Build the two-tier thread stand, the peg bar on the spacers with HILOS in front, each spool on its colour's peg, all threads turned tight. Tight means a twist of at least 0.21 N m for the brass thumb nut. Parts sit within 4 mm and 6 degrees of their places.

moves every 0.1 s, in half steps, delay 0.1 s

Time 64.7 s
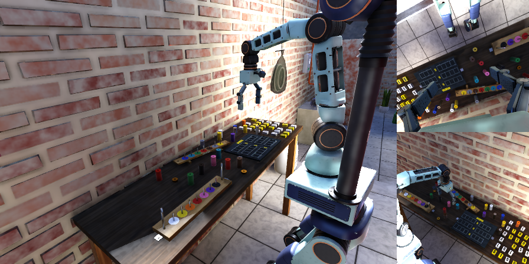C521 R562573522500600499426499432138e604490447

hold
B504498503
B516493510
B531488520
B543483527
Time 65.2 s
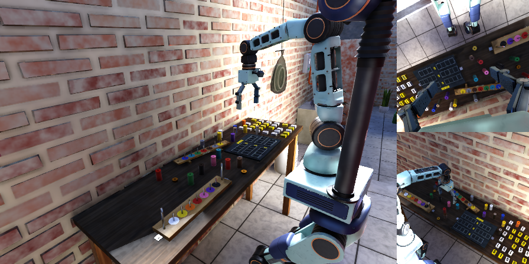C521 R559573525499600500428499431138e603490449

B548481531
B547481531
B541483527
B529488519
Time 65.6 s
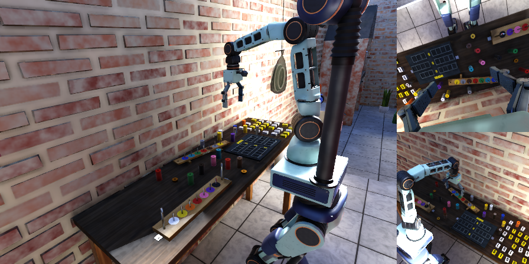C521 R542573540500600499434499425138e594490467

B514494509
hold
hold
hold
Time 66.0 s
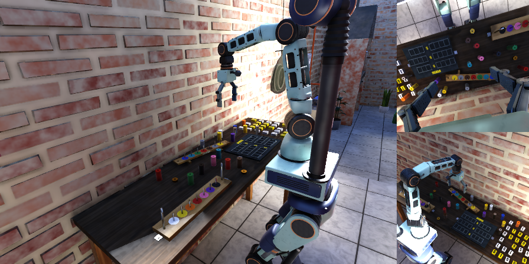C521 R537573544500600499436499423138e589490475

hold
hold
R500512516500504500460
R498526536502508502460
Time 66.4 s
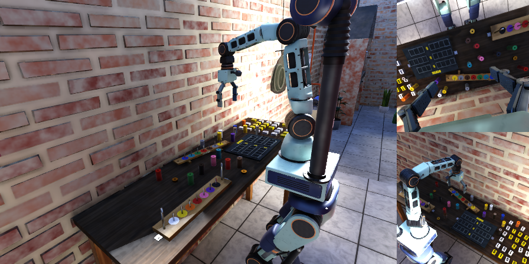C521 R537573544500600499436499423138e589490474

R496542561502512504460
R496554577502516504460
R496560585504518504460
R497562587506520503460
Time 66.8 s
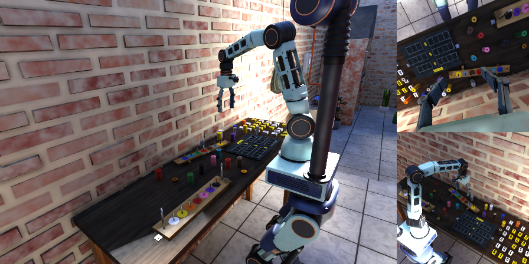C521 R536583558498600500428499430092e579493480

R496560585506518503467
R495562587504518504500
R495564589504520504500
R495562587506520503500
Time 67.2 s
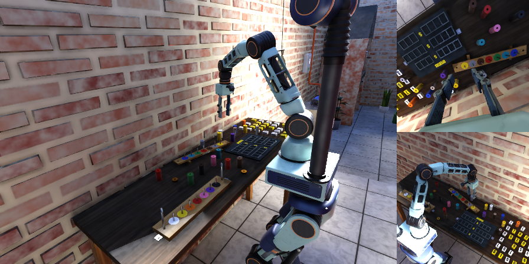C521 R536597577496600504419499442052e565500492

R494560583506518503500
R494562585506518503500
R495562587506518503500
R494560585506518503500
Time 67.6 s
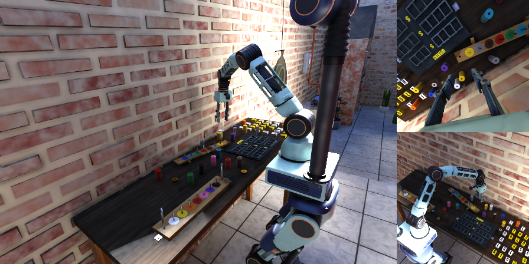C521 R535611596496600507411499454052e556512507

R495562587508520503500
R494562585508518503500e482570558
R493558575506516503500
R494552565504514502500
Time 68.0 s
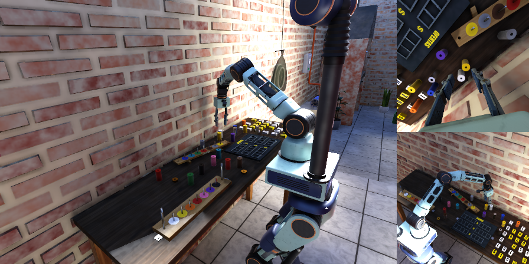C521 R534624614495599512406500466052e552527522

R495540547504510502500
R495528529504506502500
R497514514504504502500
R499508506
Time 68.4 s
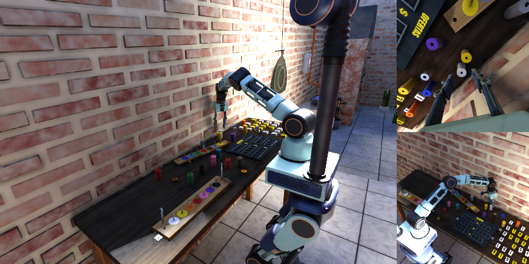C521 R534632623496599514404500473052e551539530

R498504502
hold
R500500498
hold
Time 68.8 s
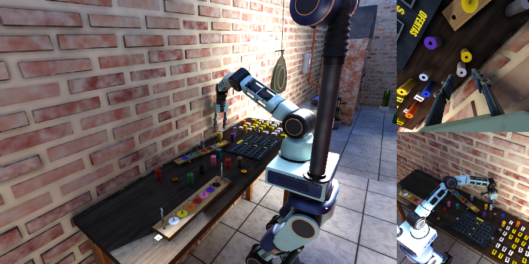C521 R533633624496599515404500473052e551540531

R500502500
R502518502
R502536502
R502542500
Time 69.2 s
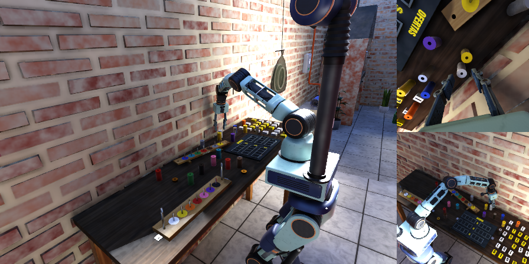C521 R534636624496599515404500473052e551540531

R502534500
R502518500
R500506500
hold
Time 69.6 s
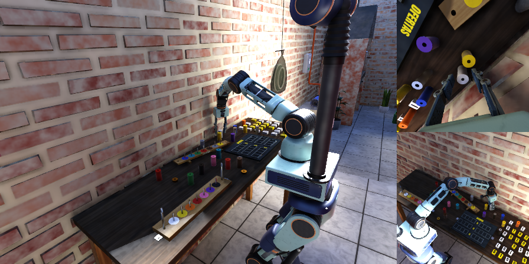C521 R534642624496599515404500473052e551543532

R498500500500500500469
R500500500
hold
hold
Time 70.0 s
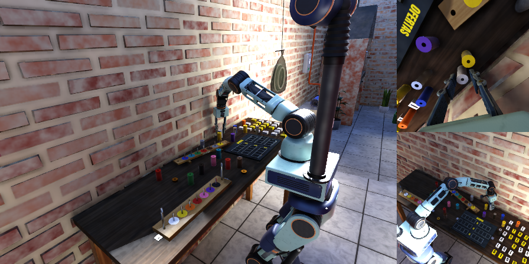C521 R534642624496599515404500473033e551543532

hold
hold
hold
R500500500500500500490
hold
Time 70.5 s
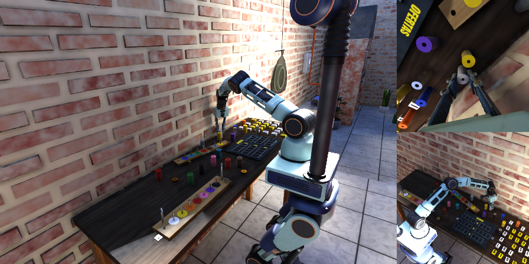C521 R534642624496599515404500473028e551543532

hold
hold
hold
R500478500
R500452498
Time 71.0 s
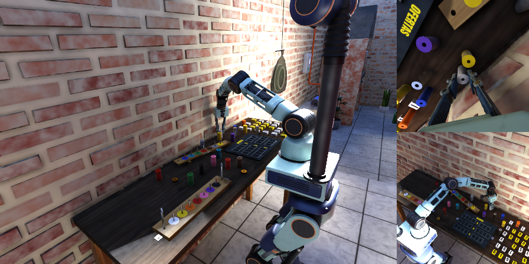C521 R534642624496599515404500473028e551543532

R497422490500498500500
R494408480500494500500
R486408457500488500500e497438452
R479424432500482500500
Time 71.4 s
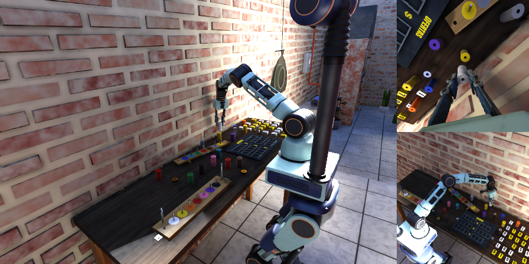C521 R533624621495599515405499470028e552534528

R471446412498476498500
R470464402498474498500
R468478399498472498500
R468486397498472498500
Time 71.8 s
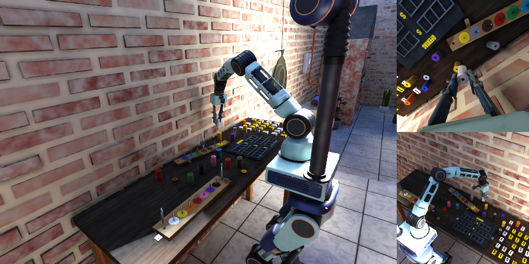C521 R527613601492599514412500453028e552519512

R468492397498472500500
R468494397498470500500
R467496395498470500500e518464438
R468498397498472498500
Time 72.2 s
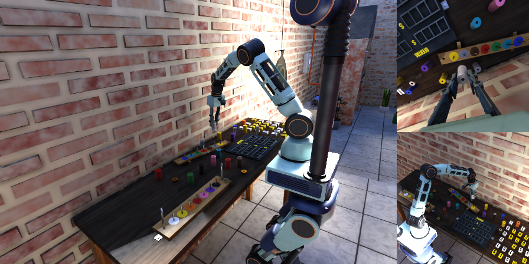C521 R519611578489599512425500434028e556507497

R466502397498472498500
R468502397500472500500
R467504395500472500500
R467504395498472500500
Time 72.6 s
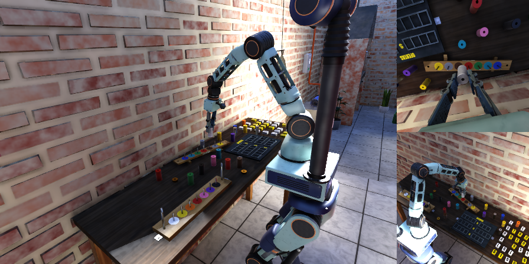C521 R512612555487599510440500420028e561500485

R466506397498470500500
R468504397498470500500
R467506395498470498500
R467508395498472498500
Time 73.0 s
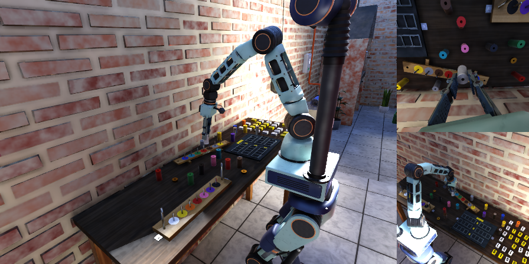C521 R505613532485599506460500408028e567496477

R465508393498472500500
R468506397500472502500
R467508395500470500500
R467508395498470500500
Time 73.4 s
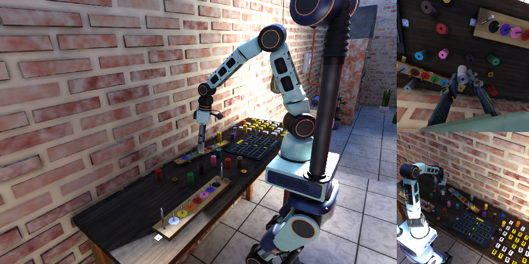C521 R497615509484599503481500402028e569495471

R467510395498472500500e491502473
R467508395498472500500
R467510393500470500500
R468510397500470500500
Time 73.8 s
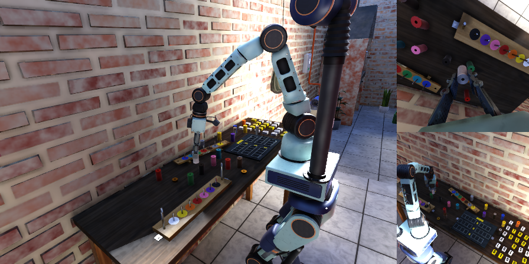C521 R490617486485599500503500400028e568495465

R468510397498472500500
R467510395498472500500
R467510395498472502500
R467510395498470502500
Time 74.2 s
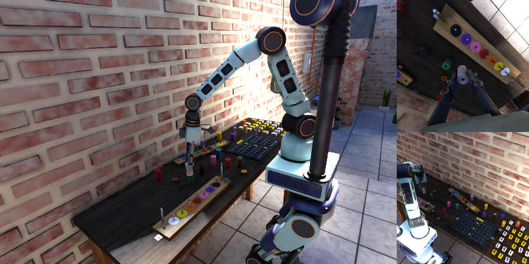C521 R483619463485599496525500403028e564497460

R468510397500470500500
R467512395500472500500
R467512395498472500500e468524463
R470512397498472500500
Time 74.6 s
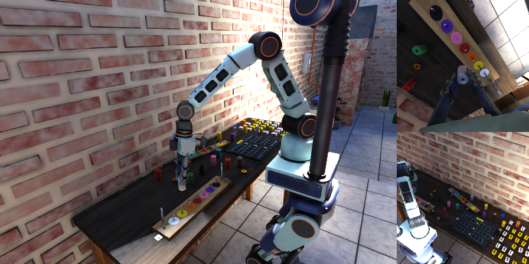C521 R476621440487599493545500411028e557501454

R470514404498474502500
R474514416498476502500
R481512436498482500500
R488510459500488500500
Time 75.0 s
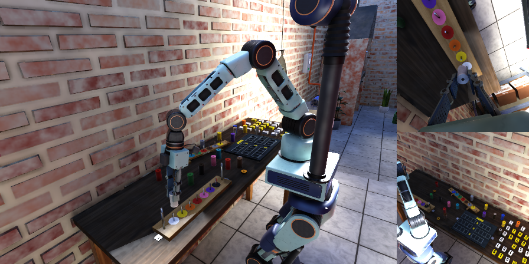C521 R469624420488599490562500421028e550507446

R494508479
R497506492498498502500
R498504498
hold
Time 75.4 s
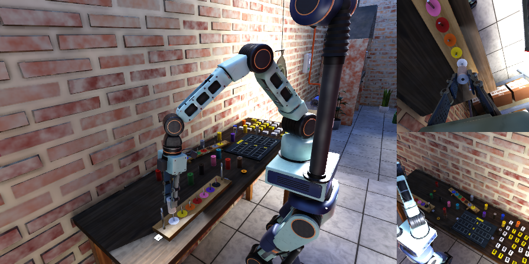C521 R468626416488599489565500424028e547510444

hold
hold
R504508502
R506518499
R504520500
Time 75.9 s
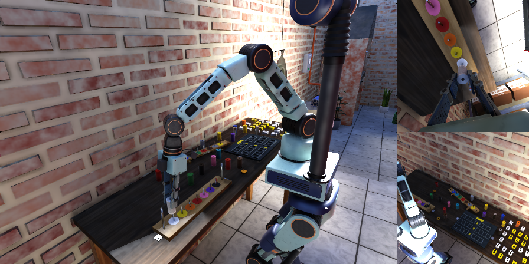C521 R468627416488599489565500424028e547510444

R500516500
hold
R500502500
hold
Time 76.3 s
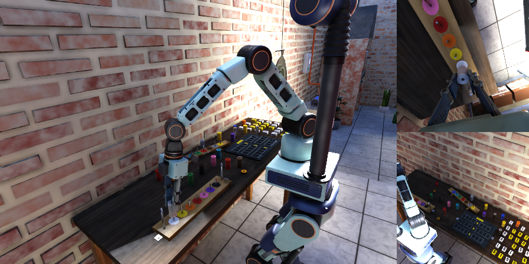C521 R468630416488599489565500424028e546511444

hold
R500520500
R500538500
R500538500
R500524500500500500520
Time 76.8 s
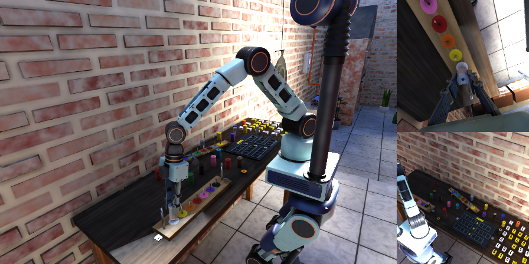C521 R469634416488599489565500424028e544513443

R500510500
hold
hold
R500496500500500500504
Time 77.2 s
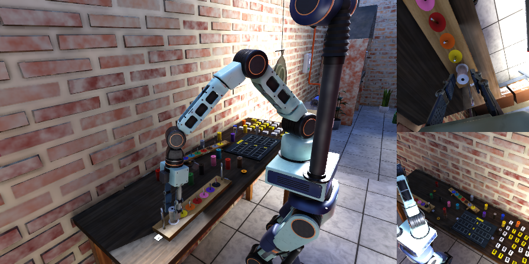C521 R469638415488599489565500424048e543514443

R500478502
R503454506
R508432523502500500500
R519424544502500498500
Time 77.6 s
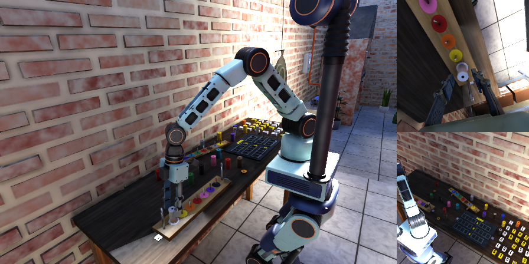C521 R469632416488599489565500424052e545512444

R529442569502500496500e543462532
R537466591
R540486601504500496500
R543496604504500496500
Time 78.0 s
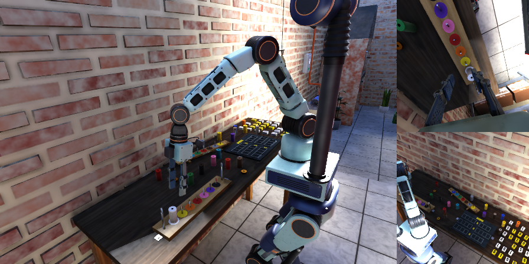C521 R475620430489599490565500424052e554503451

R542504602504500496500
R542506602504500496500
R541508604506500495500
R541512604506500495500
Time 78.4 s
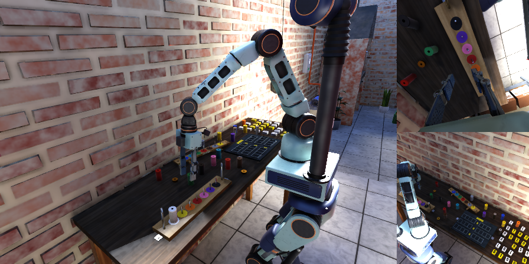C521 R484620453492599492565500424052e560499460

R543512604504500496500
R542512602504500496500
R540514601504500496500e504498522
R542516602504500496500e500500522
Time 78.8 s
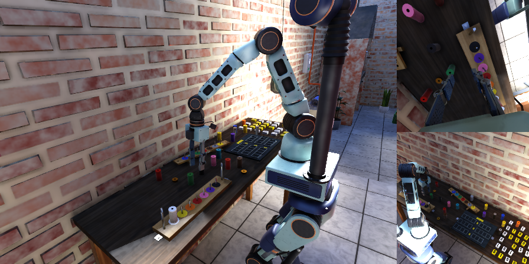C521 R494623475494600495565500424052e564497467

R542516600504500496500
R542516602504500496500
R542516602506500495500
R540516601
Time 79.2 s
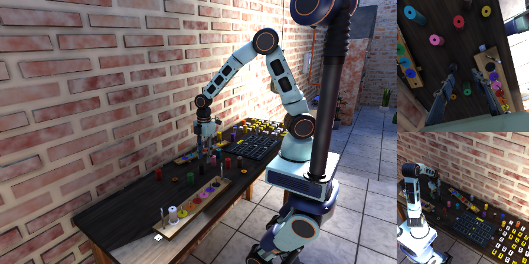C521 R503626498497600496565499424052e564497473

R540518595504500498500
R537518585504500498500
R526516564504500498500
R516514541
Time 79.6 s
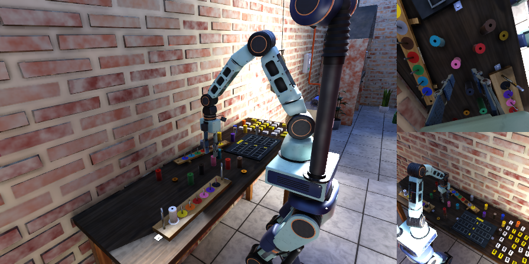C521 R512630518499600498565499424052e562499481

R506512520
R501508508
R500504502
hold
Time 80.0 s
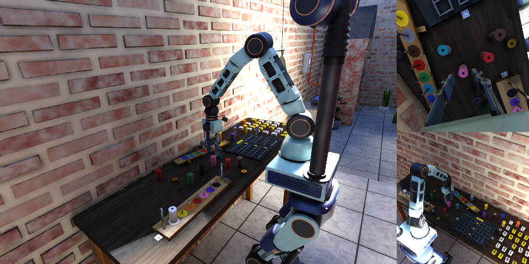C521 R514633524499600499565500424052e561500484

hold
hold
R502520498500502498500
R502540498
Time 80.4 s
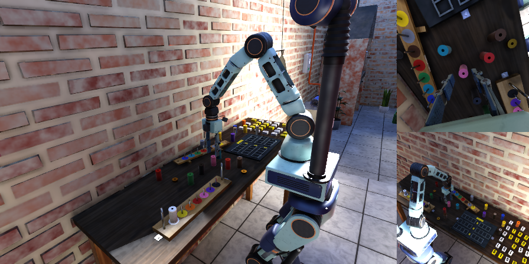C521 R514633524500600500565500424052e561500484

R500546500
R502536500e476516504
R500518498e486508499
R500506498
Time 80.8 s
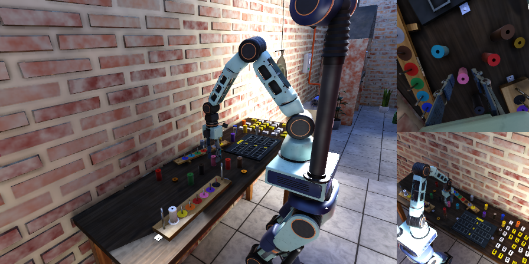C521 R514642524501600499565499424052e555504486

hold
R500500502500500500469
R500500500
hold
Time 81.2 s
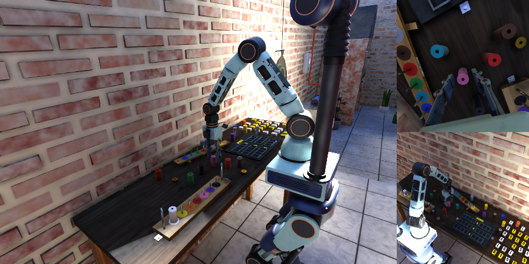C521 R514642524500600499565499424048e554504486

hold
hold
hold
R500496498
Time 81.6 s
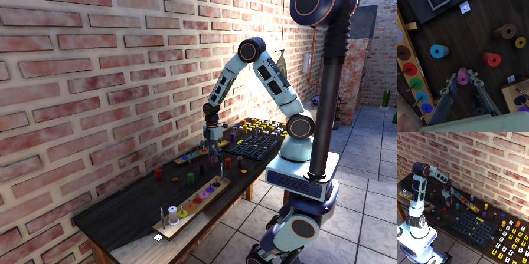C521 R514642524500600499565499424029e554504486

R497482490
R493468475
R488462443
R481464415
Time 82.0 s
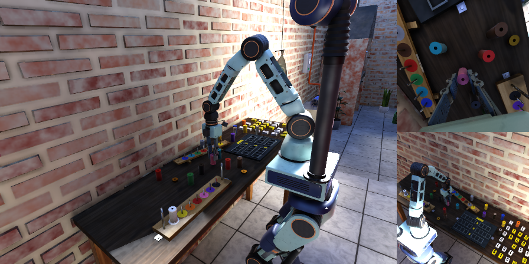C521 R513637520500600500564500423029e557502484

R478470402
R478474398
R478476396
R480476396
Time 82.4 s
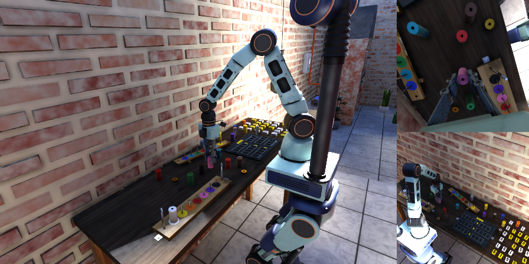C521 R508631498501600500565500424029e562498473

R478478396
R477480394
R477480394
R478482396
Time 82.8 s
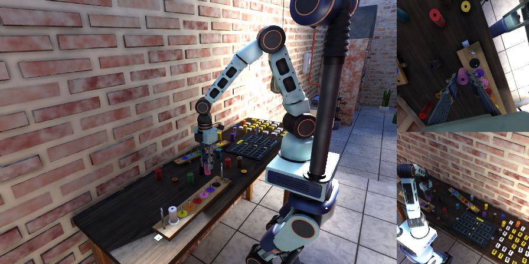C521 R504626475501600500565500424029e566496465

R478486402e498504464
R481494413
R486504437
R492514465
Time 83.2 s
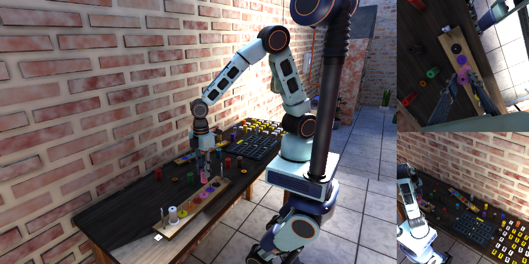C521 R499624455501600500565500424029e565497458

R497516486
R500510496
hold
R500502502
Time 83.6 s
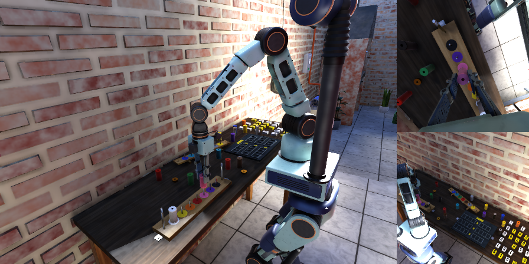C521 R499626451501600500565499424029e563498456

hold
hold
R500508500
R500516500
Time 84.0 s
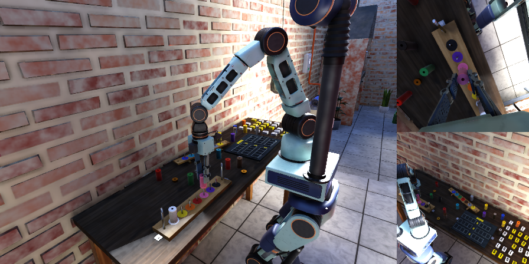C521 R498626452501600500565499424029e563498456

R500522500
R500524500
R500532502
R500540500
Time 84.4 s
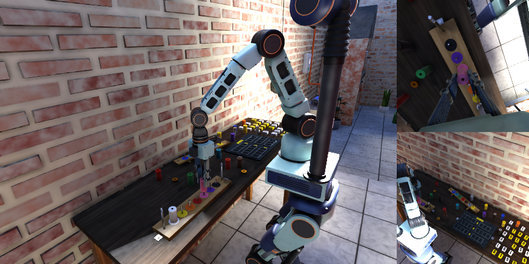C521 R498632452501600500565499424029e560499455

R500534500
R500518500500500500519
R500506500
hold
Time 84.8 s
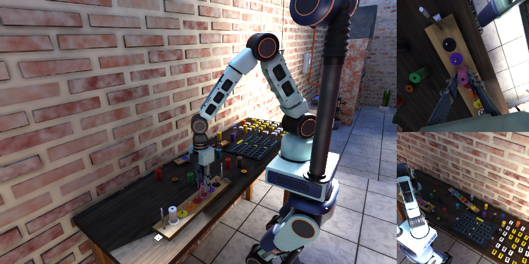C521 R499638452501600500565499424032e556502455

hold
R500500500
hold
R500498500500500500504
R500478500
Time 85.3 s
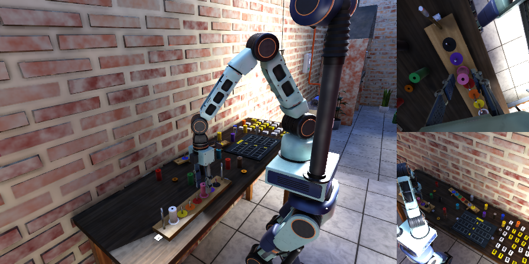C521 R498638452501600500565499424049e555502455

R501456506
R508436523
R517426547
R525440572500500500500
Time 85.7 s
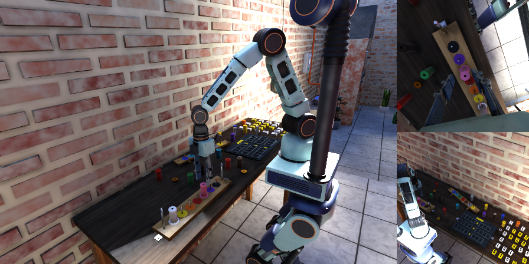C521 R500627455501600500565499424052e562498457

R533464591
R536482601
R536490601
R536496603
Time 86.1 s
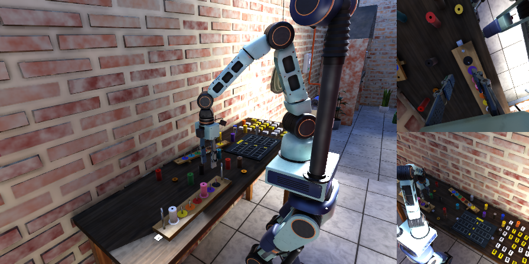C521 R507619475500600499565499424052e572493464

R536498603
R536500603
R536502603
R536504603e494502517
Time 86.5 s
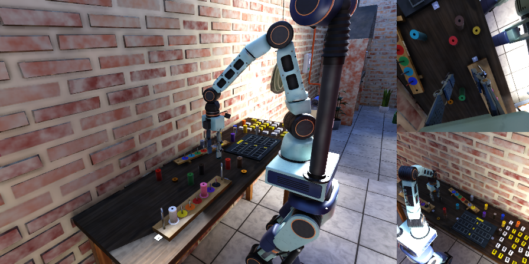C521 R515619497500600499565499424052e576492470

R536506603
R534506599
R534506601
R536506603
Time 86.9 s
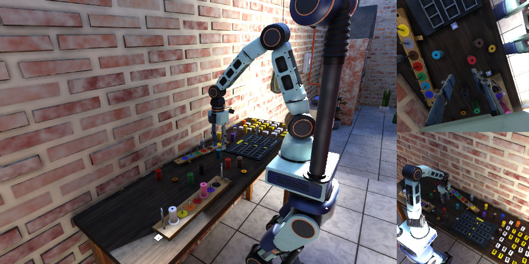C521 R523620520500600499565499424052e574494476

R536508603
R536508603
R536508601
R536508599
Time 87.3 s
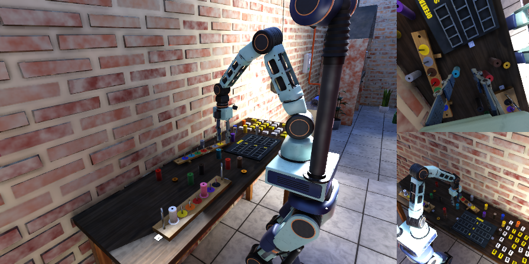C521 R531622542500600499565499424052e569497485

R536510603
R536510601e479528552
R536510601
R536510601
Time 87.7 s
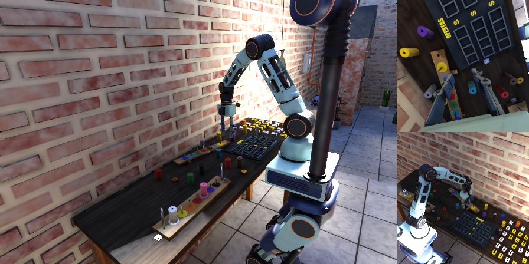C521 R539624565500600499565499424052e565502497

R536512601
R536514601
R536514599
R533516593
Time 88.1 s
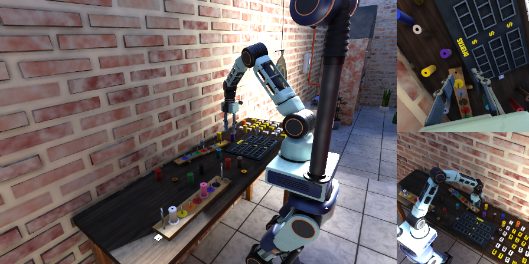C521 R547626587500600499565499424052e564511512

R528518582
R520520558e498536538
R511520533
R505516514
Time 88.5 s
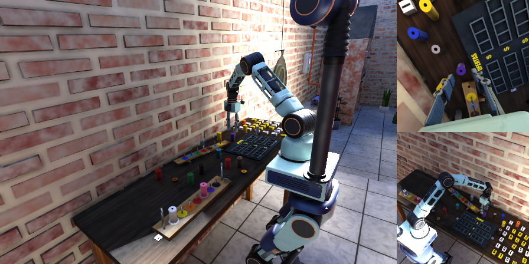C521 R553631602500600499565499424052e564521525

R502510504
R500506500
hold
hold
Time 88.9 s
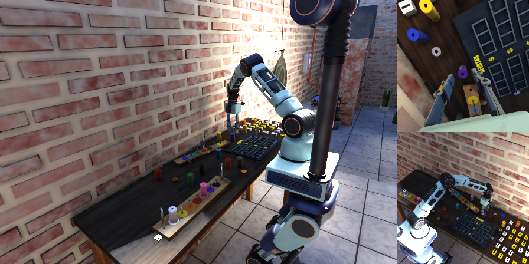C521 R553633603500600499565500424052e564523527

hold
R500520500
R500540500
R500546500
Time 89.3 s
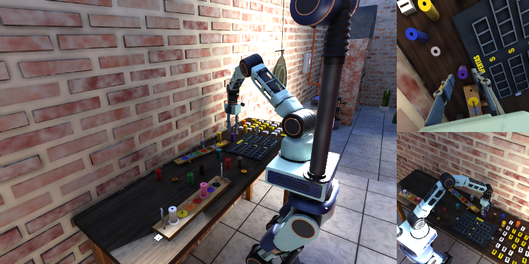C521 R553636603500600499565500424052e564523527

R500536500
R500520500
hold
hold
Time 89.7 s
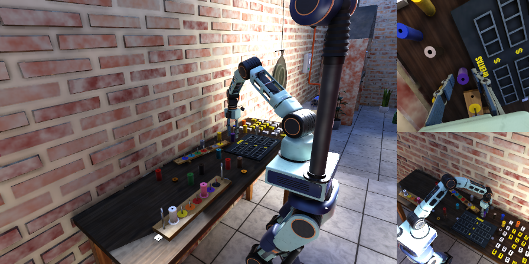C521 R553642603500600499565500424052e563527529

R500500500500500500469
hold
hold
hold
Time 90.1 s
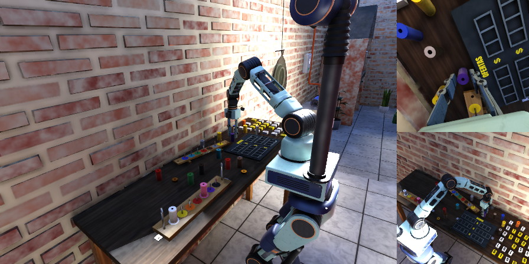C521 R553642603500600499565500424034e563527529

hold
hold
R500496498
R497480494500500500490
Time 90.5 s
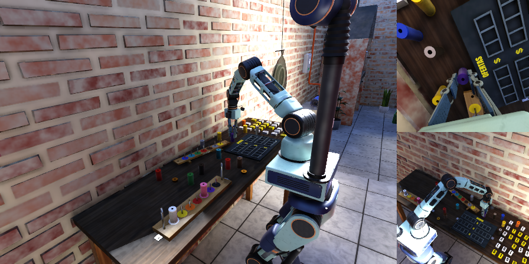C521 R553642603500600499565500424028e563527529

R494460484
R485450455
R475452426
R469458409
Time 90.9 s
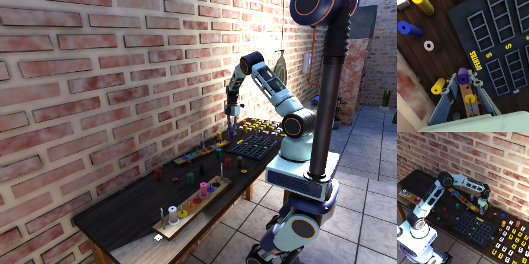C521 R551633596500600500565500424028e564520524

R468468401e494446424
R468474401e499454426
R466476399e507456427
R468478399e511460431
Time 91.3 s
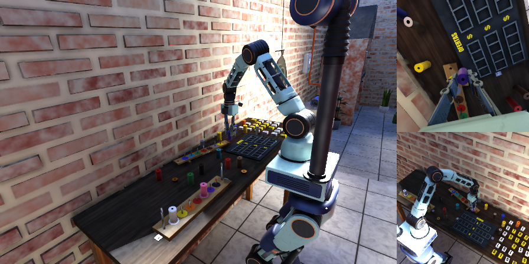C521 R543626575500600500565500424028e563508507

R468480399e515464432
R466480399
R466480399
R468482399
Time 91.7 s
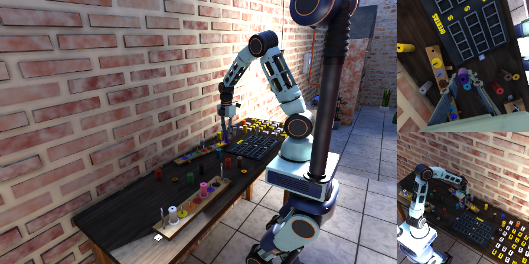C521 R536622552500600500565500424028e567499492

R465484395
R466484397
R466484397
R466484397
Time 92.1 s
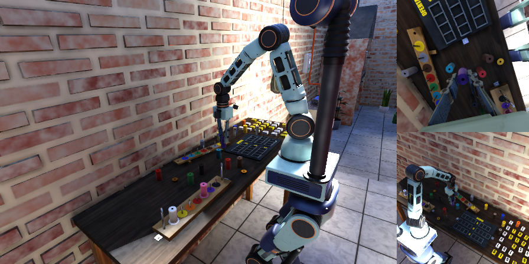C521 R529618529500600500565500424028e574494480

R466486397
R466486399
R466488397
R465488395
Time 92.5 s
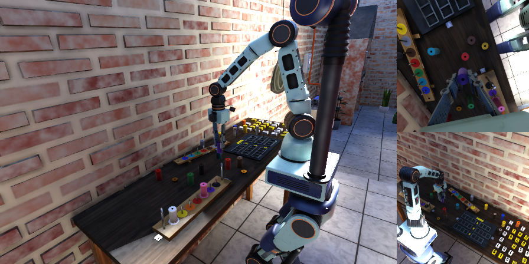C521 R521615507501600500565500424028e580492473

R465490395
R465492395
R466496397
R468502399
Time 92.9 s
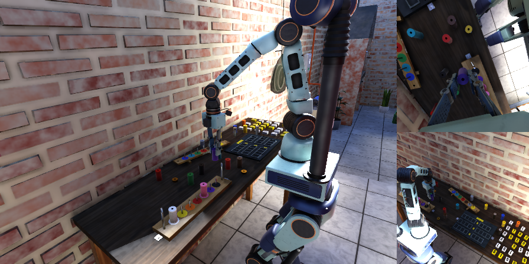C521 R514613484501600501565500424028e582491468

R468512399
R471532412
R477550434e453514473
R488552465
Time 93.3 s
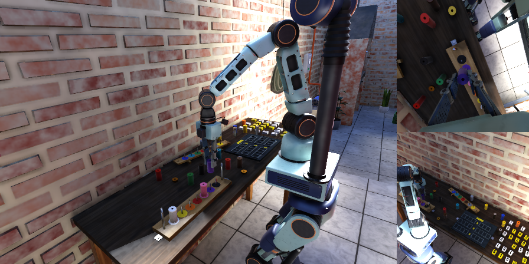C521 R507618464501600501565500424028e576493464

R497542486498498502500
R500526498
R500514502
R500506502
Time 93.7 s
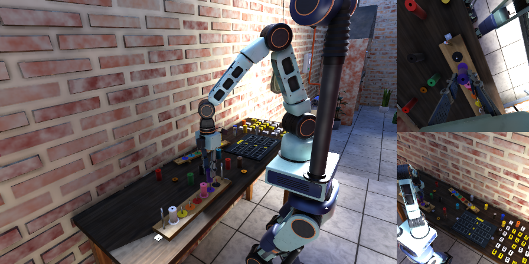C521 R506626461501600500565499424028e569495461

hold
hold
R500508500
R500516500
R500522500
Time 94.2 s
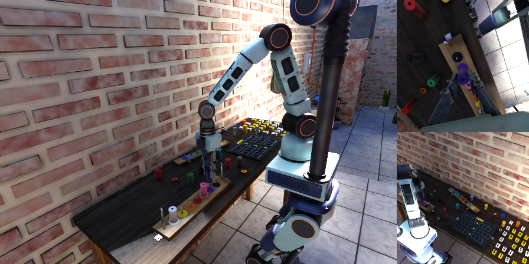C521 R506627461500600500565499424028e568495461

R500524502
R500532502
R500540500
R500534500
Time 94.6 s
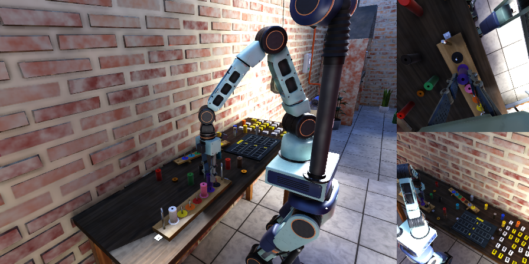C521 R506633461501600500565499424028e563497460

R500520500500500500520
hold
R500502498
hold
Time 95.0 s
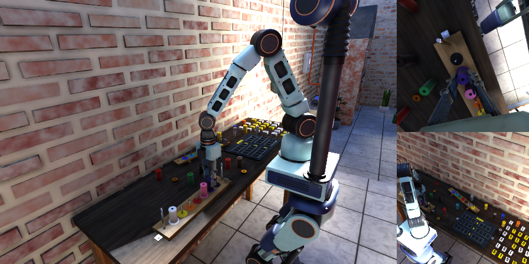C521 R506638461501600500565499424034e560499460

hold
hold
R498496500500500500504
R500478500
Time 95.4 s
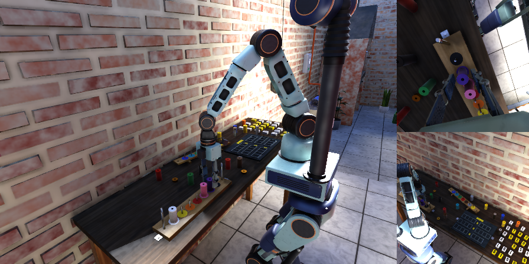C521 R506638461501600500565499424048e560499460

R502454504
R510430519
R518422538
R532436563
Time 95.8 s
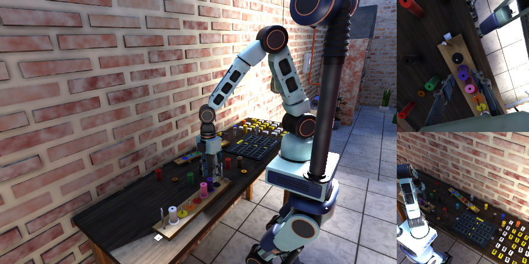C521 R507628462500600500565499424052e567495461

R543458584
R548476596
R550488598
R550496598
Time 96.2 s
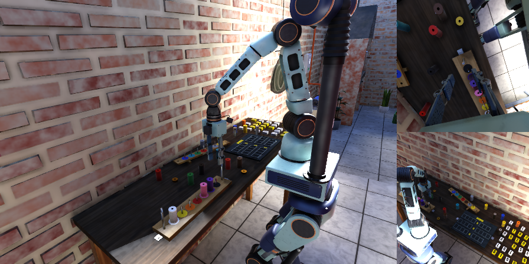C521 R515618479500600499565499424052e580491467

R550502600
R550510600
R548520594
R538542575
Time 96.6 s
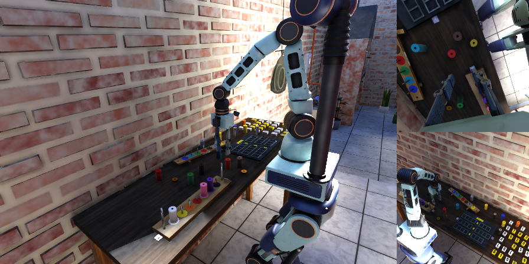C521 R526618500500600499565499424052e585490471

R527558552
R515554529e451514511
R505542512
R500526500
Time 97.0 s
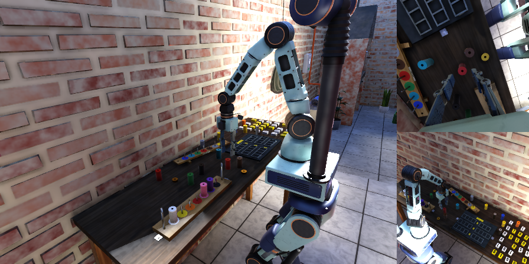C521 R533629512500600498565499424052e576493475

R500514500
R500506500
hold
hold
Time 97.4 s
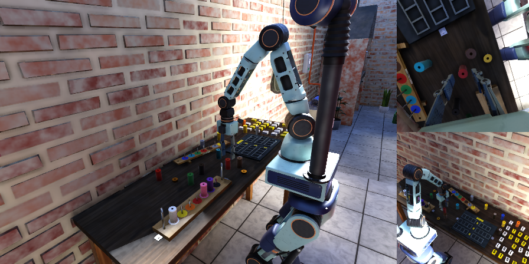C521 R533633513501600499565499424052e572494476

R500520500
R500540500
R500544500
R500536500
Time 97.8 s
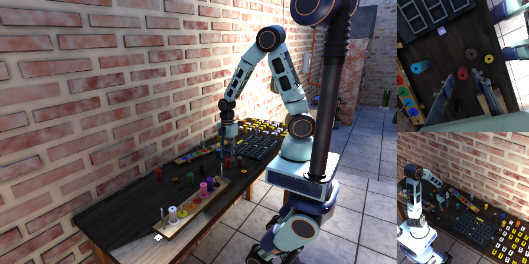C521 R533637513501600499565499424052e569496478

R500520500
R500508500
hold
R500500500500502500469
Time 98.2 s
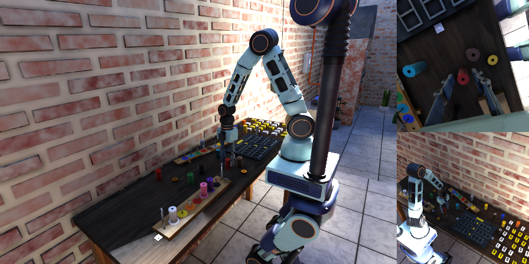C521 R533642513501600499565499424052e564498480

hold
hold
hold
hold
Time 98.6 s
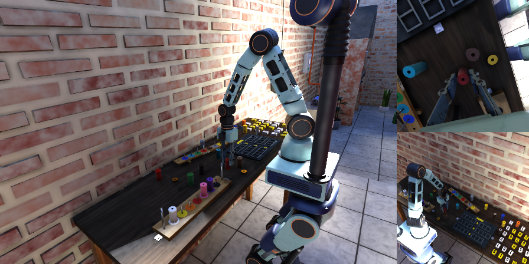C521 R533642513500600499564499424030e564498480

hold
R500496500
R500478500
R500456498
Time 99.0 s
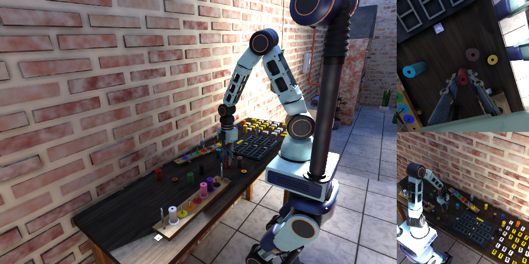C521 R533642513501600499565499424029e565497480

R495430492
R490414483
R478416462
R466428443
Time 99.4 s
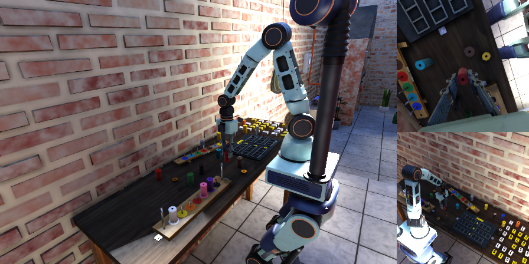C521 R532628511500600500565500424029e577492474

R454444426
R452462418
R447472413
R449480411
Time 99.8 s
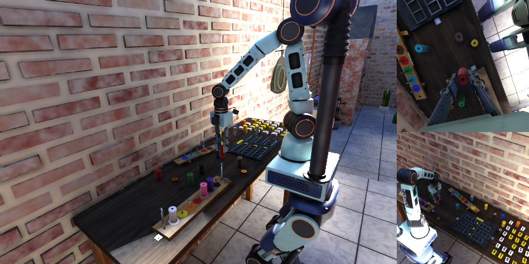C521 R523615496501600500565500424029e585490470

R447484409
R447486411
R447490411
R449494411
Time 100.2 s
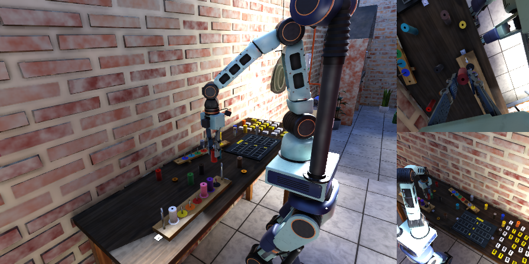C521 R511611477501600500565500424029e582491466

R447498409
R447504409
R447514411e452518465
R452526418
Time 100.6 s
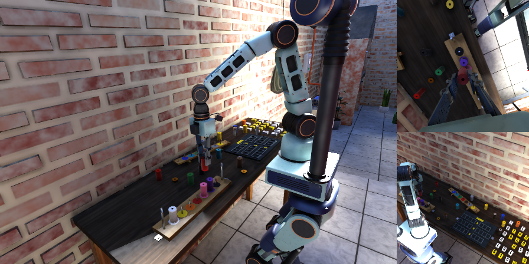C521 R500610457501600500565499424029e572494461

R464548439
R476562462
R488556483
R498540496
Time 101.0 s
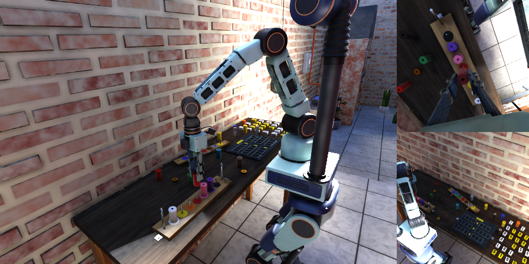C521 R491620443502600500565499424029e561499454

R502522502
R502512502
R500506500
hold
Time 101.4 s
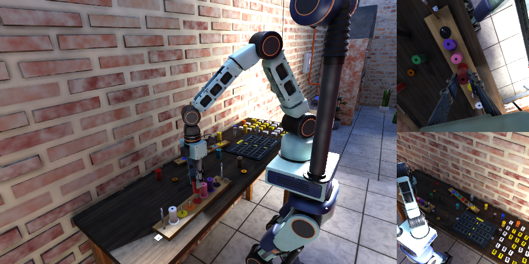C521 R491626443501600500564499424029e558501454

hold
hold
R500508500
R500516500
R500522500
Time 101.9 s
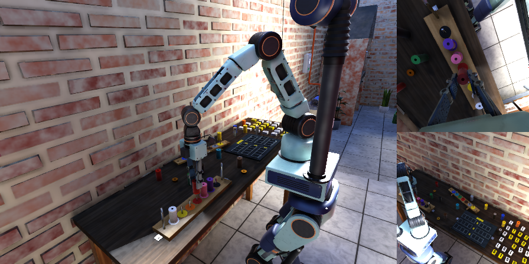C521 R491627443501600500565499424029e557501453

R502524502
R500534502
R500540500
R500532500
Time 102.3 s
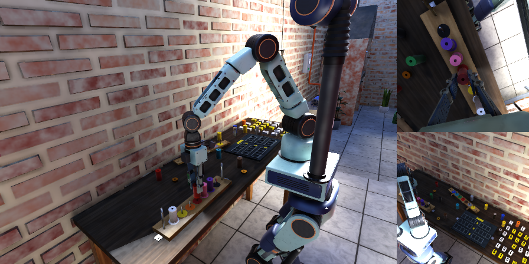C521 R491633443501600500565499424029e554503453

R500518500
R500508500
hold
hold
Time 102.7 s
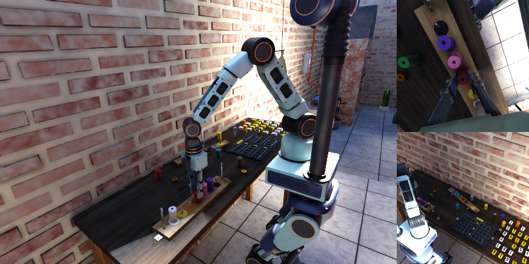C521 R491638443501600500565499424029e551505452

R500502500500500500519
hold
hold
hold
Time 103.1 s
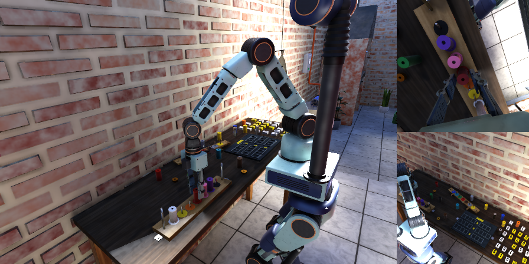C521 R491638443501600500565499424047e551505452

hold
hold
R500488500
R500466502
R503442512
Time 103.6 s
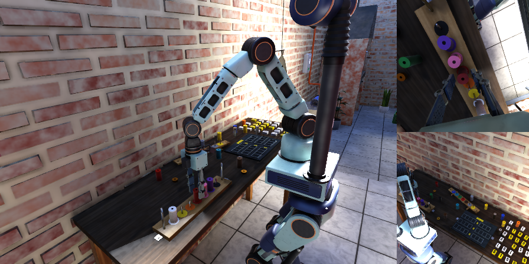C521 R491636443501600500565499424048e551505452

R509420525
R519422548
R528442576
R535464593
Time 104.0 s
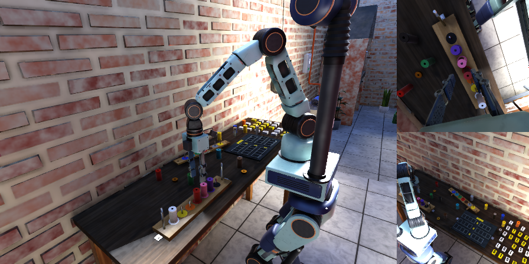C521 R494620451500600500565500424048e562498457

R536478599
R538488601502500500500
R538494603
R536498601
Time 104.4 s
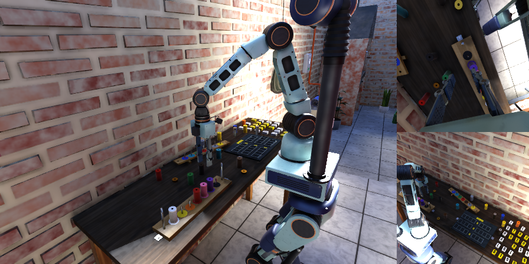C521 R502616472500600500565500424048e571494465

R536500603
R536500601e510498515
R538502601
R538504601
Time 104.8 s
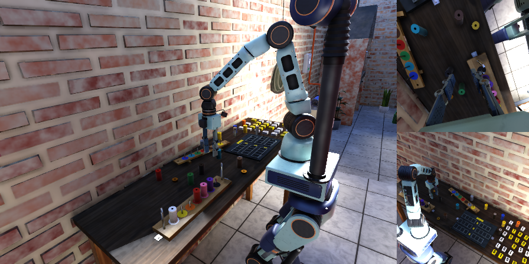C521 R511616495500600499565499424048e575493470

R538506603
R538506603
R538506601
R538506603
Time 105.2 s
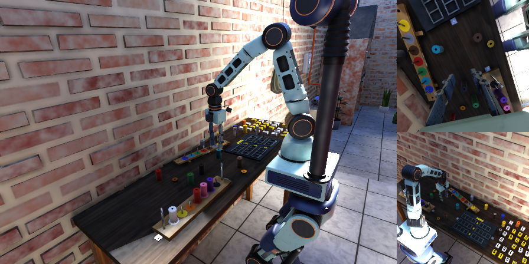C521 R519617517500600499565499424048e575493475

R538508603
R538508603
R538510601
R538510599
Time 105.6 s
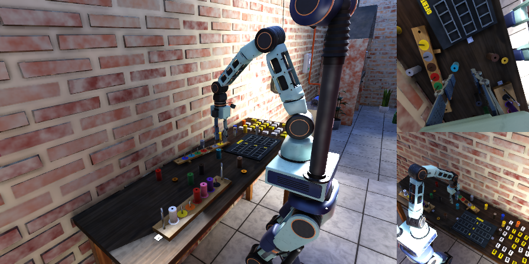C521 R528619539500600499565499424048e571496483

R538508601e476522545
R538508601
R536510601
R538510601
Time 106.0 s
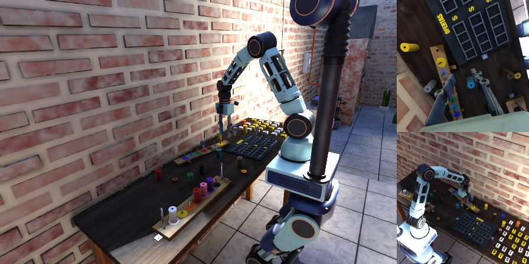C521 R536621561500600499565499424048e566501494

R538510601
R538512599
R538512601
R538512599
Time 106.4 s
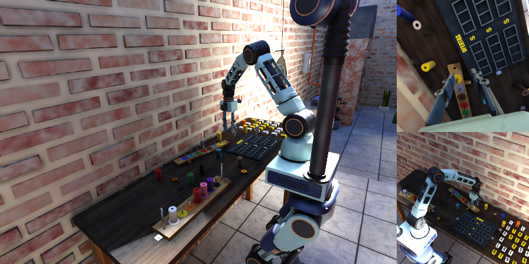C521 R545623584500600499565499424048e565508509

R536510599e500550564
R536512601
R536514599
R536514595
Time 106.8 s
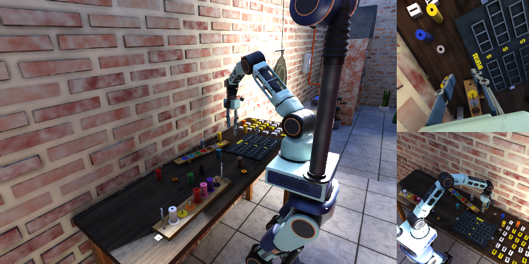C521 R553626606500600499565499424048e566520525

R533514589
R527512572
R519510550
R511508529
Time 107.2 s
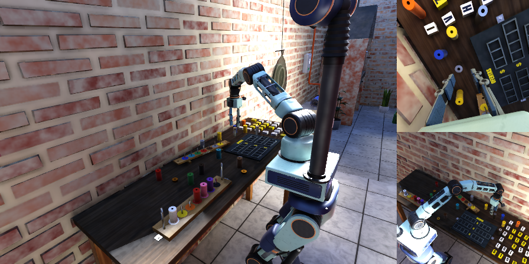C521 R560628623500600499565499424048e570535539

R503508514
R501506506
hold
hold
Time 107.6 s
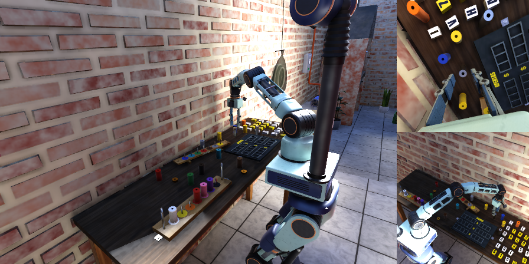C521 R561630626500600500564500424048e572539542

hold
R500522500500498500500
R500542500
R500546500
R500534500
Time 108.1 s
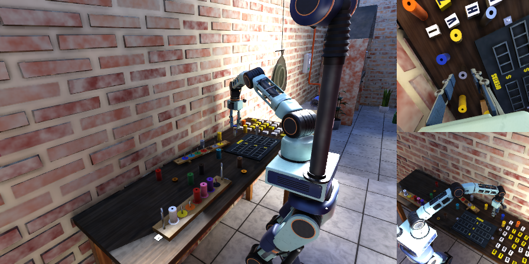C521 R561635626500600500565500424048e572541543

R502520498
R500506500
hold
R500500500500500500467
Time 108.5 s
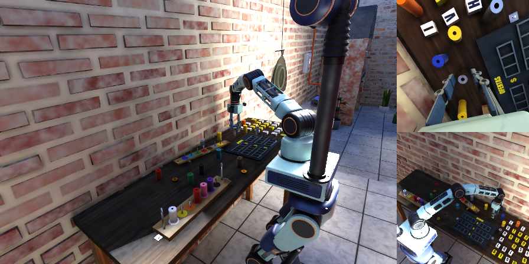C521 R561640626499600500565500424048e571543543

hold
hold
hold
hold
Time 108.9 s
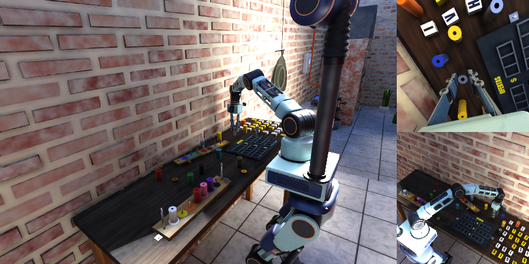C521 R561640626499600500565500424024e571543543

hold
hold
hold
R495482490500500500490
R489466475
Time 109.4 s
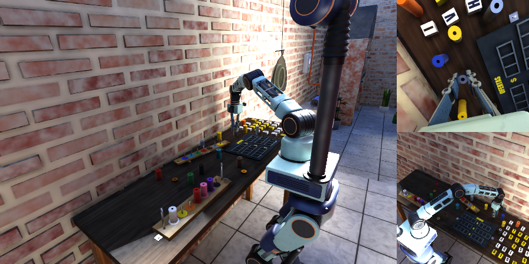C521 R561639626500600500565500424022e571543543

R475460446e473440454
R464466421
R456472406
R458478402
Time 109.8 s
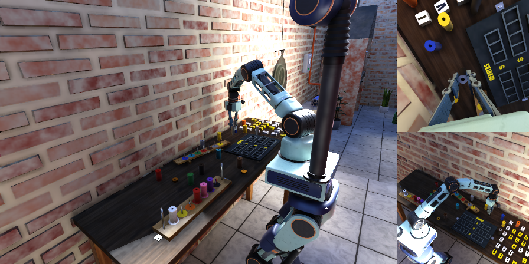C521 R554632613499600500565501424022e567530534

R456482402
R456482402
R456484402
R456484404e487458433
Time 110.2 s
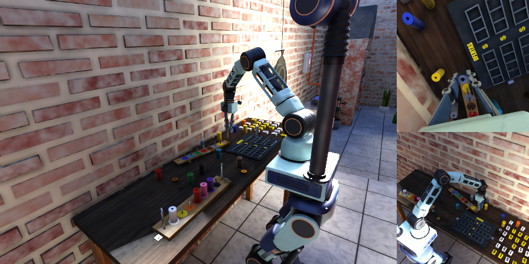C521 R545628591499600500565501424022e563516518

R456484402
R454484402
R456486404
R456486404
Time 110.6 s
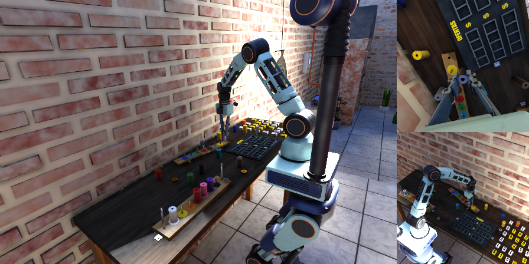C521 R535624569500600500565501424022e562506503

R456486400
R456486402
R454486402
R454488400
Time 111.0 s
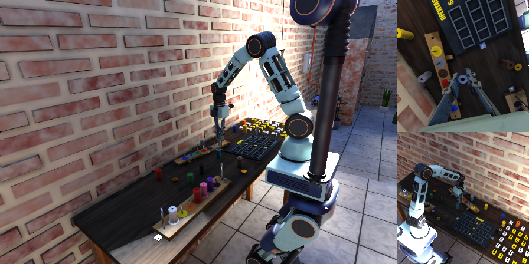C521 R525621548500600500565500424022e564500491

R454488400
R454486402e507488453
R456486402
R456488400
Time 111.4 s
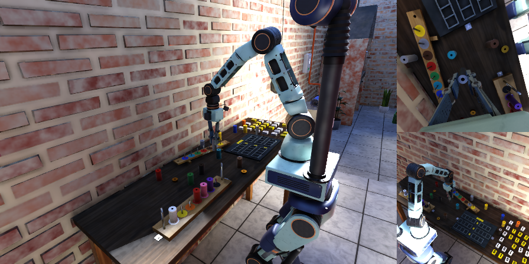C521 R515619526500600500565500424022e567496480

R456488402
R456488402
R456488402
R456488402
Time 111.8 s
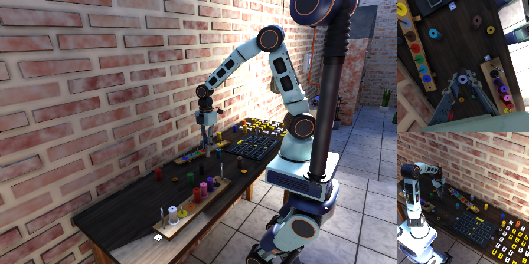C521 R505616504500600500565500424022e568495472

R454488400
R454488400
R456490402
R456490404
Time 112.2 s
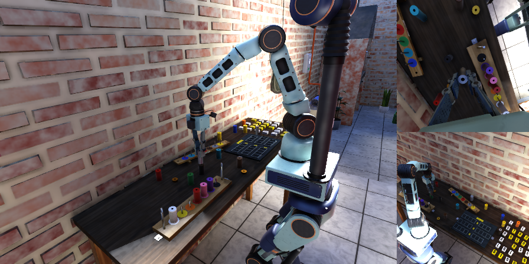C521 R495613483501600500565500424022e567495467

R456490400e480512464
R456488400
R456490400
R456490402
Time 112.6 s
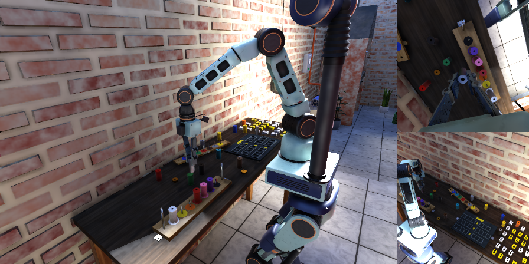C521 R485611461501600500565500424022e562498459

R458490402
R456490400
R456492402
R456492404
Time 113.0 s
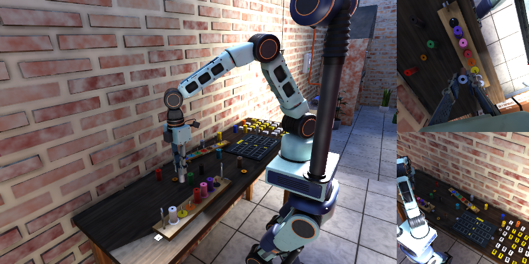C521 R476609439501600501565500424022e555503452

R456492402
R456494400e463542451
R459496408
R464500419
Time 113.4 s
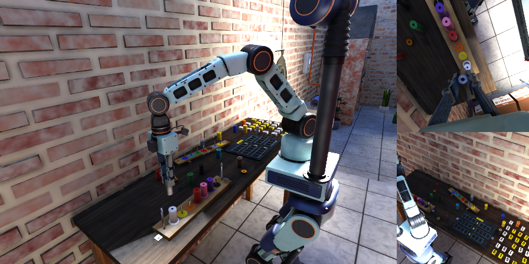C521 R466607417501600500565500424022e547511442

R474506442
R484512465
R492510485
R497508494
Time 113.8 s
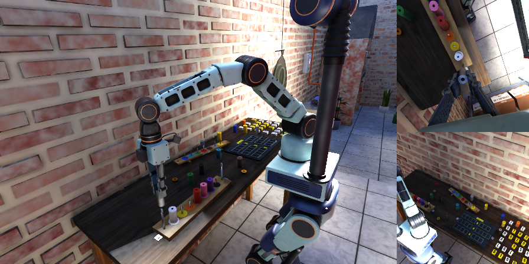C521 R461609406501600500565500424022e541519436

hold
hold
hold
R500510502
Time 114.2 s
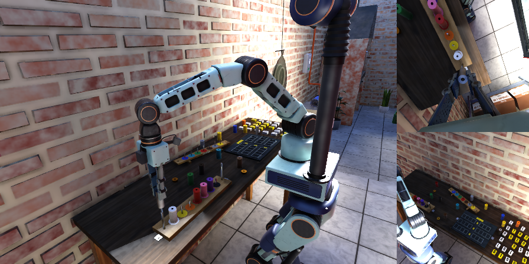C521 R461610406500600500565500424022e540520435

R500520502
R498526500
R500524500
R500522500
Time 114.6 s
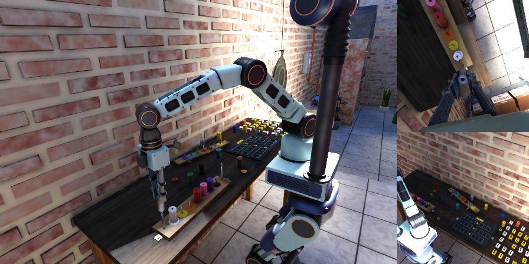C521 R461614406501600500565500424022e540521435

R500516500
R500508500
R500502500
hold
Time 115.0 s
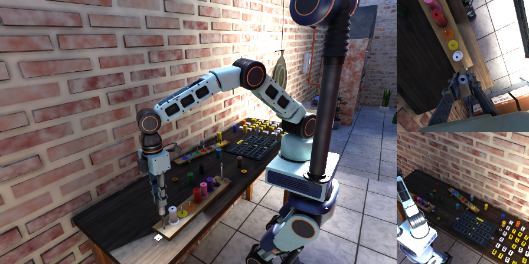C521 R461617406500600500565500424022e539521435

hold
R500524500
R500552500
R500572500
R500574500
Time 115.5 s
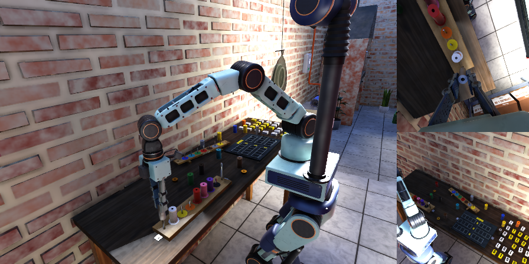C521 R461625406501600500565500424022e538523434

R500554500
R500532500500500500520
R500514500
hold
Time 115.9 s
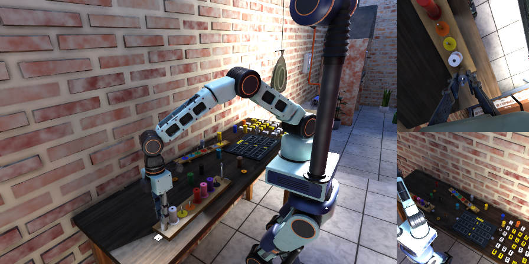C521 R461635406501600500565500424026e535528433

hold
hold
hold
R500496500500500500510
R500478502
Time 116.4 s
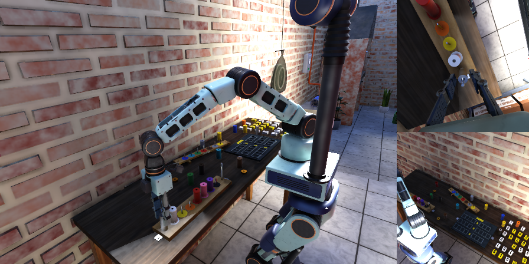C521 R461635406501600500565500424042e534528433

R503456506
R509438527e525462514
R519434552
R530452575
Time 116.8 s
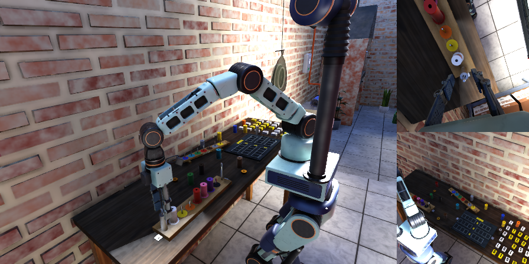C521 R461627409500600500565500424052e538523435

R534476595
R536494601
R536502601
R536506599
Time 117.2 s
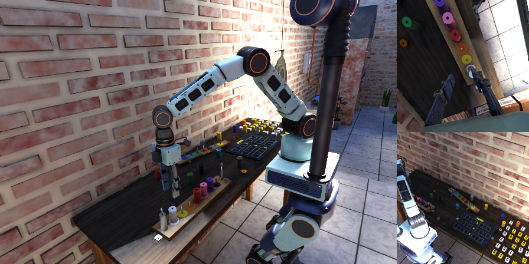C521 R469620428500600500565500424052e545511445

R536508599
R536512601
R536512601e519482532
R536512601
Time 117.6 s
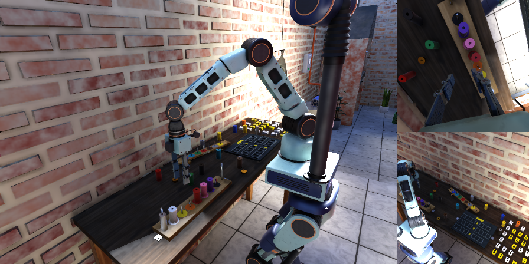C521 R477622450500600500565500424052e551505455

R536514599
R538516599
R538514599
R536516599
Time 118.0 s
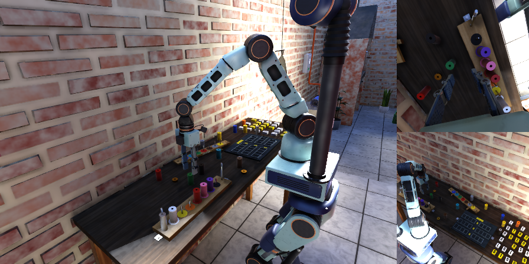C521 R485625472500600499565499424052e554502463

R536518599
R534518595
R530516581
R522516560e496504517
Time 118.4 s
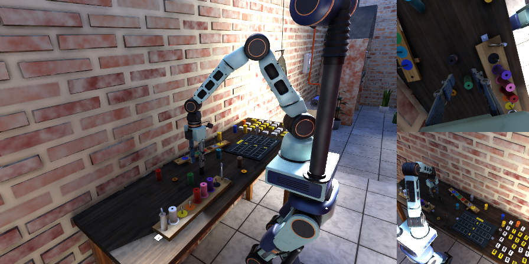C521 R493629493500600499565499424052e555501471

R514514537
R506512518
R503508506
R500504500
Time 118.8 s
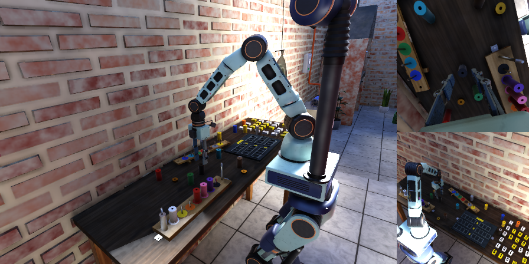C521 R497632503500600499565499424052e554502475

hold
hold
R500520500
R500542500
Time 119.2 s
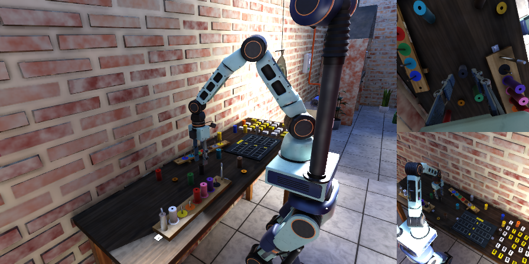C521 R497633503500600500565499424052e554503475

R500546500
R500536500
R502520500
hold
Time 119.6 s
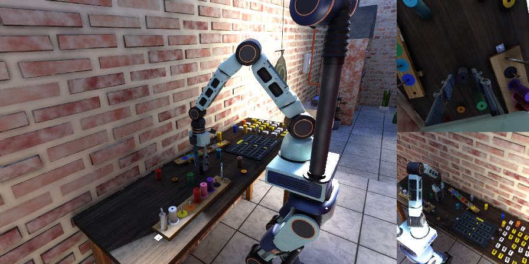C521 R497641503501600500565499424052e549506476

R500500500
R500500500500500500469
hold
R500500500
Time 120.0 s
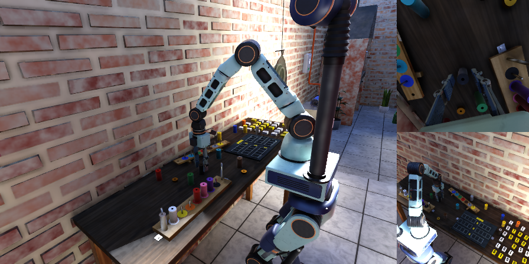C521 R497642503501600500565499424049e548506476

hold
hold
hold
R500496500
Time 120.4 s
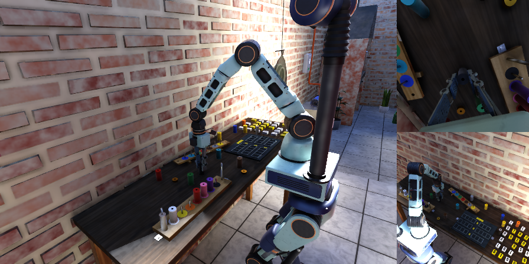C521 R497642503501600500565499424029e548507476

R503480494
R510462481
R523450453
R537446426
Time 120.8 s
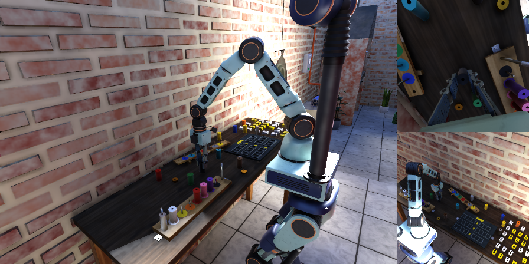C521 R499636499500600500565500424029e552504475

R544450413500502500500
R545456409
R544466413
R538474422
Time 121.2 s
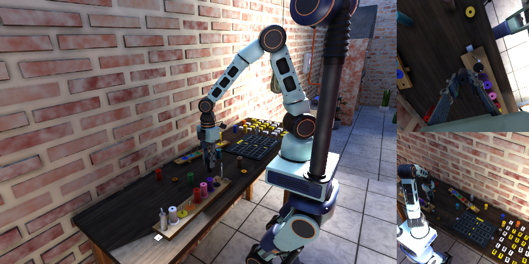C521 R508626480499600501565501424029e567495467

R527492445
R515510466
R507516485
R502512496
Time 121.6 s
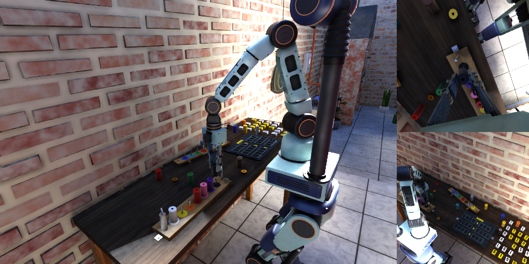C521 R513625470500600500565500424029e575493464

R500506500
hold
hold
R500508500
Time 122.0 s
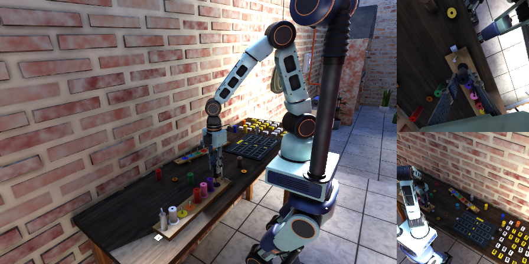C521 R513626470500600500565500424029e573493464

R500516500
R500522500
R500524500
R500532500
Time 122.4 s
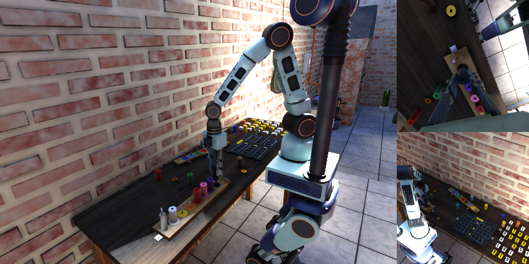C521 R513630470500600500564500424029e571494464

R502540500
R500534500e471512491
R500520500500500500519
hold
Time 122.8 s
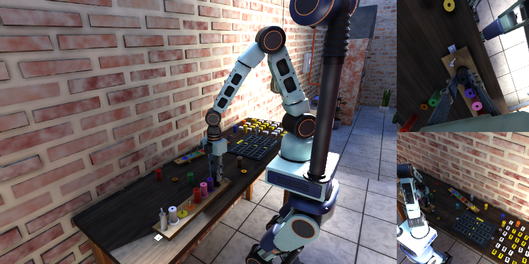C521 R513637470501600500565499424029e565496463

hold
hold
R500496500
R500480500
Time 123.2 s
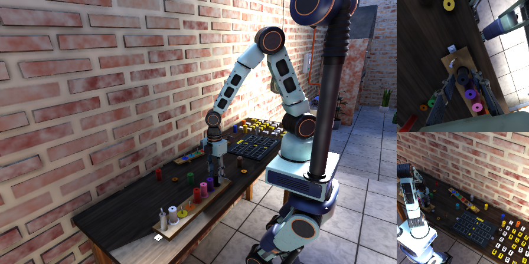C521 R513638470501600500565500424048e564497463

R500456502
R505430514
R513418529
R525428554
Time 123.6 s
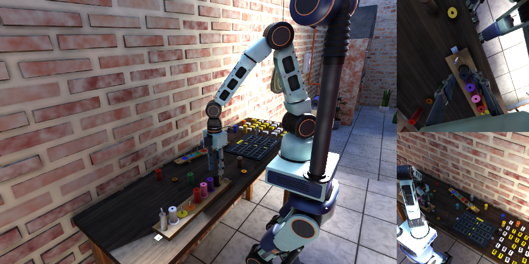C521 R514626472500600500565500424048e572494464

R538450577
R545472590
R548484596
R548494598
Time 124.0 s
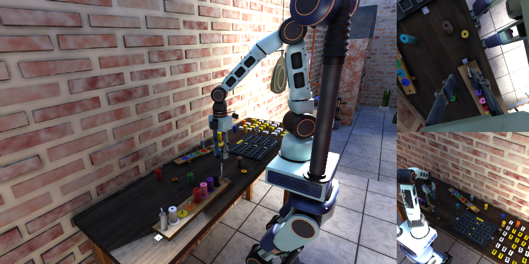C521 R523616488500600499565500424048e586490468

R548500596
R548504596
R548506596
R548508598
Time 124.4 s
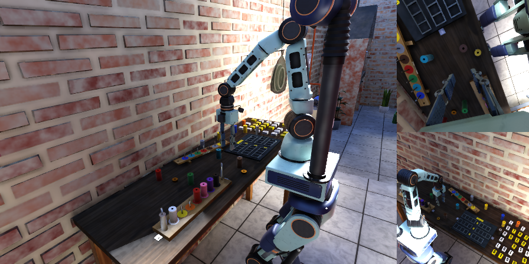C521 R533616509500600499565499424048e588490471

R546508596
R546510594
R546510596
R548510596e463512532
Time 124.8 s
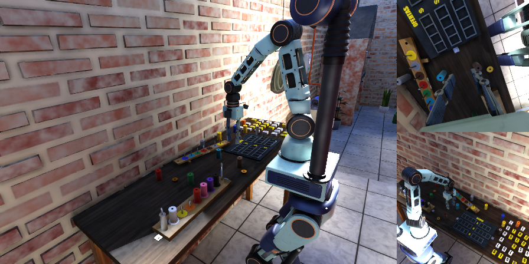C521 R543618530500600499565499424048e584491477

R548512596e461516536
R546512594e464518546
R548512596e469522553
R548514596e474524559
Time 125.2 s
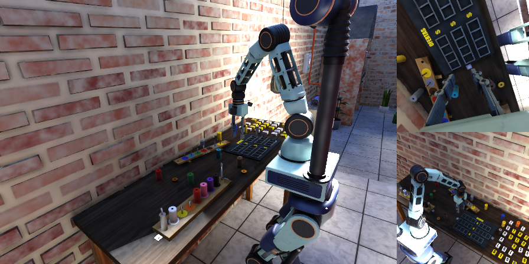C521 R554621551500600499565499424048e576495486

R548514594e478528562
R548512594e482530564
R546514594
R546514594
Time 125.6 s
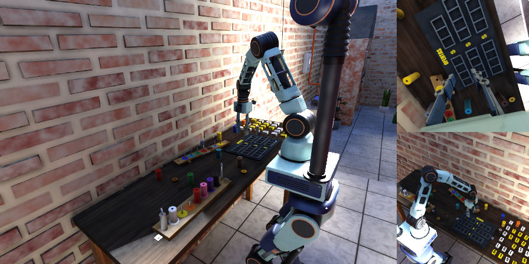C521 R564623572500600499564499424048e571501500

R546514594
R543512586
R538512575
R527508554e502530538
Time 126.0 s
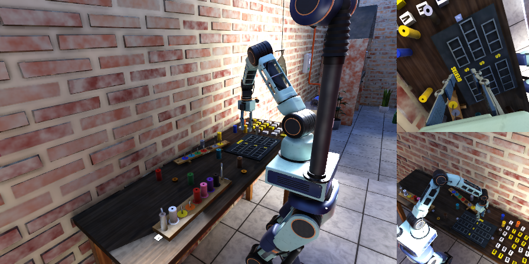C521 R574626592500600499564499424048e571510516

R518506536
R508502521502498500500
R505502512
R502500504
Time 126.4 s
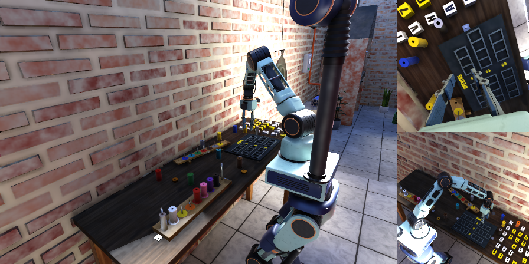C521 R577628599500600499565500424048e571515523

hold
hold
hold
hold
B499497500
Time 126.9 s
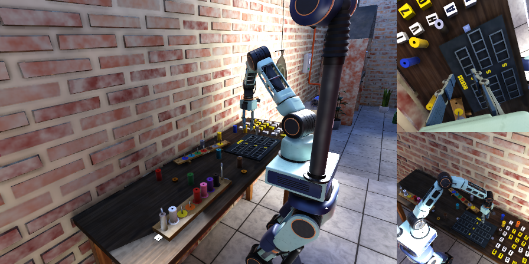C521 R578628599500600500565500424048e572515523

B499491500
B500485500
B500479500
B500474500
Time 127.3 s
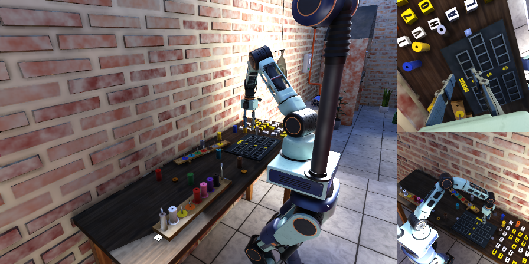C521 R581628602500600500565500424048e574515525

B500470500
B500467500
B499466500
B499466500
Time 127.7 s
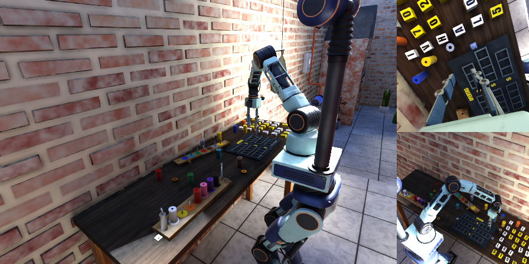C521 R589628613500600500565500424048e582515535

B499467500
B500469501
B500472501
B500476500
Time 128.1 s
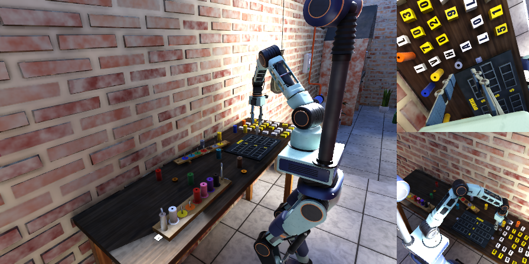C521 R598628624500600500565500424048e592515546

B500481500
B500487500
B500494500
hold
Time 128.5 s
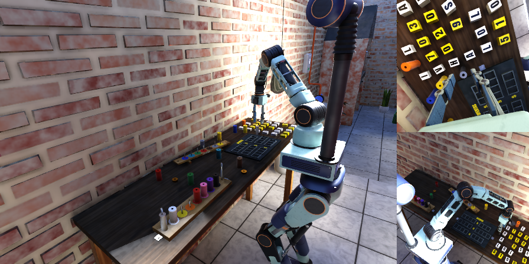C521 R603628630500600500565500424048e597515553

hold
hold
hold
R493510495
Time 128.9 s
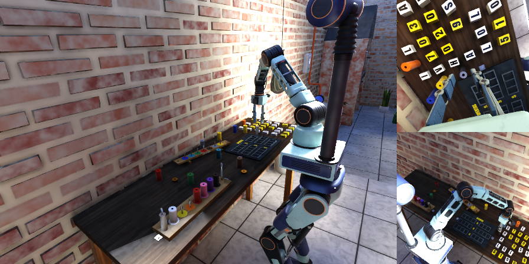C521 R603628629500600500565500424048e597515553

R489524489
R489542491
R496552496500502500500
R500544500
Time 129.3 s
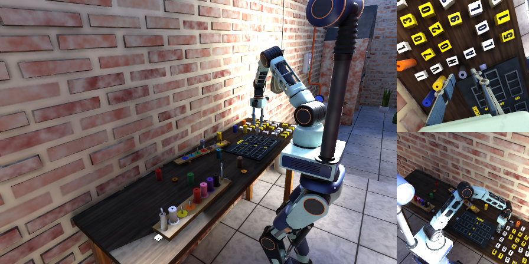C521 R601634628500600499565500424048e596516554

R500528500
R500514500
hold
hold
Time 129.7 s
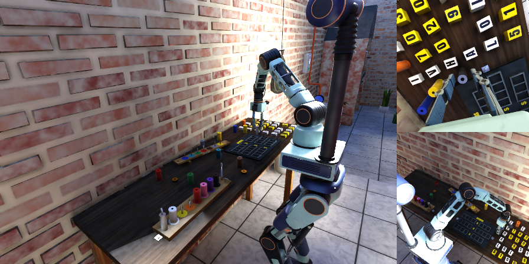C521 R601640628500600500564500424048e596519557

R500498500500500500467
hold
hold
hold
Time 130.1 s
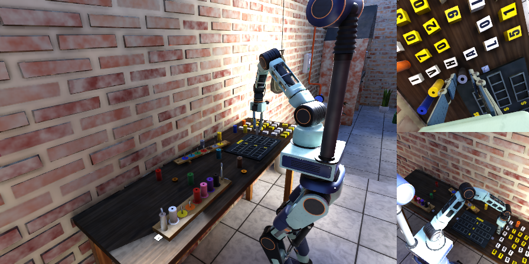C521 R601640628500600500564500424031e596519557

hold
hold
R498498498
R493486489
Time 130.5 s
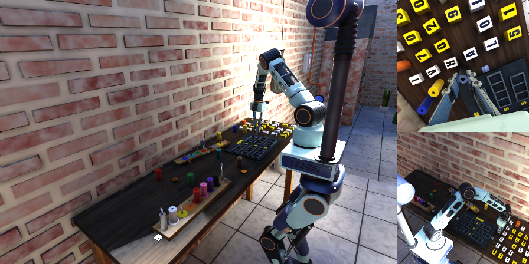C521 R601640628500600500564500424023e596519557

R485472473
R473466446
R458470422e485454435
R453474410e485456427
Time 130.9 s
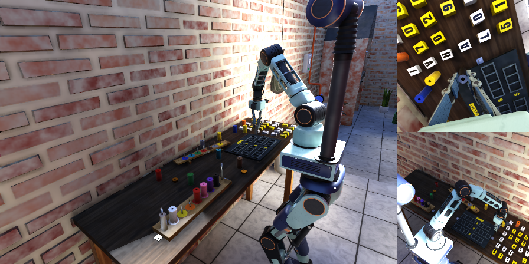C521 R597634619500600500565500424023e595514550

R448476407
R451480408
R451480408
R448480407
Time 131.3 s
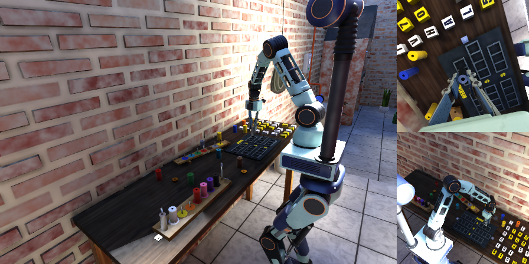C521 R586629599500600500565500424023e593504534

R450480406
R448482407
R450482406
R450482406e522480443
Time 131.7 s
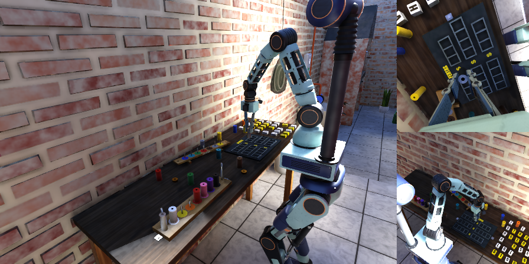C521 R574625578500600500565500424023e597497519

R451482408e523482449
R448484405
R448484407
R448482407
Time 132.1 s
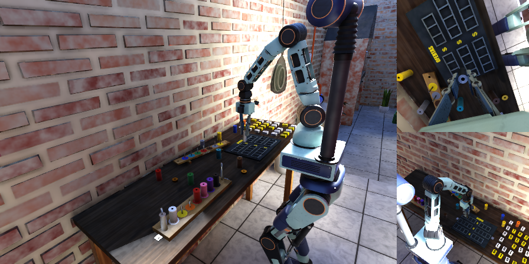C521 R563621557500600500565500424023e603493508

R450482406
R450484406
R448484405
R448484407
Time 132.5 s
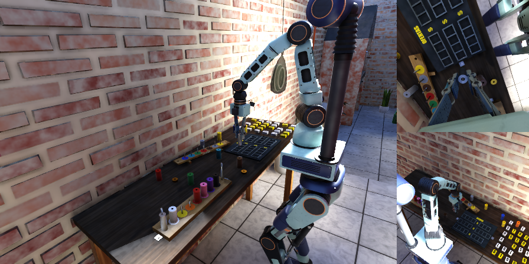C521 R552618537501600500565500424023e608491502

R448482405
R448482405
R450484406
R450486406
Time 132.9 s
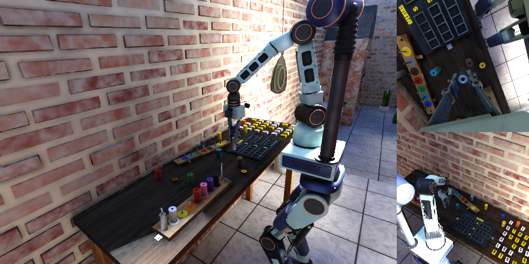C521 R541614516501600500565500424023e608491498

R450486406
R450486404
R450486406
R453488412e473510469
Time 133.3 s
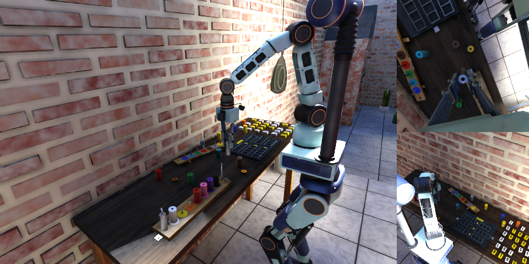C521 R530611495501600500565500424023e603492493

R458490424
R470496443
R482500464
R490504483
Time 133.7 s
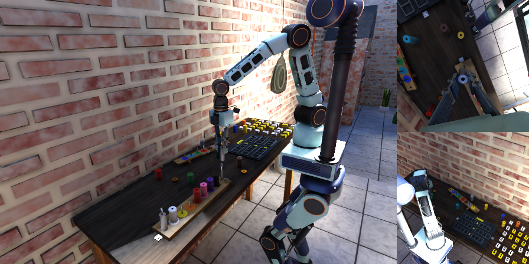C521 R522609481501600500565499424023e597494487

R495506492
hold
hold
hold
R498506502
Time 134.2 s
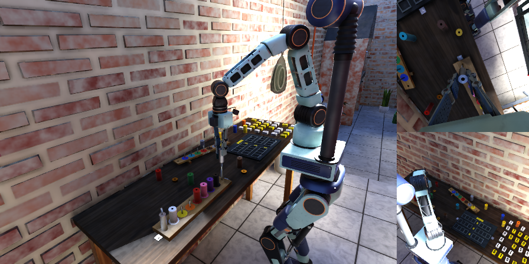C521 R521610479501600500565499424023e595495487

R496514502
R498518500
R500518500
R502520500
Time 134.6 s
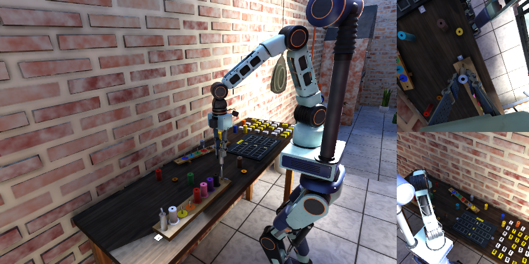C521 R521612479501600500565499424023e594496486

R502528500
R504532500
R500514500500500500490
hold
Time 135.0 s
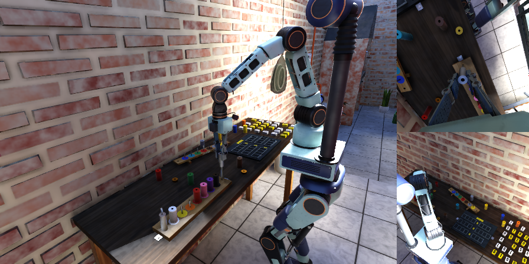C521 R521617479501600500565499424023e592497486

R500500500
hold
hold
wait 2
R500516500
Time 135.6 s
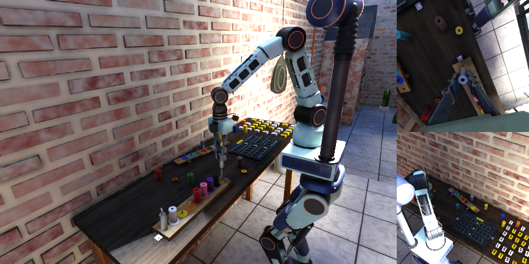C521 R521617479501600500565499424022e592497486

R500534500
R498552500
R500560500
R500558500
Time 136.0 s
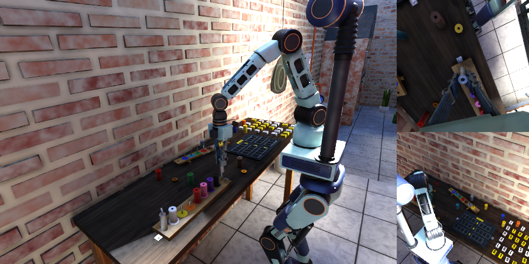C521 R521626479501600500565499424022e588499484

R500548500
R500532500
R500518500
hold
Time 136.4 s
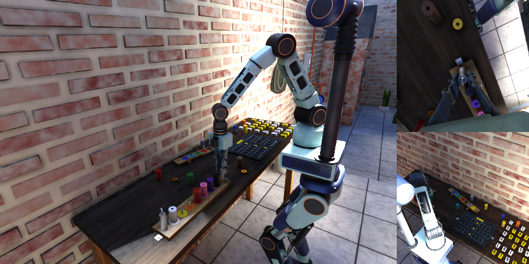C521 R521635479501600500565499424022e582502483

hold
hold
R500502500500500500520
hold
hold
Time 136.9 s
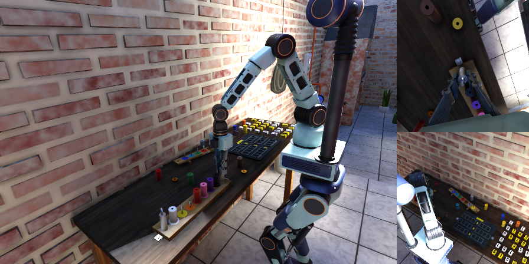C521 R521636479501600500565499424027e581503483

hold
hold
hold
R500488500500500500510
R500466502
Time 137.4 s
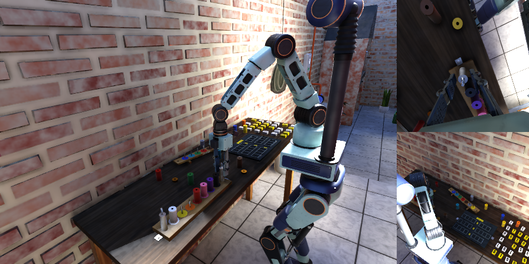C521 R521636479501600500565499424042e581503483

R503440508e539478506
R506416518500502502500e554470513
R512414537500508502500
R521432566498514500500
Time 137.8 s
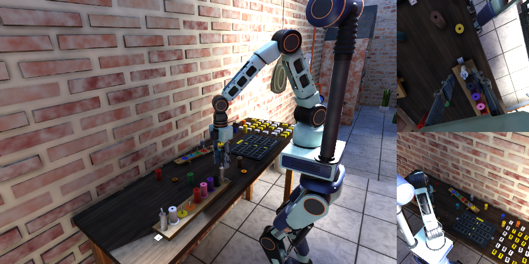C521 R521623481500600500564500423052e589498485

R529454590498516500500
R534472599498518500500
R534484601500520500500
R532494601500520500500
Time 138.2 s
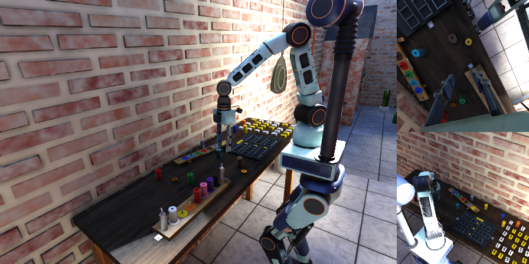C521 R527612499499600498555499416052e600493493

R534498601500520502500
R534500603500520502500
R534504601500520502500
R532506603500520502500
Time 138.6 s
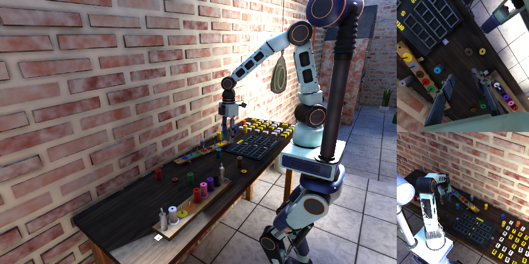C521 R535611521497600497541499409052e605491498

R534508603500520502500
R534508603502520500500
R534508603502520500500e478508516
R534510601502518502500
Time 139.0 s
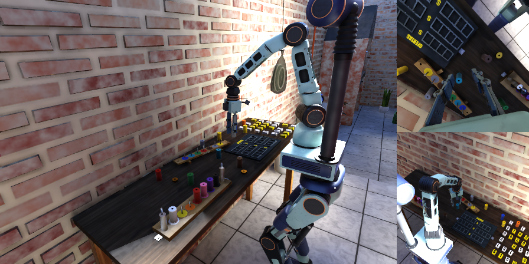C521 R543613543495600497527499404052e603492503

R534510601500518502500
R535510605500520502500
R534512603502520502500
R534514603502520502500
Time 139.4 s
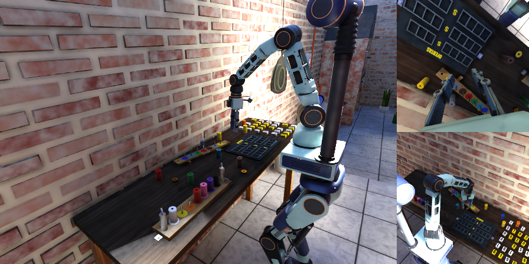C521 R550615566493600498513498401052e597495509

R534512601502520504500
R534512601502520504500e469526549
R534512603502520502500
R532514601502520502500
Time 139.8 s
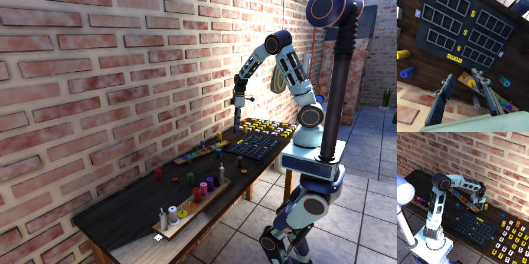C521 R558618588491600499497499400052e590500520

R534516601502520502500
R536514601502520502500
R534514601502520504500
R534514601502520504500
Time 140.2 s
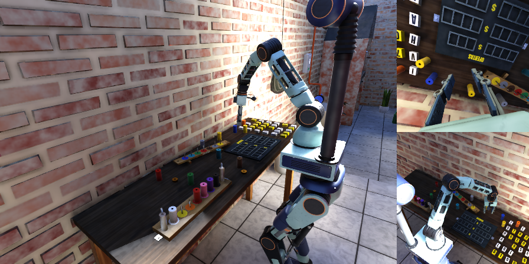C521 R565621611490599501482499402052e586508535

R534516601502520502500e495552569
R532516599502520502500e497556569
R532516599502518504500e507558568
R534516601502520504500
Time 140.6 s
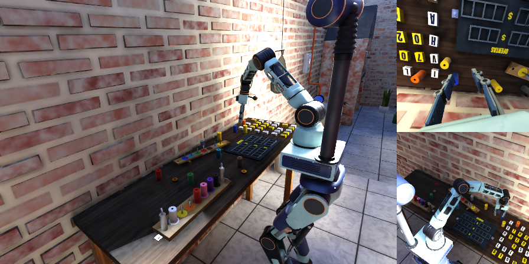C521 R573624633488599503467499406052e585520551

R534516599502520502500
R532516601504520502500
R532518597504518504500
R529518588504516504500
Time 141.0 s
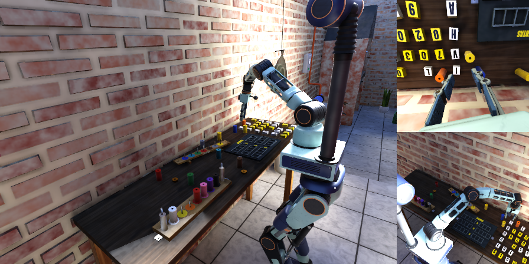C521 R581627655488599505453499412052e590535567

R523516574502514502500
R513514551502510502500
R507510529504506502500
R503506514
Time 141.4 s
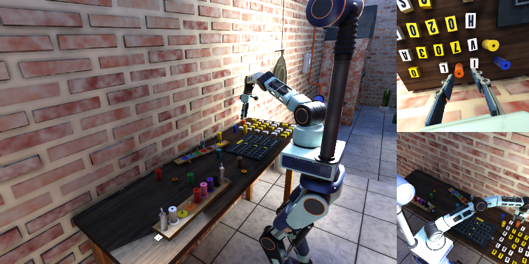C521 R586631671487599507445499417052e600552579

R501504506
hold
hold
R500500500
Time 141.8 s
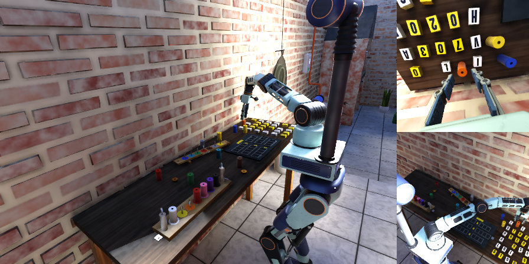C521 R586632673487599509444500417052e601554580

hold
R500512500
R500530500500502500500
R500542500
R500540502
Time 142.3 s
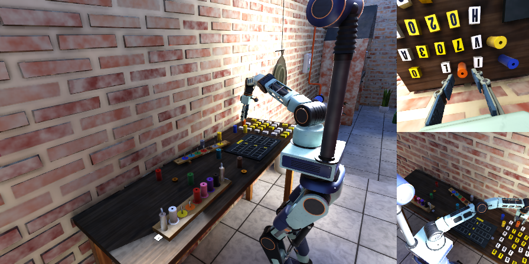C521 R587635673487599509443500418052e600555580

R500528500
R500514500
hold
hold
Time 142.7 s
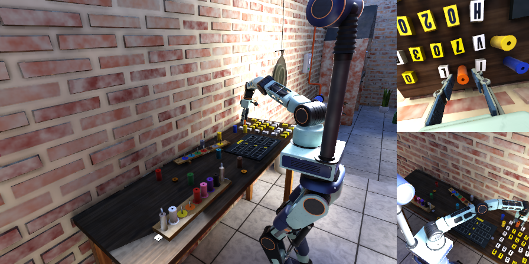C521 R587642673487599509443500418052e600558580

R500498500500500500469
hold
hold
hold
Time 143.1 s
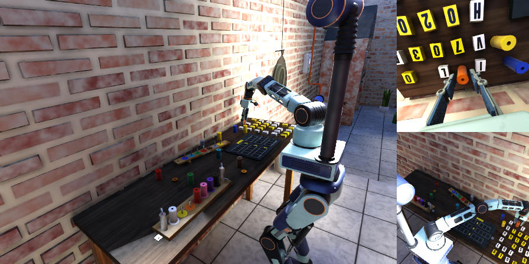C521 R586642673487599509443500418036e600558580

hold
hold
R500488500
R500466498500500500490
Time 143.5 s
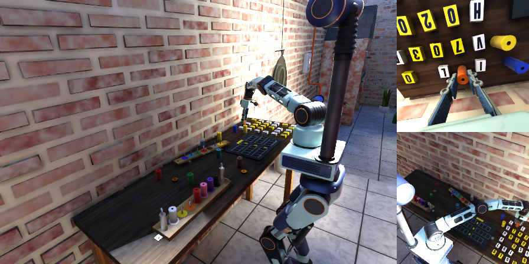C521 R586641673487599509443500418028e600557580

R494446482500496500500
R482432458498492500500e468430463
R469434433498488500500
R463450415500484498500
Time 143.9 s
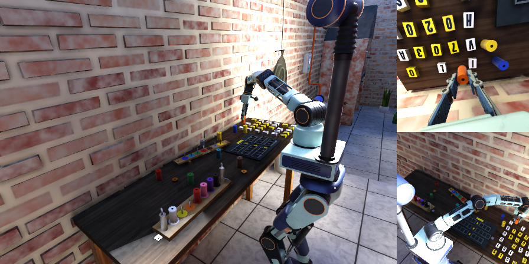C521 R584629667486599508446500416028e597548576

R460468403500482498500
R458476400498482498500
R458482400498482498500
R458486400498484498500
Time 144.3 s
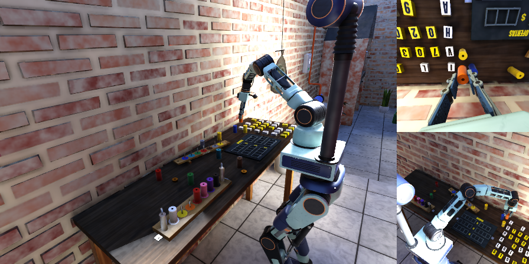C521 R575622646485599507458501409028e588527560

R458486400498484500500e485446429
R458486400498482500500
R458490402498482498500
R458492402498482498500
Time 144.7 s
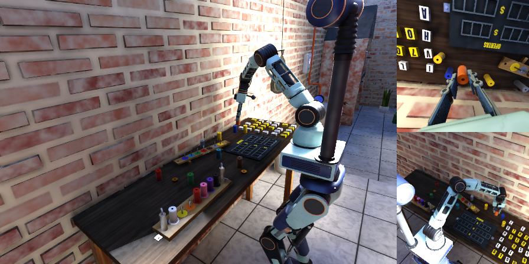C521 R565619624484599506470501404028e585514543

R456490398498482500500
R458490400498482500500
R456492400498482500500
R456494400498482500500e510474443
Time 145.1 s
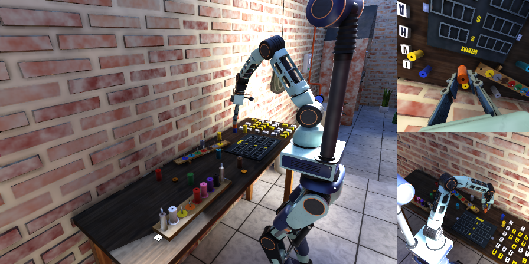C521 R556617601484599503484501401028e588504529

R456494398498482500500
R456494398498482500500
R458494402498482500500
R458494400498482500500
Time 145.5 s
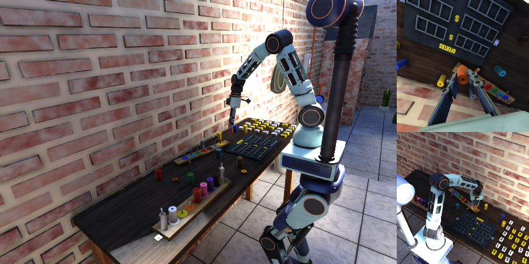C521 R546616579484599500498500400028e591498516

R456494398498482500500
R456494398500482500500
R456496398500482500500
R456496400498482500500
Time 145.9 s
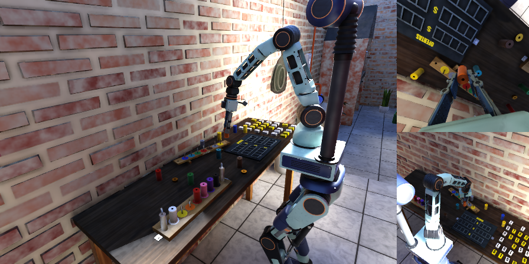C521 R536615557484599499511500401028e596495508

R456496398498482500500
R458496398498482500500
R457496396498482500500
R458498400498482500500e491502473
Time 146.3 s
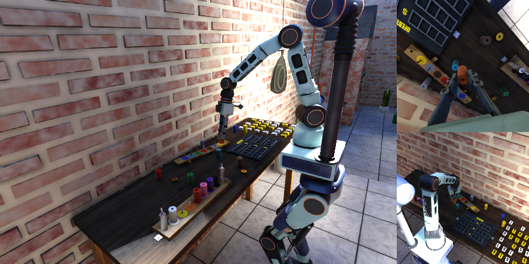C521 R527614534485599496525500403028e599493502

R456498400498482500500
R455498396500480500500
R458498400500482500500
R458498398498482500500
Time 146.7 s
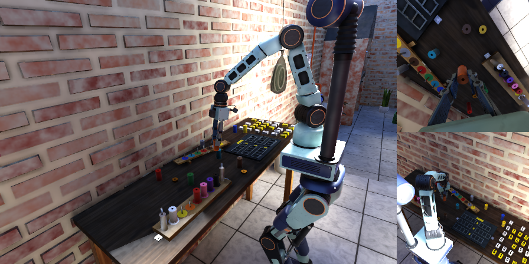C521 R517614512486599494539500408028e596494496

R456498398498482502500
R456498398498482502500
R458500398498482500500
R458502398498482500500e468518463
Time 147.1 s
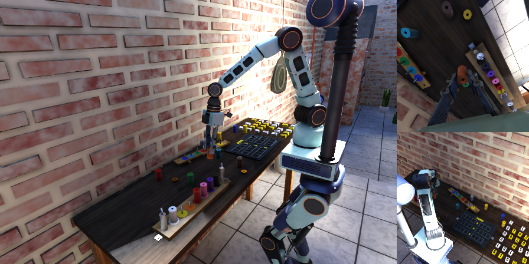C521 R507613490487599492551500414028e591496490

R458502400500482502500
R458502398500482502500
R456504398498482500500
R456506398498482500500
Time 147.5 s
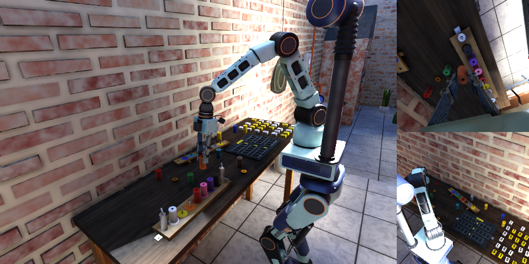C521 R498614467488599490562500422028e583501482

R468504421498486502500
R486502463
hold
hold
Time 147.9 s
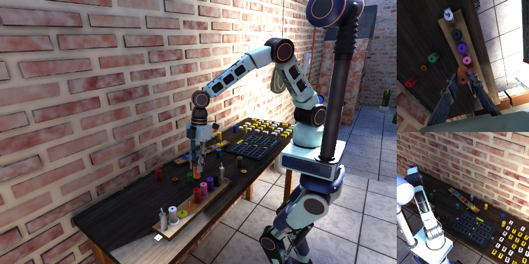C521 R492615454489599489568500427028e577506476

R500500502
R497500492500498500500
R482506458500492500500
R466514421502486500500
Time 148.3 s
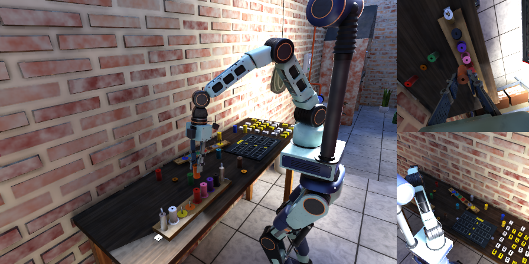C521 R492614453488599488569499428028e577506477

R461528409502484500500
R468538421500486500500e462550458
R479540454498492502500e475538470
R492536481498496502500
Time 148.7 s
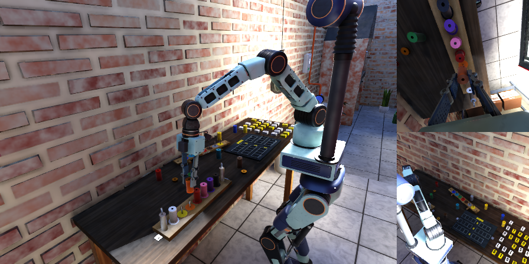C521 R484621435491599488576499436028e568516468

R498524496
R500514500
R500508500
hold
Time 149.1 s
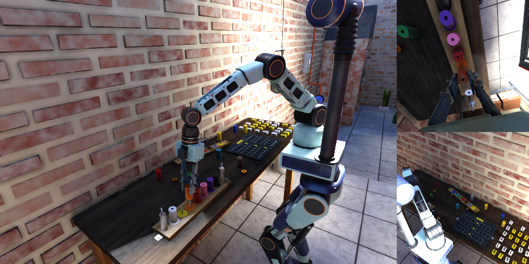C521 R484626434490599488577500436028e566520466

hold
hold
R500506500
R500516500
R498522500
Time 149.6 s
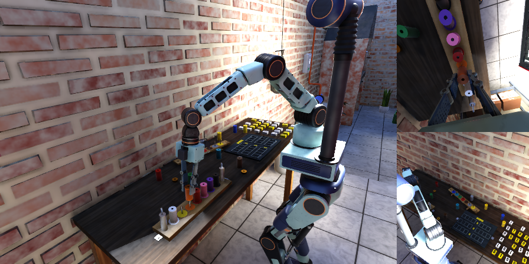C521 R484627434490599488577500436028e566520466

R498524500
R500532500
R502540500
R500532500
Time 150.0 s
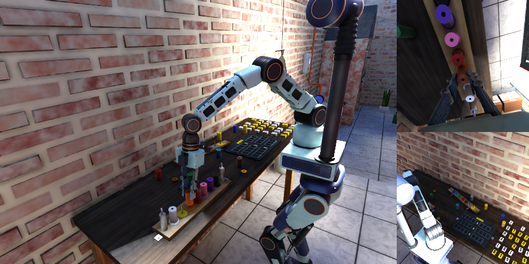C521 R483634434490599488577500436028e564522466

R500520500
R500508498
hold
hold
R500502500500500500520
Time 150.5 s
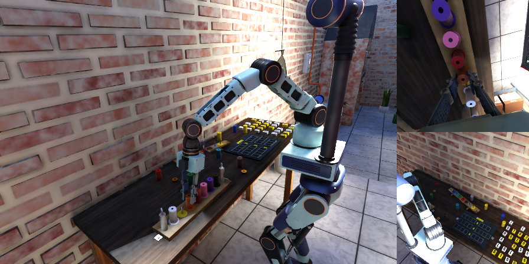C521 R483637434490599488577500436028e562524465

hold
hold
hold
hold
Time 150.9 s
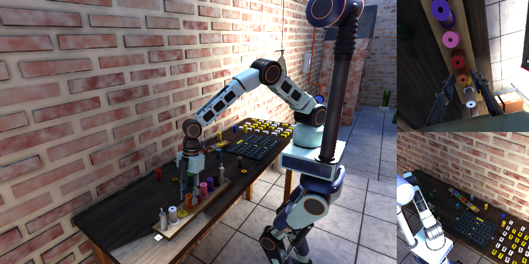C521 R483638434490599488577500436048e562524465

hold
R500488500500500500504
R502466502
R508444515
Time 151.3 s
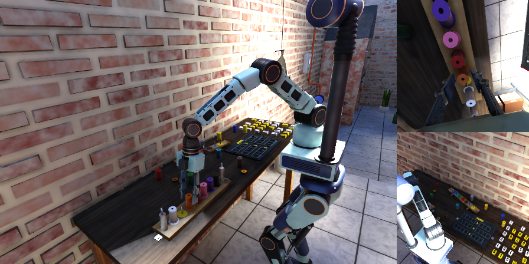C521 R483636434490599488577500436051e563524466

R520430540
R531436567
R539458589502500498500
R544476598e538456540
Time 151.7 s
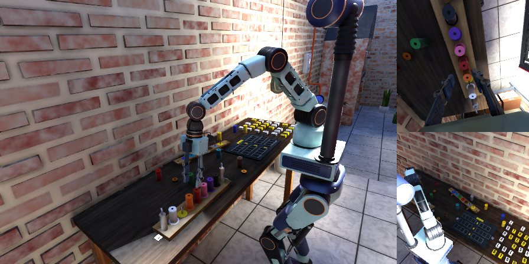C521 R489622445490599488577500436052e570514472

R546486600502500496500e536460539
R546492600
R546496602504500498500
R546500602504500498500
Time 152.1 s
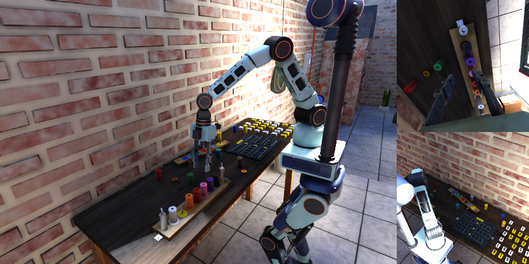C521 R499619466491599488577499436052e578505481

R548500602
R546502602504500498500
R546502600
R548502600504500496500
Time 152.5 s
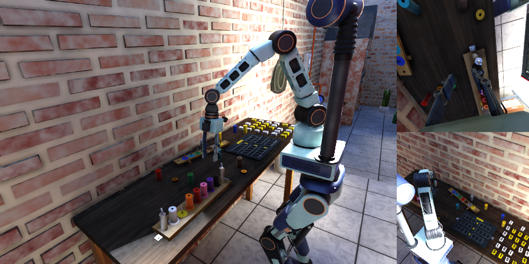C521 R509620488492599490577500436052e585499490

R548502602
R548504602e519492524
R546506600504500498500
R546506602
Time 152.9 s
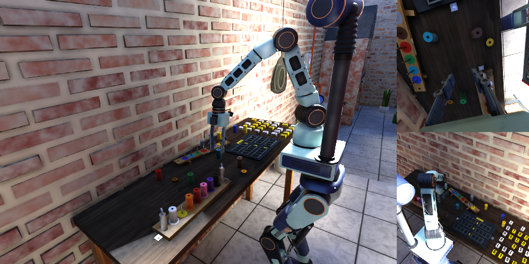C521 R520620511493599491577500436052e590496497

R546506602
R548506600502500498500
R546506600504500498500
R546506600504500498500
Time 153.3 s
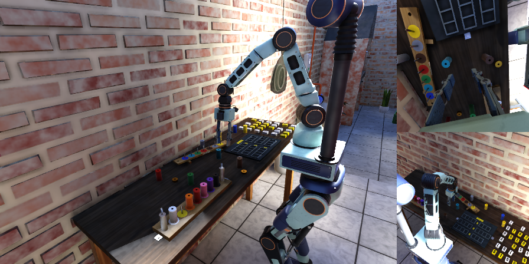C521 R531621533494600492577500436052e593496504

R548506600504500498500
R548506600
R548508602502500498500e487510531
R546508600504500498500
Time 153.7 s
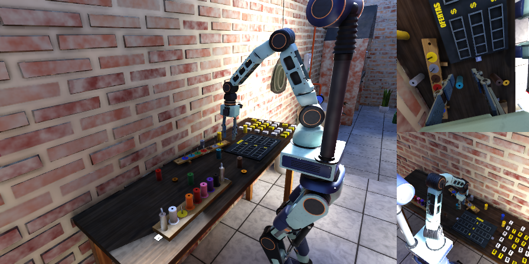C521 R541623555495600494577500436052e593497511

R546508600504500498500
R548508602
R546508600502502498500
R546508600504500498500
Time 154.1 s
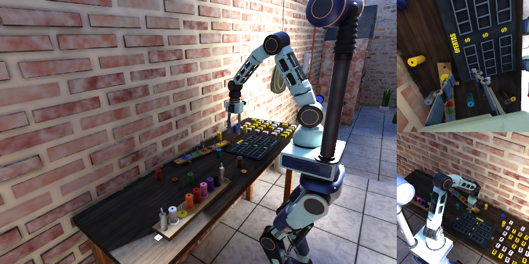C521 R552625577496600495577500436052e590500521

R548508598504500498500
R548508598504500498500
R546508600e491532553
R546510600
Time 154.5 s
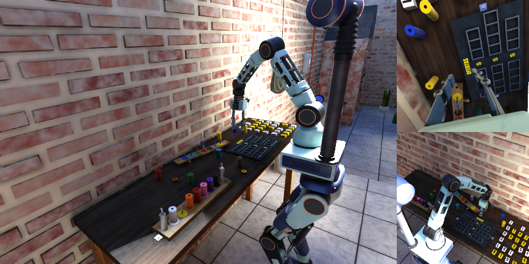C521 R562626599498600496577499437052e589505533

R546510600504500498500
R548510600
R546510598
R546512596504500500500
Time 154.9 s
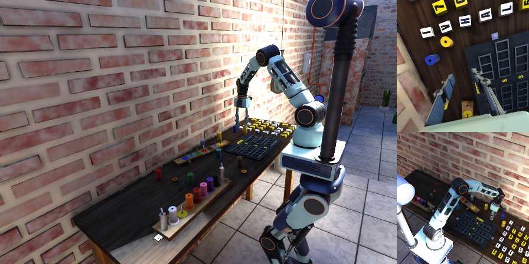C521 R573628621499600497577499437052e589514546

R543512590e508546556
R533510573504500500500
R523510550
R515510529
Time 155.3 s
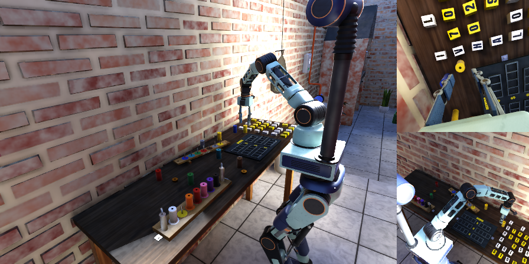C521 R581631639499600499577500437052e591524559

R505508514
R501506506
hold
hold
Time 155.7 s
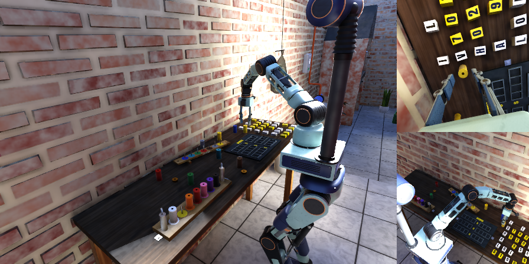C521 R583633642499600499577500437052e592527562

hold
R500520500
R500542500
R500546500
R500536500
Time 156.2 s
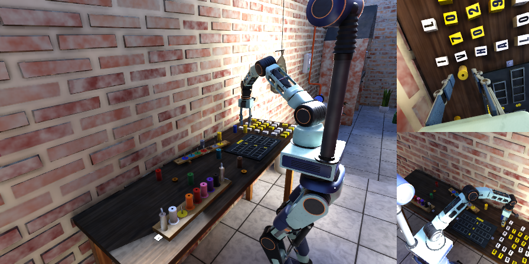C521 R583637642499600499577500437052e592529564

R502520500
hold
R500500500
R500500500500500498469
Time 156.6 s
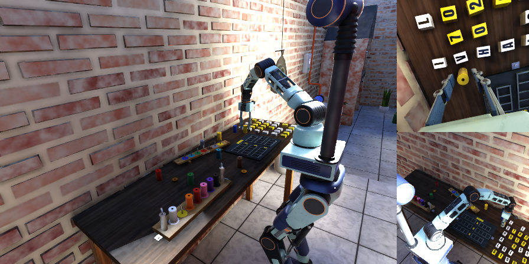C521 R583642642499600499577500437052e592531565

hold
hold
hold
hold
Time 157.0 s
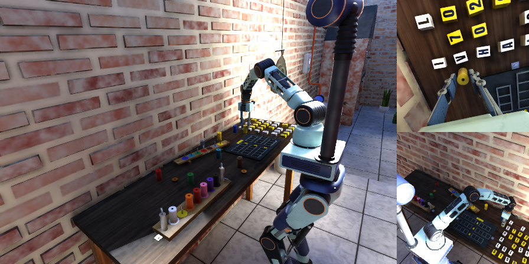C521 R583642642500600499577500437030e591531565

hold
hold
hold
R493486487500500500490
R485474469
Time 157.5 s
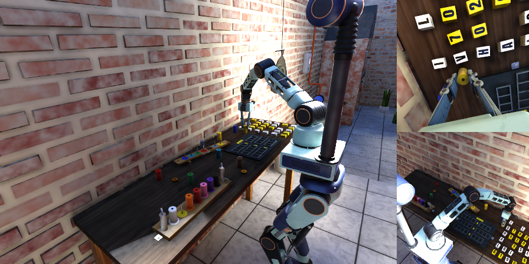C521 R583642642500600499577500437029e591531565

R470470441
R458474418
R452478404e477446430
R454482402e479452430
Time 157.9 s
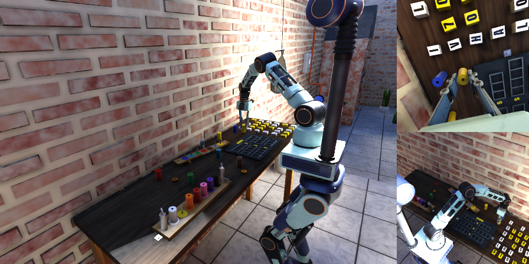C521 R577636630500600500577500437028e589522555

R452484402e487456433
R452484404e491460435
R452486402498500500500e494464436
R452486404e498466438
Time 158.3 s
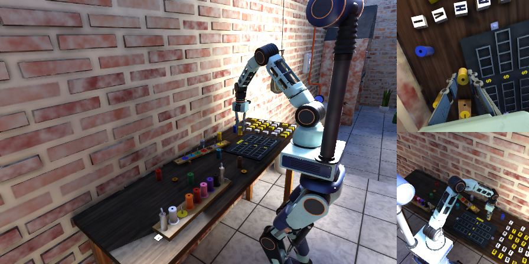C521 R566633608500600500577500437028e586511540

R452486404e500470440
R452488400e502472440
R452488402e504476441
R452486402
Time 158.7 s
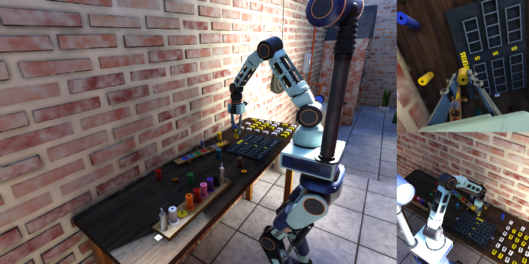C521 R556630587500600500577500436028e586504526

R452488402
R452488402
R452488404
R452488404
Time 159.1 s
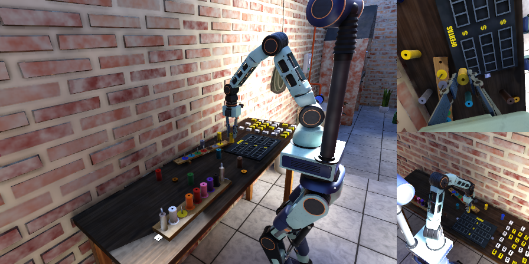C521 R545627565500600500577500436028e587500514

R452488400
R450488400e502494456
R452490400e498496458
R452490402
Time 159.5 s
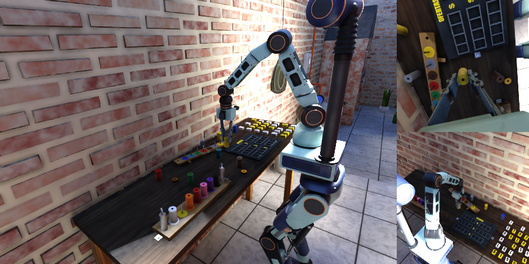C521 R534624543500600500577500437028e588498504

R452488404
R452490402
R452490400
R452490402
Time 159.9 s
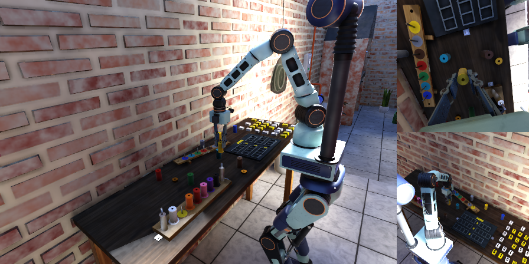C521 R524622522501600500577499436028e587498497

R452490402
R452490400e484512459
R454492402
R454492400
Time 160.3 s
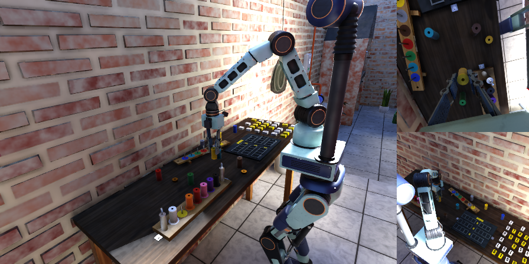C521 R513620500501600500577499437028e584500489

R452492404
R452492402
R452492400
R452492400
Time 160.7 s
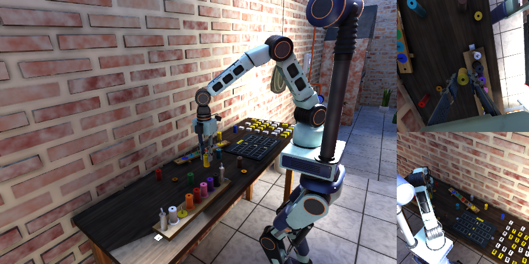C521 R502618479501600500577499437028e578505481

R452494402e471534455
R452496402
R452498400
R454500402
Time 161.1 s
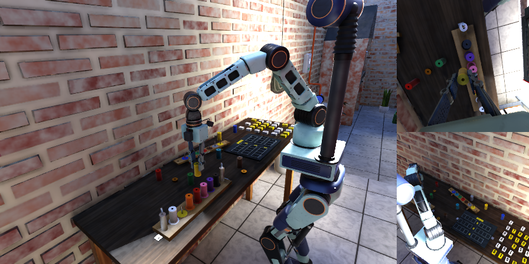C521 R492616457501600500577499437028e571513471

R454502402
R454506404
R457520410
R462532425
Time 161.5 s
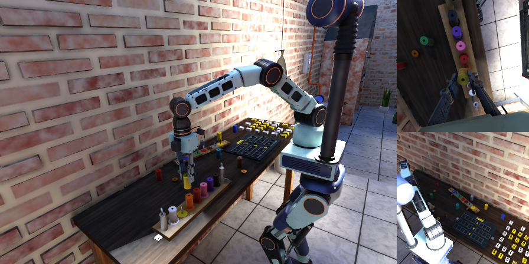C521 R481617436502600500577499436028e561527462

R476536456
R490534481
R497524494
R498514498
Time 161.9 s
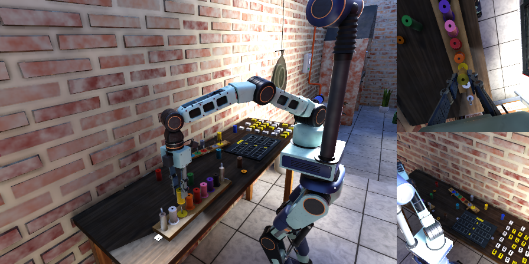C521 R476624425501600500577499437028e555540457

R500506500
R500502502
hold
hold
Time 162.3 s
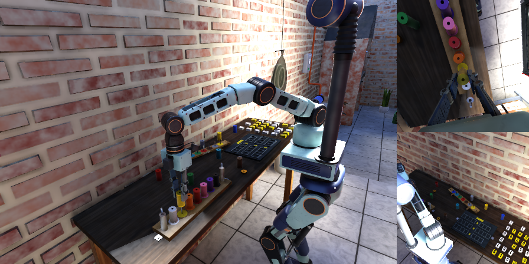C521 R476626425501600500577499437028e555541457

R500508502
R500516502
R500520502
R500522500
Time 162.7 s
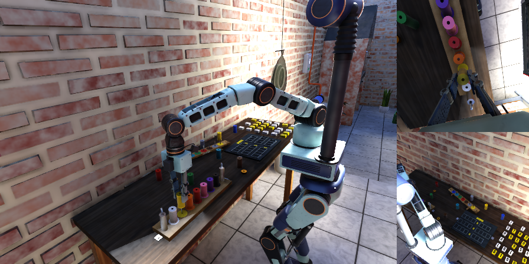C521 R476629425501600500577499437028e555541457

R500534500
R500542500
R500534500
R500518500500500502520
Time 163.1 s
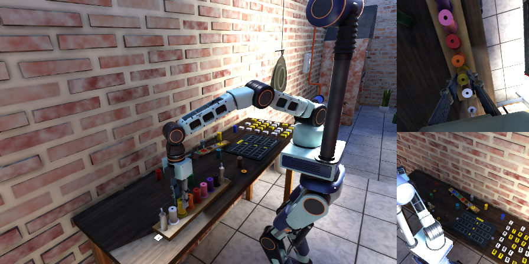C521 R476636425501600500577499437028e554543457

R500506500
hold
hold
R500498500500500500528
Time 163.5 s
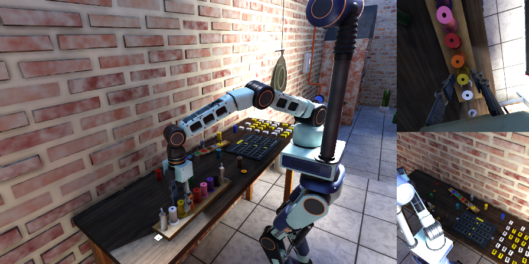C521 R476637425500600500577500437049e554544456

R500478502e506492497
R501456512e510478503
R508444541500502500500e516452519
R514450577500506498500e521434534
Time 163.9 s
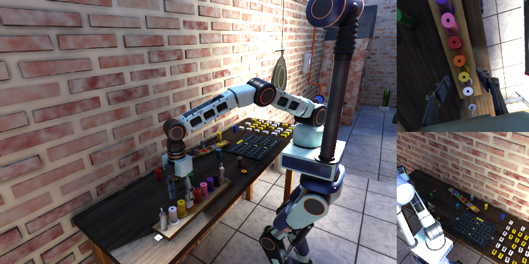C521 R476631427500600500577500436077e555541456

R518464597500506498500
R519482607500506500500
R521492612500506500500
R521496610
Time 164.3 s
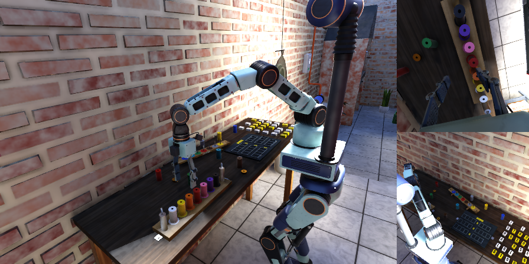C521 R480625448500600499574500433077e560527465

R519500613502504498500
R519502609502506498500
R519504611502506500500
R519504613500506500500e510478539
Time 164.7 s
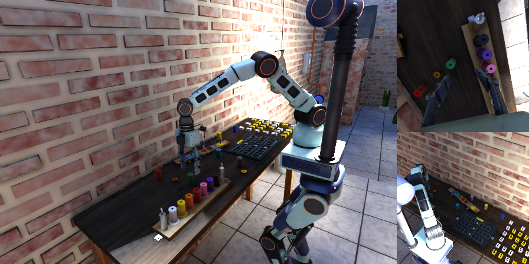C521 R485625473500600499572499430077e563518476

R521504612500506500500
R521504608502506500500
R521504610502506500500
R521506608500506498500
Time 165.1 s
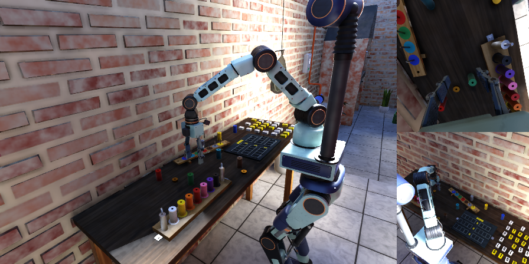C521 R490626497500600499568500427077e566514486

R519508611
R519508611502504500500
R521508610502506500500e498504538
R521508608500506500500
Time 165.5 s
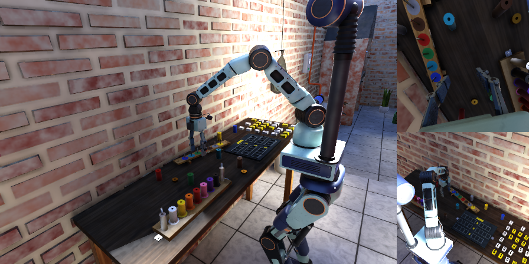C521 R494627522500600499566499425077e565513496

R521510610500506500500
R521510610502506500500
R519510605502506500500
R515510593
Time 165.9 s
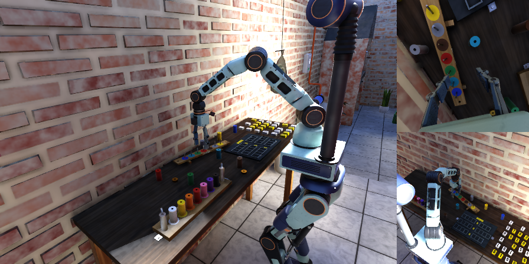C521 R499629545500600499562499422077e564515507

R513512571500504500500
R511512545
R504508522
R501506510
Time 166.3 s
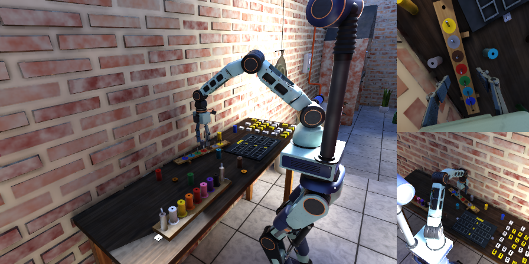C521 R502632559500600499560499420077e563518516

R500506502
hold
hold
hold
R500514500
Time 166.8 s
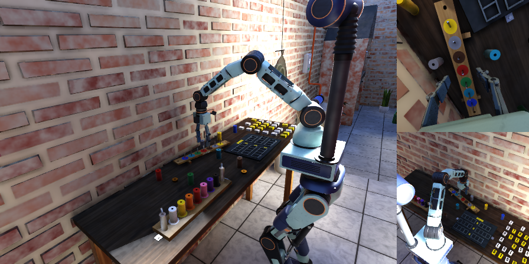C521 R502633560500600499560499420077e563519516

R500534500
R500552500e480522500
R500556500
R500546498
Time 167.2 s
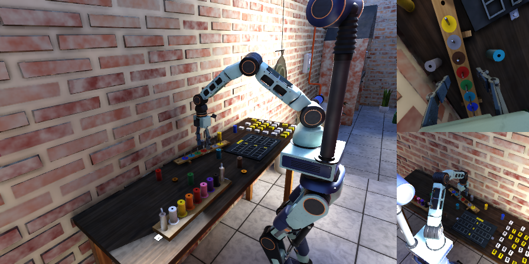C521 R502639560500600499560499420077e560522517

R500532500
R500516500
hold
hold
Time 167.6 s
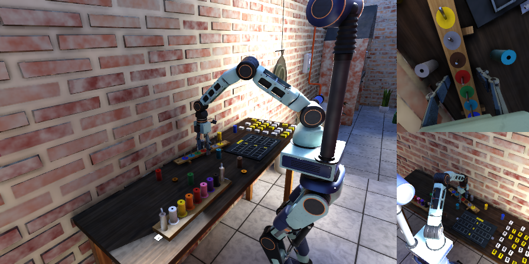C521 R502647560500600499560499420077e558525518

R500498500502500500464
hold
hold
hold
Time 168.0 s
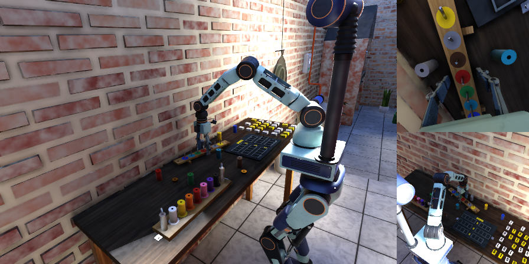C521 R502647559500600500560500420077e557525517

hold
hold
hold
hold
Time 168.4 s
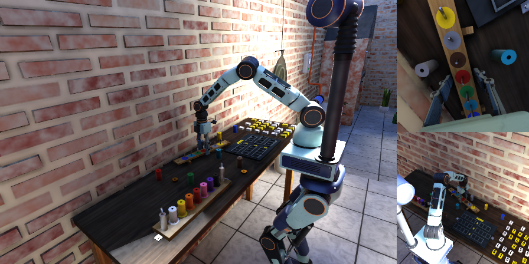C521 R502647560500600500560500420057e557525517

hold
hold
R500498500
R500480496
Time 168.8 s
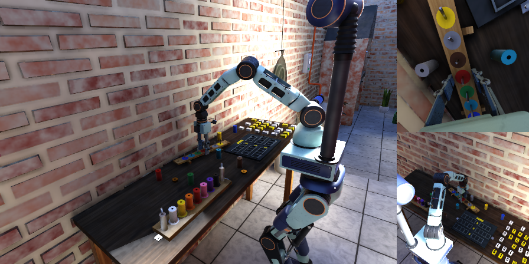C521 R502647560500600500560500420051e558525517

R499458488
R496444458500498502500
R493440428500496500500
R493450406500494500500
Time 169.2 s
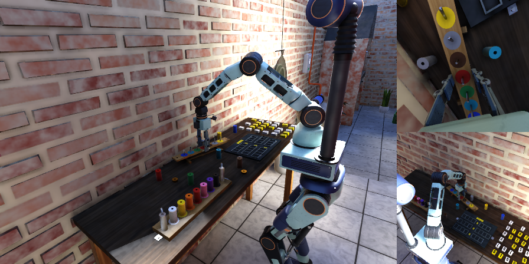C521 R501638553499600500561500421051e561520514

R490462399500494500500
R492472396498494498500
R490474397498494498500e515482448
R489476395500494500500
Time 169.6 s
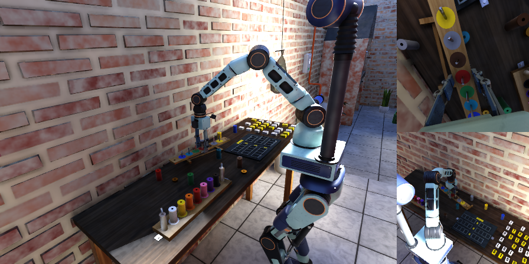C521 R499630531500600500565500424051e566513503

R491476392500494500500
R491478392498494500500
R491478392498494500500
R489480395500494500500
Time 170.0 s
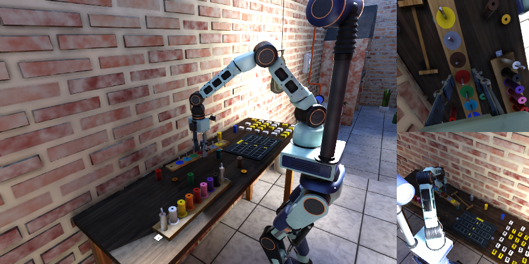C521 R497625508500600500568500427051e569510492

R489480395500492500500
R491482392498492500500
R491482392498494500500e506506457
R491484392500494500500
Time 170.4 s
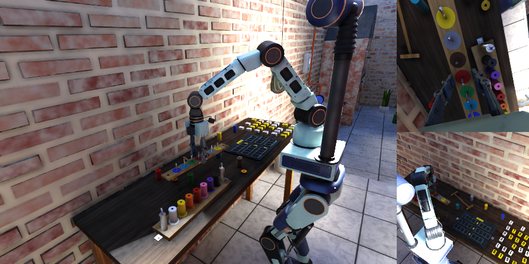C521 R495621484500600500572500430051e571509483

R489484391500494500500
R491486394498494500500
R492488396498494500500
R492490400498494500500
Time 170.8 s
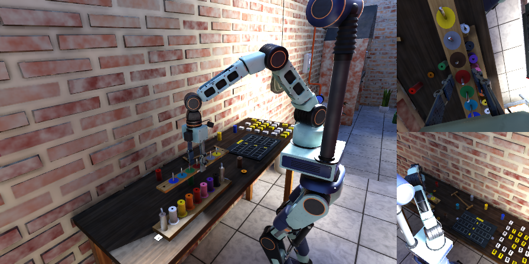C521 R493618461501600500575500433051e571512474

R493498410500494500500
R494508438
R496514464498498502500
R499512486
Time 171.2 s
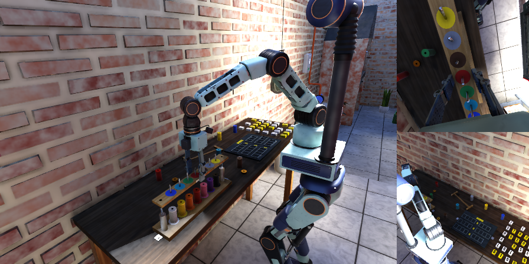C521 R491619444501600501577500436051e569517466

R500508496
R500504500
hold
hold
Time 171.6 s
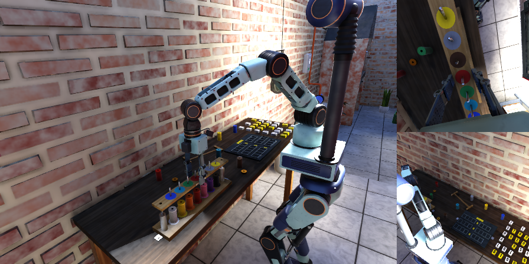C521 R491620443500600500577500436051e569517466

R500506502
R500514500500498500500
R500518500
R500518500
R500516500
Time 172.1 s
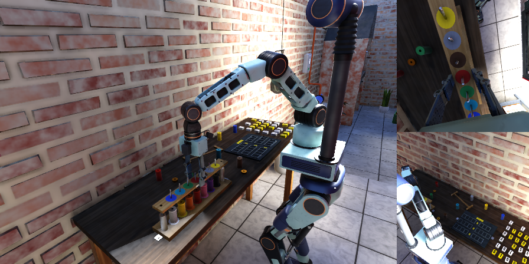C521 R491623443500600500578500437051e568518465

R500516500e497508490
R500516500
R500516500
R500514500
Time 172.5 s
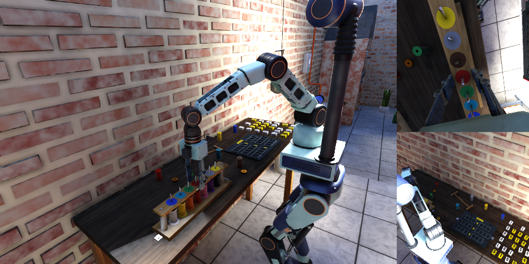C521 R491627443500600500577500437051e567520464

R500512500
R500510500
hold
hold
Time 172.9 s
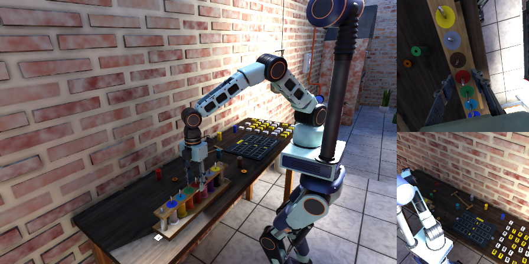C521 R491628443500600500577500437051e566521464

R500502500
R500496500
R500494500
hold
hold
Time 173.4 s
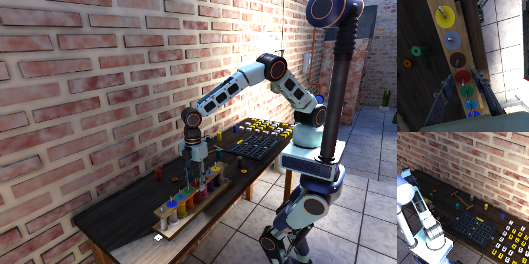C521 R491628443500600500577500437051e567520464

hold
hold
R500498500500502500500
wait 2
R500504500
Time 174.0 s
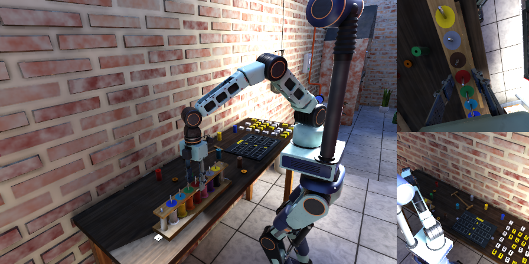C521 R491627443500600500577500436051e567520464

R500508500
R502510500
R502508500
R500504500502500498500
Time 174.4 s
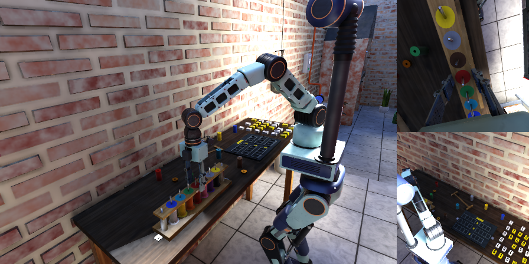C521 R491629443500600499577500436051e567520464

R500502500
hold
hold
R500502500502500500517
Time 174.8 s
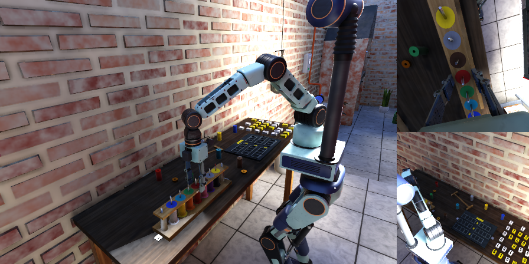C521 R491629443500600499577500436051e566521464

hold
hold
hold
hold
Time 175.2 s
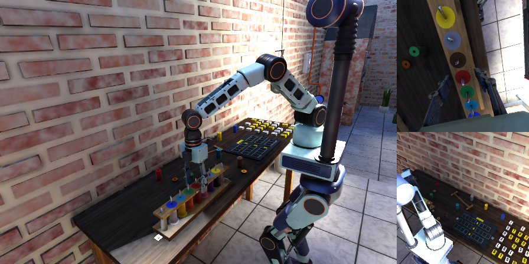C521 R491630443500600500577500436068e566521464

hold
R502488502
R504468504500498500500
R518452516500492500500
R540444536500480498500
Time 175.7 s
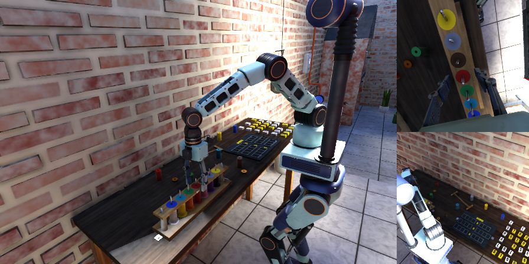C521 R491626443500600500577500436068e568519464

R558450555500470498482
R567464564500466500500
R573476567500464500500
R573482567500464498500
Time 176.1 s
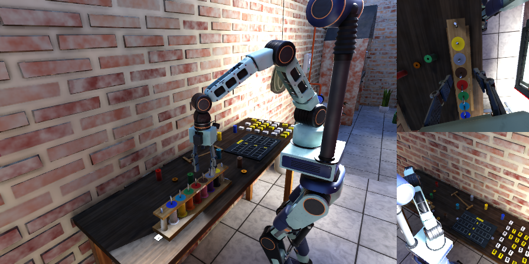C521 R503616454500600500588500453058e578507473

R573486569502464498500e558458538
R573488567502464498500e560462536
R573492565502464498500e558468538
R573496569502464498500e560474538
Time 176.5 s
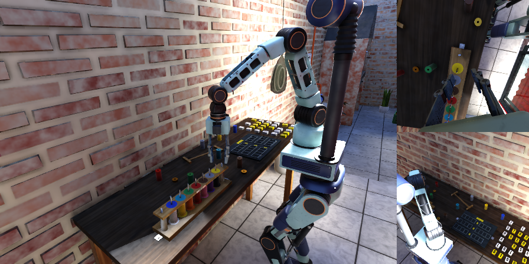C521 R519613468500600500598500480050e592497483

R573498569500464498500
R571502567500464498500
R571514567502464498500
R571526565502464500500
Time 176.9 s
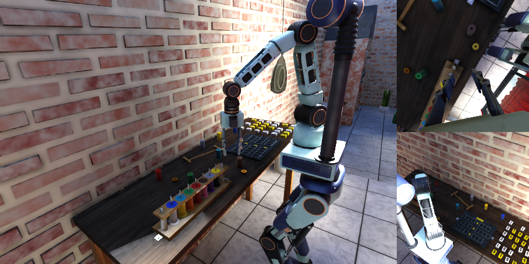C521 R535613483500600499600500507050e606491492

R564546560502468500500
R551568547502474498500
R533586531502482498500
R518592516
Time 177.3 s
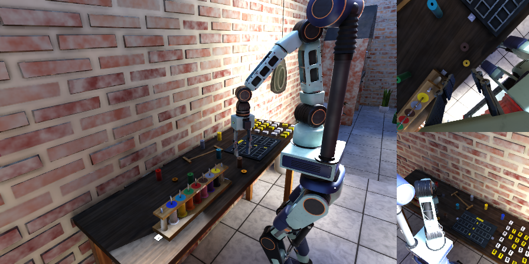C521 R549623496500600500595500531050e611490495

R507582507500498500500
R502560502500498500500
R500536500
R500520500
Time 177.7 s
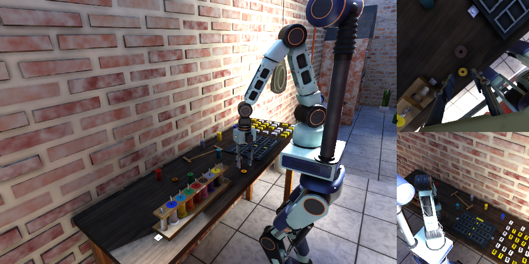C521 R552640498501600500594500535050e596494494

R500510500
R500504500
hold
hold
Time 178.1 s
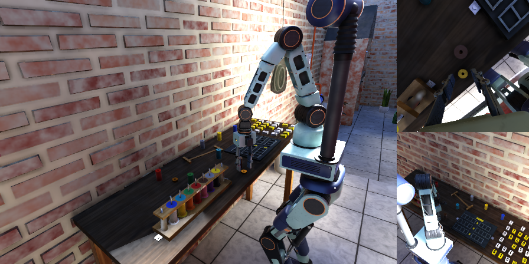C521 R552643498500600500594500535050e592496494

R500512500e487506491
R500524500
R500526500
R500520500
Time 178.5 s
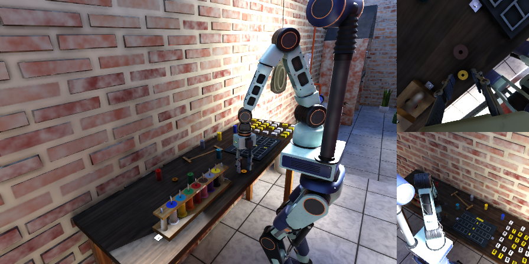C521 R552646498501600500594500535050e590497493

R500512500
hold
hold
R500498500500500500465
hold
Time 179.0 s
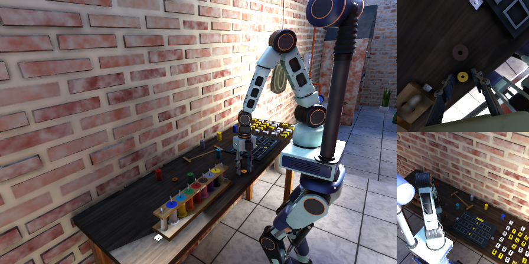C521 R552649498500600500594500535050e587498493

R500500500
hold
hold
hold
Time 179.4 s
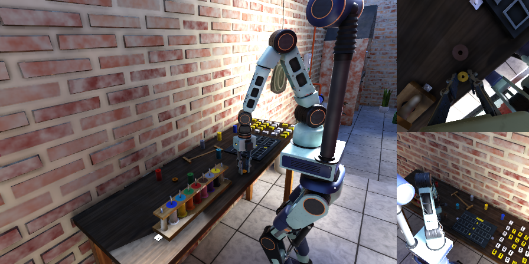C521 R552648498500600500594500535028e587498493

R500498500
R500480500
R498458498500498500500
R487434491500490500500
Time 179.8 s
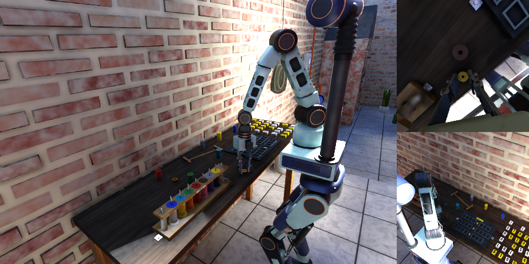C521 R552647498500600500594500535028e588497493

R472420483500480500500
R459428476500472500500
R453444471500468500500
R451458469500466498500
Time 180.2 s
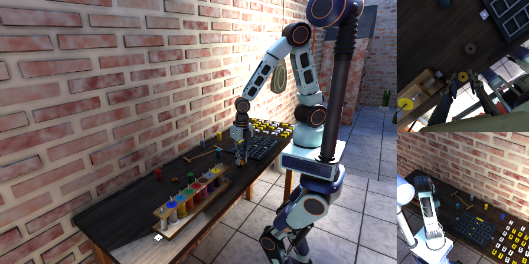C521 R546631495500600500588500548028e601493493

R451462469500464500500
R453466471500464500500
R451466471498464500500
R451470469498464500500
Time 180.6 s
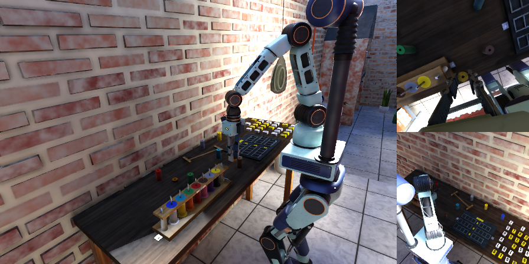C521 R536623488501600500572499569028e599493492

R451474471500466502500
R457480472500468502500
R461488476498472500500e479510488
R472502485498480500500e479510488
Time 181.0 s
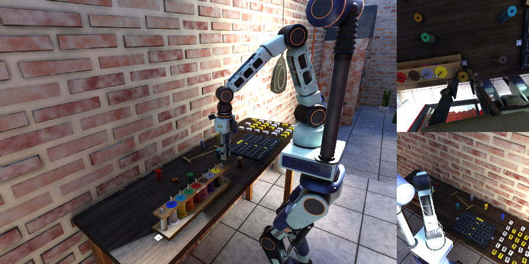C521 R525617482501600500551500586028e595495491

R483512490500488502500
R494512497
R500508498
hold
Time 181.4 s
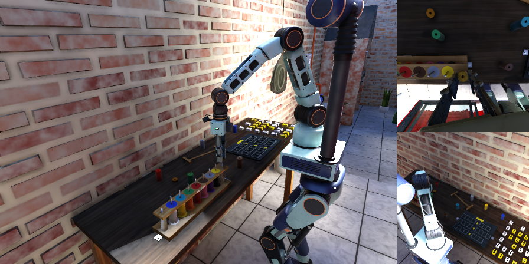C521 R521618479500600500542500591028e591497489

R500502500
hold
hold
R500508500
R500516500
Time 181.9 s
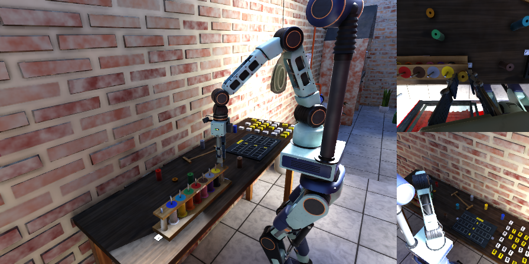C521 R521619479500600500542500591028e591497489

R500518500
R500516500
R500514500
R500512500
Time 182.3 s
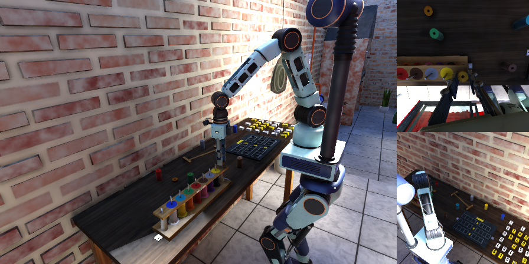C521 R521622479500600500542500591028e589498489

hold
hold
R500502500500530498500
R500500500500562500500
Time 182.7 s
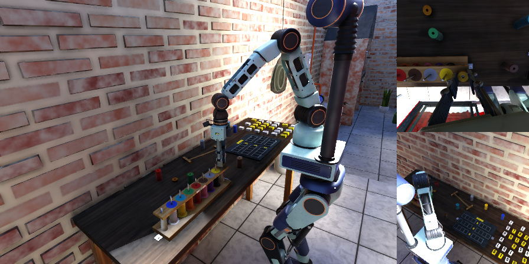C521 R521624479500600500543500590027e588498489

R500500500500586500500
R500498500500602500500
R500498500500608500500
R500498500500608500500e504502476
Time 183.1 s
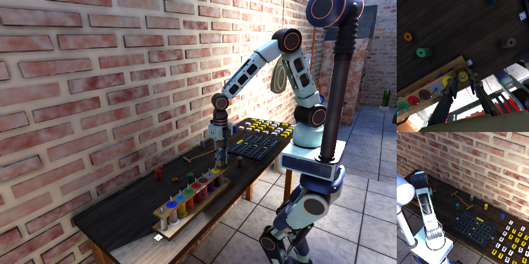C521 R521624479500600500587500550027e588498486

R500498502500608500500
R500498502500608500500
R500498502500606500500
R500498502500608500500e503502474
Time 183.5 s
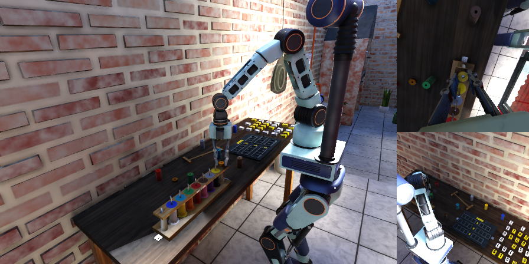C521 R521624479500600500595499470027e589499482

R500498502500608500500
R500498502500608500500
R500498502500608500500
R500498502502608500500
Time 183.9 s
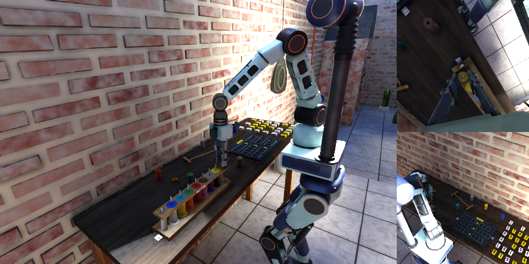C521 R521624479500600499544499410027e589499477

R500498502500608500500e505508467
R500498502500608500500
R500498502502608500500
R500498502500608500500
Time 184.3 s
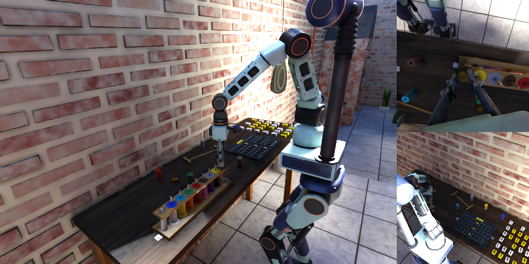C521 R521624479500600499464500407027e590501470

R500498502500610500500
R500498502500608500500e504516457
R500498500500608500500
R500498500502606500500
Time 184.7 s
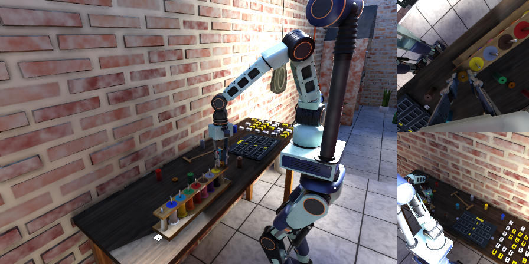C521 R521624479500600499407500464027e591504463

R500498500502608500500
R500498500500608500500
R500498500500606500500e501530454
R500498500500606498500
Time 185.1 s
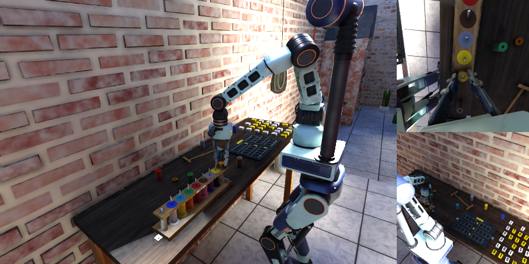C521 R521624479500600499410501543027e591508454

R500498500502592498500
R500498500502576500500
R500498500500544500500
hold
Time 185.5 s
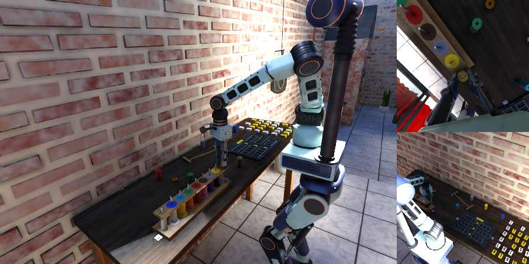C521 R521624479501600499459501591027e591514446

hold
R500498500500500500512
hold
hold
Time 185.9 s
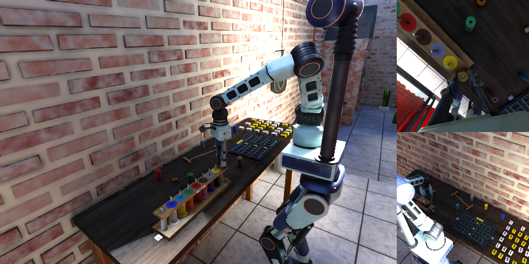C521 R521624479501600499465501594030e591515445

hold
R502502500500494500500
R502502500500468500500
R500500502500440500500
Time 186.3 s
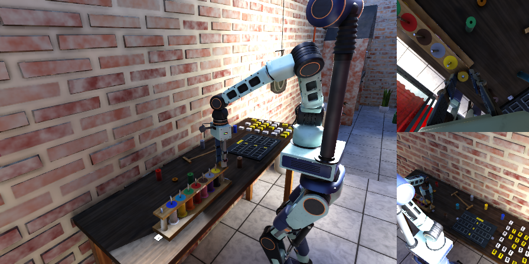C521 R521624479501600499463501593039e591514445

R500498502500416500500e499478530
R500500500500398500500
R500500500500394500500
R500500500500392500500
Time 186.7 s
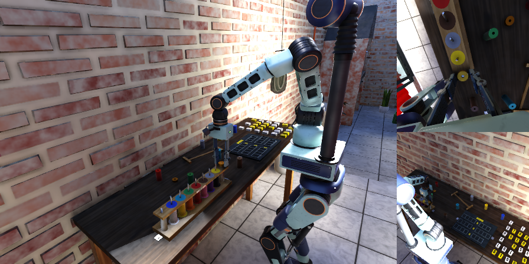C521 R521624479501600499417501556039e591509452

R500500500500392500500
R500500500500394500500e500482536
R500498500500394500500
R500498500500394500500
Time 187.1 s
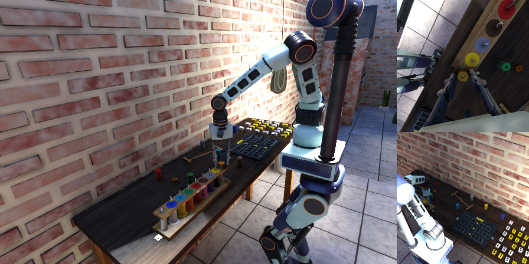C521 R521624479501600500403501477039e591504461

R500500500500392500500
R500500500500392500500e497490528
R500500500500392500500
R500500500500394500500
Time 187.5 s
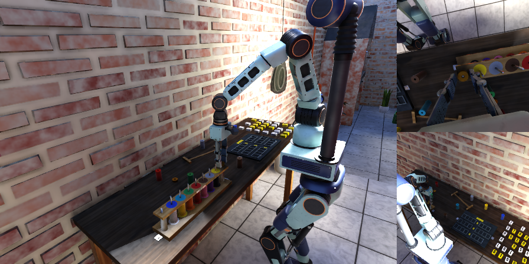C521 R521624479500600500451500413039e590501469

R500500500500392500500
R500500500500392498500
R500500500500392498500e496498520
R500500500500392500500
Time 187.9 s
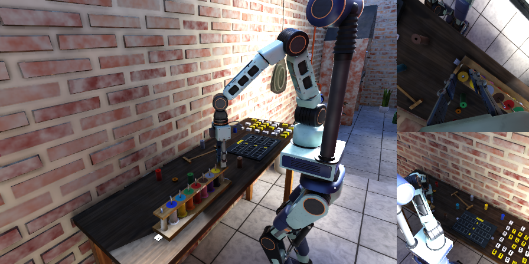C521 R521624479500600500530500405039e589500476

R500500500500392500500
R500500500500392500500
R500500500500392500500
R500500500500392500500e498496516
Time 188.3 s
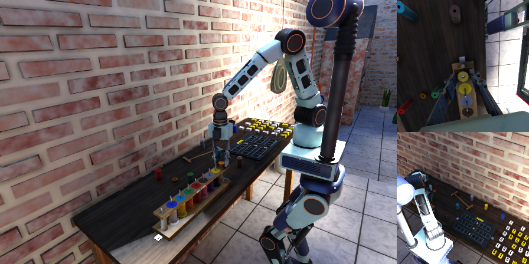C521 R521624479500600500590500457039e589499481

R500500500500392500500
R500500500500392500500
R500500500500392500500
R500500500500396500500
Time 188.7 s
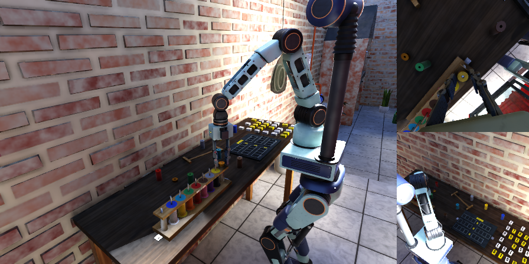C521 R521624479500600500593500538039e588498485

R500500500500408500500e497500510
R500500500500424500500
R500500498500456500500
R500500500500486500500
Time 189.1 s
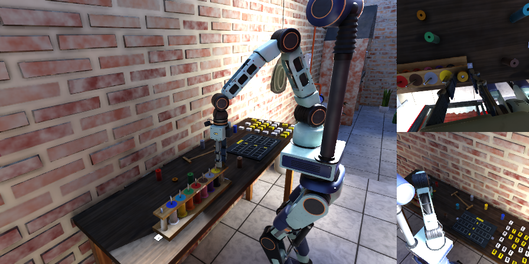C521 R521624479500600500547500588039e588498489

hold
hold
R500500500500500500476
hold
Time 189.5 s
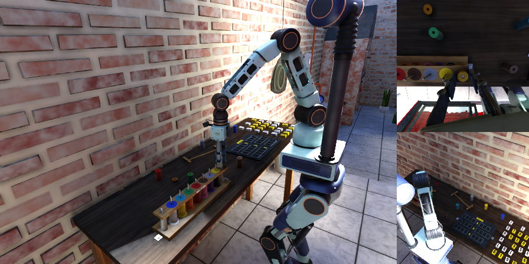C521 R521624479500600500541500591039e588498489

hold
hold
hold
hold
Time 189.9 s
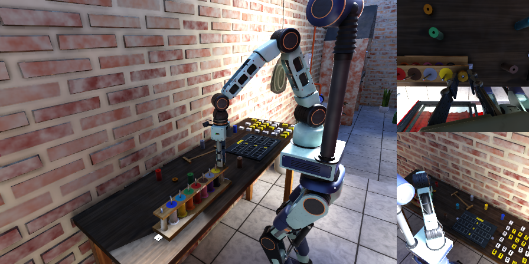C521 R521624479500600500541500591027e588498489

R500500500500518500500
R500500500500546500500
R500500500500574500500
R500500500500596500500
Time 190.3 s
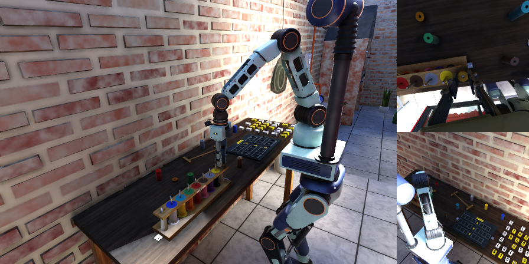C521 R521624479500600500562500579027e588498488

R500500500500604500500
R500500500498608500500e504502478
R500500500498608500500
R500500500500608500500
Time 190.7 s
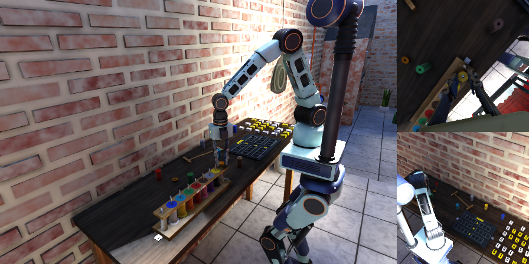C521 R521624479500600500599500512027e588498484

R500500500500608500500
R500500500500608500500
R500500500500610500500e503504472
R500500500500608500500
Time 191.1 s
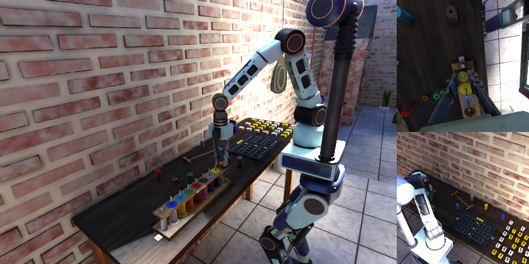C521 R521624479501600499576499435027e589499480

R500500500500608500500
R500500500500610500500
R500500500500608500500
R500500500500608500500e503510468
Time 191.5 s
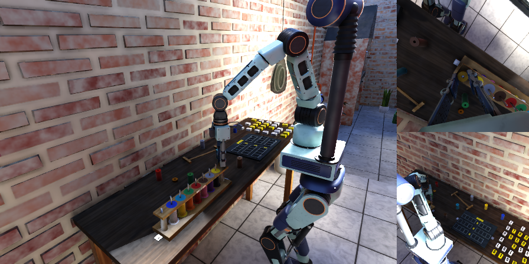C521 R521624479500600499504499400027e589500475

R500500500500608500500
R500500500500606500500
R500500502500606500500
R500500502500608500500e502516462
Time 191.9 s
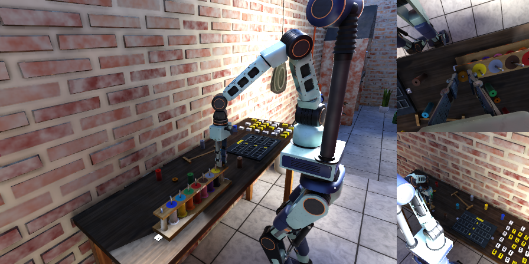C521 R521624479500600499430500429027e590502468

R500500502500608500500
R500500502500608500500
R500500502500608500500
R500500502500608500500e501524454
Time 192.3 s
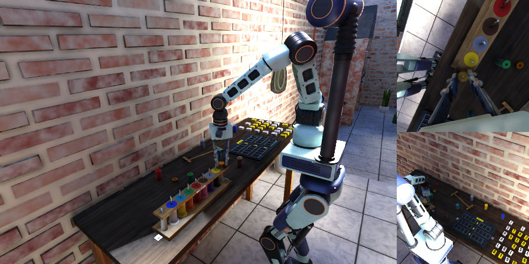C521 R521624479501600499400501504027e591505460

R500500502500606500500
R500500502502606500500
R500500502502600500500
R500500502500586500500
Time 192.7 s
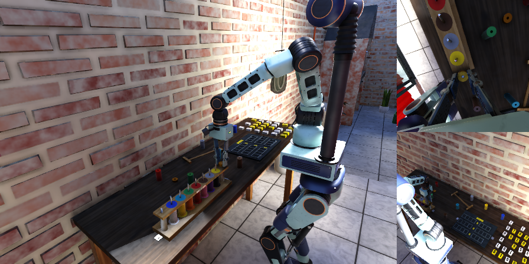C521 R521624479500600499434501575027e591510450

R500500502500560500500
R500500500502528500500
hold
hold
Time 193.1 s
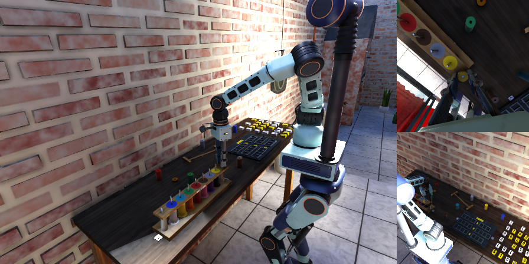C521 R521624479500600499465501594027e591514445

R500500502500498500512
hold
hold
hold
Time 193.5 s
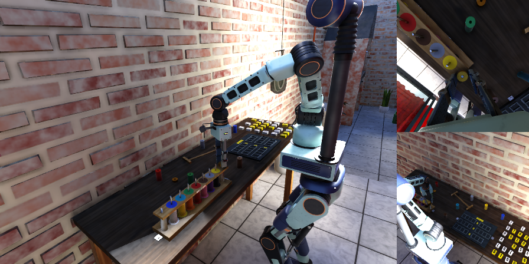C521 R521624480500600499464501593039e591514446

R500500498500496500500e499506494
R500500498500470500500
R500500500502438500500
R500500502500414500500
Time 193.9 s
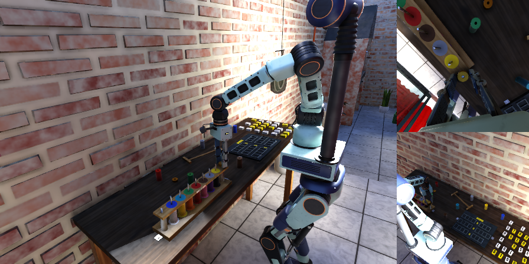C521 R521624479500600499450501586039e591514446

R500500500500400500500
R500498500500394500500
R500498500500390500500e498478540
R500500500500392500500
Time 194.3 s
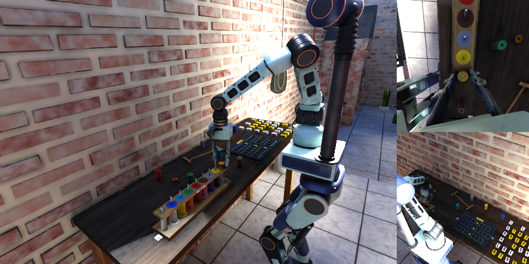C521 R521624479500600499404501528039e591508455

R500500500500392500500
R500500500500392500500
R500500500500392500500
R500500500500394500500e497488528
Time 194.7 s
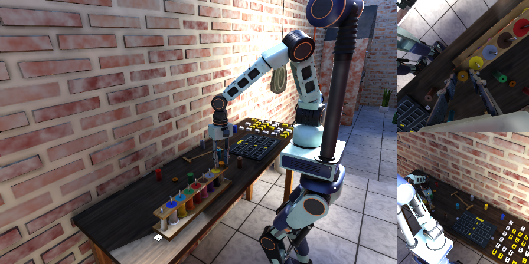C521 R521624479500600499414500448039e590503464

R500500500500392500500
R502500500500392500500
R500500500500392500500
R500500500500394500500
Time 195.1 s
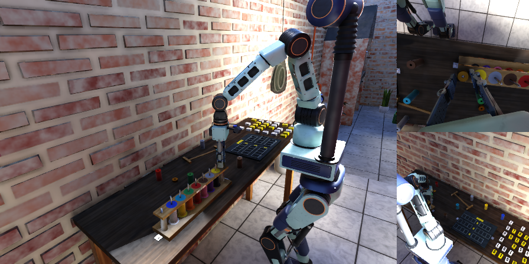C521 R521624479500600499480499402039e590501471

R500500500500392500500e498496522
R500500500500392500500
R500500500500392500500
R500498500500394500500
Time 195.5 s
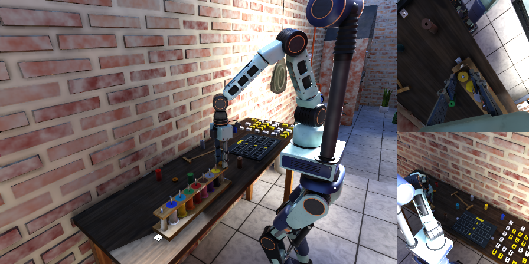C521 R521624479500600499558499418039e589500477

R500500500500392500500
R500500500500392500500e496498517
R500500500500392500500
R500500500500392500500
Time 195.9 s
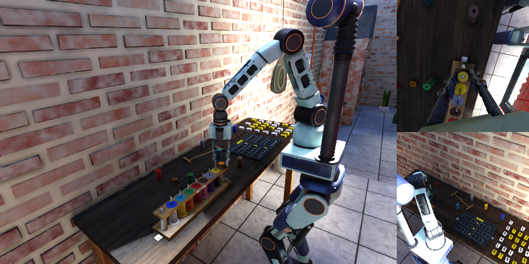C521 R521624479501600499599499487039e588499482

R500500500500392500500
R500500500500392500500
R500500500500394500500e499500514
R500500500500408500500
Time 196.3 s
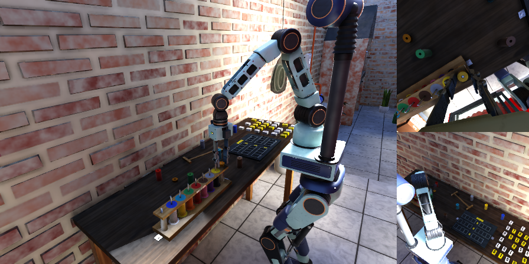C521 R521624480501600500577500564039e588498487

R500500498500424500500
R500500500500458500500
R500500500500486500500
hold
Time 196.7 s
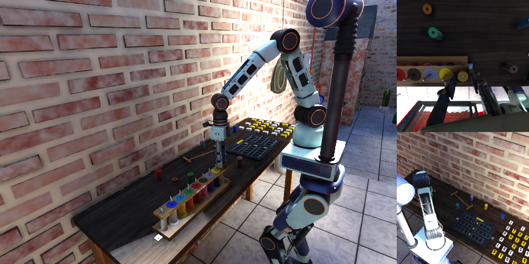C521 R521624479501600500541500591039e587498489

hold
R500500500500500500476
hold
hold
hold
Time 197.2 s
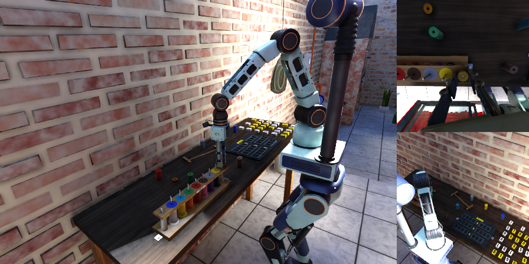C521 R521624479501600500541500591028e587498489

hold
hold
R500500500500518500500
R500500500500548500500
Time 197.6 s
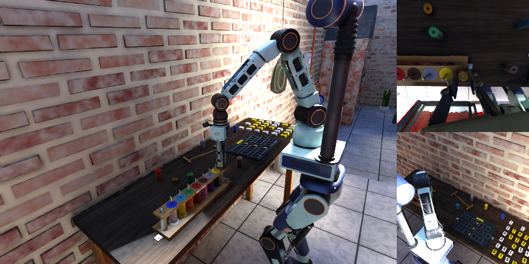C521 R521624479501600500542500591027e587498489

R500500500500574500500
R500500500500594500500
R500500500500604500500e504500478
R500500500500608500500
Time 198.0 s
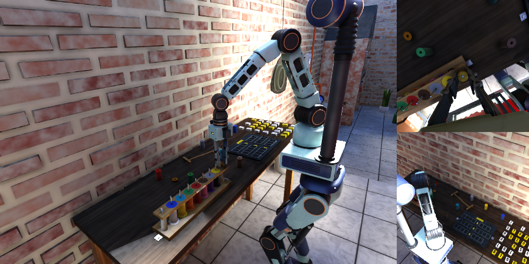C521 R521624479501600500586500550027e588498487

R500500500500608500500
R500500500500608500500
R500500500500608500500e504502476
R500500500500608500500
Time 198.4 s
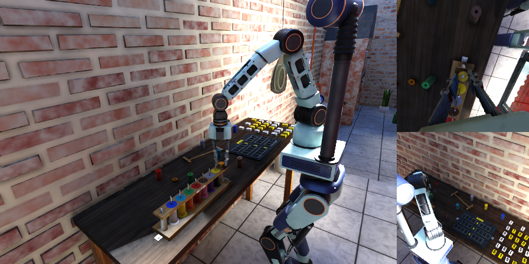C521 R521624479501600500596499471027e588499483

R500500500500608500500
R500500500500608500500
R500500500500606500500e503506472
R500500500500608500500
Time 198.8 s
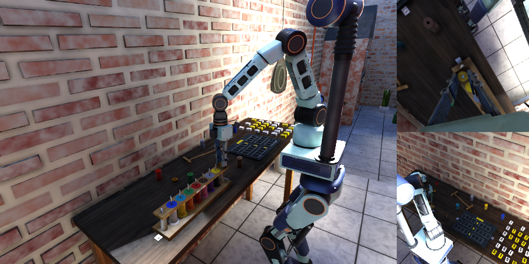C521 R521624479501600499544499410027e589499478

R500500500500608500500
R500500500500608500500
R500500500500610500500e503510468
R500500500500608500500
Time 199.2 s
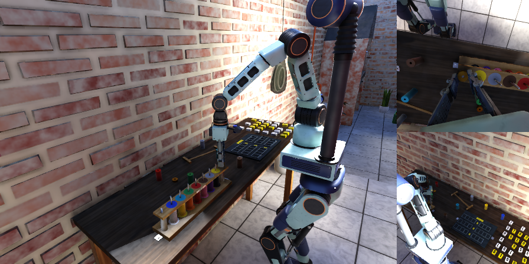C521 R521624479500600499464499407027e590501472

R500500500500606500500
R500500502500608500500
R500500502500610500500e502518458
R500500502500608500500
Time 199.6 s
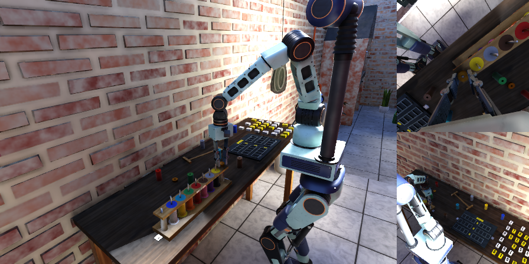C521 R521624479500600499407500463027e590503465

R500500502502608500500
R500500502502606500500
R500500502500608500500
R500500502500608500500e499532452
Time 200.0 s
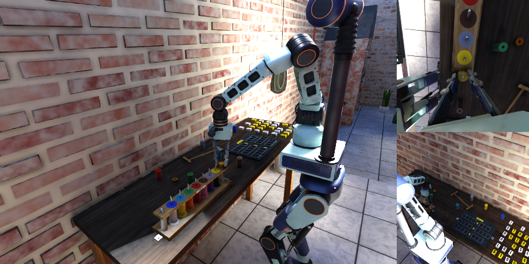C521 R521625479500600499410501543027e591507455

R500500502502600500500
R500500500502586498500
R500500500500560498500
R500500500500528500500
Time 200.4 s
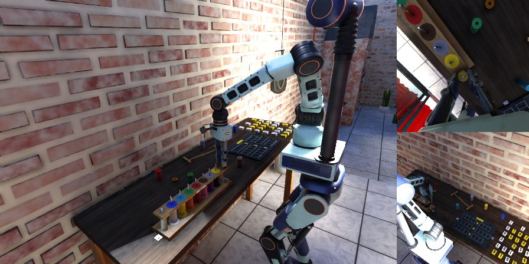C521 R521625479500600499458501591027e591513446

hold
hold
R500500502500498500512
hold
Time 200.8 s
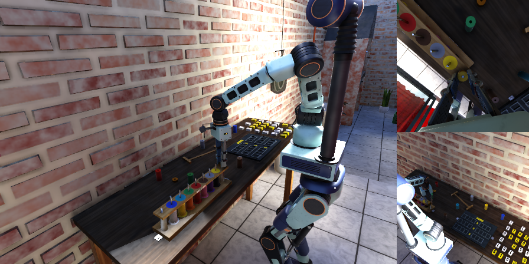C521 R521625479500600499465501594027e591515445

R500500500
hold
R500500500500496500500
R500500500500470500500
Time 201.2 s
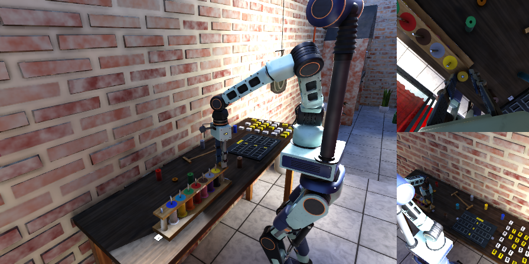C521 R521625479500600499464501593039e591514445

R500500500500438500500
R500500500500414500500
R500500500500400500500e500476536
R500500500500394500500
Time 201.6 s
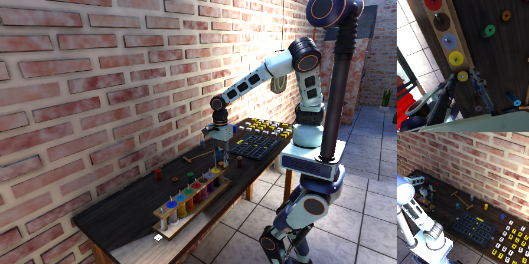C521 R521625479501600499423501564039e591511450

R500500500500392500500
R500498500500392500500
R500498500500392500500e500482536
R500500500500392500500
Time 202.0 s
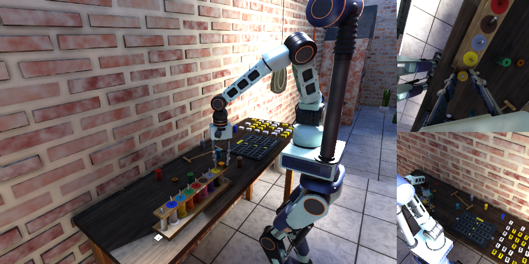C521 R521624479501600499401501487039e590505460

R500500500500392500500
R500500500500392500500
R500500500500392500500
R502500500500392500500e497492526
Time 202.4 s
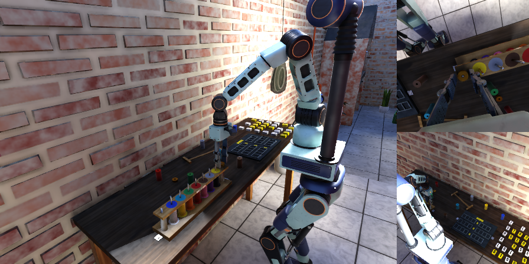C521 R521625479500600500442500418039e590502468

R500500500500392500500
R500500498500392500500
R500500500500394500500
R500500502500392500500
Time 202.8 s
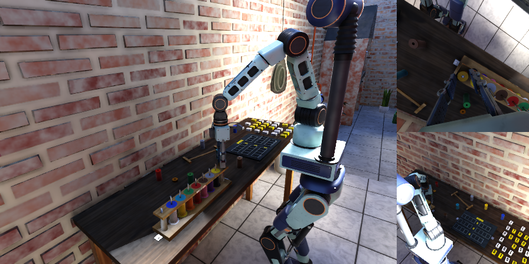C521 R521624479500600500521500402039e589500474

R500500500500394500500e496496520
R500500500500394500500
R500500500500392500500
R500500500500392500500
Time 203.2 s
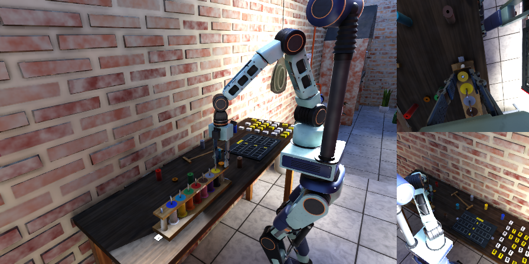C521 R521625479500600500586500448039e589499480

R500500500500392500500
R500500500500392500500e497500514
R500498500500394500500
R500500498500392500500
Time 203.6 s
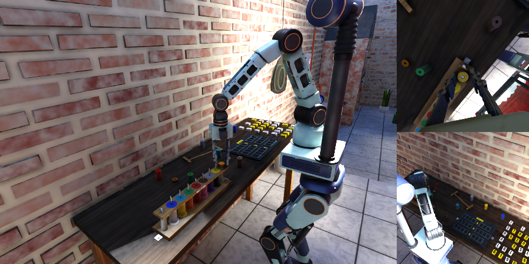C521 R521625479500600499596500527039e588498484

R500500500500392500500
R500500502500406500500
R500500500500424500500
R500500500500458500500
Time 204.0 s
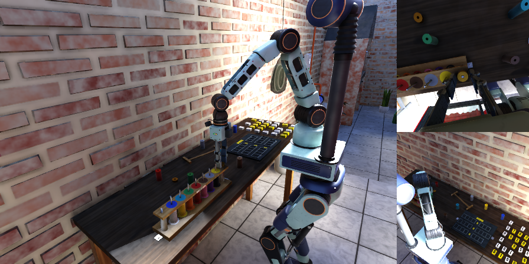C521 R521624480500600500552500586039e587498489

R500500500500486500500
hold
hold
R500500500500500500476
hold
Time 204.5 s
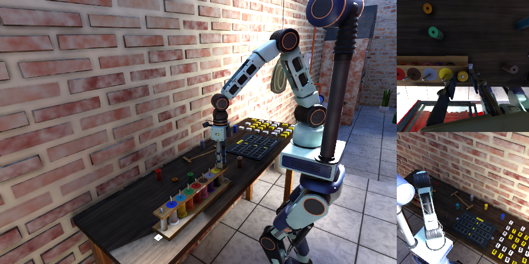C521 R521624479500600500541500591039e587498490

hold
hold
hold
hold
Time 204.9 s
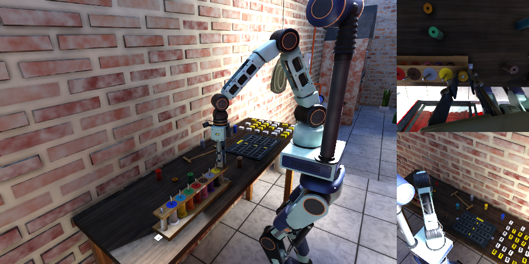C521 R521624479500600500541500591027e587498490

R500500500500518500500
R500500500500548500500e502500484
R500500500500574500500
R500500500500594500500
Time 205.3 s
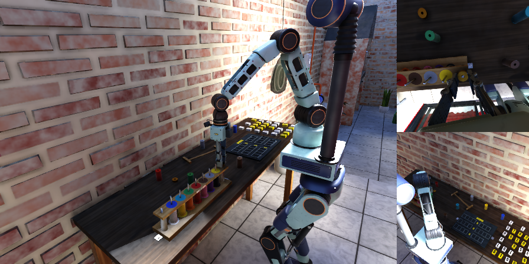C521 R521624479500600500555500583027e587498489

R500500500500604500500
R500500500500606500500
R500500500500608500500
R500500500500610500500e503504474
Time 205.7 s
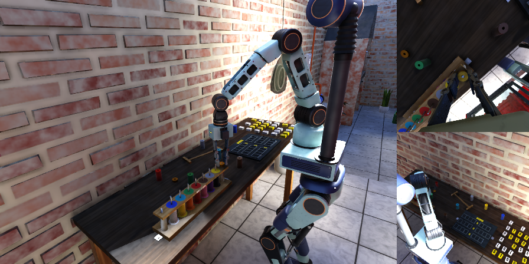C521 R521624479500600500597500523027e588498485

R500500500500608500500
R500500500500606500500
R500500500500608500500
R500500500500608500500
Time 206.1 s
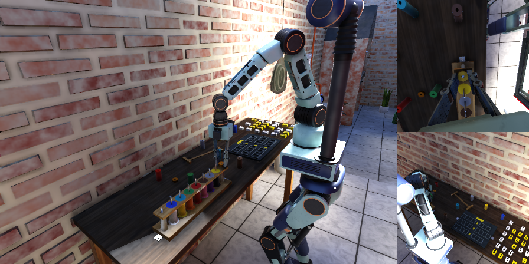C521 R521624479500600500582499443027e589499480

R500500500500610500500e503506472
R500500500500608500500
R500500500500608500500
R500500500500610500500e501508470
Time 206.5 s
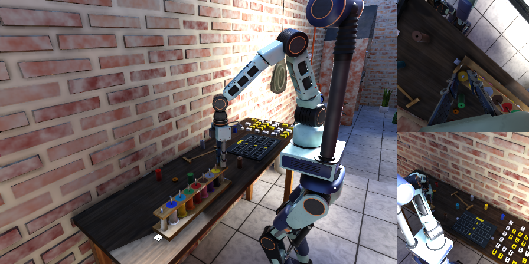C521 R521625479500600500515500401027e589500474

R500500500500606500500
R500500502500608500500
R500500502500608500500e502512464
R500500502500606500500
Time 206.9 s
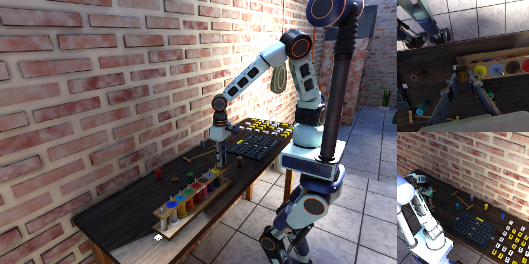C521 R521625479501600500437500422027e590502468

R500500502500608500500
R500500502500608500500
R500500502500608500500e504522455
R500500502500608500500
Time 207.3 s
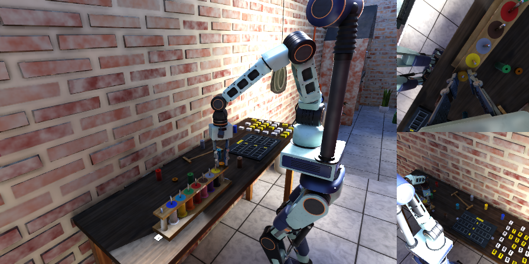C521 R521625479501600499400501493027e590505460

R500500500502608500500
R500500502502606500500
R500500502502600500500
R500500502502586500500e500528460
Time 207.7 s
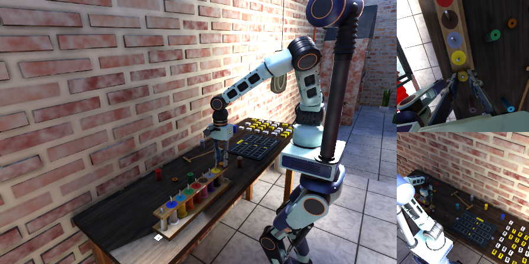C521 R521625479500600499427501568027e591510451

R500500500500560500500
R500500500500526500500
hold
hold
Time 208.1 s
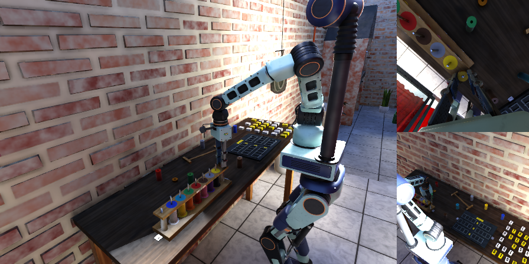C521 R521625479500600499464501593027e591514445

R500500500500500500512
hold
hold
hold
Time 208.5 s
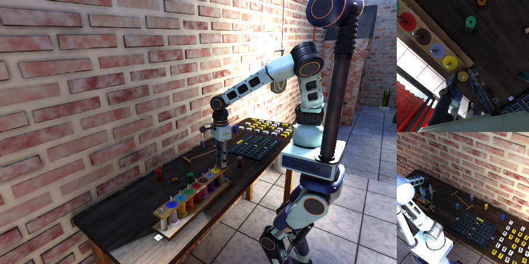C521 R521625479500600499464501593038e591514445

R500500500500494500500
R500500500500470500500
R500500502500444500500
R500500502500422500500
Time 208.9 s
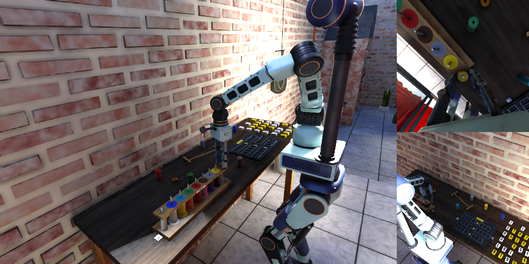C521 R521625479500600499455501589039e591513446

R500500500500408500500e499478532
R500500500500400500500
R500500498500402500500
R500498500500402500500
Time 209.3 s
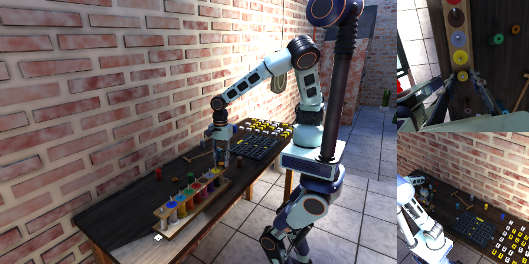C521 R521625479501600499409501542039e590508454

R500498500500400500500
R500500500500400500500e499486532
R500500500500400500500
R500500500500402500500
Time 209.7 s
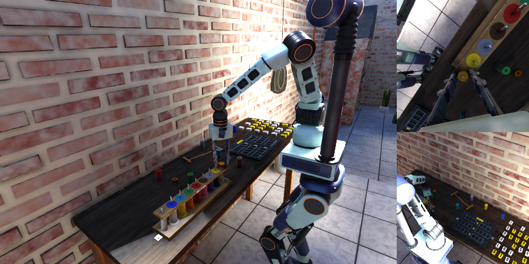C521 R521625479500600499405500469039e590504462

R500500500500400500500
R500500500500400500500
R500500500500400500500e498492524
R500500500500400500500
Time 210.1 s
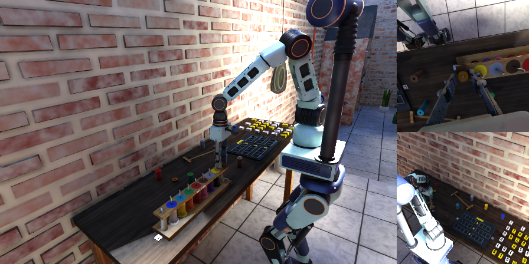C521 R521625479500600500452500412039e590501470

R500500500500400500500
R500500500500402500500
R500500500500402500500
R500500500500400500500e498496518
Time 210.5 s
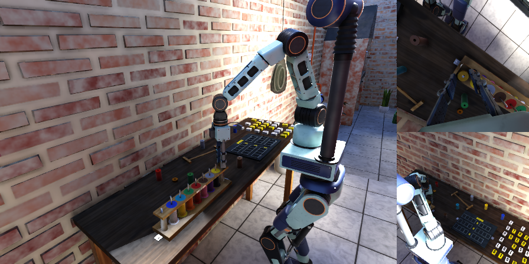C521 R521625479500600500526500403039e589500476

R500500500500404500500
R500500500500414500500
R500500502500432500500
R500500500500460500500
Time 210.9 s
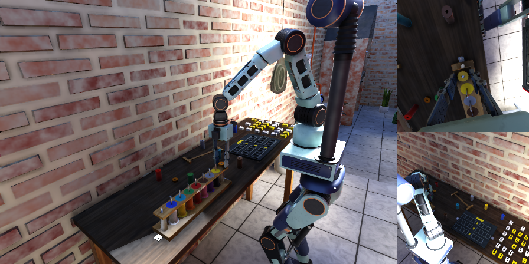C521 R521625479500600500583500444039e589499480

hold
hold
hold
R500500500500500500476
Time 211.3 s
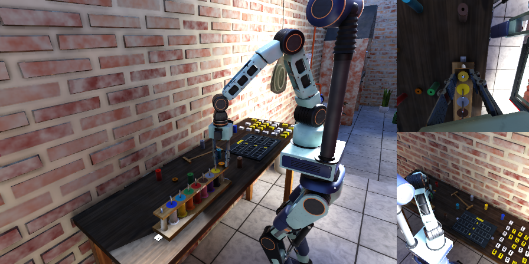C521 R521625479500600500592500460039e588499481

hold
hold
hold
hold
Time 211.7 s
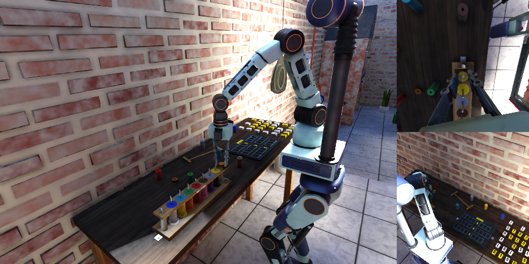C521 R521625479500600500592500460027e588499481

hold
R500500500500516500500
R500500500500542500500
R500500500500568500500
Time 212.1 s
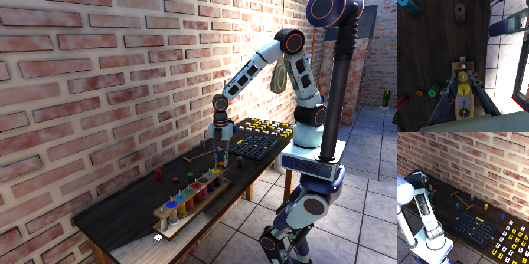C521 R521625479500600500587500452027e588499481

R500500500500586500500e502504476
R500500500500594500500
R500500500500596500500
R500500500500598500500
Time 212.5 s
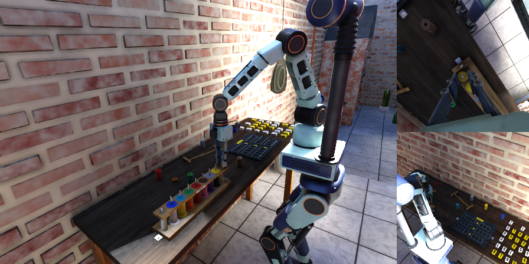C521 R521625479500600500541500409027e589499477

R500500500500598500500
R500500500500596500500e503510470
R500500500500598500500
R500500500500596500500
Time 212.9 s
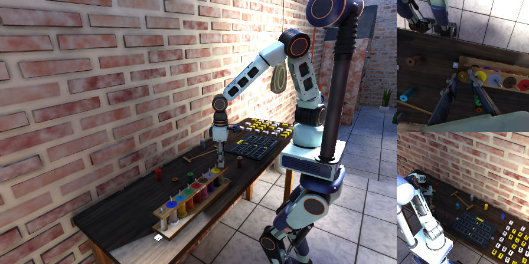C521 R521625479500600500468500405027e590501471

R500500502500598500500
R500500502500598500500e501512468
R500500502500598500500
R500500502500598500500
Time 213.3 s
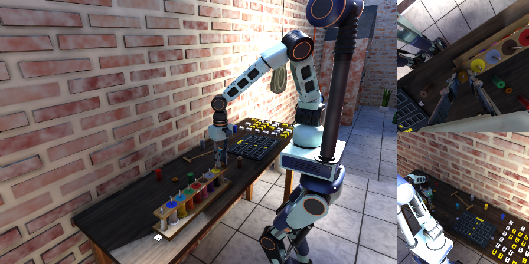C521 R521625479501600500412500452027e590503465

R500500502500598500500e502518462
R500500502500598500500
R500500502500598500500
R500500502500590500500
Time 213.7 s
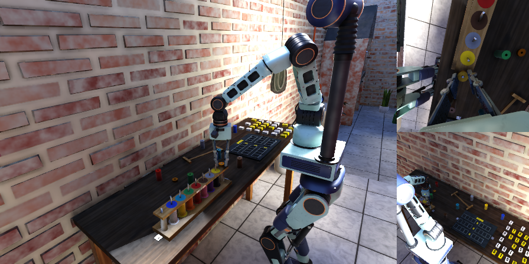C521 R521625479501600499403501524027e590507457

R500500502502578500500
R500500500502556500500
R500500498500528500500
R500500500500510500500
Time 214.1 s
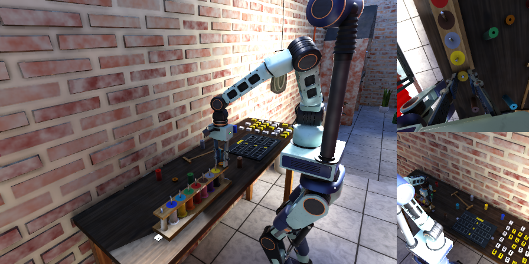C521 R521625479501600499425501566029e591510451

hold
hold
R500500500500502500517
hold
hold
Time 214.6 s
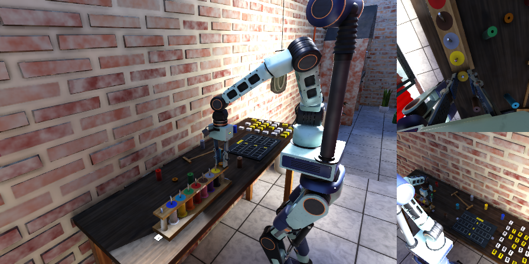C521 R521625479501600499426501567030e590510451

R500500500
hold
hold
R500488502500500500504
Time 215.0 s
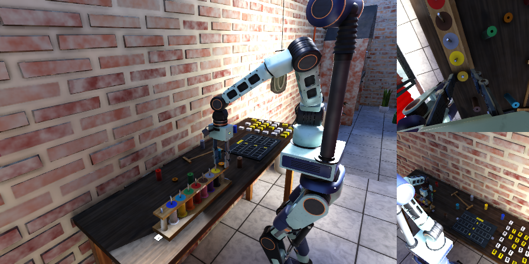C521 R521625479501600499427501568046e590510451

R498468502500496500500e512492501
R491460509500478500500
R478470524502450500500
R467488535500432500500
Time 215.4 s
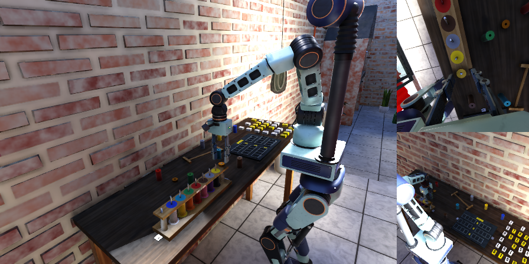C521 R520619481500600499419501558050e592508452

R466502538500426500500
R466512538500424500500
R468516537500426500500
R468518537500426500500e461512528
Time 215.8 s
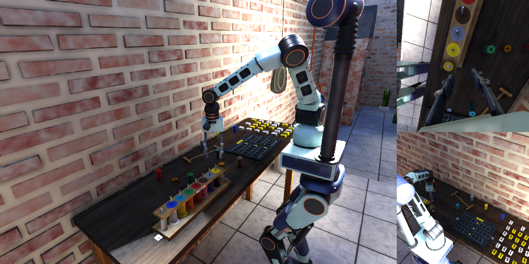C521 R512619489501600500400501505050e585507461

R466520538500424500500
R465522536500424502500
R466522538500426502500
R468522537500426500500
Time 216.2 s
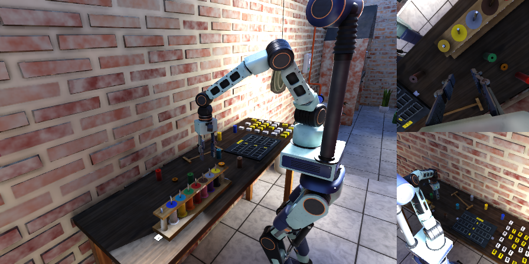C521 R505624498501600500413500450050e576510469

R468522537500424500500
R468524537500424502500
R466524538500424502500e467520533
R465524536500424500500
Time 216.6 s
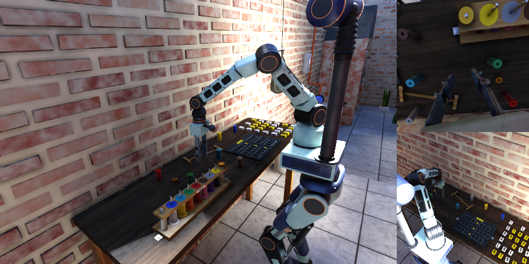C521 R497629506500600500455500411050e568513478

R465526536500424500500
R468526537500428500500
R471524533500432500500
R476522524500446502500
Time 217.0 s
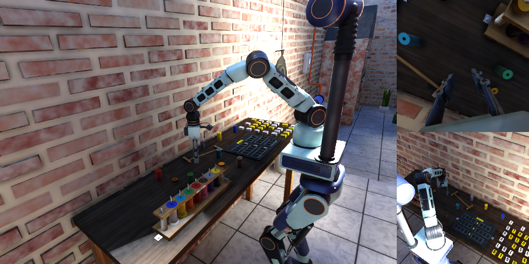C521 R490635514501600500509500400050e560519486

R484520518500462502500
R491516511500476500500
R495510507500490500500
R498508500
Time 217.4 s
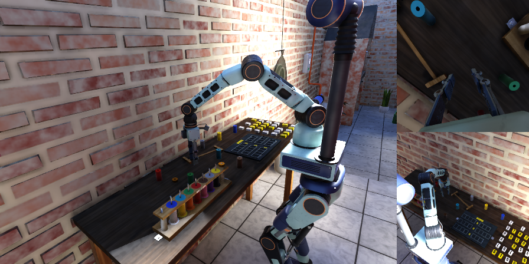C521 R487639517501600500535499406050e557522492

R500502500500500502500
hold
hold
hold
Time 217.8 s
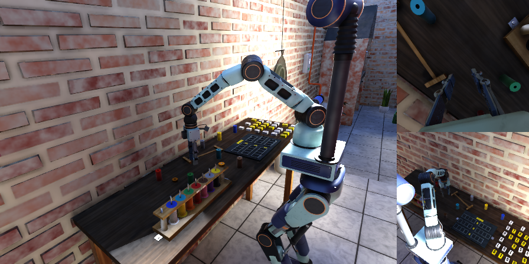C521 R487639517500600500535500406050e556523492

B500502500
B500506500
B500512500
B500519500
B500524500
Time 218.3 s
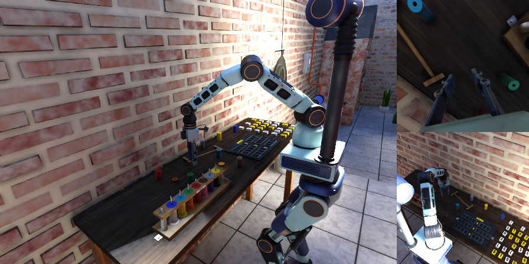C521 R485639516500600500535500406050e555523490

B500529500
B500531500
B500533499
B500534499
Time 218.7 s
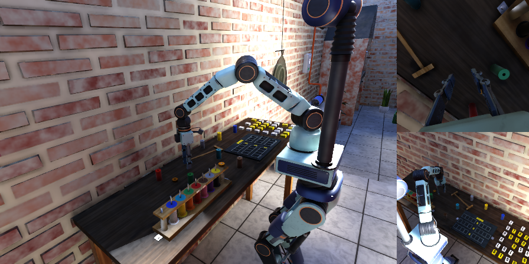C521 R477639506500600500535500406050e547523481

B500533500
B500531500
B500527500
B499523500
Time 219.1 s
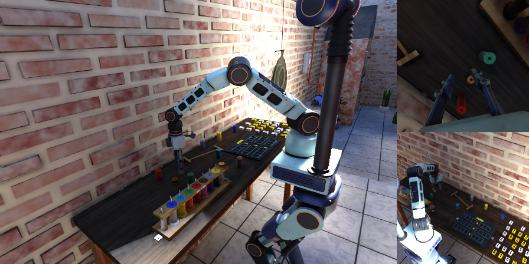C521 R468639495500600500535500406050e538523470

B499518500
B500513500
hold
hold
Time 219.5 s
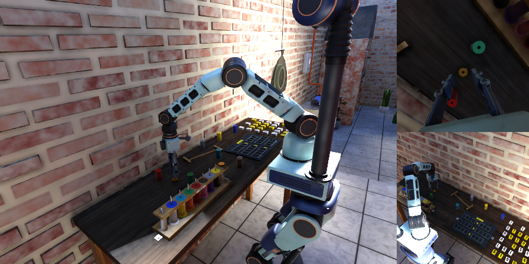C521 R463639488500600500535500406050e533523463

hold
hold
hold
R502522502
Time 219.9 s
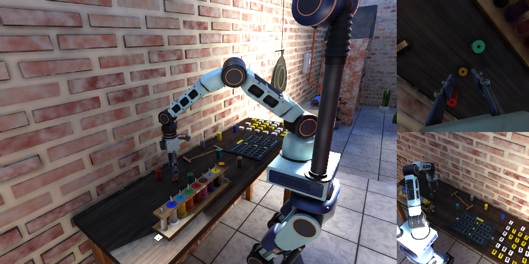C521 R463639488500600500535500406050e533523463

R504542504
R502546502
R500536500
R500520500
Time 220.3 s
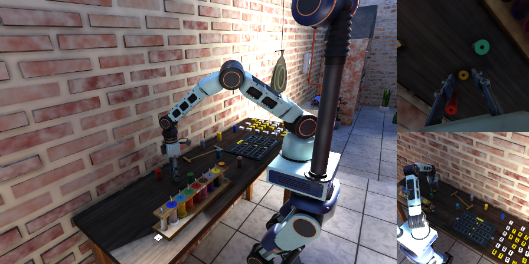C521 R463646489500600500535500406050e530526464

R500506500500500500465
R500500500
hold
hold
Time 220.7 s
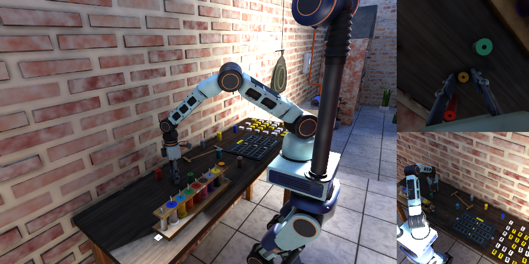C521 R463649489500600500535500406042e529527464

hold
hold
R500496498500498500500
R499482490500490500500
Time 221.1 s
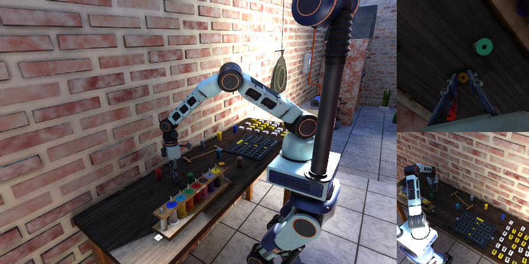C521 R463649489500600500535500406027e529527464

R500466478500480500500
R499454454500458500500
R499450430500438500500
R498454418500430498500
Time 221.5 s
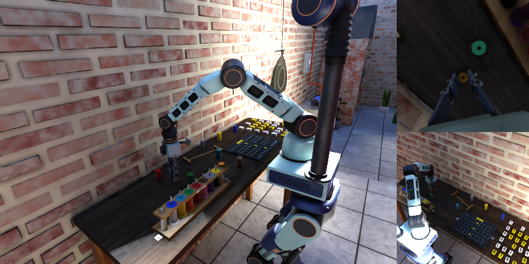C521 R463642483500600500551500414027e532523463

R498458418500426498500e520480478
R498462418500424500500
R498462418500426500500
R498462418500426500500
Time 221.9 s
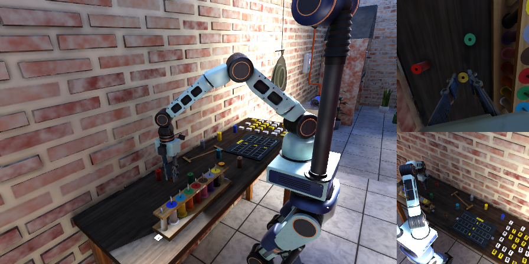C521 R463633465500600500589500454027e537518458

R498464420498426500500
R500464418498426498500
R498466418500428500500
R498466418500428500500
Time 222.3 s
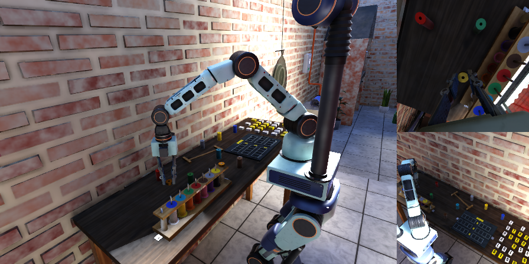C521 R462625447501600500599499510027e540516456

R498466418500426500500e502504480
R498468420498426500500e498506478
R498472418498426500500
R498474418500426500500
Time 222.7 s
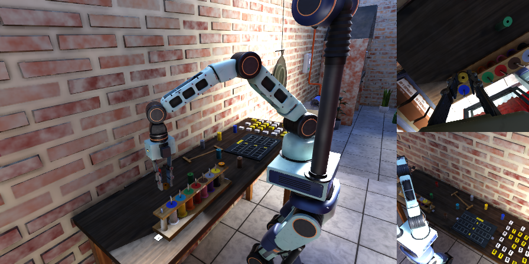C521 R462617429500600500579500562027e540516452

R498480420500428500500
R499492426500432500500
R500508438500442500500
R500522460498464500500
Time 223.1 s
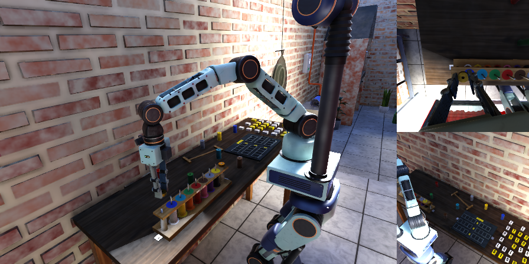C521 R461613412500600501534499594027e537520447

R500530482498484500500
R500524498
R500514500
R500504500
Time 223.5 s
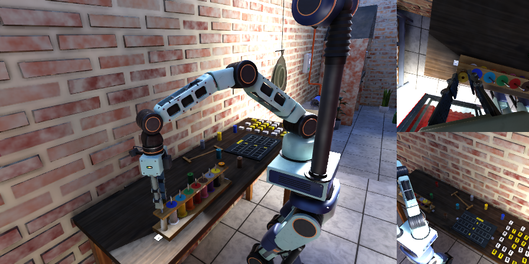C521 R461618406500600500517500598027e535523446

hold
hold
R496508500
R494514501
R496518500
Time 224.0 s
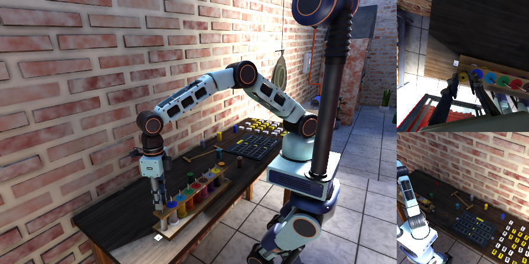C521 R461619406500600500518500598027e535524445

R498518500
R500518500
R500514500
hold
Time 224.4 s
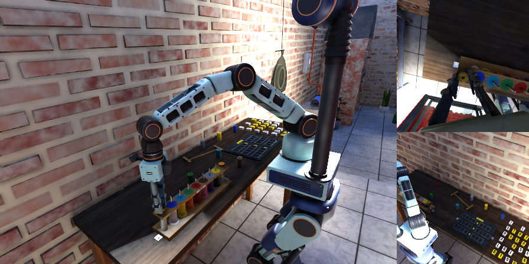C521 R460623406500600500518500598027e533526445

hold
R500502502500530500500
R502502502500562500500
R502502502500584500500
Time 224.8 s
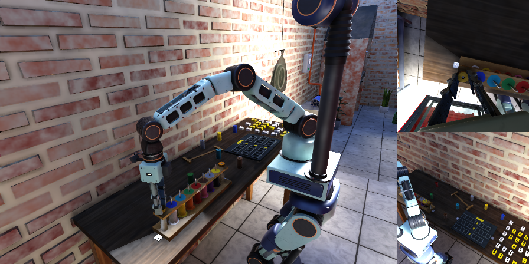C521 R460624406500600500527500596027e533526445

R502502504500598500500e512498475
R502502504500606500500
R502502504500606500500
R504502504500606500500
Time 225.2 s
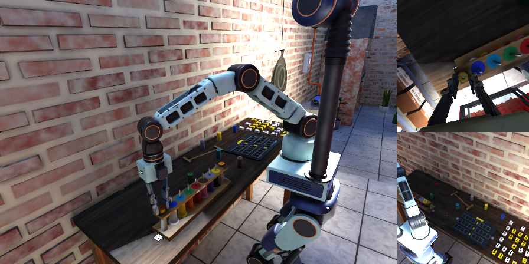C521 R460624407500600500583500556027e536525440

R504502502500606500500
R504502502500606500500
R504502502500606500500e511500473
R504502502500606500500
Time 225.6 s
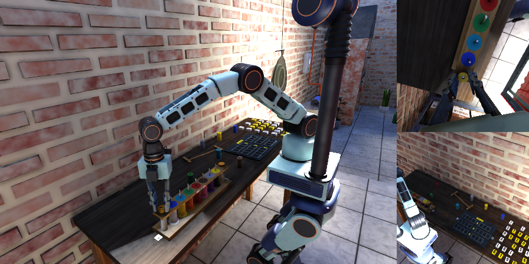C521 R461624407500600500598500479027e538525436

R504502502500606500500
R504502502500606500500
R504500500500606500500e511506471
R502500500500606500500
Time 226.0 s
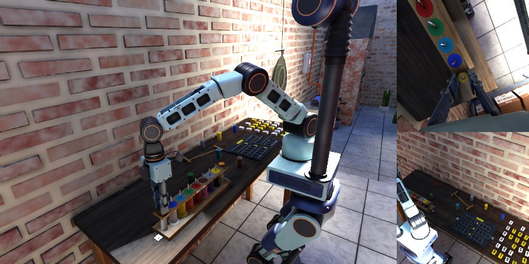C521 R461624406500600499553500415027e540525431

R502500500500606500500
R502500500500606500500
R502500500500606500500
R500500500500606500500
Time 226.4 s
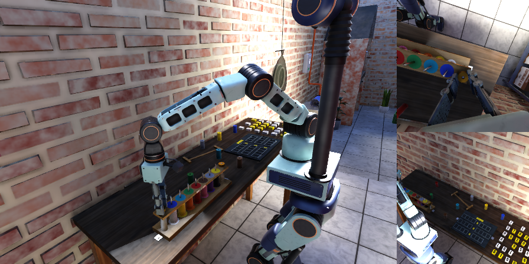C521 R461624406500600500475500403027e542527425

R500500500500606500500e507516473
R500500500500606500500
R500500500500608500500
R500500500500606500500
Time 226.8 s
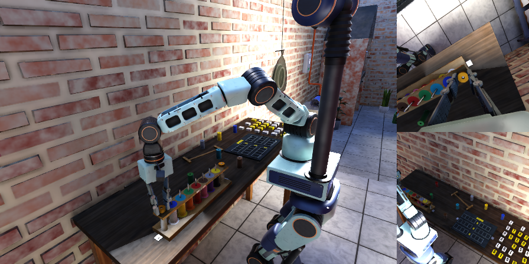C521 R461624406500600500413500451027e544530420

R498500502500606500500
R498500502500608500500e506516477
R498500502500604500500
R500500502500590500500
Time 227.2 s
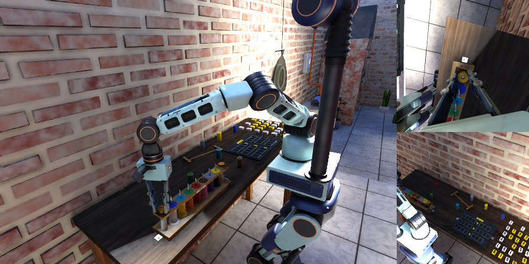C521 R460624406501600500404501529027e545533416

R500500502500574502500
R500500502500542500500
R500500502500514500500
hold
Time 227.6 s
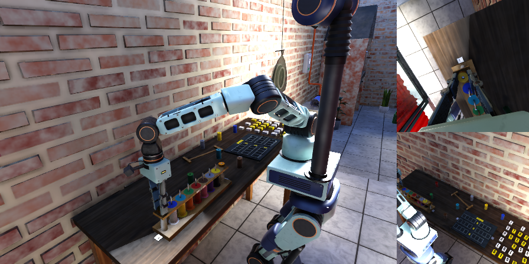C521 R460624406501600499433501574027e545535413

hold
R500500502500500500512
hold
hold
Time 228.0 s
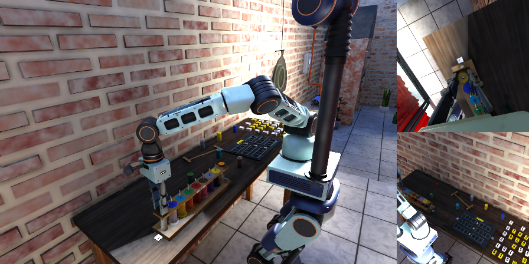C521 R460624406501600499434501575028e545535413

R500500498
R500500498500494500500
R502500500500468500500
R502500502500438500500e501494506
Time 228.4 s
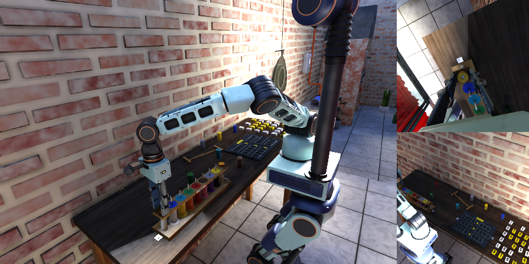C521 R460624406501600499432501574039e545535413

R502500502500414500500
R502500502500398500500
R500498502500394500500
R500500500500392500500
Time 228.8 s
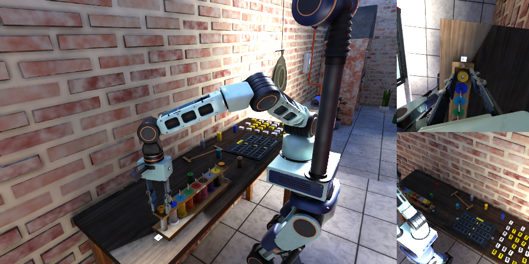C521 R461624406501600499402501522039e545533416

R500500498500392500500
R500500500500392500500e496488517
R500500500500392500500
R500500500500392500500
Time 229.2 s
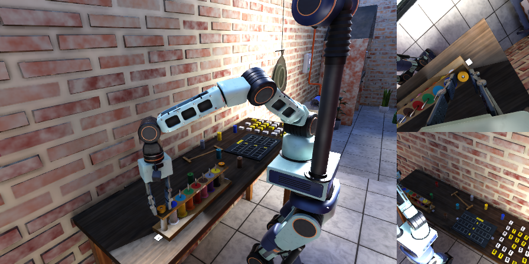C521 R461624406500600500417500444039e543530421

R500500500500392500500
R500500500500392500500
R500500500500390500500e492494521
R500500500500392500500
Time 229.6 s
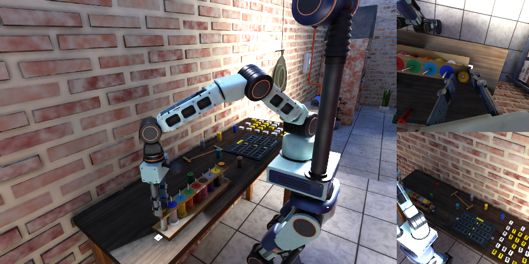C521 R461624406500600500485500401039e541527426

R500500500500392500500
R500500500500394500500
R500500500500392500500
R500500500500392500500e492498519
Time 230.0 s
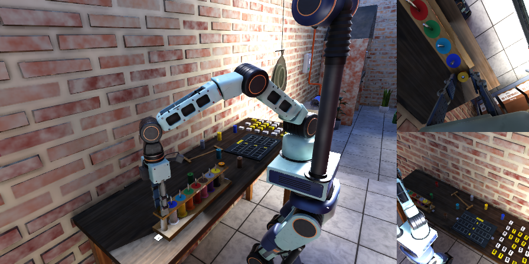C521 R461624406500600500563500422039e540526431

R500500500500392500500
R500500500500392500500
R500500500500392500500
R500500500500394500500
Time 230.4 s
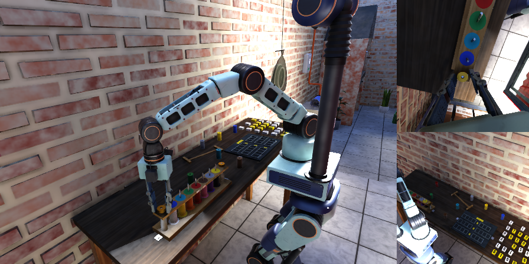C521 R461624406500600500600500493039e538525436

R500500500500394500500
R500500500500392500500e492500517
R502500500500392500500
R502500500500392500500
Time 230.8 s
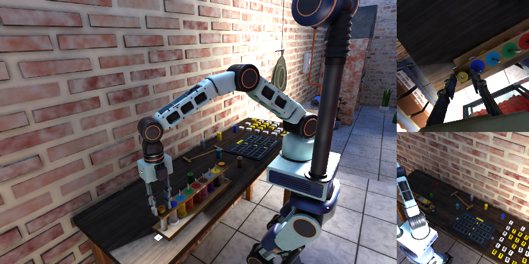C521 R461624406500600500574500568039e535525441

R500500502500406500500
R498500500500426500500
R500500498500458500500
hold
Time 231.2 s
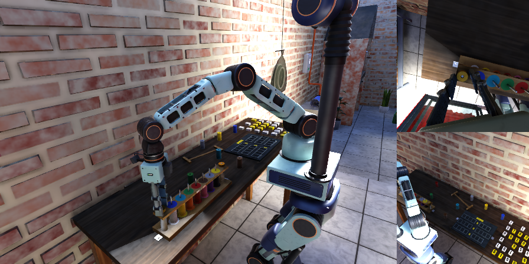C521 R461624406501600500512500599039e533526445

R500500500500498500500
hold
hold
R500500500500500500476
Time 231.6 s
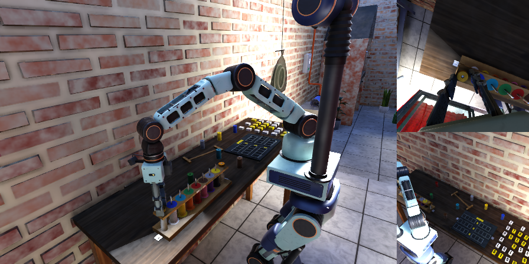C521 R461624406501600500505500600039e533526446

hold
hold
hold
hold
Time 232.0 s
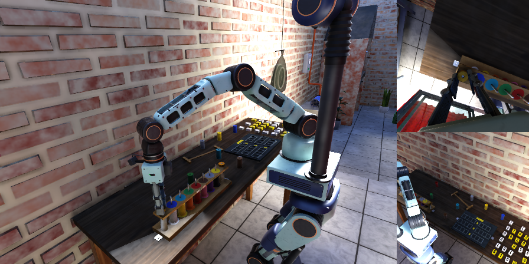C521 R461624406501600500505500600028e533526446

hold
R500500502500506500500
R500500502500532500500
R500500502500562500500
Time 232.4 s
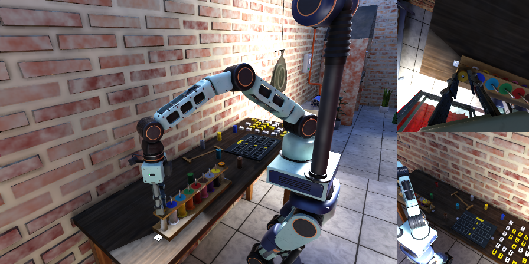C521 R461624406501600500510500599027e533526446

R500500502500586500500
R500500502500600500500e511496473
R500500502500608500500
R500500502500608500500
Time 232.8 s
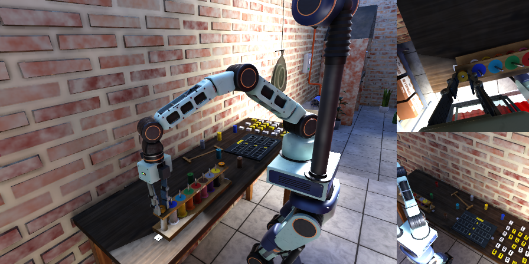C521 R461624406501600500570500572027e535525442

R500500502500608500500
R502500502500610500500
R502500502500608500500
R502500502500608500500
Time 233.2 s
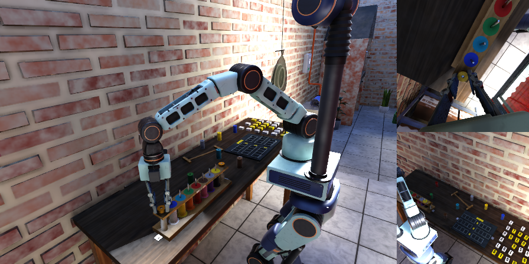C521 R461624406500600499600500497027e537525437

R502500502500606500500e511504471
R502500502500610500500
R502500502500608500500
R502500502500606498500
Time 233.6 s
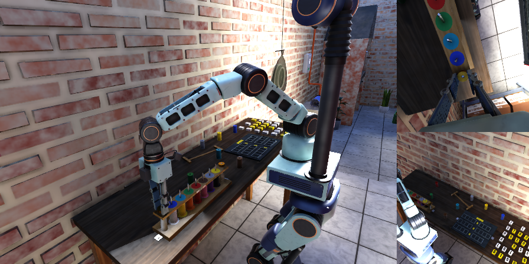C521 R461624406500600499566499425027e539526432

R502500502500608498500
R502500502500608500500
R502500502500606500500e509510473
R502500502500610498500
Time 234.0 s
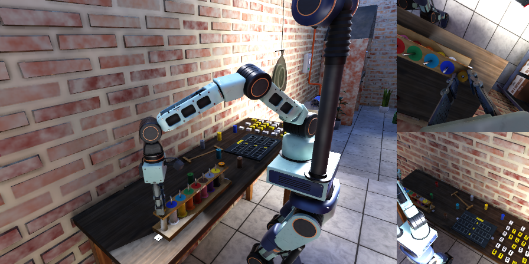C521 R460624406500600500490499401027e541527427

R502500502500608498500
R502500502500610500500
R502500502500608500500
R502500502500608500500e509514473
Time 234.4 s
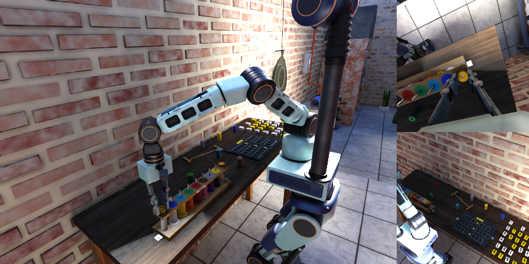C521 R460625406500600500420500440027e543529422

R502500502500608500500
R502500502500608500500
R502500502500606500500
R500500500500606500500
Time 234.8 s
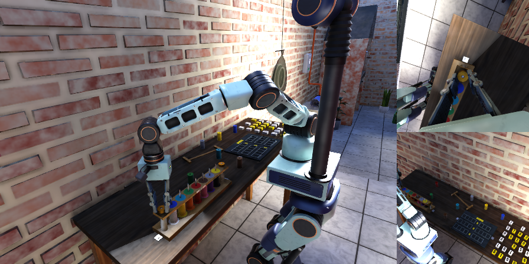C521 R461625406500600500401500517027e545532417

R500500500500594500500
R500500502500576500500e506514481
R500500502500546500500
hold
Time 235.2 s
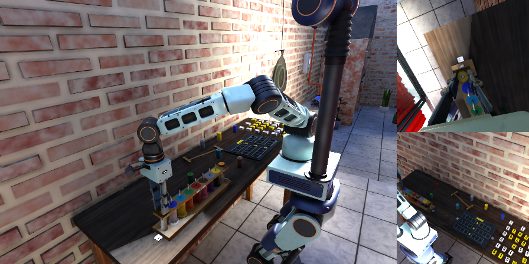C521 R461625406500600499431501573027e546535413

hold
hold
R500500502500500500512
hold
hold
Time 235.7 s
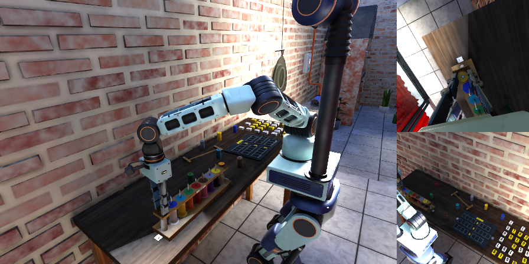C521 R461625406501600499433501575029e546535413

hold
R500500498500482500500
R500500498500452500500
R500500500500424500500
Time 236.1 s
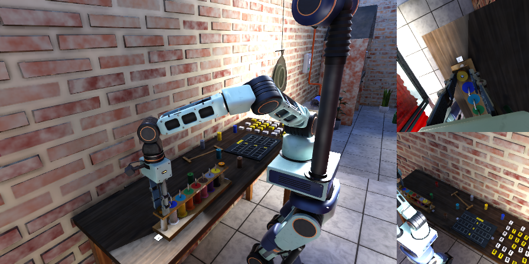C521 R461625407501600499430501571039e546535413

R500500500500406500500
R500500500500396500500
R500498500500392500500e496488517
R500500500500392500500
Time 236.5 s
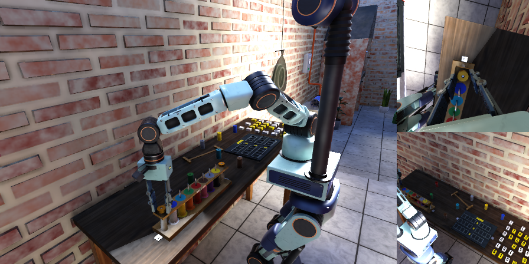C521 R461625406501600500401501512039e544532417

R500500498500392500500
R500500500500392500500
R500500500500392500500
R500500500500392500500
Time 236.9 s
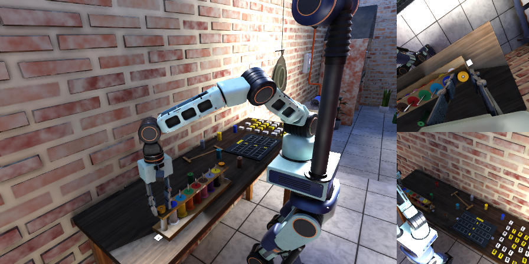C521 R461625406500600500424500435039e543529421

R500500500500392500500e494492519
R500500500500392500500
R500500500500392500500
R500500502500394500500
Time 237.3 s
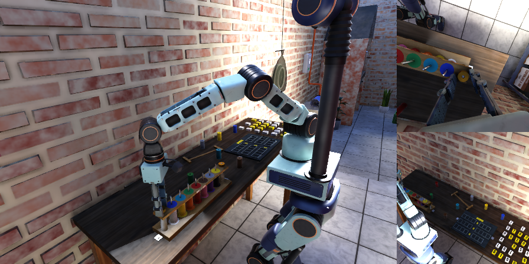C521 R461625406500600500497500400039e541527426

R500500500500392500500
R500500500500392500500
R500500500500394500500e492498517
R500500500500392500500
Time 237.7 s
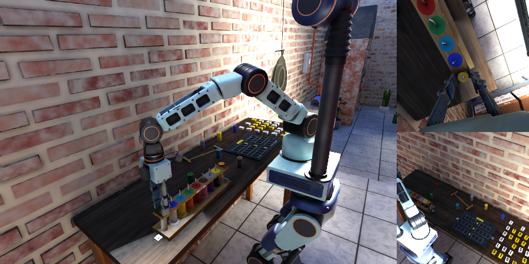C521 R461625406500600500571500429039e539526432

R502500498500392500500
R500500500500392500500
R500500502500392500500
R500500500500392500500
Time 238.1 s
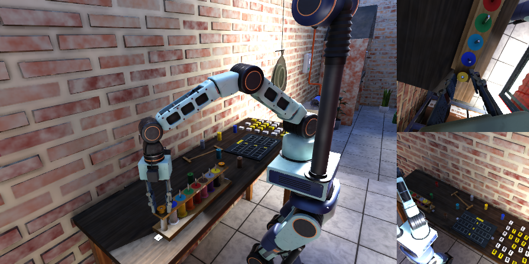C521 R461625406500600499600500503039e537525437

R500500500500394500500e492502517
R500500500500392500500
R502500500500392500500
R500500500500400500500
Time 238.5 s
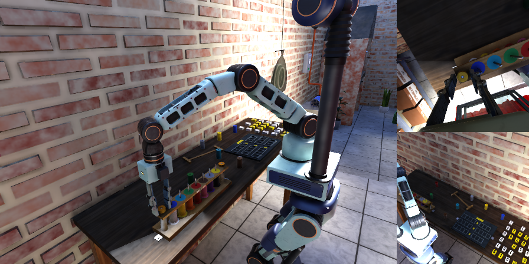C521 R461625406501600500565500576039e535525441

R500502500500414500500
R500502500500442500500
R500500500500472500500
hold
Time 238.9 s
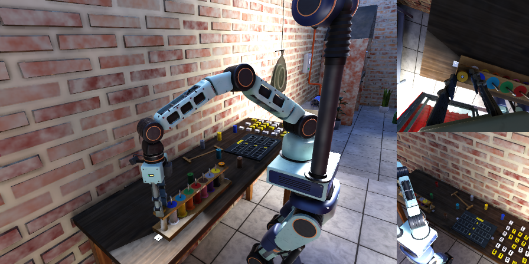C521 R461625406501600500508500600039e533526446

hold
hold
R500500500500500500476
hold
hold
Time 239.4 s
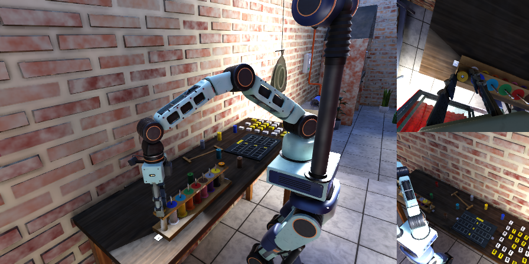C521 R461625406501600500505500600039e533526446

hold
hold
hold
R500500502500518500500
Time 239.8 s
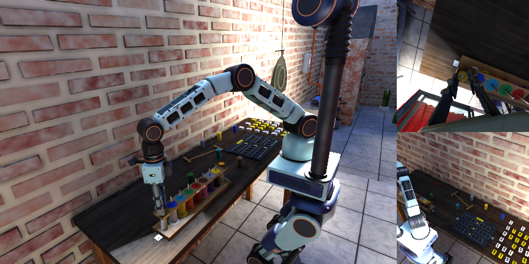C521 R461625406501600500505500600027e533526446

R500500502500548500500
R500500502500574500500
R500500502500594500500e512496475
R500500502500606500500
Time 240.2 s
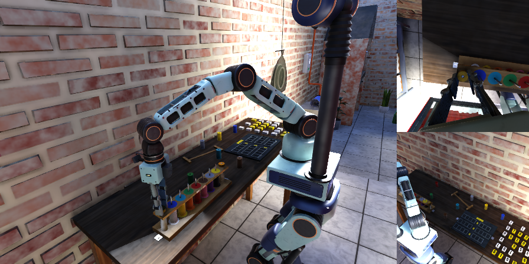C521 R461625406501600500536500593027e534526444

R500500502500608500500
R500500502500610500500
R500500504500608500500
R500500504500610500500
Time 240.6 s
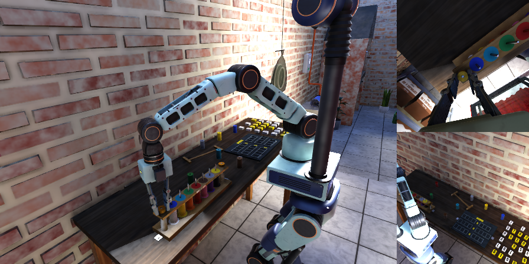C521 R461625406501600499592500538027e536525439

R500500504500608500500e511500471
R502500504502608500500
R502500504502610500500
R502500504500608500500
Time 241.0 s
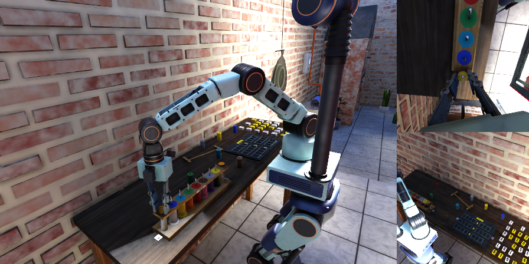C521 R461625406500600499591500458027e539525433

R502500504500608500500
R502500504500608498500
R502500504500608498500
R502500502500608498500e511512471
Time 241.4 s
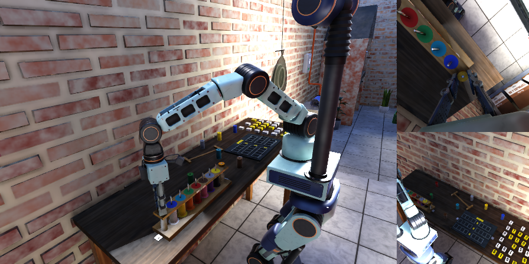C521 R460625406500600499531499405027e540526429

R504500502500608498500
R504500502500610500500
R502500502500610500500
R502500502500608500500
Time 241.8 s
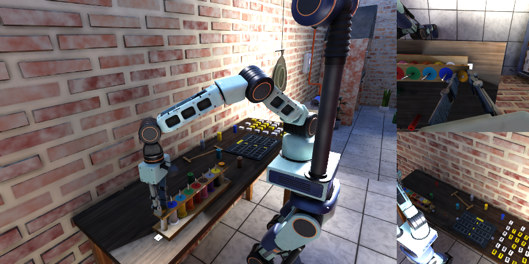C521 R460625406500600500451500413027e543528423

R502500502500606500500
R502500500500608500500
R502500500500608500500e508516475
R502498500500606500500
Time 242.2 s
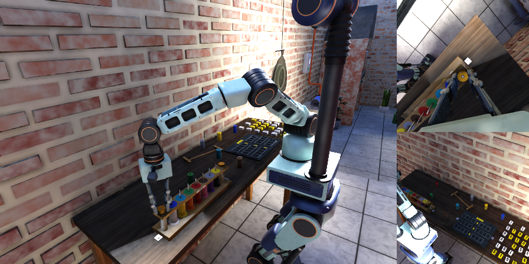C521 R461625406500600500403500477027e544531419

R502498500500608500500
R500498500500602500500
R500498500500586500500e504516481
R500498500500560500500
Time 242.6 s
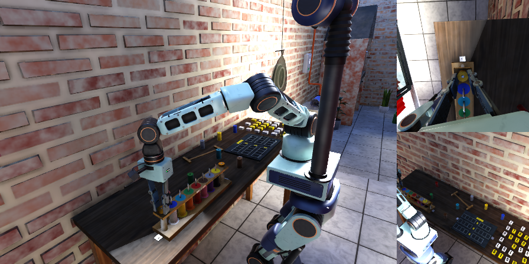C521 R461625406501600500415501553027e545534414

R500498500500528500500
hold
hold
hold
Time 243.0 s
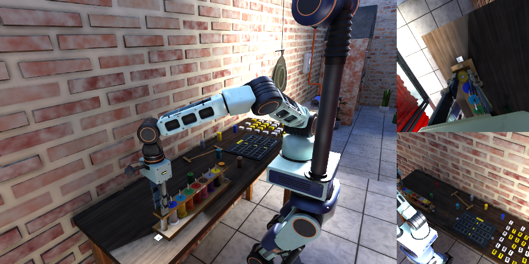C521 R461625406501600500433501574027e546536412

hold
hold
R500496502
hold
hold
R500496502500500500512
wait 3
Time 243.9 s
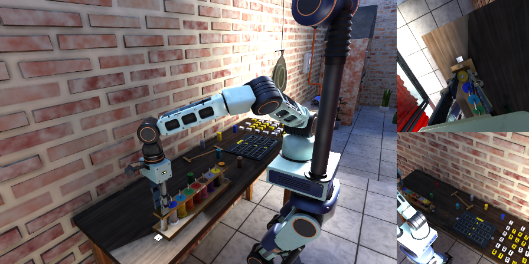C521 R461624407500600500433500574033e546535413

R500502498
hold
R500502500500484500500
R500500500500454500500
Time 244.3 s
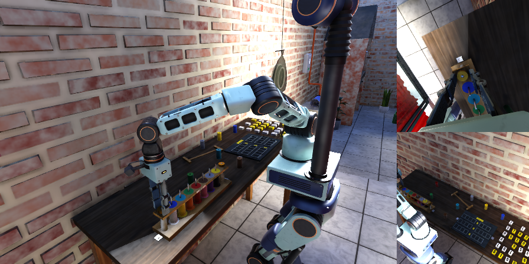C521 R461624407501600500433501574039e546536413

R500500500500426500500
R500500500500406500500
R500500500500394500500
R500500500500392500500e496488517
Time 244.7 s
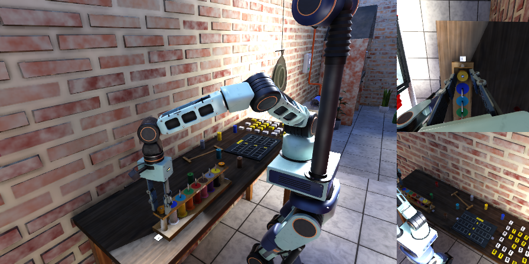C521 R461625407500600500405500531039e545533416

R500500500500392500500
R502500498500392500500
R500500502500392500500
R500500500500392498500
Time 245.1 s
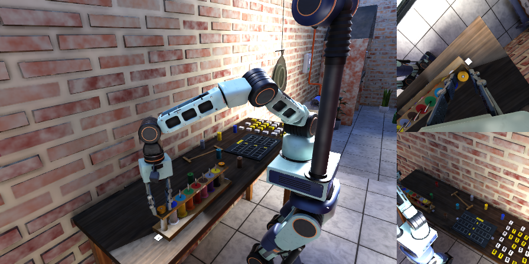C521 R461625406500600500413500452039e544530420

R500500500500394498500e492492519
R500500500500394500500
R500500500500390500500
R500500500500392500500
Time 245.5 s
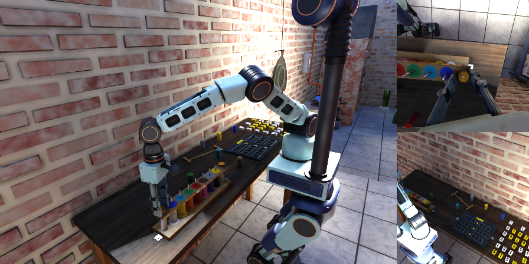C521 R461625406500600500476500403039e542528425

R500500500500392500500
R500500500500392500500
R500500500500394500500e492498519
R500500500500394500500
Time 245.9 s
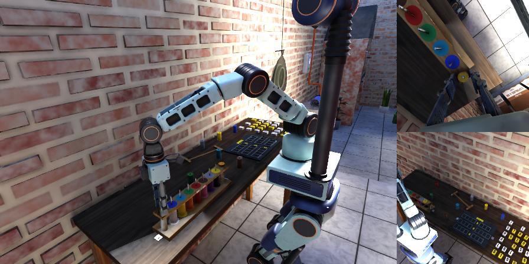C521 R461625406500600500555500417039e540526431

R500498500500392500500
R500498500500392500500
R500500500500392500500
R500502500500392500500e490500517
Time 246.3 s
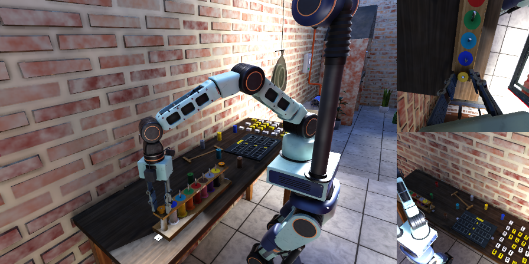C521 R461624406500600500599500483039e538525436

R500500500500394500500
R502500500500394500500
R500500502500392500500
R500502500500392500500
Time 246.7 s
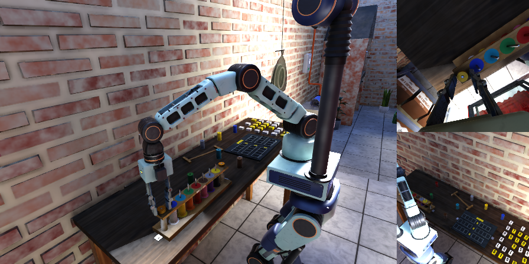C521 R461624406500600500580500561039e536525440

R500502498500400500500
R500500500500414500500
R500498500500440500500
R500500500500472500500
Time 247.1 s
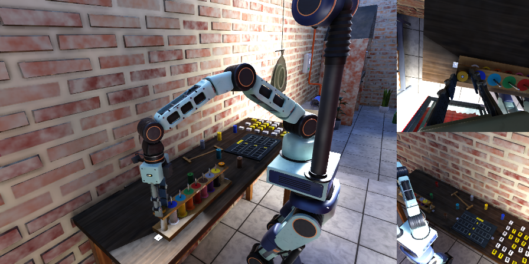C521 R461625406500600500517500599039e533526445

hold
hold
hold
hold
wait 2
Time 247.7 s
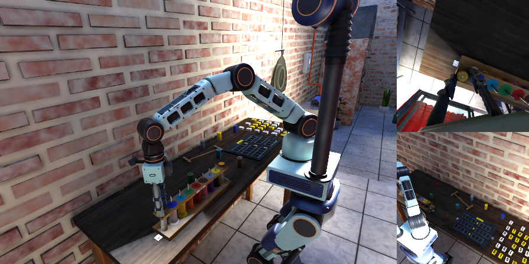C521 R461625406501600500505500600039e533526446

hold
R500502500500500500476
hold
R500500500
Re503498492
hold
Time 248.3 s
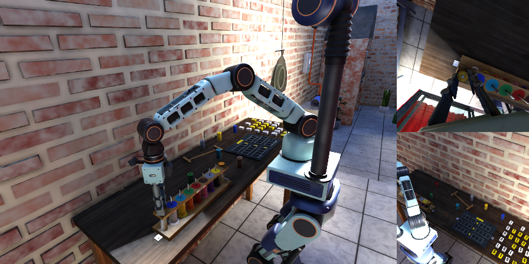C521 R461625406501600500505500600027e533526446

hold
R500498502500518500500
R500498502500546500500
R500500502500574500500
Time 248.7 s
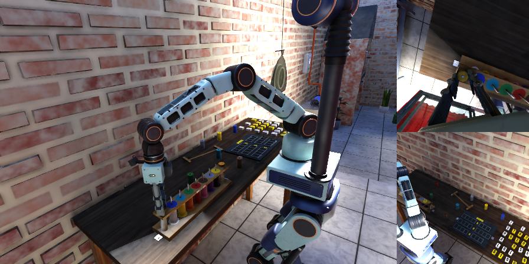C521 R461625406501600500510500600027e534526445

R500500502500596500500
R500500502500606500500
R500500502500610500500
R500500504500610500500
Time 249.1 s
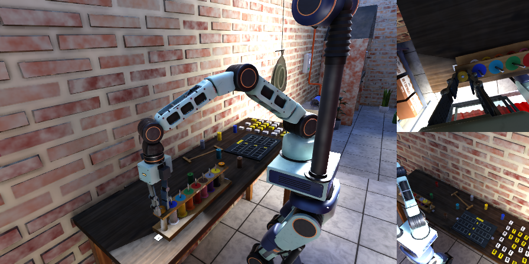C521 R461625406500600500569500573027e535525441

R500500504500608500500e511500473
R500498504500608500500
R502498504500610500500
R502498504500610500500
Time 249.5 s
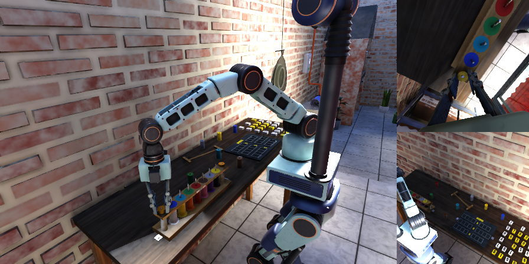C521 R461625406500600499600500499027e538525436

R502498504500608498500
R502498504500608498500
R502498504500608498500e511508471
R502498504500610498500
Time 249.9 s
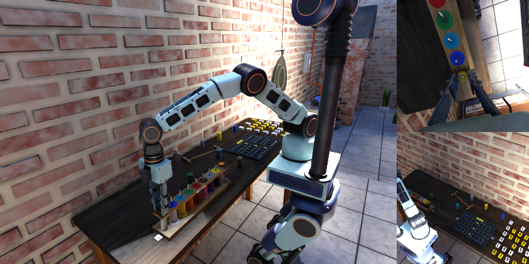C521 R460625406500600499568500426027e539526432

R504498504500608498500
R504498504500610498500
R504498504500610498500
R504498502500610498500
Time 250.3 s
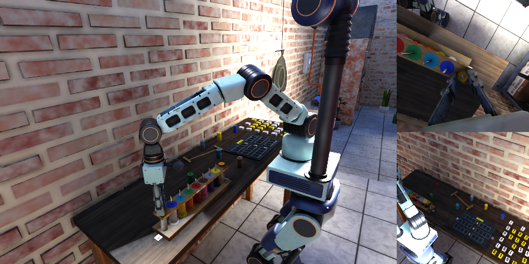C521 R460625406500600500491500400027e542527426

R504498502500610498500
R504498502500610500500e509512473
R502498502500608500500
R502498502500610500500
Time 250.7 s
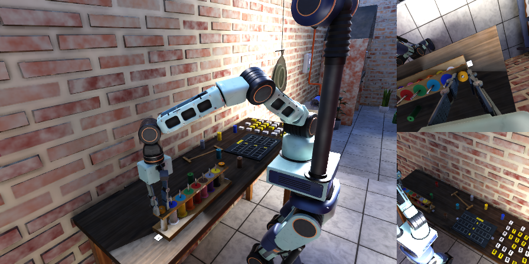C521 R460625406500600500421500439027e543530421

R502498502500608500500
R502498500500608500500e508516475
R502498500500608500500
R502498500500602500500
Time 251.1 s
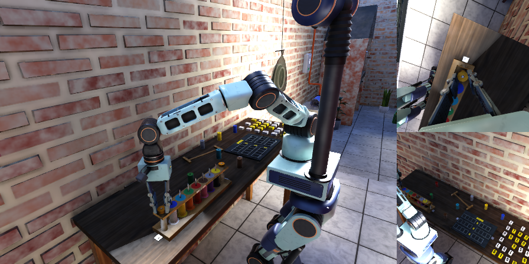C521 R461625406501600500401501516027e545533416

R500498500500586500500
R500498500500560500500
R500498500500526500500
R500498500500506500500
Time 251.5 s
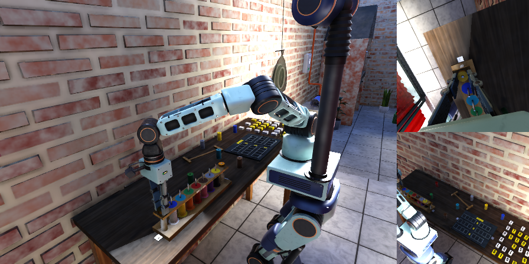C521 R461625406501600500431501572027e545535413

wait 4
R500496502
hold
hold
R500496500500500500512
hold
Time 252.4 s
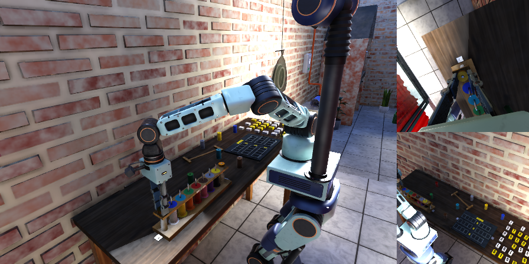C521 R461625406501600500433501574027e546535413

hold
hold
R500502500500484500500
R500502500500458500500
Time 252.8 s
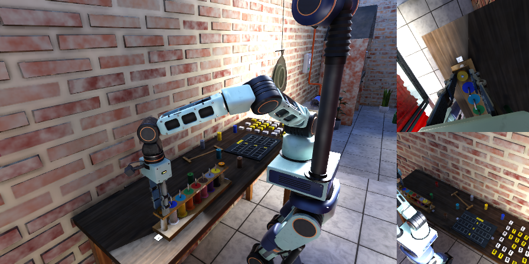C521 R461625406501600500433501574039e546535413

R500500500500432500500e499492508
R500500502500412500500
R502500500500402500500
R500500500500400500500
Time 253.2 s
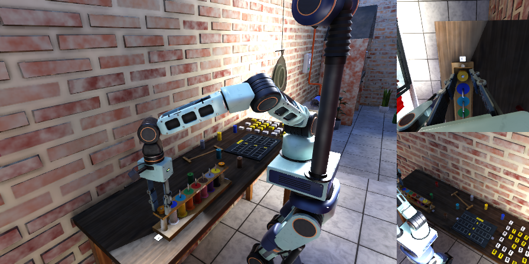C521 R461625406500600500406500535039e545533415

R500500500500402500500e494490517
R500500500500400500500
R500500500500402500500
R500500500500400500500
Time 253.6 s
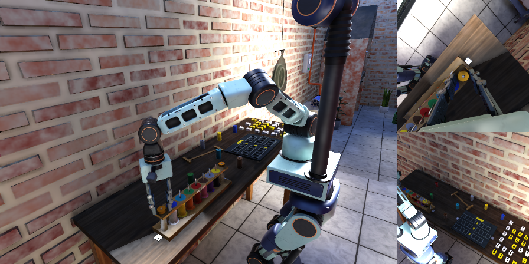C521 R461625406500600500408500461039e544530419

R500500500500400500500
R500498500500402500500e494494517
R500500502500402500500
R500500500500402500500
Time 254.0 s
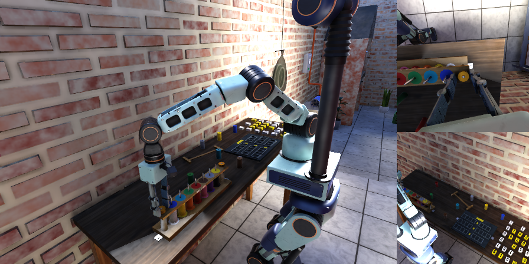C521 R461625406500600500461500408039e542528424

R500500500500400500500
R500500500500400500500
R500500500500400500500
R500500500500400500500e491496515
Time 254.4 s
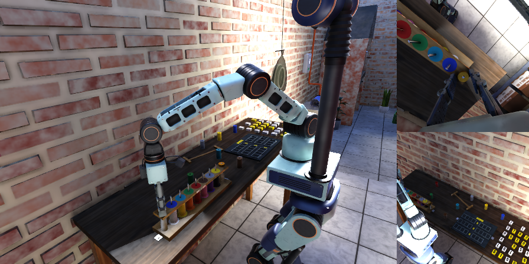C521 R461625406500600499534499406039e541526429

R500500500500402500500
R500500498502400500500
R500500500502408500500
R500500500500420500500
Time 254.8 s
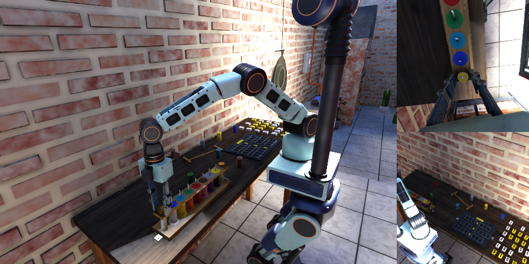C521 R461625406500600500589500455039e539526433

R500500500500446500500
R500500502500476500500
hold
hold
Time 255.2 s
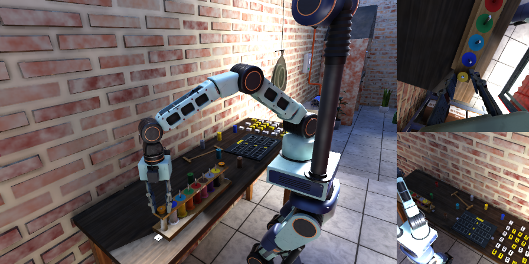C521 R461625406500600500600500496039e538525436

hold
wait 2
R500502500
hold
hold
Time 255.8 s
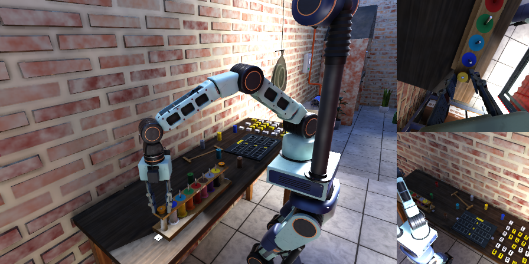C521 R461625406500600500600500495039e538525436

hold
R500500500500500500476
hold
hold
hold
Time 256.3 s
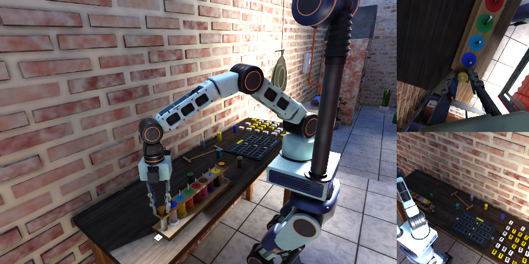C521 R461625406500600500600500495028e537525436

hold
hold
R502500500500514500500
R502500500500542500500
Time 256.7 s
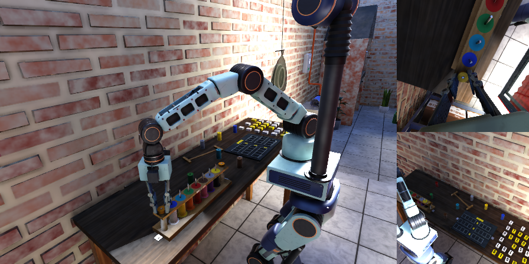C521 R461625406500600500600500494027e537525436

R502500500500570500500
R502500500500590500500
R502500500500598500500e510506475
R500500500500598500500
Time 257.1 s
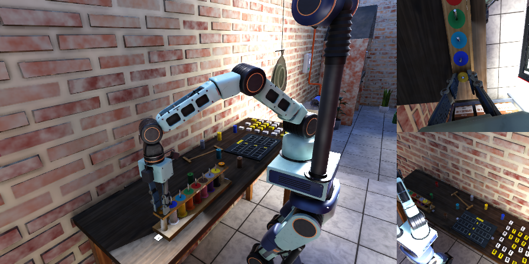C521 R461625406500600500581500442027e539526433

R500500500500600500500
R500500500500602500500
R500500502500602500500e510506475
R500498502500602500500
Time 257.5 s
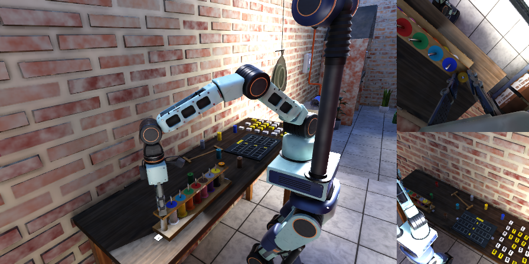C521 R461625406501600500518500402027e541527428

R500498502500600500500
R500498502500600500500
R500498504500600500500
R500498504500602500500e510510477
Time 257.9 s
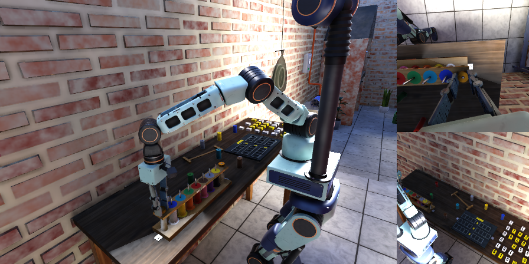C521 R461625406501600500445500417027e542529423

R500498504500600502500
R500498504500600502500
R500498504500600500500
R501498506500602500500
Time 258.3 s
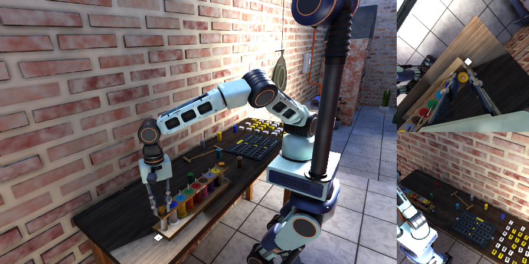C521 R461625406501600499402501478027e544531419

R501498506500594500500e510514479
R503498506502582500500
R502498504502560500500
hold
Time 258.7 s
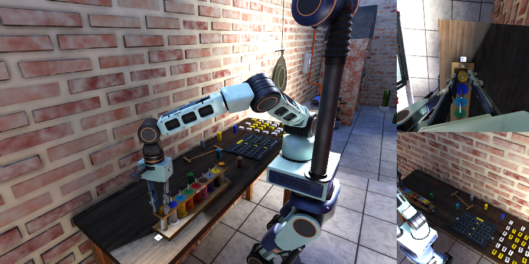C521 R461625407500600499408500540029e545534415

hold
R500498500500504500500
hold
hold
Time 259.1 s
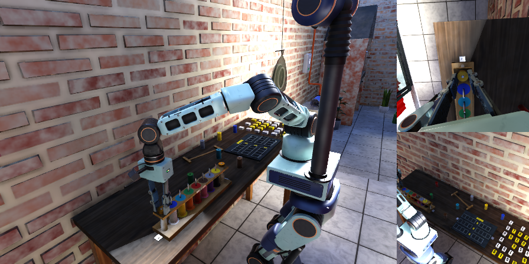C521 R461625406500600499411501546029e545534414

hold
hold
hold
R500496500
hold
hold
R500496500500502500517
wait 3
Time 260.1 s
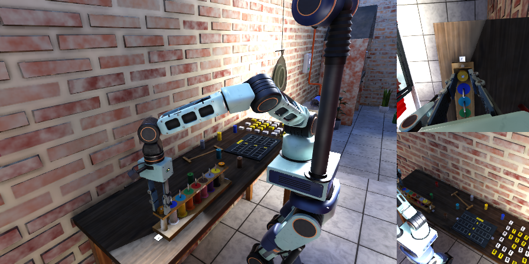C521 R461625406500600499412500547040e545534414

hold
hold
R500490500500500500506
R500468502
R498448516
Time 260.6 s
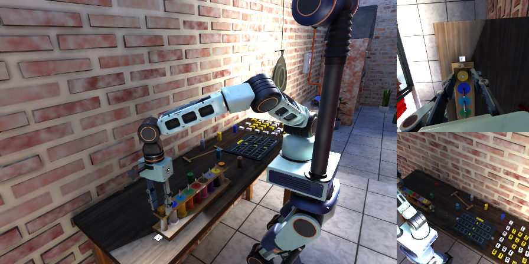C521 R461624406500600499412501547047e546534414

R490436543
R485450570500498500500
R481478592
R478502603
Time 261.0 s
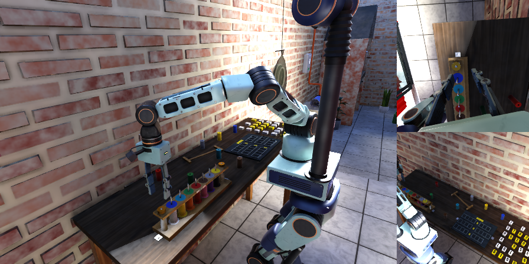C521 R459612415500600499412500547052e545528419

R477514607502498498500
R476520605e467510535
R478524603500498500500e469512535
R478526603500498502500
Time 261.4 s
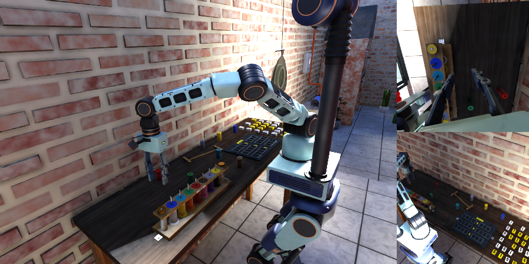C521 R454614438501600500411501545052e539528428

R476526605
R476526603500498500500
R478528603
R478528603502498500500
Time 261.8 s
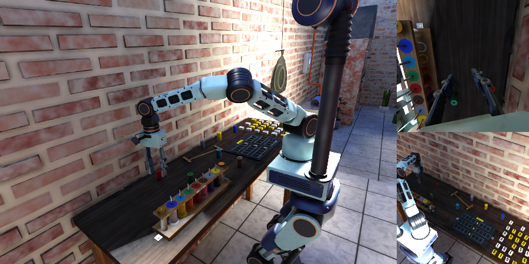C521 R449620461500600499410501544052e532532439

R478530601502498502500
R479530597500498502500
R481530590
R485526572500498500500
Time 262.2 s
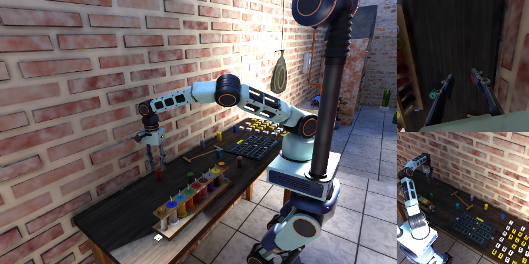C521 R445627483500600499410501543052e524538452

R489522547
R493516527
R497510510
R500506502
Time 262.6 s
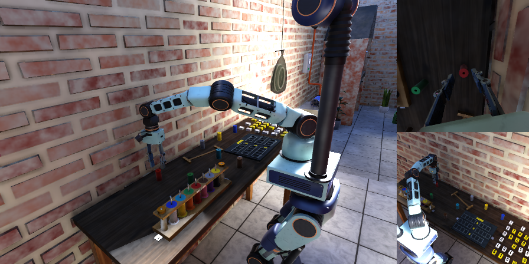C521 R442632495501600499409501542052e520544460

hold
R500500500
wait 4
R500502500
hold
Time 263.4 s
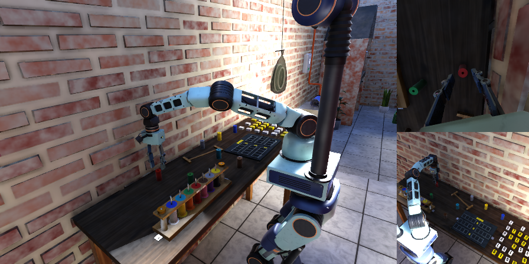C521 R442632495500600499409501542052e520544460

hold
hold
R500520500e495512492
R498542498
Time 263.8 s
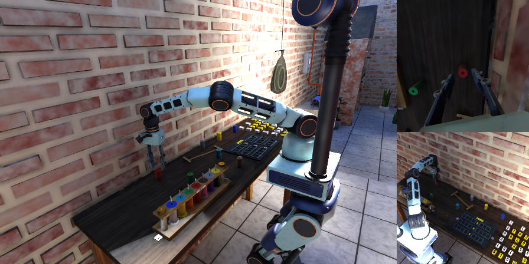C521 R442633495500600499409500542052e520544460

R498546498
R500536500
R502520502
hold
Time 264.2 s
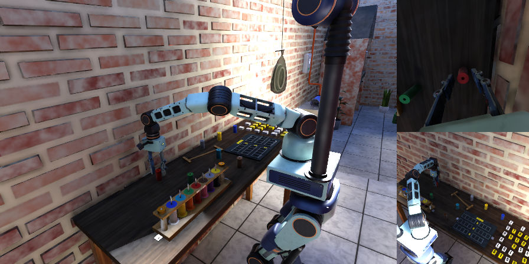C521 R442642495501600499409501542052e518548459

R500500500
R500500500500500502469
hold
hold
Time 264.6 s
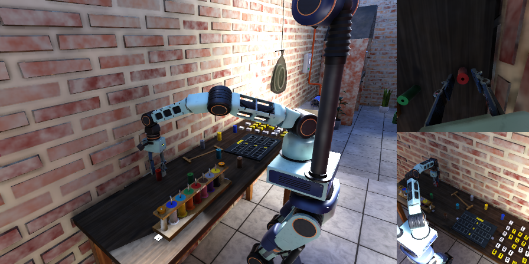C521 R442642495500600500409500542048e518548459

hold
hold
hold
R500496500
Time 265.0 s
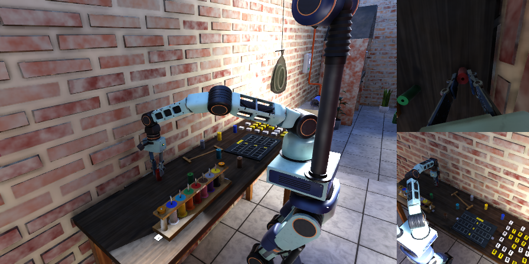C521 R442642495500600500409500542027e518548459

R502482496
R509462491500498500490
R527448473
R543442451500498498500
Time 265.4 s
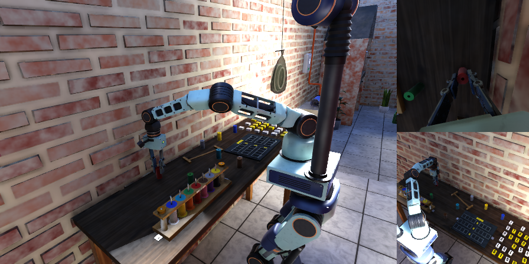C521 R443637494499600500409500541027e520545458

R556444438
R560450436502496498500
R564452433e561438444
R564454433500496498500e561444450
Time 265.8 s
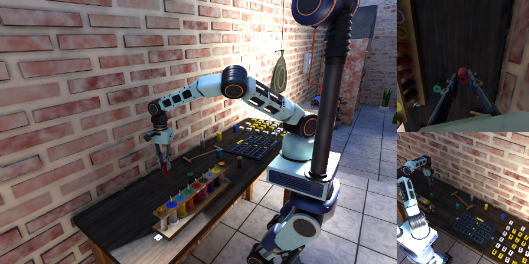C521 R456625480499600500408499539027e530529447

R564456433e564446457
R563458431500496498500
R563460431
R565458431500498498500
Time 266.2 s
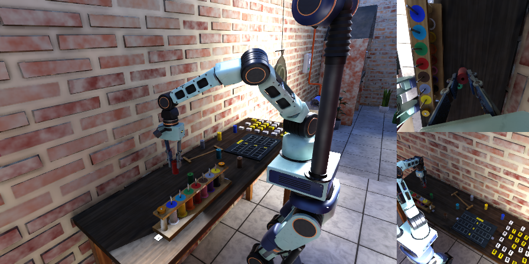C521 R470616465499600500407499537027e545517437

R565460431500496498500
R563464431500496498500
R558470436
R553478444500498498500e556478492
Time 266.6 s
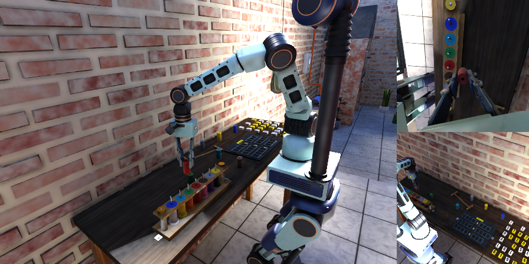C521 R484607450499600500406500535027e562506433

R536494462
R520508478500498498500
R507512491
R502510498
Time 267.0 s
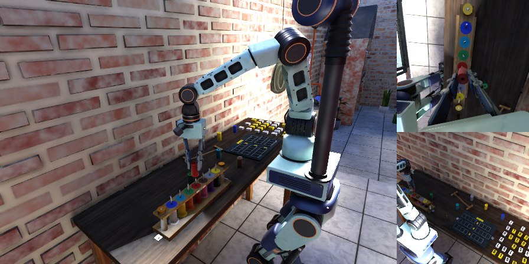C521 R491607443500600500406500533027e571503432

hold
hold
hold
R500508500
R500516500
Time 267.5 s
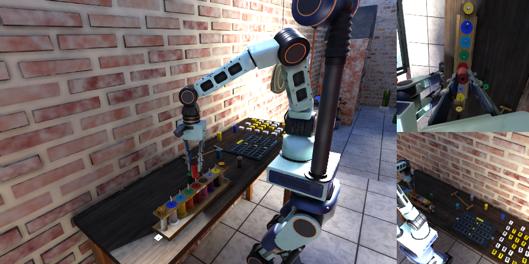C521 R491608443500600500406501533027e571503432

R500522500
R500524500
R500534500
R500540500
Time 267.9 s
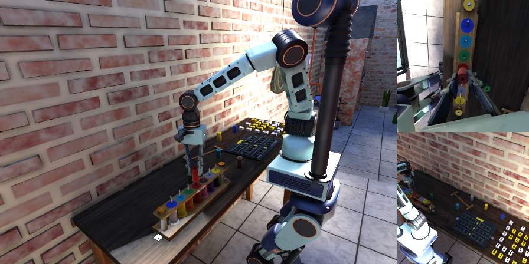C521 R491613443501600500406501533027e569504430

R500532500
R500518500500500500521
R500508500
hold
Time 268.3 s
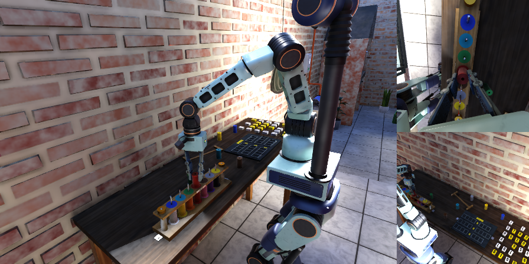C521 R491619443501600500406501533029e566506429

hold
hold
hold
R500496500500500500504
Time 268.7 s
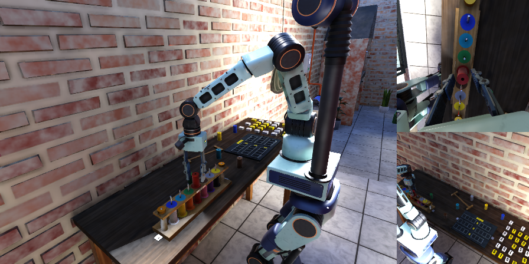C521 R491619443501600500406501533048e566506429

R500478500
R501458506
R509446533
R515446565500502500500
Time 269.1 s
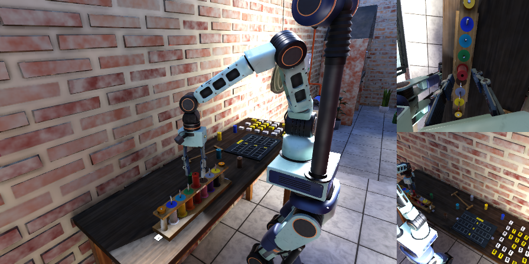C521 R491613444500600500406501533052e568505431

R521462588500504500500e516476539
R522484600500504500500e508482535
R522500604e498488536
R523504606500504500500e491492535
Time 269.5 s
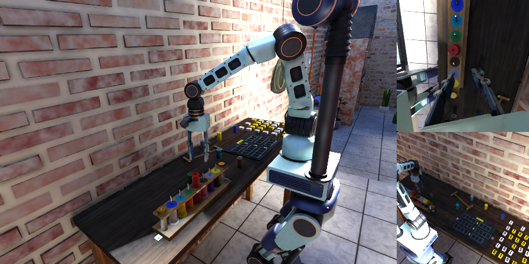C521 R496606463500600499406500535052e572499439

R527508606
R524510604502502500500
R525512606502504500500
R524514604502504498500
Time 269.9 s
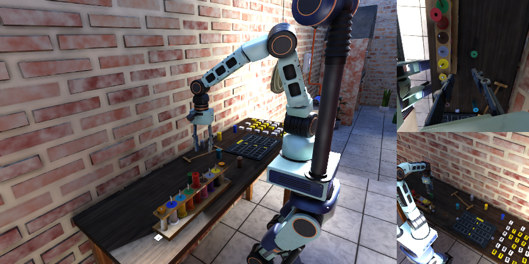C521 R501608487500600499407500537052e569498447

R524516604
R522516602502502500500
R524516604502504500500
R524516604502504500500e457518536
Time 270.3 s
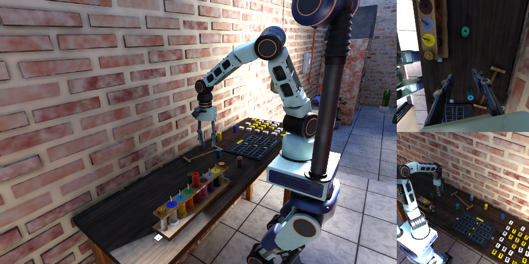C521 R507612509500600499408501539052e563499455

R522516604502504500500e458522540
R524518602e461522548
R524518604500502502500e461524554
R524518602500504502500
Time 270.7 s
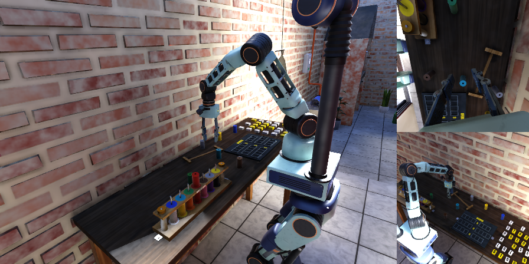C521 R512615532500600499409501542052e553504465

R524518602502504500500
R524518604502504500500
R524518602
R522518602502502502500
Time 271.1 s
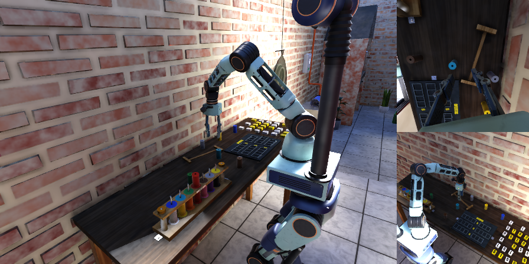C521 R518619555500600499410501544052e545511480

R524520602502504500500
R524520602
R524520604502504502500e490550577
R524520604
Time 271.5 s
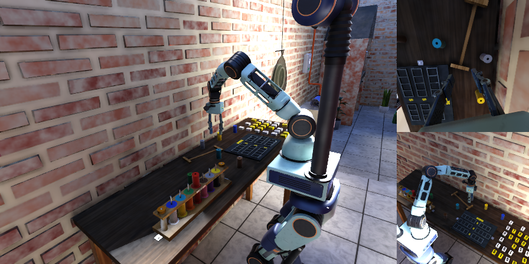C521 R523624578500600499411501546052e542520497

R522522600502502502500
R522522598500504500500
R521522594
R518520583502502502500
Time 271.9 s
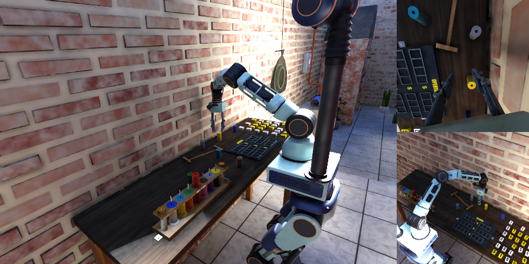C521 R528628600500600498413501548052e543533516

R514516561
R510514537502502502500
R504512520
R501508508
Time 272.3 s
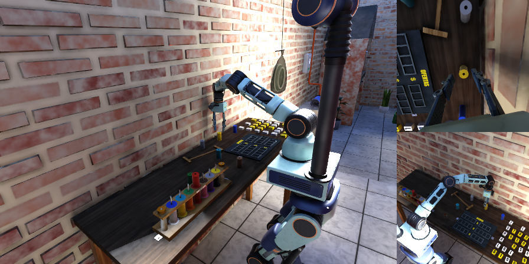C521 R531632612499600499413500550052e547542528

hold
hold
hold
hold
R500522500
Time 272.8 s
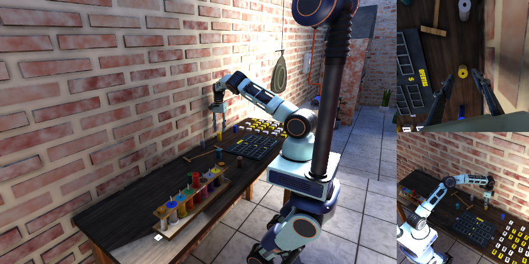C521 R531633612499600499413500550052e547543529

R500542500
R500546502
R500536500
R500522500
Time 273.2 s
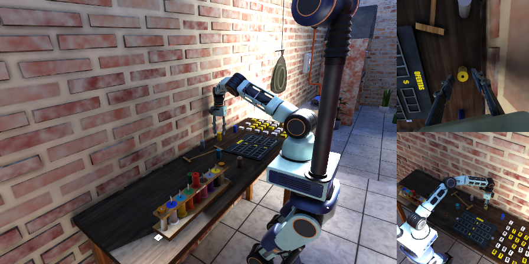C521 R531639612499600499413500550052e546546530

R500506500
hold
R502498500500500500469
hold
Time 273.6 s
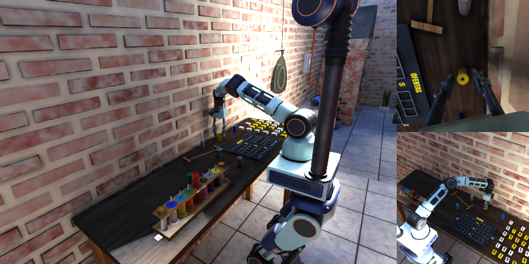C521 R531642612499600499413500550052e546547530

R500500500
hold
hold
hold
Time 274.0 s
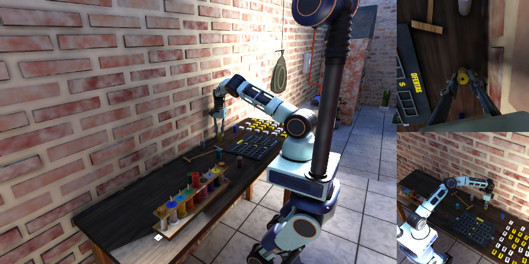C521 R531642612499600499413500550028e546547530

hold
hold
R500500500500500500490e513488507
Re523480512
Re525480512
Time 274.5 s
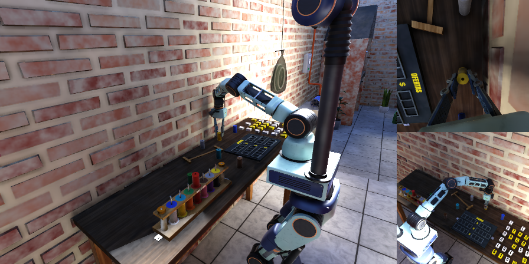C521 R531642612499600499413500550028e547546530

R499494494e525476506
R498478484e517464488
R496464462
R491460429
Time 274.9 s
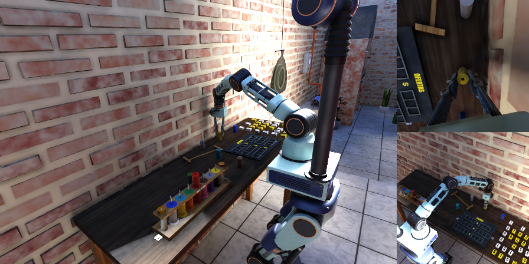C521 R531639610499600500413499549027e552540531

R489464407
R488466399500500498500
R488470397
R487472395
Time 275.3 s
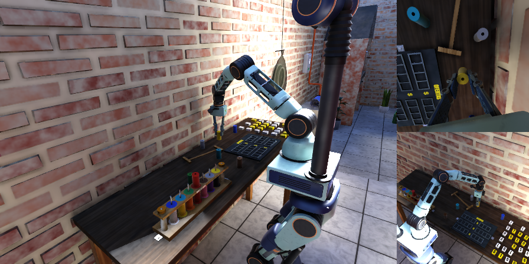C521 R528631589499600500413499549027e551524516

R488472397
R488472397
R487472395
R488474397
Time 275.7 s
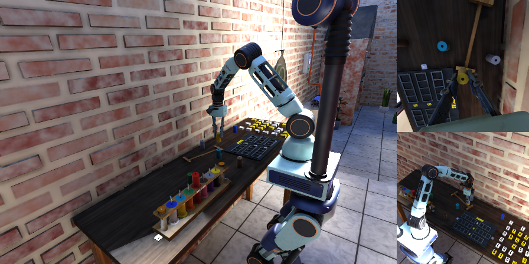C521 R525625566499600500413499549027e553511499

R488474399
R486474397
R485474395
R487476395
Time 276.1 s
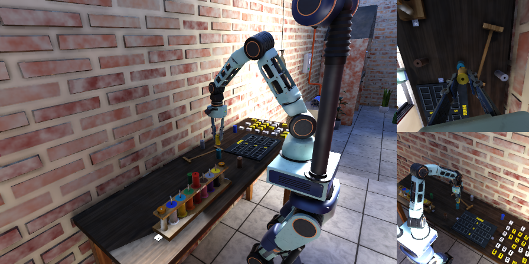C521 R522620543500600500413499549027e561501484

R488476397
R487476395
R485476393
R485476395
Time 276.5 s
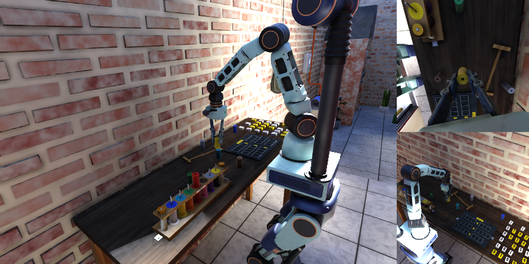C521 R520614520500600500413500549027e572495473

R487476395
R487478395
R487478393
R487480393
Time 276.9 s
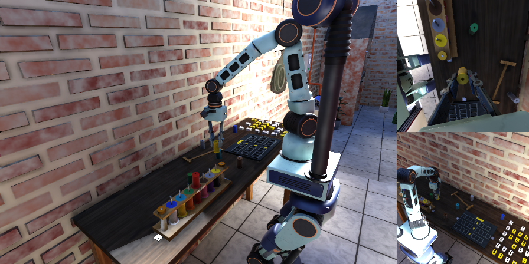C521 R517609497500600500413500549027e583491468

R488482399
R488486405
R490494421
R493504446
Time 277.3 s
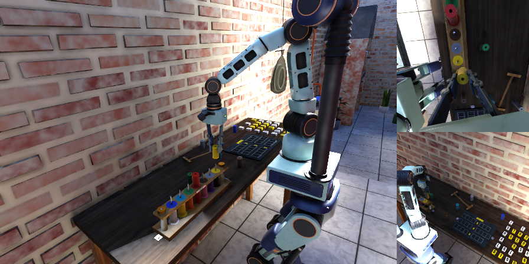C521 R514606475500600501413500549027e588490466

R495510472
R499510488
R500508496498500500500
R500504500
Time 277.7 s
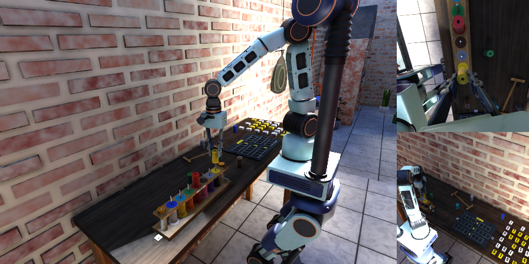C521 R514607469501600500413501549027e587490465

hold
hold
R500508502
R500516502
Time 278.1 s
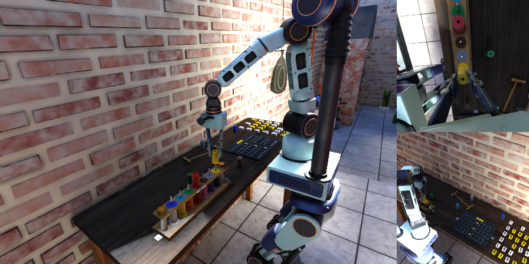C521 R514608469500600499413501549027e587490465

R498520500
R498524500
R500534500
R500540500
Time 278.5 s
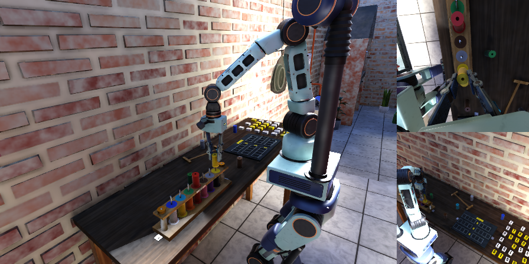C521 R513613470501600499413501549027e584491463

R502532500
R500518500500500500521
hold
R500502500
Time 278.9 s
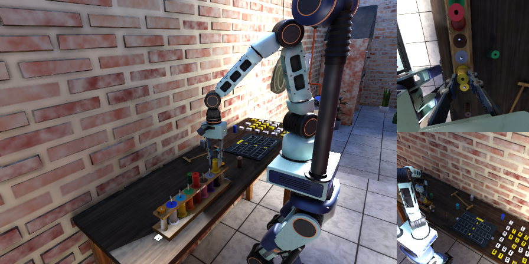C521 R513619470501600499413501549033e579492462

hold
R500496500500500500504
R500480500
R505462506
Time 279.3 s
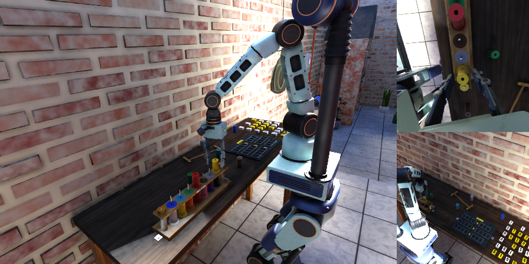C521 R513618470501600499413501549053e579492462

R519450524500498500500
R535452545
R551478563500498500500
R560506574500496500500
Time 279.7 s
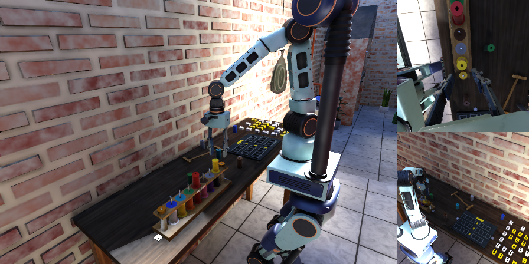C521 R519609476500600499412501548053e589490466

R560524578500494500500
R560532578
R560536576502496500500
R558538575502496500500
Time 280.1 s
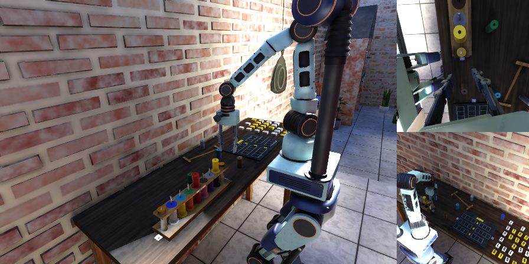C521 R532614493500600499411500545053e596489470

R560540574502496498500
R558544573502496498500
R546548562
R537548547502498500500e440508500
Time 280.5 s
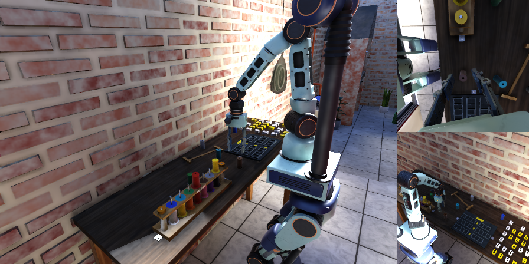C521 R545623509500600499410500543053e593490472

R523542528e444510500
R507532511
R502522504
R500512502
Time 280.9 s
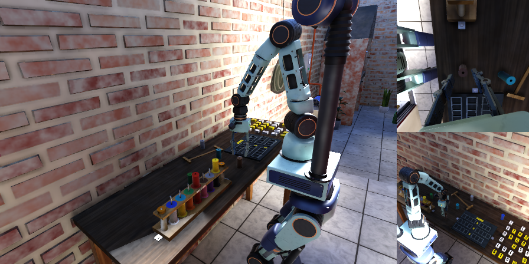C521 R549632514500600499409500542053e582491473

hold
hold
hold
R498522498
R498542498
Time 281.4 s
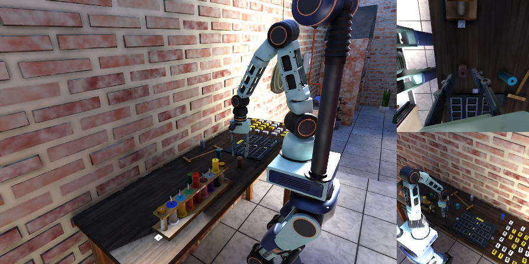C521 R549633514500600499409500542053e580492473

R500546500
R502536502500498500500
R502520500
R500506500500500500500
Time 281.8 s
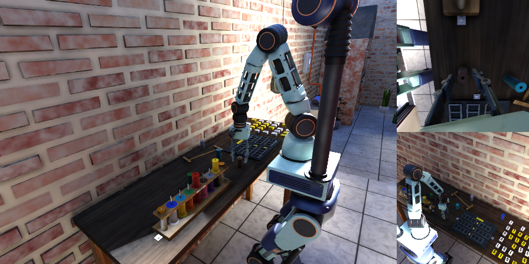C521 R549641514500600499409500541053e570495476

hold
R500500500500500500468
hold
hold
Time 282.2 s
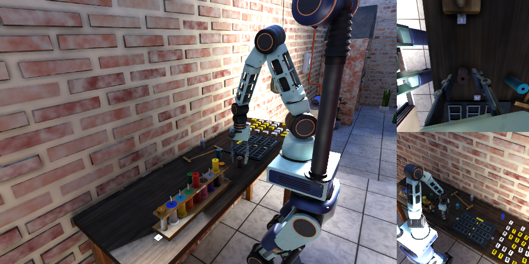C521 R549642514500600499409500541052e569496476

hold
hold
hold
hold
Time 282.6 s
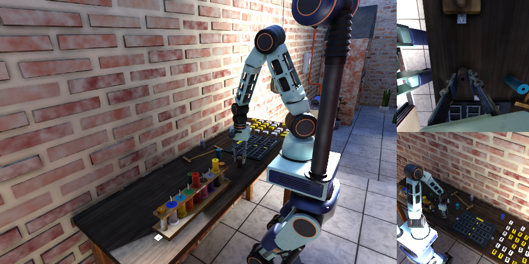C521 R549642514500600499409500541029e569496477

Re495502492
hold
R500498500e490504485
R500482500e508494481
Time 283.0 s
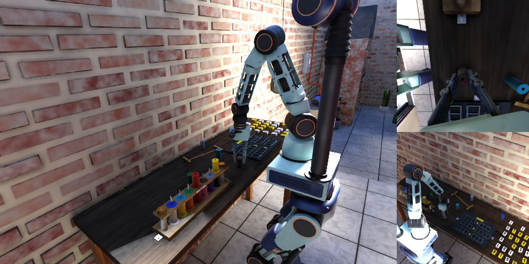C521 R549642514500600499409500541029e568496476

R498460498e542482480
R496430496e582470478
R491404491e623466488
R481398474e640474508
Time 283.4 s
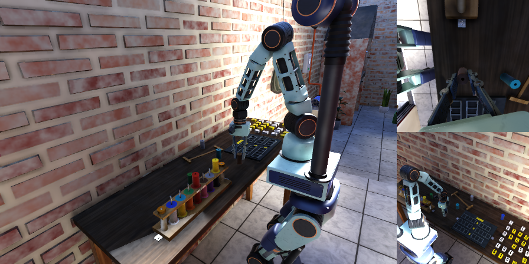C521 R548634514500600499409500541029e577493471

R468408459e621488526
R454422442500498498500e579496522
R442436427500496500500
R436452418498496500500
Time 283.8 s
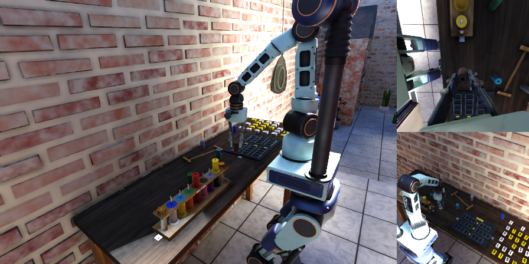C521 R542614505500600500409500541029e603489475

R433462414498496500500
R429468411498496500500
R429472409498496500500
R431478412498496500500
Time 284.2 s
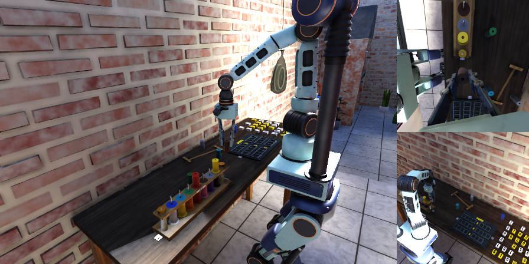C521 R527604487501600500407500538029e600489472

R431482412498496502500
R429486411498496502500
R429490411498496500500
R433502414498496500500
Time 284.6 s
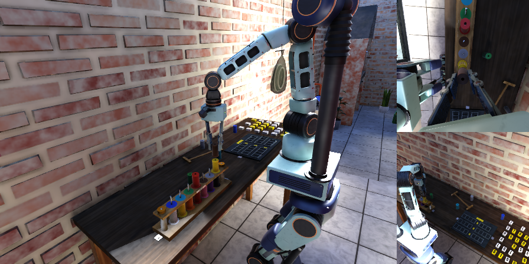C521 R512600468501600500406500535029e589490465

R440518424e444518447
R459530448500498502500
R481536476
R496530496
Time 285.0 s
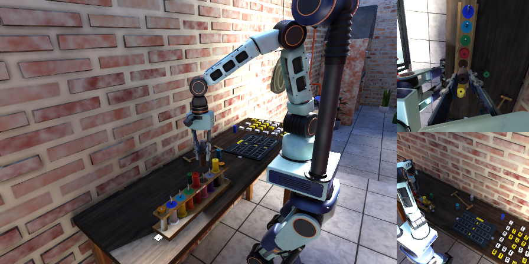C521 R499603452501600500406501533029e577494454

R500518502
R500508500
hold
hold
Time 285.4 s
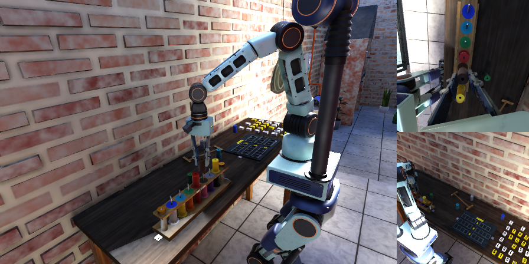C521 R498607452500600500406500533029e575495453

R500508500
R500518500
R500522500
R500524502
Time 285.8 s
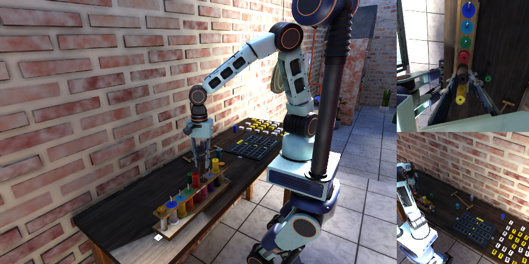C521 R498610452501600500406501533029e574495452

R500534502
R498540500
R500532498
R502518500498500500519
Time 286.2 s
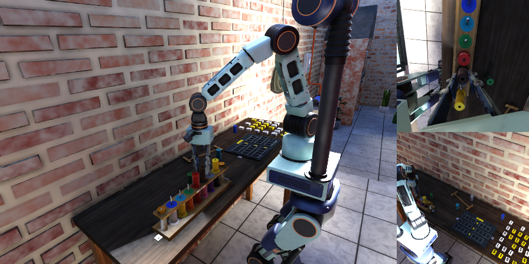C521 R498617452501600500406501533029e570497450

R500508500
hold
hold
R500496500502500500504
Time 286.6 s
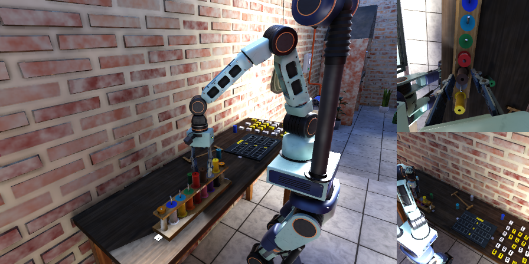C521 R498619452501600499406501533048e569497450

R500478502
R503458506
R509442525
R513440551500498500500
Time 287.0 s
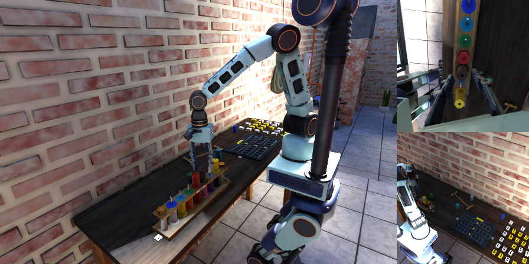C521 R499613453501600500406501533052e571496451

R520462578
R526490596500498500500
R526510600500496500500
R524518600
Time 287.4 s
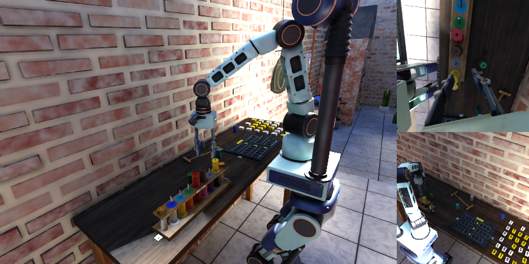C521 R503607470500600499405500531052e578493459

R526522602500498498500
R528524600
R526526600502498500500
R526528598502496500500
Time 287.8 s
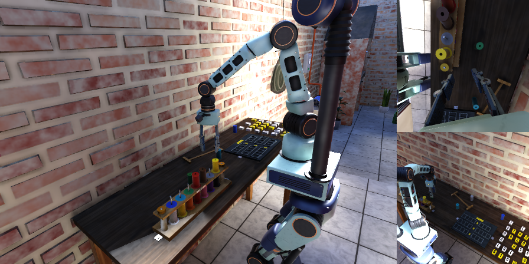C521 R509612492500600499405501530052e577493464

R526528596e467512515
R526530598502498500500e464514518
R524530596e462516526
R526530596502498500500e459518534
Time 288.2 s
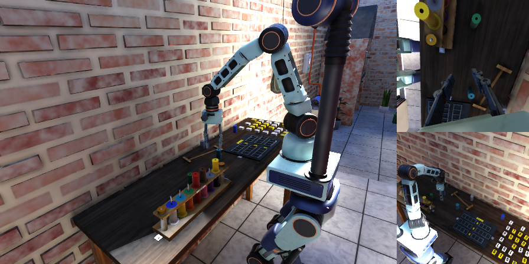C521 R515618514500600499404500528052e570495468

R526532596502496500500e458520540
R525534594e458524544
R522536584500498500500
R519534574
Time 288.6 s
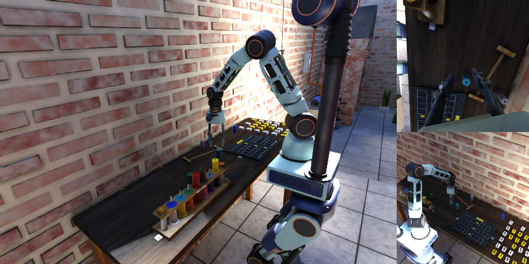C521 R521625534500600499403501526052e560500477

R513532551
R507526525502498502500
R503516508
R502510502502500500500
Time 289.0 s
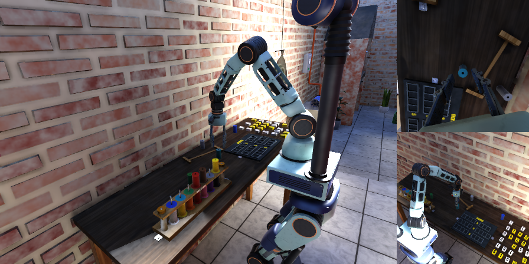C521 R523632544500600499403500525052e555505486

hold
R498502500
hold
hold
R500520500
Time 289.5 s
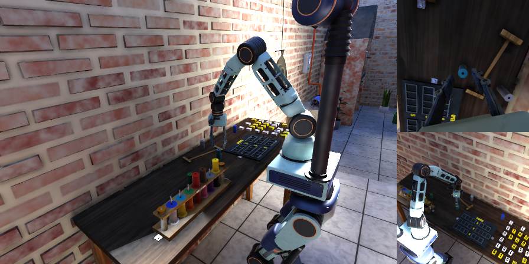C521 R523633544500600499403500525052e554505486

R500540500
R500546500
R500536500
R502520498
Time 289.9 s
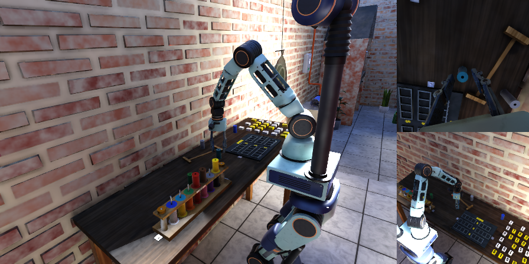C521 R523641544500600499403500525052e551508488

R500506500
hold
R500500500500500500469
hold
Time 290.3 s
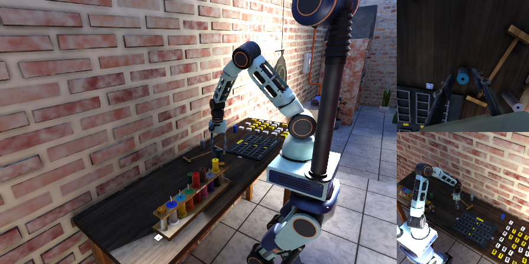C521 R523642544500600500403500525052e550509489

hold
hold
hold
hold
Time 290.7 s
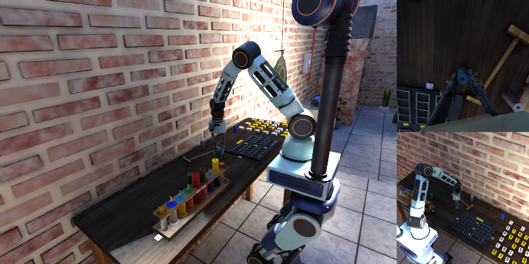C521 R523642544500600500403500525029e550509489

R500496498
R497478494500500500490
R495456486
R484442459
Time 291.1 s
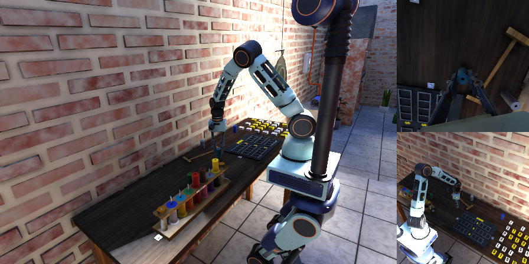C521 R523639543500600500403500525029e551508488

R473440428500498500500
R465446411
R462454403
R460458401498498500500
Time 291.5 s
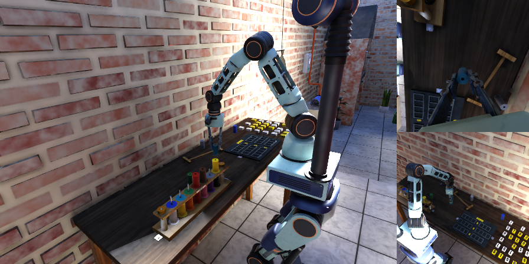C521 R517627527500600500403500524029e558501477

R460462399
R460464401498498500500
R460464401
R462466401498498500500
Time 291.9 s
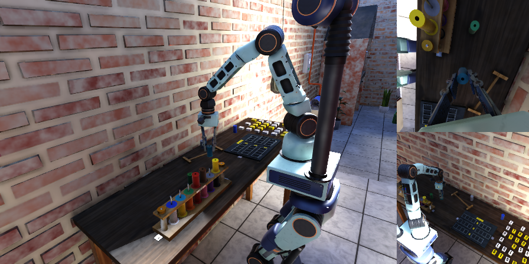C521 R508618506500600500403500523029e566497467

R462468399
R460468399500498500500e509500467
R460468398500496500500
R460470398
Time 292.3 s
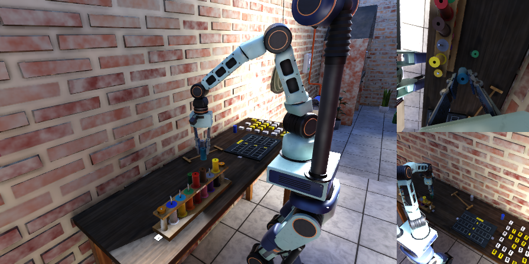C521 R499611483500600500402500521029e570495460

R460470401498498500500
R460472399
R460472398498498500500
R462474399
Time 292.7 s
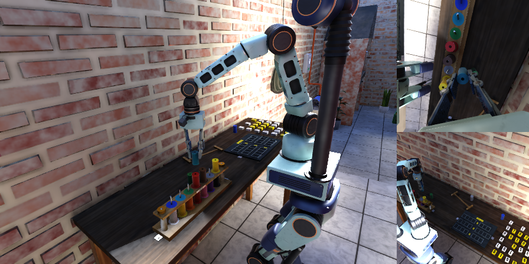C521 R490604461500600500402500520029e569496454

R460476399498498500500
R460480398
R459486396500498500500
R464506403500496502500e471530453
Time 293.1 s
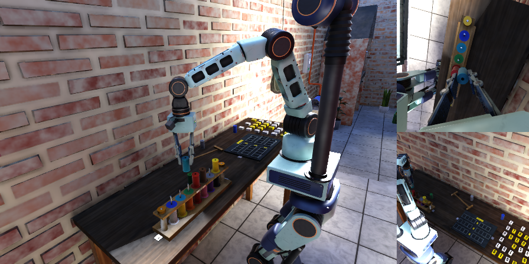C521 R482599439501600500402501518029e564500446

R470524419e472532457
R481534452e477524472
R492536483498500500500e487512487
R498528498
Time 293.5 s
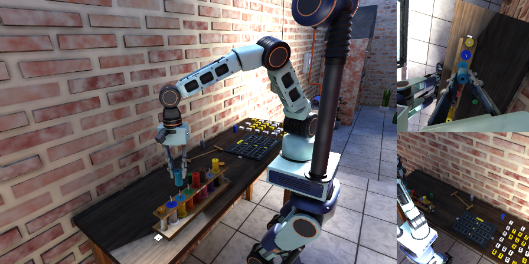C521 R476604425501600500401501517029e558507437

R500516502
R500506500
R500502500
hold
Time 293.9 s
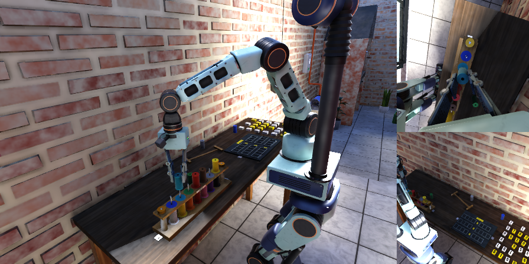C521 R476607425501600500401501517029e557508437

hold
R500508502
R500516502
R500522500
R500524500
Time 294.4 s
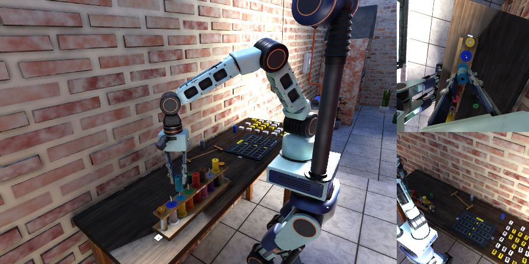C521 R476610425501600500401501517029e556508436

R500532500
R500540500
R500534500
R500520500500500500520
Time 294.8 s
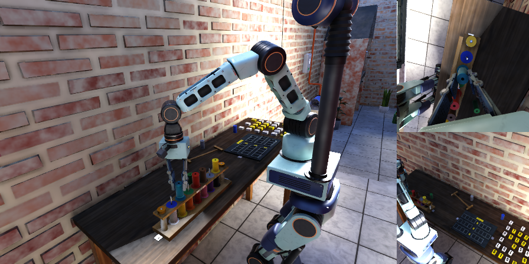C521 R476617425501600500401501517029e554510435

hold
R500502500
hold
hold
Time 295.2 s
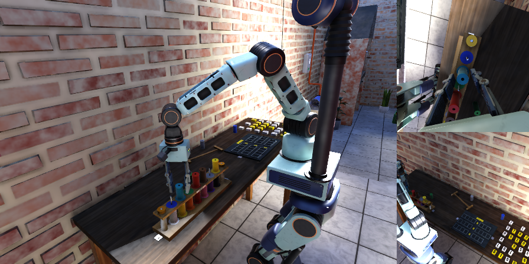C521 R476619425501600500401501517049e553511435

hold
R500496500500500500504
R500478502
R501456506
R503442532
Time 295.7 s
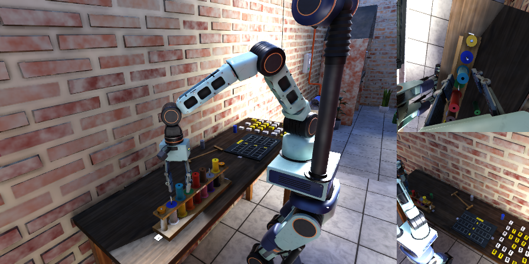C521 R476617425501600500401501517053e554510435

R508444561
R511464589
R512492601
R513510605500500500500
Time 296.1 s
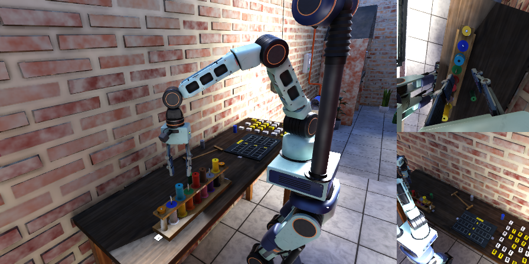C521 R478606437500600500401500517053e559504442

R513518605
R513524607
R512530603
R514540597
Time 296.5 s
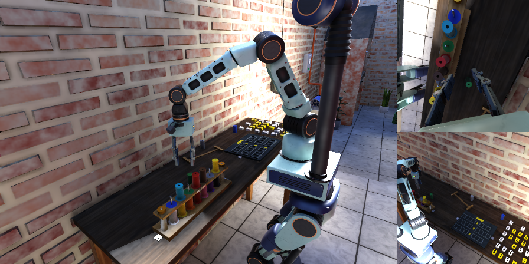C521 R480610460500600499401500517053e559502451

R513552591e474514519
R506566564
R504576540
R502564518
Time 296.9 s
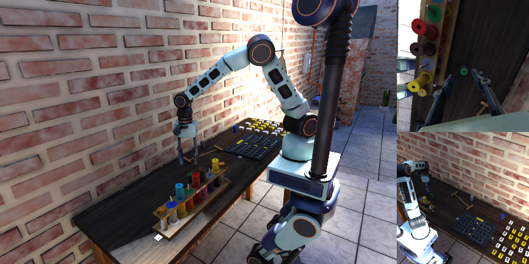C521 R483621479500600499401501517053e553505456

R503546506
R500526500
R500512500
R500506500
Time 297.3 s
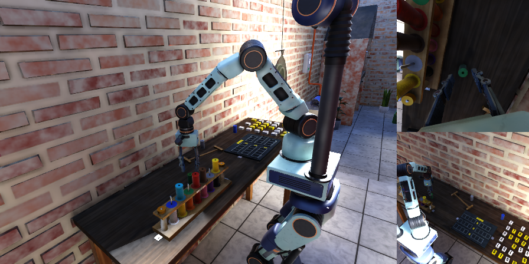C521 R483632481500600499401501517053e548509456

hold
hold
hold
R500520500
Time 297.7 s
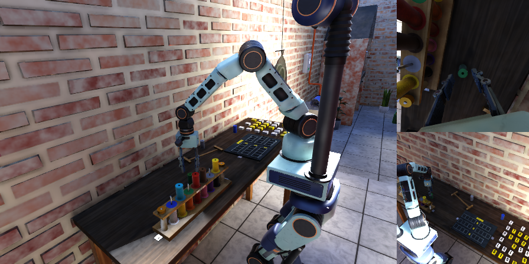C521 R483633481500600499401500517053e547509456

R500540500
R500544500
R500536500
R500520500
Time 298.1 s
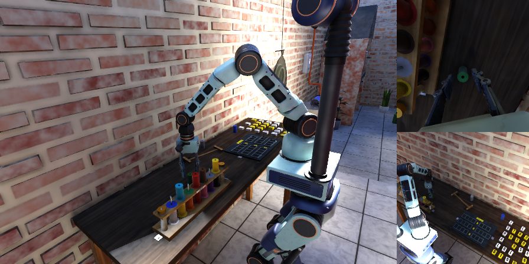C521 R483640481500600499401501517053e544512456

hold
R500500498
R500500500500498500469
R500500500
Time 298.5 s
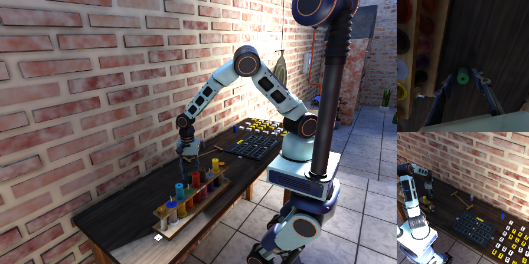C521 R483642481500600499401500517053e543513456

R500500500500500500500
hold
hold
hold
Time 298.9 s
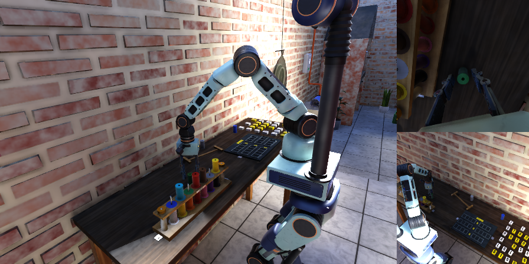C521 R483642481500600499401500516047e543513457

hold
hold
hold
hold
R500496500500500500490
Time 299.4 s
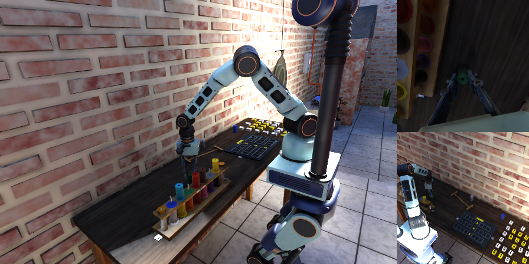C521 R483642481500600499401500516028e543513457

R500478500
R500454498
R501428490
R500408480
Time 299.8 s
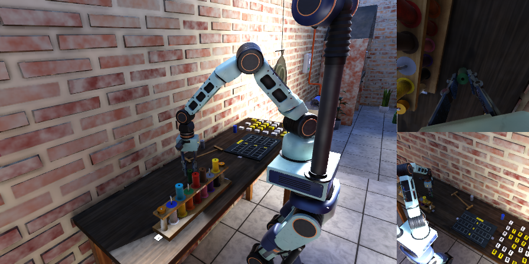C521 R483635481500600499401500516028e545510456

R500406460
R500414440
R499426426
R502434417
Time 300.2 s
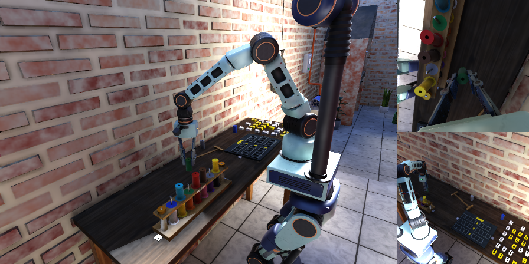C521 R483615470500600500401500516028e556503454

R501440411
R501444407
R501452405
R500462403
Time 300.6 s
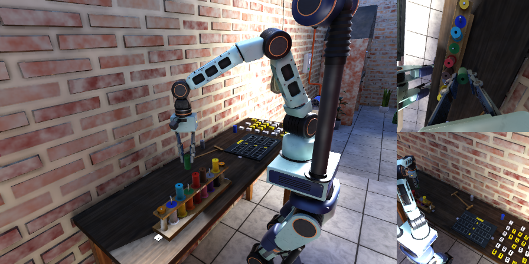C521 R483602451500600500401500516028e564500449

R499494414
R499526434
R498540462
R501538488
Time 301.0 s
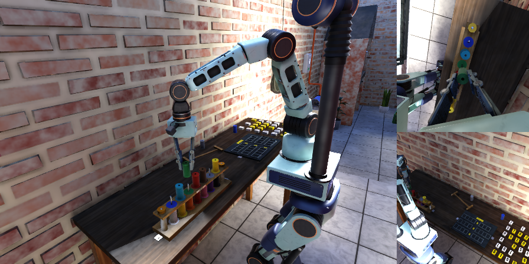C521 R483603434501600500401501516028e564501444

R502526500
R500514502
hold
R500502500
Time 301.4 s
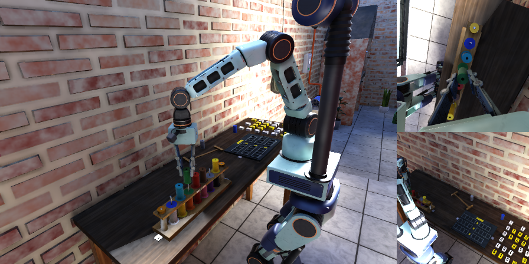C521 R483607434501600500401501516028e563502443

hold
hold
R500508502
R500516502e497504490
R500522500
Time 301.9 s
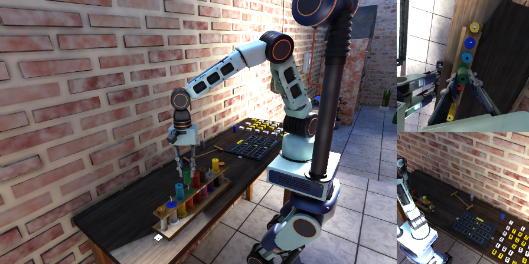C521 R484609434501600500401501516028e562502442

R500524498
R500532500
R500540500
R500534500
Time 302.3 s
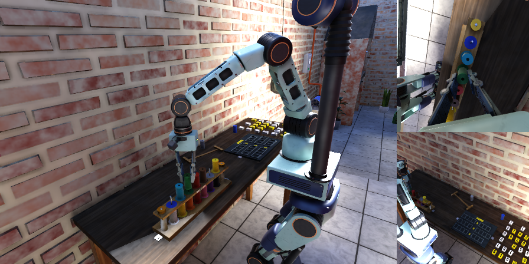C521 R483615434501600500401501516028e561504440

R500520500500500500520
hold
hold
hold
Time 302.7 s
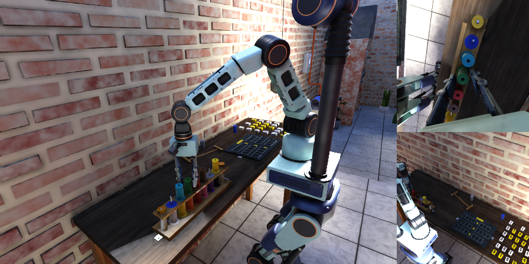C521 R483619434501600500401501516047e559505439

R500496500500500500504
R500478500
R500454504
R502430518500498500500
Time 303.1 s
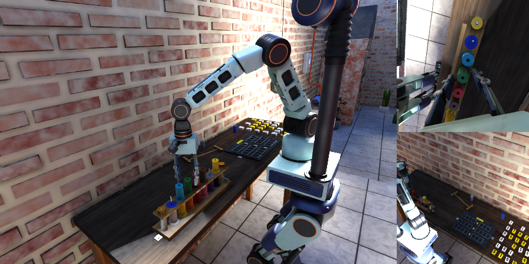C521 R483616434501600500401501516052e559505440

R504418540500496500500
R507438572502494500500
R510466596504492500500
R513490607504492500500
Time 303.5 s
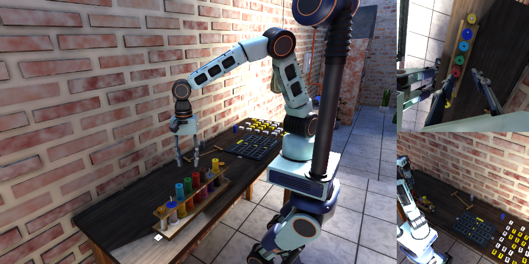C521 R485601445500600501401500513052e565500446

R513504609504492500500
R511512607504490498500
R511516611504490498500
R511520611504492500500
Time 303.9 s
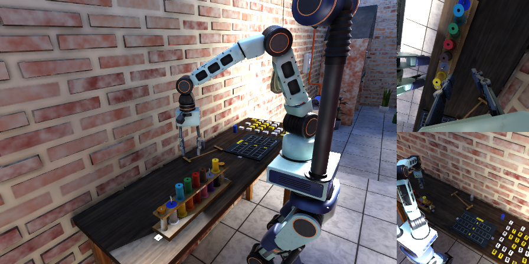C521 R487602469501600503400501506052e567497454

R513520609506492501500
R513522607506490499500e484506518
R511524605504490500500
R511526607504492500500
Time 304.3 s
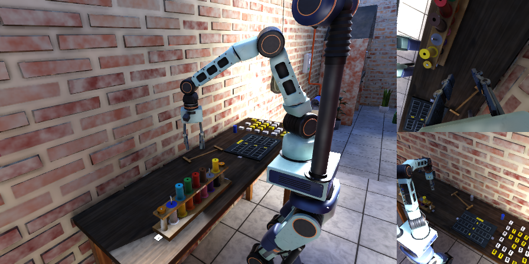C521 R490607493500600505400500499052e564498460

R513524609504492502500
R511524605504492502500
R511526605504492500500
R511528607506490499500
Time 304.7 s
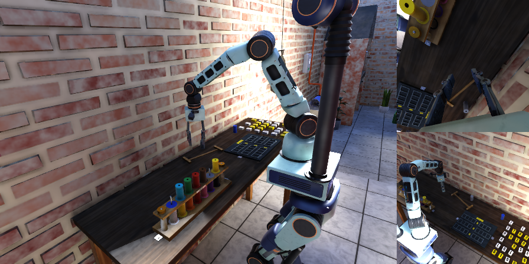C521 R493612516499600507400500492052e558501467

R513528607506490501500
R513528605504492502500
R513528605504492502500
R511530607504490502500
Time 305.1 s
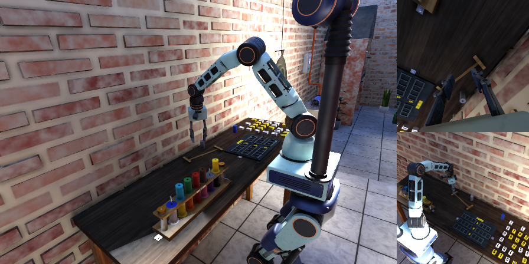C521 R496619540499599510401500486052e551506477

R511530605504490502500
R513530605504492502500
R512530603504492502500
R512528597504492502500
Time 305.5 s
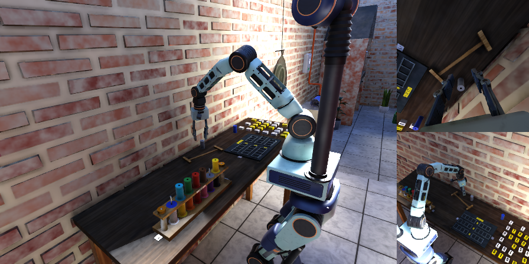C521 R498625563497599512402500479052e546513491

R509528588504492502500e485538552
R506524564
R504518540502496502500
R502512520502498502500
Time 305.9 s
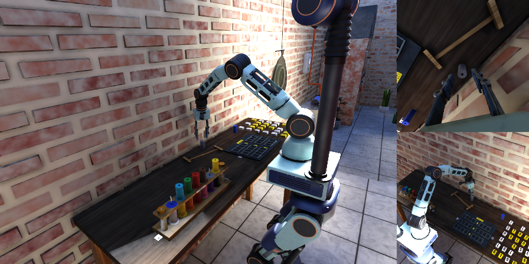C521 R500631580496599513403500474052e543521503

R501508508
hold
hold
hold
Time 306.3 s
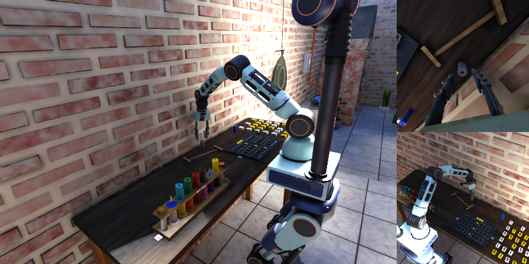C521 R500633582496599514404499473052e543523505

R500520500
R500540500
R500546500
R500536500
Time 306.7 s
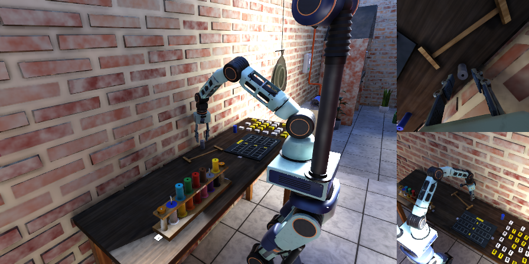C521 R500638582496599514404500473052e542524506

R500520500
hold
hold
R500500500500500500469
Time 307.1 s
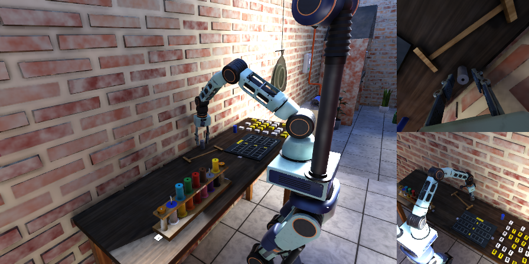C521 R500642582496599514404500473052e541527507

hold
hold
hold
hold
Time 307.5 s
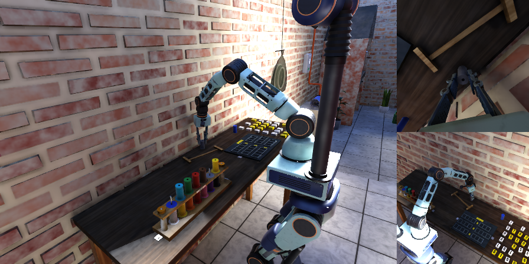C521 R500642582496599514404500473028e541527507

hold
R502496498
R501482490500502500490
R502468476500504500500
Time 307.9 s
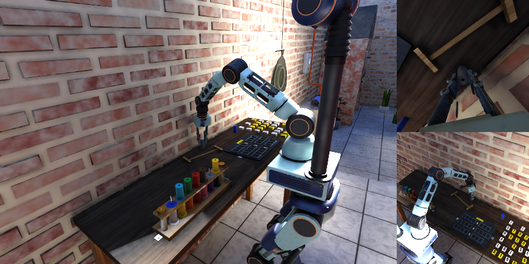C521 R500641581496599514404500474028e541526507

R503456445500510500500
R502454419500514500500
R505454405500518498500
R504458403500518498500
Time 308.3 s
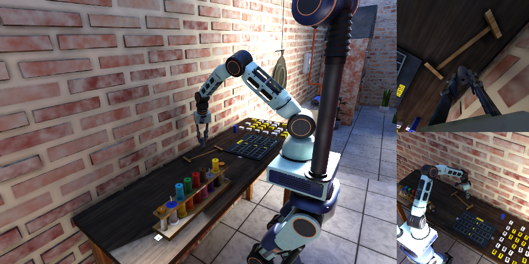C521 R501632568496599515402499482028e544518497

R504460403500518498500
R506460401500518498500
R504462401498520498500
R504462401498520498500
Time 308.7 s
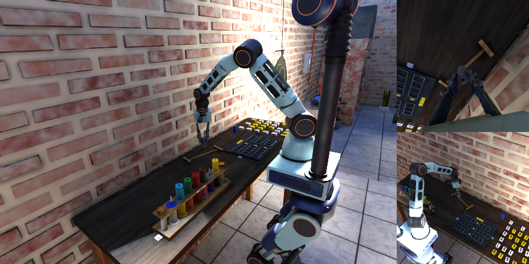C521 R502623546499599516400499496028e549508480

R504464401500518498500
R504464399500518500500
R504464401498518500500
R504464401498518498500
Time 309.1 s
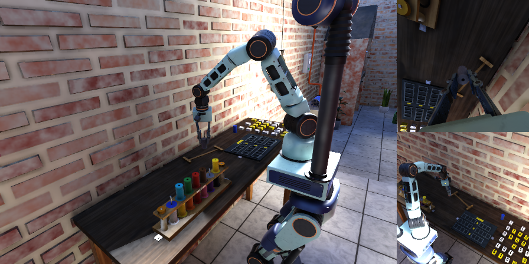C521 R503615524501599516401499510028e558500467

R506466401500520498500
R504466399500520500500
R504466397498518500500
R504468399498518498500
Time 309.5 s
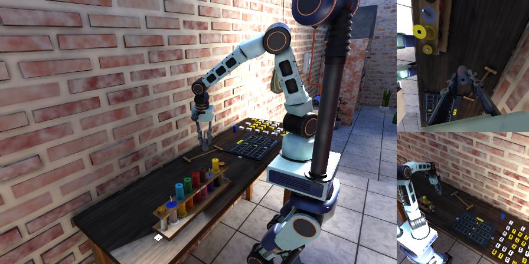C521 R504607502503599516403499524028e569496459

R506470399498520498500
R506472395498520500500
R506476397498520500500e524498480
R504484397498520500500
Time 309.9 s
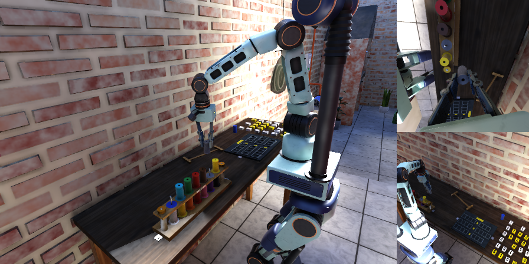C521 R505601479506599515407500538028e578493456

R503504407500518498500
R505524425500514498500e488506483
R502536456498508500500e485504491
R501534486
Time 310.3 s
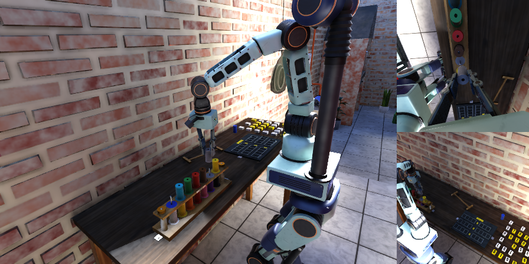C521 R506603461508599514413500548028e579494451

R500526498
R500514500
hold
hold
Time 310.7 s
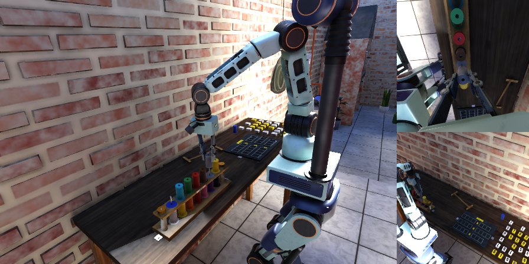C521 R506607460508599513413500549028e576495449

R500500500
hold
R500502500
R500510500
R500516500
R498518500
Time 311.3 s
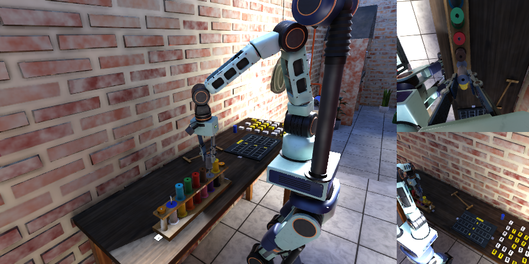C521 R506609460508599513413500549028e576495449

R500516500
R500508500
hold
hold
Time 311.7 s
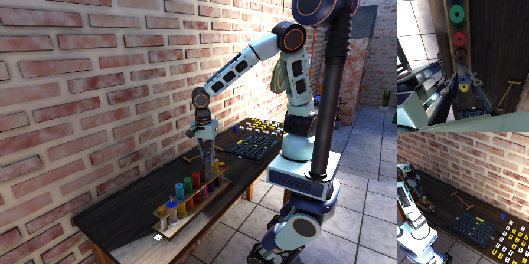C521 R506611460508599513413500549028e574496448

R500500500
R500504500
R500520500
R500536500
R500536500
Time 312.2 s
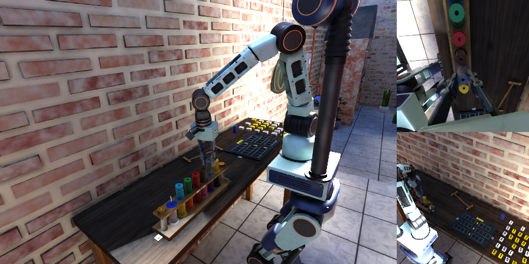C521 R506614460508599513413500549028e573496447

R500524500500500500521
hold
R500502500
hold
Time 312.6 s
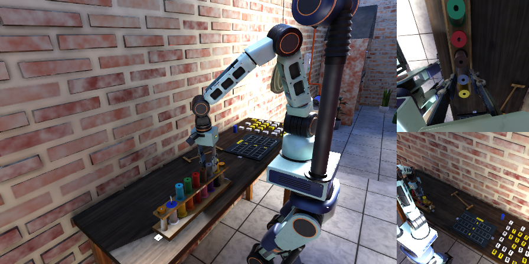C521 R506619460508599514413500549044e570498445

R500496500500500500503
R500478500
R503456506
R511438531
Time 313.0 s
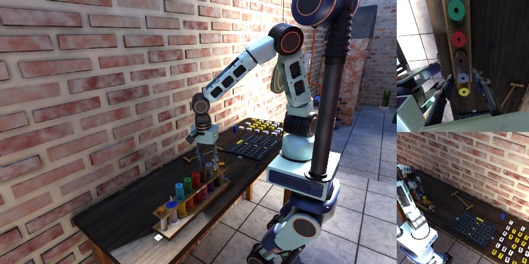C521 R506615460508599514413500549052e572497446

R518434559500498500500
R524452584
R530478601500498500500
R533494607
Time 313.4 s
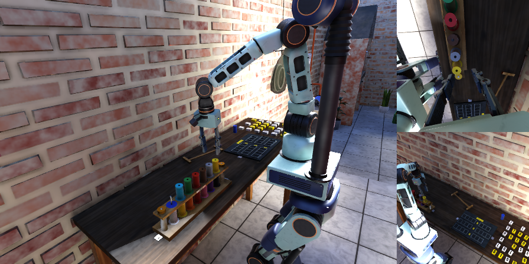C521 R510604475507599513412500548052e580492455

R533502607502496498500
R533506605
R533510607502498500500
R533512605
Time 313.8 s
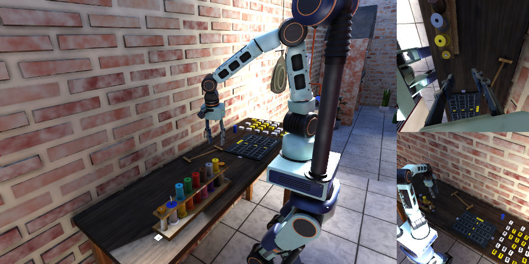C521 R518604498508599513411501546052e584491463

R533514605502496500500
R533514607e470508505
R533514607502498500500
R532516603502496500500
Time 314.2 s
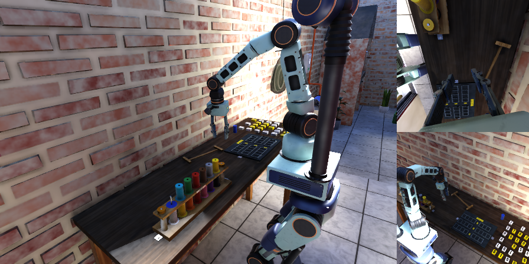C521 R525608522507599513410500544052e580492466

R533516605
R533518607502496500500
R533518607
R533518605502498500500
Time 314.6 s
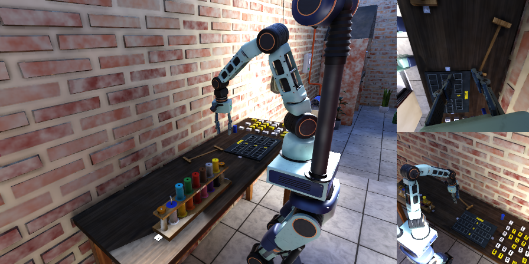C521 R532611545506599513409500542052e570495472

R533518605502496500500
R532518603
R533518605500498500500
R533520605500498500500
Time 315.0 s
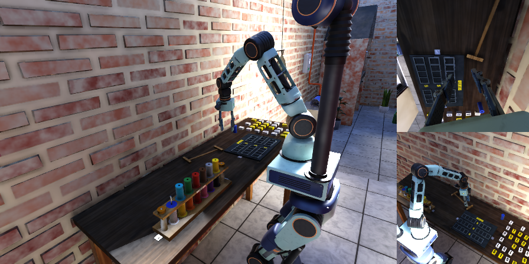C521 R540615568506599514408500540052e561501485

R532520603502496500500
R532520603
R530520603502498502500
R530520603502496502500e496550577
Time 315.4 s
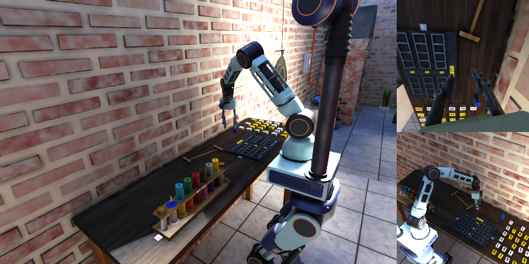C521 R547620591506599513408501539052e556510502

R533520605
R533520605502498500500
R532520603502496500500
R530522601
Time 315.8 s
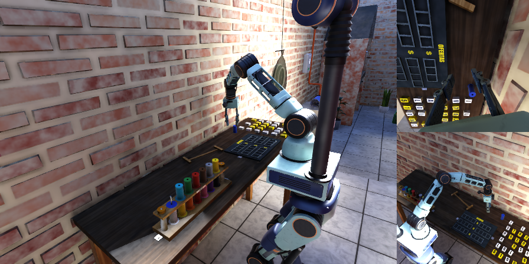C521 R554624614506599513407501536052e557523521

R530522603502498502500
R530524598502496502500
R527522586
R519518564
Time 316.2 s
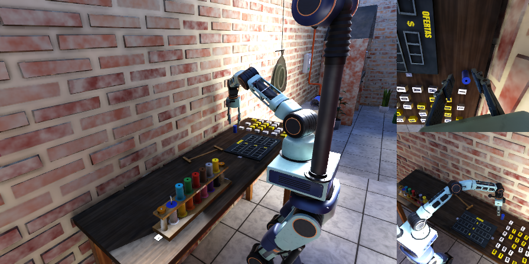C521 R561629636505599513406500534052e564540539

R510514543
R504510524
R501508510
hold
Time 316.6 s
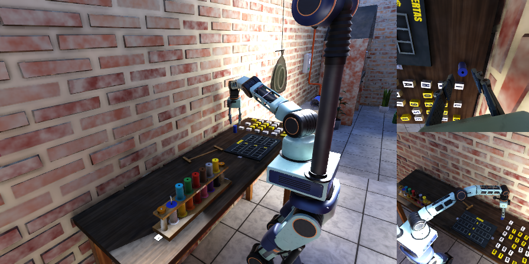C521 R564632644505599514406500534052e571553548

hold
R500498500500498500500
hold
R500500500
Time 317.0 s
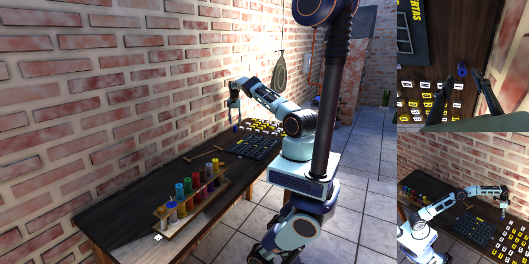C521 R564632644505599514406500533052e571553548

R500504500
R500522500
R500540500
R500544500
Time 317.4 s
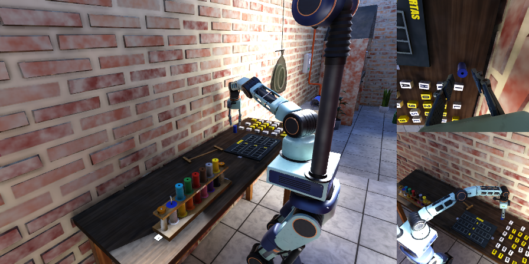C521 R564636644505599514406500533052e571554548

R500536500
R500518500
R500506500
hold
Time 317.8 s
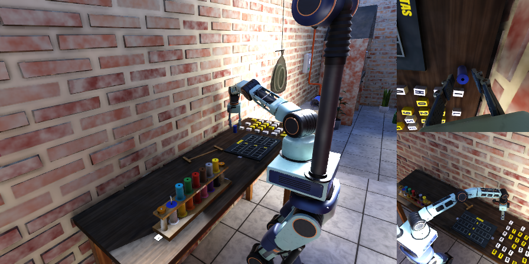C521 R564642644505599514406500533052e570557549

R500500500500500500469
hold
hold
hold
hold
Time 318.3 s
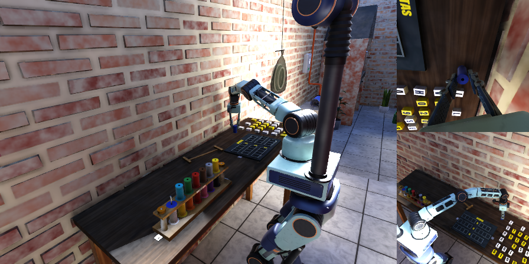C521 R564642644505599514406500533028e570557549

hold
hold
hold
R494486484500500500490
R486470465
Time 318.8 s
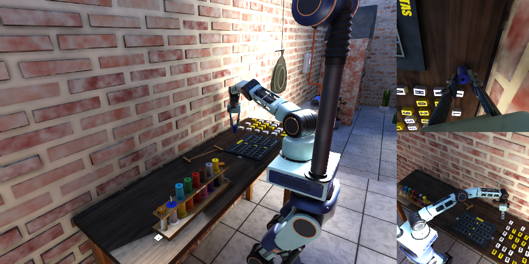C521 R564642644505599514406500533028e570557549

R474462438
R465466413500498498500
R460470401e448414421
R457472396
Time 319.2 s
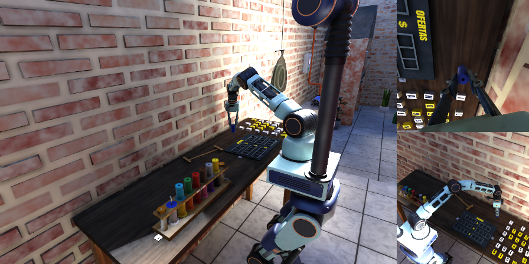C521 R557634629504599515405499532028e562540538

R458476398498498500500
R460478398
R460478398498498498500
R458478398498498498500
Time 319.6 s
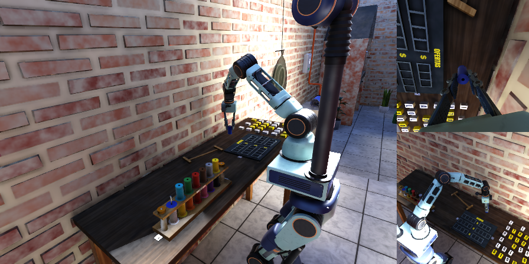C521 R548629606504599516405499531028e555523520

R458478400
R458478398498498500500
R458478398
R455480396498498498500
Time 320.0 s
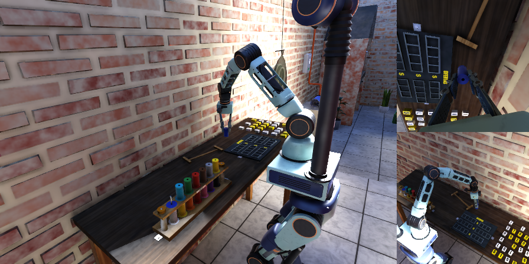C521 R539624584504599516404499529028e554512502

R458480400498498498500
R458480398
R458478400498498500500e515476432
R456480400
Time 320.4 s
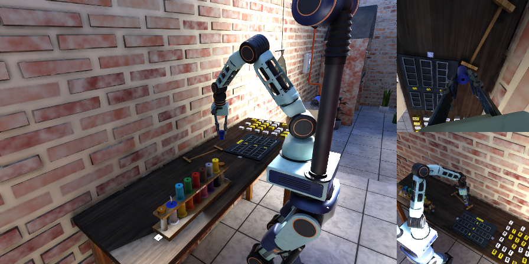C521 R529620561504599515404500528028e557504485

R455480396498498500500
R458480400
R458480398500498500500
R458482398
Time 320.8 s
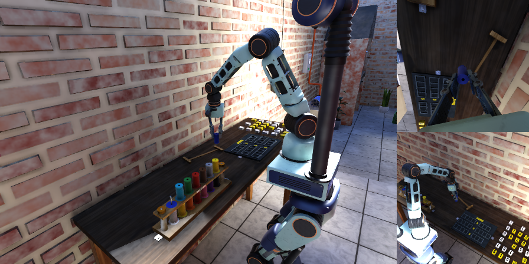C521 R520615539504599515404500526028e562499472

R457482396498496498500
R458482398
R455480396498498500500
R458480398
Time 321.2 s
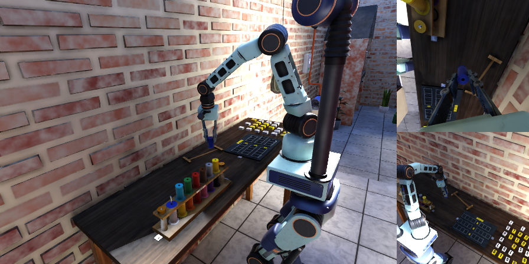C521 R510611516504599515403500524028e567496463

R458482398498498500500
R458482398498496500500
R458484398e498504464
R458484398
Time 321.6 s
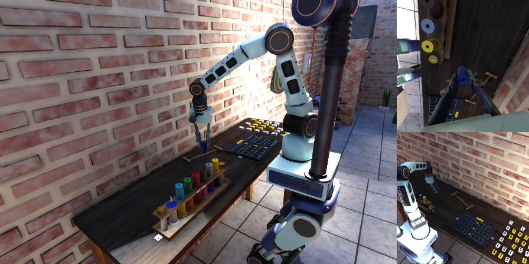C521 R501607493504599515403500522028e570496456

R458484398500498500500
R457484396
R457484396498496500500
R457484396
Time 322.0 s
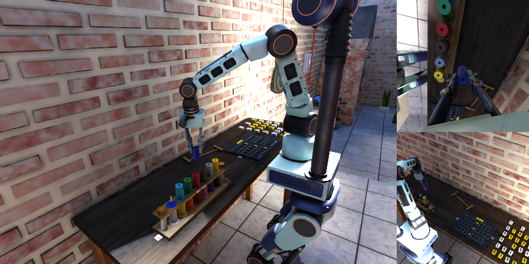C521 R491603471504599516402501521028e568498448

R458486398
R458488398498498502500
R458490398
R457490396500496500500
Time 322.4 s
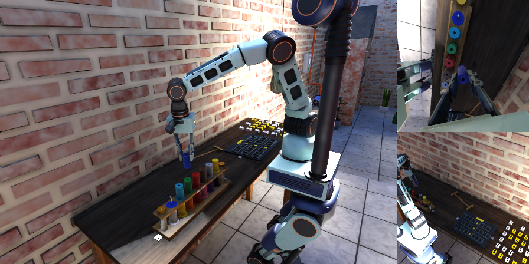C521 R482600448503599515402500519028e563503440

R457494394e467544451
R460500398498498500500e467546453
R460510403
R466522419498498502500
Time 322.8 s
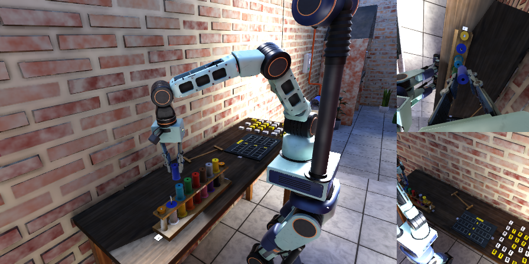C521 R472599425504599515402501518028e556512429

R477534448
R490536477
R498526496
R500516500
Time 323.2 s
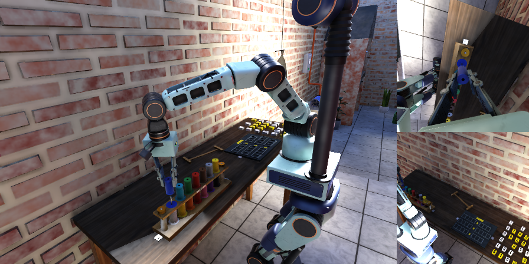C521 R468606415503599515401500517028e550520424

R500506500
hold
hold
R500508502
R500518502
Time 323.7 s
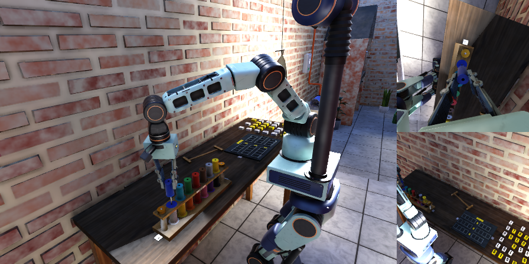C521 R468607415503599515401500517028e550520424

R500520500
R500514500
R500508500
hold
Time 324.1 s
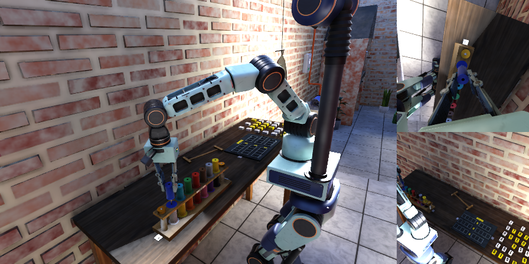C521 R468611415503599515401500517028e550521423

hold
hold
R502520500
R500538500
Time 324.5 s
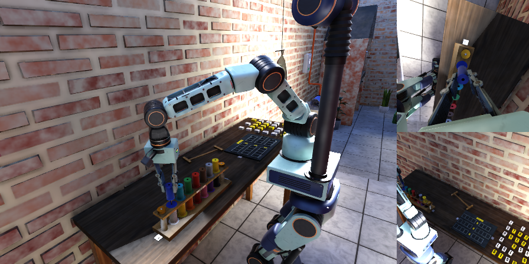C521 R468612416503599515401500517028e549521423

R500538500
R500524500
R500510500
hold
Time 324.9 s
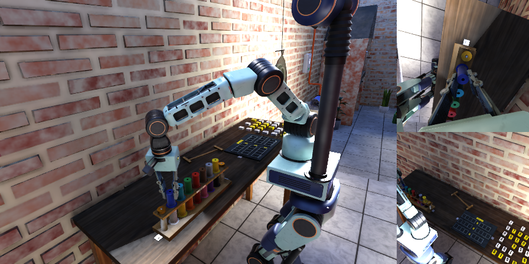C521 R468618416503599515401500517028e548523422

hold
R500502500500500500520
hold
hold
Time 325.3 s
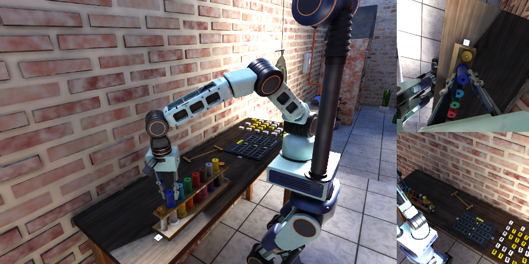C521 R468619415503599515401500517036e548523422

hold
hold
hold
R500490500500500500512
R500472500
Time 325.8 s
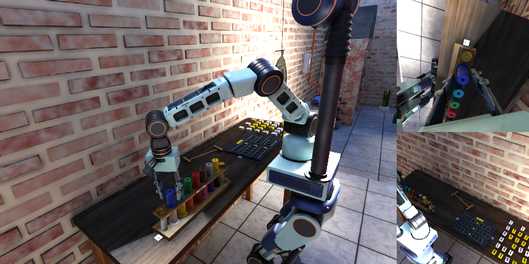C521 R468619415503599515401500517048e548523422

R500448500
R502424498
R507410493
R517406488
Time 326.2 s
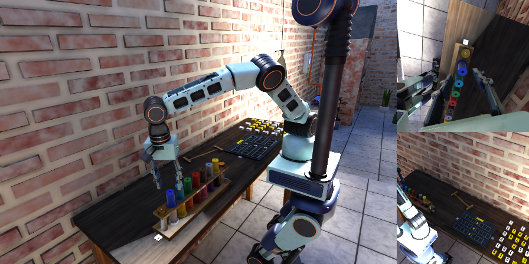C521 R469605415503599515401500517060e550520424

R524416481
R530426475
R528444477
R520462484
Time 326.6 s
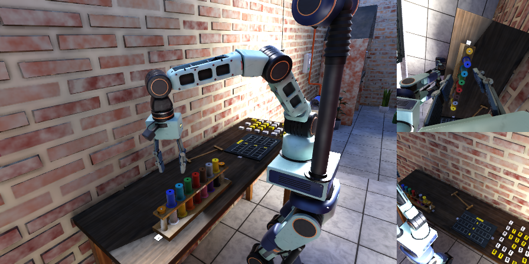C521 R474588411502599515401500517060e555515426

R509478491
hold
hold
hold
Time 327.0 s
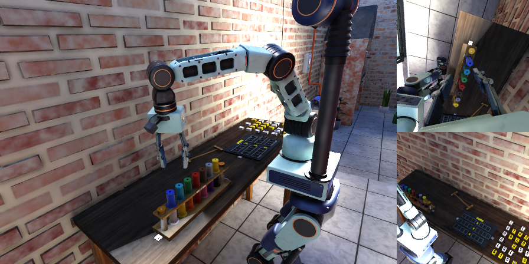C521 R476583409503599515401500517060e557513426

hold
hold
hold
hold
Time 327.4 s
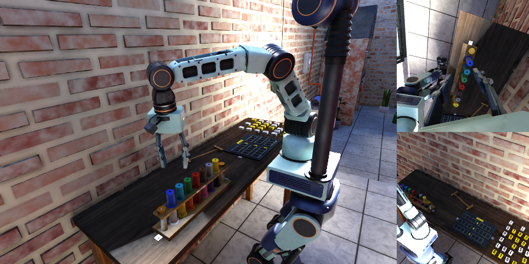C521 R476584409503599515401500517060e557513426

hold
hold
hold
hold
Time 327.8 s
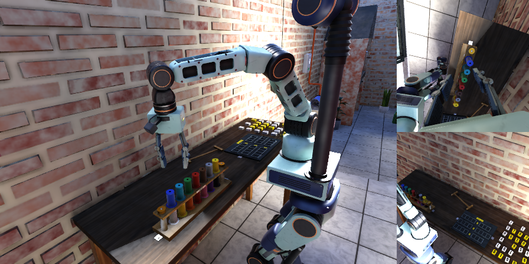C521 R476584409503599515401500517060e557513426

done
